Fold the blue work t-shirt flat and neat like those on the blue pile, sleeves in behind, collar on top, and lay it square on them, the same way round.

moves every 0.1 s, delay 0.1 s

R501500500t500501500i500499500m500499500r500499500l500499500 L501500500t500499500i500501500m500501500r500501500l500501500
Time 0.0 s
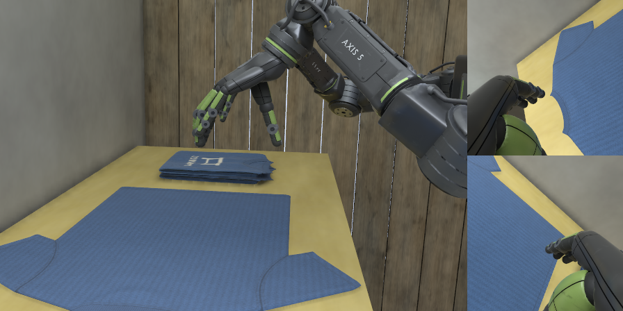C513 R510548567500600500400500505096t515488623i521606624m504606625r487607622l472604602e583540610 L505540447501600500600499495096t515512623i521394624m504394625r487393622l472396602e572533399

R503502501t500512501i500488501m500488500r500488500l500491505 L504502502t500489501i500512501m500512500r500512500l500509505
R505505503t500511501i500486501l500492504 L509506504t500488501i500514501r500512500l500508504
R508509506t500514501i500487501m500488500r500489500 L513509506t500486501i500513500m500512500r500512500
R510511508500501500500t500513500i500488500m500488500r500488500l501489503 L516511507500501500500t500487500i500512500m500512500r500512500l501511503
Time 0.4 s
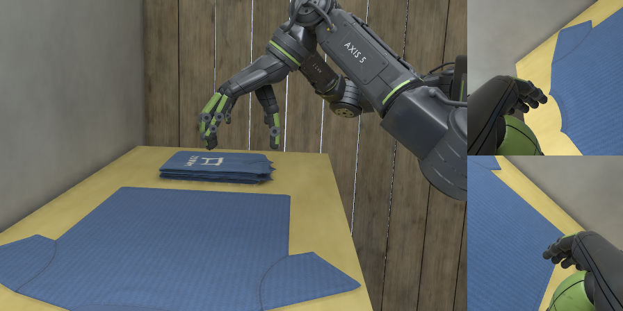C513 R511550568501600500400501506081t515499624i521593625m504595625r487596622l472596607e584540611 L507541448501600500600499495080t515501624i521407625m504405625r487404622l472404607e572534399

R511513508t500512500i500489500m500488500r500488500l500487502 L518513509t500488500i500511500m500512500r500512500l500512502
R511514509t500505500i500491500m500489500r500489500l500495501 L520516510500501500500t500495500i500505500m500510500r500510500l500505501
R512516510500501500500t500510500i500497500m500498500l500496499 L521518510t500496500i500503500m500505500r500505500l500501499
R513517510t500504500i500498500m500497500 L522520510500501500500t500496500i500502500m500500499l500501499
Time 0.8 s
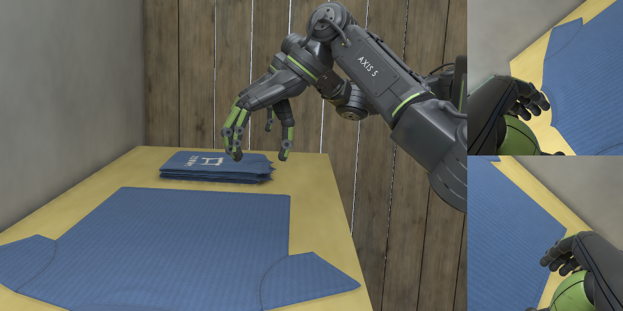C513 R516555572501600500400501507056t515510624i521580626m504582625r488582622l473584610e589543615 L514547452500600500600500494057t515490624i521418625m504418625r488418622l473415610e575537397

R513519510t500501500i500498500m500499500 L522521511t500488499i500507500m500501500
R513521510500501500500t501511498i500492499m500493499 L523523511500501500500t500497500i500502500m500502500
R513522511t500499500i500500499m500498500 L523525511t500502500i500499500m500501500
R513522510500501500500t500498500i500502500 L522526510500502500500
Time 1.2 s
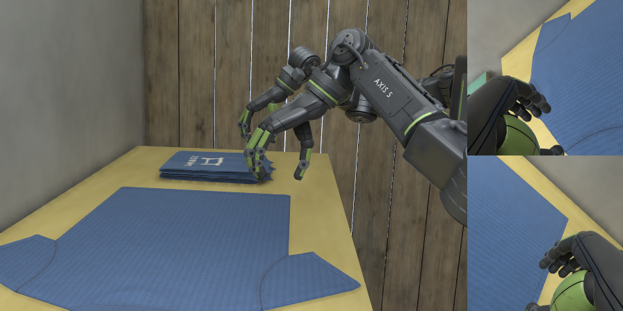C513 R521564576500600500400500508042t516519624i521575625m504578625r488580622l473582609e597546620 L524557457500600500600500493046t515482624i521422625m504420625r488419622l473417609e578542394

R512523509500501500500 L522526510
R512524509500501500500m500501500 L521528509
R511524509 L520529509500501500500
R510524508500501500500 L519529508
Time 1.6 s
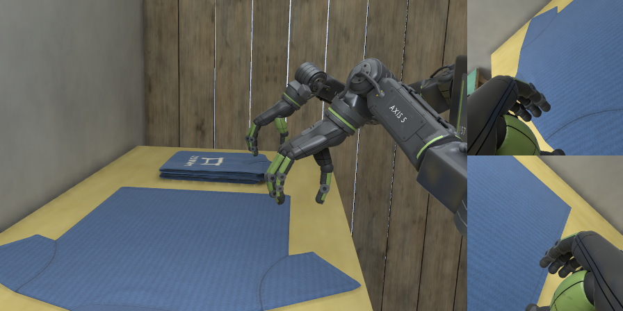C513 R526574581500600500400500510050t515514624i521579625m504579625r488580622l473582609e606548625 L533568461500600500600500491052t515486624i521420625m504419625r488419622l473417609e582548393

R509524507 L517528507500501500500
R508524507500501501500 L516528506500502500500
R508523506 L515528505
R507522505500501500500 L513527504e509509497
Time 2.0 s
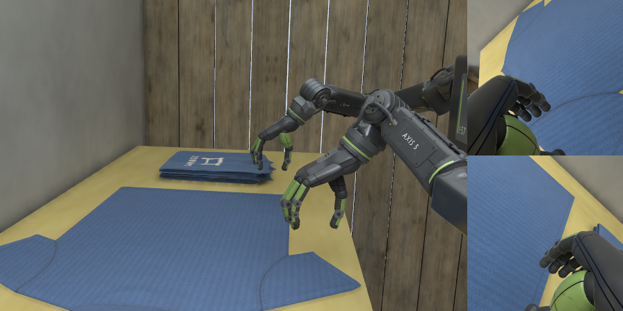C513 R529584584500600500401500511050t515514624i521579625m504579625r488580622l473582609e613549628 L540580465499600500599500488052t515486624i521420625m504419625r488419622l473417609e586554392

R506522504 L512526504e508508498
R505521504 L510525504
R504519504 L509524503
R503517503 L508522502
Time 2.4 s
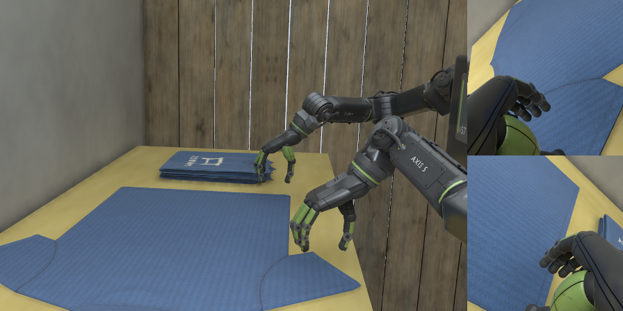C513 R532593586500600500401500511050t515514624i521579625m504579625r488580622l473582609e617550629 L545591466500600500599500488052t515486624i521420625m504419625r488419622l473417609e590559391

R503515502 L506519501
R502513501 L505516501
R502509501 L503511501
hold
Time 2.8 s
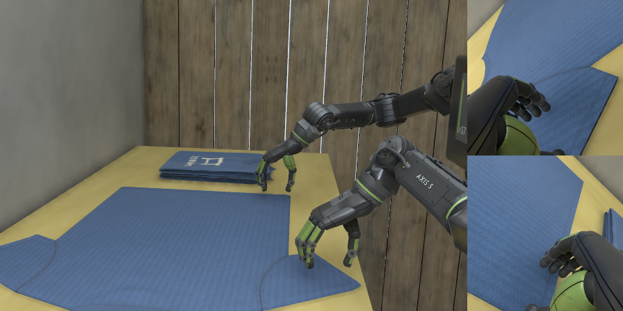C513 R533599587500600500401500512050t515514624i521579625m504579625r488580622l473582609e619551629 L547599467500600500599500488052t515487624i521420625m504419625r488419622l473417609e593562391

hold
hold
R500503499 L500504499
R499508499 L500509500
R498512500 L499513500
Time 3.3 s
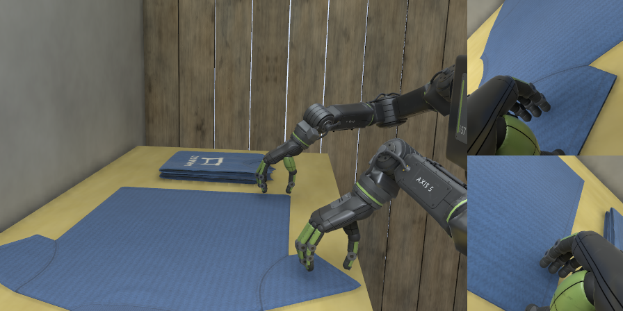C513 R533600587500600500401500512050t515514624i521579625m504579625r488580622l473582609e620551629 L547600467499600500599500488052t515487624i521420625m504419625r488419622l473417609e593563391

R498513500 L498513500
R499511500 L499510500
R500506500 L500506500
R501504500 L500504499
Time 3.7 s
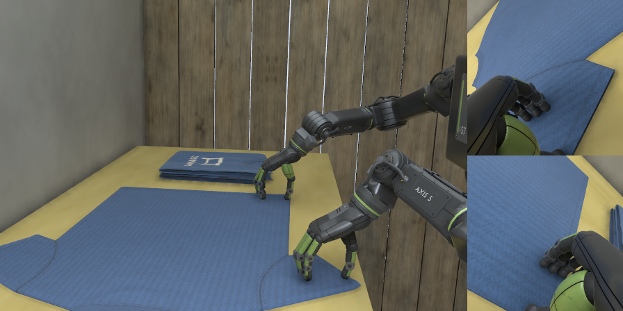C513 R532605587500600500401500512049t515514624i521579625m504579625r488580622l473582609e619553629 L547605467500600500599500488052t515487624i521420625m504419625r488419622l473417609e594565391

L501504499
R501504500i500501500 Lm500500501
R501505500m500501500
L500504500
Lm500501500
Rm500501501
hold
Ri500501500
hold
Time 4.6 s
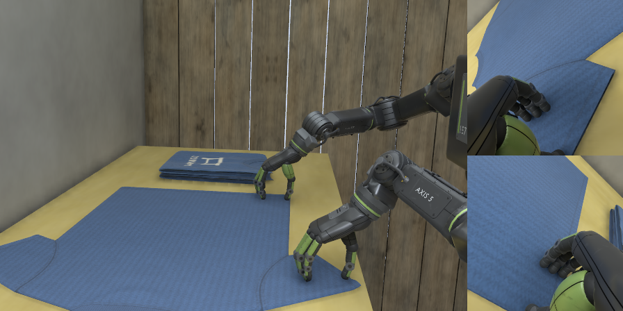C513 R532605587499600500401499511050t515514624i521579625m504579625r488580622l473582609e619553629 L547605467499600500599501488052t515487624i521420625m504420625r488419622l473417609e594565391

hold
Rm500502501
hold
Rt500501500i500500501m500500501r500499500l500499500 Lt500498501i500501500m500502500r500501500l500502500
R500504500t500505500i500495500m500495500r500495500l500495500 Lt500495500i500505500m500505500r500505500l500506500
R499504500 L499504500
R498505500i500494499m500494499r500495500l500495500 L497504500i500505500m500505500r500505500l500506500
R498505500t500504500i500495500m500495500r500495500l500495500 L497503499t501495500i500505500m500505500r500505500l500506500
R498505500i500495500m500495500r500495500l500495500 L497503499i500505500m500505500r500505500l500505500
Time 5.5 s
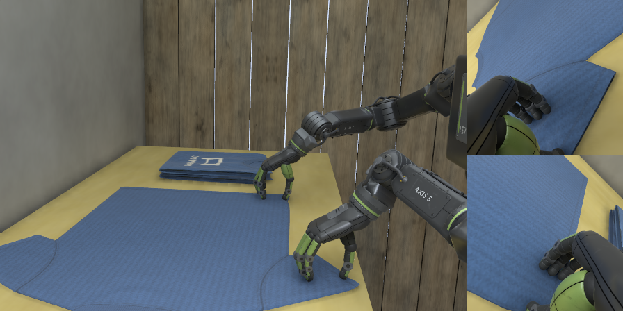C513 R531605587499600500401499511042t515517624i521575625m504575625r488575622l473577609e619553628 L546605468500600500599500488045t515485624i521425625m504424625r488424622l473424609e594565392

R497504500t500504500i500496500m500496500r500494500l500495500 L497504500t500495500i500505500m500505500r500505500l500505500
R497504500t500504500i500495500m500495500r500494500l500495500 L497504500t500495500i500505500m500505500r500505500l500505500
R498505500t500505500i500495500m500496500r500494500l500495500 L497504500i500505500m500505500r500505500l500505500
R498504500t500505500i500496500m500496500r500494500l500495500 L497504500t500494500i500505500m500505500r500505500l500505500
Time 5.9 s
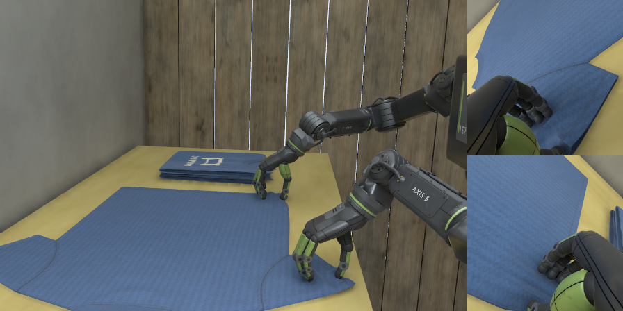C513 R530605587499600500401499512034t515520624i521569625m504569625r488568622l473570609e618554628 L545605468500600500599500488037t515482624i521430625m504430625r488430622l473431609e594565392

R498504501t500505500i500495500m500496500r500494500l500495500 L497504500t501494500i500505500m500505500r500505500l500505500
R497505501t500505500i500495500m500496500r500494500l500495500 L497504499t501494500i500506500m500505500r500505500l500505500
R497505500t500506500i500495500m500496500r500494500l500495500 L497504499t501493500i500506500m500505500r500505500l500505500
R498505500t500506500i500495500m500496500r500494500l500495500 L497504500t500493500i500506500m500505500r500505500l500505500
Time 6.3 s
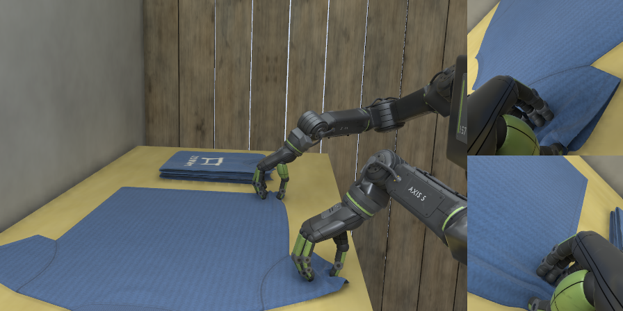C513 R529605587499600500401499511025t515524625i521564625m504564625r488561622l473564609e617554627 L543604468500600500599500488027t515478625i521436626m504436625r488436622l472437609e593565392

R498505500t500506500i500495500m500496501r500494500l500495500 L497504500t500493500i500506500m500505500r500505500l500505500
R497504500t500507500i500495500m500496501r500494500l500495500 L497504500t500493500i500507500m500506500r500505500l500505500
R497505500t500507500i500494500m500495500r500494499l500495500 L497504500t500493500i500507500m500506500r500505500l500505500
R498505501t500507500i500494500m500495500r500494499l500495500 L497504500t500492499i500508499m500506499r500506500l500505500
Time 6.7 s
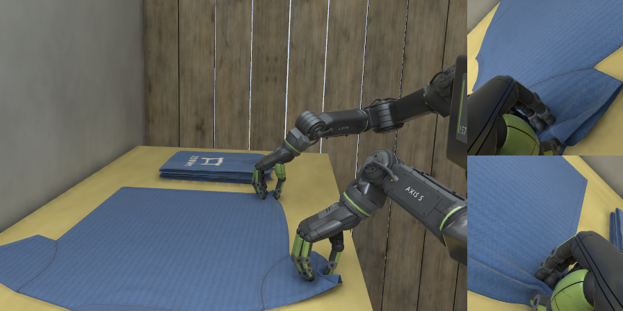C513 R527605587499600500401499512014t515530625i521558626m504559625r487554622l472558609e616555627 L542604468499600500599501488015t515472625i521443626m504442626r488443622l472443609e592565393

R498505501t500508500i500494500m500495500r500495500l500495500 L497504500t500492499i500508498m500506499r500506500l500505500
R498505500t500508499i500494499m500495500r500497500l500495500 Lt501492499i500507498m500505500r500506500l500505500
Ri500493498m500494499l500496500 Lm500505500r500505500
R500504500t500503499m500494500 Lt501498500m500505500
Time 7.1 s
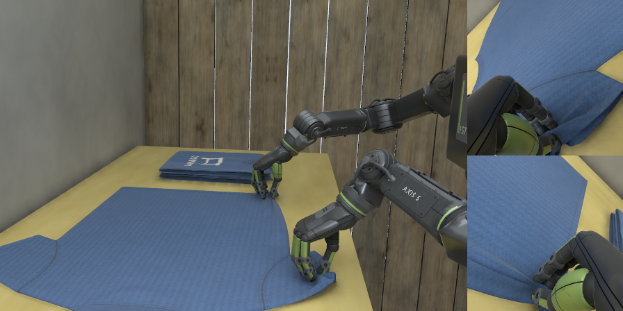C513 R526604588499600500401499512003t515535626i521552626m504553626r487548622l472551609e615555626 L541604468500600500599500488002t514466625i521450625m504448625r487450622l472450609e592565393

Rt500507498i500497499m500499499 L500504499t502483495i499508497m500504498
R501505500t502522493i499491496m500496497 Lt504469487i498515493m501507495
Rt504535485i498484493m501493495 Lt505460480i497520490m501510494
Rt505541479i497479490m501490494
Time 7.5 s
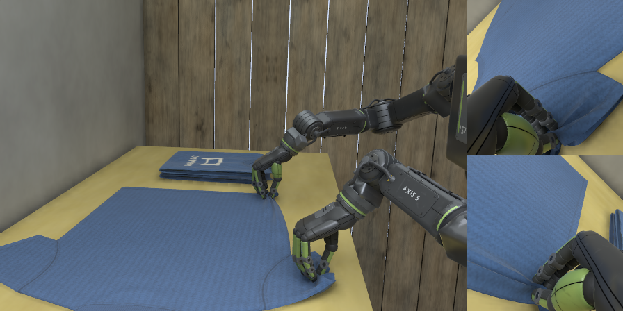C513 R526605587499600500401499512001t515535625i522551626m504551625r487547622l472549609e615555626 L541604468499600500599501488000t515465625i521450625m504450625r488453622l472451609e592565393

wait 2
Li497522489
Lt505463481
R501503500 L500503499
R501501500 L500500499
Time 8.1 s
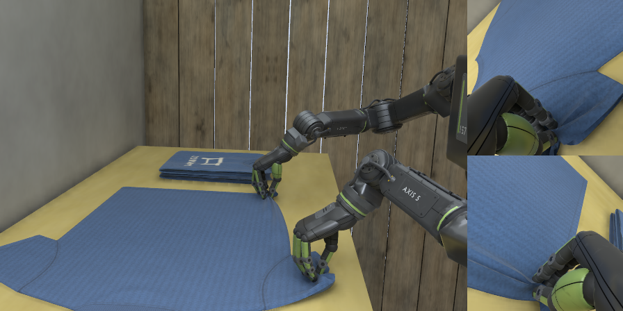C513 R526605588499600500401499512000t514537625i522552626m504551625r487547622l472549609e615555626 L541605468499600500599501488000t514463624i521449626m503451625r488453622l472451609e592565393

R500498500 L500497499
R500493500 L500493499
R501489500m501490495 L501490500
R501489500 L501489500
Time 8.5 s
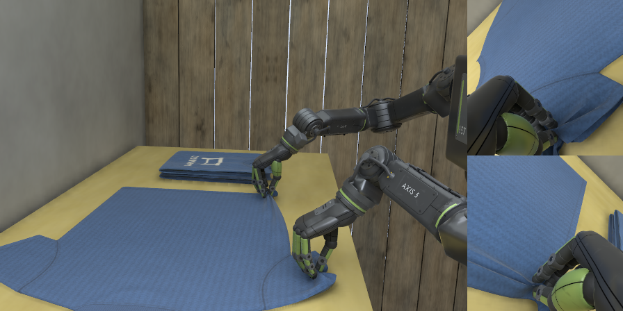C513 R526602587500600500401500512000t514538625i522552626m504551625r487547622l472549609e615555627 L541602468500600500599500488000t514462624i521449626m503451625r488453622l472451609e592564393

R501490500 L501490500
R500492500 L500492499
R501495500 L501495500
R501497500 L501497500
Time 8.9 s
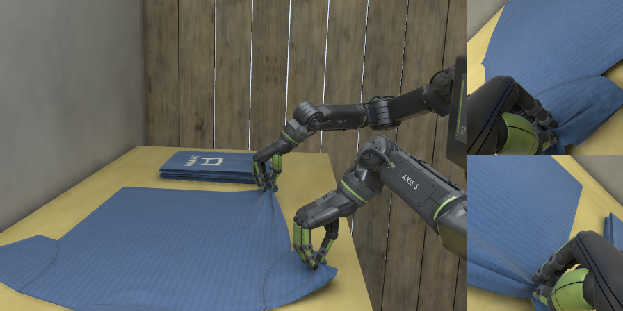C513 R526598588500600500401500512000t514538625i522552626m505552625r487547622l472549609e615553627 L541598468500600500599500488000t514462624i521449626m503451625r488453622l472451609e590563393

hold
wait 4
L501502499
hold
hold
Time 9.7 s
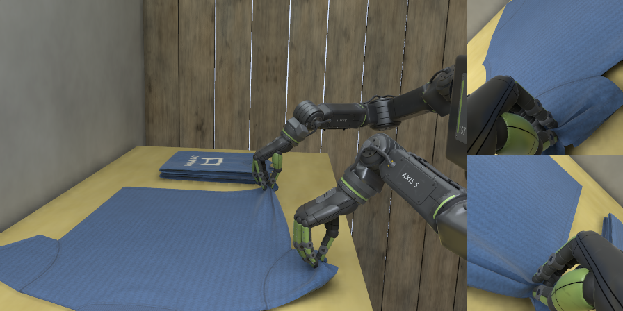C513 R526598588500600500401500512000t514538625i522552626m505552625r487547622l472549609e615553627 L541598468500600500599500488000t514462624i521449626m503451625r488453622l472451609e590563393

hold
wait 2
B496500500
B485501500
B470502500
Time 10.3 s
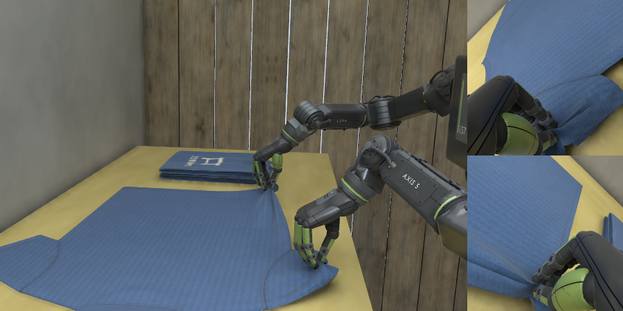C513 R527598588500600500401500512000t514538625i522552626m505552625r487547622l472549609e615553627 L541598468500600500599500488000t514462624i521449626m503451625r488453622l472451609e591563393

B457503500
B447504500
B442504500
B441504500
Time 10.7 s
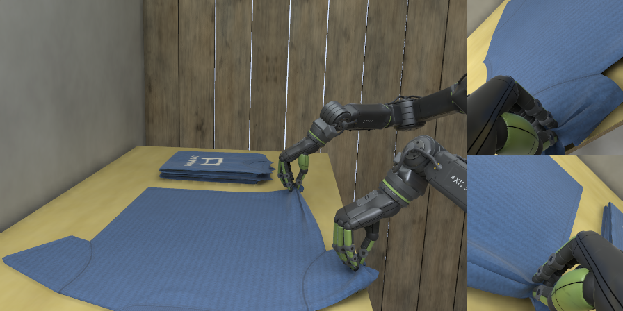C513 R547598585500600500401500512000t514538625i522552626m505552625r487547622l472549609e632552625 L562598465500600500599500488000t514462624i521449626m503451625r488453622l472451609e608563391

B446503501
B453503501
B464502500
B477502499
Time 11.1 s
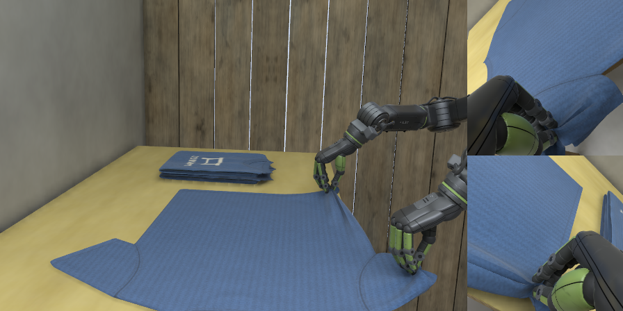C513 R570598582499600500401500511000t514538625i522552626m505552625r487547622l472549609e656553622 L585598463499600500599501489000t514462624i521449626m503451625r488453622l472451609e632563388

R498502500
L497502500500500499500
hold
hold
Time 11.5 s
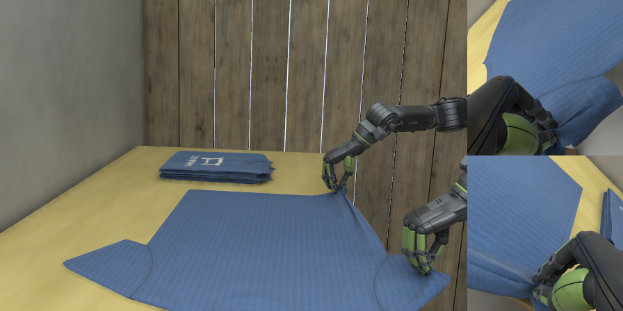C513 R573598582500600500401500512000t514538625i522552626m505552625r487547622l472549609e662553622 L587598462500600500599500488000t514462624i521449626m503451625r488453622l472451609e637563387

hold
hold
hold
hold
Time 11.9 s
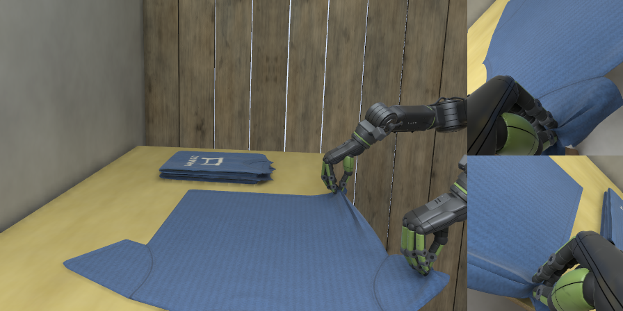C513 R573598582500600500401500512000t514538625i522552626m505552625r487547622l472549609e662553622 L588598462500600500599500488000t514462624i521449626m503451625r488453622l472451609e637563388

R500500500 L500498500
R500499500 L499494500
R500498500500500499500 L498492500
R500498500 L497491500
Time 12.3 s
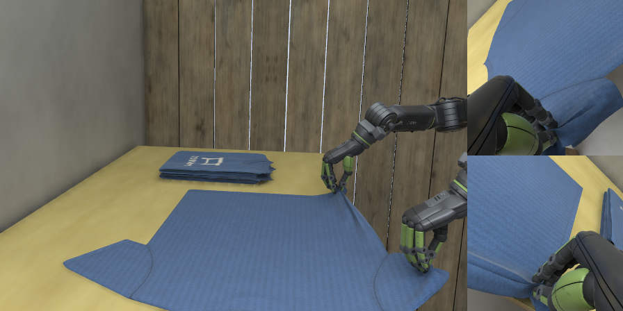C513 R573598582500600500401500512000t514538625i522552626m505552625r487547622l472549609e662553622 L587596462500600500599500488000t514462624i521449626m503451625r488453622l472451609e637562388

R499498500 L496489500
R499498500500500499500 L496489500
R499498500 L494488500500500499500
R499498500500500499500 L493487501
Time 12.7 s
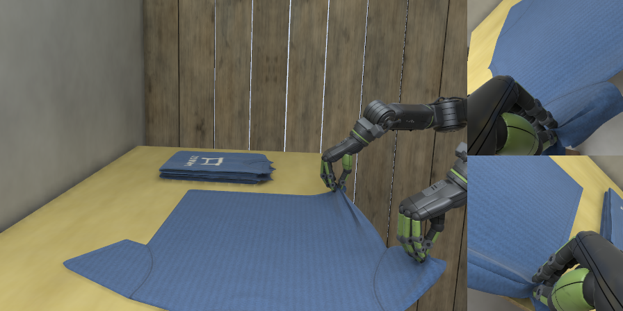C513 R572596582501600500401501511000t514538625i522552626m505552625r487547622l472549609e661552621 L585591462500600500599500488000t514462624i521449626m503451625r488453622l472451609e635561388

R498497500500500498500 L491486501
R497496501500500498500 L490486501
R497497500500500498500 L488485501
R497497500500500498500 L486485501500500499500
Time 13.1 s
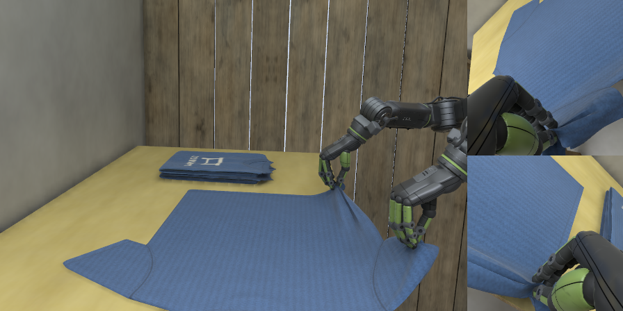C513 R571595582504600500401504512000t514538625i522552626m505552625r487547622l472549609e659552621 L581585463501600500599499488000t514462624i521449626m503451625r488453622l472451609e631559390

R496497500499500497500 L485486502
R496497501499500497500 L483487502500500499500
R495497501500500497500 L481487502
R494497501500500496500 L480488502500500499500
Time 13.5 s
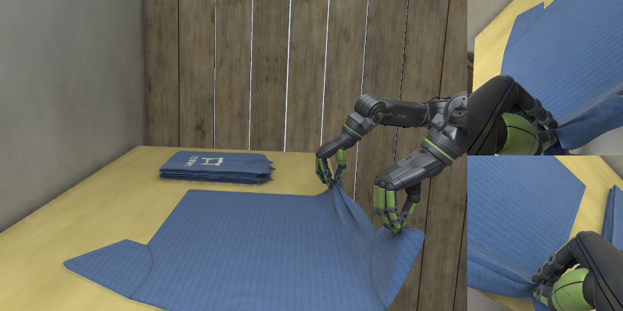C513 R569594583508600499401508512000t514538625i522552626m505552625r487547622l472549609e656552619 L574579464503600500599497488000t514462624i521449626m503451625r488453622l472451609e626556394

R494498501500500496500 L478489502
R494498501500500496500 L477491503500500499500
R494499501500500496500 L475492503500500499500
R493499502500500495500 L474493502500500499500
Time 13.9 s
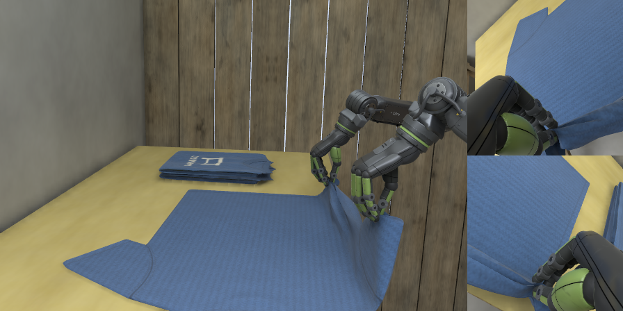C513 R567593583514599498402514512000t514538625i522552626m505552625r487547622l472549609e651552617 L564574465505600500599495488000t514462624i521449626m503451625r488453622l472451609e621553399

R493499501499500495500 L474495503500500499500
R493499501499500496500 L473497503e488491514
R493500501500500496500 L473500503500500499500e489491514
R493500501500500495500 L473502502
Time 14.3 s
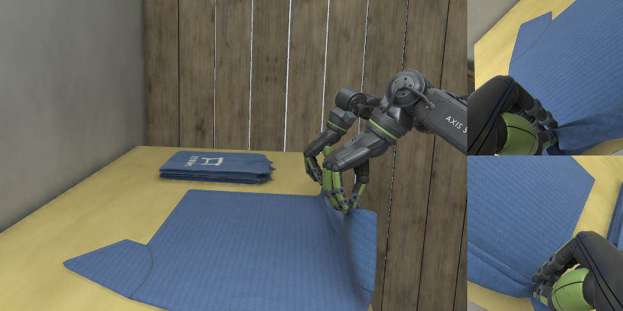C513 R563592584521598497403522511000t514538625i522552626m505552625r487547622l472549609e646552614 L552573466507600499599493488000t514462624i521449626m503451625r488453622l472451609e616550405

R493500501499500495500 L473503503500500499500
R493501501499500495500 L474506503499499499500
R494502501500500496500 L476507503
R494501501500500496500 L476509502500500499500
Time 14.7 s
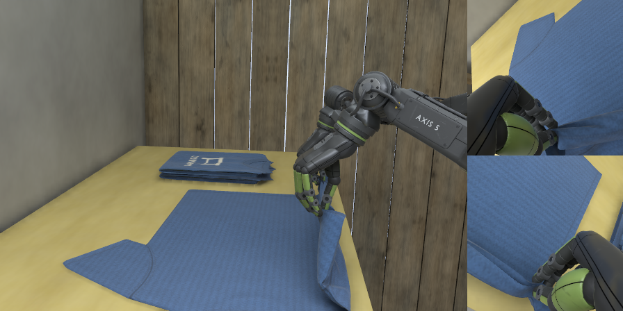C513 R560592584529596496405529511000t514538625i522552626m505552625r487547622l472549609e641551611 L540575468510600499599490489000t514462624i521449626m503451625r488453622l472451609e611547412

R495502501500500496500 L478511502
R495502500500500497500 L479511502500500500500
R495503501500500497500 L480512502500500500500
R495503501500500497500 L482513502
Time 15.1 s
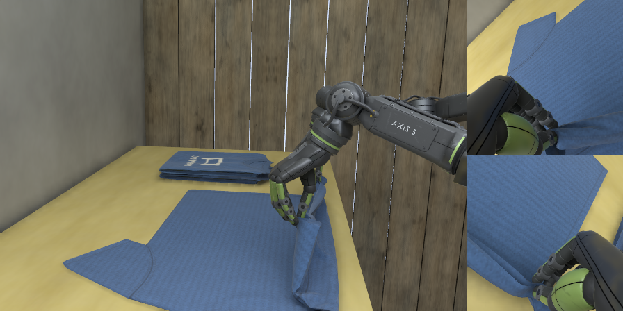C513 R558593585534594496407534511000t514538625i522552626m505552625r487547622l472549609e636551607 L530579469511599499599489488000t514462624i521449626m503452625r488453622l472451609e608546420

R496503501500500497500 L485514502500500500500
R497503500500500497500 L486515501
R498503500 L488514501500500500500
R498503500499500498500 L489514501
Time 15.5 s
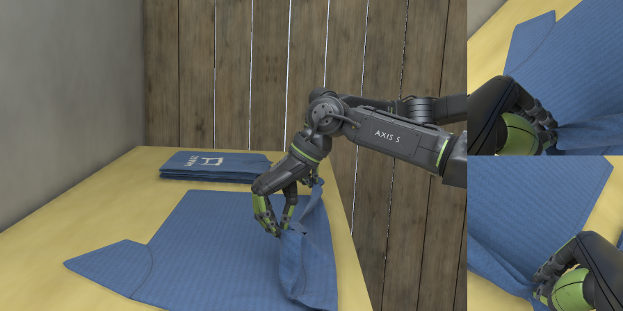C513 R556595585539592496408539511000t514538625i522552626m505552625r487547622l472549609e633550604 L523586470512599499599488488000t514462624i521449626m503452625r488453622l472451609e606545427

R498503500 L491514501500500500500
R498503500500500499500 L492514500
R499503501500500499500 L494513500500499500500
R499502500500500499500 L495512500
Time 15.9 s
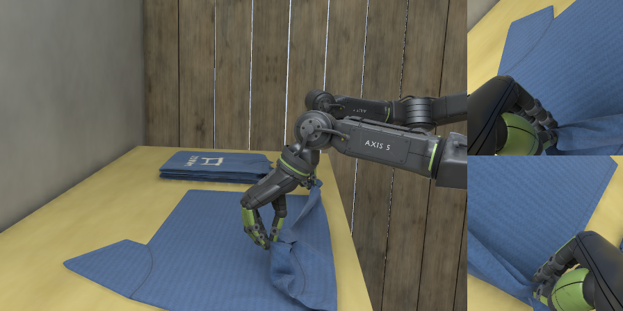C513 R555596585540591495409541511000t514538625i522552626m505552625r487547622l472549609e631550602 L519592470513599499598487488000t514462624i521449626m503452625r488453622l472451609e605545434

R499502500 L496511500500500500500
R500502499 L498510500
R501502499 L499508500
R501502500500500499500 L499507500
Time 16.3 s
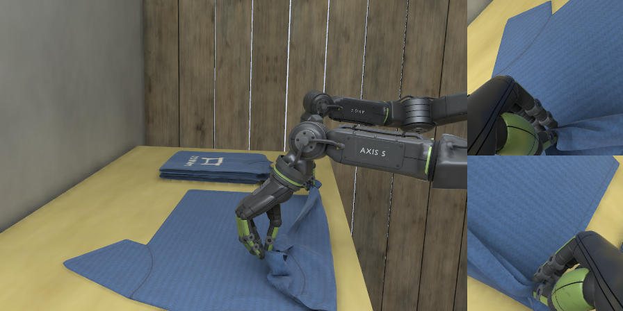C513 R554597585541591495410541511000t514538625i522552626m505552625r487547622l472549609e630550602 L517596471514599499598486488000t514462624i521449626m503452625r488453622l472451609e605545438

L499504499
hold
hold
hold
hold
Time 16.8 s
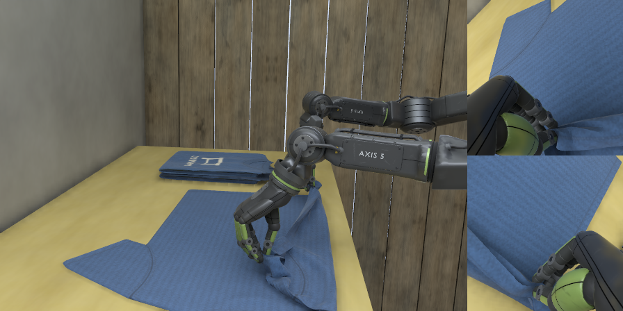C513 R554597585542591495410542511000t514538625i522552626m505552625r487547622l472549609e630550601 L516598470513599499598487489000t514462624i521449626m503452625r488453622l472451609e605545439

R499501500500500503500t505537481i497480490 L500501500500500501500l500499500
R498501500501500505500t503524489i498491495m499499497r499508501l498507501 L498501500500500503500t503477489i499511495m501499498r499492501l498492502
R498500500501500505500t501498498i499512500m499511500r499520502l498519502 L498500500500500504500t501503498i500487501m500485501r499478501l497479502
R497500499501499506500t501477500i500526499m499523500r499531501l500531500 L498500500500500504500t500523501i499476501m500468502r498467501l500473501
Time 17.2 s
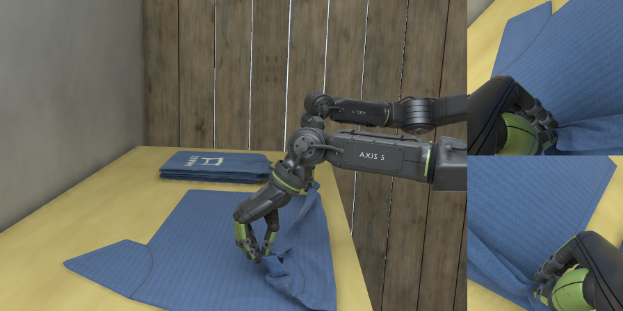C513 R553597585538592496408538511000t514539624i521554626m504554625r487551622l471553610e631550602 L516598471511599499599489488000t515461624i522448626m503449625r487449622l471447610e605545439

R497500500501500506500t501471501i499522500m500520501r500521500 L497501500500500503500t500529501i499472499m501473500r500478499l502475498
R498500500500500506500i500519499m500515500r502509498l502514498 L497501500501500503500t500522501m501484499r502491498l503485498
R498501500500500506500t500491500i500507500m500509500r501506498l502506499 L498500500501500504500i500491499m501495499r502496498
R498501500501500506500 L498501499500500504500t500501500i500498500
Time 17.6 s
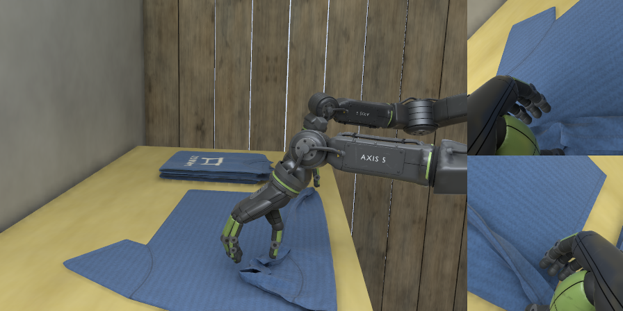C513 R552597586530595496405530511050t515513625i521579625m504576625r487576622l472581610e633551604 L514598471506600500599494488051t515487624i521420625m504420625r487423622l472418610e605547438

R497500499501500506500t500501500 L498501500500500504500r500497500
R497501500501500506500 L497501501501500504500
R498501500500500506500 L497501500501500504500
R498500500500500506500 L498500499500500504500
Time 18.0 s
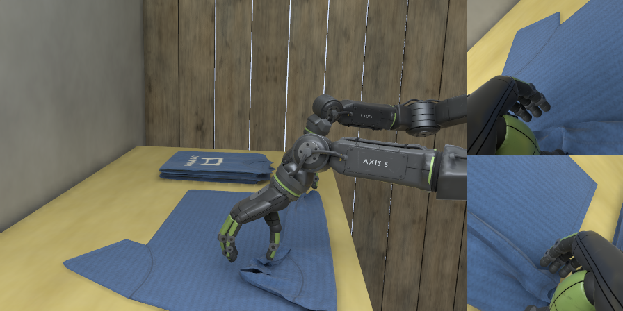C513 R550598586521598498403521511052t515513625i521580626m504580625r487581621l473583609e636553606 L512598471500600500599500488052t515487624i521420626m504419625r488419621l472417609e606548437

R498500500501500506500 L498500500500500503500
R498501500501500505500 L497501500501500503500
R497501499501500505500 L497501500501500504500
R497501499501500506500 L498501499500500504500
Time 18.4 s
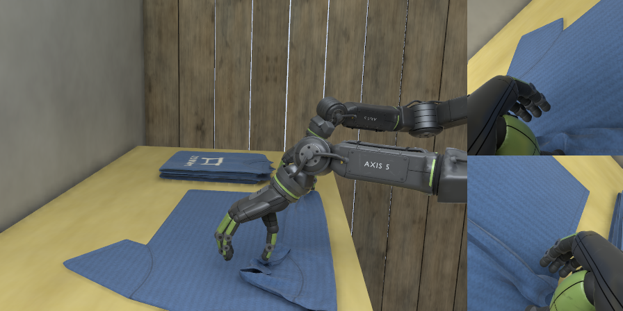C513 R548598586513599499401513511052t515513625i521580626m504580625r487581621l473583609e638554607 L510598471495600501599505488052t515487624i521420626m504419625r488419621l472417609e606549436

R498501500501499506500 L498500500500500504500
R498501501500500506500 L498500501500500504500
R497501500500500506500 L497501500500500504500
R498501499501500505500 L497501500501500503500
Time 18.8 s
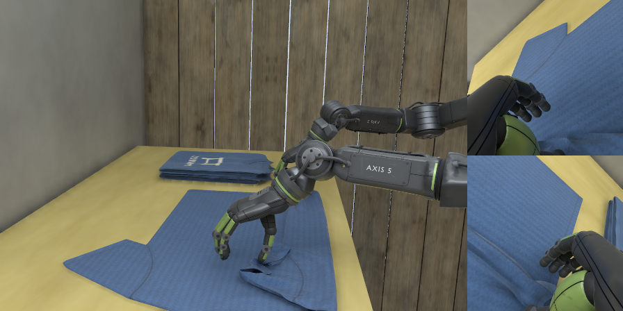C513 R546598586504600500401504511052t515513625i521580626m504580625r487581621l473583609e640555609 L509598472489599501599511488052t515487624i521420626m504419625r488419621l472417609e607551435

R499500499501500503500 L499501499501500502500
hold
hold
L501500500
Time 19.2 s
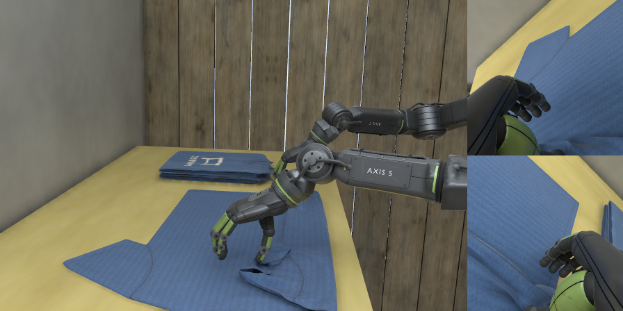C513 R545598586500600501401500511052t515513625i521580626m504580625r487581621l473583609e641556609 L508599471487599501598513489052t515487624i521420626m504419625r488419621l472417609e607552434

hold
R500500500 L504499501
R499500500 L508497502e501501491
R498499500 L511496502500500501500e503502486
R497499500 L512496502
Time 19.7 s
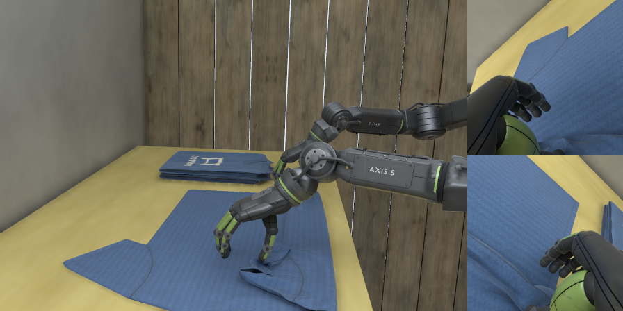C513 R545598586500600501401500511052t515513625i521580626m504580625r487581621l473583609e641556609 L510598472486599501598514488052t515487624i521420626m504419625r488419621l472417609e607552433

R496499500 L514497503500500501500
R496500500 L515498504500500502500
R496499500 L514499503
R496498500499500501500 L513500504501500501500
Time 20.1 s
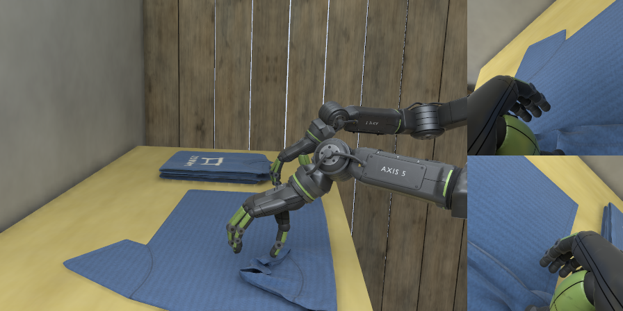C513 R543598587500600500401500511052t515513625i521580626m504580625r487581621l473583609e640555608 L515596474484599501598516489052t515487624i521420626m504419625r488419621l472417609e609555426

R495498500 L512503504
R495499500 L512505504
R496499500 L510507503
R497499500 L508510503
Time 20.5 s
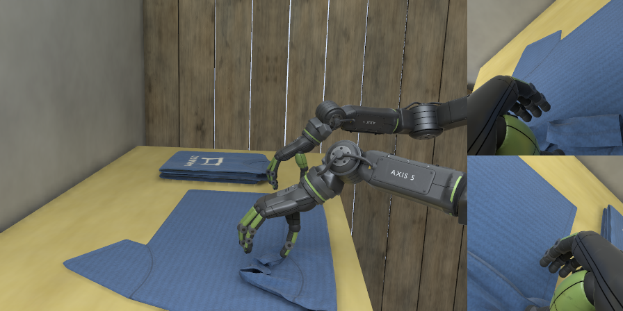C513 R540597587500600499401500511052t515513625i521580626m504580625r487581621l473583609e638555607 L520597476483599502598517489052t515487624i521420626m504419625r488419621l472417609e611558423

R498499500 L506510503
R498500500 L505508502
L503505501
hold
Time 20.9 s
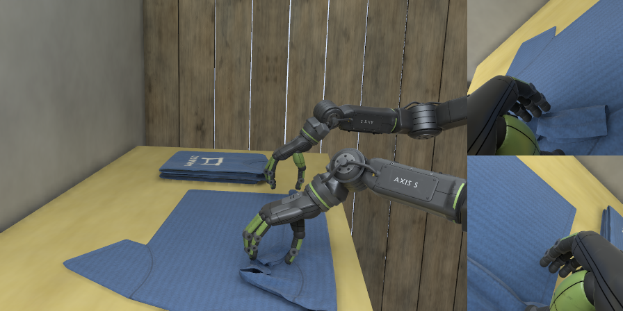C513 R539597587500600499401500511052t515513625i521580626m504580625r487581621l473583609e637554606 L522601477483599502598517489052t515487624i521420626m504419625r488419621l472417609e613560423

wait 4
R502500499
L501499499
hold
R501500500
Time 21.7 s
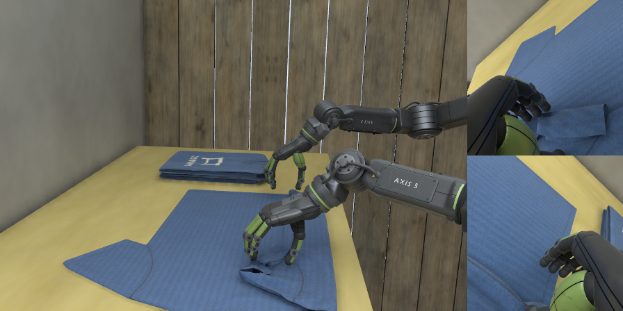C513 R539597587500600499401500511052t515513625i521580626m504580625r487581621l473583609e637554606 L522601477483599502598517489052t515487624i521420626m504419625r488419621l472417609e613560423

hold
B501500500
B507500500
B518499500
L499502500 B531498500
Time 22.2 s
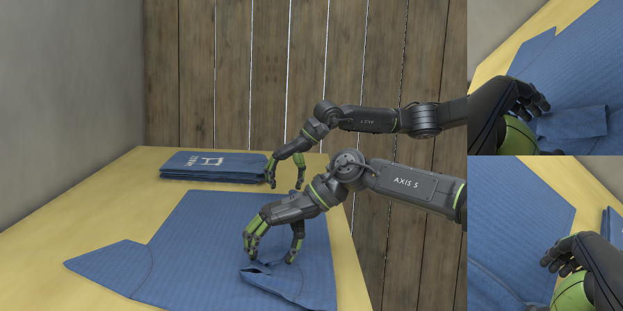C513 R539597587499600499401500511052t515513625i521580626m504580625r487581621l473583609e636554606 L522601477483599502598517489052t515487624i521420626m504419625r488419621l472417609e612560423

B541497500
B546497500
B546497500
B542497500
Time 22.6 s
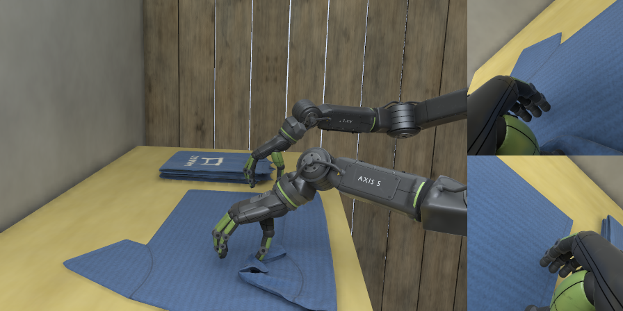C513 R522597589500600499401500511052t515513625i521580626m504580625r487581621l473583609e620554608 L505601479483599502598517489052t515487624i521420626m504419625r488419621l472417609e596560425

B534498500
B523499500
B510499500
hold
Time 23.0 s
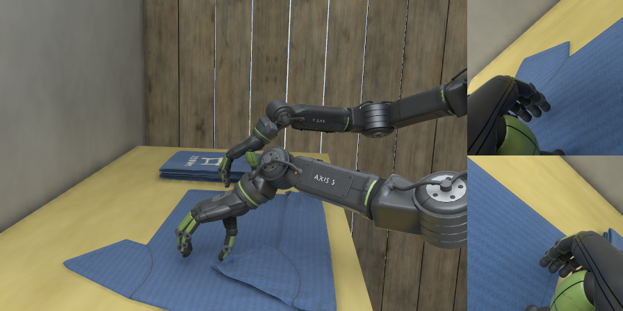C513 R507598591500600499401500511052t515513625i521580626m504580625r487581621l473583609e605554609 L490602480484599502598517489052t515487624i521420626m504419625r488419621l472417609e581560426

hold
hold
hold
hold
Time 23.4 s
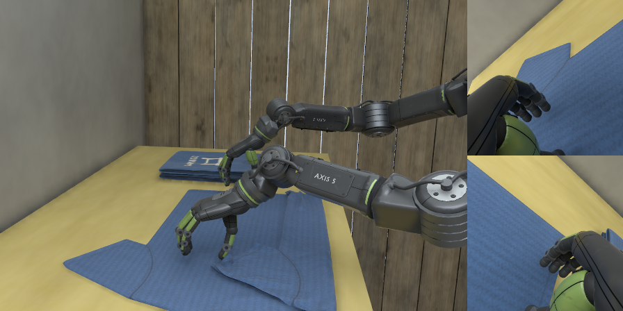C513 R507597591500600499401500511052t515513625i521580626m504580625r487581621l473583609e605554610 L490601480483599502598517489052t515487624i521420626m504419625r488419621l472417609e580560427

hold
hold
hold
hold
B503500500
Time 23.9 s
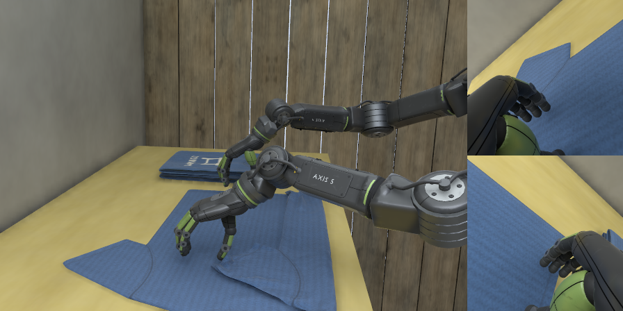C513 R507597591500600499401500511052t515513625i521580626m504580625r487581621l473583609e604554610 L490601481483599502598517489052t515487624i521420626m504419625r488419621l472417609e580560427

B512499500
B524498500
B536498500
B543498500
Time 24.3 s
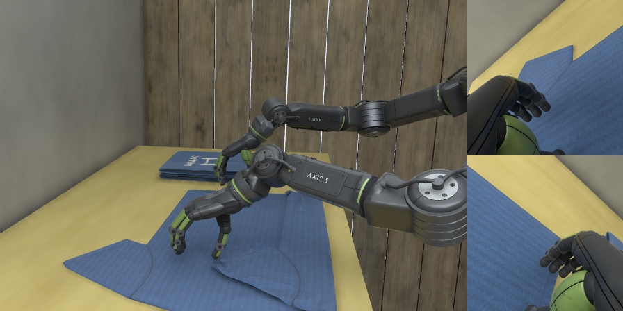C513 R503596591499600500401499511052t515513625i521580626m504580625r487581621l473583609e600554610 L486601481483598502598517489052t515487624i521420626m504419625r488419621l472417609e575560427

B544497500
B540497500
B531498500
B517499500
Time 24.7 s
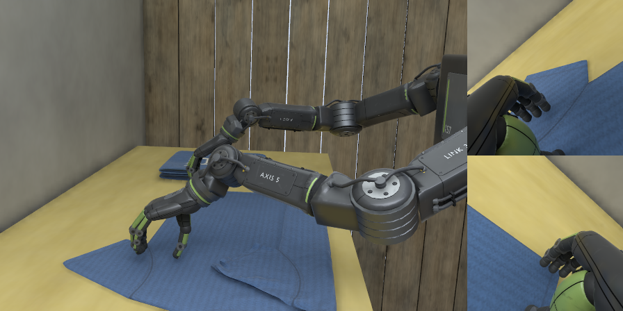C513 R483597593500600499401500511052t515513625i521580626m504580625r487581621l473583609e581554612 L466602483483599502598517489052t515487624i521420626m504419625r488419621l472417609e557560429

hold
hold
hold
hold
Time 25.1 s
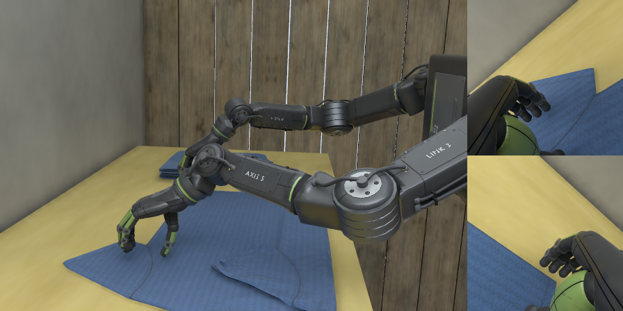C513 R480597594500600499401500511052t515513625i521580626m504580625r487581621l473583609e577554613 L463601484483599502598517489052t515487624i521420626m504419625r488419621l472417609e553560430

hold
hold
hold
hold
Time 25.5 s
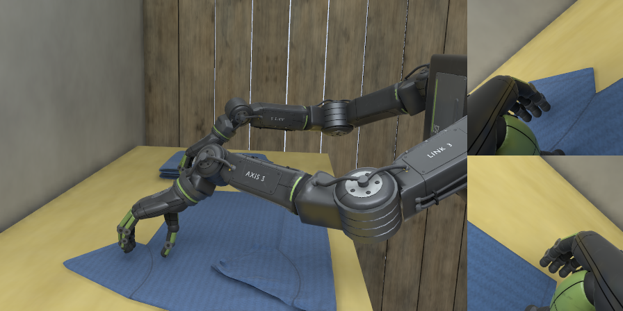C513 R479597594500600499401500511052t515513625i521580626m504580625r487581621l473583609e577554613 L462601484483599502598517489052t515487624i521420626m504419625r488419621l472417609e553560430

hold
hold
R502500499 B501500500
R505500499 B503500500
R507500499 B506500500
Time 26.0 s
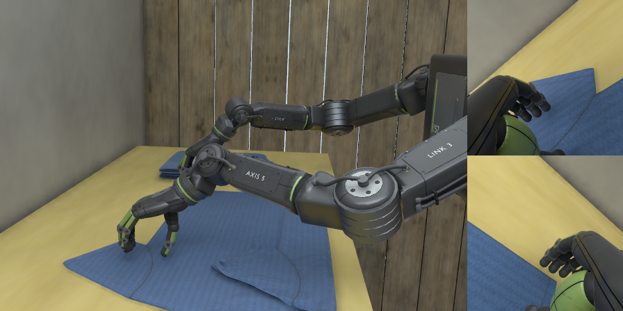C513 R479597594500600499401500511052t515513625i521580626m504580625r487581621l473583609e577554613 L462601484483599502598517489052t515487624i521420626m504419625r488419621l472417609e553560430

R509501499 B508499500
R510501499 B510499500
R513500499 B512499500
R514499498 B514499500
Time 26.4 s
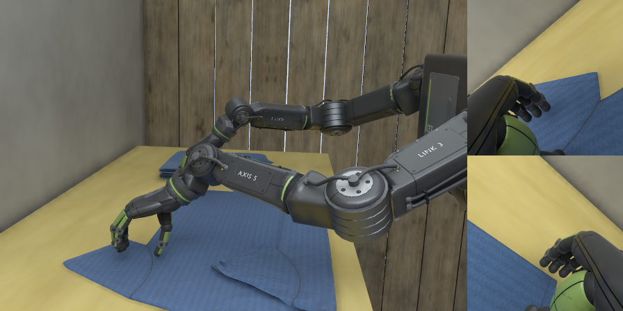C513 R480597594500600500401500511052t515513625i521580626m504580625r487581621l473583609e576555615 L458601484483599502598517489052t515487624i521420626m504419625r488419621l472417609e549560430

R515500497 B514499500
R516501498 B515499500
R517500498 B515499500
R516500498 B515499500
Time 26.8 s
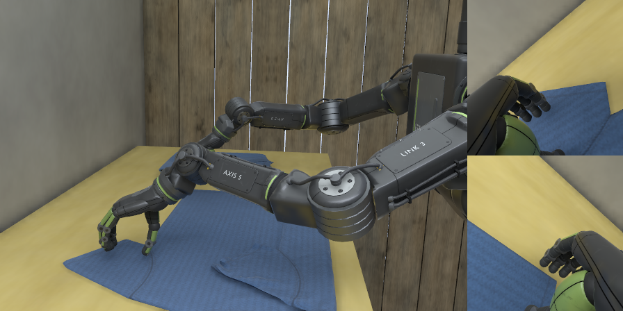C513 R480597594499600500401499511052t515513625i521580626m504580625r487581621l473583609e575555620 L452601485483599502598517489052t515487624i521420626m504419625r488419621l472417609e543560431

R515500498 B514499500
R514500498 B514499500
R512501498 B512500500
R511500498 B510500500
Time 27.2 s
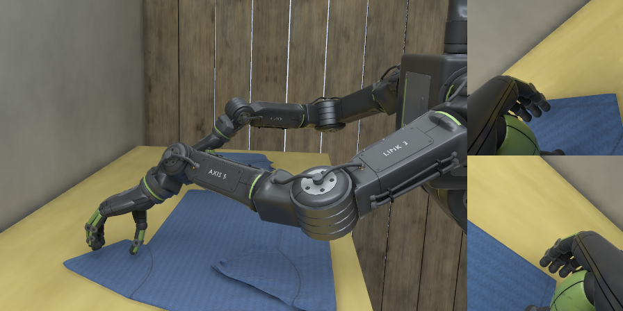C513 R479597594499600500401499511052t515513625i521580626m504580625r487581621l473583609e574554624 L446601486483599502598517489052t515487624i521420626m504419625r488419621l472417609e537560432

R509500498 B508500500
R507499499 B506499500
R504500499 B504499500
hold
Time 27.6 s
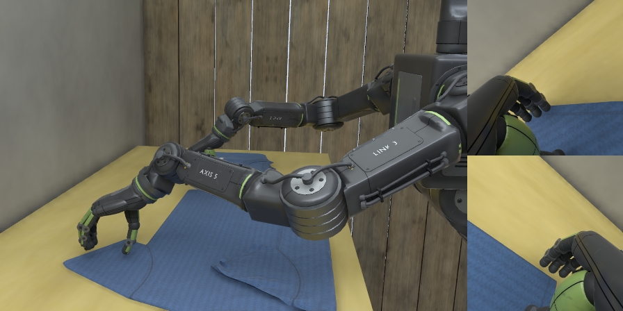C513 R479597594500600500401500511052t515513625i521580626m504580625r487581621l473583609e572554626 L443601486483599502598517489052t515487624i521420626m504419625r488419621l472417609e533560432

hold
hold
R501502500t500502500i500499500m500499500r500497500l500496500 L499500498500500498500t500498500i500501500m500501500r500503500l500503500
R501504500t500508499i500496499m500498499 L496500497500500496500t501492499i500504499m500502499
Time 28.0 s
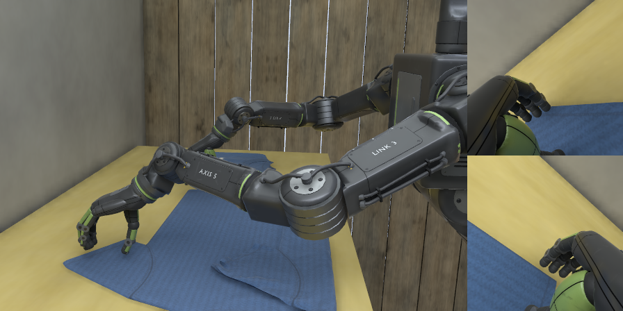C513 R479597594500600499401500511052t515513625i521580626m504580625r487581621l473583609e572554626 L443601486484599502598517489052t515487624i521420626m504419625r488419621l472417609e533560432

R501505500t500503500i500497500m500497500 L493499496499500494500t500497500i500503500m500503500
R501506500t500507499i500496500m500498500 L493499495499500493500t500493500i500504500m500503500
R501507501t500498500i500500501 L493499496499500492500t500502500i500500501m500501500
R501507501 L494500495499500492500t500502500
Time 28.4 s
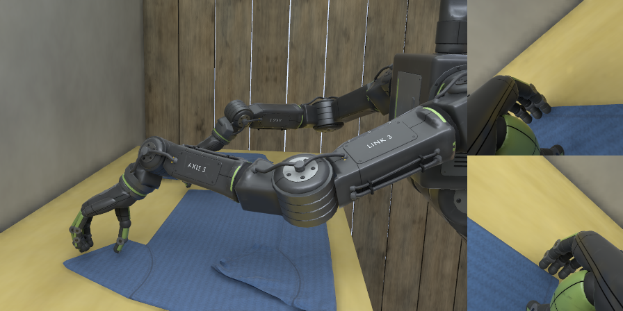C513 R479599594500600499401500511042t515520624i521576625m504577625r487578621l473580609e573554626 L440601484493600501599507489042t515480624i521424625m504423625r488422621l472420609e530557436

R501507500i500501500 L495501497499500495500i500499500
R501506500 L497503497500500498500
R501505500 L499505498
R501504500501501500500 L499505498
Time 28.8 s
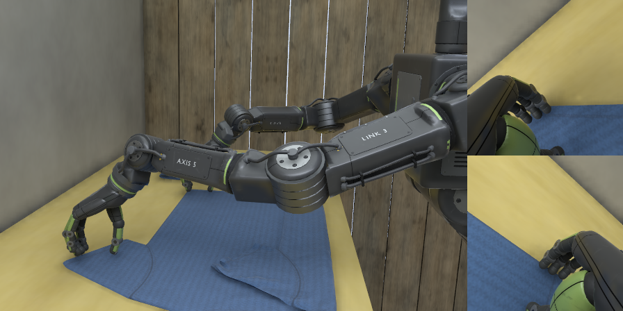C513 R479602595500600499401500511046t515517624i521577626m504577625r487578621l473580609e573555626 L438602483500600500599500489045t515483624i521423626m504422625r488422621l472420609e528553441

hold
R501501500500500500500
hold
hold
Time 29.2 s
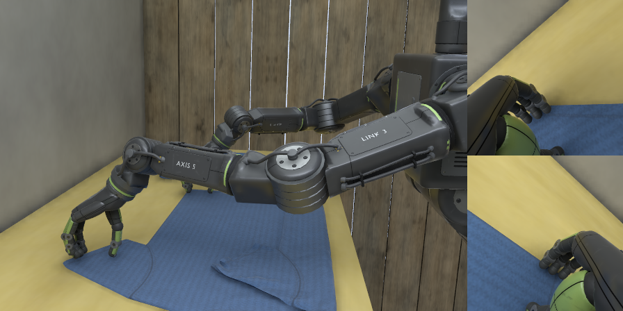C513 R479603595500600500401500512046t515517624i521577626m504577625r487578621l473580609e573556626 L437603483500600500599500488045t515483624i521423626m504422625r488422621l472420609e528553441

R501500499 L501501499
R501502499 L501503499
R501504499 L501505499
R501505499 L501505500
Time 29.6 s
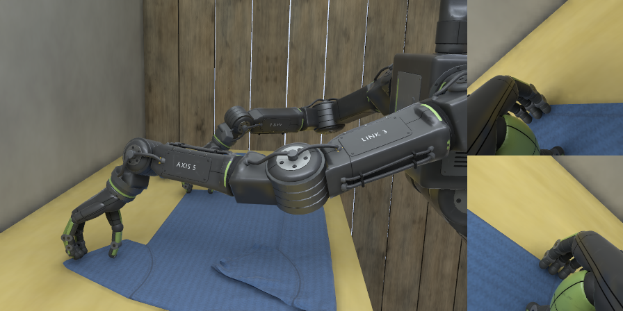C513 R480604595500600500401500512046t515517624i521577626m504577625r487578621l473580609e573556626 L438604483500600500599500489045t515483624i521423626m504422625r488422621l472420609e528554441

R501504500 L500504500
R501504500 L500503500
R501504500 L501503500
R501505499 L501504499
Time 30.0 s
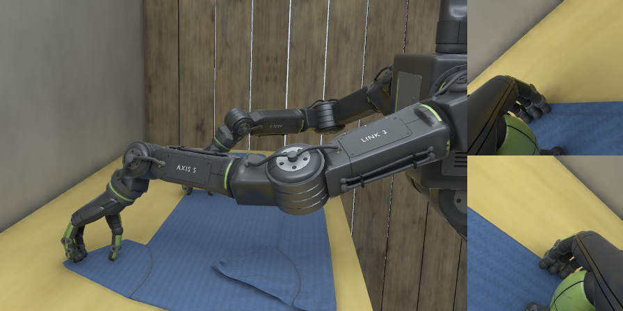C513 R480605595500600500401500512046t515516624i521577626m504577625r487578621l473580609e573556626 L437605483500600500599500488046t515483624i521423625m504422625r488422621l472420609e528554442

L501504499
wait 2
R502504500t500505500i500495500m500495500r500495500l500496500 L502505499t500495500i500505500m500504500r500505500l500504500
R503504500 L503505499
R504505499i500494500m500495500r500495500l500496500 L504505499i500505500m500504500r500505500l500504500
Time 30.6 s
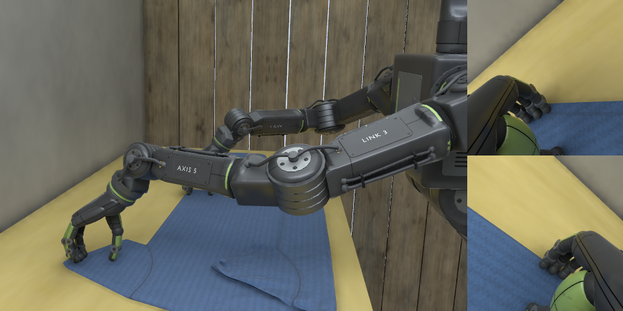C513 R480605595500600500401500512045t515517624i521576626m504576625r487577621l473579609e573556625 L438605483500600500599501488045t515483624i521424625m504423625r488423622l472421609e528554442

R504505499t500504500i500494500m500495500r500496500l500496500 L504505498t501496500i500505500m500504500r500505500l500504500
R504504500t500504500i500494500m500495500r500496500l500496500 L504505498t501496500i500505500m500504500r500505500l500504500
R505504500t501499500i500494499m500495500r500496500l500496500 L504505498t501496500i500506500m500504500r500505500l500504500
R505505499i500494499m500495500r500496500l500495500 L504505499t500496500i500506500m500504500r500505500l500505500
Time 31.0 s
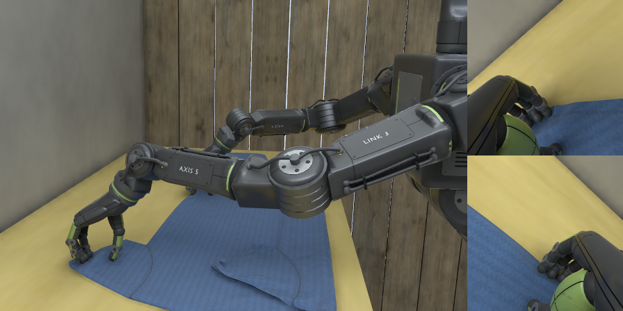C513 R481605595500600500401500511033t515521624i521569626m504569625r487571621l473573609e574556626 L439605483500600501599501488034t515478624i521430626m504429625r488430622l472427609e529555441

R505505499i500495500m500495500r500496500l500495500 L505505499t500496500i500506500m500504500r500505500l500505500
R505504500t500496501m500496500r500496500l500495500 L505505498t501496500i500506499m500504500r500505500l500505500
R505504500i500496500m500496500r500496500l500495500 L505505498t501496500i500506499m500504500r500505500l500506500
R505505499i500495500m500496500r500496500l500494500 L505505498t501496500i500505500m500504500r500505500l500506500
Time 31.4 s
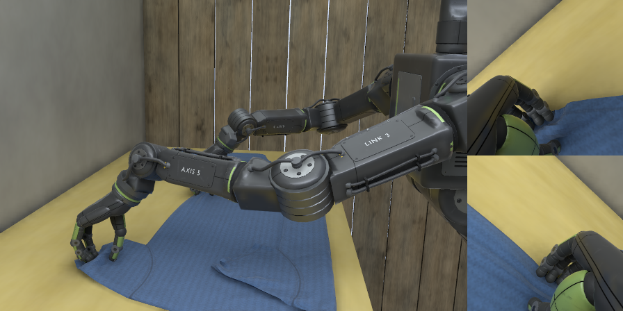C513 R482605594499600500401499511027t515522624i521563625m504563625r487566621l472567609e575556627 L440605483499600501599501488024t514474624i521436625m504433625r488436622l472433609e529556439

R505505499i500495500m500496500r500496500l500494500 L505505499m500504500r500505500l500506500
R505505499i500495500m500496500r500496500l500494500 L504505499t500497500i500504500m500504500r500505500l500506500
R506505500i500494499m500496500r500496500l500494500 L504505498t500497501i500505500m500504501r500505500l500506500
R506505500i500494499m500496500r500496500l500494500 L505505498i500505500m500504500r500505500l501506500
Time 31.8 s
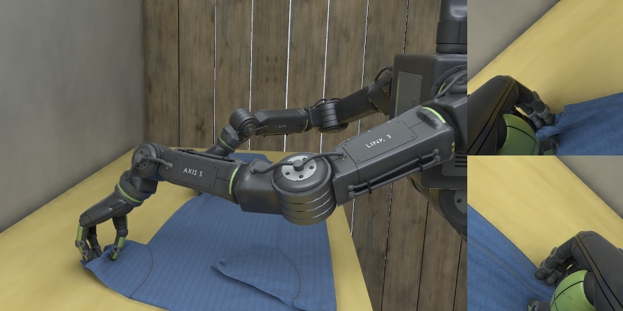C513 R483605594499600500401499511022t515521624i521558626m504559625r487561621l472560609e576555627 L441605483499600501599501488014t515469624i521441625m504438625r488443622l472440610e530557438

R505505499i500495500m500496500r500496500l500494500 L505505498t500496500i500505500m500505500r500505500l501506500
R505504499i500496500m500496500r500496500l501494500 L504505498t500495500i500506500m500505500r500505500l500506500
Ri500495500m500496500r500496500l501495500 Lt500496500i500506499m500505500r500505500l500505499
R503505500i500495499m500496500r500495500 L503506499t500495500i500507498m500505500r500504500
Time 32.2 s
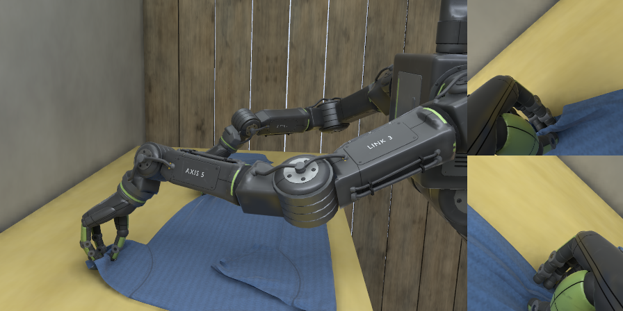C513 R484605594499600500401499512017t515521624i521553626m504554625r487556621l472552610e577555628 L442605482499600501599501488004t515464624i521447626m504444625r488449622l472448610e530557436

Ri500495499m500496500r500495500 Lt500494500m500505500
Rm500496500r500495500 Lt500498500i500502500m500505500
Rt501512499i499496499m500499500r500496500 L502505498m500506499
Rt502526494i498490496m500497498 Lt501490497i499505498m500503498
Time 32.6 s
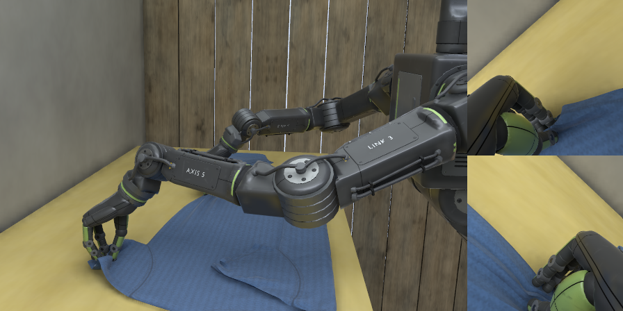C513 R485605594499600500401499511012t515521624i521548625m504548625r487550622l473549610e577555628 L443605482499600501599501488000t515462625i521448626m504448626r488452622l472451609e531557436

Rt504539487i498483492m501493496 Lt503475491i498513495m500506497
Rt504537484i498482490m501490495 Lt505463482i498519491m501508494
Rt504536485 Lt506461479i498522489m501510494
Rt504536484 Lt506461479
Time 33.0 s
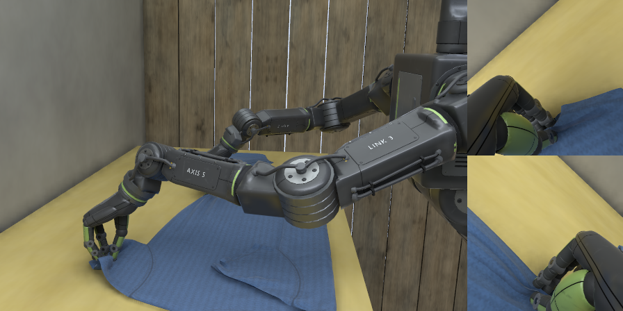C513 R485605594500600500401500511002t515530624i520546624m505546624r487547621l473549610e577555628 L443605482499600501599501488000t514461625i520448626m504449626r488453622l472451609e531557436

Rm500490495
Rt504536484 L501505499
hold
R501504500 L501503499
R501503500500500499500 L502500499499500499500
R501502500 L502497499
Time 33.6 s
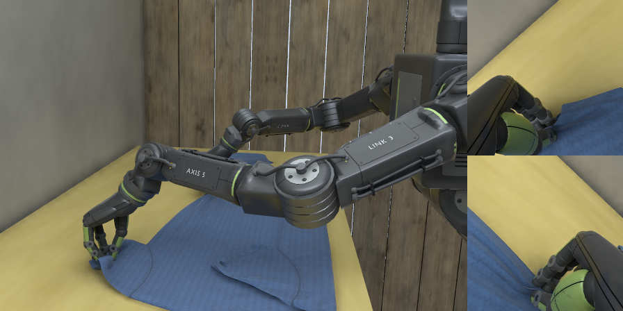C513 R485605594499600500401499511001t516531624i521547625m505546625r487547621l473549610e577555628 L443605482499600501599501488000t515460625i522448626m504449625r488453622l472451609e531557436

R501501500 L503493499
R502500499 L504490499
R503499499501500501500 L505488499
R503498500 L506487499
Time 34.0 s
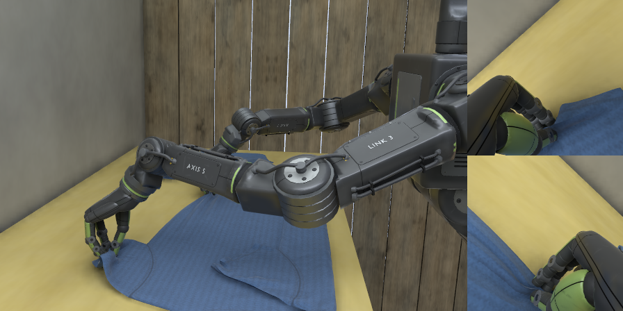C513 R485604594500600500401500511001t516532624i521548625m505546625r487547621l473549610e577555628 L444602482500600500599500488000t515460625i522448626m504449625r488453622l472451609e531557435

R504496500500500501500 L507486499
R504495499500500501500 L508485499500500501500
R504495499500500502500 L509484498
R504495499 L510485498
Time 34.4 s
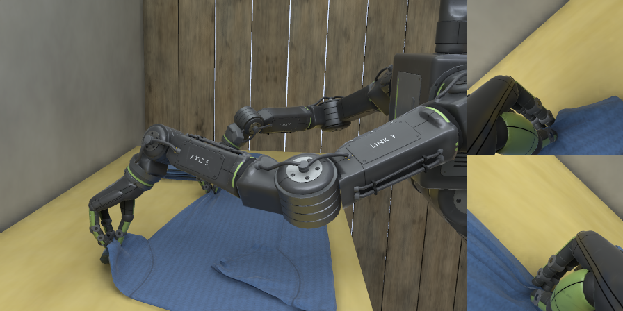C513 R486603594499600500401499511000t516532624i521548625m505547625r487547621l473549610e578554629 L446596482500600500599500488000t515460625i522448626m504449625r488453622l472451609e531556432

R505495499500500502500 L512485498
R505495499 L514484498500500501500
R505495499501500502500 L515484498
R506494499501500502500 L517485497500500501500
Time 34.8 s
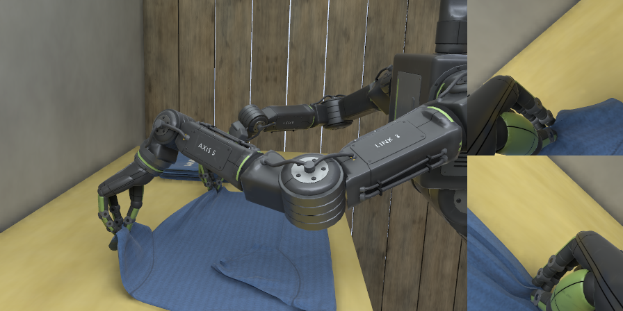C513 R488601594496600500401496512000t516532624i521548625m505547625r487547621l473549610e580553630 L451589481498600500599502489000t515460625i522448626m504449625r488453622l472451609e532555427

R507494499500500503500 L518485498
R508495499500500503500 L520485497500500501500
R508495499500500503500 L521485497
R508495499500500503500 L522487497500500501500e506497485
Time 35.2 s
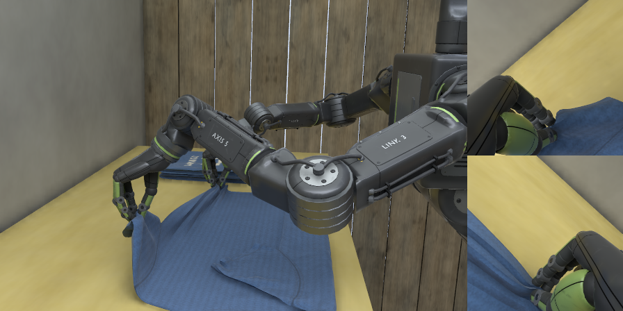C513 R490598593492600501401492512000t516532624i521548625m505547625r487547621l473549610e583551632 L459582480497600500599503489000t515460625i522448626m504449625r488453622l472451609e534554422

R509496499500500503500 L524488497501500502500e506497485
R510496499501500504500 L525490497
R510495499501500504500 L525491496500500501500
R510496499501500504500 L526493496500500501500
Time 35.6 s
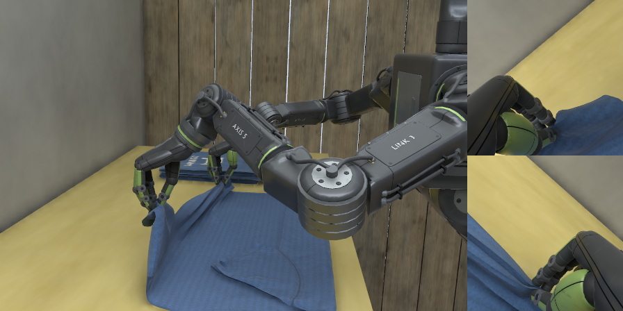C513 R493596593487599502402487512000t516532624i521548625m505547625r487547621l473549610e587549634 L468577479494600501599506489000t515460625i522448626m504449625r488453622l472451609e537554416

R509497498500500504500 L527495496500500501500
R510498499500500504500 L527496496500500501500
R510498499500500504500 L526498496500500502500
R510498499501500503500 L527501497
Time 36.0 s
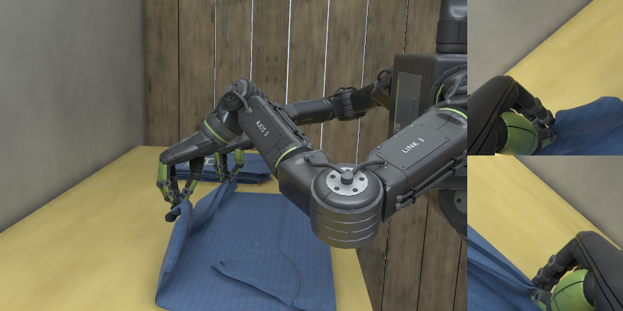C513 R497594593481598502402481512000t516532624i521548625m505547625r487547621l473549610e591547636 L479574477492600500599508489000t515460625i522448626m504449625r488453622l472451609e540555410

R510499498501500503500 L526502497500500501500
R510500499500500504500 L526504496500501501500
R509500499500500504500 L525506496500501502500
R509500499501500503500 L524508497e510502489
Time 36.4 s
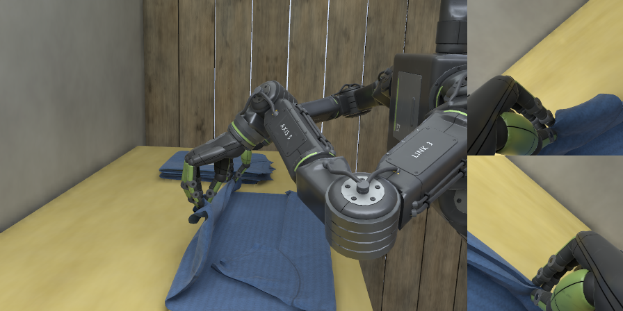C513 R501594592476597503404476511000t516533624i521548625m505547626r487547621l473549610e595544637 L490574476489599501599511489000t515460625i522448626m504449625r488453622l472451609e545556405

R508501498501500503500 L522509497500500501500
R507502496500499503500e508504500 L521510497501500501500
R506502496500499503500e513516498 L520511498
R506502496500499503500e517532492 L518512497500500501500
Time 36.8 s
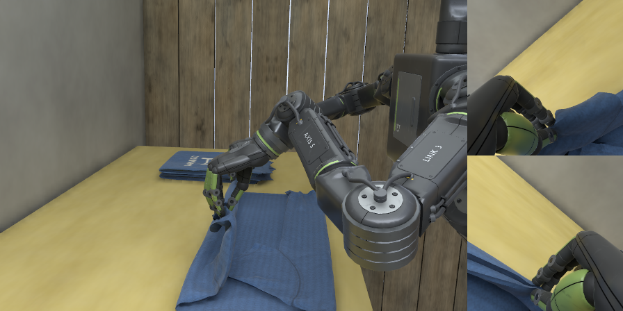C513 R504594592471596504405471511000t516533624i521548625m505547626r487547621l473549610e599543638 L500578475487599501598514489000t515460625i522448626m504449625r488453622l472451609e550558401

R505502498500500503500e522545486 L516513497
R506503502e524548481 L515514498
R506504503501501502500e522544478 L514515498500500501500
R505503502e517538478 L512514498
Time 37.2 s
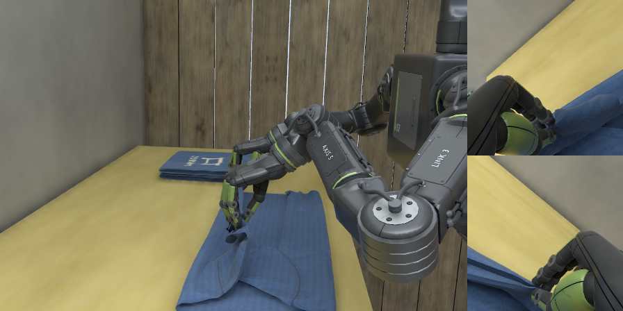C513 R506594591468595503406468510000t516533624i522549625m505547626r487547621l473549610e607560632 L507583474486599501598515489000t515460625i522448626m504449625r488453622l472451609e554560398

R504503501501501502500e514533478 L511514498
R504504500e512528479 L509515499
R503504499500500502500e510524480 L508514499500500501500
R502503499e508520482 L507513499
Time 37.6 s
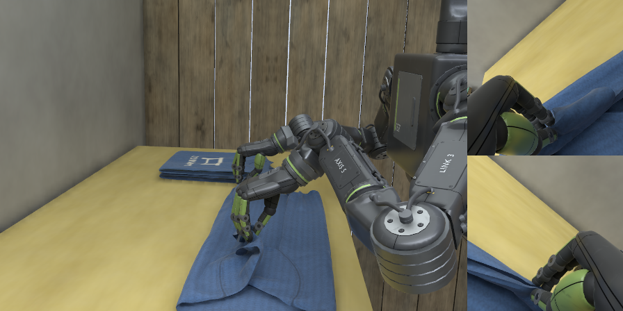C513 R508596592465594504407465511000t516533624i522549625m505547626r487547621l473549610e614575623 L512589473484599501598516489000t515460625i522448626m504449625r488453622l472451609e558563396

R502503500e506516484 L506513499
R502503500e505513486 L504512499
R501504500501500501500e504511488 L504511499
R501503500e503509490 L503510499
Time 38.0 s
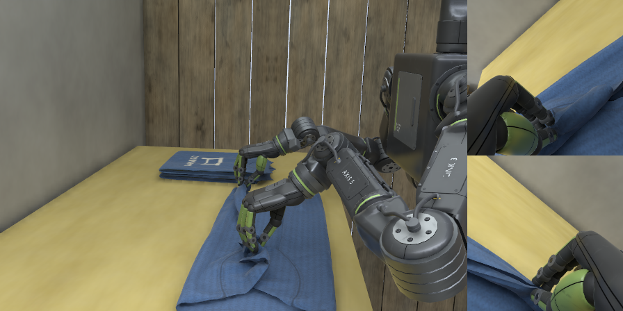C513 R509597591464593504407464511000t516533624i522549625m505547626r487547621l473549610e617582616 L514594473484599501598516489000t515460625i522448626m504449625r488453622l472451609e562565395

Re502507492 L502509500
R501502500 L501507500
L501503500
R500501500
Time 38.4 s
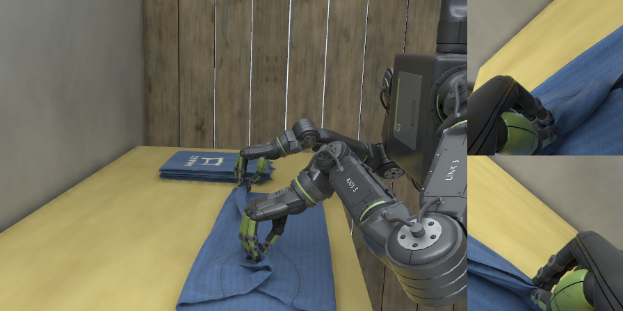C513 R509598591463593505408463510000t516533624i522549625m505547626r487547621l473549610e618585612 L515598473484599501598516489000t515460625i522448626m504449625r488453622l472451609e563566395

hold
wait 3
R499501500 L499501500
hold
hold
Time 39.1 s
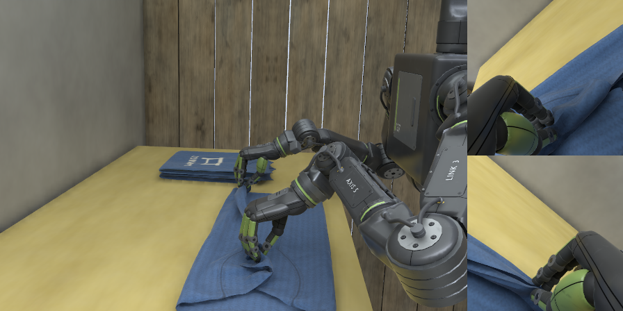C513 R509598591463593505408463510000t516533624i522549625m505547626r487547621l473549610e618585612 L515598473484599501598516489000t515460625i522448626m504449625r488453622l472451609e563566395

L500501500
hold
Lt505463480
R502501500499500498500t502524490i498489495m499498497r499506501l498506501 L501501500500500499500t503474487i498513494m500503497r499494501l498494502
R504501500499500495500t500503498i500510501m498518502r499520502l497518502 L502501500500500497500t501501498i499492500m499488500r499483501l496482503
R504500500499500494500t499485501i500525501m499524500r498531502l499525500 L503500500500500496500t500523501i500477500m500476501r499473501l499473501
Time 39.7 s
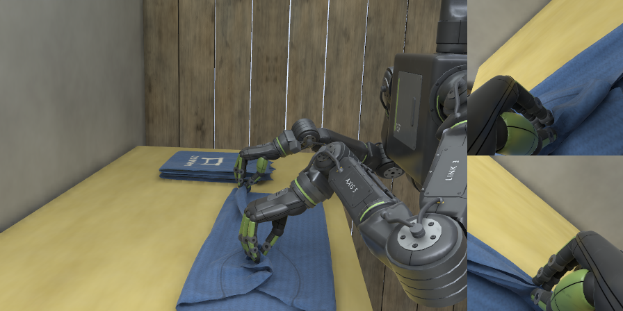C513 R510598591465594504407465511001t516534623i521551626m505549626r487551622l472552610e617585613 L516598473485599501598515489000t515459624i521447626m504448625r487449622l471448610e563566395

R504501499499500494500t499479502i500527499m500524500r501520500l502524499 L502500500500500496500t501528501i500478500m500480500r500475500l501479499
R504501499499500494500t499480501i500522498m500513498r502508498e492498504 L502500499500500496500i500481499m500485500r501486499
R504501499499500494500t500492500i500509499m500509499r502505498l501508499e492498503 L503500499499500495500t500509499i500492499m500493499r501494498l502493499
R504500499500500494500i500501500l500503499e492497504 L503500499499500495500m500496500
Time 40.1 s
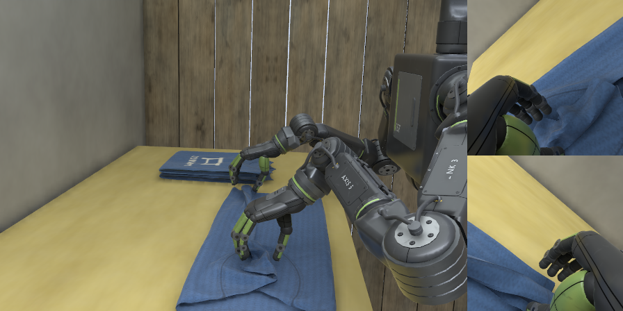C513 R512598591474597503404474511046t515515624i521579625m504575625r487574622l472579610e615583615 L517598473491600501599509489046t515485625i521423626m504424625r487423622l471423610e562565395

R504501499500500493500m500503500 L502500500500500495500l501497499
R504501499499500494500 L502501500500500496500r500499500
R504501500499500494500 L502501499499500496500
R504501500499500494500 L503501499499500495500
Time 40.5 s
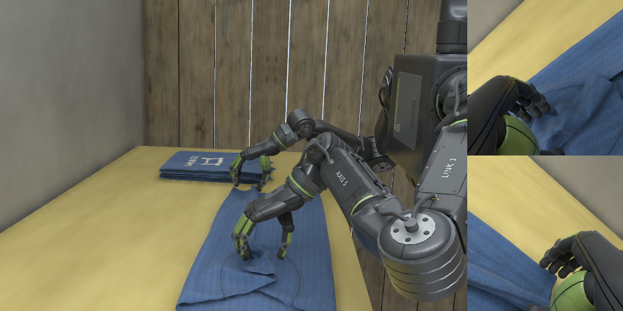C513 R514598591483599502402483512049t515515624i521578625m504579625r488579622l472581609e611581617 L518598473498600500599502489048t515485624i521421625m504422625r487421621l472420609e561565396

R503501500499500494500e492490510 L503500500500500495500
R504501499499500494500 L502500500500500496500
R504501499499500494500e492487511 L502500500500500496500
R504501499499500493500e492489509 L502500499500500496500
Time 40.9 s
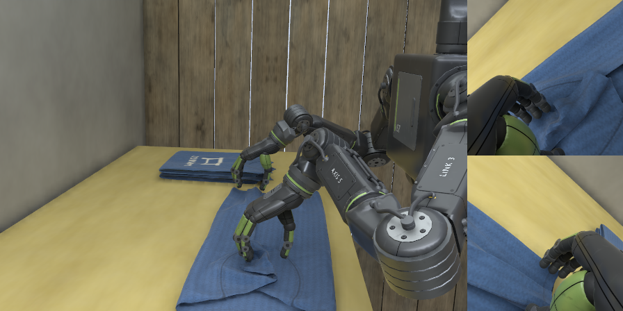C513 R516599591492600501401492512048t515515624i521578625m504579625r488579622l472581609e608578620 L519597473505600500599495489048t515485624i521421625m504422625r487421621l472419609e559564397

R504501500499500494500 L503501499499500495500
R504501500499500494500 L503501500499500495500
R504501499500499494500 L503500500500500496500
R504501499500499494500 L502500499500500496500
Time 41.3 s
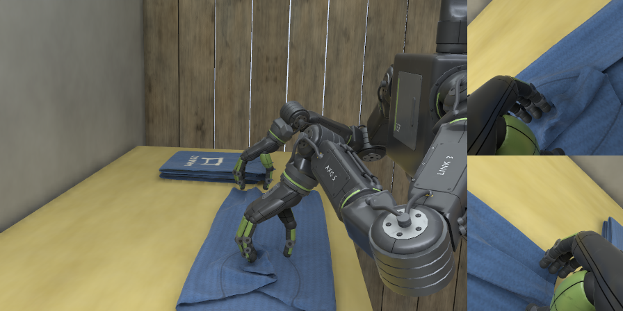C513 R518599591502600499401502512048t515515624i521578625m504579625r488579622l472581609e605575623 L521597473512599499599488489048t515485624i521421625m504422625r487421621l472419609e558564397

R504501500499500494500 L502501499499500496500
L501501500500500497500
hold
R501500499500500499500
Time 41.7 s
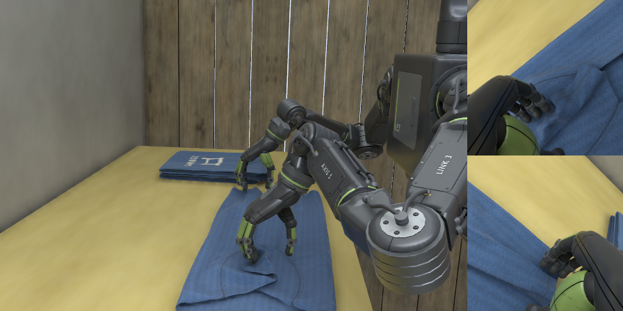C513 R519599590508600498401508511048t515515624i521578625m504579625r488579622l472581609e602573624 L521597472517599499598483489048t515485624i521421625m504422625r487421621l472419609e557564398

hold
R500501500
hold
R499501500 L498499501499500499500
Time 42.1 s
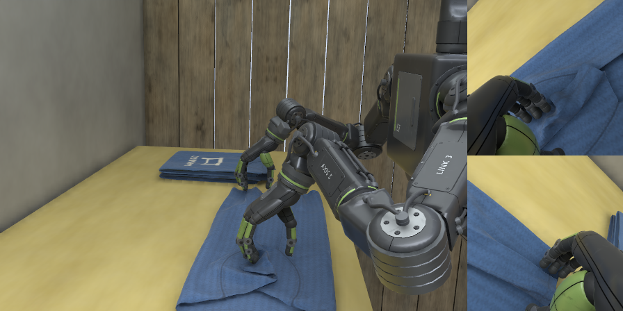C513 R519599590509600498401509511048t515515624i521578625m504579625r488579622l472581609e602573624 L521597472517599499598483489048t515485624i521421625m504422625r487421621l472419609e557564398

R498501500500500498500 L495497502499500498500
R496501500500500496500 L491496504499500497500
R495500500500500496500 L489496505499500496500
R495501500500500495500 L488498505499500495500
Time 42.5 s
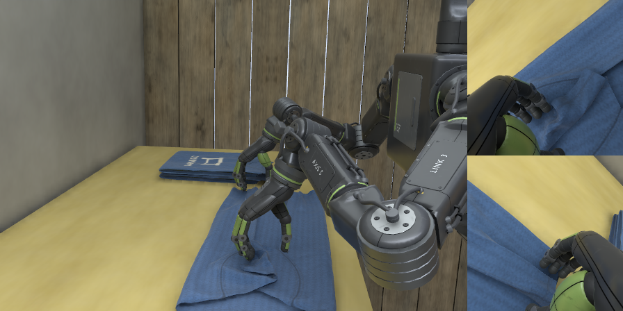C513 R518599590513599498401513511048t515515624i521578625m504579625r488579622l472581609e600573624 L519596474520598498597480489048t515485624i521421625m504422625r487421621l472419609e554563400

R496502501499500494500 L487499506499500495500
R497502500499500496500 L488501506
R497502500500500498500 L489503506
R498503500 L491506505
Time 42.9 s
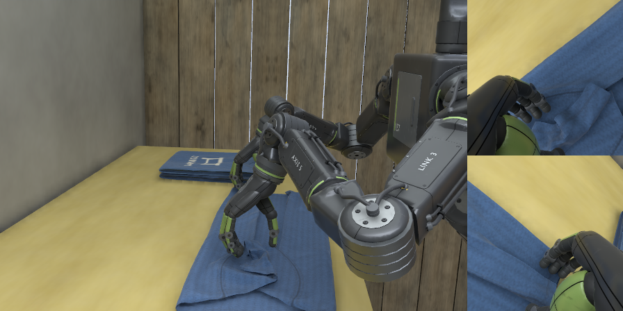C513 R516599591519598497403520511048t515515624i521578625m504579625r488579622l472581609e595573623 L513595476526597496596474489048t515485624i521421625m504422625r487421621l472419609e549563405

R499504500500500499500 L491509505
R499503500 L493509504
R500503500 L495508503
R502502500 L500505501
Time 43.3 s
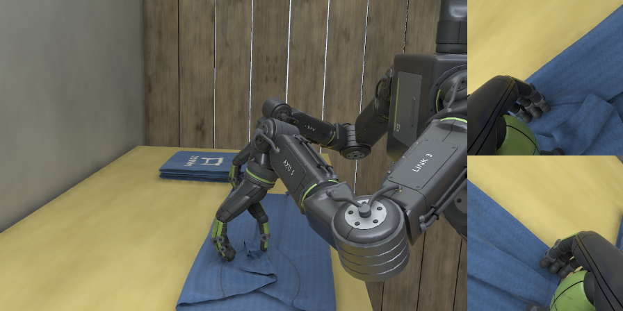C513 R516601591521598498403521511048t515515624i521578625m504579625r488579622l472581609e593573623 L510599478526597496596474489048t515485624i521421625m504422625r487421621l472419609e548564408

R504502500 L504502500
R504501499e504503499 L507501499
R505500499 L508501499
R506500499 L509502498
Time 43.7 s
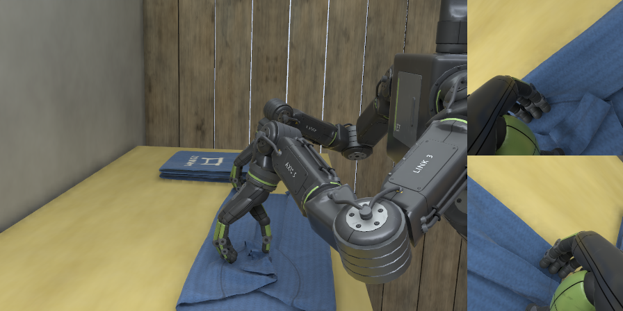C513 R517601591521598498403521511048t515515624i521578625m504579625r488579622l472581609e595574622 L511600478526597496596474489048t515485624i521421625m504422625r487421621l472419609e549565408

R507501499 L510502498
R508501499 L512501498
R509501499 L513501499
R509501499 L513501498500500499500
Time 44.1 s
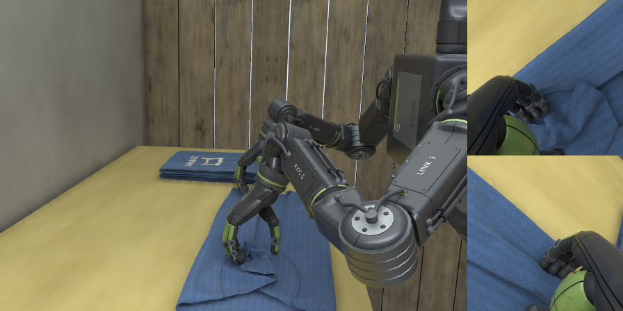C513 R520601590521598498403521511048t515515624i521578625m504579625r488579622l472581609e597573623 L516600478525597496596474489048t515485624i521421625m504422625r487421621l472419609e550566406

R510501498 L513501498e503498495
R510500498 L514501498500500498500
R511501498 L515501498500501497500
R512501498 L516501498500500496500
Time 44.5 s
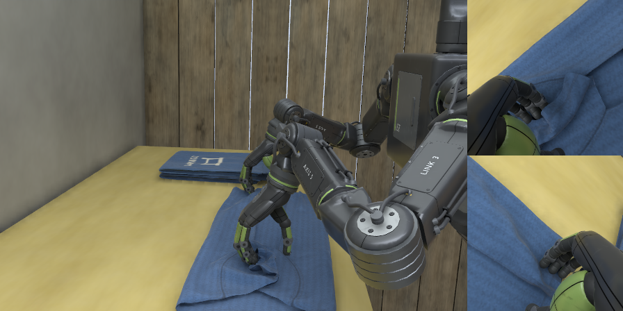C513 R524601590520598498403521511048t515515624i521578625m504579625r488579622l472581609e600572624 L522600477528596496595472489048t515485624i521421625m504422625r487421621l472419609e552565404

R513501498e511500501 L516500498499500496500
R513500498 L517500498499500496500
R513500499 L516500498500500496500
R512501499 L516500498500500496500
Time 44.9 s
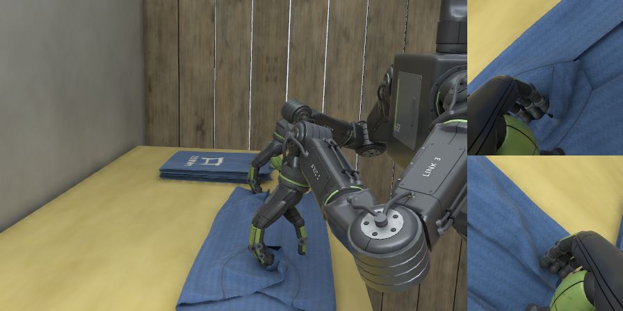C513 R530601589520598498403521511049t515515624i521578625m504579625r488579622l472581609e605572625 L529600476533594496594467489048t515485624i521421625m504422625r487421621l472419609e553566404

R512501498 L516500498499500496500e499495496
R511501498 L515500498499500496500e497491495
R510501498 L513499498500500496500e498492495
R509500499 L512500498500500496500e499494496
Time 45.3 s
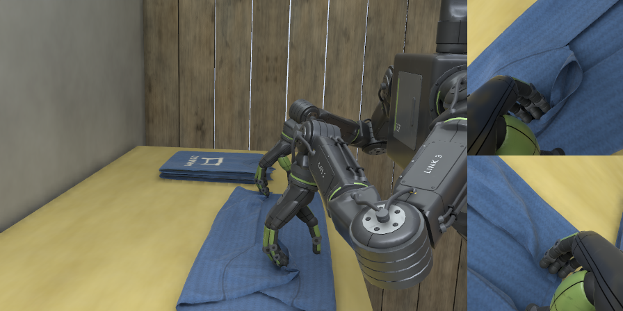C513 R534601588520598498403521511049t515515624i521578625m504579625r488579622l472581609e610570626 L536599476538592495592461490048t515485624i521421625m504422625r487421621l472419609e553564402

R508498499 L510499498499500496500e497493497
R507495499 L509498499499500495500e495492499
R506491499 L507496499499500493500e494492500
R505488499 L506493499499500492500e493491501
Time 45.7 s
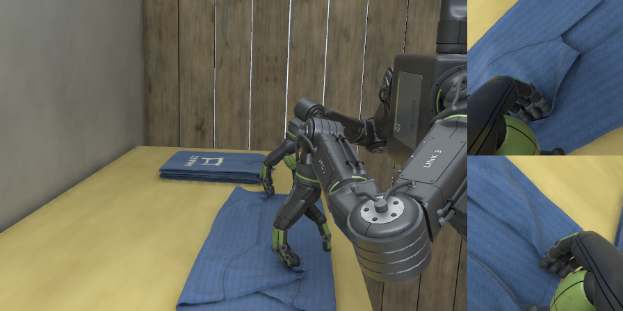C513 R538600588521598498403521511048t515515624i521578625m504579625r488579622l472581609e613569627 L540598475545589494589455490048t515485624i521421625m504422625r487421621l472419609e552561401

R504486500 L505490499499500492500e492489501
R504486500 L504489500500500493500e492489501
R503488499 L503489500500500494500e493489501
R502489499 L503491499499500495500e493489501
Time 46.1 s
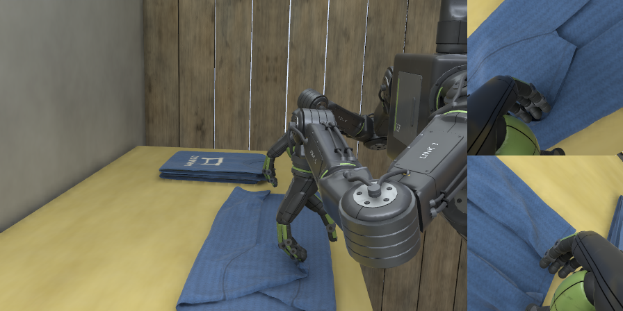C513 R539593588520598498403521511049t515515624i521578625m504579625r488579622l472581609e612567628 L543593475554584494583446490048t515485624i521421625m504422625r487421621l472419609e549557401

R502491500 L502493499499500496500e494490500
R502495500 L501496500500500497500e497494500
hold
hold
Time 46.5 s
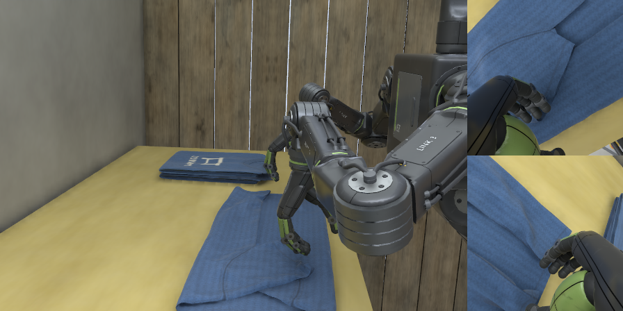C513 R540590588520598498403521511049t515515624i521578625m504579625r488579622l472581609e611566629 L543590475559581493580441491048t515485624i521421625m504422625r487421621l472419609e546553401

hold
hold
R500497500e499498499 L500497499e500496500
R500490500e499491499 L500490499e500489500
R500482500e499482500 L500482500e499482500
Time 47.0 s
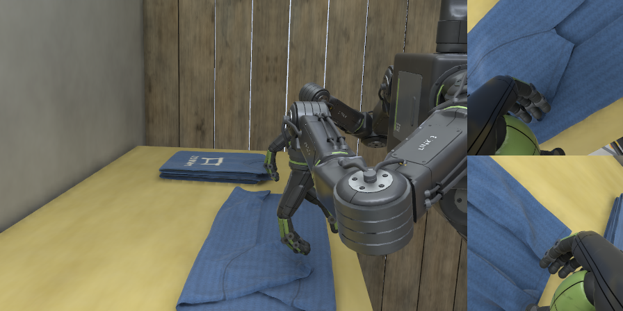C513 R540589588521598498403521511049t515515624i521578625m504579625r488579622l472581609e611566629 L543590475559581493580441491048t515485624i521421625m504422625r487421621l472419609e546552401

R500476500e498477501 L500476500e498478501
R500475500e497476501 L500475500e498477501
R500479499e499479500 L501479499e500479500
R500480499e500479500 L501480499e500479500
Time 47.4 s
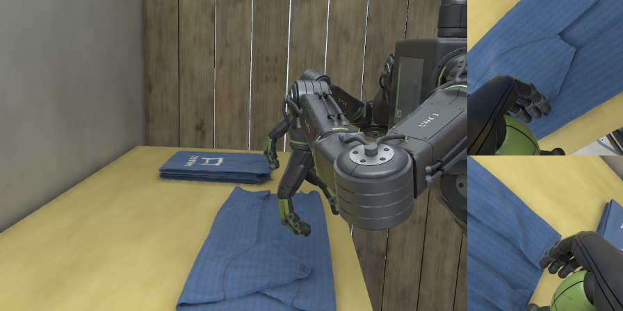C513 R540580588520598498403521511049t515515624i521578625m504579625r488579622l472581609e610557629 L543580475558581493580441491048t515485624i521421625m504422625r487421621l472419609e546544402

R501480500e501479500 L501481500e500480500
R501481500e501480500 L500481500e500480500
R500482499e500481500 L500482500e500481500
R500485499e502482499 L500485499e501482500
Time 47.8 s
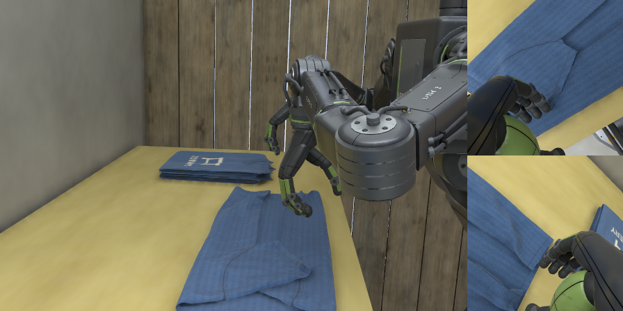C513 R540571588521598498403521511049t515515624i521578625m504579625r488579622l472581609e610548629 L543571475559581493580441491048t515485624i521421625m504422625r487421621l472419609e546535402

R500491500e504487498 L501492499e502487499
R501498500
hold
hold
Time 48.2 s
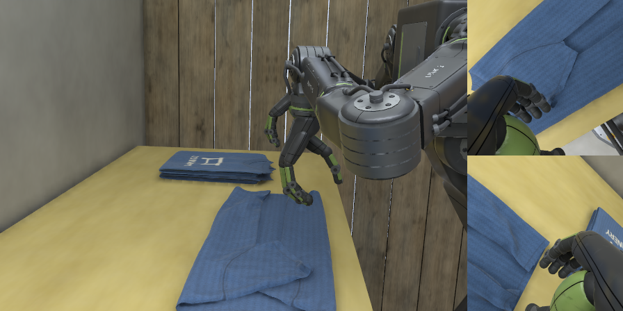C513 R540566588521598498403521511049t515515624i521578625m504579625r488579622l472581609e611542629 L543567474559581493580441491048t515485624i521421625m504422625r487421621l472419609e547529401

hold
hold
L500500500 B499498502
B496492507
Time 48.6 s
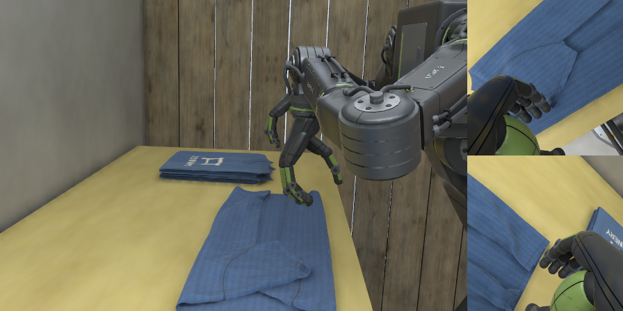C513 R540566588521598498403521511049t515515624i521578625m504579625r488579622l472581609e611542629 L543567474559581493580441491048t515485624i521421625m504422625r487421621l472419609e546529401

B491484514
B487476521
B483468527
B480461533
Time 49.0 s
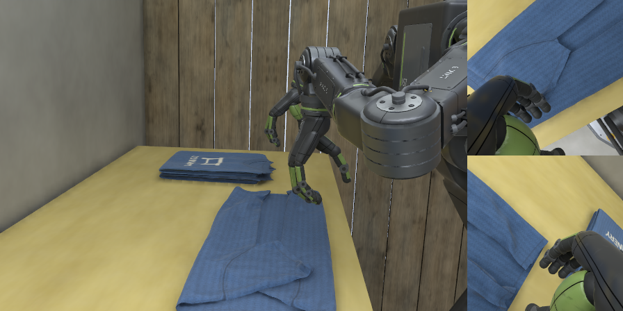C513 R540566591521598499402521506049t515515624i521578625m504579625r488579622l472581609e610542635 L549567478559581496581441495048t515485624i521421625m504422625r487421621l472419609e554529405

B477455538
B474451542
B472446546
B471442549
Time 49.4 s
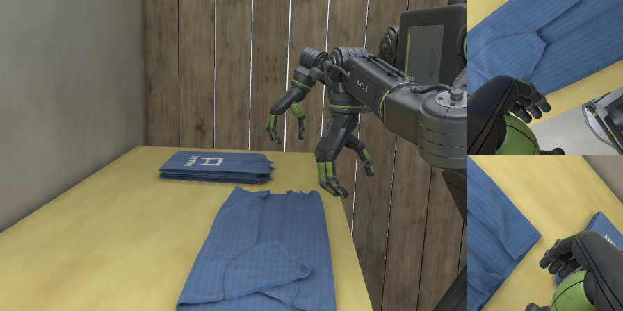C513 R542566602521598501402521495049t515515624i521578625m504579625r488579622l472581609e606542652 L564567491559581503581441504048t515485624i521421625m504422625r487421621l472419609e576529417

B469439552
B469438553
B469438553
B469439552
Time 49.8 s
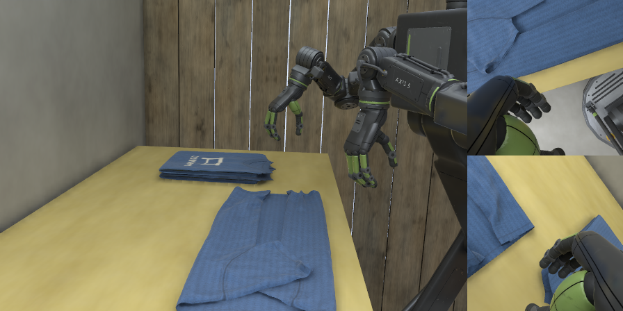C513 R542566616520598504404521480049t515515624i521578625m504579625r488579622l472581609e597542675 L581566510558581512579441517048t515485624i521421625m504422625r487421621l472419609e604529438

B470440551
B472444548
B473447545
B475453541
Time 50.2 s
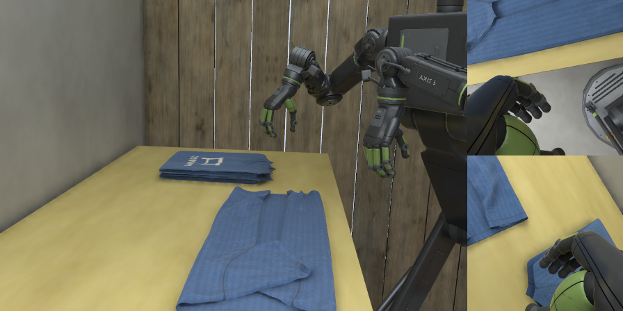C513 R539566629519598507409521465049t515515624i521578625m504579625r488579622l472581609e585542696 L594566530555581521576441529048t515485624i521421625m504422625r487421621l472419609e628529463

B478458536
B481464531
B485471525
B489480518
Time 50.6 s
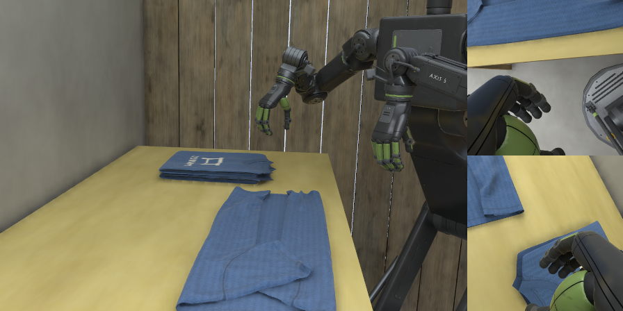C513 R536566638519598509413521456049t515515624i521578625m504579625r488579622l472581609e574542709 L601566545553581526572441536048t515485624i521421625m504422625r487421621l472419609e643529483

B493487511
hold
hold
hold
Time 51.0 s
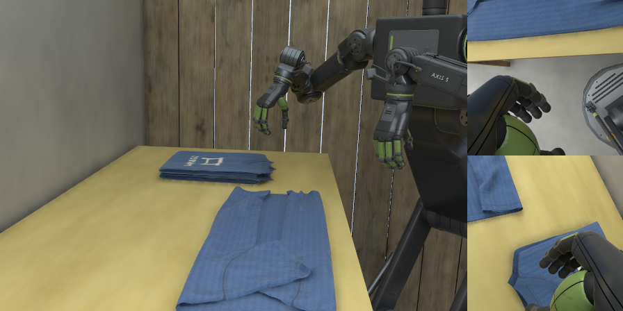C513 R535566640518598510414521454049t515515624i521578625m504579625r488579622l472581609e570542714 L603566549552581528571441538048t515485624i521421625m504422625r487421621l472419609e647529490

hold
hold
hold
hold
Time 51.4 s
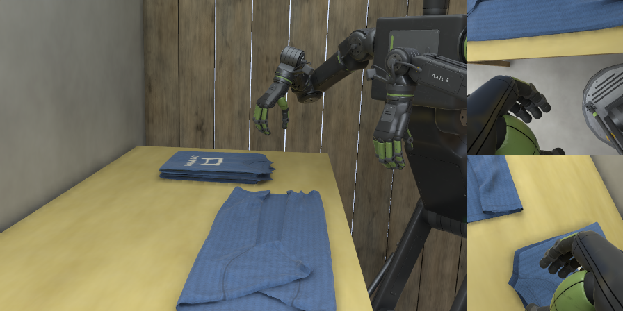C513 R535566640518598510414521454049t515515624i521578625m504579625r488579622l472581609e570542714 L603567548552581528571441538048t515485624i521421625m504422625r487421621l472419609e647529490

hold
hold
R502501498499500499500
R504502494497499498500e499499500
R505502490495499496500e498498500
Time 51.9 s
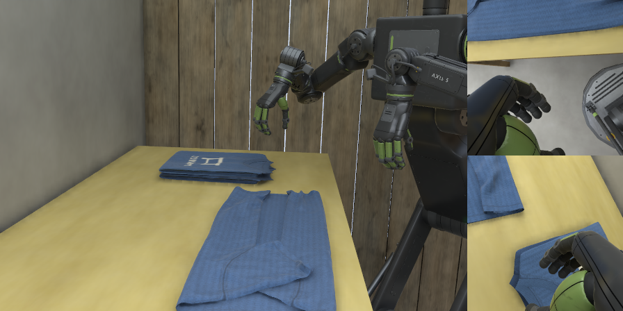C513 R536567639519598509414521453049t515515624i521578625m504579625r488579622l472581609e570543714 L603567548552581528571441538048t515485624i521421625m504422625r487421621l472419609e647529490

R508503486493499494500e498498499
R510503482491499492500e497498499
R513502478489499489500e496498499
R516500475487500487500e496497499
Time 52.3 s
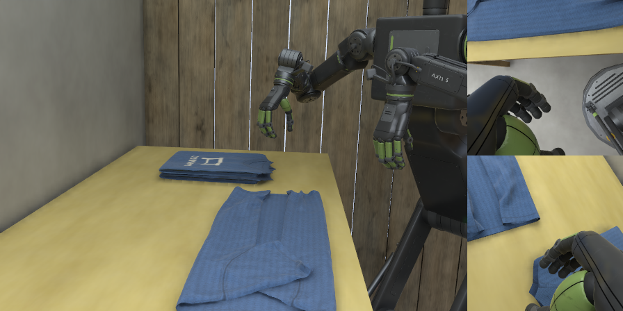C513 R539567632529596498417524449049t515515624i521578625m504579625r488579622l472581609e569542714 L603567548552581528571441538048t515485624i521421625m504422625r487421621l472419609e647529490

R518499473486501485500e496496500
R519496471484502482500e495496500
R519493470483504479500e495496499
R520489469482506476500e495496499
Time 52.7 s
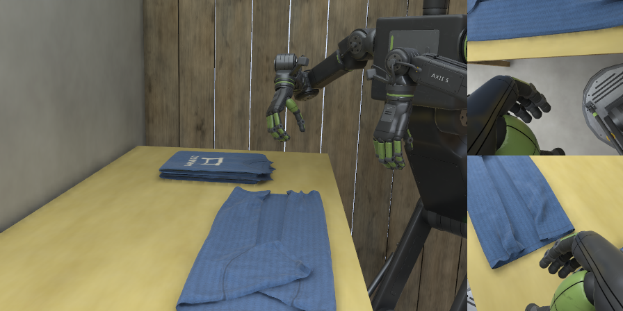C513 R548566619551583477423532445049t515515624i521578625m504579625r488579622l472581609e567540713 L603567548552581528571441538048t515485624i521421625m504422625r487421621l472419609e647529490

R518484468482508474500e494494500
R513479469482511471500e494494500
R507475470482514467500e494493500
R499473473482517465500e495493500
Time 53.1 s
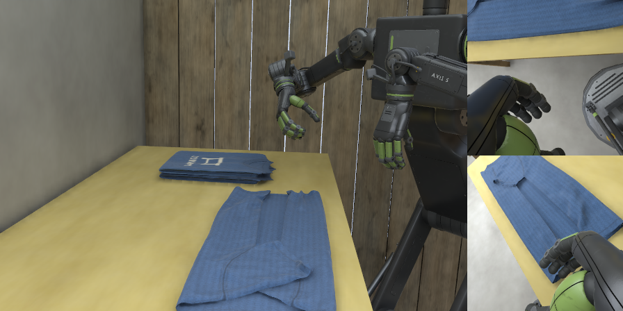C513 R555557604573547451432547444049t515515624i521578625m504579625r488579622l472581609e564538712 L603566548552581528571441538048t515485624i521421625m504422625r487421621l472419609e647529490

R488472475483520462500e494492501
R477473478485523460500e494492500
R465478483487526459500e494491500
R453483487487528458500e495494500
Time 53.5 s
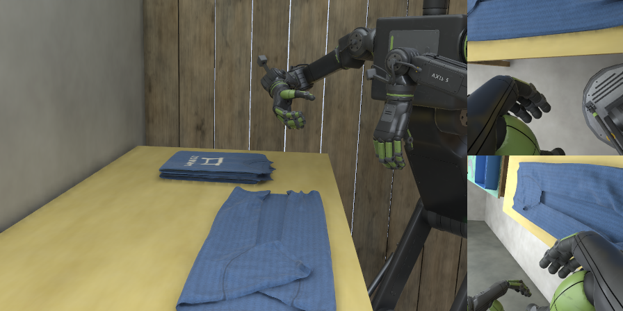C513 R548542593564491424449569449049t515515624i521578625m504579625r488579622l472581609e561535712 L603566548552581528571441538048t515485624i521421625m504422625r487421621l472419609e647529490

R443489491486531456500e494497497
R438496495486533458500e494501494
R436505497486533460500e493507490
R439514497487533461500
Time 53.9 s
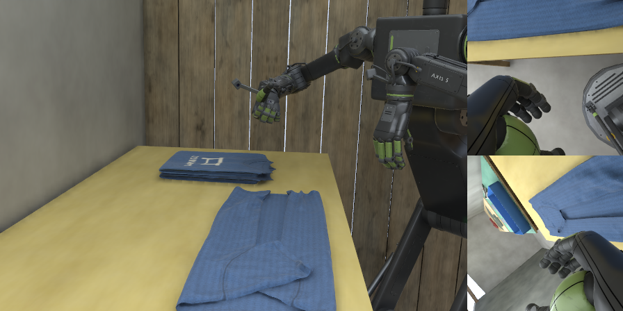C513 R520537589503450414476584451049t515515624i521578625m504579625r488579622l472581609e558533711 L603567548552581528571441538048t515485624i521421625m504422625r487421621l472419609e647529490

R448524497489531463500
R457533496492529464500e491518477
R467544495496528463500e489516474
R479553495500526463500e487513473
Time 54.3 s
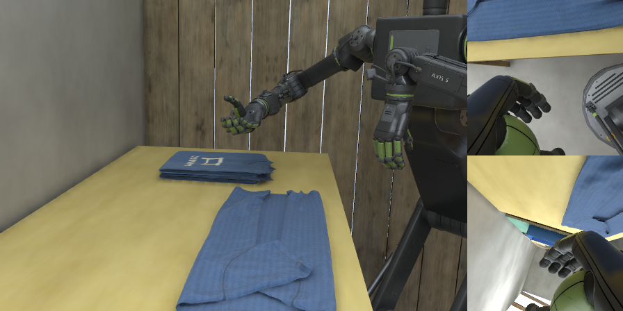C513 R495549588439455435499583444049t515515624i521578625m504579625r488579622l472581609e555540703 L603566548552581528571441538048t515485624i521421625m504422625r487421621l472419609e647529490

R491558496504523464500
R501561498507522464500
R508556501507522463500e489507472
R512548506504523462500e489503476
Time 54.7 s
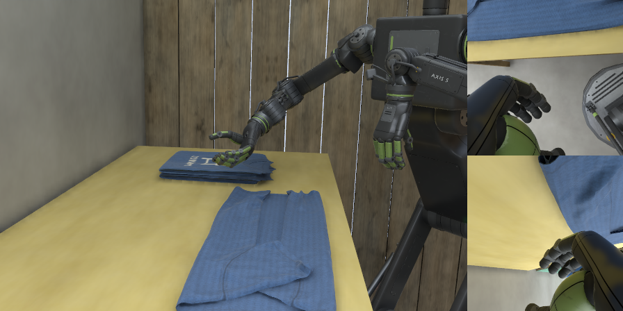C513 R491577588408502462524580445048t515515624i521578625m504579625r488579622l472581609e550545691 L603567548552581528571441538048t515485624i521421625m504422625r487421621l472419609e647529490

R510533511499524463500e491500484
R508522513494525464500e494499489
R505511512491526466500e496498494
R506505509489526467500e497498496
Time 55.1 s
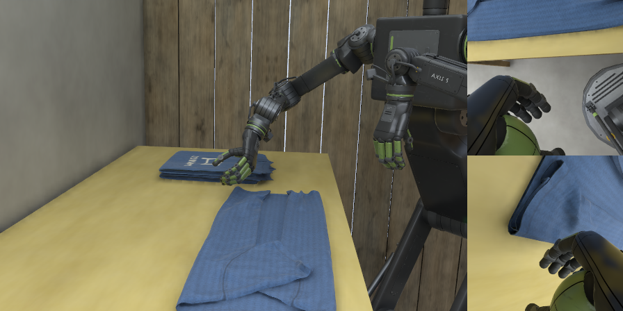C513 R495591594414551494540560431048t515515624i521578625m504579625r488579622l472581609e546546683 L603566548552581528571441538048t515485624i521421625m504422625r487421621l472419609e647529490

R507500507488525469500e498498498
R508495504489523472500e498498499
R509493502489521474500e498498499
R510491500490519475500
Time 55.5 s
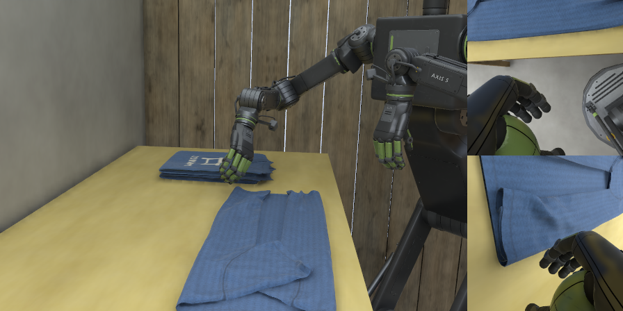C513 R499592597446584508531529409048t515515624i521578625m504579625r488579622l472581609e545545682 L603567548552581528571441538048t515485624i521421625m504422625r487421621l472419609e647529490

R510489500492517477500
R510488498493514480500
R508488498493512482500
R507489498494510484500
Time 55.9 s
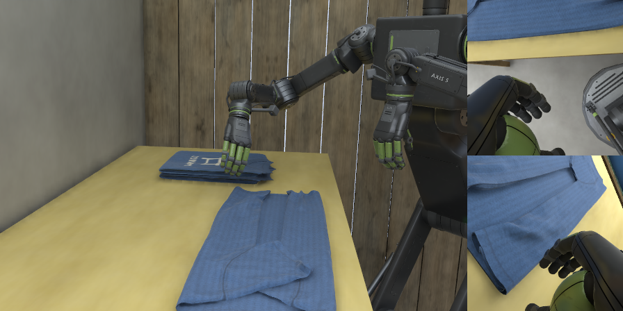C513 R504588596478597506514510401048t515515624i521578625m504579625r488579622l472581609e544545681 L603567548552581528571441538048t515485624i521421625m504422625r487421621l472419609e647529490

R506490498495508487500
R505491498496506490500
R504494499497504493500
R503496499499503496500
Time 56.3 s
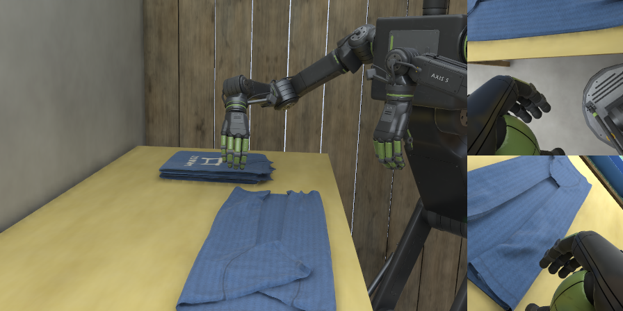C513 R507583595497600501504501400048t515515624i521578625m504579625r488579622l472581609e544545681 L603567548552581528571441538048t515485624i521421625m504422625r487421621l472419609e647529490

R502498500500501498500
R501499500500500499500
hold
hold
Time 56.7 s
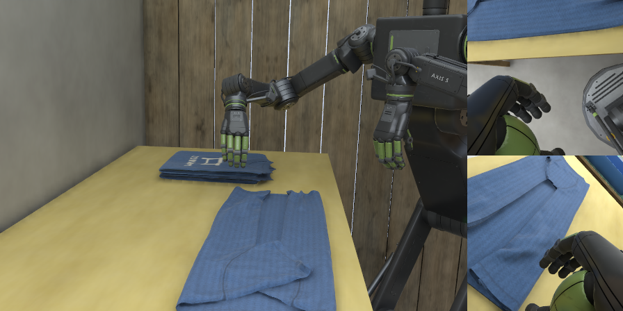C513 R508582595500600500502500400048t515515624i521578625m504579625r488579622l472581609e544545681 L603567548552581528571441538048t515485624i521421625m504422625r487421621l472419609e647529490

hold
hold
R502500501
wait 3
R501502500t500498500i500502500m500502500r500502500l500502500 L498501503499499501500t500502500i500498500m500498500r500498500l500498500
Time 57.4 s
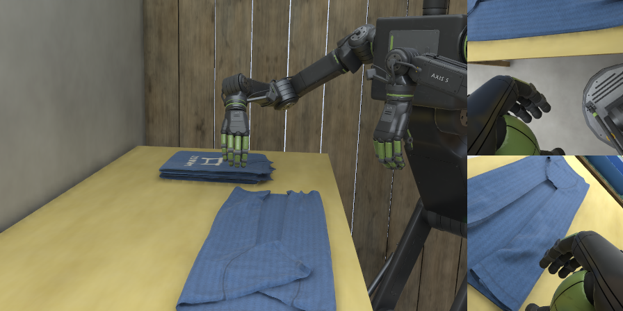C513 R508582595500600500502500400048t515515624i521578625m504579625r488579622l472581609e544545681 L603567548552581528571441538048t515485624i521421625m504422625r487421621l472419609e647529490

R501503500 L494501506498498502500e489494501
R501503500 L491500509498497503500e486490500
R501503499 L490501510498496503500e484489501
R501504499 L489502511497495504500e481488503
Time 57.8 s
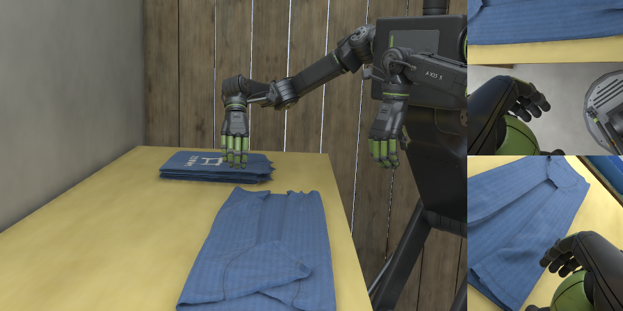C513 R508583595500600500502500400052t515513624i521580625m504580625r488581622l472583609e544545681 L599567551549583527572444542052t515487624i521420625m504420625r487419621l472418609e643527490

R501504499 L487502511496494504500e479489504
R501504499 L487503512496494505500e478492507
R502505499 L486504514496494505500e477495508
R502505499 L485504515496494505500e475494510
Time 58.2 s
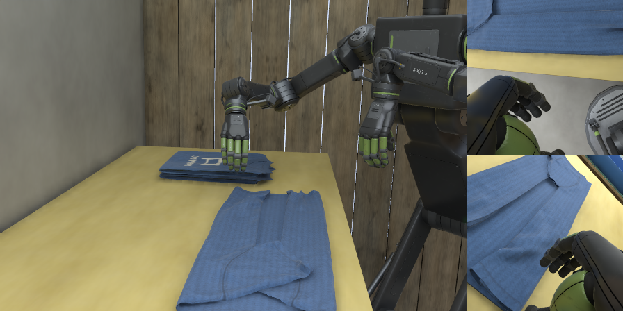C513 R508585594500600500502500400052t515513624i521580625m504580625r488581622l472583609e545546680 L593568556541587526571451551052t515487624i521420625m504420625r487419621l472418609e635523492

R501505499 L484505515495494506500e474492511
R501506499 L483507515495493506500e473495515
R501506499 L483508515495493506500e474496515
R501506499 L484508515495493506500e474493516
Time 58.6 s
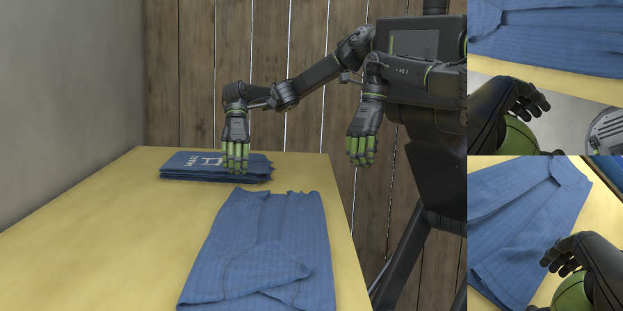C513 R508588594500600500502500400052t515513624i521580625m504580625r488581622l472583609e545546680 L585571562532592524569461561052t515487624i521420625m504420625r487419621l472418609e623520497

R501506499 L484509516494492507500e472490518
R501506499 L484510515494492507500e473490520
R502506499 L484510515495493507500e476498522
R502506498 L484511515495492507500e480510523
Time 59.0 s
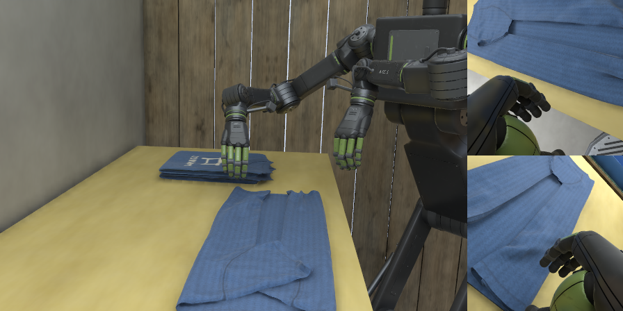C513 R508590593500600500502500400052t515513624i521580625m504580625r488581622l472583609e545547679 L577575569520596519564473572052t515487624i521420625m504420625r487419621l472418609e612517505

R502506498499500500500 L486512514494492506500e482515524
R501506498 L486512514494493506500
R501507499 L486512514495493506500
R501506499 L486512512496493504500
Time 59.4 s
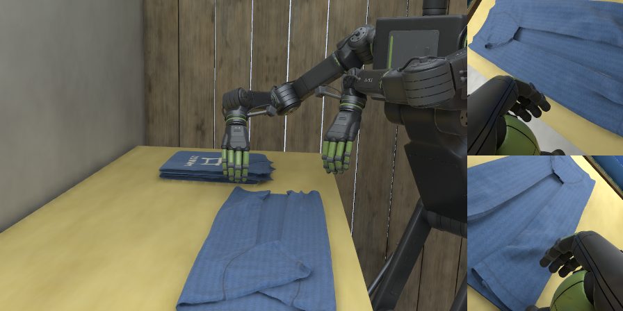C513 R508593592500600499502499400052t515513624i521580625m504580625r488581622l472583609e546549679 L570580575509599512558485580052t515487624i521420625m504420625r487419621l472418609e603521515

R501506499 L487514511496494503500
R501505498 L488515511497495502500
R502505498 L490516511497496502500
R502505499 L490517510497496502500e496515519
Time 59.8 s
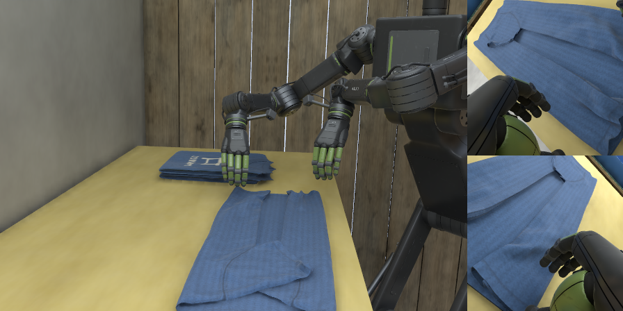C513 R508595592500600499502499400052t515513624i521580625m504580625r488581622l472583609e546550678 L564586580505600507551491586052t515487624i521420625m504420625r487419621l472418609e598525525

R501505499 L490517509497496502500e500521518
R501504498 L492516507497496502500e502522516
R501504498 L493515507498497502500e503521515
R501503499 L494513507498497502500e505521514
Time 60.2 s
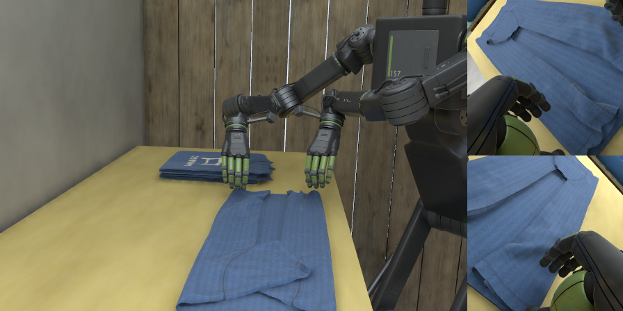C513 R509597591500600500502500400052t515513624i521580625m504580625r488581622l472583609e547550677 L559593583502600503546496589052t515487624i521420625m504420625r487419621l472418609e597533533

R501503499 L495512505498497502500e506520514
R502503499 L496511504498498502500e505515512
R501503500 L497509503499498501500e503510509
R501502500 L499506502499499501500
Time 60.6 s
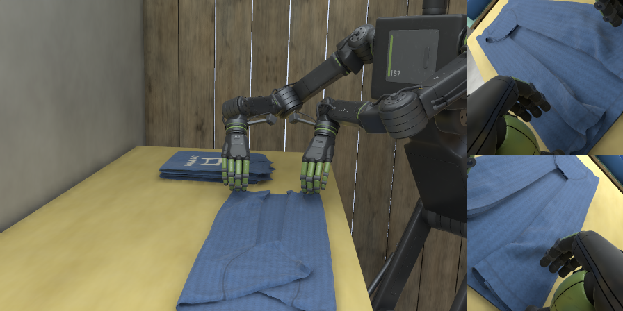C513 R509598591500600499502499400052t515513624i521580625m504580625r488581622l472583609e547551677 L556598585500600500543500590052t515487624i521420625m504420625r487419621l472418609e599541539

hold
hold
hold
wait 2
L502500500
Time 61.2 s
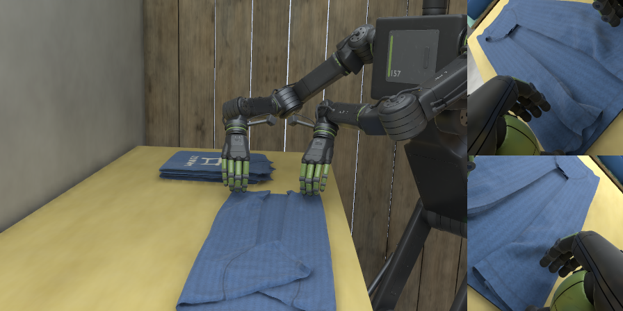C513 R509599591500600499502499400052t515513624i521580625m504580625r488581622l472583609e547551677 L556598586500600500542500591052t515487624i521420625m504420625r487419621l472418609e600543541

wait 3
R501502499 L502503498
R501507496 L501507496
R501511495 L501511495
R501512496 L501512496
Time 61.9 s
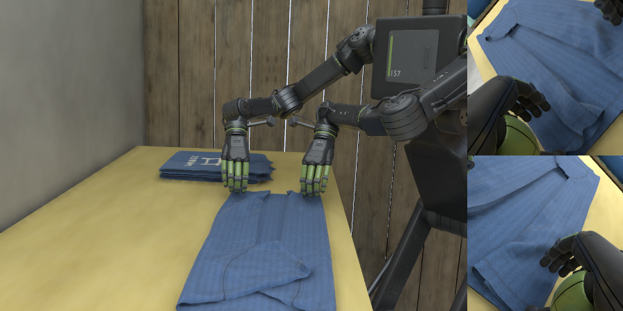C513 R509600590500600500502500400052t515513624i521580625m504580625r488581622l472583609e547551676 L556600585500600499542501591052t515487624i521420625m504420625r487419621l472418609e600543540

R501510498 L501510498
R501507499 L501507499
R501505500 L501505500
R501505500
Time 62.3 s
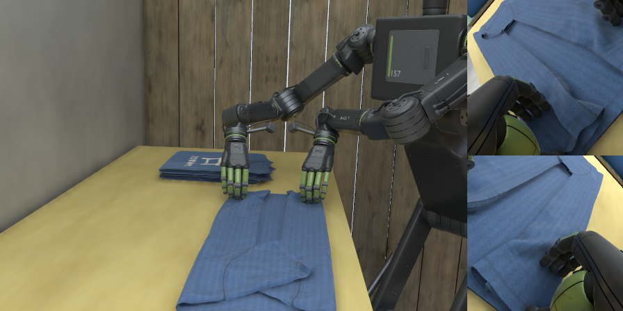C513 R508604589500600499502499400052t515513624i521580625m504580625r488581622l472583609e548553674 L556604584500600500542500591052t515487624i521420625m504420625r487419621l472418609e601545540

hold
L501503500
hold
R502504500 L501503500
hold
Rt500501501 Lt502500500m500499500
R501504501500500500500 Lt502500501
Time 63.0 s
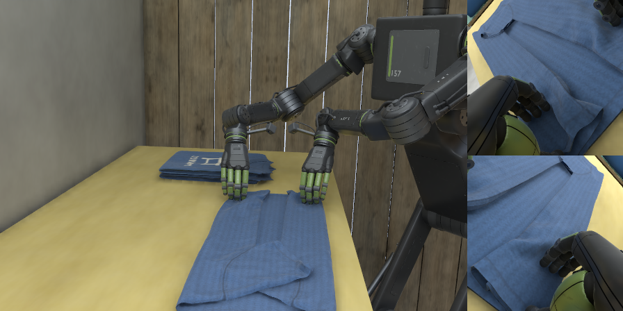C513 R508604589500600500502500400052t515513624i521580625m504580625r488581622l472583609e548553674 L556604584500600500542500591052t514487624i521419625m504420625r487419621l472418609e601545540

Li500501500
Ri500501500
R501505499t500505499i500495500m500495500r500495500l500495500 L501504499t501495500i500505500m500505500r500505500l500506500
R501504498 L501504498
R501504497i500495500r500495500l500495500 L501503496i500505500r500505500l500506500
R501504497t500505500i500495500m500495500r500495500l500495500 L500503495i500505500m500505500r500505500l500506500
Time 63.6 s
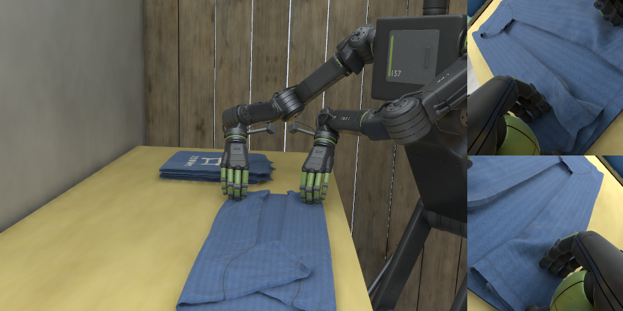C513 R508604589500600500502500400047t515515624i521577625m504577625r488578622l472579609e548553673 L556604584500600500542500591048t514486625i521422625m504423625r487423621l472422609e601545540

R501504497i500495500r500495500l500495500 L500504495t500495500i500505500r500505500l500506500
R501504497i500495500m500496500r500495500l500495500 L500504496t501500500i500505500m500504500r500505500l500506500
R501504497t500505500i500495500m500496500r500495500l501495500 L501504496i500505500m500504500r500505500l500505500
R500505497i500495500m500496500r500495500l501495500 L501504495i500505500m500504500r500505500l500505500
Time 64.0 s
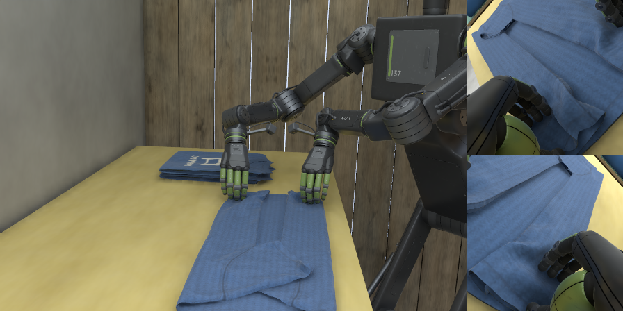C513 R508604587500600500502500400040t515517624i521572625m504572625r488572622l472573609e548553672 L556604583500600500542500591042t515485625i521428625m504428625r487429621l472429609e602545539

R500504497t501506500i500495500m500496500r500495500l500495500 L501503495t500498500i500505500m500504500r500505500l500505500
R501504497i500495500m500496500r500495500l500495500 L501503495i500505500m500504500r500505500l501505500
R501504497t500506500i500495500m500496501r500495500l500495500 L500504496i500505500m500504501r500505500l501505500
R501504497t500506500i500494500m500496501r500495500l500495500 L500504496i500506500m500504501r500505500l500505500
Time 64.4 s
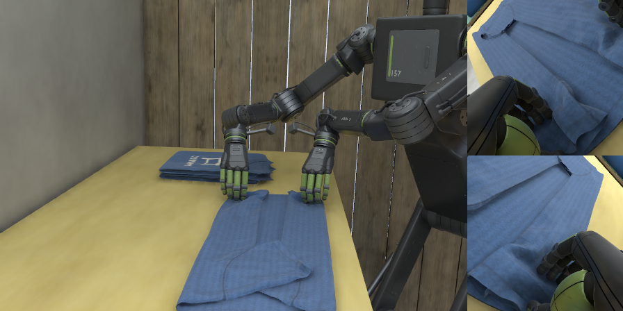C513 R508604586500600500502500400032t515519625i521566626m504567625r488566622l472567609e547553671 L556604581500600500542500591039t516488625i521433626m504433625r487435621l472436609e602544537

R500505497t500507500i500494500m500495500r500495500l500495500 L501504495t500497500i500506500m500505500r500505500l500504500
R500505497t500507500i500494500m500494500r500495500l500495500 L501504495i500506500m500506500r500505500l500504500
R501504497t500508500i500494500m500495500r500495500l500495500 L501504496i500506500m500505500r500505500l500505500
R501504497t500508500i500493500m500495500r500495500l500495500 L501504496i500507500m500505500r500505500
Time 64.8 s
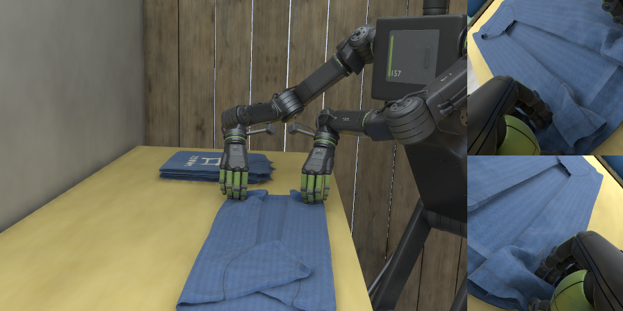C513 R508604585500600500502500400022t515523625i521560626m504560625r488560622l472560609e547553670 L556604580500600500542500591033t515488625i521440626m504439625r487441621l472441609e602544536

R500505497t501509499i500493499m500494499r500495500l500495500 L501504496i499507500m500505500r500505500l500505500
R500505497t501505499i499492499m500494500r500495500l500495500 L501504496i499508499m500505500r500505500l500505500
R501504498i499493499m500495500r500494500l500495500 Li500508498m500505500r500505500l500505500
Rt500503499i500493498m500495500r500494500l500495500 L502504498m500506500r500505500
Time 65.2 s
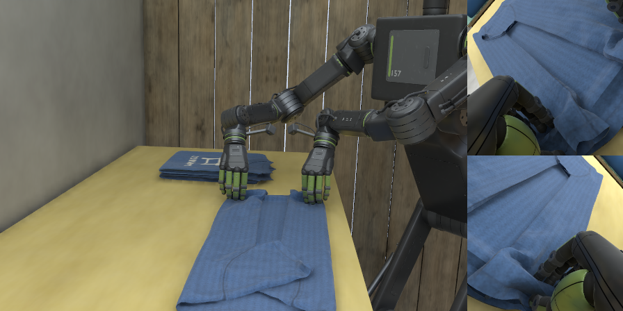C513 R508604583500600500502500400012t515527625i522554626m504554626r488554622l472554609e547553668 L555604578499600500542500591027t515488625i521447626m504445626r487447622l472447609e603544535

Rm500494499r500495499 Li500504499m500506500r500504500
Rt501510498i499496499m500498499 Lm500506500
Rt502525493i498490496m501495497 Lt500477497i499506498m500503498
R501505501t504537486i497483492m501492495r500499500 Lt502462491i498513494m500506495l500501500
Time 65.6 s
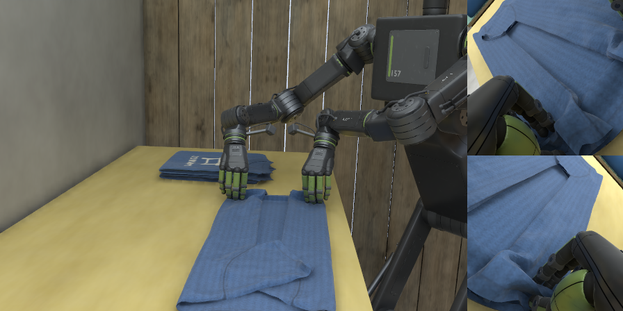C513 R508604583500600500502500400009t515526625i522549625m504550626r488548622l472549609e547553668 L555604578500600500542500591021t516488625i521452625m504451626r487452622l472450609e603544535

Rt504539482i498480490m501490494 Lt504453484i497519490m501510494
Ri497479490 Lt503464486m501510496
Rt504538483m500489495
Ri497478489 Lt503465485m502508496
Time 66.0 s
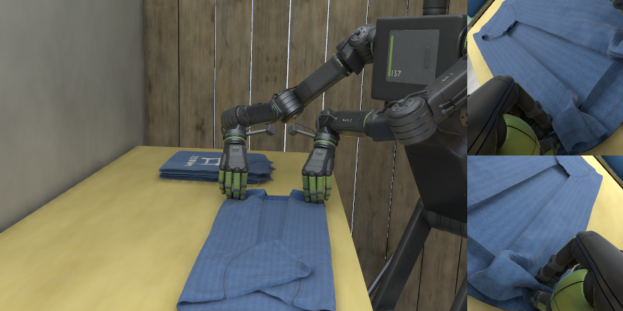C513 R508604583500600499502499400004t516531624i522550625m505551625r487549622l472549609e547553668 L555604578500600500542500591001t516471623i521454624m503455624r487453622l472451609e603544535

Rt504539482m500488494 Lt503464484
Rt504540482m502487494
hold
hold
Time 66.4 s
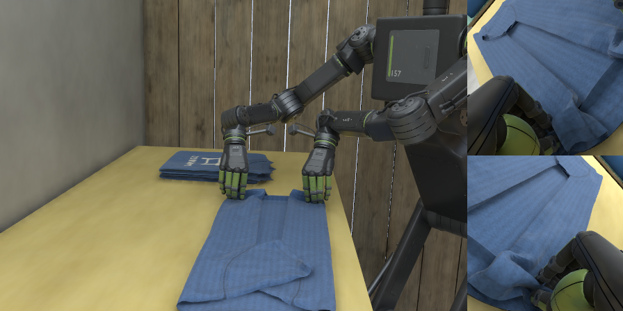C513 R508604583500600499502499400003t516531624i521549625m502550626r487549622l472549609e547553668 L555604578500600500542500591001t516470624i521454624m503455624r487453622l472451609e603544535

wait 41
Rt504540481
hold
hold
hold
hold
hold
hold
hold
hold
hold
hold
hold
hold
hold
hold
hold
R502501499 L501500498
R502497498 L501496497e503503497
R501493496 L500492496
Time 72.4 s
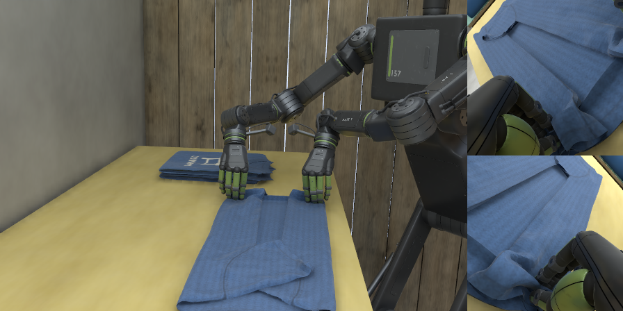C513 R508604583500600499502499400003t516531625i521549625m504550626r487548622l472549609e547553668 L555604578500600500542500591000t516470624i521453624m503455625r487453622l472451609e603544535

R500488495 L501489495
R500485494 L500486494500500500500
R501484493 L500485494
R500482492 L501483492
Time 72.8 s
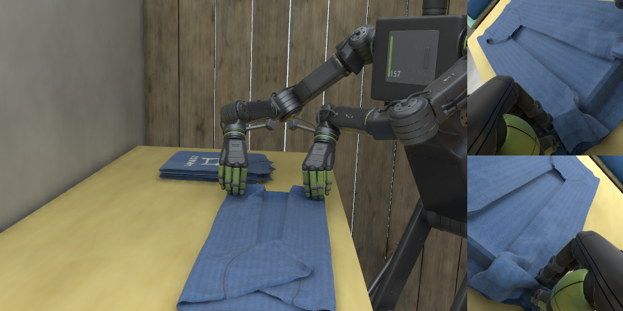C513 R507600581500600500502500400003t516531625i521549625m504549626r488548622l472549609e546552667 L555599575500600500542500591000t516469624i521453625m503455625r487453622l472451609e603543533

R500482492 L501482491
R500482491501500500500 L500482491e496484489
R500481490 L499482490e493477488
R500481489 L500482489e494475487
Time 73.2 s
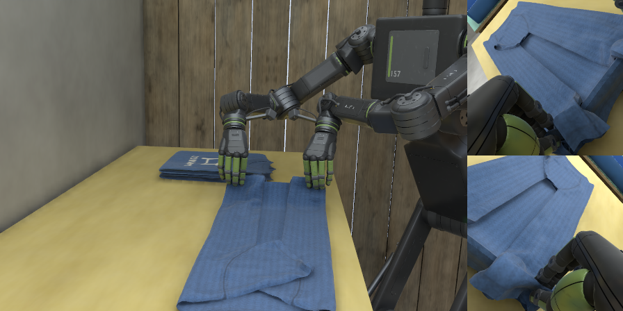C513 R507592577500600500502500400003t516531625i521549625m504549626r488548622l472549609e543550664 L555591572500600500542500591000t516469624i521453625m503455625r487453622l472451609e603539529

R500481488 L500482488e495475488
R500481487 L500481488e496473487
R499482487 L500481487e497472487
R499482487 L500482487e498473488
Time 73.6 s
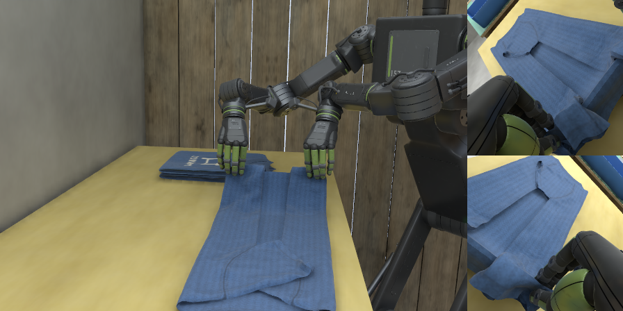C513 R506583572500600500502500400003t516531625i521549625m504549626r488548622l472549609e540547659 L554583567500600500542500591000t516469624i521453625m503455625r487453622l472451609e600528523

R500482487 L499483487e499473489
R500484487 L499484487e500473490
R499485487 L500485487e501474491
R499486487 L500486487e502474491
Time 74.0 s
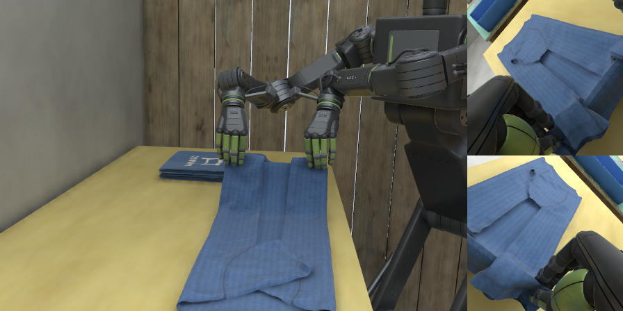C513 R506576566500600500502500400003t516531625i521549625m504549626r488548622l472549609e538543654 L553576561500600500542500591000t516469624i521453625m503455625r487453622l472451609e600516518

R500487488 L500487488e504482491
R500488489 L500488489e505490492
R500490491 L500490490e505494493
R500492492 L500492492e504493494
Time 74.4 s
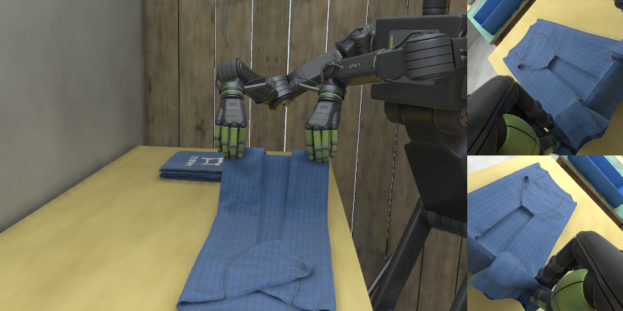C513 R505570561500600500502500400003t516531625i521549625m504549626r488548622l472549609e537540648 L553570556500600500542500591000t516469624i521453625m503455625r487453622l472451609e602508514

R500494494 L500494494
R500496496 L500497497
hold
hold
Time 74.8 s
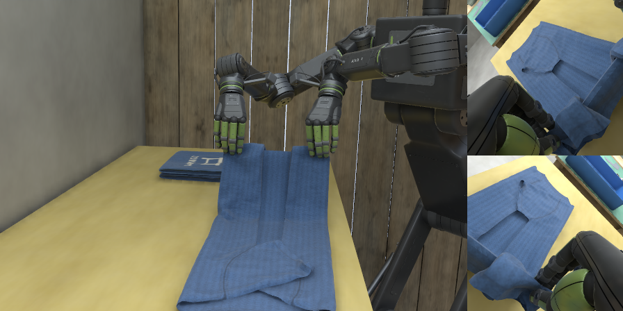C513 R505567558500600500502500400003t516531625i521549625m504549626r488548622l472549609e536538645 L553567553500600500542500591000t516469624i521453625m503455625r487453622l472451609e603506512

hold
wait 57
B501502500
B506508500
B514516500
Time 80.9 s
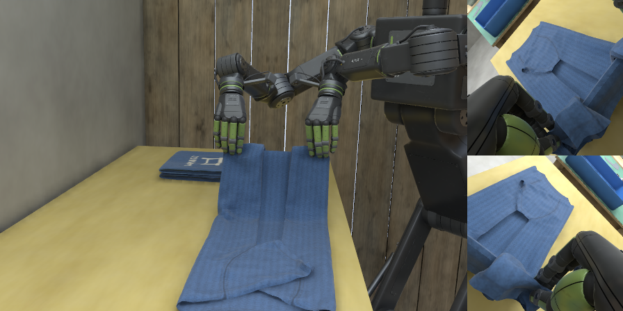C513 R505567558500600500502500400003t516531625i521549625m504549626r488548622l472549609e536538645 L552567553500600500542500591000t516469624i521453625m503455625r487453622l472451609e603506512

L501501498 B521525500
B527534500
B533541500
R502500499 L502501499501500500500 B538545500
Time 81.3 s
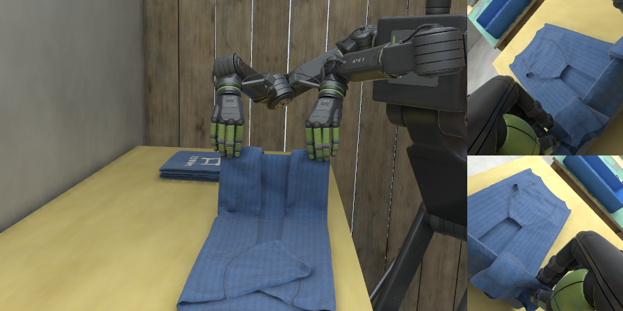C513 R503567545500600500502500400003t516531625i521549625m504549626r488548622l472549609e535538632 L551567540500600499542500591000t516469624i521453625m503455625r487453622l472451609e601506499

L501501499 B540548500
B541550500
B541551500
B540550500
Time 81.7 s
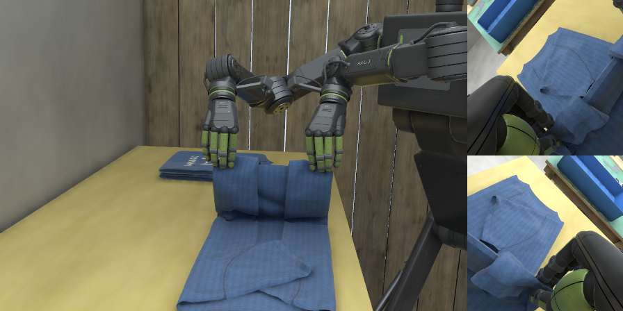C513 R499567518500600500502500400003t516531625i521549625m504549626r488548622l472549609e531538605 L547567513500600500542500591000t516469624i521453625m503455625r487453622l472451609e598506472

B538547500
B534541500
B529535500
B523527499
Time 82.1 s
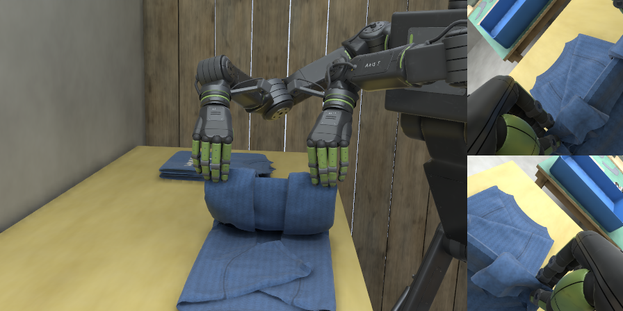C513 R496567492500600501502501400003t516531625i521549625m504549626r488548622l472549609e528538579 L544567487500600501542499591000t516469624i521453625m503455625r487453622l472451609e594506446

B515519500
B508510500
hold
hold
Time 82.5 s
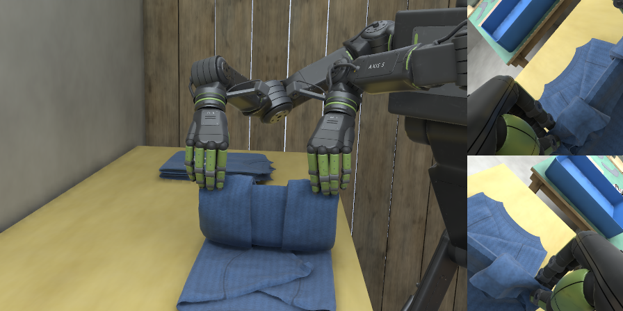C513 R495567480500600501502501400003t516531625i521549625m504549626r488548622l472549609e526538568 L543567475500600501542499591000t516469624i521453625m503455625r487453622l472451609e593506435

hold
hold
hold
hold
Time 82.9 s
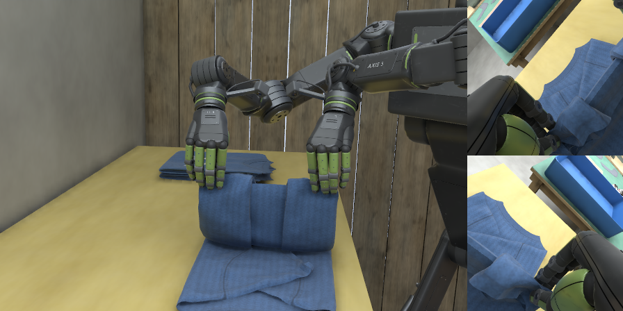C513 R495567482500600500502500400003t516531625i521549625m504549626r488548622l472549609e526538568 L542567476500600500542500591000t516469624i521453625m503455625r487453622l472451609e593506435

hold
hold
hold
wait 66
Re495492504
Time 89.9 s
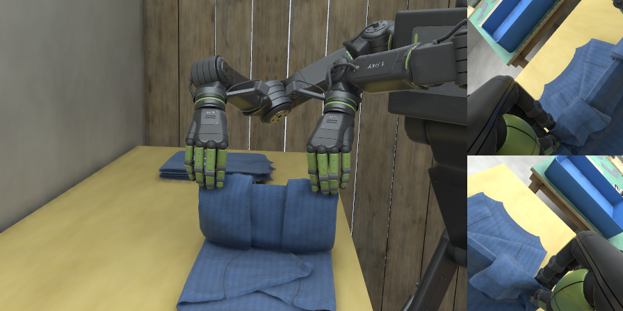C513 R495567481500600500502500400003t516531625i521549625m504549626r488548622l472549609e526538568 L543567476500600500542500591000t516469624i521453625m503455625r487453622l472451609e593506435

Re491483509
Re489478511
R501500500e490477511
Re490476508
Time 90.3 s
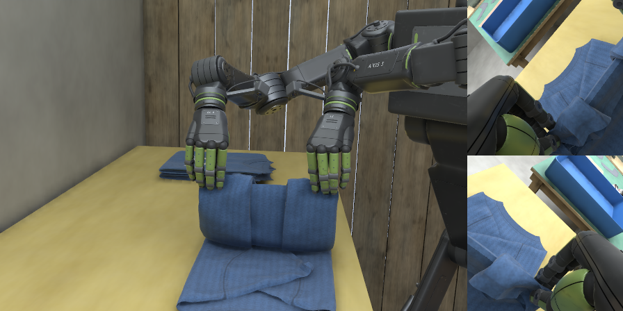C513 R495567481500600500502500400003t516531625i521549625m504549626r488548622l472549609e523532571 L542567476500600500542500591000t516469624i521453625m503455625r487453622l472451609e593506435

Re491475506
Re493477505
R501500501e494477504
Re495477503
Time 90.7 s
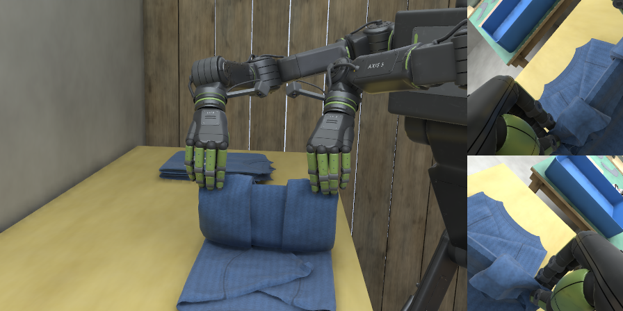C513 R495567481500600500502500400003t516531625i521549625m504549626r488548622l472549609e519522575 L543567476500600500542500591000t516469624i521453625m503455625r487453622l472451609e593506435

Re495474501
R502501500e496475499
Re497476497
Re498477496
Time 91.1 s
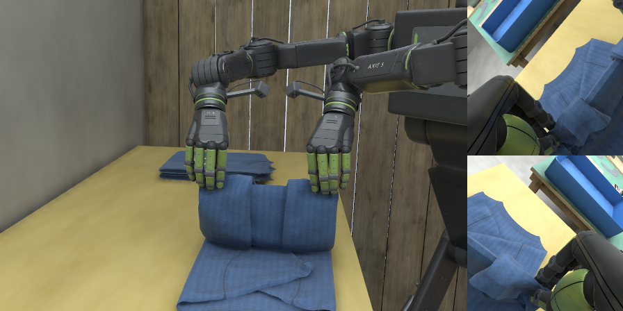C513 R495567481500600500502500400003t516531625i521549625m504549626r488548622l472549609e517511575 L543567476500600500542500591000t516469624i521453625m503455625r487453622l472451609e593506435

Re499478496
Re499481495 L501501499
R501502498501500500500 L501502497
R500504495 L500504495501500500500
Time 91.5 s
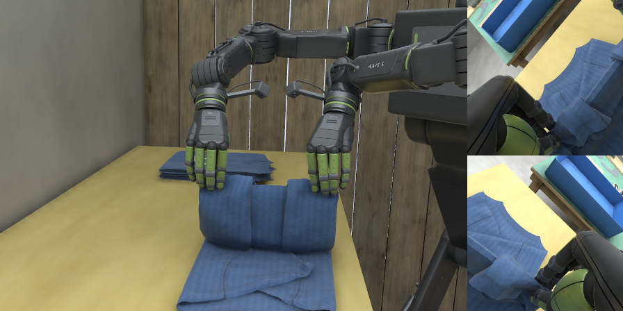C513 R495567481500600500502500400003t516531625i521549625m504549626r488548622l472549609e517502574 L542567476500600500542500591000t516469624i521453625m503455625r487453622l472451609e593506435

R500506492501500499500 L500506492
R500505491501500500500 L500506491501500500500
R500507490502500500500 L500507490502500500500
R500509490502500500500 L500508489502500500500
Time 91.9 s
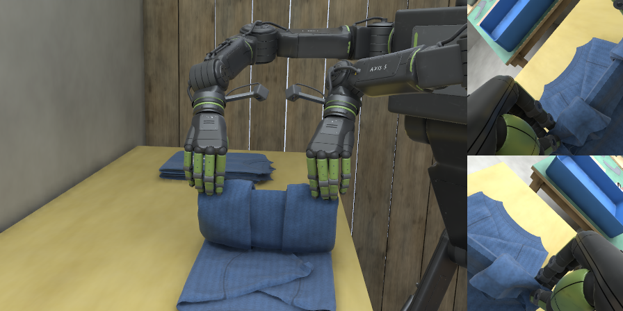C513 R494569478500600501502501400003t516531625i521549625m504549626r488548622l472549609e517503570 L542569473500600502542498591000t516469624i521453625m503455625r487453622l472451609e595506433

R499509489502500500500 L499510488502500500500
R499510488502500500500 L499511489502500500500
R499511488502500500500 L499511488502500500500
R499512489502500501500 L499512489502500500500
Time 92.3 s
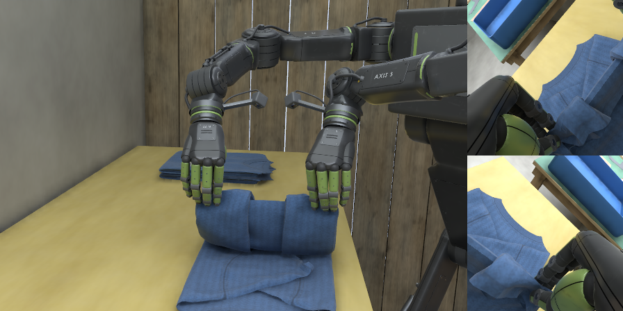C513 R494573473501600505502505400003t516531625i521549625m504549626r488548622l472549609e519506562 L541573468501600505542495590000t516469624i521453625m503455625r487453622l472451609e598509430

R499512490503500501500 L500513490503499500500
R499513490503500500500 L500513490503499500500
R499513491502500500500 L499513490502500500500
R500515491502500500500 L499515491502500500500
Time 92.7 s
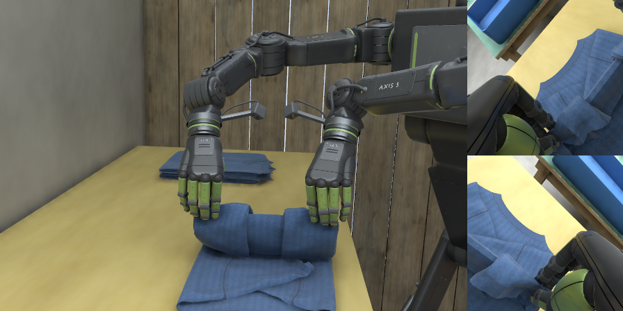C513 R493578469501600509502509400003t516531625i521549625m504549626r488548622l472549609e521509554 L541579464501600509542492591000t516469624i521453625m503455625r487453622l472451609e601511427

R500515492502500500500 L500515493502500500500
R500515493502500500500 L500515493502500500500
R499514494502500500500 L500515493503500500500
R500514494503500500500 L500514494e503504498
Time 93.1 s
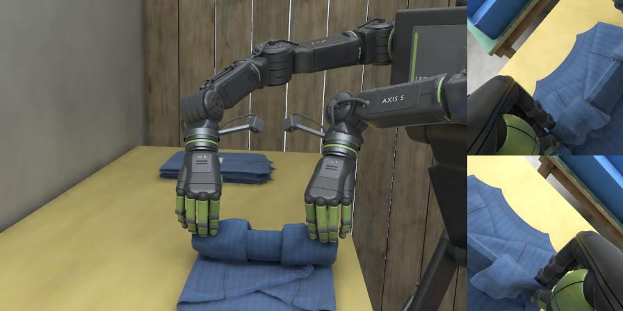C513 R492585465501599512502512401003t516531625i521549625m504549626r488548622l472549609e525514546 L540585460501599512542489590000t516469624i521453625m503455625r487453622l472451609e604515426

R500513494 L500513495502500500500
R500513496502500501500 L500513496502500500500
R499512497502500501500 L500512496502500500500
R500511497 L500511497
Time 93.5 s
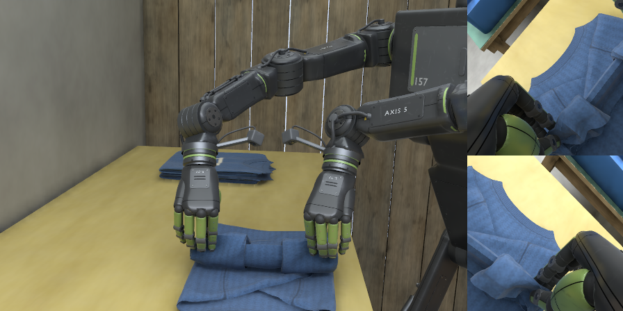C513 R492591463502599515502515401003t516531625i521549625m504549626r488548622l472549609e531519537 L540591458502599515542486590000t516469624i521453625m503455625r487453622l472451609e605517425

R502509499501500500500e525510470 L500509498501500500500
R502506501e526507470 L501507500
Re516505482 L501504500
R500499501
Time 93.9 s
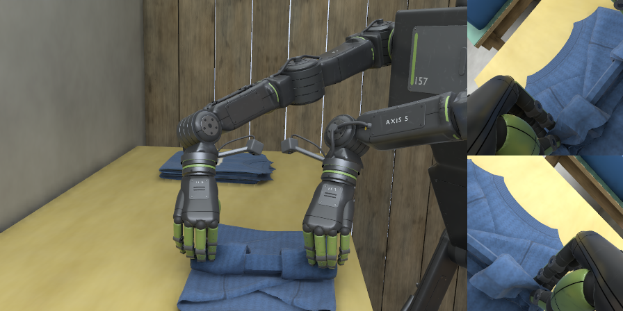C513 R492595462502599517502517401003t516531625i521549625m504549626r488548622l472549609e541523526 L540595457502599517542484590000t516469624i521453625m503455625r487453622l472451609e606519425

hold
hold
hold
hold
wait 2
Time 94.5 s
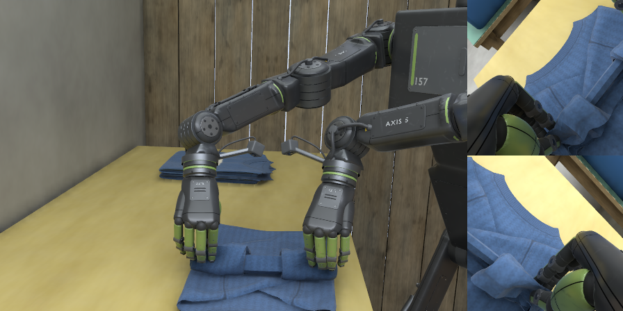C513 R492595462501599517502517401003t516531625i521549625m504549626r488548622l472549609e543523524 L540595457502599517542484589000t516469624i521453625m503455625r487453622l472451609e606519425

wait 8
R500500499499500500500e490498511 L501500499499500500500
R500500497497500500500t503533486i498486493m500494496r499504501l499504501e482498518 L500500498497500500500t502471489i498512494m502502497r499495501l499495501
R499500497495500500500t500510496i500507500m500511499r499518502l497517502e485499516 L499500498495500501500t500492497i500491501m500486501r499482502l497482502
R500500497495500500500t499487500i501527501m500527500r499526501l500530501e492500512 L499500497495500501500t499514501i500475502m500469502r499474501l499473502
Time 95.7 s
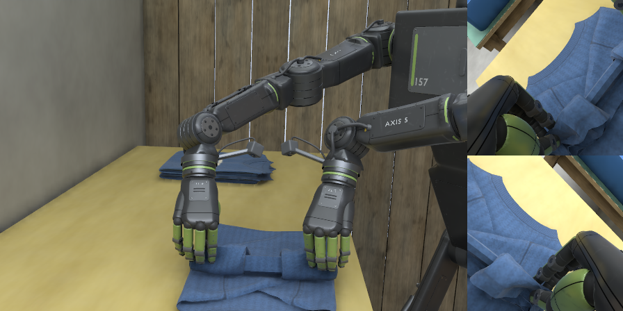C513 R492595461501599514502514401003t517531625i524549625m503550626r487550623l471552610e539523528 L539595456502599514542487590001t516467623i522451625m503452625r487450622l471448610e606519425

R500500497495500501500t498479500i498527501m501528500r500525499e492500509 L500501497495500500500t499522501i500472500m501469500r501476500l501474500
R501500497495500501500t498475500i497521499m501521499r501514498 L500500497495500501500t499524501i499479499m501478499r502487498
R500500498495500501500t499488500i498512499m500510499r501510498l502508498 L500500498496500501500t500511500i499487499r501491498l502492498
R501500497495500500500t500497500i499505499m500503500 L500501497496500500500t500503500m500498500r500494499l501495498
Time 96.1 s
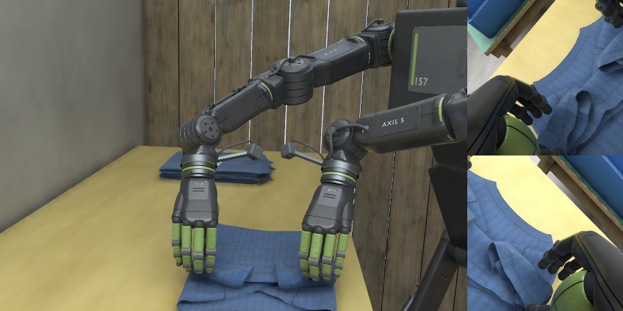C513 R491595459500600507502507400052t515512624i521578626m504580625r487577622l472580611e535523533 L539595454501600507542494591051t515487624i521423625m504419625r488424622l471420610e604519426

R501500497496500500500 L500501497495500500500i500497500l501497499
R501500497496500501500r500501500 L500500497495500501500
R500500497495500501500t500501500 L499500497495500501500
R500500498495500500500 L499500497495500501500
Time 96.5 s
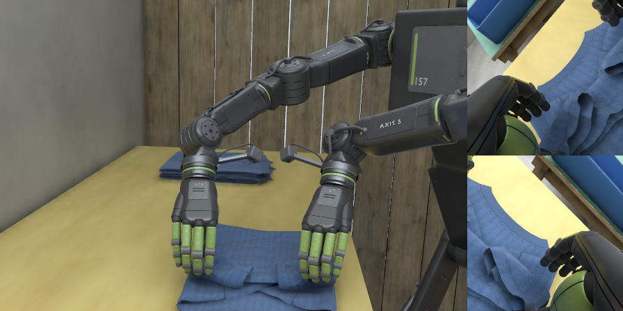C513 R491595457500600500502500400055t515512625i521581625m504582626r487582621l473584609e533523535 L539595452500600500542500591054t515488624i521419625m504419625r487419622l472416609e603519427

R500500497495500500500 L500500497496500500500
R501500497496500501500 L500500497496500500500
R501501497496500501500 L500501497495500501500
R500500497495500500500 L500501497495500501500
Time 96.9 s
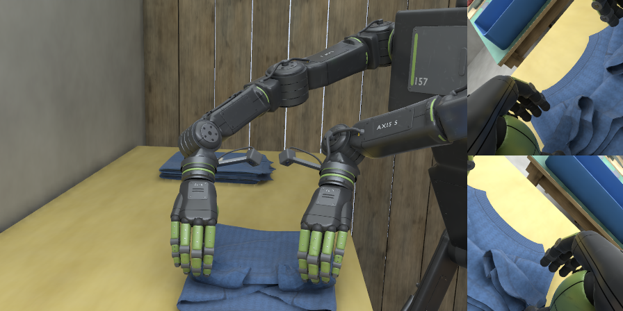C513 R491595455499600494502494400054t515512625i521581625m504582626r487582621l473584609e533524537 L538595450499600493542506591054t515488624i521419625m504419625r487419622l472416609e602519428

R501500497495500500500 L500501497495500501500
R501500497495500501500 L500500497495500501500
R500500498495500501500 L500500498496500500500
R500500498496500500500 L499500498496500500500
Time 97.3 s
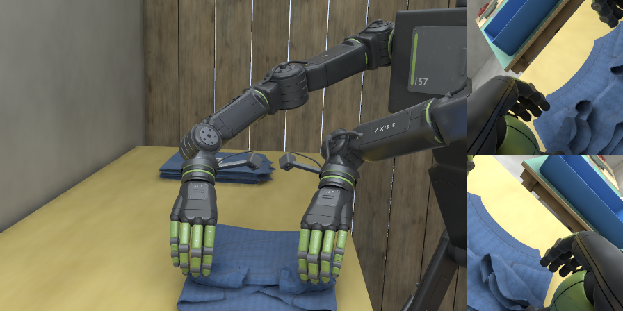C513 R490595453498599486502486401054t515512625i521581625m504582626r487582621l473584609e532526538 L538595449498599486542513590054t515488624i521419625m504419625r487419622l472416609e600520430

L500500498
R502501499499500500500
hold
R501500501
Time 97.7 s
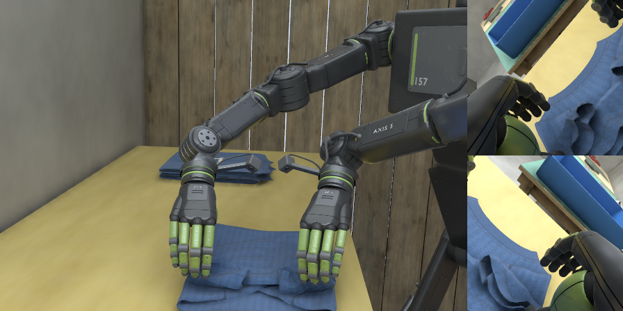C513 R490595452499599483502484401054t515512625i521581625m504582626r487582621l473584609e533527538 L537595448498599483542516589054t515488624i521419625m504419625r487419622l472416609e600520430

hold
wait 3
R501498503 L500499503499500500500e497497502
R502496506499500501500 L500498506e495496504
R504495509 L500496509499500501500
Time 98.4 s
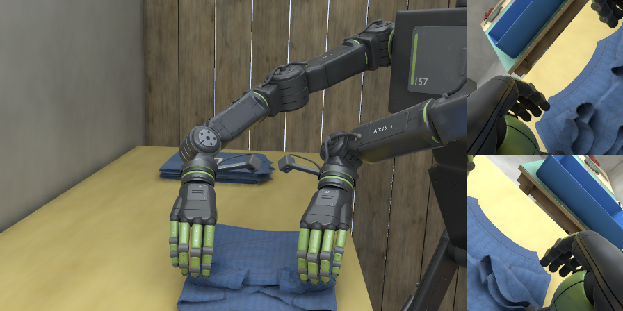C513 R490595452499599483502484401054t515512625i521581625m504582626r487582621l473584609e532527539 L537595448498599483542516589054t515488624i521419625m504419625r487419622l472416609e599519431

R504496510499500500500 L499496510499500501500
R505497510498500500500 L499497510498500500500
R505497511 L500498510498500500500
R504498512498500500500 L500499511
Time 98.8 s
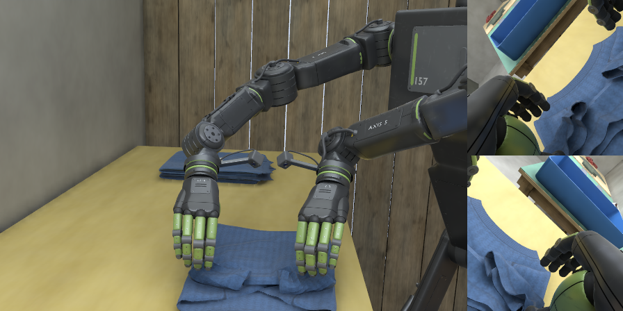C513 R491593456498598481502482402054t515512625i521581625m504582626r487582621l473584609e527525549 L537593452498598481542518589054t515488624i521419625m504419625r487419622l472416609e597519433

R504499511498500500500 L500500511499500501500
R505502511 L500502510499500500500
R505504510 L500504509499500500500
R504506509 L500506509
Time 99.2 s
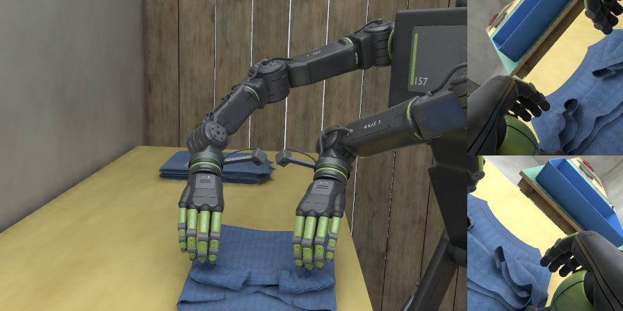C513 R493593461497598479502479402054t515512625i521581625m504582626r487582621l473584609e523525557 L536593456497598479542520589054t515488624i521419625m504419625r487419622l472416609e595520436

R504508508 L500509508
R503510507 L501510506
R503510506 L501509506
R502509505 L500508505
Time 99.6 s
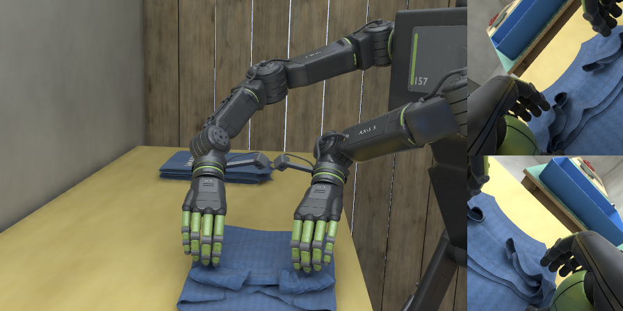C513 R494596464498598479502479402054t515512625i521581625m504582626r487582621l473584609e523526560 L536596459497598479542520589054t515488624i521419625m504419625r487419622l472416609e593523439

R502507503 L500507503
R501505502 L501505501
L501502501
hold
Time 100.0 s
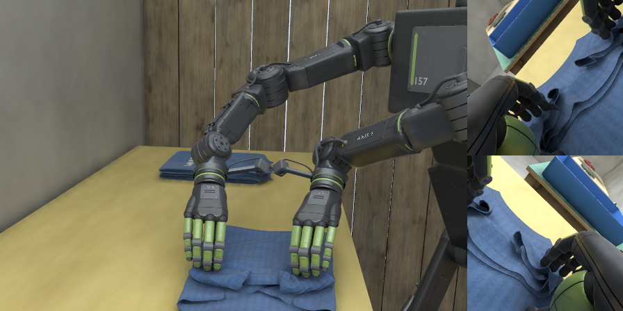C513 R494599465497598479502480402054t515512625i521581625m504582626r487582621l473584609e523528561 L536599461497598479542520589054t515488624i521419625m504419625r487419622l472416609e593525440

hold
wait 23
B501502500
B503504500
B504505500
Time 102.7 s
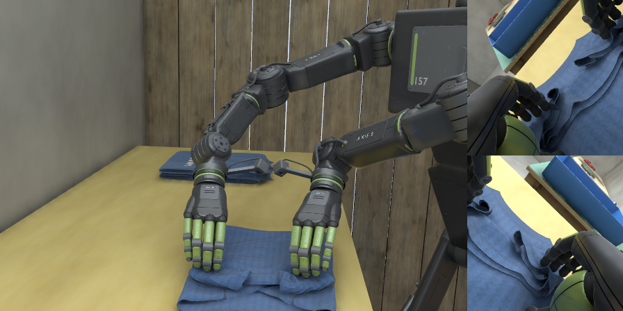C513 R494599465498598479502479402054t515512625i521581625m504582626r487582621l473584609e523528561 L536599461497598479542520589054t515488624i521419625m504419625r487419622l472416609e593525440

B505506500
B506507500
B506508500
B506507500
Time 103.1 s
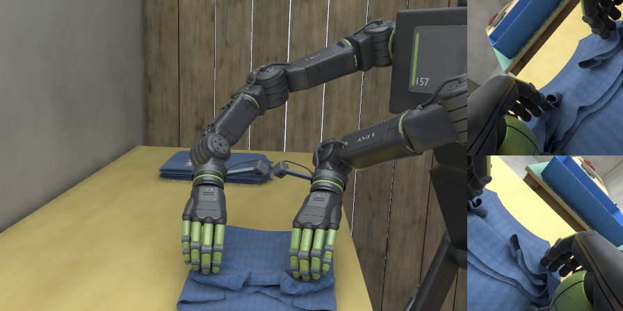C513 R494599462498598479502479402054t515512625i521581625m504582626r487582621l473584609e523528557 L536599457497598479542520589054t515488624i521419625m504419625r487419622l472416609e593525437

B506507500
B505506500
B504505500
B502503500
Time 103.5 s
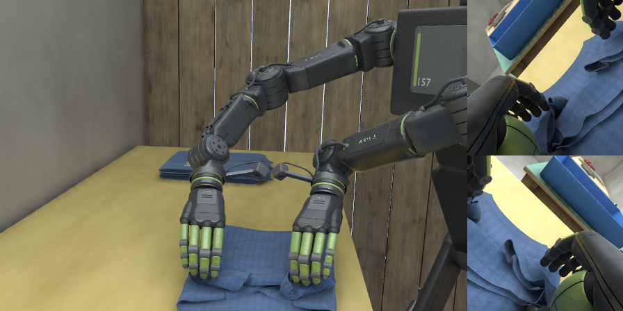C513 R493599458498598480502480402054t515512625i521581625m504582626r487582621l473584609e522528553 L535599453497598479542520589054t515488624i521419625m504419625r487419622l472416609e592525433

hold
hold
B501500500
R501500500
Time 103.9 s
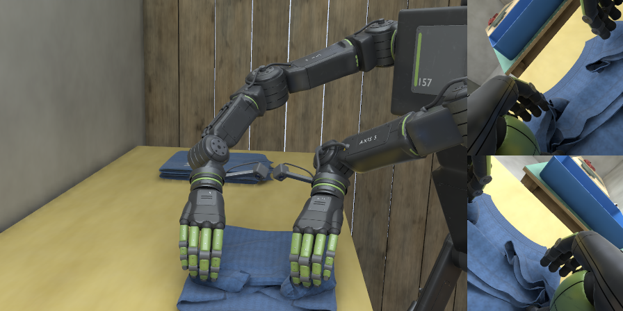C513 R493599457497598479502480402054t515512625i521581625m504582626r487582621l473584609e522528552 L535599452497598479542520589054t515488624i521419625m504419625r487419622l472416609e592525432

B501501500
B501502500
hold
B501502500
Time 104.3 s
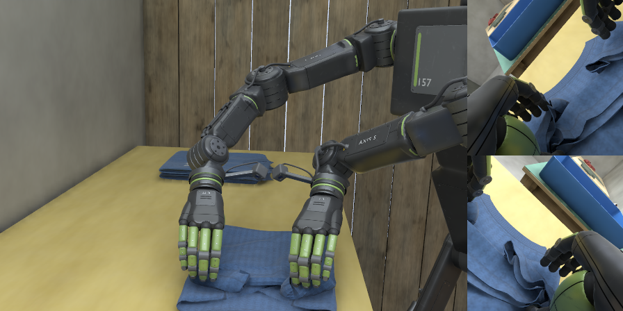C513 R493599456498598479502479402054t515512625i521581625m504582626r487582621l473584609e522528552 L535599452497598479542520589054t515488624i521419625m504419625r487419622l472416609e592525431

B502502500
B502503500
B502503500
B502503500
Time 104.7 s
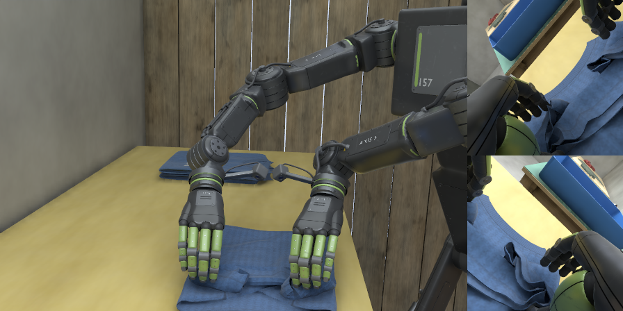C513 R493599455497598479502480402054t515512625i521581625m504582626r487582621l473584609e522528551 L535599451497598479542520589054t515488624i521419625m504419625r487419622l472416609e592525430

B502503500
B503503500
B503503500
B503503500
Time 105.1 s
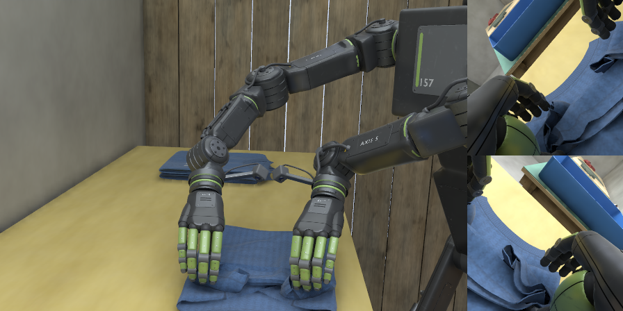C513 R493599454497598479502480402054t515512625i521581625m504582626r487582621l473584609e522528549 L535599449497598479542520589054t515488624i521419625m504419625r487419622l472416609e592525429

B503504500
B503504500
B503504500
B503504500
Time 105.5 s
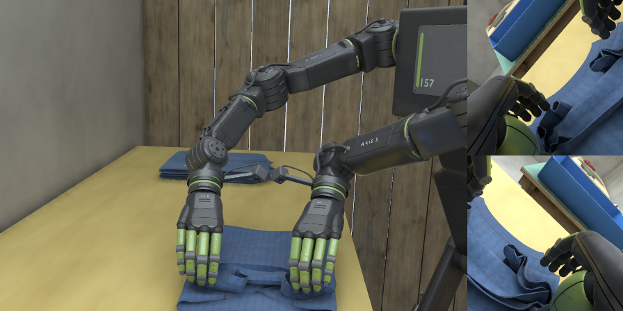C513 R493599452498598479502480402054t515512625i521581625m504582626r487582621l473584609e522528547 L534599447497598479542520589054t515488624i521419625m504419625r487419622l472416609e591525427

B503504500
B503504500
B504504500
B504504500
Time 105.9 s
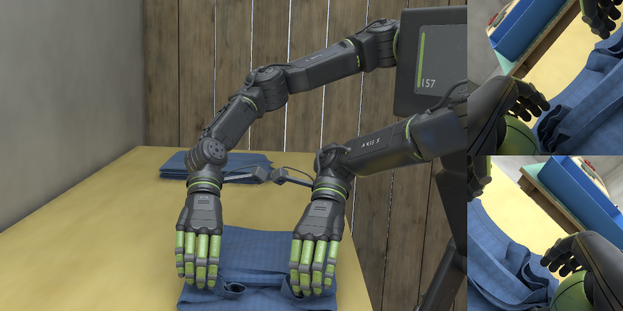C513 R493599449498598479502480402054t515512625i521581625m504582626r487582621l473584609e522528545 L534599445497598479542520589054t515488624i521419625m504419625r487419622l472416609e591525424

B503504500
B503505500
B503505500
B504504500
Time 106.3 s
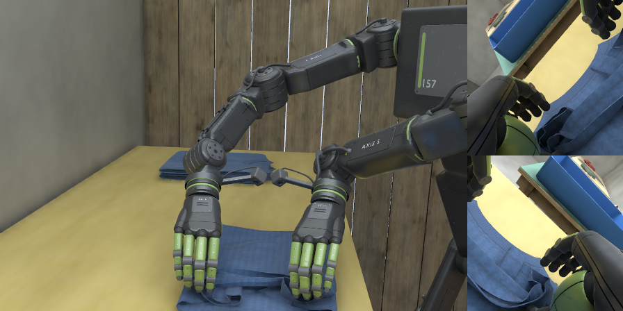C513 R492599447498598479502479402054t515512625i521581625m504582626r487582621l473584609e521528542 L534599443497598479542520589054t515488624i521419625m504419625r487419622l472416609e591525422

B504504500
B503504500
B503504500
B503504500
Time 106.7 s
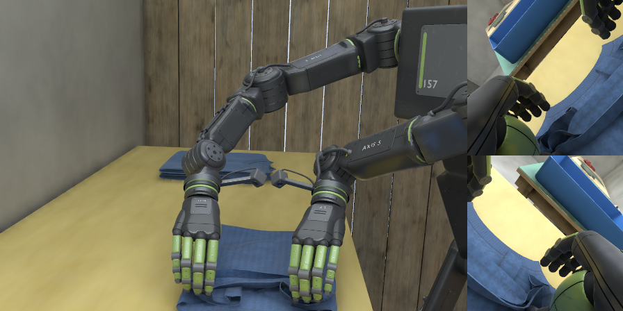C513 R492599445498598480502480402054t515512625i521581625m504582626r487582621l473584609e521528540 L533599440497598479542520589054t515488624i521419625m504419625r487419622l472416609e591525420

B503504500
B502503500
B503503500
B503503500
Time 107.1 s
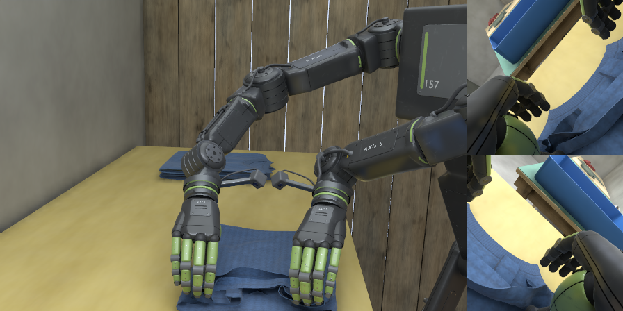C513 R492599443498598480502480402054t515512625i521581625m504582626r487582621l473584609e521528538 L533599438497598479542520589054t515488624i521419625m504419625r487419622l472416609e590525418

B502503500
B502503500
hold
B502502500
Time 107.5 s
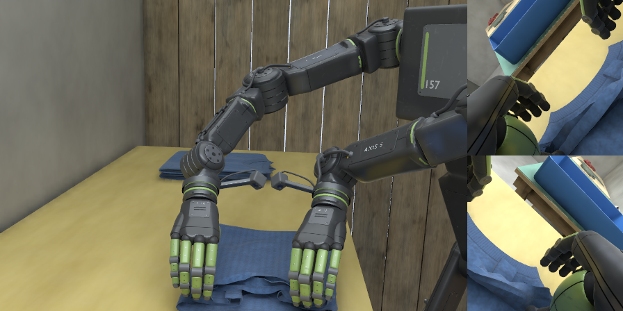C513 R492599441498598479502480402054t515512625i521581625m504582626r487582621l473584609e521528536 L533599437497598479542520589054t515488624i521419625m504419625r487419622l472416609e590525416

hold
B501502500
B501502500
hold
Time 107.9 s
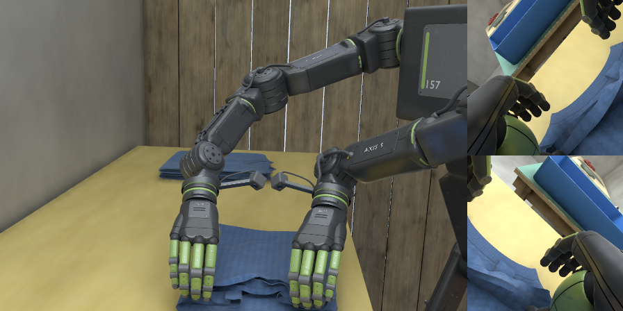C513 R491599440498598480502480402054t515512625i521581625m504582626r487582621l473584609e520528536 L533599436497598479542520589054t515488624i521419625m504419625r487419622l472416609e590525415

hold
B501500500
hold
B504505500
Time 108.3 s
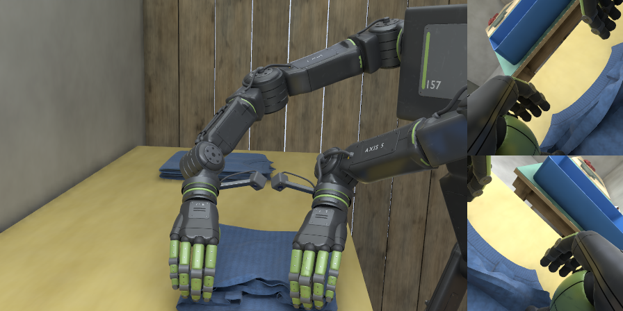C513 R491599440497598479502480402054t515512625i521581625m504582626r487582621l473584609e520528535 L533599435497598479542520589054t515488624i521419625m504419625r487419622l472416609e590525415

B511514500
B516520500
B514518500
hold
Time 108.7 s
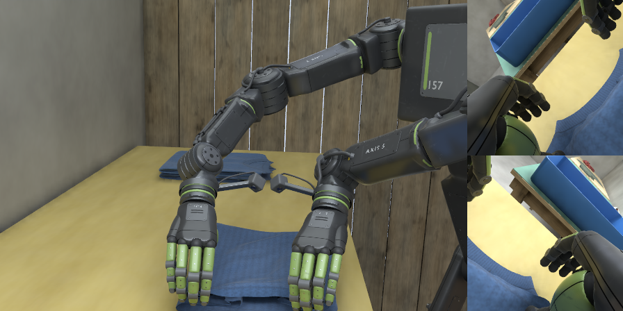C513 R490599434497598479502479402054t515512625i521581625m504582626r487582621l473584609e520528529 L532599429497598479542520588054t515488624i521419625m504419625r487419622l472416609e589525408

hold
hold
hold
hold
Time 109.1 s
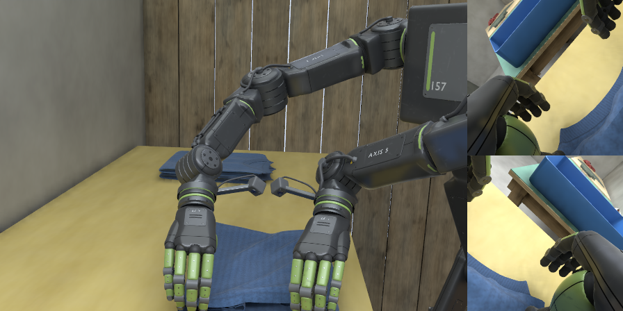C513 R490599431497598479502479402054t515512625i521581625m504582626r487582621l473584609e519528526 L532599427497598479542520588054t515488624i521419625m504419625r487419622l472416609e589525406

hold
hold
hold
hold
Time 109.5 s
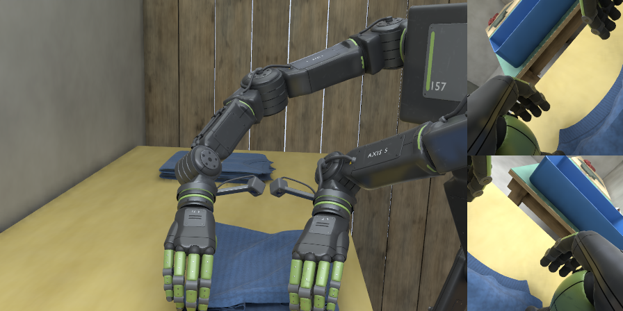C513 R490599431498598480502480402054t515512625i521581625m504582626r487582621l473584609e519528526 L532599426497598479542520589054t515488624i521419625m504419625r487419622l472416609e589525406

hold
hold
R501501501 L501498500t500498500r500504500l500504500
L501496500501500500500t500491500i500504500m500502500
R501501502 L501495501t500496500m500504500r500503500
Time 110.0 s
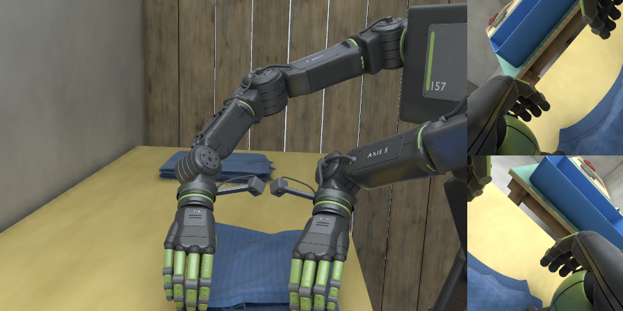C513 R490599431498598479502480402054t515512625i521581625m504582626r487582621l473584609e519528526 L532599426497598479542520589054t515488624i521419625m504419625r487419622l472417609e589525406

R501501503 L502494501501500500500t500491499i500505499m500503499
R501501503 L502493500502500500500t500501500i500501500m500501500
R501501503 L502492500m500501500
R501501503 L502493501502500500500
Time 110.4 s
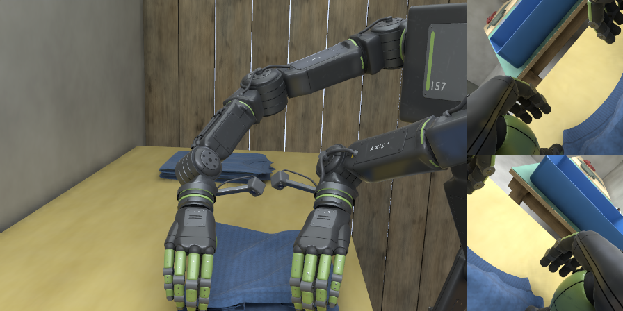C513 R490599432497598479502479402054t515512625i521581625m504582626r487582621l473584609e519528527 L532596427497598481542518589042t515480624i521424625m504422625r487422622l472420609e590523404

R501501504 L502495502502500499500
R501500504 L502497502502500499500
R501500504 L502499502502500500500
R501500504 L503500503503500500500
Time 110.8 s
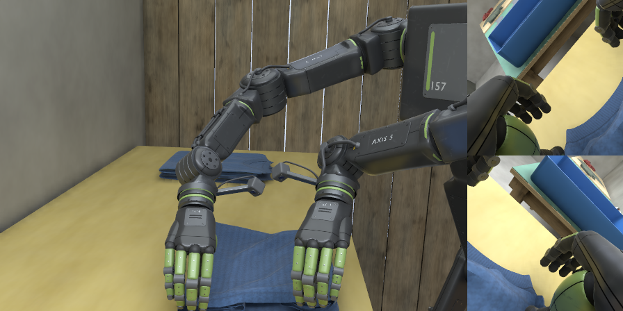C513 R490600433497598479502479402054t515512625i521581625m504582626r487582621l473584609e519528529 L533594427498599484542515589045t515483624i521423625m504423625r487422622l472420609e590522403

R501500505 L504500504504500500500
R501500505 L504500505504500500500
R501500504 L504501506503500499500
R501500504 L504502507503500499500
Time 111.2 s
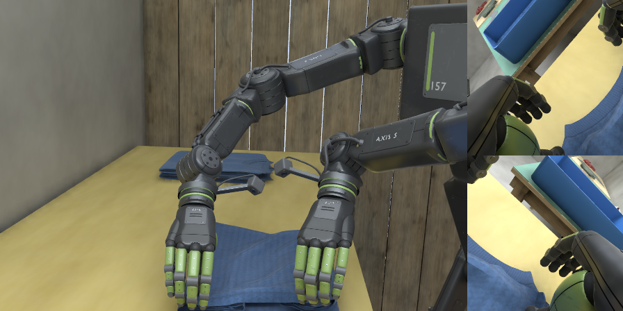C513 R490600435497598479502480402054t515512625i521581625m504582626r487582621l473584609e518528531 L534593429498599489542510590045t515483624i521423625m504423625r487422622l472420609e591522401

R501500505 L504501508503500500500
R501500505 L504501508503500500500
R501500504 L504501508503500500500
R501500503 L504502508503500500500
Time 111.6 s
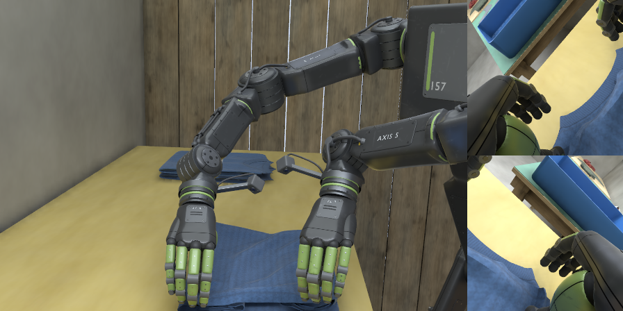C513 R490600437497598479502480402054t515512625i521581625m504582626r487582621l473584609e518528533 L535594432499600494542506590045t515483624i521423625m504423625r487422622l472420609e592523401

R501500503 L504502507503500500500
R500500504 L504502507502500499500e499499501
L504502507502500499500e498499502
R501501503 L503502506502500500500
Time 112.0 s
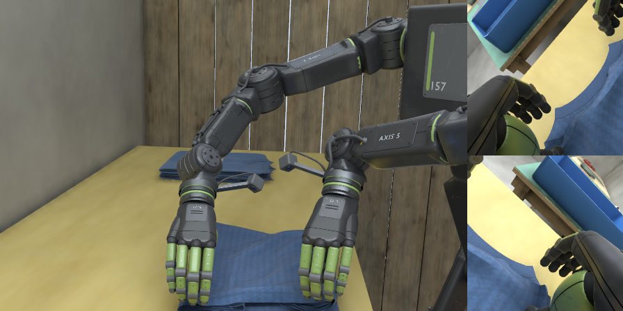C513 R490600438497598479502480402054t515512625i521581625m504582626r487582621l473584609e518528534 L537594436500600498542502591045t515483624i521423625m504423625r487422622l472420609e592524402

L502502505
L502501503
hold
hold
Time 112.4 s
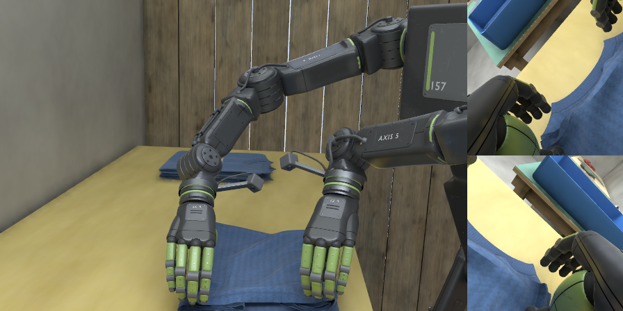C513 R490600439497598479502480402054t515512625i521581625m504582626r487582621l473584609e518528535 L537595438500600500542500591045t515483624i521423625m504423625r487422622l472420609e592524402

hold
R500498501501500500500t500503500i500498500m500499500r500494500l500494500
R500496502502500500500t501513499i500493500m500496499 L501501501
R500495502503500500500t500504499i500498500m500498499r500495500l500495500 L501501502
R499495502504500499500t501514498i500492499m500494499r500496500l500496500 L501501502
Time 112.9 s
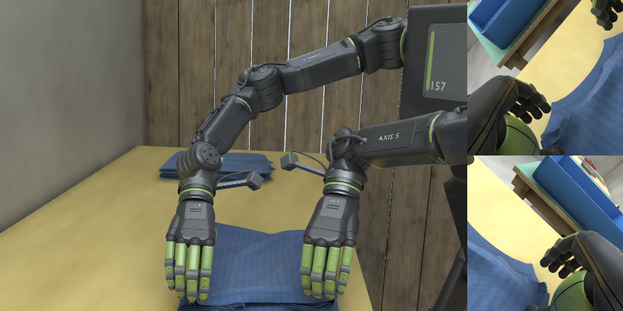C513 R490599439498598481502481402048t515516624i521579625m504580626r487577621l473579609e517527535 L537595438500600500542500591045t515483624i521423625m504423625r487422622l472420609e592524402

R499495502505499499500t499496500i500501500m500499500r500502500l500502500 L501501502
R500496503506499499500 L501502502
R501498505506500499500r500503500 L501503502
R500500506507500500500 L501504501501500500500
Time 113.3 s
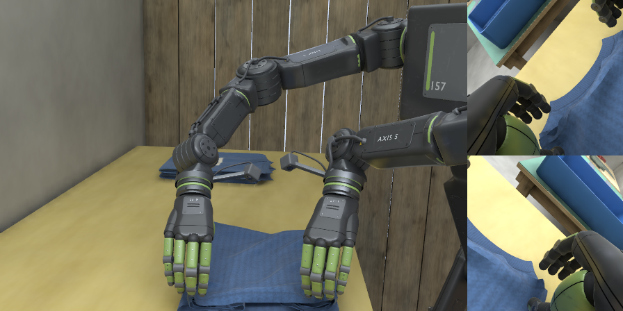C513 R489597441499599488503488401042t515520624i521576625m504577625r487577621l473579609e516523533 L537595439500600500542500591045t515483624i521423625m504423625r487422622l472420609e591525403

R501502506507500500500 L501504501
R501502505506500499500 L501503500
R501502503504500499500 L501504500
R501503501502500500500 L500505500
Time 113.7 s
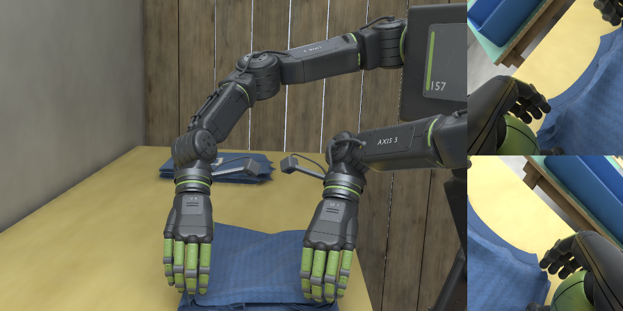C513 R489597443500600498502498400046t515517624i521577625m504578625r487578621l473580609e516520530 L538597439500600501542499591045t515483624i521423625m504423625r487422622l472420609e591525403

R501504500 L500505501
R501505500 L501505501
R501504500 L501505500
R501504500 L501504500
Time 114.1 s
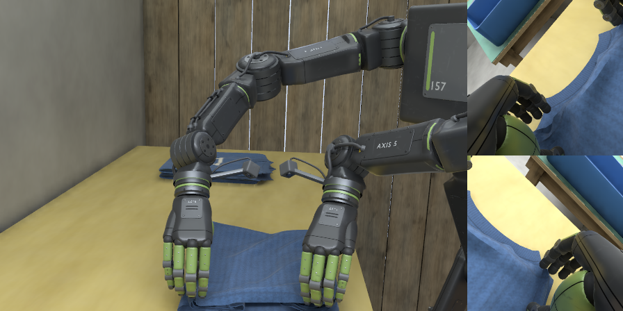C513 R489599444500600499502499400046t515517624i521577625m504578625r487578621l473580609e516520529 L537599439500600501542500591045t515483624i521423625m504423625r487422622l472420609e592527403

hold
L501501500
hold
hold
hold
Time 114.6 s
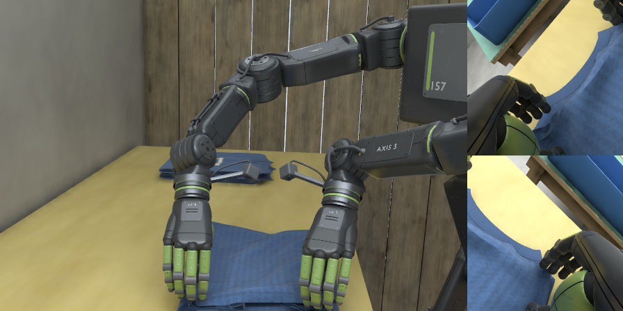C513 R489600443500600499502499400046t515517624i521577625m504578625r487578621l473580609e517521529 L537600439500600501542499591045t515483624i521423625m504423625r487422622l472420609e592527404

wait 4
R501503501 L501503501
R501507501 L501508501
R501509500 L501510500
R501509500 L501509500
R501507500 L501507500
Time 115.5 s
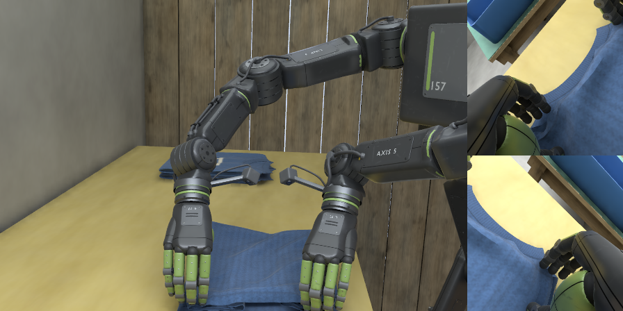C513 R489602444500600499502499400046t515517624i521577625m504578625r487578621l473580609e517523529 L538602439500600501542499591046t515483624i521423625m504423625r487422622l472420609e592529404

R501506500 L501506500
L501505500
R501505501t501501501
hold
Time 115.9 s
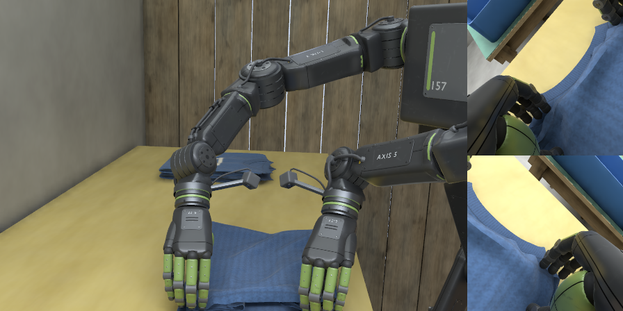C513 R489603443500600499502499400047t514515624i521577625m504578625r487578621l473580609e518524528 L537604439500600501542499591046t514483624i521423625m504423625r487422622l472420609e592529404

hold
R501505501500500500500 Lt502501501
hold
Rt501502500
hold
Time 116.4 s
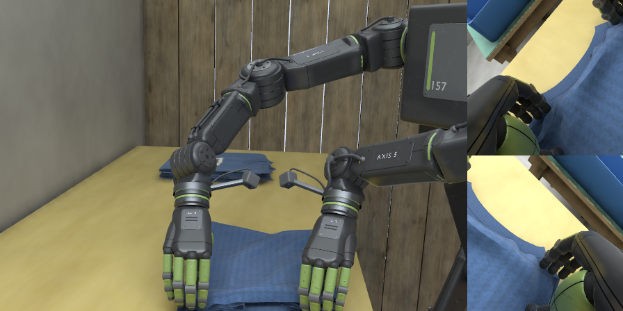C513 R489603443500600500502500400047t515515625i521577625m504578625r487578621l473580609e518524527 L537604439500600501542499591046t514484625i521423625m504423625r487422622l472420609e592529404

hold
Lt503501500
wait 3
Rt500503500
hold
Lt503501501
hold
hold
Lt504501500
hold
hold
Rt500503499
R501505501500500500500
R501505501501500500500 L501505500501500499500
R502505500502500500500 L501505500503500498500
R502505500503500500500 L501504500504500498500
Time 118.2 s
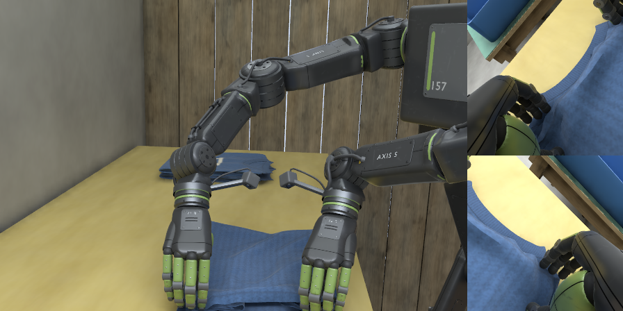C513 R489604444500600501502501400046t515516624i521578625m504578625r487578621l473580609e518524527 L537604439501600502542498591046t515484624i521423625m504423625r487422622l472420609e592529404

R501504500503500500500i500499500 L501504500503500499500
R501504501
Rt501503501m500500501 L501504501
Ri501500500
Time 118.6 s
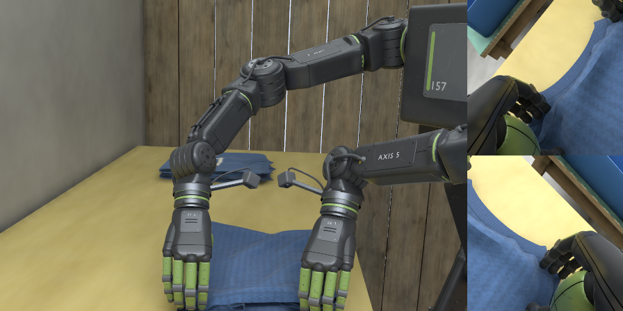C513 R489604443500600505502505400046t515516624i521577625m504578625r487578621l473580609e518523525 L538604439503600507542493590046t516484624i521423625m504423625r487422622l472420609e593529403

R501505501 L501504501t502501501
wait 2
Rm499500500
Rt500506499i500496500m499496500r500497500l500497500 Lt501497500i500504500m500503500r500504500l500504500
R502505503501499500500t500506500i499495500m500495500r500495500l500495500 L501504502500500500500t500495500i500505500m500505500r500505500l500505500
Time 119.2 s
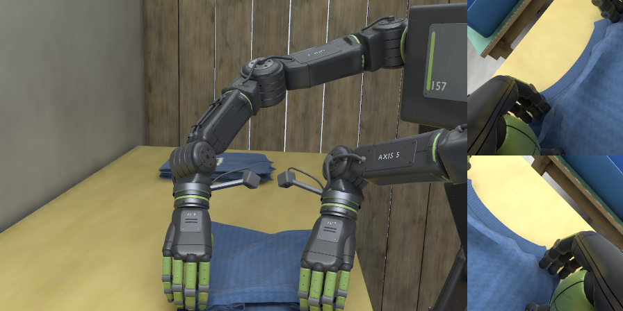C513 R489604443500600505502505400046t515516625i522577625m504577625r487578621l473580609e518523525 L537604439503600507542493590046t515484625i521423625m504423625r487422622l472420609e593529403

R502505504m500495500l500495500 L501505503501500499500i500505500m500505500r500505500l500505500
R502505504502500500500t500505500i500495500m500495500r500495500l500495500 L501505503501500499500t500495500i500505500m500505500r500505500l500505500
R502505504502500500500t500505500i500495500m500495500r500495500l500495500 L502504503501500499500t501495500i500505500m500505500r500505500l500505500
R502505504502500500500t500506500i500495500m500495500r500495500l500495500 L502504504502500499500t501494500i500505500m500505500r500505500l500505500
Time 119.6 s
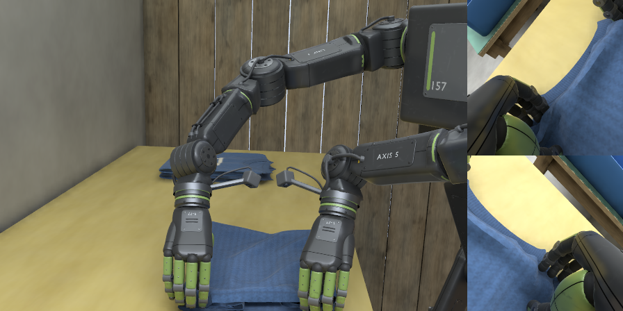C513 R489604444500600507502507400037t514520625i521572625m504572625r487572621l472573609e518522525 L537604440504600508542491590036t514480625i521428626m504429625r487429622l472427609e593530403

R501505505503500500500i500495500m500495500r500495500l500495500 L502504504t501494500i500506500m500505500r500505500l500505500
R501505506503500500500t501507500i500495500m500495500r500495500l500495500 L502504504502500499500t502494500i500506500m500505500r500505500l500505500
R502505506503500500500t501507500i500494500m500495500r500495500l500495500 L502505504502500499500t502493500i500506500m500505500r500505500l500505500
R502505506t501508500i500494500m500494500r500495500l500495500 L501505504502500499500t502493500i500506500m500505500r500505500l500505500
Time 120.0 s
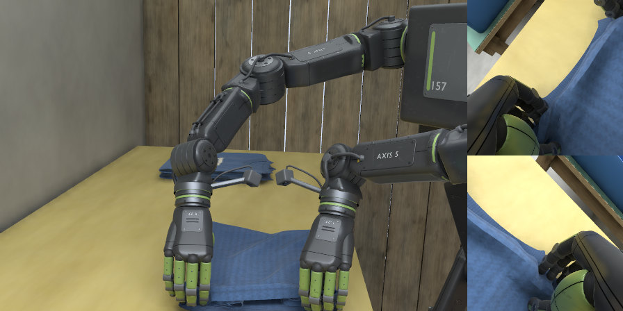C513 R489604445499600510502510401029t515523625i521567626m504567625r487565621l472567609e518521524 L538604441505599512542487590026t514475625i521434626m504435625r487435622l472433609e593530403

R502505506502500500500t500508499i500494500m500494500r500495500l500495500 L502504504t501492500i500506500m500505500r500505500l500505500
R501506506503500500500t500509499i500493500m500494500r500495500l500495500 L502504504502500499500t501492500i500507500m500505500r500505500l500505500
R501506506503500499500t500509499i500493499m500494499r500495500l500495500 L502504504502500499500t501491499i500508499m500506500r500506500l500505500
R501505506503500499500t500505499i500492499m500494499r500495500l500495500 L502504504502500499500t502495499i500508499m500506500r500506500l500505500
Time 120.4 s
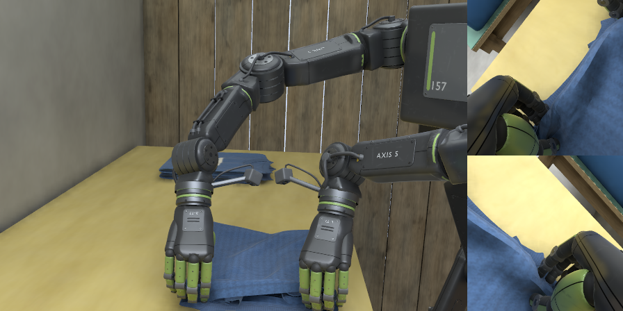C513 R490603446499599513502513401018t515529625i521562626m504562626r487559621l472561609e517520524 L538604442506599514542485590016t513471626i521440626m504440626r487441622l472440609e594530403

R502505507503500500500t500502499i500497499m500494499r500495500l500495500 L502505505502500499500i500507499m500507499r500506500l501505500
R502505507503500500500r500495500l500495500 L502504505502500498500i500503499m500507499r500506500l501506500
R501505506503500500500m501494500r500495500l500495500 L502504505m500507499r500506499l500506500
R501505505r500495500l501494500 L502504504501500499500m500507499r500506499l500505500
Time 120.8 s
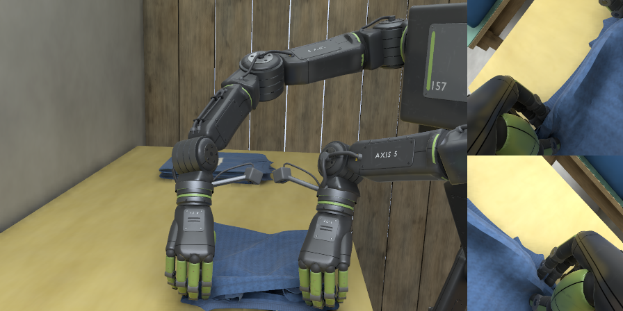C513 R490604448500599516502516401016t515527625i521559626m503558625r487553622l472554609e517520524 L538604443508598517541482589012t514471625i521443626m504445626r487448622l473447609e594530403

Rt500507498i500498499m500499499r500499500l500497500 Lt501491498i500505499m500503498r500503500
Rt502522494i499490497m500496497l501502500 Lt502476493i499512496m501506496
Rt503534487i499484494m500492496 L502505502t504464485i499519492m501510494r501501500
R500505503t505538483i499481492m501490496 Lt505459481i498521490m501512494
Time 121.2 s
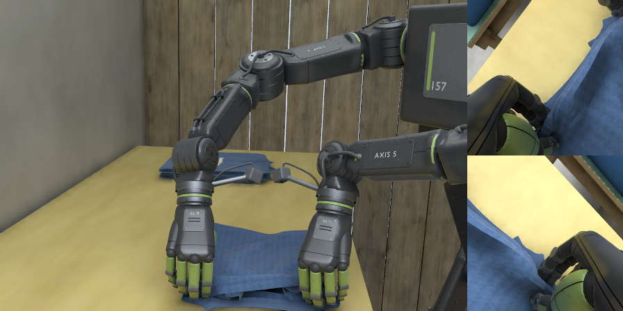C513 R490604448500599517502517401010t515531624i521557625m504557625r487551622l473552609e517519524 L538604444508598517541481589008t515469625i521445626m504447626r487451622l472450609e593530403

hold
Ri499482492m501489496l500499500 Lr500502499l500501500
Rt504534484i498481492m500489495r500499500 Lt504461481
R501506502m500488495l500498500 Li496519491
Rt504535483i498481492r500498500 L502505500500500500500m502512494
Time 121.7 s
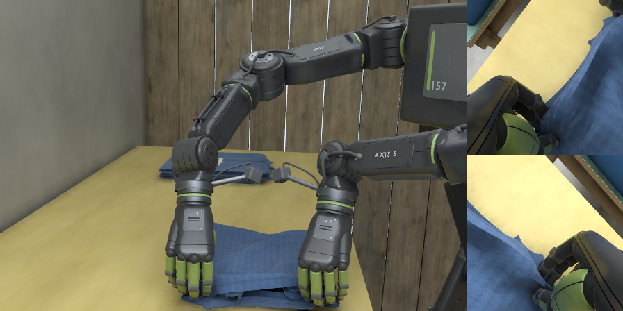C513 R490604449500599517502517401007t515535624i521556625m504556625r487551622l473553609e517519524 L538604444508598518541481589005t515468625i523447625m503448625r487451622l472451609e593530403

Ri502481492 Lt505461481
Rl500499500 Li498520491
Rt505536483i503481492m502489495
hold
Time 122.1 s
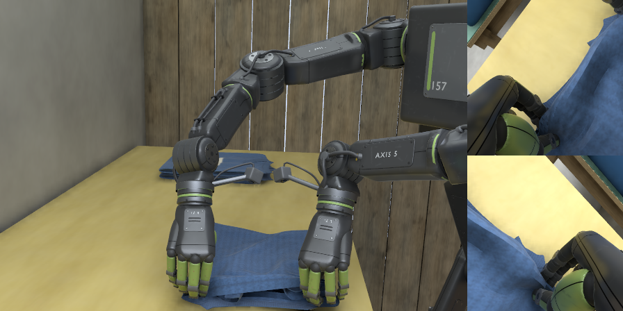C513 R490604448500599517502517401006t514534624i517555625m503555625r487549622l473551609e517519524 L538604444508598518541481589005t515467625i521447625m507448625r487452622l472451609e594531403

Ri499480491m501488495r500499500
Rt503537482i493484493l500499500
Ri493483493
Rt504538482i494482492m502488495r500498500
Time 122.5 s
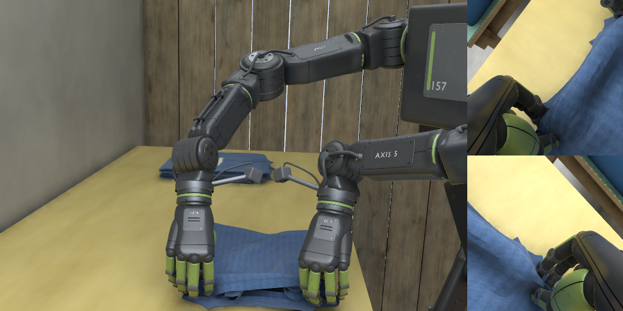C513 R490604448500599517502517401005t516534624i525553625m503554625r487549622l473551610e517519524 L538604444508598518541481589005t516468625i522447625m507448625r487452622l472451609e594531403

Ri493483492l500499500
Ri495482492 Lt504460481
Ri495482491m501488494
Rt504539481i498480490
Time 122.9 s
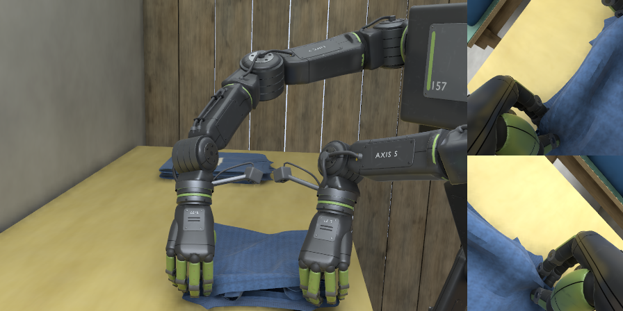C513 R490603448500599517502517401005t516534624i521554625m505554626r487548622l472549610e517519524 L538604444508598518541481589005t516468625i522447625m507448625r487452622l472451609e594531403

hold
Ri500480491
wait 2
R501504503 L501502501499500500500
R501501504499500500500 L501500502498500500500
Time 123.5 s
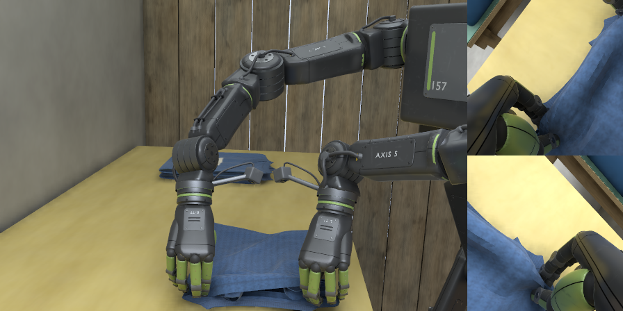C513 R490603448500599517502517401005t516534625i519554625m506554625r487548622l472549610e517519524 L538604444508598518541481589005t516468625i522447625m507448625r487452622l472451609e594531403

R500498504498500500500 L501496503497500500500
R501494505497500501500 L502493503497500500500
R501490505496500501500m499487494 L502490504497500500500
R501487504496500501500 L502488504496500500500
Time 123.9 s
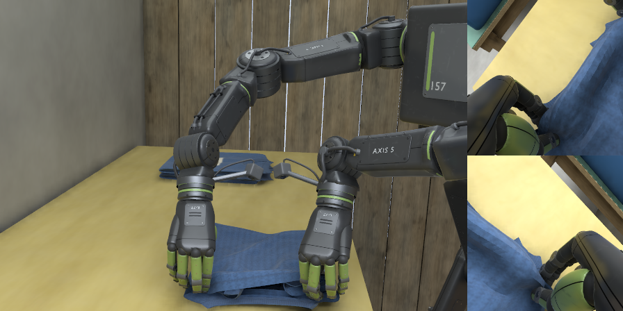C513 R490601450499599513502513401005t516535624i519554626m506554626r487548622l472549610e516518528 L538602445508599514541484590005t516467625i522447626m507448626r487452622l472451609e592530404

R501486504496500500500i500479490 L501486504495500501500
R501485504496500500500 L501486504495500501500
R501485504495500501500 L501486504496500500500
R501485504495500501500 L502485504496500500500
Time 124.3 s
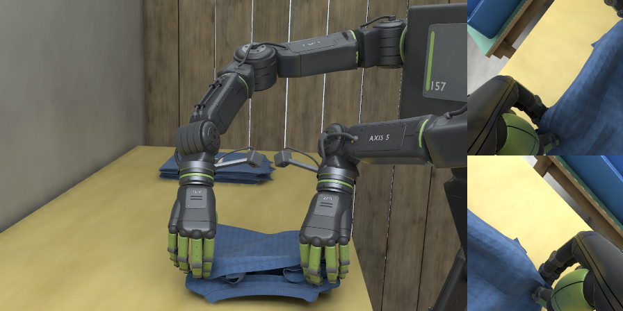C513 R490595451499600507502507400005t516535624i521554626m506555626r487547622l472549610e514515534 L538595446507600507541491591004t516467625i522447626m507448626r487452622l472451609e590527406

R501485504496500500500 L502485504495500501500i497521490
R502485503496500500500e498492512 L501486504495500501500e492490506
R502486503495500501500e498492511 L501487504496500500500
R501487504496500501500 L502488503496500500500
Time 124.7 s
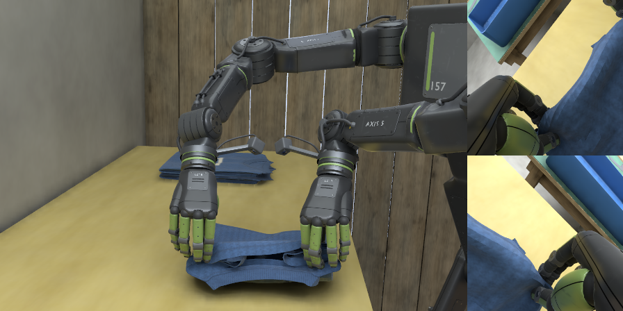C513 R490589452498600500502500400005t516535624i521554626m506555626r487547622l472549610e513512540 L538589448506600500541497591004t516467625i523447626m507447626r487452622l472451609e587524408

R501489504497500500500 L502489503496500500500
R502490503497500500500 L501490503497500500500
R502491502497500500500 L501492502498500501500
R501493501498500500500 L501494502498500501500
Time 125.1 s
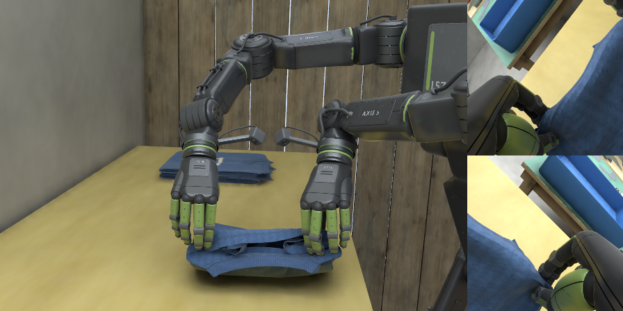C513 R491584453497600495502495400005t516535624i521554626m506555627r487547622l472549610e513510545 L538584449506600495541502591004t516466625i523447626m507447626r487452622l472451609e585521410

L501496501
R501499500
hold
hold
hold
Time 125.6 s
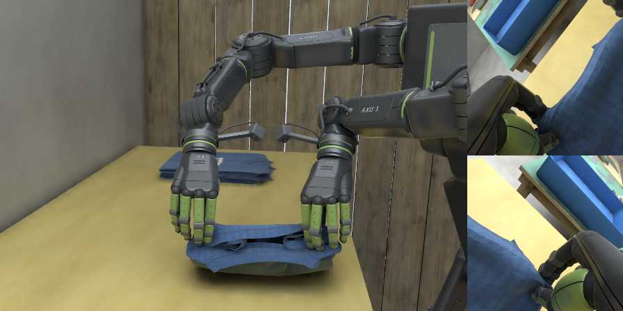C513 R490582453497600494502494400005t516535624i521554626m506555627r487547622l472549610e513509546 L538583449505600494541503591004t516466625i523447626m507447626r487452622l472451609e584520411

R502495501498500501500 L501496500499500500500e497494502
R502490501497500501500 L501491501498500501500e496488501
R502488501497500501500 L501489502498501501500e495485502
R502489501497500500500 L501490501498500500500e495485503
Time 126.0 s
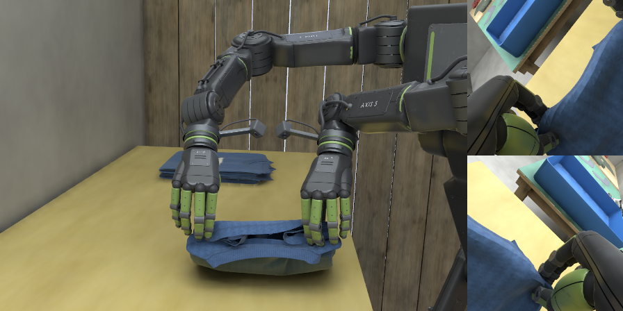C513 R491580454496600491502491400005t516535624i521554626m506555627r487547622l472549610e513508548 L538580449504600492542505591004t516466625i523446626m507447626r487452622l472451609e583518411

R501489502497500500500 L501490501497500500500e495486504
R500489502497500500500 L501489501497500500500e495487505
R500488501497500501500 L501488501497500500500e495485505
R500487502496500501500 L500487501496501501500e495485506
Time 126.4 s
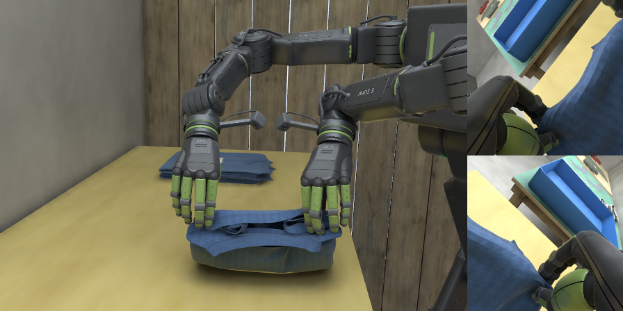C513 R491575454496599487502487401005t516535624i521554626m506555627r487547622l472549610e513507551 L538575449505599488542509590004t516466625i523446626m507447626r487452622l472451609e581512413

R501486502496500500500 L500486501496501501500e495483507
R501486502496501500500 L500486501496501501500e496484506
R500485502496501501500 L500486501496501500500e497487504
R500484502496501501500 L500485501496501500500m497513494e498494503
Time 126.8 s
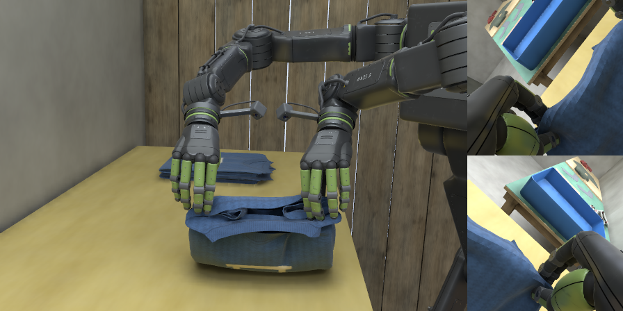C513 R490568455495598481501481402005t516535624i521555626m506555627r487547622l472549610e514505555 L537569450503598482543515589004t516466625i523446626m508447626r487452622l472451609e579505415

R501484503496501500500 L501484501496501501500e499499502
R500482502495501501500 L500483500495501501500t504461481e498492503
R500484502495501501500 L500485499495501501500i496522490m503513494e497484507
R500484502495501501500 L499484499495501501500e497478508
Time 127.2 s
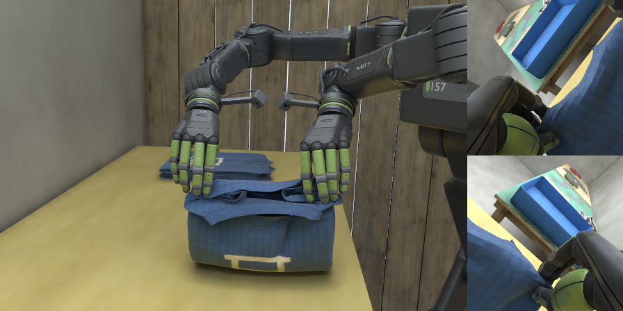C513 R490561456494596474500474403005t516535624i521555626m506555627r487547622l472549610e514504560 L537562450502597475544521587004t516466625i523446626m501448626r487452622l472451609e578502417

R500484502495502500500 L500484500495501501500t504461481i496524490e498480507
R500482502495502501500 L500483500495501501500i496524489m503514493e499481506
R500483502495502501500 L500483499495502501500t504461481e499481508
R500483503494502501500 L499483499495502501500t504460480i497525488e500480507
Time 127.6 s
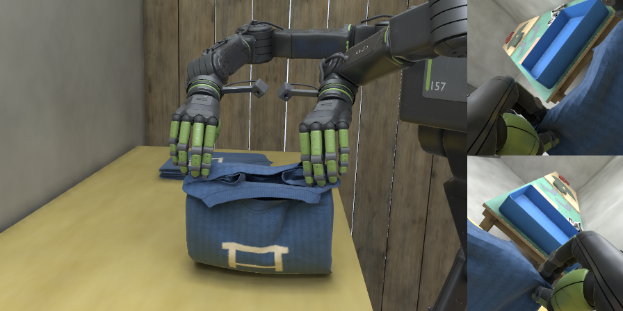C513 R489554456492594467498467406005t516536624i521555626m506555627r487547622l472549610e515503564 L536555449500595468545529584004t517465625i523446627m506448627r487452622l472451609e577493420

R501483502494502501500 L499483498495503501500i496524489e501482505
R500483502495503501500 L499483496495503501500e502484503
R501483501495504501500 L499483494494504501500e503485501
R500483501494505501500 L499484493494505501500
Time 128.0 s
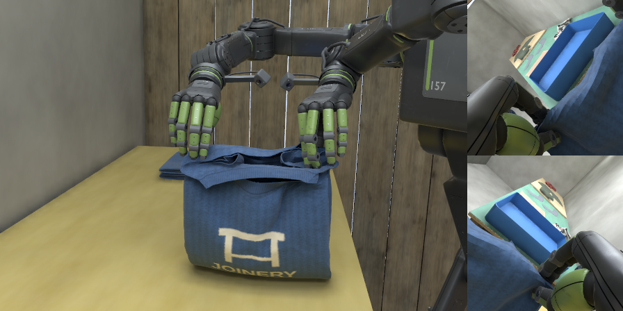C513 R488546457489591460495460409004t516536624i521555626m506556627r487547622l472549610e516501568 L535547448497592461549536580003t517465625i522445627m509448627r487452622l472451609e578485422

R500483502494506501500 L499484492495506501500
R501484501495506502500 L498484491495506502500
R501485501495507502500 L498484490495506502500e506493492
R502485501495507502500e503491506 L498485489495507502500e507497488
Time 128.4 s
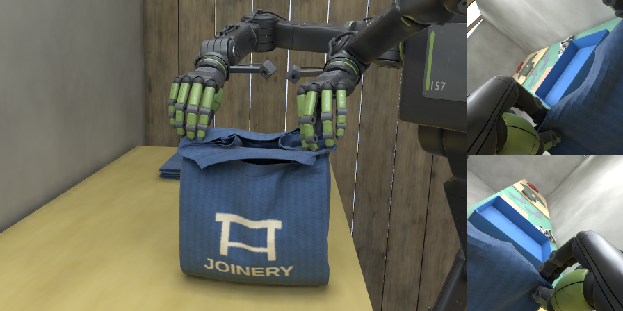C513 R488539457483587454488452413004t515536624i521555626m506556627r487547622l472549610e518496571 L533540444491588454555543572003t518465625i522445627m509448627r487452622l472451609e580480420

R503486500495506501500e502506508 L497485489495507502500e508497486
R502487500495507501500e502514507 L497486489495507502500e508494488
R501488500496508502500m499485492e501516506 L497488489495507502500e509490490
R501487500496508502500 L497489489496507502500
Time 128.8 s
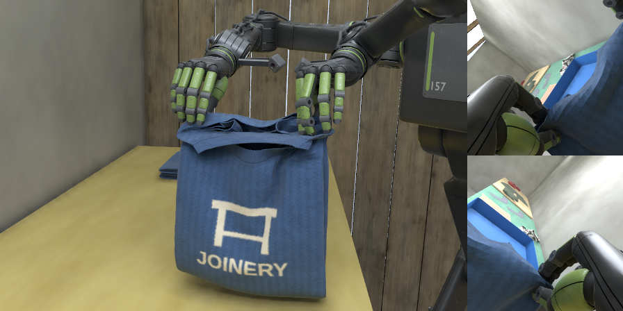C513 R488533457477583450480446419005t515536624i521555626m506556627r487547622l472549610e519496574 L531533439484584449561549562003t518464625i522445627m509447627r487452622l472451609e583478415

R501489500496508502500 L496489489497508502500
R501489500496508502500i498478490 L496490489497508502500
R501491500497508502500 L495491488497508502500
R500491499497508502500 L495492488497508502500
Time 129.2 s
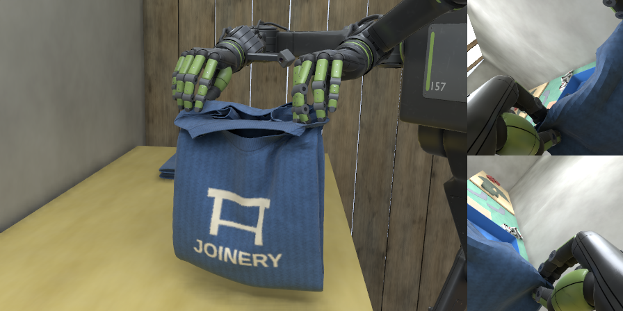C513 R487528457468580449472441424004t515536624i522555626m505556627r487547622l472549610e519503576 L528529434476581447566554552003t518464625i522444627m509447627r487452622l472451609e588473411

R501492498497508502500m500484492 L494492487497508502500
R501492499498508502500 L494492487498508501500
R502493499498508502500 L494493488498508501500
R502494498498508502500t505537481i497477489 L494493488498508502500
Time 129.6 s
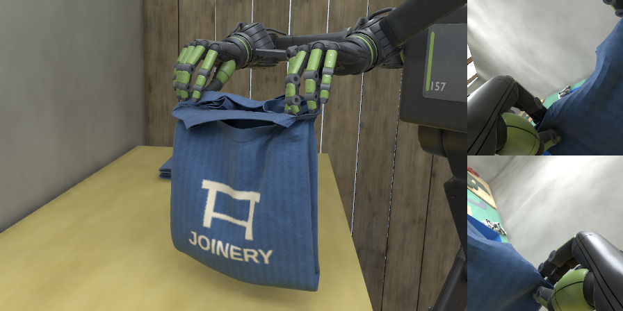C513 R486524457460577450465437430004t514536624i522555626m502555627r487547622l472549610e519507575 L525525429468579448571557542003t519464625i522444627m509447627r487452622l472451609e594470405

R502495498498507501500 L494495488498507502500e514495487
R501494498499507501500 L494495489499507502500e513495489
R502496498499507501500 L494495490499507502500
R502496498499507501500 L494496490499507501500
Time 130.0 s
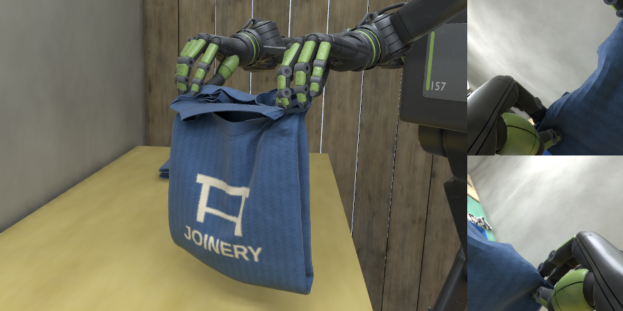C513 R486521456453575453459435436004t514536624i522555626m502555627r487547622l472549610e518508572 L521523424460577450573560533003t519464625i522444627m509447627r487452622l472451609e599468400

R502496498499507501500 L495497491499506501500
R502496498499506501500 L496497491499505501500
R502498499499505501500 L496498493499505501500
R502498499499504501500 L497498495500504501500
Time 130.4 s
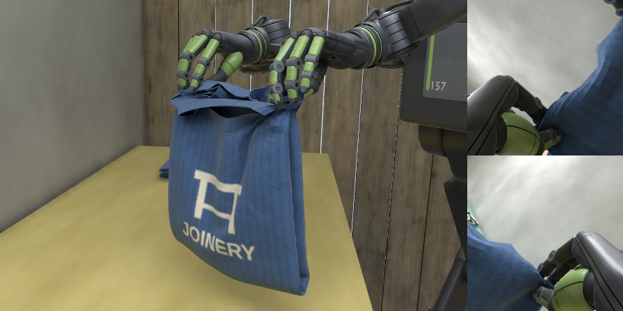C513 R486520455448574457454433441004t514536624i522555626m502555627r487548622l472549610e517510568 L518521420455575452575561525003t519463625i522444627m509447627r487453622l472451609e604468395

L499499497500503501500
hold
L501500500500500500500
hold
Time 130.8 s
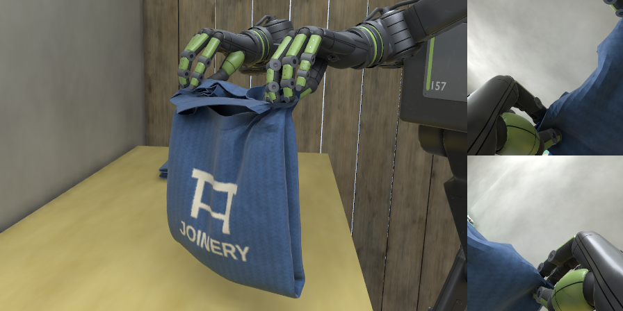C513 R487520455447573458453433443004t514536624i522555626m502555627r487548622l472549610e516510566 L517521419453575454576562522003t519463625i522444627m509447627r487453622l472451609e606469393

hold
hold
hold
hold
hold
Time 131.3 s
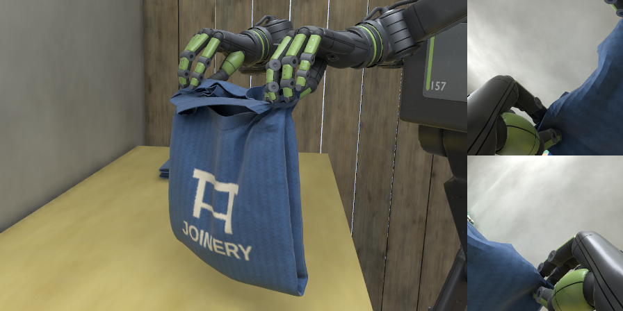C513 R487520455447573458453433443004t514536624i522555626m502555627r487548622l472549610e516510566 L517521419453575454576561523003t519463625i522444627m509447627r487453622l472451609e606469393

hold
hold
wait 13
B499496495
B497488488
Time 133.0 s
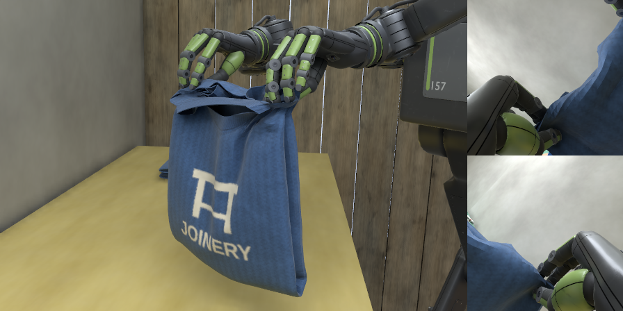C513 R487520455447573458453433443004t514536624i522555626m502555627r487548622l472549610e516510566 L517521419453575454576561523003t519463625i522444627m509447627r487453622l472451609e606469393

B495480479
B493473472
B492467464
B490460458
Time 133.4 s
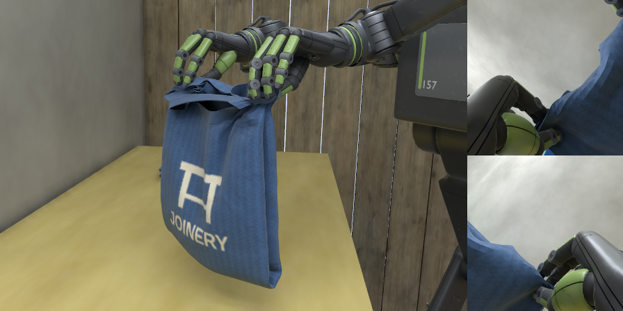C513 R482520471444573461450433446004t514536624i522555626m502555627r487548622l472549610e518510580 L510521432450575457577561518003t520463625i522444627m509447627r487453622l472451609e597469403

B488455451
B486450446
B485446442
B483442438
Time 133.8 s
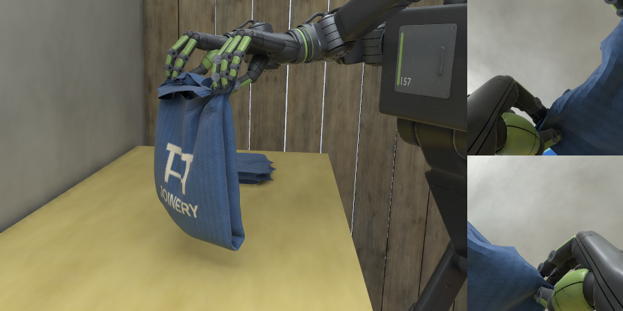C513 R473520511439573469442433454004t513536624i523555626m502555627r487548622l472549610e525510614 L496521469445575464579561507002t520463625i522444627m509447627r487453622l472451609e578469427

B483441436
B482440434
Ri497478490 B483440435
B483440435
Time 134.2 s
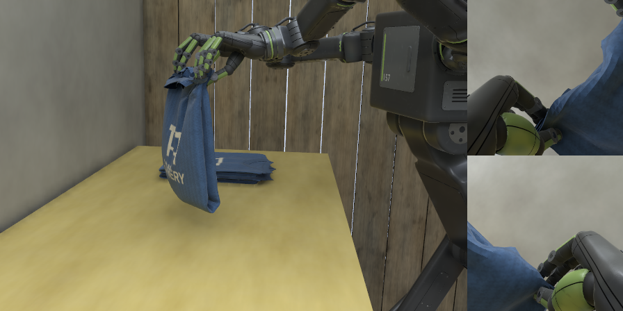C513 R472520567435573481434433466004t513536624i523554626m502555627r487548622l472549610e542510658 L486521522439575475579561492002t520463625i522444627m509447627r487453622l472451609e558469464

B483442438
B484444440
Rt508538482 B485447443
B487453448
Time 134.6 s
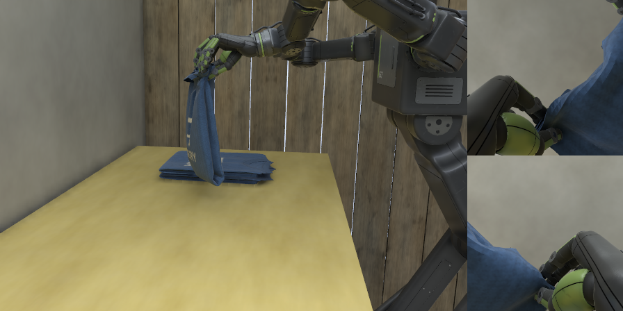C513 R481520622432573494429433479004t511536624i520554626m502555627r487548622l472549610e567510698 L486521575435575487576561477002t521463625i522444627m509448627r487453622l472451609e546469505

Rt508538481i499477489 B488457454
B490462460
B493470467
B495477474
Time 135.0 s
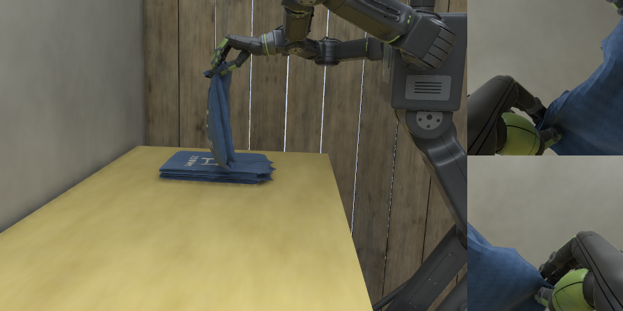C513 R494520662432573504427433489004t511536624i521554626m502555627r487548622l472549610e590510724 L493521614434575497571561466002t521462625i522444627m509448627r487453622l472451609e542469536

B496484483
B498491492
hold
hold
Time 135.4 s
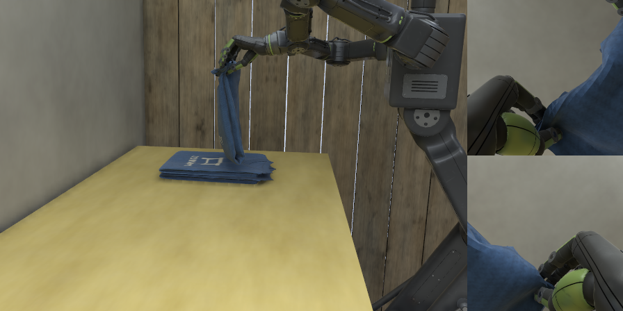C513 R501520677432573507426433493004t511536624i521554626m502555627r487548622l472549610e600510733 L497521629434575500569561462002t521462625i522444627m509448627r487453622l472451609e542469548

hold
hold
hold
hold
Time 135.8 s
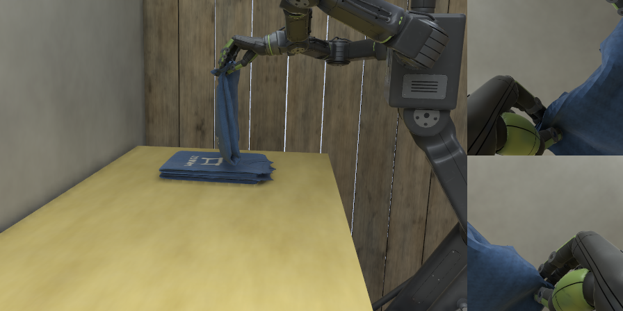C513 R501520676432573508426433493004t511536624i521554626m502555627r487548622l472549610e600510733 L496521628434575501570561463002t521462625i522444627m509448627r487453622l472451609e541469548

hold
L501500499
hold
hold
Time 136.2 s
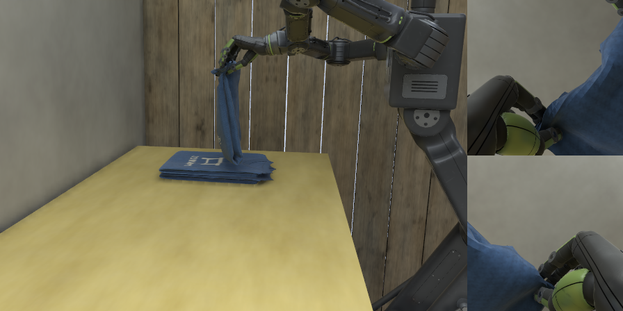C513 R501520676432573508426433493004t511536624i521554626m502555627r487548622l472549610e600510733 L497521629434575501569561463002t521462625i522444627m509448627r487453622l472451609e541469548

hold
hold
hold
hold
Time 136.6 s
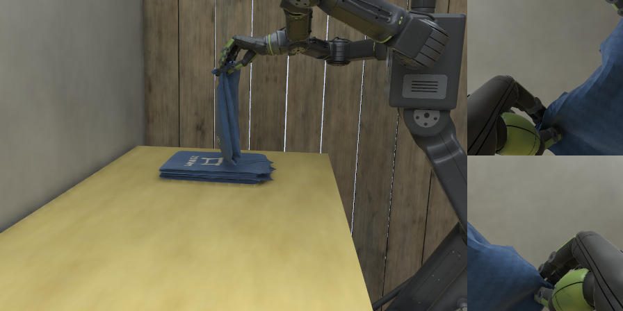C513 R501520676432573508426433493004t511536624i521554626m502555627r487548622l472549610e600510733 L497521629434575501569561463002t521462625i522444627m509448627r487453622l472451609e541469548

hold
hold
hold
hold
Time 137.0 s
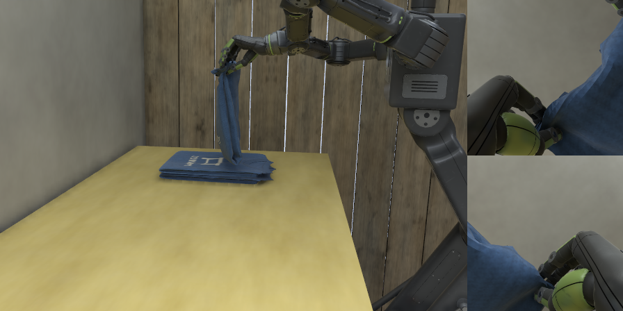C513 R501520676432573508426433493004t511536624i521554626m502555627r487548622l472549610e600510733 L497521629434575501569561463002t521462625i522444627m509448627r487453622l472451609e542469548

hold
hold
hold
hold
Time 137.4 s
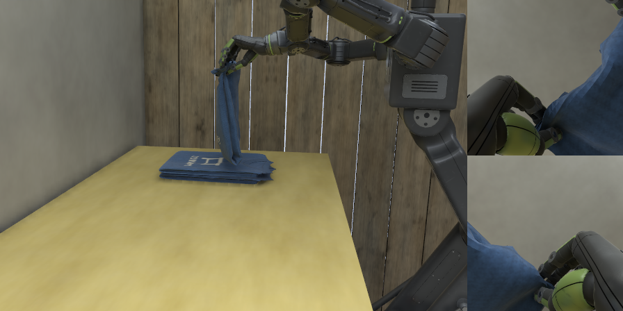C513 R501520676432573508426433493004t511536624i521554626m502555627r487548622l472549610e600510733 L497521629434575501569561463002t521462625i522444627m509448627r487453622l472451609e541469548

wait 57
R499500500 L499500500
R496500501501501500500 L497500501
R494500502 L494500502
R494500503500501500500 L493500503500501501500
R493500503 L492500503
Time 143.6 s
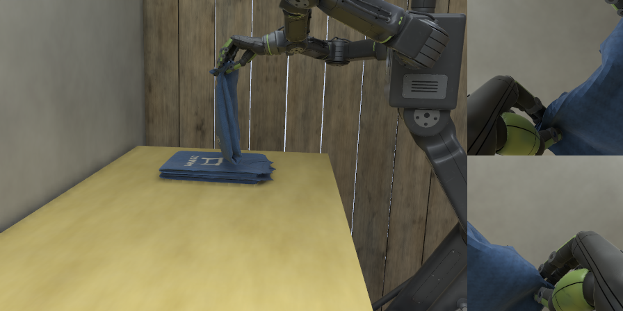C513 R499520677433573509426433493004t511536624i521554626m502555627r487548622l472549610e599510733 L495521629434575501569561463002t521462625i522444627m509448627r487453622l472451609e541469548

R493500503500501501500 L491500503
R492500504 L491500504500501501500
R491500505500501501500 L490500504
R490500505 L489501504e499501503
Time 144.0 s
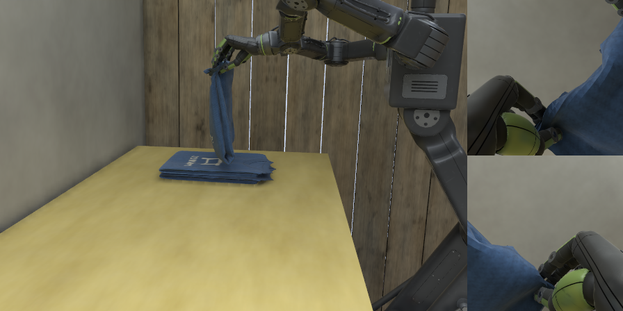C513 R495520679432573509426432494004t511536624i521554626m502555627r487548622l472549610e598510732 L491521631433574501568562462002t521462625i522444627m509448627r487453622l472451609e541471549

R490500504500501501500 L488500505501501501500e499501504
R489500504500502501500 L487500505501502501500e499502503
R488500505 L486500504
R488500505500501501500 L486500504500501501500
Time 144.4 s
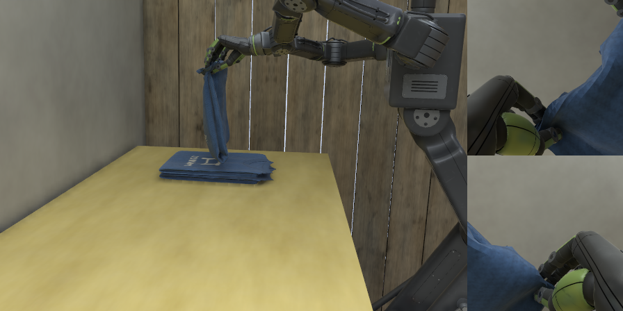C513 R490520681432572510427432496004t511536624i521554626m502555627r487548623l472549610e596511731 L485521634432574503567563461002t521462625i522444627m509448627r487453622l472451609e540471551

R488499505500501501500 L486500505500501501500
R487500505500502501500 L485500506500502501500
R487500506 L484500505
R487501505501501501500e494497496 L484500505500501501500
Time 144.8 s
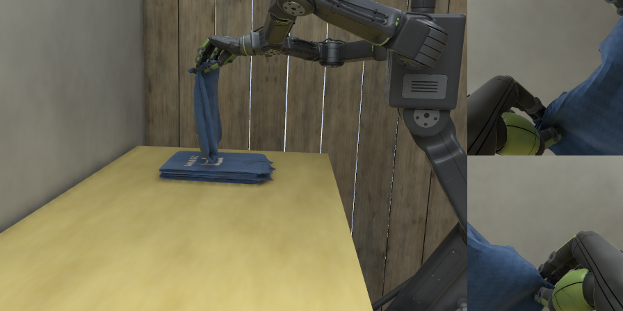C513 R484519684431572512428431497004t511536624i521554626m502555627r487548623l472549610e593511729 L478521636432573504566563459002t522462625i522444627m509448627r487453622l472451609e539474553

R487500505501502501500 L485500505500501501500
R486499505 L485500505501502501500e499503507
R486500505500501501500 L484500505501502501500
R486500505500502501500 L483499505
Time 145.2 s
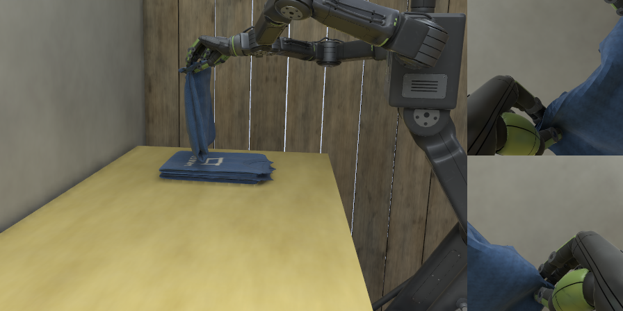C513 R478520686431571514428431498004t511536624i521554626m502555627r487548623l472549610e590511727 L471521639432573505564564458002t522462625i522444627m509448627r487453622l472451609e538475555

R487500504 L484500505500502501500
R487500504500502501500 L484500505
R486500505 L484500504500501501500
R487501504500501501500 L485501504501501501500
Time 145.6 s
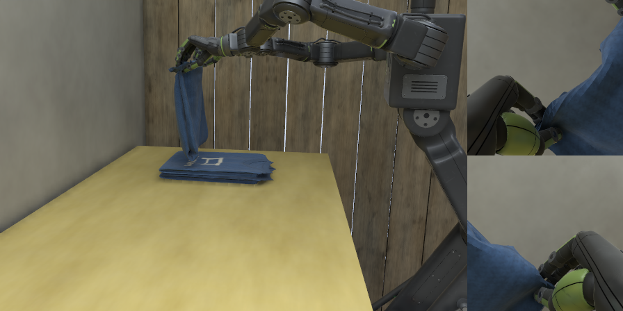C513 R471520689431570515429430500004t511536624i521554626m502555627r487548623l472549610e586511724 L463521642431572507563565457002t522462625i522444627m509448627r487453622l472451609e537478558

R487500504500502501500 L485501504501502501500e498506509
R487501504 L485502504
R488502504500502501500 L485502504500502501500e497511508
R489504503 L486503504e496517506
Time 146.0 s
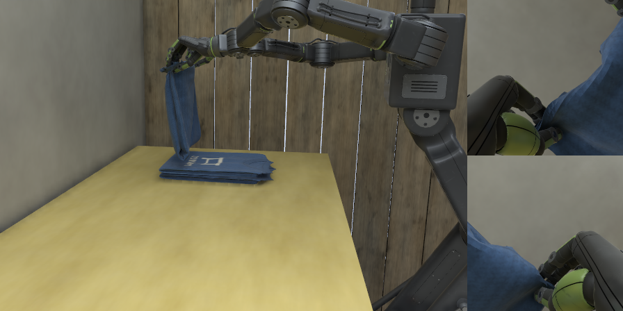C513 R465520691430570516429429501004t511536624i521554626m502555627r487548623l472549610e583512720 L456522644431571509562565456002t522462625i522444627m509448627r487453622l472451609e537481562

R489504502 L486504503500501501500
R489504503501502500500 L487504503500501501500
R489503503 L488503503501502501500
R490503502500502501500 L489504503
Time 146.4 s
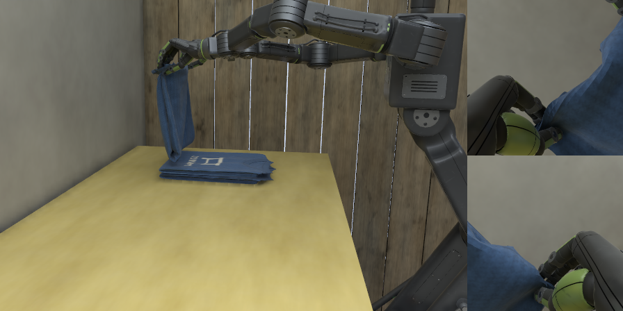C513 R460522692431570518429429502004t511536624i521554626m502555627r487548623l472549610e579512716 L449524646430571510560566454002t522462625i522443627m509448627r487453622l472451609e536486565

R491504502 L489504502500501500500
R492505502 L490503502500501500500
R493504502500501500500 L491503502500501501500
R494503501e494498493 L492503502500501501500
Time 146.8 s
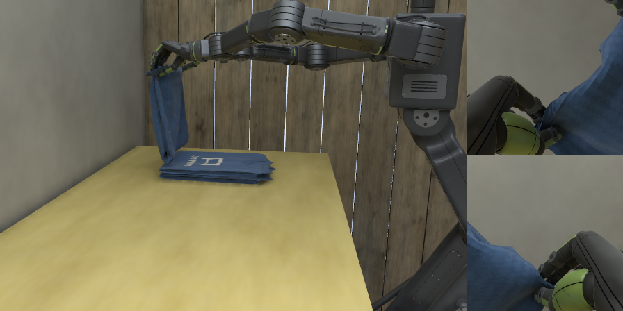C513 R455524694431569519430429504004t511536624i521554626m502555627r487548623l472549610e576513713 L444525647431571512559566453002t522462625i522443627m509448627r487453622l472451609e535490569

R494502501500501501500e494498493 L493503501
R495502501500501501500 L494502501
R497502501 L495501500500501500500
R499501500 L498501500
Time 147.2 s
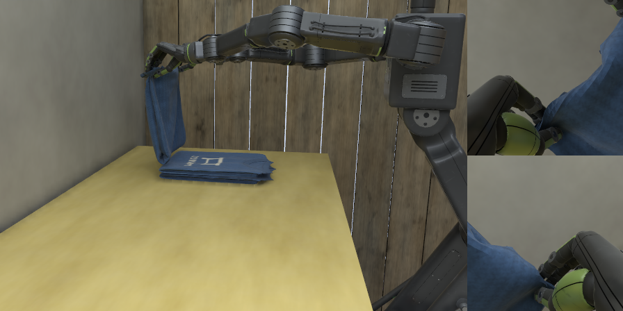C513 R452525694430569520430428505004t511536624i521554626m502555627r487548623l472549610e574513710 L440527648430571512558566453001t522462625i522443627m509448627r487453622l472451609e536493572

hold
R501499499
hold
hold
hold
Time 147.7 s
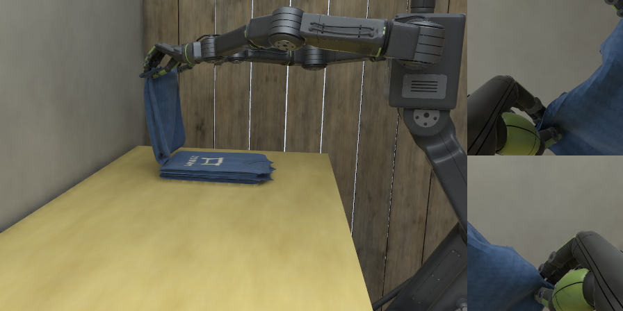C513 R451526695430569520430428505004t511536624i521554626m502555627r487548623l472549610e574513709 L439527648431571513558566452001t522462625i522443627m509448627r487453622l472451609e536493573

hold
R502499499
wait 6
R501503500 L502504499501500501500
R501507500 L502507499
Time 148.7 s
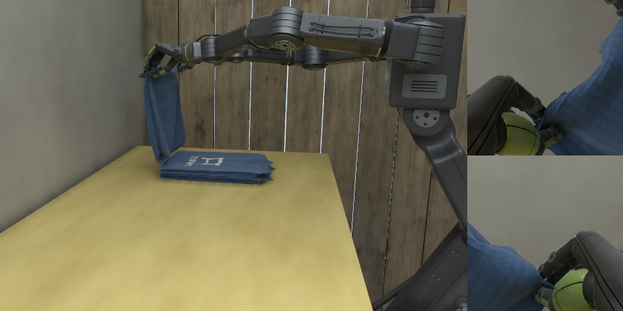C513 R451525695430569520430428505003t511536624i521554626m502555627r487548623l472549610e574513710 L439527648430571513558566452001t522462624i522443627m509448627r487453622l472451609e536493573

R500510499 L501510499500499500500i497527488
R500511499 L501509499
R501511500 L503510500
R503509500501499500500 L504509499500499501500
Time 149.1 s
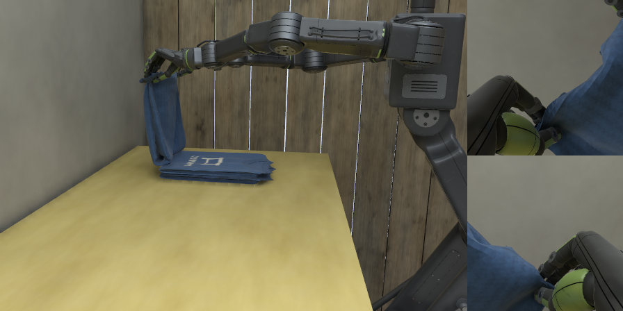C513 R451530695430569520430428505003t511536624i521554626m502555627r487548623l472549610e574515709 L439531648430570513558566453001t522462624i521443627m509448627r487453622l472451609e536496573

R505509500 L506509499
R508509500500499501500 L510509498501498501500e499503496
R512508499500498501500 L514509498e499498494
R515507499500498501500 L518508498500498500500e499497492
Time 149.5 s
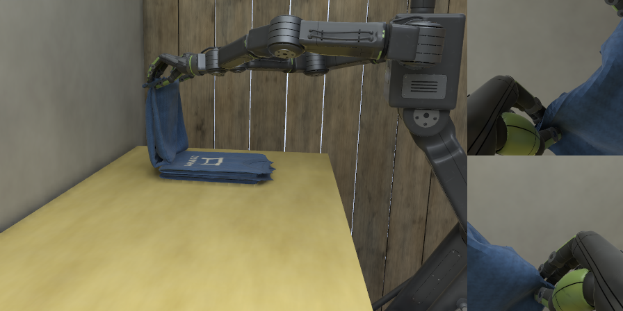C513 R453534695430568519431428503004t511536624i521554626m502555627r487548623l472549610e576518710 L442535648429569512558567455001t522462624i521443627m509448627r487453622l472451609e535498572

R518507498500498501500 L521507497500498500500
R520509498500498500500 L523508497500498501500
R521509498500498500500 L524509497500497501500
R520509498500498501500 L524510498
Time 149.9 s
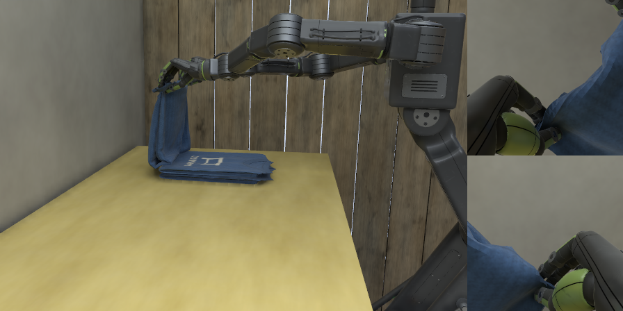C513 R460537694429568517431428501004t511536624i521554626m502555627r487548623l472549610e581522716 L451538647428569510559568456001t522462624i521443627m509448627r487453622l472451609e535497567

R519509498500498501500e513506511 L522511497500498500500
R518510499500498500500e513504511 L521511497500498500500e500502497
R517512499500498500500e513506509 L521512498500497500500e500502499
R516513498500498501500 L520512498500497501500e500504500
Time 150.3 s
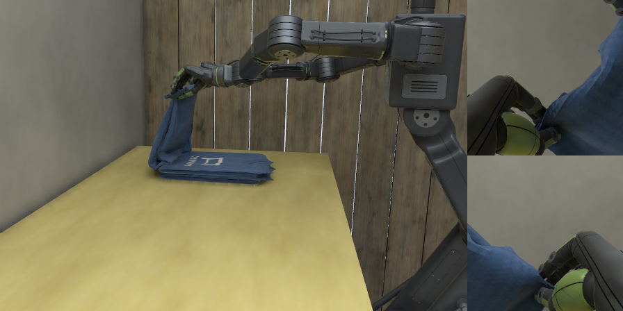C513 R468541693428567515432427498004t511536624i521554626m502555627r487548623l472549610e588525721 L460543646428569507560568458001t522462624i521443627m509448627r487453622l472451609e534499564

R516512498500498501500 L520513498500498501500
R517513499500498500500 L519513497500498501500
R517513499500498500500 L519513497
R517512498500498501500 L519513498500499500500
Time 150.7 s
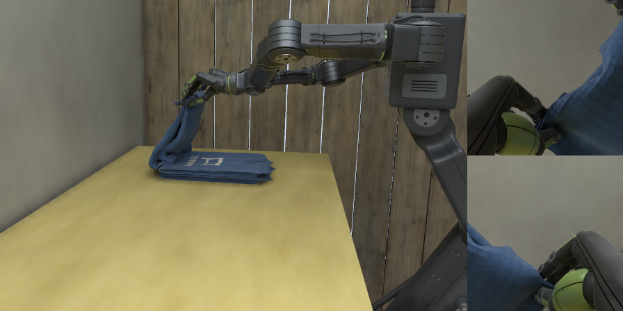C513 R475547693427567513432426496004t511536624i521554626m502555627r487548623l472549610e593528724 L469548646427568505561569461001t522462624i521443627m509448627r487453622l472451609e534501564

R517512497 L518513498500499500500e500506503
R516513498 L517514498500499501500e500507504
R516513498500500501500e511507504 L516513498
R516513498e512506502 L516513498e501514498
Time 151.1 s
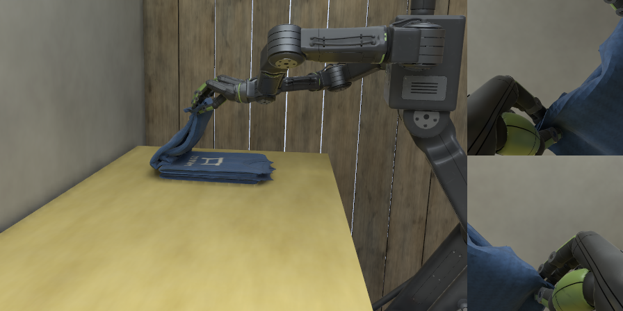C513 R482552692426566512433426495004t511536624i521554626m502555627r487548623l472549610e599533726 L476554645426567504561570461001t521462624i521443627m509448627r487453622l472451609e534504564

R515511498e512506501 L515511499500500501500e501519496
R515515498500500500500e511509502 L515515497e502519497
R514511498501500501500e510507502 L514512498e501512500
R513510499 L514511498500500501500e501508502
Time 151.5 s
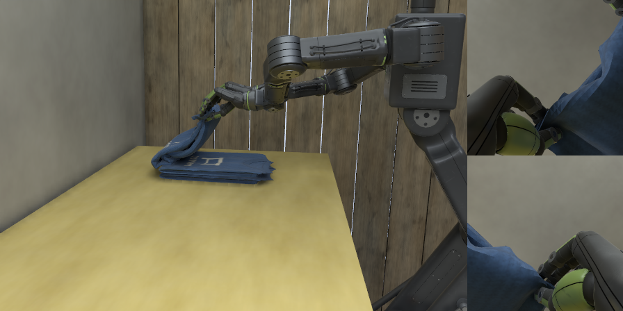C513 R488557692425565512434425495004t511536624i521554626m502555627r487548623l472549610e604536727 L482559644425567504560570461001t521462624i521443627m509448627r487453622l472451609e535510563

R512510498500499501500 L513510499
R511510498 L512510498501500501500
R510509498500500501500 L510509498
R509508499 L509508498
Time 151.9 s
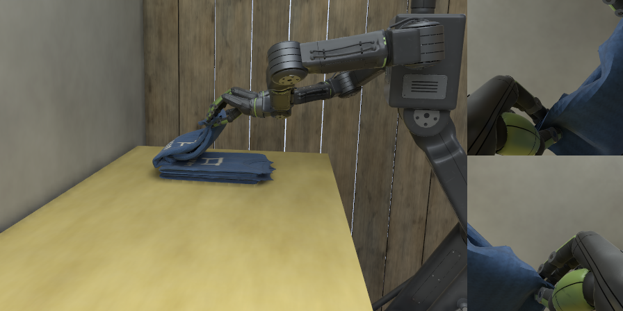C513 R493562691424564512435424494004t511536624i521554626m502555627r487548623l472549610e609538728 L487564644425566504559571462001t521462624i521443627m509448627r487453622l472451609e535514563

R508507499 L508507499
R506505499500500501500 L507506499500500501500
R504503499
L501501499
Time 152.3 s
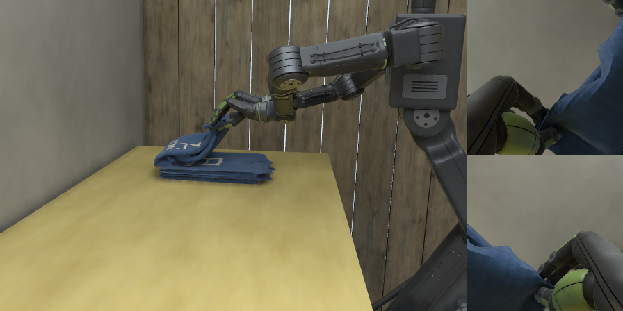C513 R496564691424564512436424494004t511536624i521554626m502555627r487548623l472549610e611540728 L490566644424565504559571462001t521462624i521443627m509448627r487453622l472451609e535517564

R501500499
hold
hold
hold
L501500499
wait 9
R503502499 L503501499
R505504499 L506503498
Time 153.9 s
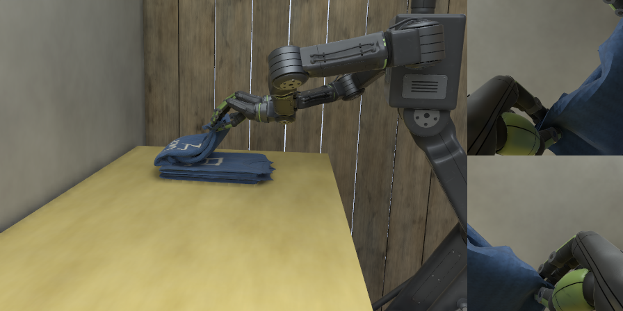C513 R496564691424564512436424494004t511536624i521554626m502556627r487549623l472549610e612541728 L490566644424565504559571462001t521462624i521443627m509448627r487453622l472451609e536517564

R507505499500500501500 L508505498
R508505499 L508505498
R509506499 L509506499e503513499
R510507498 L510508499499499501500e504516498
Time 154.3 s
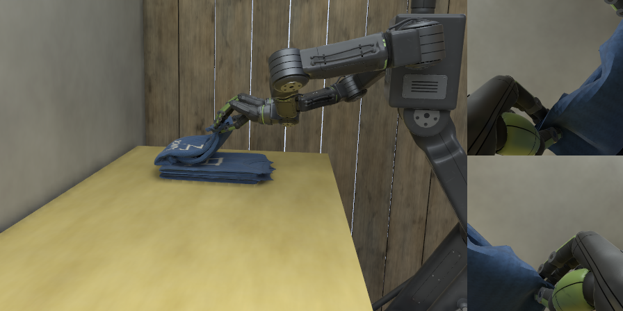C513 R498567691423563512436423494004t511536624i521554626m502556627r487549623l472549610e614542728 L493568643424565504559571462001t521462624i521443627m509448627r487453622l472451609e536518564

R511509498500500501500 L511509497e503512500
R511509498 L512509498500500501500
R512510498 L512510498
R512510498501500501500 L511510498
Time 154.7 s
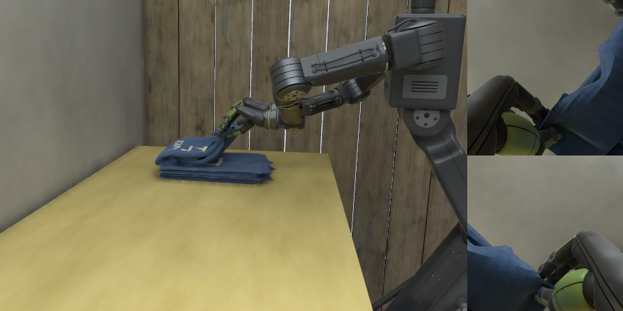C513 R503570690423562511437423494004t511536624i521554626m502556627r487549623l472549610e617544728 L498572643423564503558572462001t521462624i521443627m509448627r487453622l472451609e537523563

R511511499 L511511498501500501500
R511511499500500501500e506502500 L512511498e505514500
R511511498 L511511498500500501500e506517498
R511512497500500501500 L510512498500500501500e506516499
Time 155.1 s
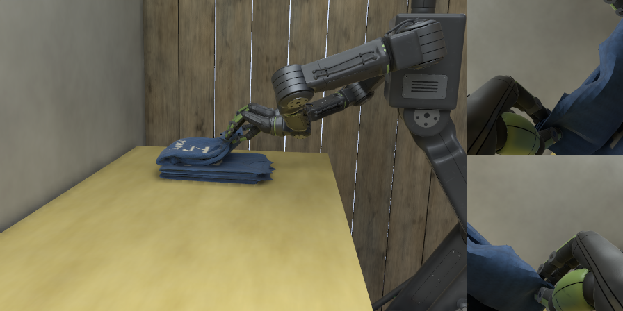C513 R507575690422561512438422494004t511536624i521554626m502556627r487549623l472549610e620545728 L502576642423563504558572462001t521462624i521443627m509448627r487453622l472451609e539528564

R510512498 L510512498
R510512499500500501500 L510512498500500501500
R509512499 L509512498500500502500
R509512498500500501500 L509511499e507514500
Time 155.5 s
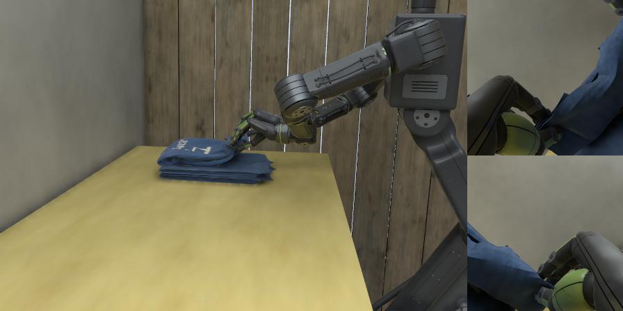C513 R512580689421560512439421494004t511536624i521554626m502556627r487548623l472549610e623547728 L506581642422562504556573462001t521462624i521443627m509448627r487453622l472451609e541534564

R508510498 L508511499e507515498
R507510498500500501500 L507511498500500501500e507513498
R506509498 L507510498
R506508498500500501500 L506508499501500501500
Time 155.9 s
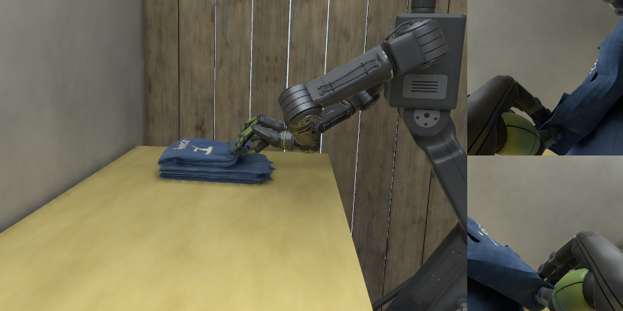C513 R514584689420559512440420494004t511536624i521554626m502556627r487548623l472549610e625549727 L509586641421561504555574462001t521462624i521443627m509448627r487453622l472451609e544539563

R505508499500500501500 L505507499
R504506499 L504506498500500501500e504508498
Le504507497
hold
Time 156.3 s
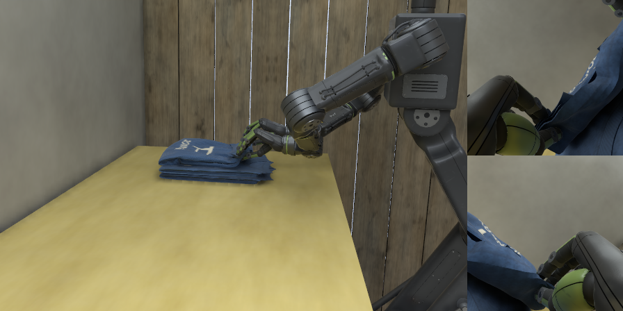C513 R516587688420559512441420494004t511536624i521554626m502556627r487548623l472549610e626550726 L511589641420560504555575462001t521462624i521443627m509448627r487453622l472451609e546543563

R501500500
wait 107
R501501500 L501501499
R501502500500500501500 L502502498
R502502500 L502503498
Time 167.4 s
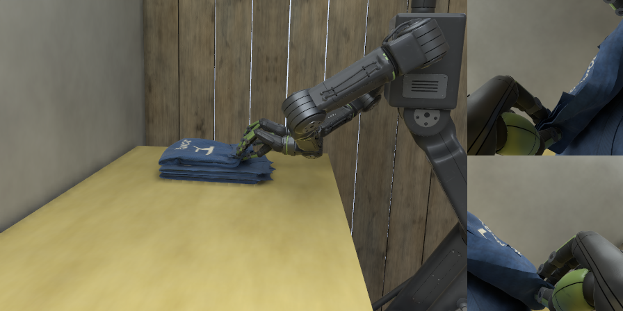C513 R516587689420559512441420494004t511536624i521554626m502556627r487548623l472549610e626550726 L510588641420560504554575462001t521462624i521443627m509448627r487453622l472451609e546543563

R502503499 L501503498
R502503499 L501503497
R502503500 L502504497
R502503500 L502504497
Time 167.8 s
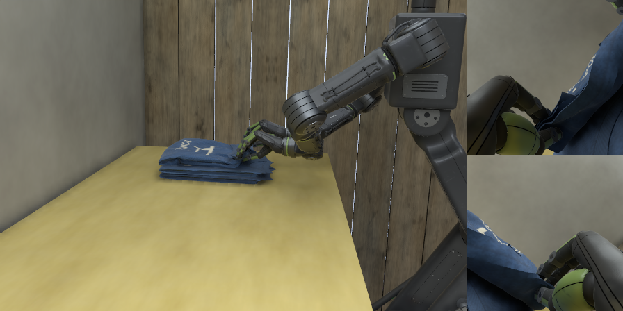C513 R516588689419558512441419494004t511536624i521554626m502556627r487548623l472549610e627551725 L511590641420560504554575462001t521462624i521443627m509448627r487453622l472451609e546544563

R502503500 L502503498
R502503500 L501503498
R502502500 L501502497
hold
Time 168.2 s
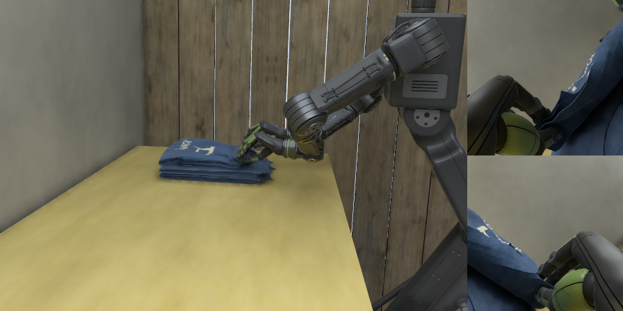C513 R517590689419558512441419494004t511536624i521554626m502556627r487548623l472549610e627551725 L511591640420560504554575462001t522462624i521443627m509448627r487453622l472451609e547545562

hold
L501501499
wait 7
R502500499t508534484i498481491m503487493r500501499l499502500 Lt498468484i498523490m496513493r500498500l500498500
R503500499t506517493i499495496m502498496r500508500l498508501 L502500499t496486493i499509495m496502496r499489501l498491501
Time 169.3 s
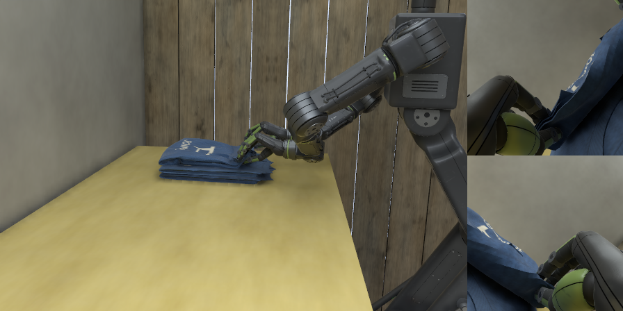C513 R517590689419558512441419494004t511536624i521554626m502556627r487548623l472549610e627551725 L511591640420560504554575462001t522462624i521443627m509448627r487453622l472451609e547545562

R503501499t504495499i500513500m502510498r500517500l499518501 L503500499t494507499i500492499m497487498r500484501l499480501
R503501499t503487500i499515499m501510498r500518500l500520500 L504501499t494516500i500489498m500483498r500483500l500478500
R503500499t503484501i499514499m501513499r501511499l501513499 L504501499t495517501i500487498m500484499r501489499l501486499
R504500499i500508500m500508500r501508499l501506499 L504500499t497512501i500492499m500491500r500491499l501494499e502504496
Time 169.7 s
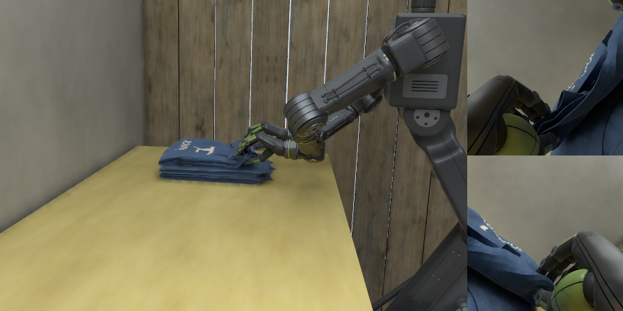C513 R518590689419558512441419494017t514532624i521564626m504564625r487563622l471565610e628551725 L512591640420560504554575462016t517468624i521436626m504437625r487438622l471433610e547545562

Rt500496500i500502500m500503500l501503499 L503500499t499503500i500497500m500498500r500495500e503506495
R503500499t500501500r500503500 L503500499i500501500e504506495
R503500499 L503500499t501500500
R503500499t500501500i500499500
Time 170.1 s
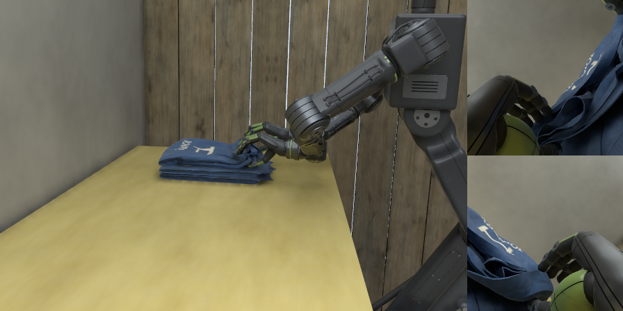C513 R519590689419558512441419494034t515522624i521571625m504571625r488571621l472572609e628551726 L513591639420560504555575462033t514477624i521429625m504429625r487430622l472428609e548547561

R503501499 L502501499t501499500
R503501499 L503501499t500499500
Lt500497500i500501500r500505500l500505500
R501500499 Lt500493499i500503500m500502500
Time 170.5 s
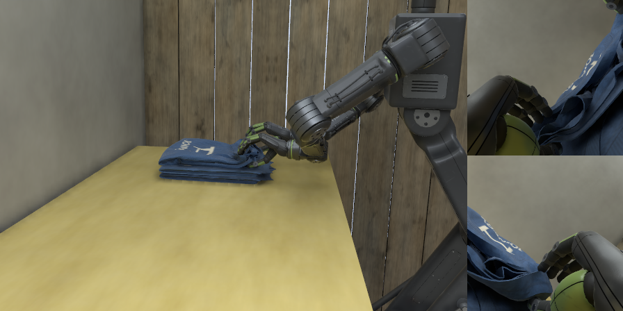C513 R520590689419558512441419494032t515523624i521570625m504570625r487571621l472573609e629551726 L514591639420560504554575462032t515477624i521429625m504430625r487429622l472428609e549548560

hold
Lr500503500l501502500
Lt500499500i500501500m500502500l501502500
Lt500501501r500502500l500502500
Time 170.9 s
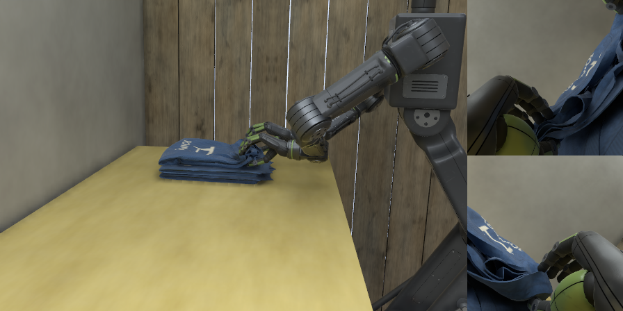C513 R520590689419558512441419494032t515523624i521570625m504570625r487571621l472573609e629551726 L514591639420560504554575462023t515470623i521432625m504432625r487436622l473433609e549548560

Lt500502501r500502500l500502500
Li500501500l500502500
Lm500501500r500502500
hold
Ll500501500
L501500499500501499500
R502501499500500498500 L502500499
R504501499500500497500 L502501499500500498500
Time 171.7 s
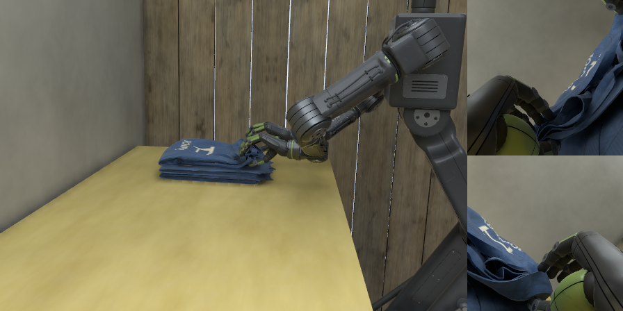C513 R520590689419558512441419494032t515523624i521570625m504570625r487571621l472573609e629551726 L514591639421561504555575462023t515472624i521433625m504434625r487438622l473436609e549548560

R504501499500500497500 L503502499500500496500
R504502499500500496500 L504501499500500495500
R505502499500500495500 L504501499499500495500
R505502498499500495500 L505501499499500495500
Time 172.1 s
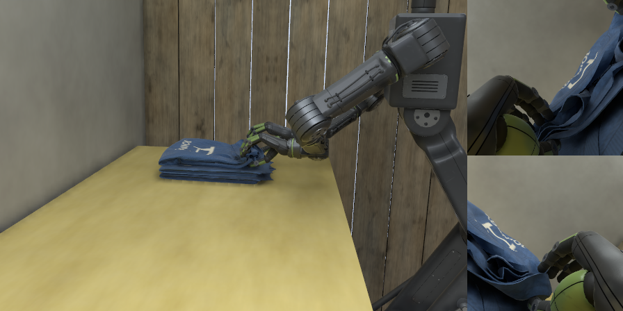C513 R521591689423562512437423494032t515523624i521570625m504570625r487571621l472573609e630549727 L515592639424565504558572462023t515472624i521433625m504434625r487438622l473437609e548547559

R505503498499500495500 L505501499500500495500
R506502499500500494500 L505501498500500495500
R507502499500500493500 L506502498499500494500
R507502499499500494500 L506501499499500494500
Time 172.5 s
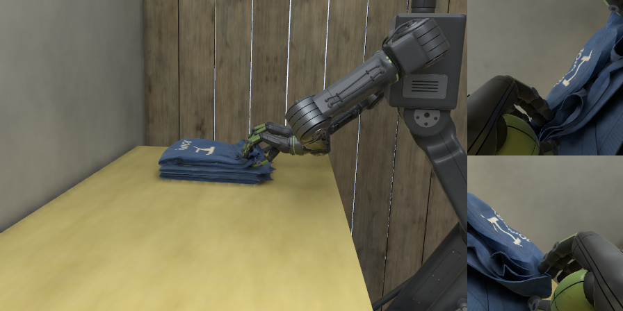C513 R524592688428568511431428495031t515524624i521570625m504570625r487571621l472573609e631548729 L517592639429570504564567461023t515472624i521434625m504434625r487438622l473437609e548547558

R507502498499500494500 L506501499499500494500
R507502498499500494500t500497501 L506501499499500494500
R507502499499500494500 L507502499499500494500
R508502499500500495500t499495501 L507502498500500495500e498497499
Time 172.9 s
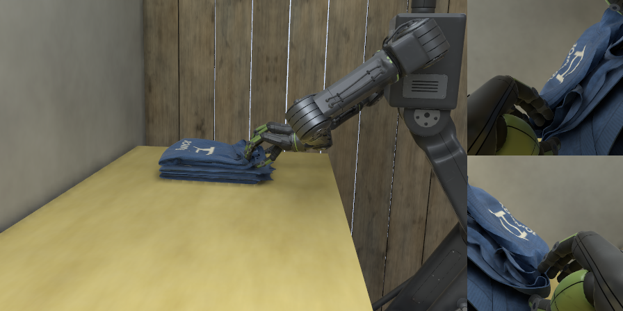C513 R527593688435575510424435496029t515526624i521570625m504570625r487571621l472573609e631545730 L520593639436577503570560460023t515472624i521434625m504434625r487438622l473437609e548547557

R508503498500500495500 L508501498500500495500
R508503498499500494500t499494501 L507501498499500495500t500507500i500496500m500496500r500491500l500491500
R508503499499500494500t500493501 L507501499499500495500t500507500
R507502499500500495500 L507502499499500495500t500508500
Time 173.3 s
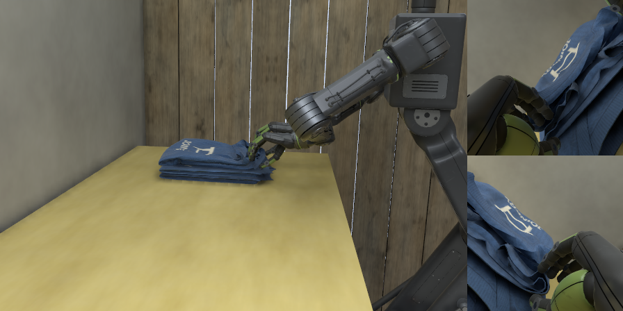C513 R530593687441580509419441496029t514527624i521570625m504570625r487571621l472573609e631542732 L523593638442581502574554460024t515472624i521433625m504433625r487437622l472435610e547546556

R506502499500500496500t501492501 L507502498499500495500t501507501
R506502499499500496500t501491501 L506502498500500496500r500499500l500499500
R505501499499500497500 L506502499500500496500t501507501
R504500499500500497500t500502500 L505502499t501507501
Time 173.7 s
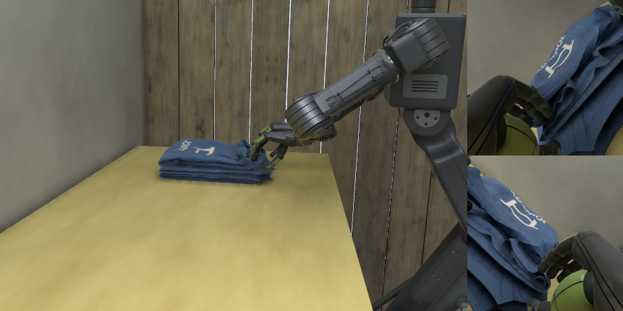C513 R533594687447584509415447497036t515520625i521570625m504570625r487571621l472573609e632540733 L526593638448585501577548459030t514475624i521430625m504430625r487429622l472428609e547546555

R504500499t500504499 L505502499500500498500
R503500499500500499500t500505499 L504503498500500498500t501507502
Lt501507502
L500500500t501500500
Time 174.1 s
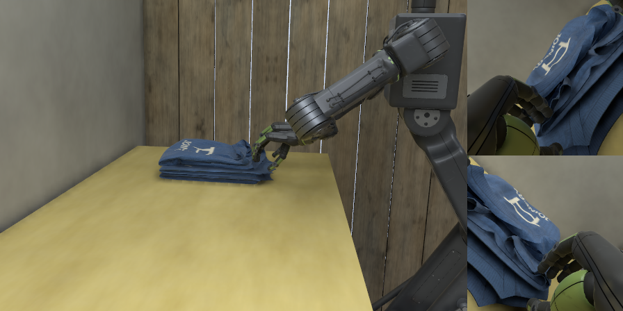C513 R534594687449586508414449497033t515522624i521570625m504570625r487571621l472573609e632539734 L528594637451587501579545459035t515480625i521430625m504430625r487429622l472427609e548546555

Lt500496499
Lt500495499
hold
Lt500495499
R499501499
L499499499t500494499
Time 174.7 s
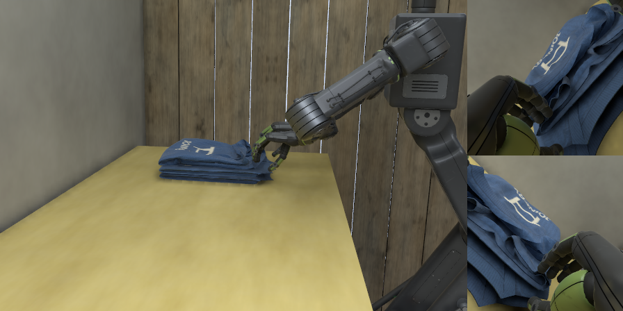C513 R534594687449586508414449497032t515523624i521570625m504570625r487571621l472573609e632539734 L528594638451587501579545459035t515479624i521430625m504430625r487429622l472427609e548546555

Lt500495500
L500501499t500498500
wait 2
Lt501501500
hold
Lt501502501
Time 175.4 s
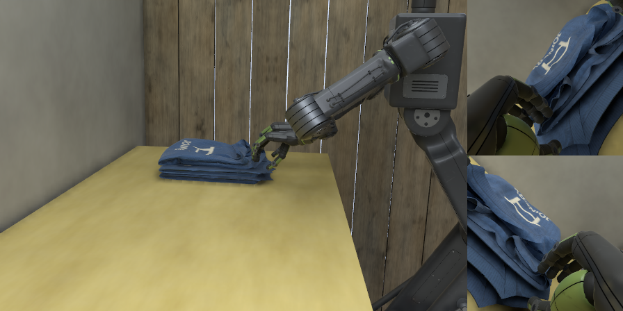C513 R534594687449586508414449497032t515523624i521570625m504570625r487571621l472573609e632539734 L527594637451587501579545459031t515476624i521430625m504430625r487429622l472427609e548546555

hold
R501499500t500490500i500510500m500510500r500510500l500511500 L501500500t501512500i500490500m500490500r500490500l500490500
R502497500500500499500t500478500i500522500m500518501r500522500l501518500 L502498500500500499500t501527499i500478500m500482501r500478500l500479498
R502495499500500498500t500478500i500522500m500519501r500521500l501518499 L502495500500500498500t500527499i500478500m500481501r500479500l500479497
R502493499500500498500m500515500r500514500e496491504 L502493499500500498500t499515500m500485500r500486499
R502493500500500497500l500506498e497491505 L502492499499500498500t499503500
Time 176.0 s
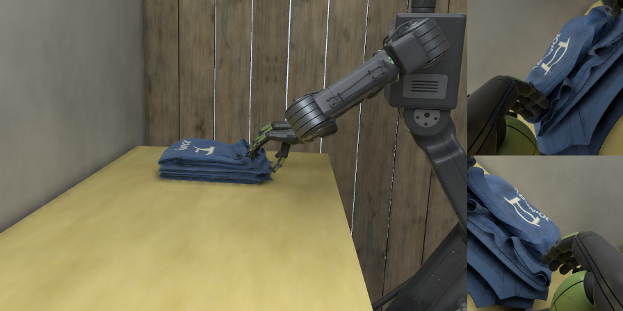C513 R534593687451587508413451497068t515505624i521589626m504587626r487590622l473590609e632538734 L528592638452588501580544459071t516498624i521410626m504414626r487410622l472408608e547546555

R502491500500500497500e498492504 L502491499499500497500t500498500i500499500r500498500
R501490499499500497500 L502491499500500497500
R501490499499500497500 L501490499500500497500
R500490499500500496500 L500490499500500496500
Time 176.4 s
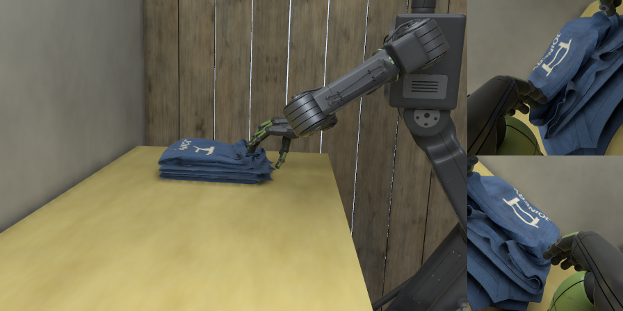C513 R535589687454589508411454498080t515499624i521594625m504594626r487595622l473596607e631535736 L529589638456590500582540459080t515501624i521406625m504406625r487405622l472404607e546544554

R500490500500499495500 L500490499500500495500e495491500
R498489500500499494500 L499490500500499495500
R495489500499498493500 L497489500500499494500
R492488500499497492500 L496488501500499492500
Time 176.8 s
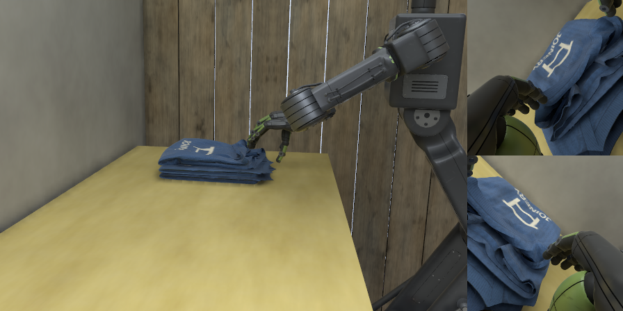C513 R535585687461592507408461497080t515499624i521594625m504594626r487595622l473596607e629531738 L528584638462593500584535459080t515501624i521406625m504406625r487405622l472404607e544541554

R487487500500496491500 L493488502501499492500
R483487500500496491500 L492488503501499492500
R480488500499497491500 L490489503501499491500
R479489500499497491500 L489489503501499491500
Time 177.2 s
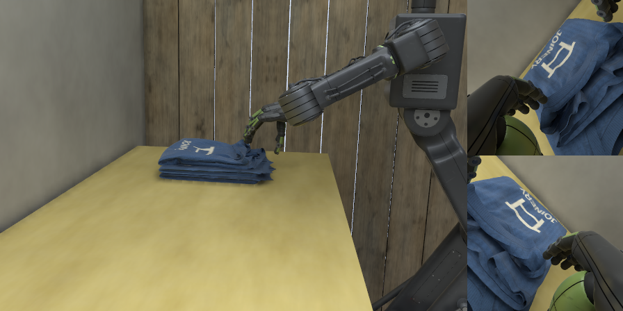C513 R530579688473596505404473492080t515499624i521594625m504594626r487595622l473596607e622526738 L526579639473596500588524460080t515501624i521406625m504406625r487405622l472404607e543538554

R479490500499496491500 L488491503501499492500
R479493500499496490500 L487493503500499491500
R481496501499497490500 L487496503500499490500
R481498501499498489500 L486498502500499490500
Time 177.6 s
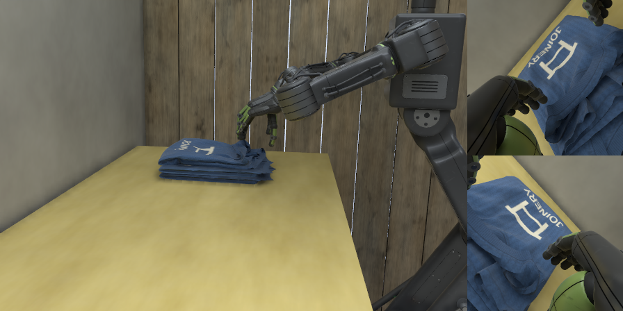C513 R521575688487599502402487487080t515499624i521594625m504594626r487595622l473596607e612522736 L521575640487599500592512462080t515501624i521406625m504406625r487405622l472404607e541534554

R481501500499498488500 L484501502499500489500e496491503
R481503500498498487500e470494486 L482503502499501488500
R482504501498499487500e471494485 L481504503499502487500
R483504501499499488500e474496484 L483505502499502487500
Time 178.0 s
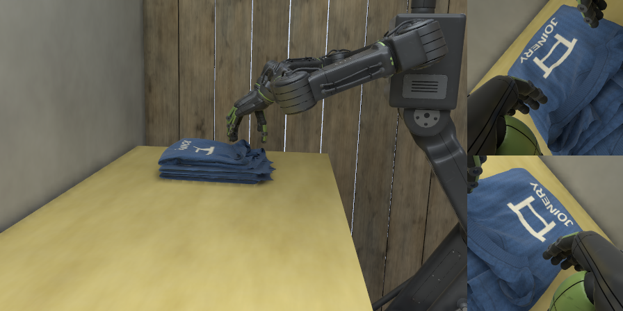C513 R513576688505600499401505484080t515499624i521594625m504594626r487595622l473596607e600520731 L514576642504600499592496462080t515501624i521406625m504406625r487405622l472404607e539531555

R487506500499499489500e475498483 L486505502499501488500
R491506500499499490500 L491505501500501490500
R496506500499500493500 L496506500500500493500
R499506499499500496500 L499507500499500496500
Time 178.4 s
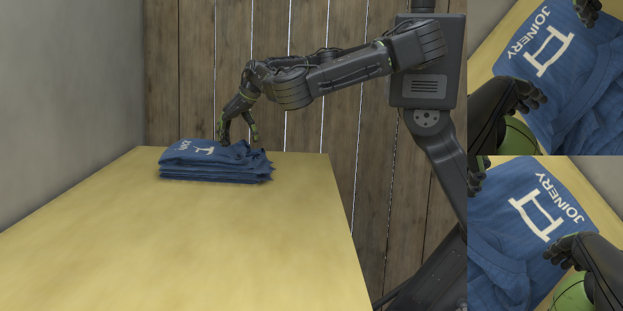C513 R507578689523597497404522482080t515499624i521594625m504594626r487595622l473596607e589519724 L509578643522597497589478460080t515501624i521406625m504406625r487405622l472404607e539529559

R501508499 L500508500
R501509500 L501509500
R500509499 L501509499
R500508499 L501509499
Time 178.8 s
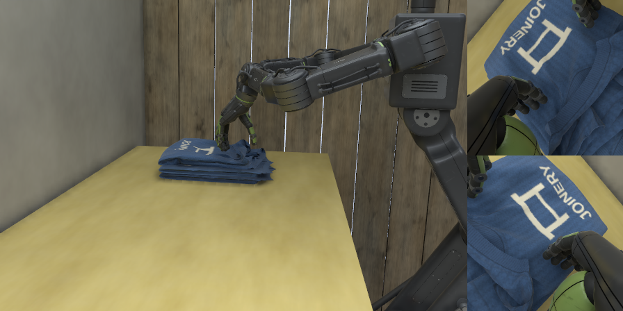C513 R507581689526596496405525482080t515499624i521594625m504594626r487595622l473596607e588520723 L508581643526596496588475460080t515501624i521406625m504406625r487405622l472404607e539530561

R501508499 L500509499
R501508499 L501508500
R501507499 L501507500
R501505499 L501505499
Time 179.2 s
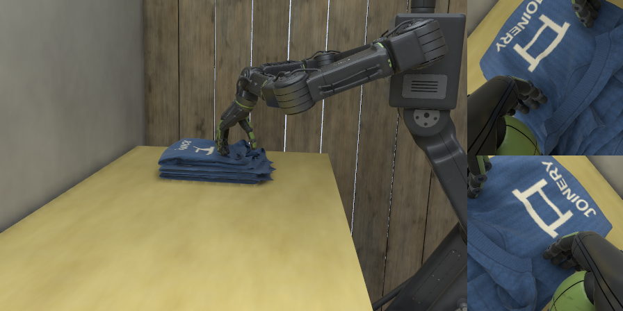C513 R507584688526596497405525482080t515499624i521594625m504594626r487595622l473596607e587522722 L508585643526596496588475460080t515501624i521406625m504406625r487405622l472404607e540532561

hold
hold
hold
R503500499 L502500499501500501500
R506499499501500501500 L503499499
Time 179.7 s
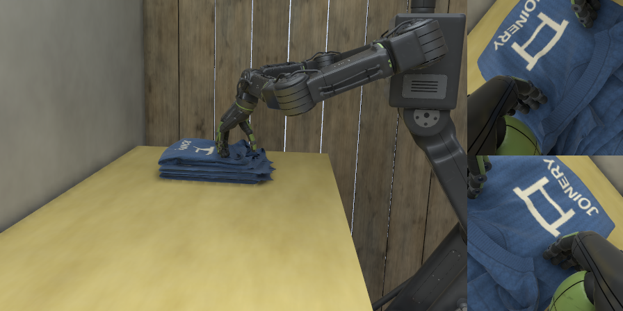C513 R507586688526596497405525482080t515499624i521594625m504594626r487595622l473596607e587522722 L508586643526597496588475460080t515501624i521406625m504406625r487405622l472404607e540533561

R508500499 L506499499
R509500498 L507500499
R510501498 L508501499
R511500498 L509501498
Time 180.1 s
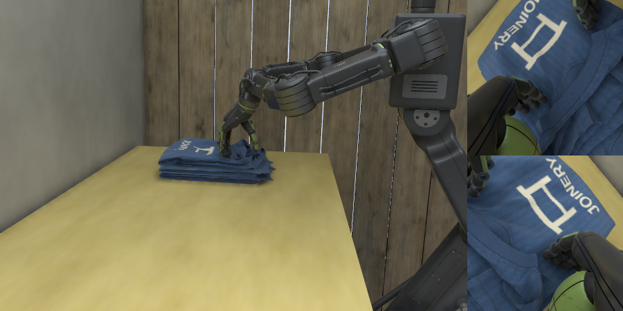C513 R509585688525597497405524482080t515499624i521594625m504594626r487595622l473596607e590522724 L510585643525597497588476460080t515501624i521406625m504406625r487405622l472404607e540533560

R512500498 L510500498
R512500498 L510500498
R513501498 L510501498
R514500498 L511501498
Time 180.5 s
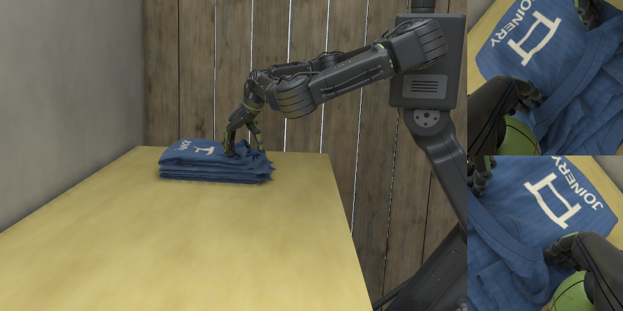C513 R514585687525597497405524482080t515499624i521594625m504594626r487595622l473596607e593522726 L514585642525597497588476460080t515501624i521406625m504406625r487405622l472404607e541534558

R515500498 L512500498
R515500498 L512500498
R515501497 L512501498
R515501497 L512501498e500500497
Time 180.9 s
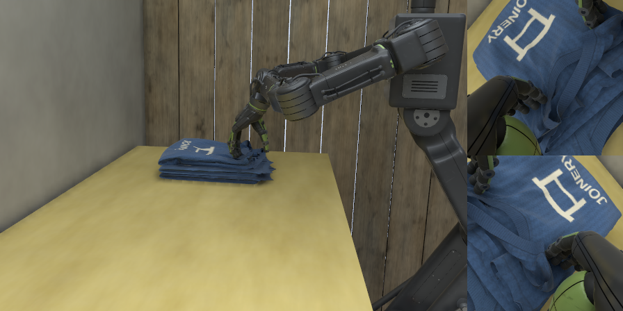C513 R520585687525597497405524482080t515499624i521594625m504594626r487595622l473596607e597522729 L518585642525597497588476460080t515501624i521406625m504406625r487405622l472404607e541535557

R515500498 L513501498e499498497
R516500498 L512500498e500500498
R515500497 L512500498
R515500498 L512500498
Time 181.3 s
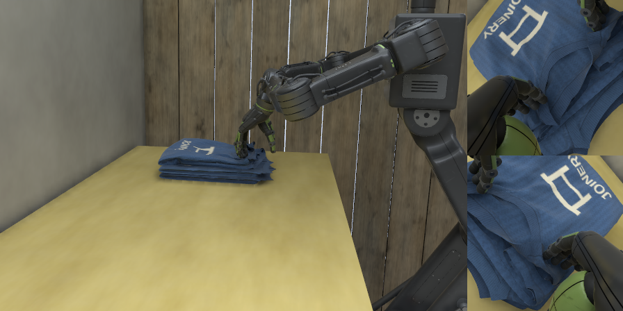C513 R526585686525597497405524482080t515499624i521594625m504594626r487595622l473596607e602522732 L524586641525597497588476460080t515501624i521406625m504406625r487405622l472404607e541535555

R514500498e508496505 L512501498
R514501498e508496505 L512500498
R513500497 L510500498
R513500497 L510500498
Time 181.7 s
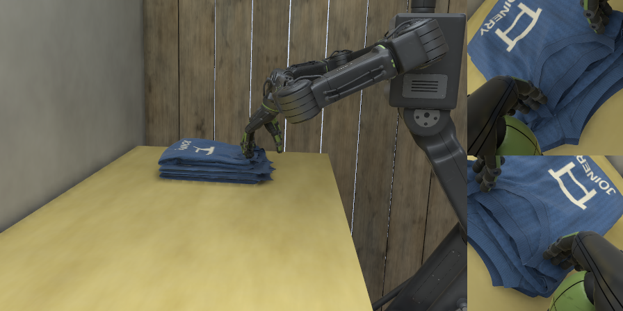C513 R532585685525597497405524482080t515499624i521594625m504594626r487595622l473596607e605521734 L528585641525597497588476460080t515501624i521406625m504406625r487405622l472404607e542536555

R512500498 L510500498
R511500498 L509501498
R510500498 L508501498
R509500498 L508500499
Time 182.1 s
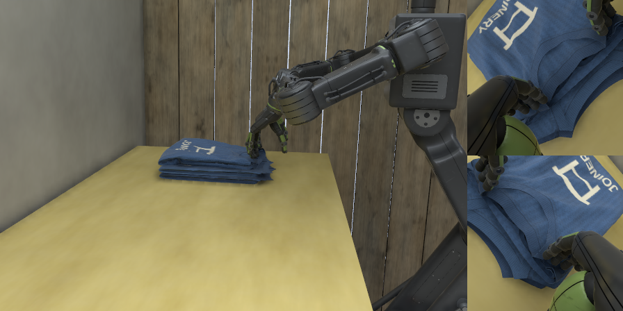C513 R537585685525597497405524482080t515499624i521594625m504594626r487595622l473596607e609520736 L532585640525597497588476460080t515501624i521406625m504406625r487405622l472404607e542537554

R508500499 L506500499
R506500499 L505500499
R504500499
hold
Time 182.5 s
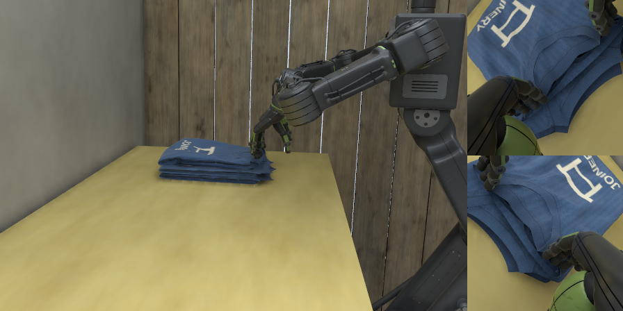C513 R540585684525597497405524482080t515499624i521594625m504594626r487595622l473596607e611520737 L535585640525597497588476460080t515501624i521406625m504406625r487405622l472404607e543538554

hold
L501500500
R500500499
R499499500 L499499499
R497497501 L497497498
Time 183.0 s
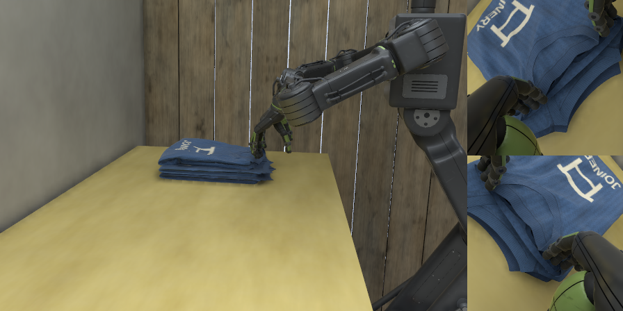C513 R541585684525597497405524482080t515499624i521594625m504594626r487595622l473596607e611520737 L535585640525597497588476460080t515501624i521406625m504406625r487405622l472404607e543538554

R495496502 L495495498
R494496502 L494495498
R493496502 L492496498
R492497503 L491497498
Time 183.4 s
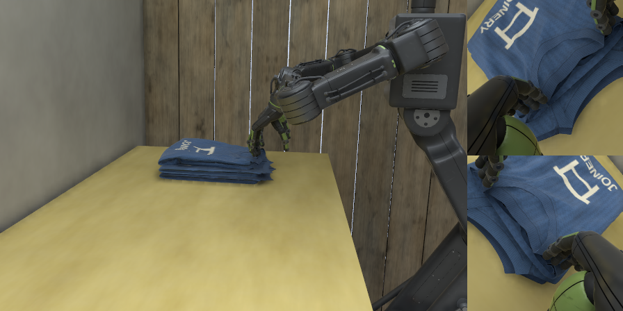C513 R538584685525597497405524482080t515499624i521594625m504594626r487595622l473596607e610520736 L533583639525597497588476460080t515501624i521406625m504406625r487405622l472404607e542537553

R490498504 L489499498
R488500504 L487500498
R487501503 L486501498
R487502504 L486503497
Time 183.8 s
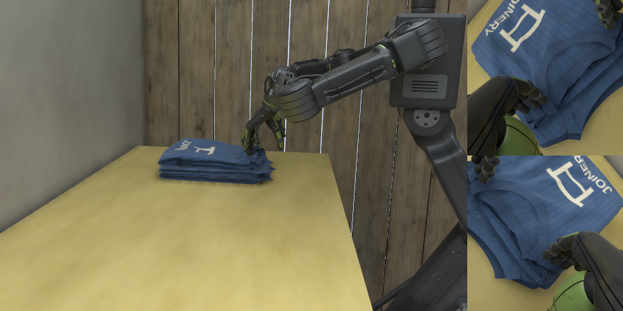C513 R534583687525597497405525482080t515499624i521594625m504594626r487595622l473596607e607520735 L528583639525597497588476460080t515501624i521406625m504406625r487405622l472404607e542536553

R488503504 L488504498
R491504503 L491504498
R495504502 L495504499
R498505500 L498506499
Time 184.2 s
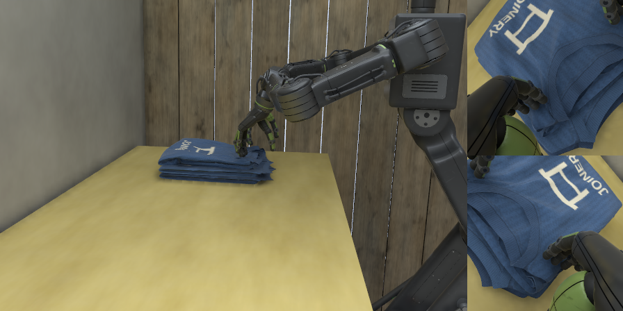C513 R529584689525597497405525482080t515499624i521594625m504594626r487595622l473596607e604521734 L522584638525597497588476460080t515501624i521406625m504406625r487405622l472404607e541535553

R499508500 L499509499
R500509500500500500500 L500510499
R500509500 L501509499
R501507500 L501507499
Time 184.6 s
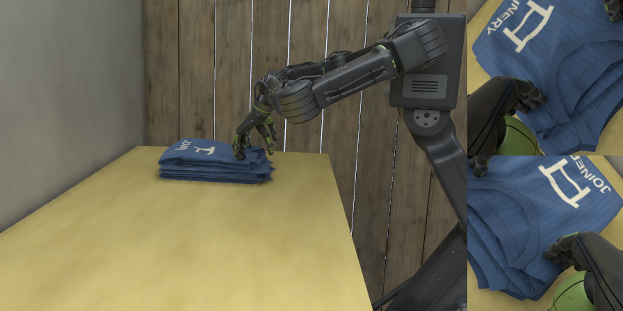C513 R528587689525597497405525482080t515499624i521594625m504594626r487595622l473596607e604522733 L521587638525597497588476460080t515501624i521406625m504406625r487405622l472404607e542536553

R502504499 L502505499
R503501499 L503502499
R504501499 L504501499
R505501499 L504500498e499497498
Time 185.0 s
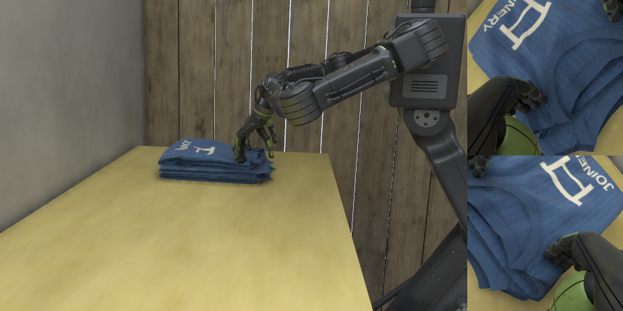C513 R528589689525597497405525482080t515499624i521594625m504594626r487595622l473596607e604523733 L522589638525597497588476460080t515501624i521406625m504406625r487405622l472404607e543538553

R506500499 L505500498
R506500499 L506500499
R507500499 L507501498
R507500499 L507501498
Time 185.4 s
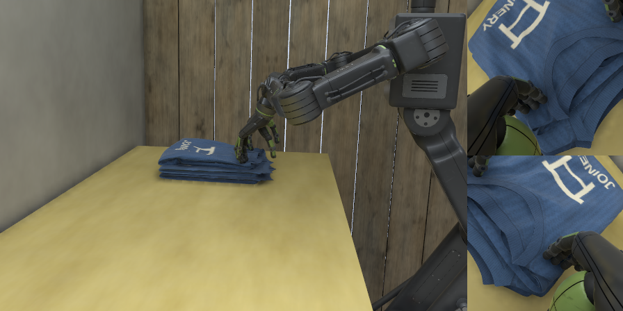C513 R530589689525597497405525482080t515499624i521594625m504595626r487595622l473596607e605522733 L524589638525597497588476460080t515501624i521406625m504406625r487405622l472404607e543537552

R507500498 L507501498
R506500498 L507500499
R506501499 L506500499
R506501499 L506500499
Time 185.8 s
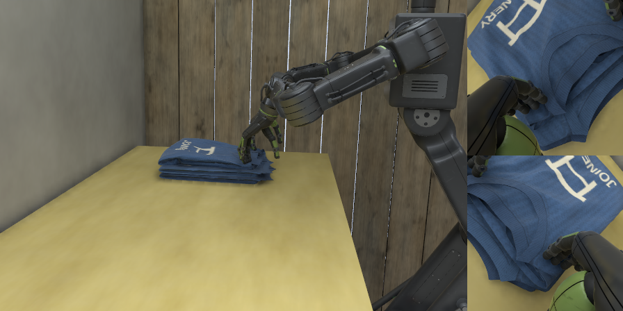C513 R532589689525597497405524482080t515499624i521594625m504595626r487595622l473596607e607522734 L526589637525597497588476460080t515501624i521406625m504406625r487405622l472404607e543538551

R506500499 L506501498
R506500499e502496502 L506501498
R505500499 L505500499
R503500499 L504500499
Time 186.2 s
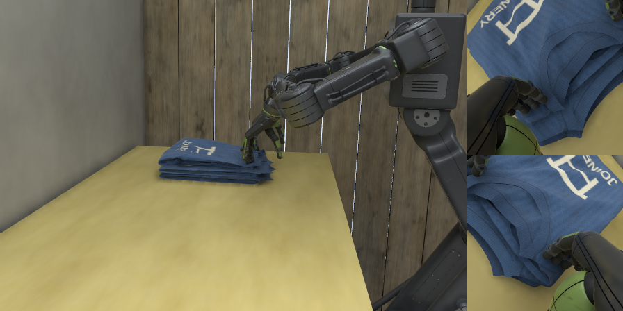C513 R535589689526597497405525482080t515499624i521594625m504595626r487595622l473596607e609521735 L528589637525597497588476460080t515501624i521406625m504405625r487405622l472404607e543538551

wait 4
R501500499
hold
hold
hold
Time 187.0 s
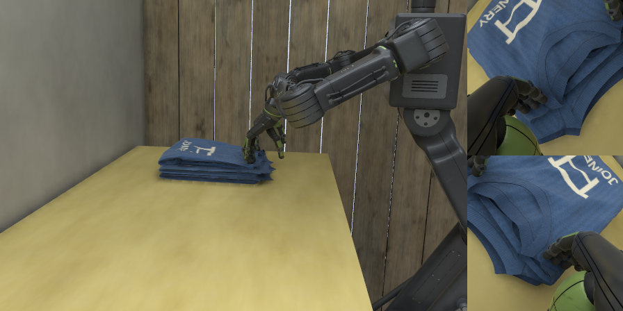C513 R535589688525597497405525482080t515499624i521594625m504595626r487595622l473596607e609521735 L529589637525597497588476460080t515501624i521406625m504405625r487405622l472404607e543538551

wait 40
R500503499 L500503500
R500505499 L500505500
R500505500 L500505499
R501504500 L500504499
R501503499 L501503499
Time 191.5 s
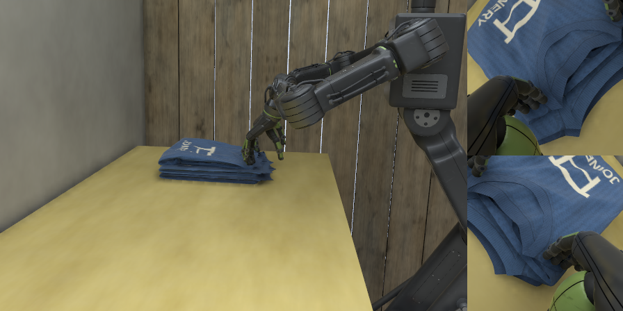C513 R535590689525597497405525482080t515499624i521594625m504594626r487595622l473596607e609522735 L529590637525597497588476460080t515501624i521406625m504406625r487405622l472404607e544539551

R501502499
hold
R501502500 Lm499499500
L501502499
hold
R503501499m499501500 L502502499
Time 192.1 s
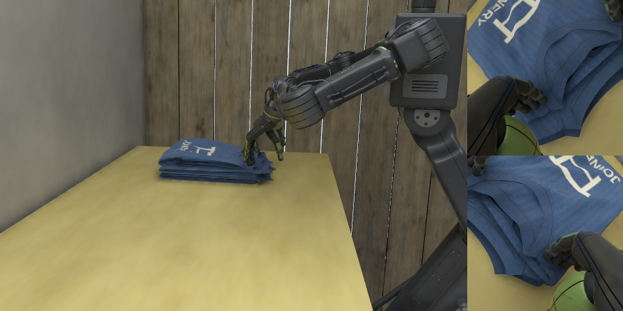C513 R535591689525597497405524482080t515499624i521594625m504594625r487595622l473596607e609522735 L529591637525597497588476460080t515501624i521406625m504406625r487405622l472404607e544539551

R504501499 L503501499
R504501499 L504501498m500499500
R504501499r500500499 L505502498r501500500
R504501499m500499500 L505502499
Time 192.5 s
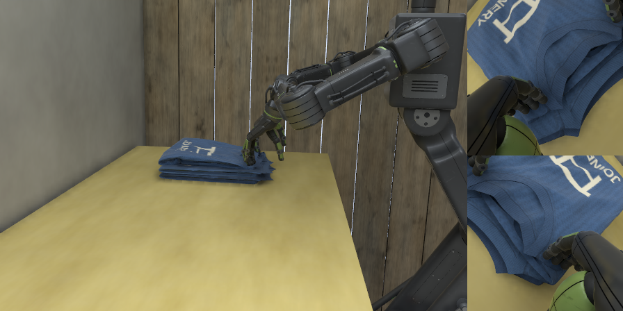C513 R536591688525597497405524482080t515499624i521594625m504595625r487595622l473596607e609522735 L529591637525597497588477460080t515501624i521406625m504405625r487405622l472404607e544539551

R504501499 L505501499
R504501499 L505501499m500502500r500501500
R504501499r500500501 L504501499
R504501499m501498500 L504501499
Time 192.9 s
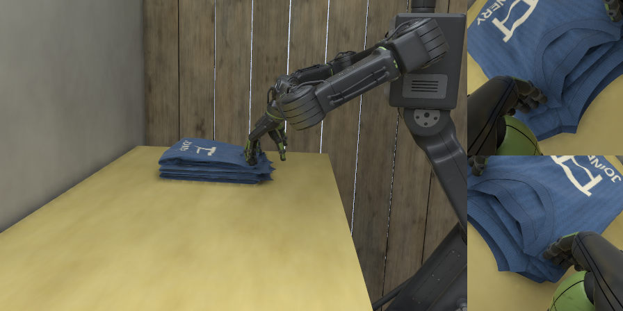C513 R537591688525597497405524482081t515499624i521594625m503596625r487595621l473596607e610522736 L531591637525597497588476460081t515501624i521406625m504404625r488405622l472404607e544540550

R504501499 L504501499
R504500499 L503500499m500501501
R504500499 L503500499r499501500
R504501499m500498501 L504501499
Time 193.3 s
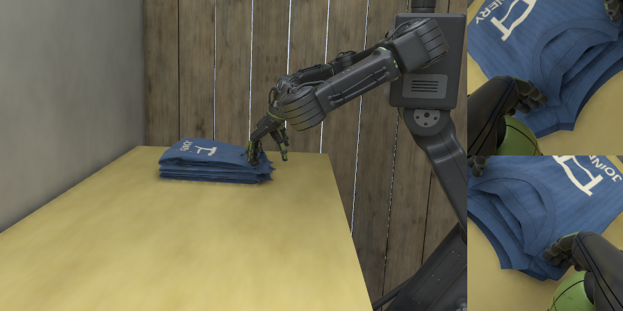C513 R538591688525597497405524482080t515499624i521595625m504595625r487595622l473596607e611522736 L532591636525597497588476460080t515501624i521406625m504406625r488405622l472404607e544540550

R504501499 L504502499r499500500
R504501499 L503501499r500499500
R503501499 L503501499m500499499
L503502499
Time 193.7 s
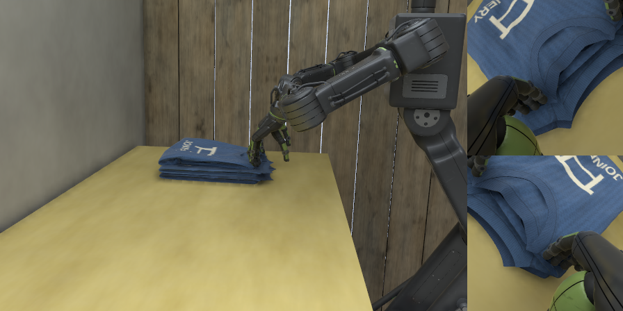C513 R540591688525597497405524482080t515499624i521595625m504594626r487595622l473596607e612522736 L533591636525597497588476460080t515501624i521406625m504406626r487406622l472404607e544540550

hold
R501500499m499500500
Rm499501500
hold
hold
Rm500501499
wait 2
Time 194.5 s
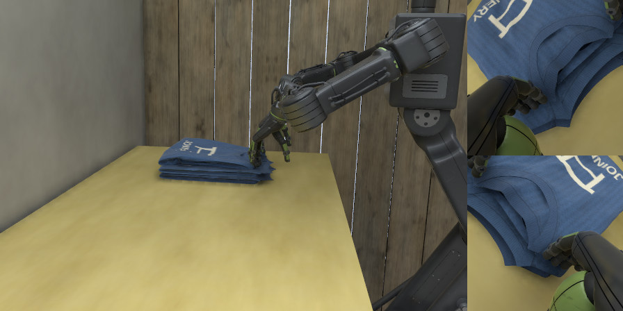C513 R540591688525597497405525482080t515499624i521595625m504594625r487595622l473596607e612522737 L534591636525597497588476460080t515501624i521406625m504405625r487405622l472404607e545541550

hold
Rm501501500
hold
hold
Rm500501501
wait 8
Rm499500500
hold
hold
hold
hold
Rm500500499
hold
hold
Rm501501500
hold
R501497500 L501498499
R501492500 L501493499
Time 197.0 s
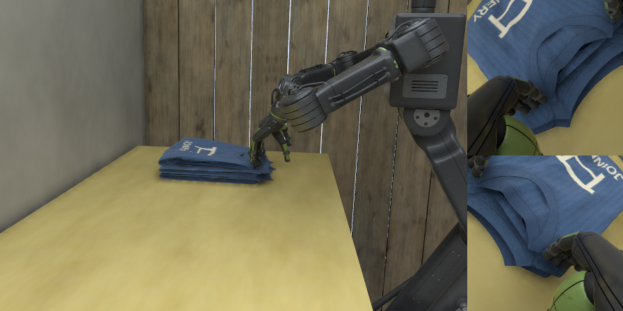C513 R540591688525597497405525482080t515499624i521594625m504595625r487595622l473596607e612522737 L534591636525597497588476460080t515501624i521406625m504405625r487405622l472404607e545541550

R500487499 L500487499
R500484499 L500483500
R500482499 L499482500
R500482500 L499482499
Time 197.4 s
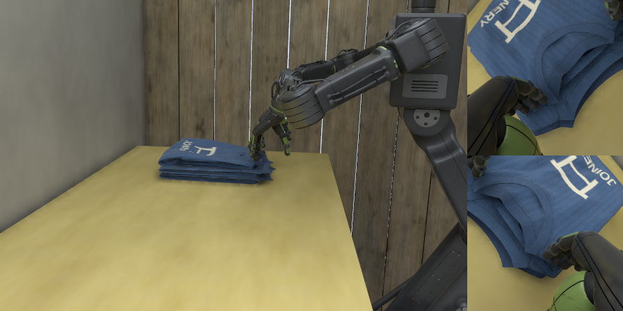C513 R540585688525597497405525482080t515499624i521594625m504595625r487595622l473596607e612520737 L534585636525597497588476460080t515501624i521406625m504405625r487405622l472404607e544539550

R498484500500500502500 L499483499500500502500
R498487499500500505500 L498486500501500505500
R496488499501500509500m500499500 L496489501501500508500
R493489499501500511500 L493490500501500511500
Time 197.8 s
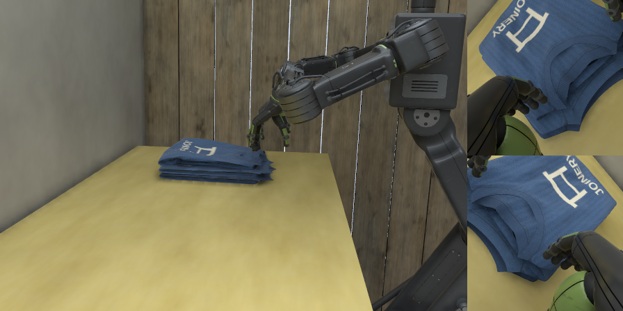C513 R539578688520598497404520482080t515499624i521594625m504595625r487595622l473596607e613518738 L532578636520598498589481460080t515501624i521406625m504405625r487405622l472404607e542536550

R489490500501500512500 L489490502501500512500
R485491500502500512500 L485490503502500512500
R482492500502500512500 L482491503502500512500
R479493499501500512500 L480492503501500512500e496492501
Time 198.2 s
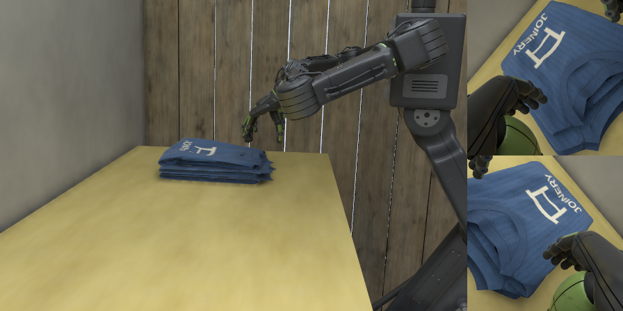C513 R532574688503600500402503483080t515499624i521594625m504594625r487595622l473596607e616517739 L526574638503600500591497460080t515501624i521406625m504405625r487405622l472404607e541534551

R477494500501500511500 L477494504501500511500
R475495500501500511500 L475494506502500511500
R474496501501500511500 L474496505501500510500
R473497500501500510500e489504495 L475497505501500510500
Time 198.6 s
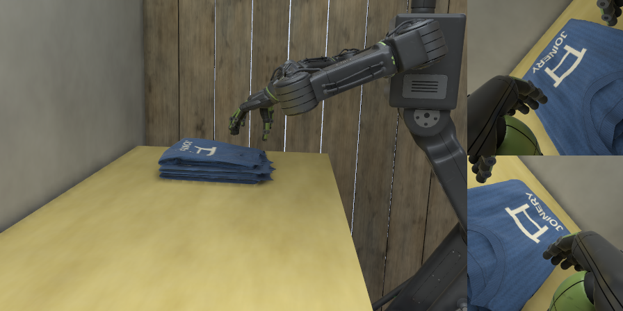C513 R521571689486599501402487482080t515499624i521594625m504594625r487595622l473596607e613520738 L515571640486599502591513460080t515501624i521406625m504405625r487405622l472404607e540531552

R474498501502501509500 L475498505502500509500
R476498500501500508500 L477499504501500508500
R480500500501500507500 L480500503501500507500
R483500500501500506500 L483500503501500506500
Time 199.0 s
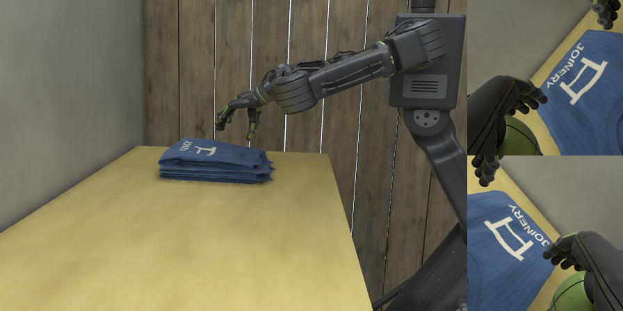C513 R509570689474597503405475482080t515499624i521594625m504594625r487595622l473596607e609522735 L503570642474597503588525460080t515501624i521406625m504405625r487405622l472404607e540531553

R489500500501500504500 L490500502501500504500e499498502
R496500500500500502500 L496500500
hold
L501500499
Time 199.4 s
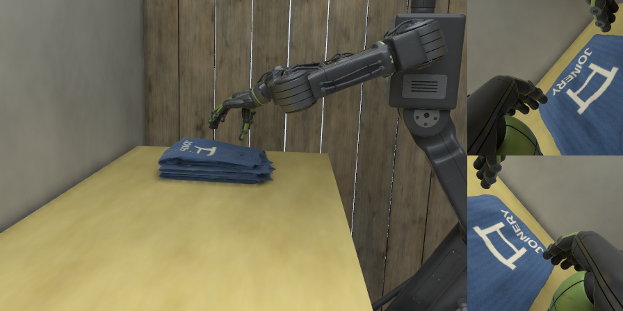C513 R505570690470595503406471482080t515499624i521594625m504594625r487595622l473596607e606524734 L499570643470595504587529460080t515501624i521406625m504405625r487405622l472404607e539530554

hold
hold
hold
L502501499
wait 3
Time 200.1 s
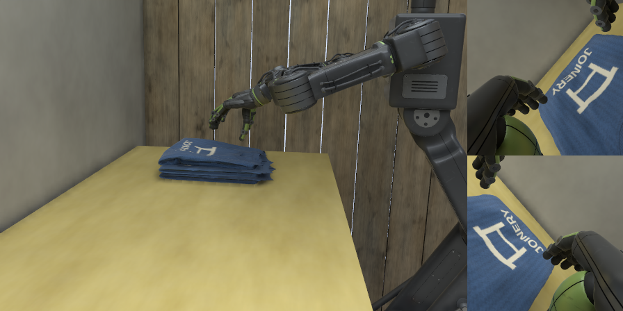C513 R505570690470595503406471482080t515499624i521594625m504594625r487595622l473596607e607524734 L499570643470595504587529460080t515501624i521406625m504405625r487405622l472404607e539531554

Lt506496501i500496499m500499501
Lt535476499i501482495m500491500r500496500l500499500
Lt555449485i503468487m500473498r499485497l497495498
Lt548427466i505463479m501455486r497470491l493487493
Lt511421454i504474482m501459482r496462483l490477483
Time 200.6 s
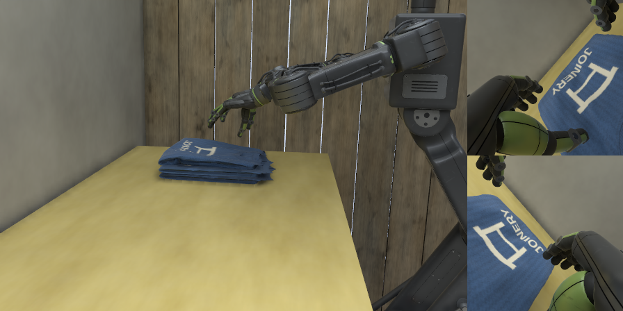C513 R505570690470595503406471482080t515499624i521594625m504594625r487595622l473596607e607524734 L499570643470595504587529460069t562467618i523380617m504386625r487395620l471402606e539531554

Lt487443463i502486488m501471481r496468480l491478481
Lt480470481i501493493l494484484
Lt488491496i501495494m500494494r499492492l497494492
Lt494497500m500498497l499498497
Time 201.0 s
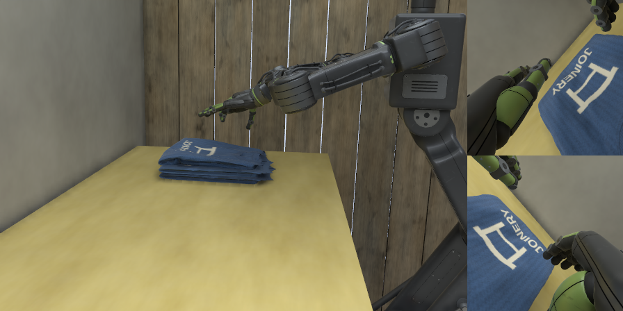C513 R505570690470595503406471482080t515499624i521594625m504594625r487595622l473596607e607524734 L499570643470595504587529460029t560398575i526359600m505348604r482358600l461377586e539531554

Rt506503501i500504499m500501501 Lt497498500
Rt535524499i502518495m499512501r500504499l499501500 Li500499499m500499499
Rt555551485i503532487m500533495r498520496l496507497
Rt548573466i505537478m500543488r497530491l493515491 Lt501500500
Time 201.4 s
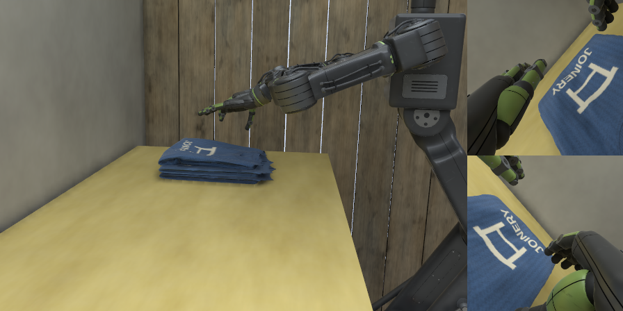C513 R505570690470595503406471482078t538512625i522606623m504602626r487598621l472596607e607524734 L499570643470595504587529460029t556396575i527357597m505347602r482355598l460377585e539531554

Rt511579454i504526482m500543478r496537483l491520485
Rt487557463i502514488m500522487r497529481l492518485
Ri501508492m500512490l495510490 Lt497499500
Ri501505494m500505494r499508492l498504495
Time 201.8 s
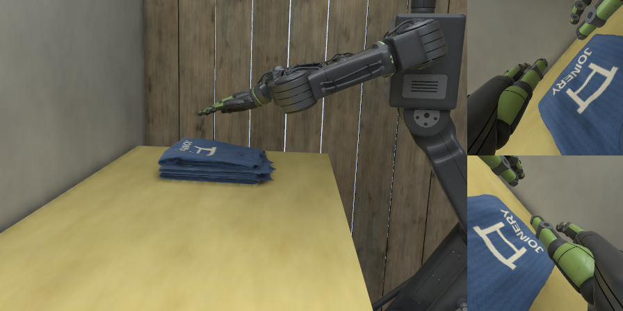C513 R505570690470595503406471482031t565598577i526639602m504649607r483640603l462619591e607524734 L499570643470595504587529460030t557397575i527357597m505347602r482355598l460377585e539531554

Rt494504499l499502497
R499501499l499503496 L499501500t501500500
R495501500 L495502500
R492502501t501499501 L492503500
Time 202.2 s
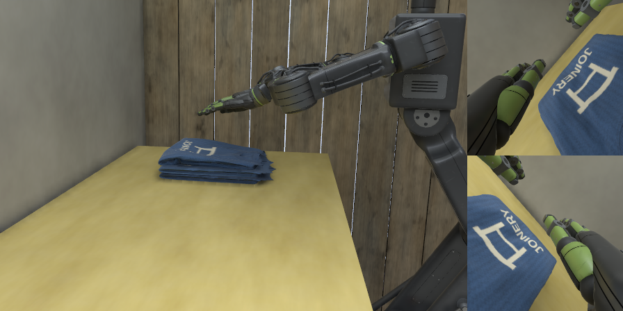C513 R504570690470595503406471482029t556604575i527643597m504653602r483645598l461622586e606524733 L499571643470595504587529460029t555396575i527357597m505347602r482355598l460377585e539531554

R490503501500500501500t500500499 L490503501500500501500t501500500
R488504501t500500499 L489504501
R487504501 L488505501
R486505501501500501500 L486506501
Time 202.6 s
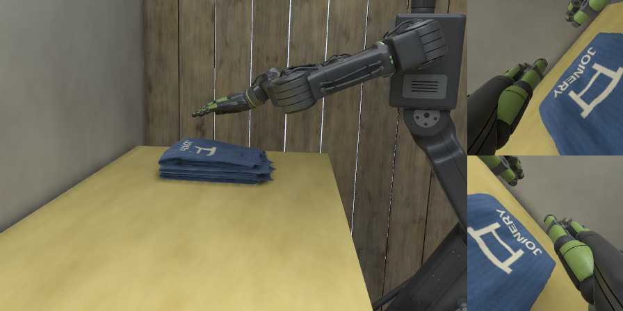C513 R499572690469595503406470482029t556604574i527643597m504653602r483645598l460623585e603525732 L494572644469595504587530460030t557397574i527357597m505347602r482355598l460377585e539531555

R486505502 L485507501500500501500t498499500
R485506502 L485507501
R485507503500500501500 L486508501e500499505
R485508502 L486509502501500501500t501500500e500499506
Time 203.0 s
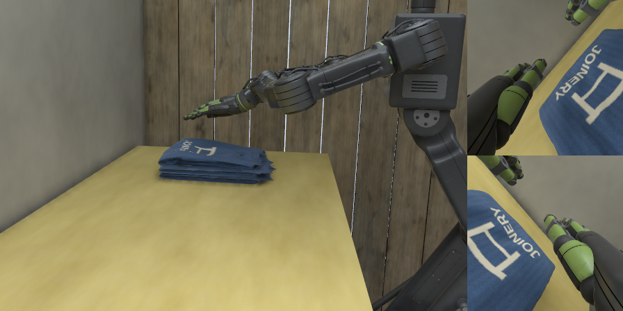C513 R492574692468595504406470482029t556604574i527643597m504653602r482645598l460623585e599526729 L487575645469595503587530460029t556396574i527357597m505347602r482355598l460377585e540531557

R485509502500501501500 L485510501501500502500
R485510502 L485511501
R486511502501500502500 L486512501500500501500t499500500
R487512502 L488512501t498499500
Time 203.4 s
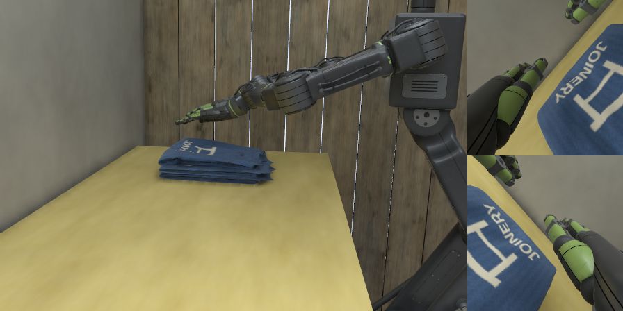C513 R486578693467594504407469483029t556604574i527643597m504653602r482645598l460623585e594527725 L480580646467594504586532460030t557397574i527357597m505347602r482355598l460377585e540532560

R489513501 L489512501500500501500
R490512501500500501500 L490512501t499500500
R491512501 L491513500500500502500
R492513501500500501500 L492514500
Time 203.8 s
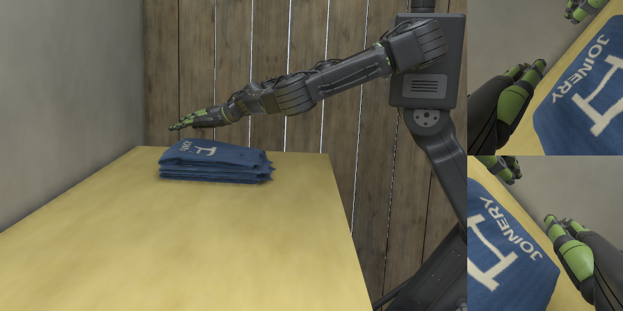C513 R480584694466594505407467482029t556604574i527643597m504653602r482645598l460623585e590529721 L475585646466594504586532460029t555396574i527357597m505347602r482355598l460377585e541533563

R494513500500500502500 L494515501501500501500
R496514500 L496514500
R497514500 L497514499500500501500
R498513500 L498514500t500499500
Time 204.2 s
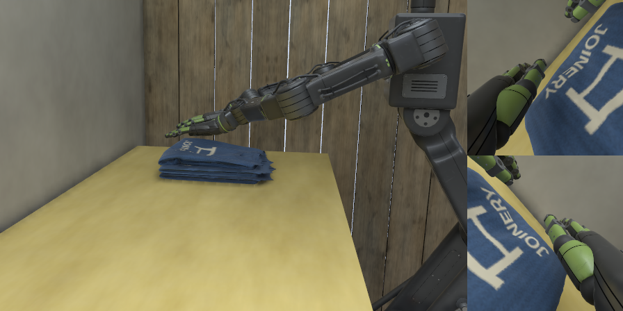C513 R478590694465593504408466482029t556604574i527643597m504653602r482645598l460623585e588532717 L472591646465594504585534460030t556397574i527357597m505347602r482355598l460377585e542536566

R498514500 L498515500
R498514499 L498514500
R499514500 L499514499e502503506
R500514500e496503494 L500514499
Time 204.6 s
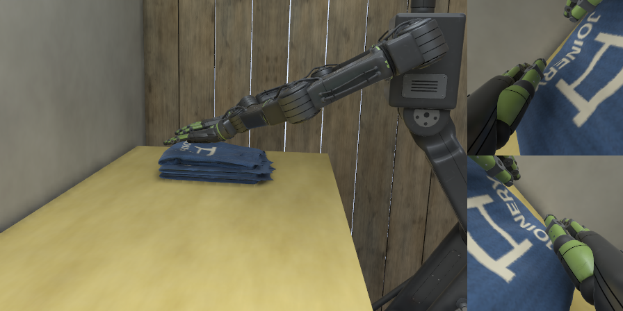C513 R476596694464593504408466482029t556604574i527643597m504653602r482645598l460623585e586534714 L471598647465593504585534460029t556396574i527357597m505347602r482355598l460377585e544539569

R500514499e496503493 L499513499
R500511500e496503493 L500512500
R501512499e497504493 L500511500
R500510499e497504494 L500510499
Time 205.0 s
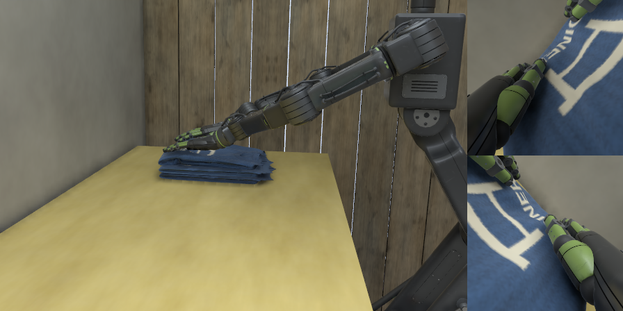C513 R476601695464593504408466482030t556604574i527643597m504653602r482645598l460623585e584536711 L471603647465593504585534460029t556396574i527357597m505347602r482355598l460377585e545540572

R500508499e497503495 L501509499
R501505500e498501497
Re499500498 L501502500
hold
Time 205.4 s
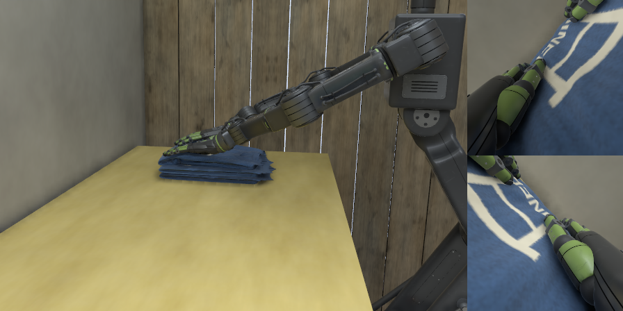C513 R476604695464593504408466482030t556604574i527643597m504653602r482645598l460623585e583537709 L471606647464593504585534460029t556396574i527356597m505347602r482355598l460377585e547542574

hold
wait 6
R501503499 L501502499
R501505500 L501505499i500501501
R501507500 L501507499
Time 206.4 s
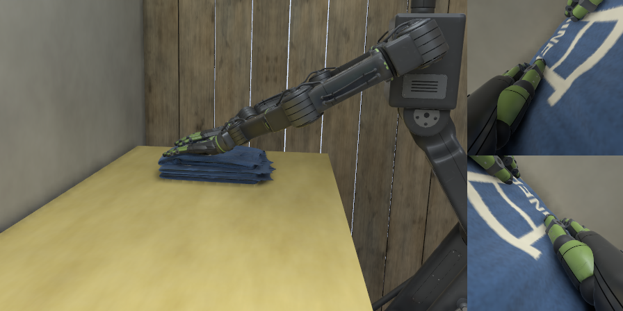C513 R476605694464593504408466482030t556604574i527643597m504653602r482645598l460623585e583538709 L471607647464593504585534460029t556396574i527356596m505347602r482355598l460377585e547542574

R501507500 L501507499
R502506499 L501505499
R502505499 Lt500500501
R502505500i499500501 L502503499
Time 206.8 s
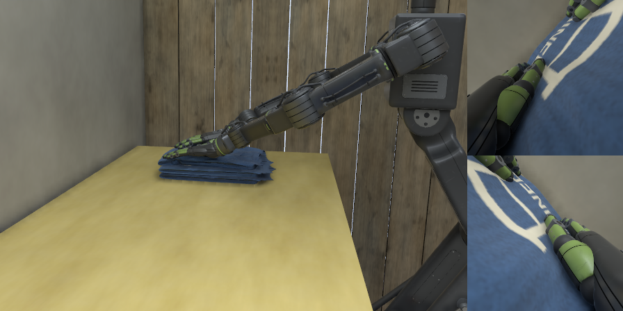C513 R476607695464593504408465482030t556604574i527643596m504653601r482645598l460623585e583538708 L471609646464593504585535460030t556396574i526356596m505346601r482355597l460377585e548543575

R502505500
Rt500500501 L502504499i501502502
Rm500500501 Lm499501501
R501503499i500499501 L501504499t501501501i501502503
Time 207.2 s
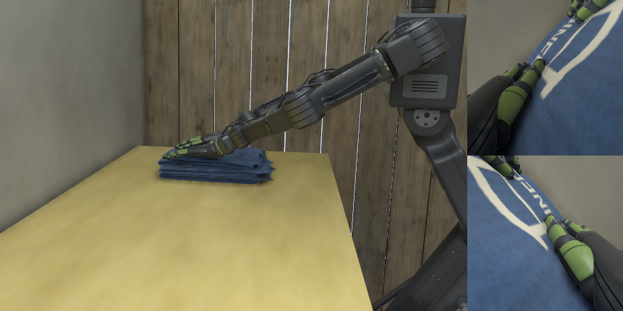C513 R476608695464593504408465482031t556604574i526645596m504654601r482645597l460623585e583539707 L471609646464593504585535460030t555396574i526356596m505346601r482355597l460377585e548543575

R501504499t499500500i500498502m501499502 Lt500501501m499501502
Ri500498501 L502504499
R502504500i501498502m501498503 L502505499m500502502
Li501503503m500501501
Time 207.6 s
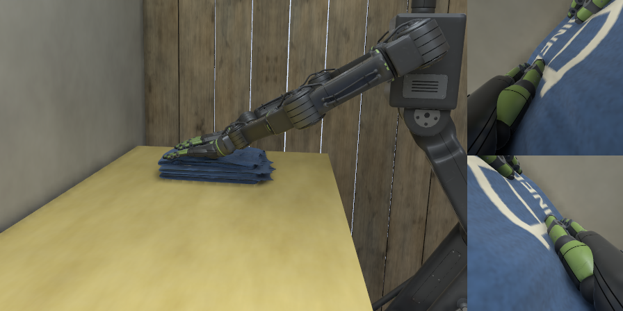C513 R476609695463593504408465482030t555604574i526644596m504654601r482645597l460623585e582539706 L471609647464593505585535460030t555396574i526356596m504346602r482355597l460377585e548543575

R502504500i501498503m501498502 Li501503504m500502501
Ri500497503m501499500 L502505498m500502502r501500500
Ri500497503 Li501504504
R503505500m501500499 Li501502502
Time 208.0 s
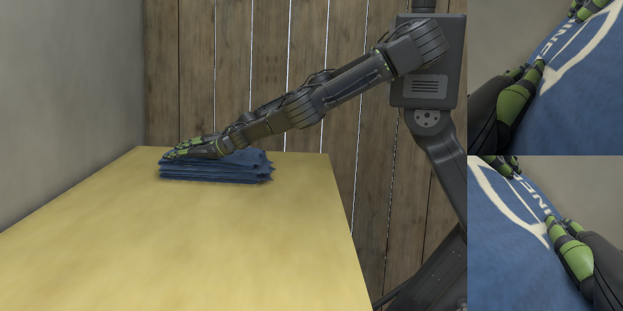C513 R476609695463593504408464482030t555604574i527644596m504653603r482645597l460623585e582539706 L471609646463593505585535460030t555396574i527356596m504346601r483355597l460377585e548543576

Ri500498503 Li501502502
R503505500m501500499 Lt500501502i501504504
Rm501500498 Lr500501501
Rm501500498
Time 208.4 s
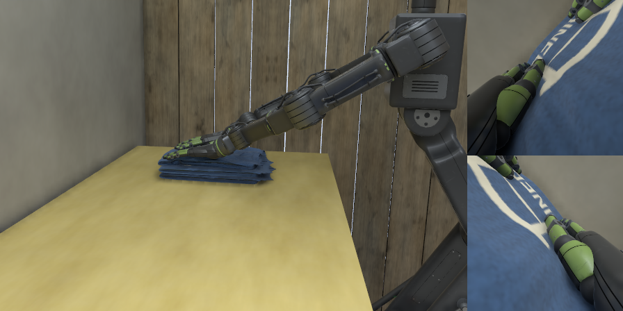C513 R476609695463593504409464482030t555604574i527644596m504653602r483645597l460623585e582539706 L471609647463593505585535460030t555396575i527356596m504346602r483355597l460377585e548543575

Ri500497503m501501497 Li501504504
Rm501502495
Rt499500501m501503494 Lr499501500
Rt498500501m500503493
Rt497500501m500500497 Lt500500501
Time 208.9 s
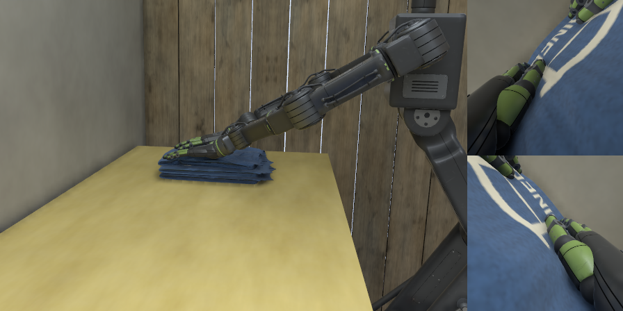C513 R476609695463593504408464482031t555604574i527644596m505656598r482645597l460623585e582539706 L471609647463593505585535460030t555396575i527357596m504347602r482356597l460377585e548543576

Ri500496504m500498503 Lr500500501
Rt498501500i501496505m500498505r500499501 Lr500501502
Rt498501500m500498505 Lt502501500r500500501
Rm500497504 Lt501501500
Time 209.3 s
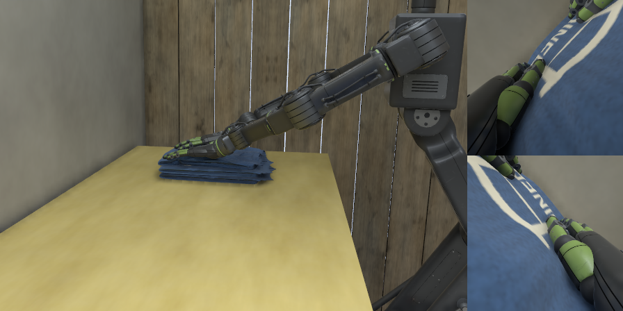C513 R476609695463593504408464482030t553605574i527644596m505655599r482645597l460623585e582539706 L471609647463593505585535460029t555396574i527357596m504347602r482356598l460377585e548543576

Li501504505
Ri500495505m499498503 Lm500502502
Li501504505
Lt500500501
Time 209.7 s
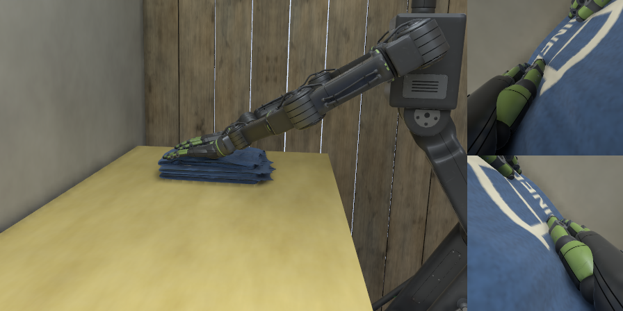C513 R476609695463593504408464482029t552605574i527644597m505654601r482645598l460623585e582539706 L471609647463593505585535460030t556396574i527356597m504347602r482355597l460377585e548543575

hold
Ri501496504m500498503
Lr501501501
Lm500501502
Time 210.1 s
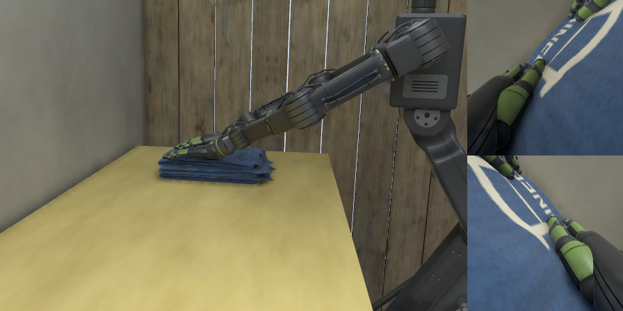C513 R476609695463593504408464482029t552605574i527643597m504654601r482645598l460623585e582539706 L471609647463593505585535460029t556396574i527356597m504347602r482355597l460377585e548543575

Lt501501501
hold
Rm500498502
Rm500498501 Lt500501501i500504504
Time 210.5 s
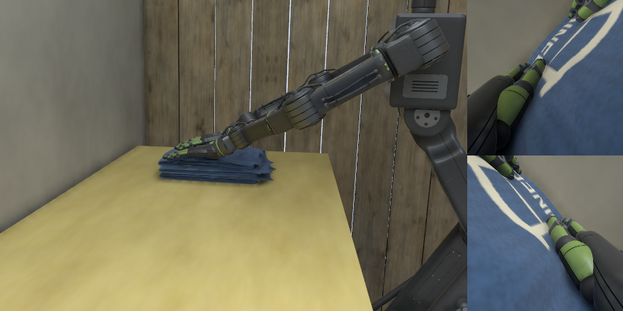C513 R476609695463593504409464482028t552605574i527643597m504654602r482645598l460623585e582539706 L471609646463593505585536460030t556396574i527356597m505347602r483356598l460377585e548543575

Rm499498500 Lr499500500
Rt500499501m499498500 Lm499501501
Rm499498499
Rm500499500r500500499
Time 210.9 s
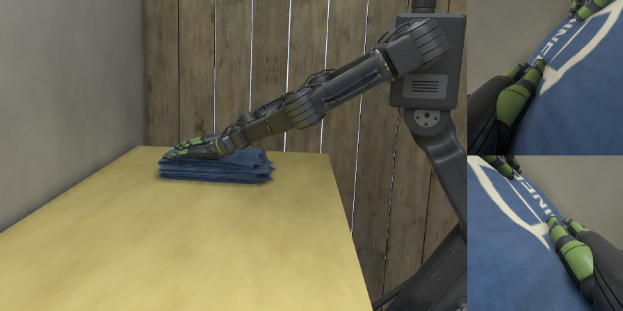C513 R476609695463593504409464482028t552605575i527643597m504653601r482645598l460623585e582539706 L471609647463593505585535460030t556396574i527357597m504347602r482355598l460377585e548543576

Rt499500500m500499501
Rm500499502
R503502500t498501500m500498503 L502503498i501504504
R503498500r500500501 L502500498m500502501
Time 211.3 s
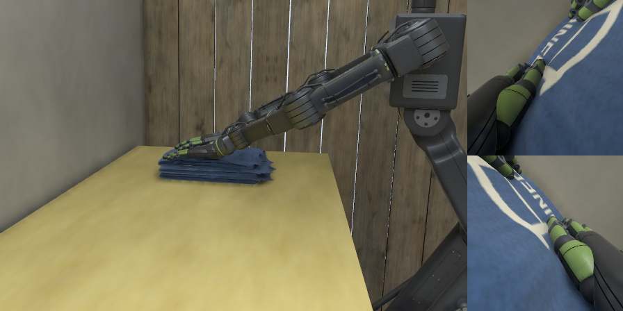C513 R476609695463593504408464482029t551605574i527643597m504653600r482645596l460623585e582539706 L471609647463593505585535460030t555396574i527357597m504347602r482355598l460377585e548543575

R503495500i501497505m500498503 L502496498r501500500
R502491500t501500500m500498503 L502492499
R501488500t504499500 L501489499
R501486499t505499500i500499501m500501500 L501487499t500499500i500501501m500499499
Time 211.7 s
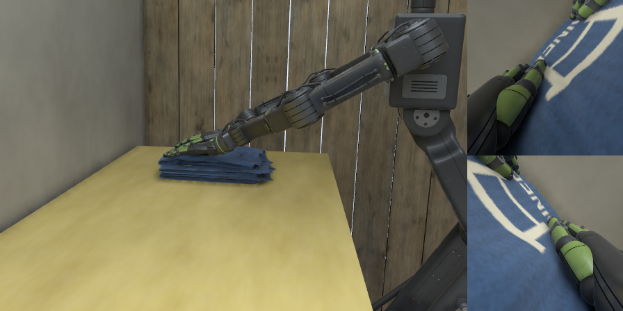C513 R476606695464593504408465482026t551605575i528641600m504651604r482645597l460623585e583538708 L471606646464593504585534460028t556397575i527359600m504348603r483355598l460377585e547542574

R501485499i499501498m500502498 L501485499i500499499r499500500
R501485499i499502497 L500485500i499497497
R501484499t501500500i499503496 L500485500t501500499m500499500
R501484499 L501485500t500500499m500499500
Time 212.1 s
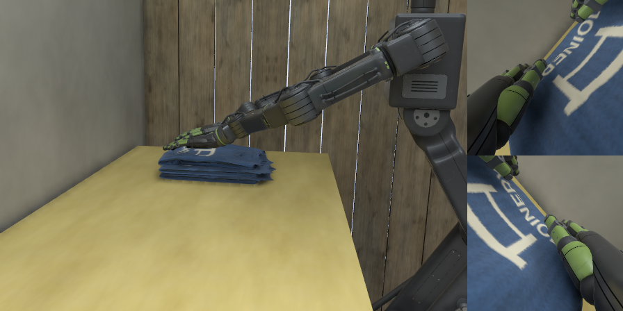C513 R476600695464593505408466482028t555604575i527642599m504653602r482645597l460623585e585536711 L471600646464593504585534460028t556396575i527358598m504347602r482355598l460377585e545540571

R502484499t501500500 L503484499i500499499
R505485499t497501500 L504485498t499500500
R507485498 L507486499e496493491
R509486498t501500500 L509486499e495492491
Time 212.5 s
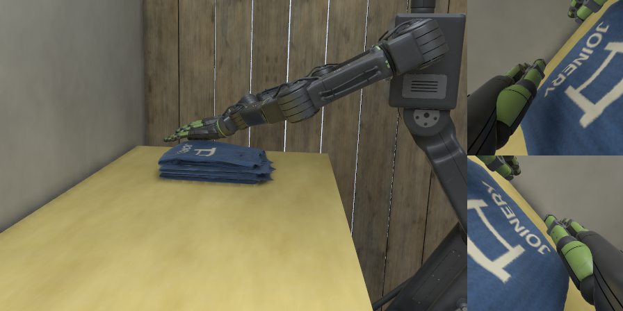C513 R477593695464593505408466482029t555604574i526643597m504653602r482645597l460623585e586534715 L472593646465593504585534460030t555396574i527357597m504346602r482355598l460377585e543538568

R510486497t501500500 L510486498
R512487498 L512487498
R513487498 L513487498
R514489497 L514488498
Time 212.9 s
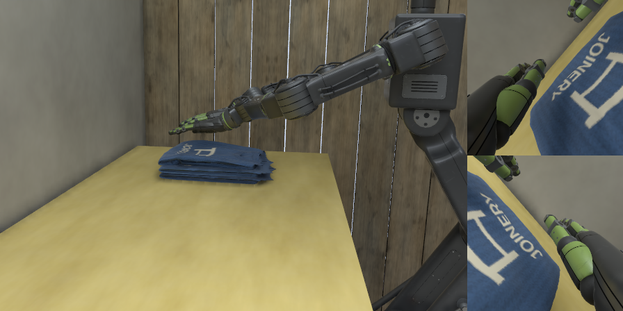C513 R481587694464593505408466482029t555604574i526643597m504653602r482645597l460623585e590533720 L476587646464593504585534460030t555396574i527357597m504347602r482355598l460377585e542536564

R514490497t501499500 L513490498
R513491497 L513491498
R512491498t501500500 L512492498
R512493499 L511493497
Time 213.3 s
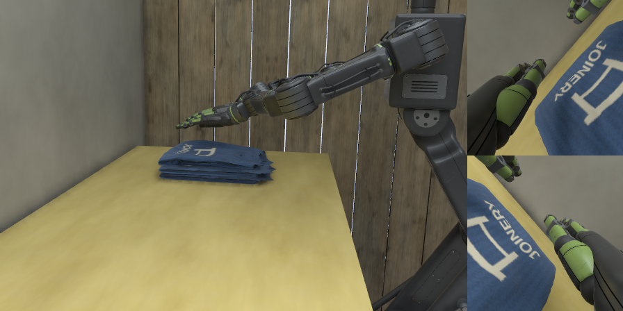C513 R487582693464593505408466482030t556604574i526643597m504653602r482645597l460623585e595532724 L482583645464593504585534460030t555396574i527357597m504347602r482355598l460377585e541535560

R510495498 L510494498
R508496498t499500500 L509496499
R505497498 L505498499
hold
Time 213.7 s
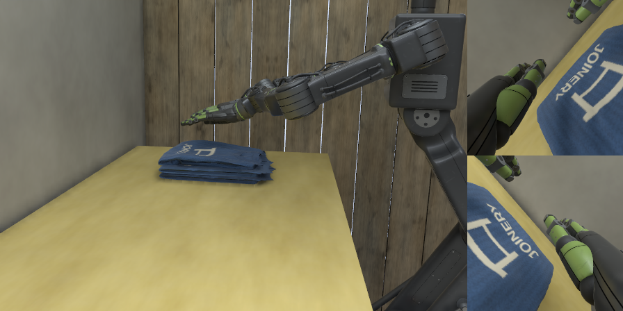C513 R491580693464593505408466482029t555604574i526643597m504653602r482645597l460623585e599531726 L485580645464593504585534460030t555396574i527357597m504347602r482355598l460377585e541535558

hold
hold
R500502500500501500500 L504499498
R499504501500502500500 L507497496
R498506501499503500500 L509495494
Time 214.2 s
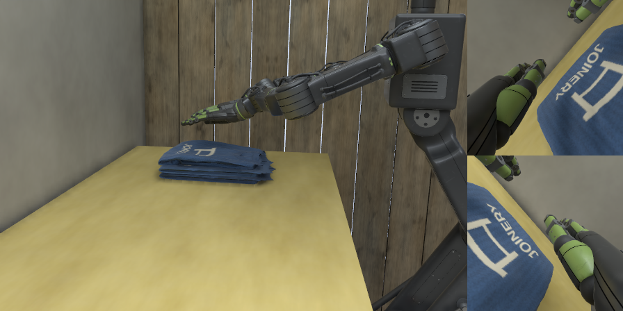C513 R491580693464593505408466483030t555604574i526643597m504653602r482645597l460623585e599532726 L486580644464593504585534460030t555396574i527357597m504347602r482355598l460377585e541535557

R497506500499503500500 L510494493
R497508501499503500500 L511493493e498495491
R497509501499504500500 L512492491
R496509501498504500500 L514491491
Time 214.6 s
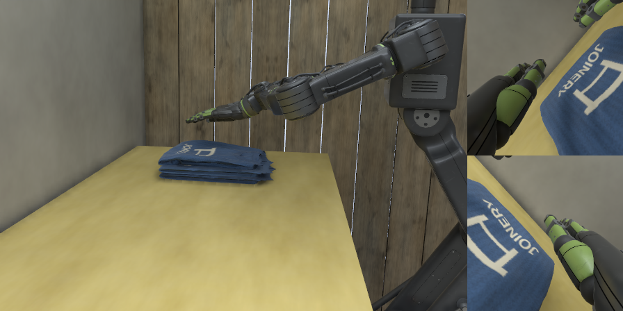C513 R489583694465594505407466487030t555604574i526643597m504653602r482645597l460623585e598534725 L490577642464593504585534460030t555396574i527357597m504347602r482355598l460377585e541534554

R496509502498505500500 L515491490
R497510502498505500500 L516491490
R497511502498505500500 L516490489
R496511501498505501500 L518489489
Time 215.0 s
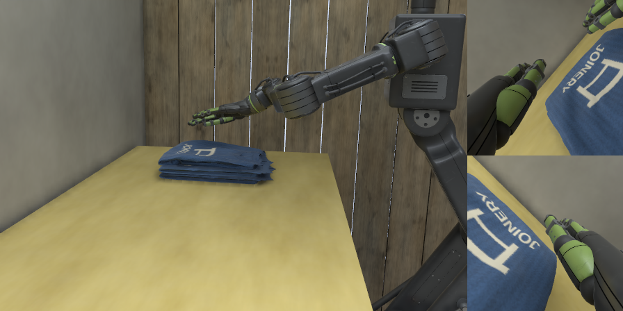C513 R487587695466594505406466495030t555604574i526643597m504653602r482645597l460623585e597537722 L496573638464593504585534460030t555396574i527357597m504347602r482355598l460377585e541533549

R497512501498505500500 L517489489
R498512501498505500500 L517490489e500495489
R500513501499505500500 L517489488e500494489
R500513500 L518489489e500495490
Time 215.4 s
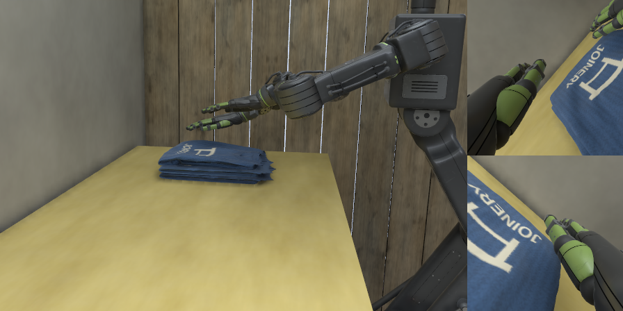C513 R486592696466594504406466503030t555604574i526643597m504653602r482645597l460623585e596541718 L503568633464593504585534460030t555396574i527357597m504347602r482355598l460377585e541532544

R500512500500501500500 L518489489
R500512501 L517490489
R500512500 L516490489
R500512500 L516490490
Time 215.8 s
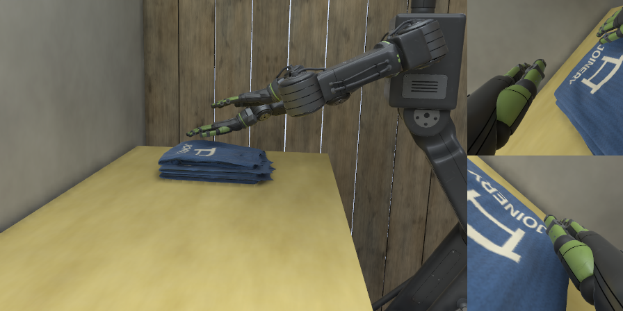C513 R486597696466594504406466506030t555604574i526643597m504653602r482645597l460623585e596544716 L510563628464593504585534460030t555396574i527357597m504347602r482355598l460377585e542530539

R500511500 L515491490
R501510500 L514491491
R501509500e499502497 L513492492
R500509500e498501497 L512493492
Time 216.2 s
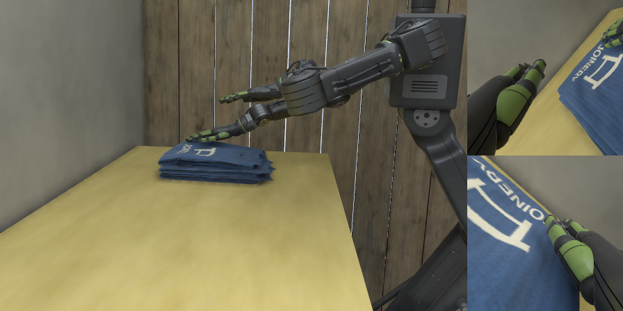C513 R485602696466594505406466506030t555604574i526643597m504653602r482645597l460623585e595546714 L516559624464593504585534460030t555396574i527357597m504347602r482355598l460377585e542530536

R500508500e498502497 L511494493
R501506500e500503497 L509495494
R501505500e500502498 L507496496
Re499501498 L504497498
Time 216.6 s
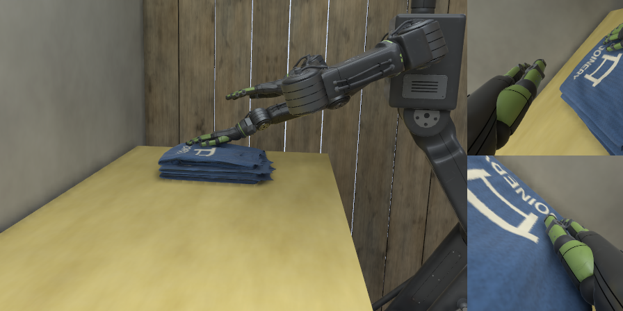C513 R485606696466594505406466506030t555604574i526644596m504653602r482645597l460623585e595547713 L521556621464593504585534460030t555396574i527357597m504347602r482355598l460377585e542529535

hold
Ri501500501
hold
R501501500i501499501
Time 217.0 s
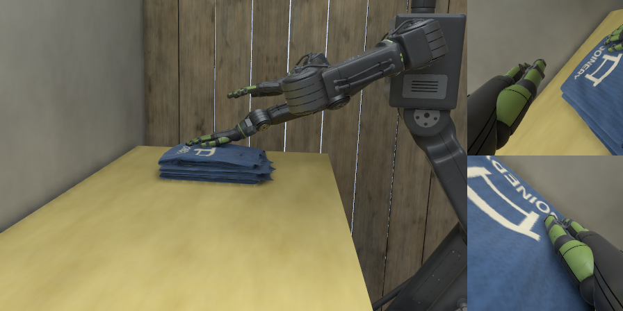C513 R485606696466594505406466506030t555604574i526644596m504653602r482645597l460623585e595547712 L522555621464593504585534460030t555396574i527357597m504347602r482355598l460377585e542528534

R501504500i501500500
R501506499
R501506499i500499501 L501501499
R502504499
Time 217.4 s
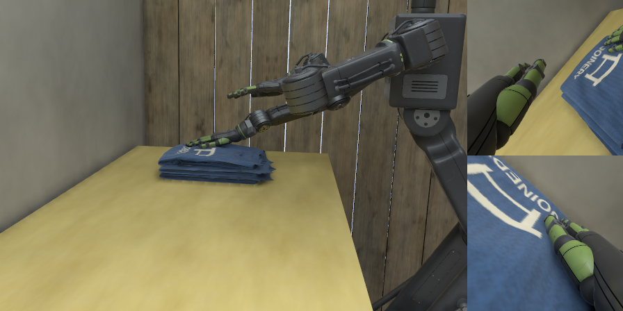C513 R485607696466594505406466506031t555604574i527645595m504653602r482645597l460623585e595548712 L522555621464593504585534460030t555396574i527357597m504347602r482355598l460377585e542528534

R502504499i500497502
hold
R501504500
Rm500499502
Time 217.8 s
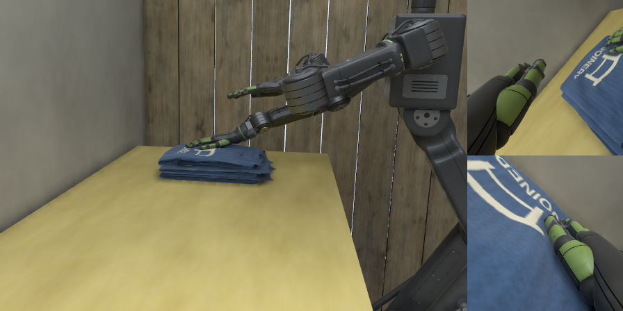C513 R485608696466594505406466506030t555604574i527644596m504654601r482645597l460623585e595549711 L522555621464593504585534460030t555396574i527357597m504347602r482355598l460377585e542528534

R502504500i500498503
R502504500
R502504500i500497504
R502505500i500496505
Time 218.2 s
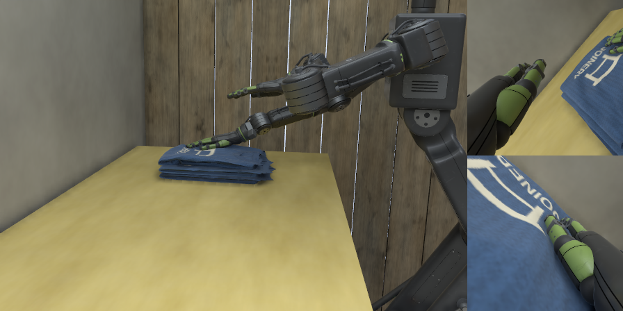C513 R485609696465594504406465506031t555604574i527645595m504655600r482645597l460623585e595549711 L522555621464593504585534460030t555396574i527357597m504347602r482355598l460377585e542528534

hold
R502505500
Rt501500500m500497503
R502506500i500495505
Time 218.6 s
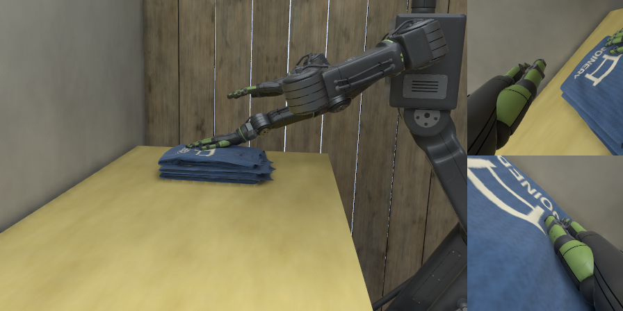C513 R485609696465593504407464506031t555604574i527645595m504655600r482645597l460623585e595550711 L522555621464593504585534460030t555396574i527357597m504347602r482355598l460377585e542528534

Ri500495506m500496504
Rm500495504
Ri500495506m500495505
hold
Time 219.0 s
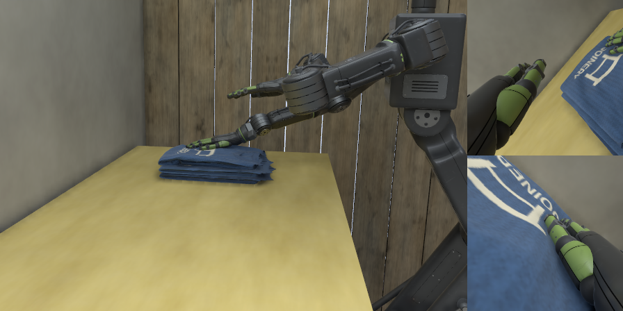C513 R485609696464593504407464506030t556604574i527644596m504654601r482645597l460623585e595550710 L522555621464593504585534460030t555396574i527357597m504347602r482355598l460377585e542528534

Ri500494506
R501500500500500500500m500496505
R502500500500500499500
R503500500500500497500i501496505
R503496501i501496504
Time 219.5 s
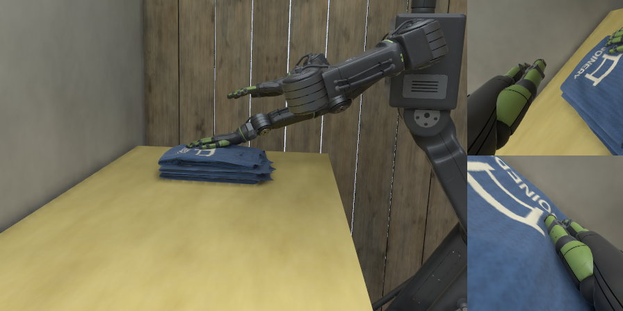C513 R485609696463593504407463506028t556604574i526642598m504652603r482645597l460623585e596550711 L522555621464593504585534460030t555396574i527357597m504347602r482355598l460377585e542528534

R503492501m500498502
R502488500i500498502
R500486500m500500501
R500484500i500501499m500502498
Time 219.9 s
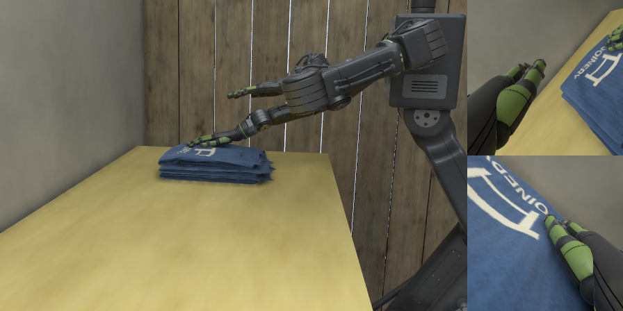C513 R486605696465594504406465506026t556604574i527640601m504650605r482645597l460623585e596548713 L522555621464593504585534460030t555396574i527357597m504347602r482355598l460377585e542528534

R501483499i500503497m500502497
R501483499i500503496
R501483500
R504484500m500501499
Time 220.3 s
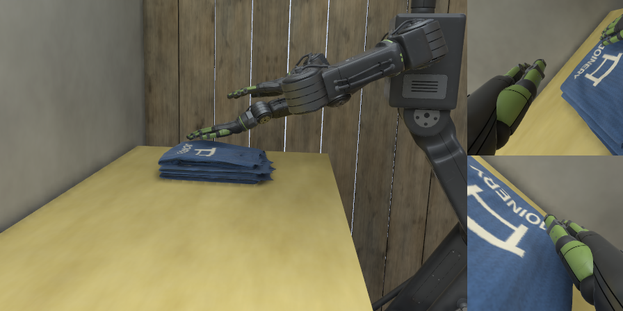C513 R486598696466594504406465506028t556604574i527642598m504652603r482645597l460623585e596545716 L522555621464593504585534460030t555396574i527357597m504347602r482355598l460377585e542528534

R506484499i500501499
R508483499
R510484498
R512485498
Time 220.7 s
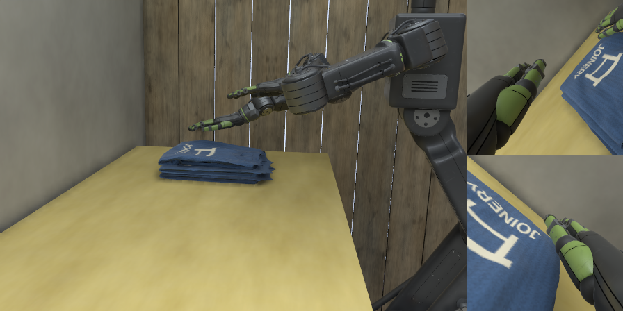C513 R488591696466594504406465506030t556604574i527643596m504653602r482645597l460623585e598542719 L522555621464593504585534460030t555396574i527357597m504347602r482355598l460377585e542528534

R513486498
R515487498e508492511
R516488497
R515488498
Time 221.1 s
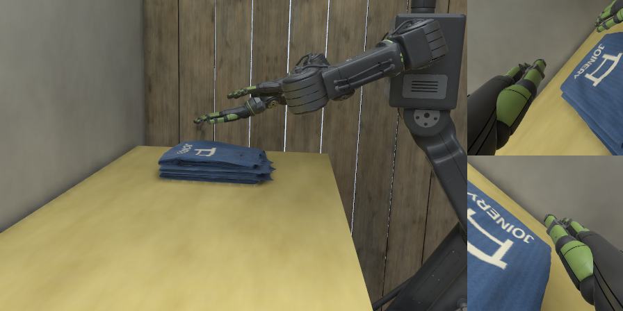C513 R493585695466594504406465506030t556604574i527644596m504653602r482645597l460623585e602540724 L522555621464593504585534460030t555396574i527357597m504347602r482355598l460377585e542528534

R515490498
R514492498
R513493498
R511494498
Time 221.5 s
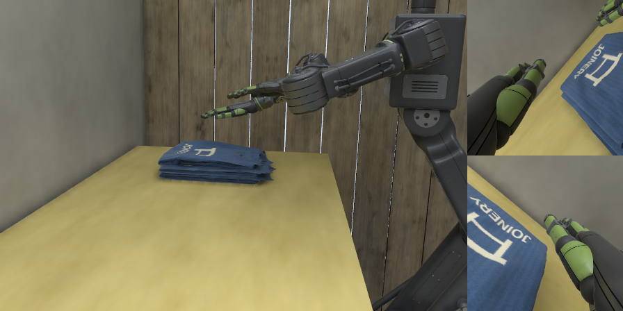C513 R499580694465594504406465506030t556604574i527643596m504653602r482645597l460623585e606538727 L522555621464593504585534460030t555396574i527357597m504347602r482355598l460377585e542528534

R509496498
R505498499
hold
hold
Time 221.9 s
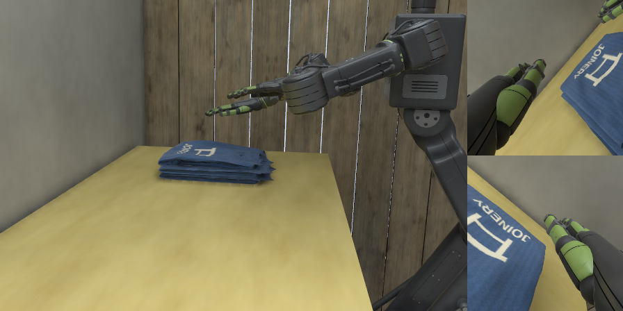C513 R503578694466594504406465506030t556604574i527643596m504653602r482645597l460623585e609537729 L522555621464593504585534460030t555396574i527357597m504347602r482355598l460377585e542528534

R504497499500500499500 L502500499
R507494498 L504498499500500499500
R509492498500500499500 L505497498500499498500
R511491497500500498500 L505497498500499498500
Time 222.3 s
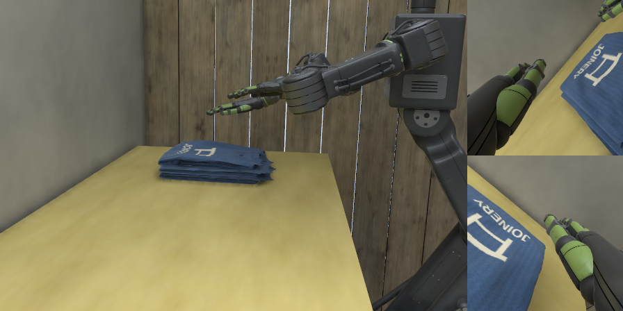C513 R504577694466594504406466506030t556604574i527643596m504653602r482645597l460623585e609536730 L522555621465594504585534460030t555396574i527357597m504347602r482355598l460377585e542528534

R513489497500500497500 L505497497500499498500
R514488497 L506497497500499498500
R515487497500500498500 L506496497500498498500
R517486496500500497500 L507496497500498497500
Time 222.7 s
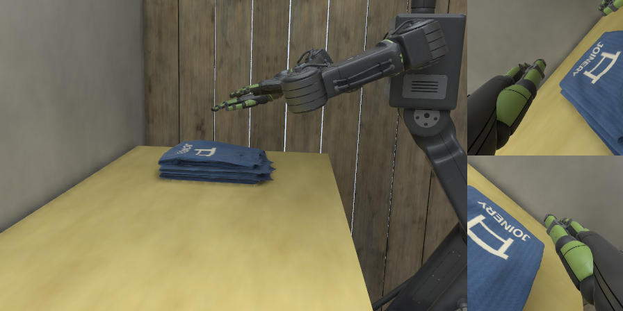C513 R509572693469595504405469506030t556604574i527643596m504653602r482645597l460623585e611534732 L524553620468595503587531461030t555396574i527357597m504347602r482355598l460377585e542528535

R518485496500500497500 L507496497500499497500
R519485496500500497500 L507496496501499497500
R519484496499500497500 L508495496500498497500
R519483496499500497500 L508495496500498496500
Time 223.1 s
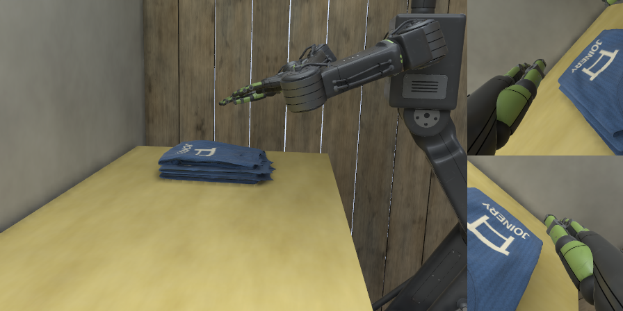C513 R516566691473596504404473506030t556604574i527643596m504653602r482645597l460623585e614530734 L527551619472596503589527463030t555396574i527357597m504347602r482355598l460377585e542527535

R519483496500500496500 L507495496500498497500
R519484496500500496500 L507495496500498497500
R519484496500500497500 L508495496500498497500
R518484496500500497500e504487505 L508495496500499497500
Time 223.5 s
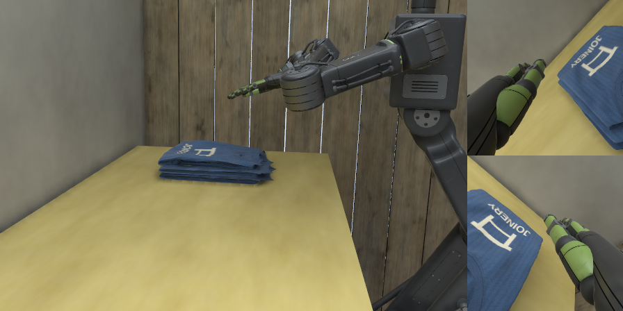C513 R524558690478598503403478506030t556604574i527643596m504653602r482645597l460623585e617526737 L530549617477597502591523466030t555396574i527357597m504347602r482355598l460377585e541527536

R518485496499500497500 L507495497500499497500
R517485496499500497500 L506496497500498497500
R516487496500500497500 L507497497500498497500e497493501
R515487497500500497500 L506496497500499497500e497490500
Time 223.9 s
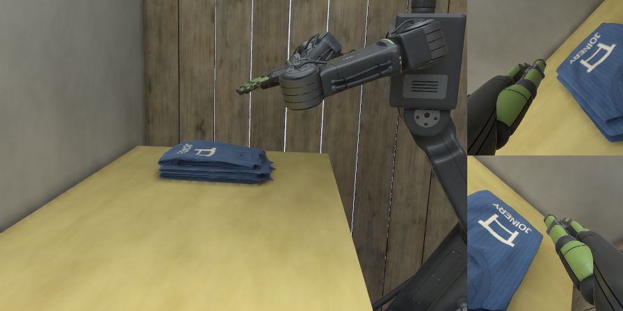C513 R532552688482598502402482507030t556604574i527643596m504653602r482645597l460623585e619521739 L533547616481598502593518468030t555396574i527357597m504347602r482355598l460377585e541526537

R513489497 L505497496500499498500e498490500
R511490497500500498500 L505497497500499498500e497490499
R510492497500500498500 L505498498e497490499
R508494498 L504499498500499499500e498491500
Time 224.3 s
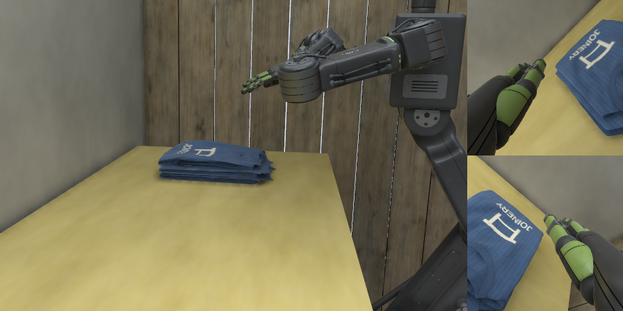C513 R538546687485599502401485507030t556604574i527643596m504653602r482645597l460623585e620518740 L535546615485599502594515470030t555396574i527357597m504347602r482355598l460377585e539522537

R505497499500500499500
hold
hold
hold
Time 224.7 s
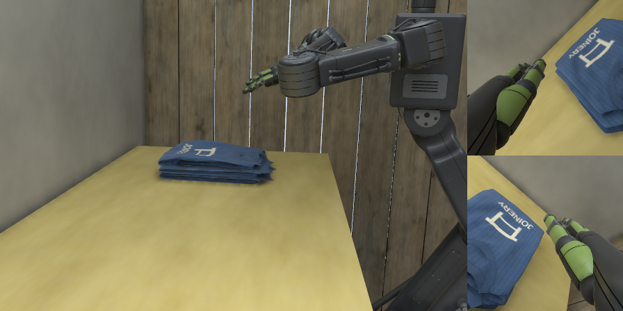C513 R540545687487599502401487507030t556604574i527643596m504653602r482645597l460623585e620517740 L536545614486599502595514471030t555396574i527357597m504347602r482355598l460377585e539520537

L501500499
Lt511508504i499505505m500502502
Lt523532520i497513513m500513511r501505506l501501502
Lt514562538i496528523m500530519r503518515l504506507
Lt480585545i496530521m500533517r504523518l508512513
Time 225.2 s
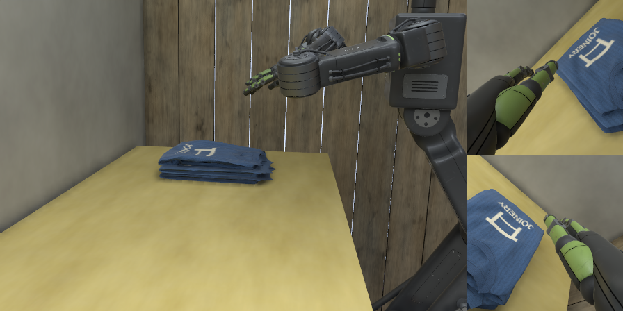C513 R540545687487599502401487507030t556604574i527643596m504653602r482645597l460623585e620517740 L536545614486599502595514471039t573414586i525365606m504355610r482358601l461377586e539520537

Lt441586530i497520512m500531511r504529516l509514513
Lt449556512i498512506m500519505r503521510l507509508
Lt467529499r502513505
Lt488510497l502505503
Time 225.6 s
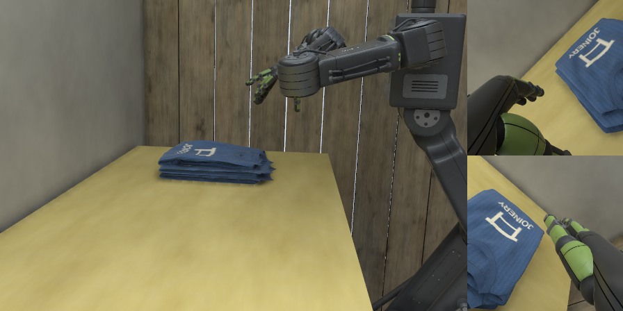C513 R540545687487599502401487507030t556604574i527643596m504653602r482645597l460623585e620517740 L536545614486599502595514471096t524506625i521393624m504392625r487390621l470392599e539520537

Lt493504499
Rt510492505i499495506m500498503 Lr500501500
Rt522467521i497485515m500487512r501494506l501499502
Rt514438538i495476520m500473518r503482515l504494508
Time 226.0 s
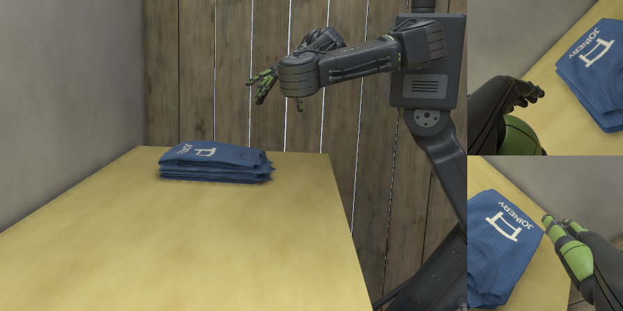C513 R540545687487599502401487507032t561600577i527641600m504652603r482645598l460623585e620517740 L536545614486599502595514471096t515512623i521394624m504393625r488393622l473399604e539520537

Rt480415544i495470520m500464517r504477518l507488513
Rt441414530i497478513m500471512r504472516l509486513
Rt450445513i499487507m500480506l507491508
Rt467471499i500494503r501487505l504494504
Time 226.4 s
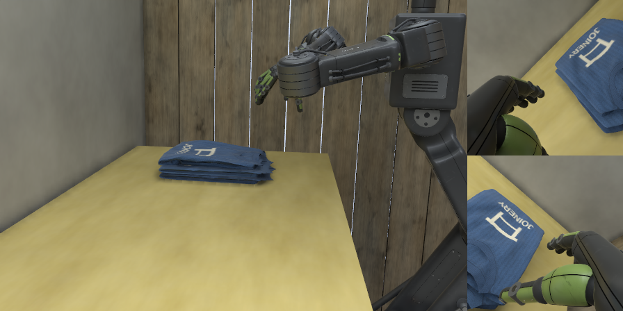C513 R540545687487599502401487507092t537505626i521610622m504614624r487616619l469610598e620517740 L536545614486599502595514471096t515512623i521394624m504393625r488393622l473399604e539520537

Rt487489497i500497501m500495500l502496503
Rr500497501
hold
Rt499500500
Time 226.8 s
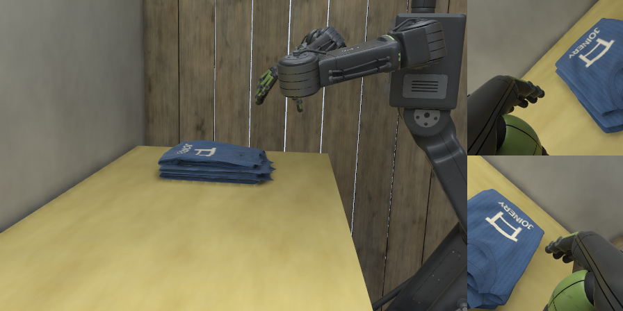C513 R540545687487599502401487507096t516488623i521606624m504606625r487607621l472604602e620517740 L536545614486599502595514471096t515512623i521394624m504393625r488393622l473399604e539520537

hold
hold
hold
hold
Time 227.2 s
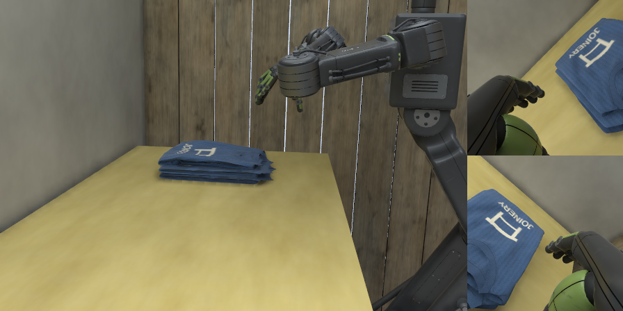C513 R540545687487599502401487507096t515488623i521606624m504606625r487607622l472604602e620517740 L536545614486599502595514471096t515512623i521394624m504393625r488393622l473399604e539520537

hold
hold
hold
hold
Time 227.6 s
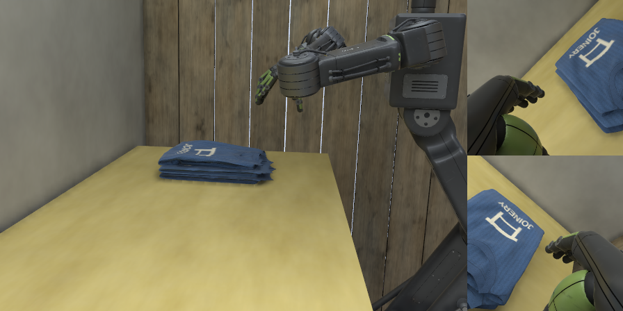C513 R540545687487599502401487507096t515488623i521606624m504606625r487607622l472604602e620517740 L536545614486599502595514471096t515512623i521394624m504393625r488393622l473399604e539520537

done
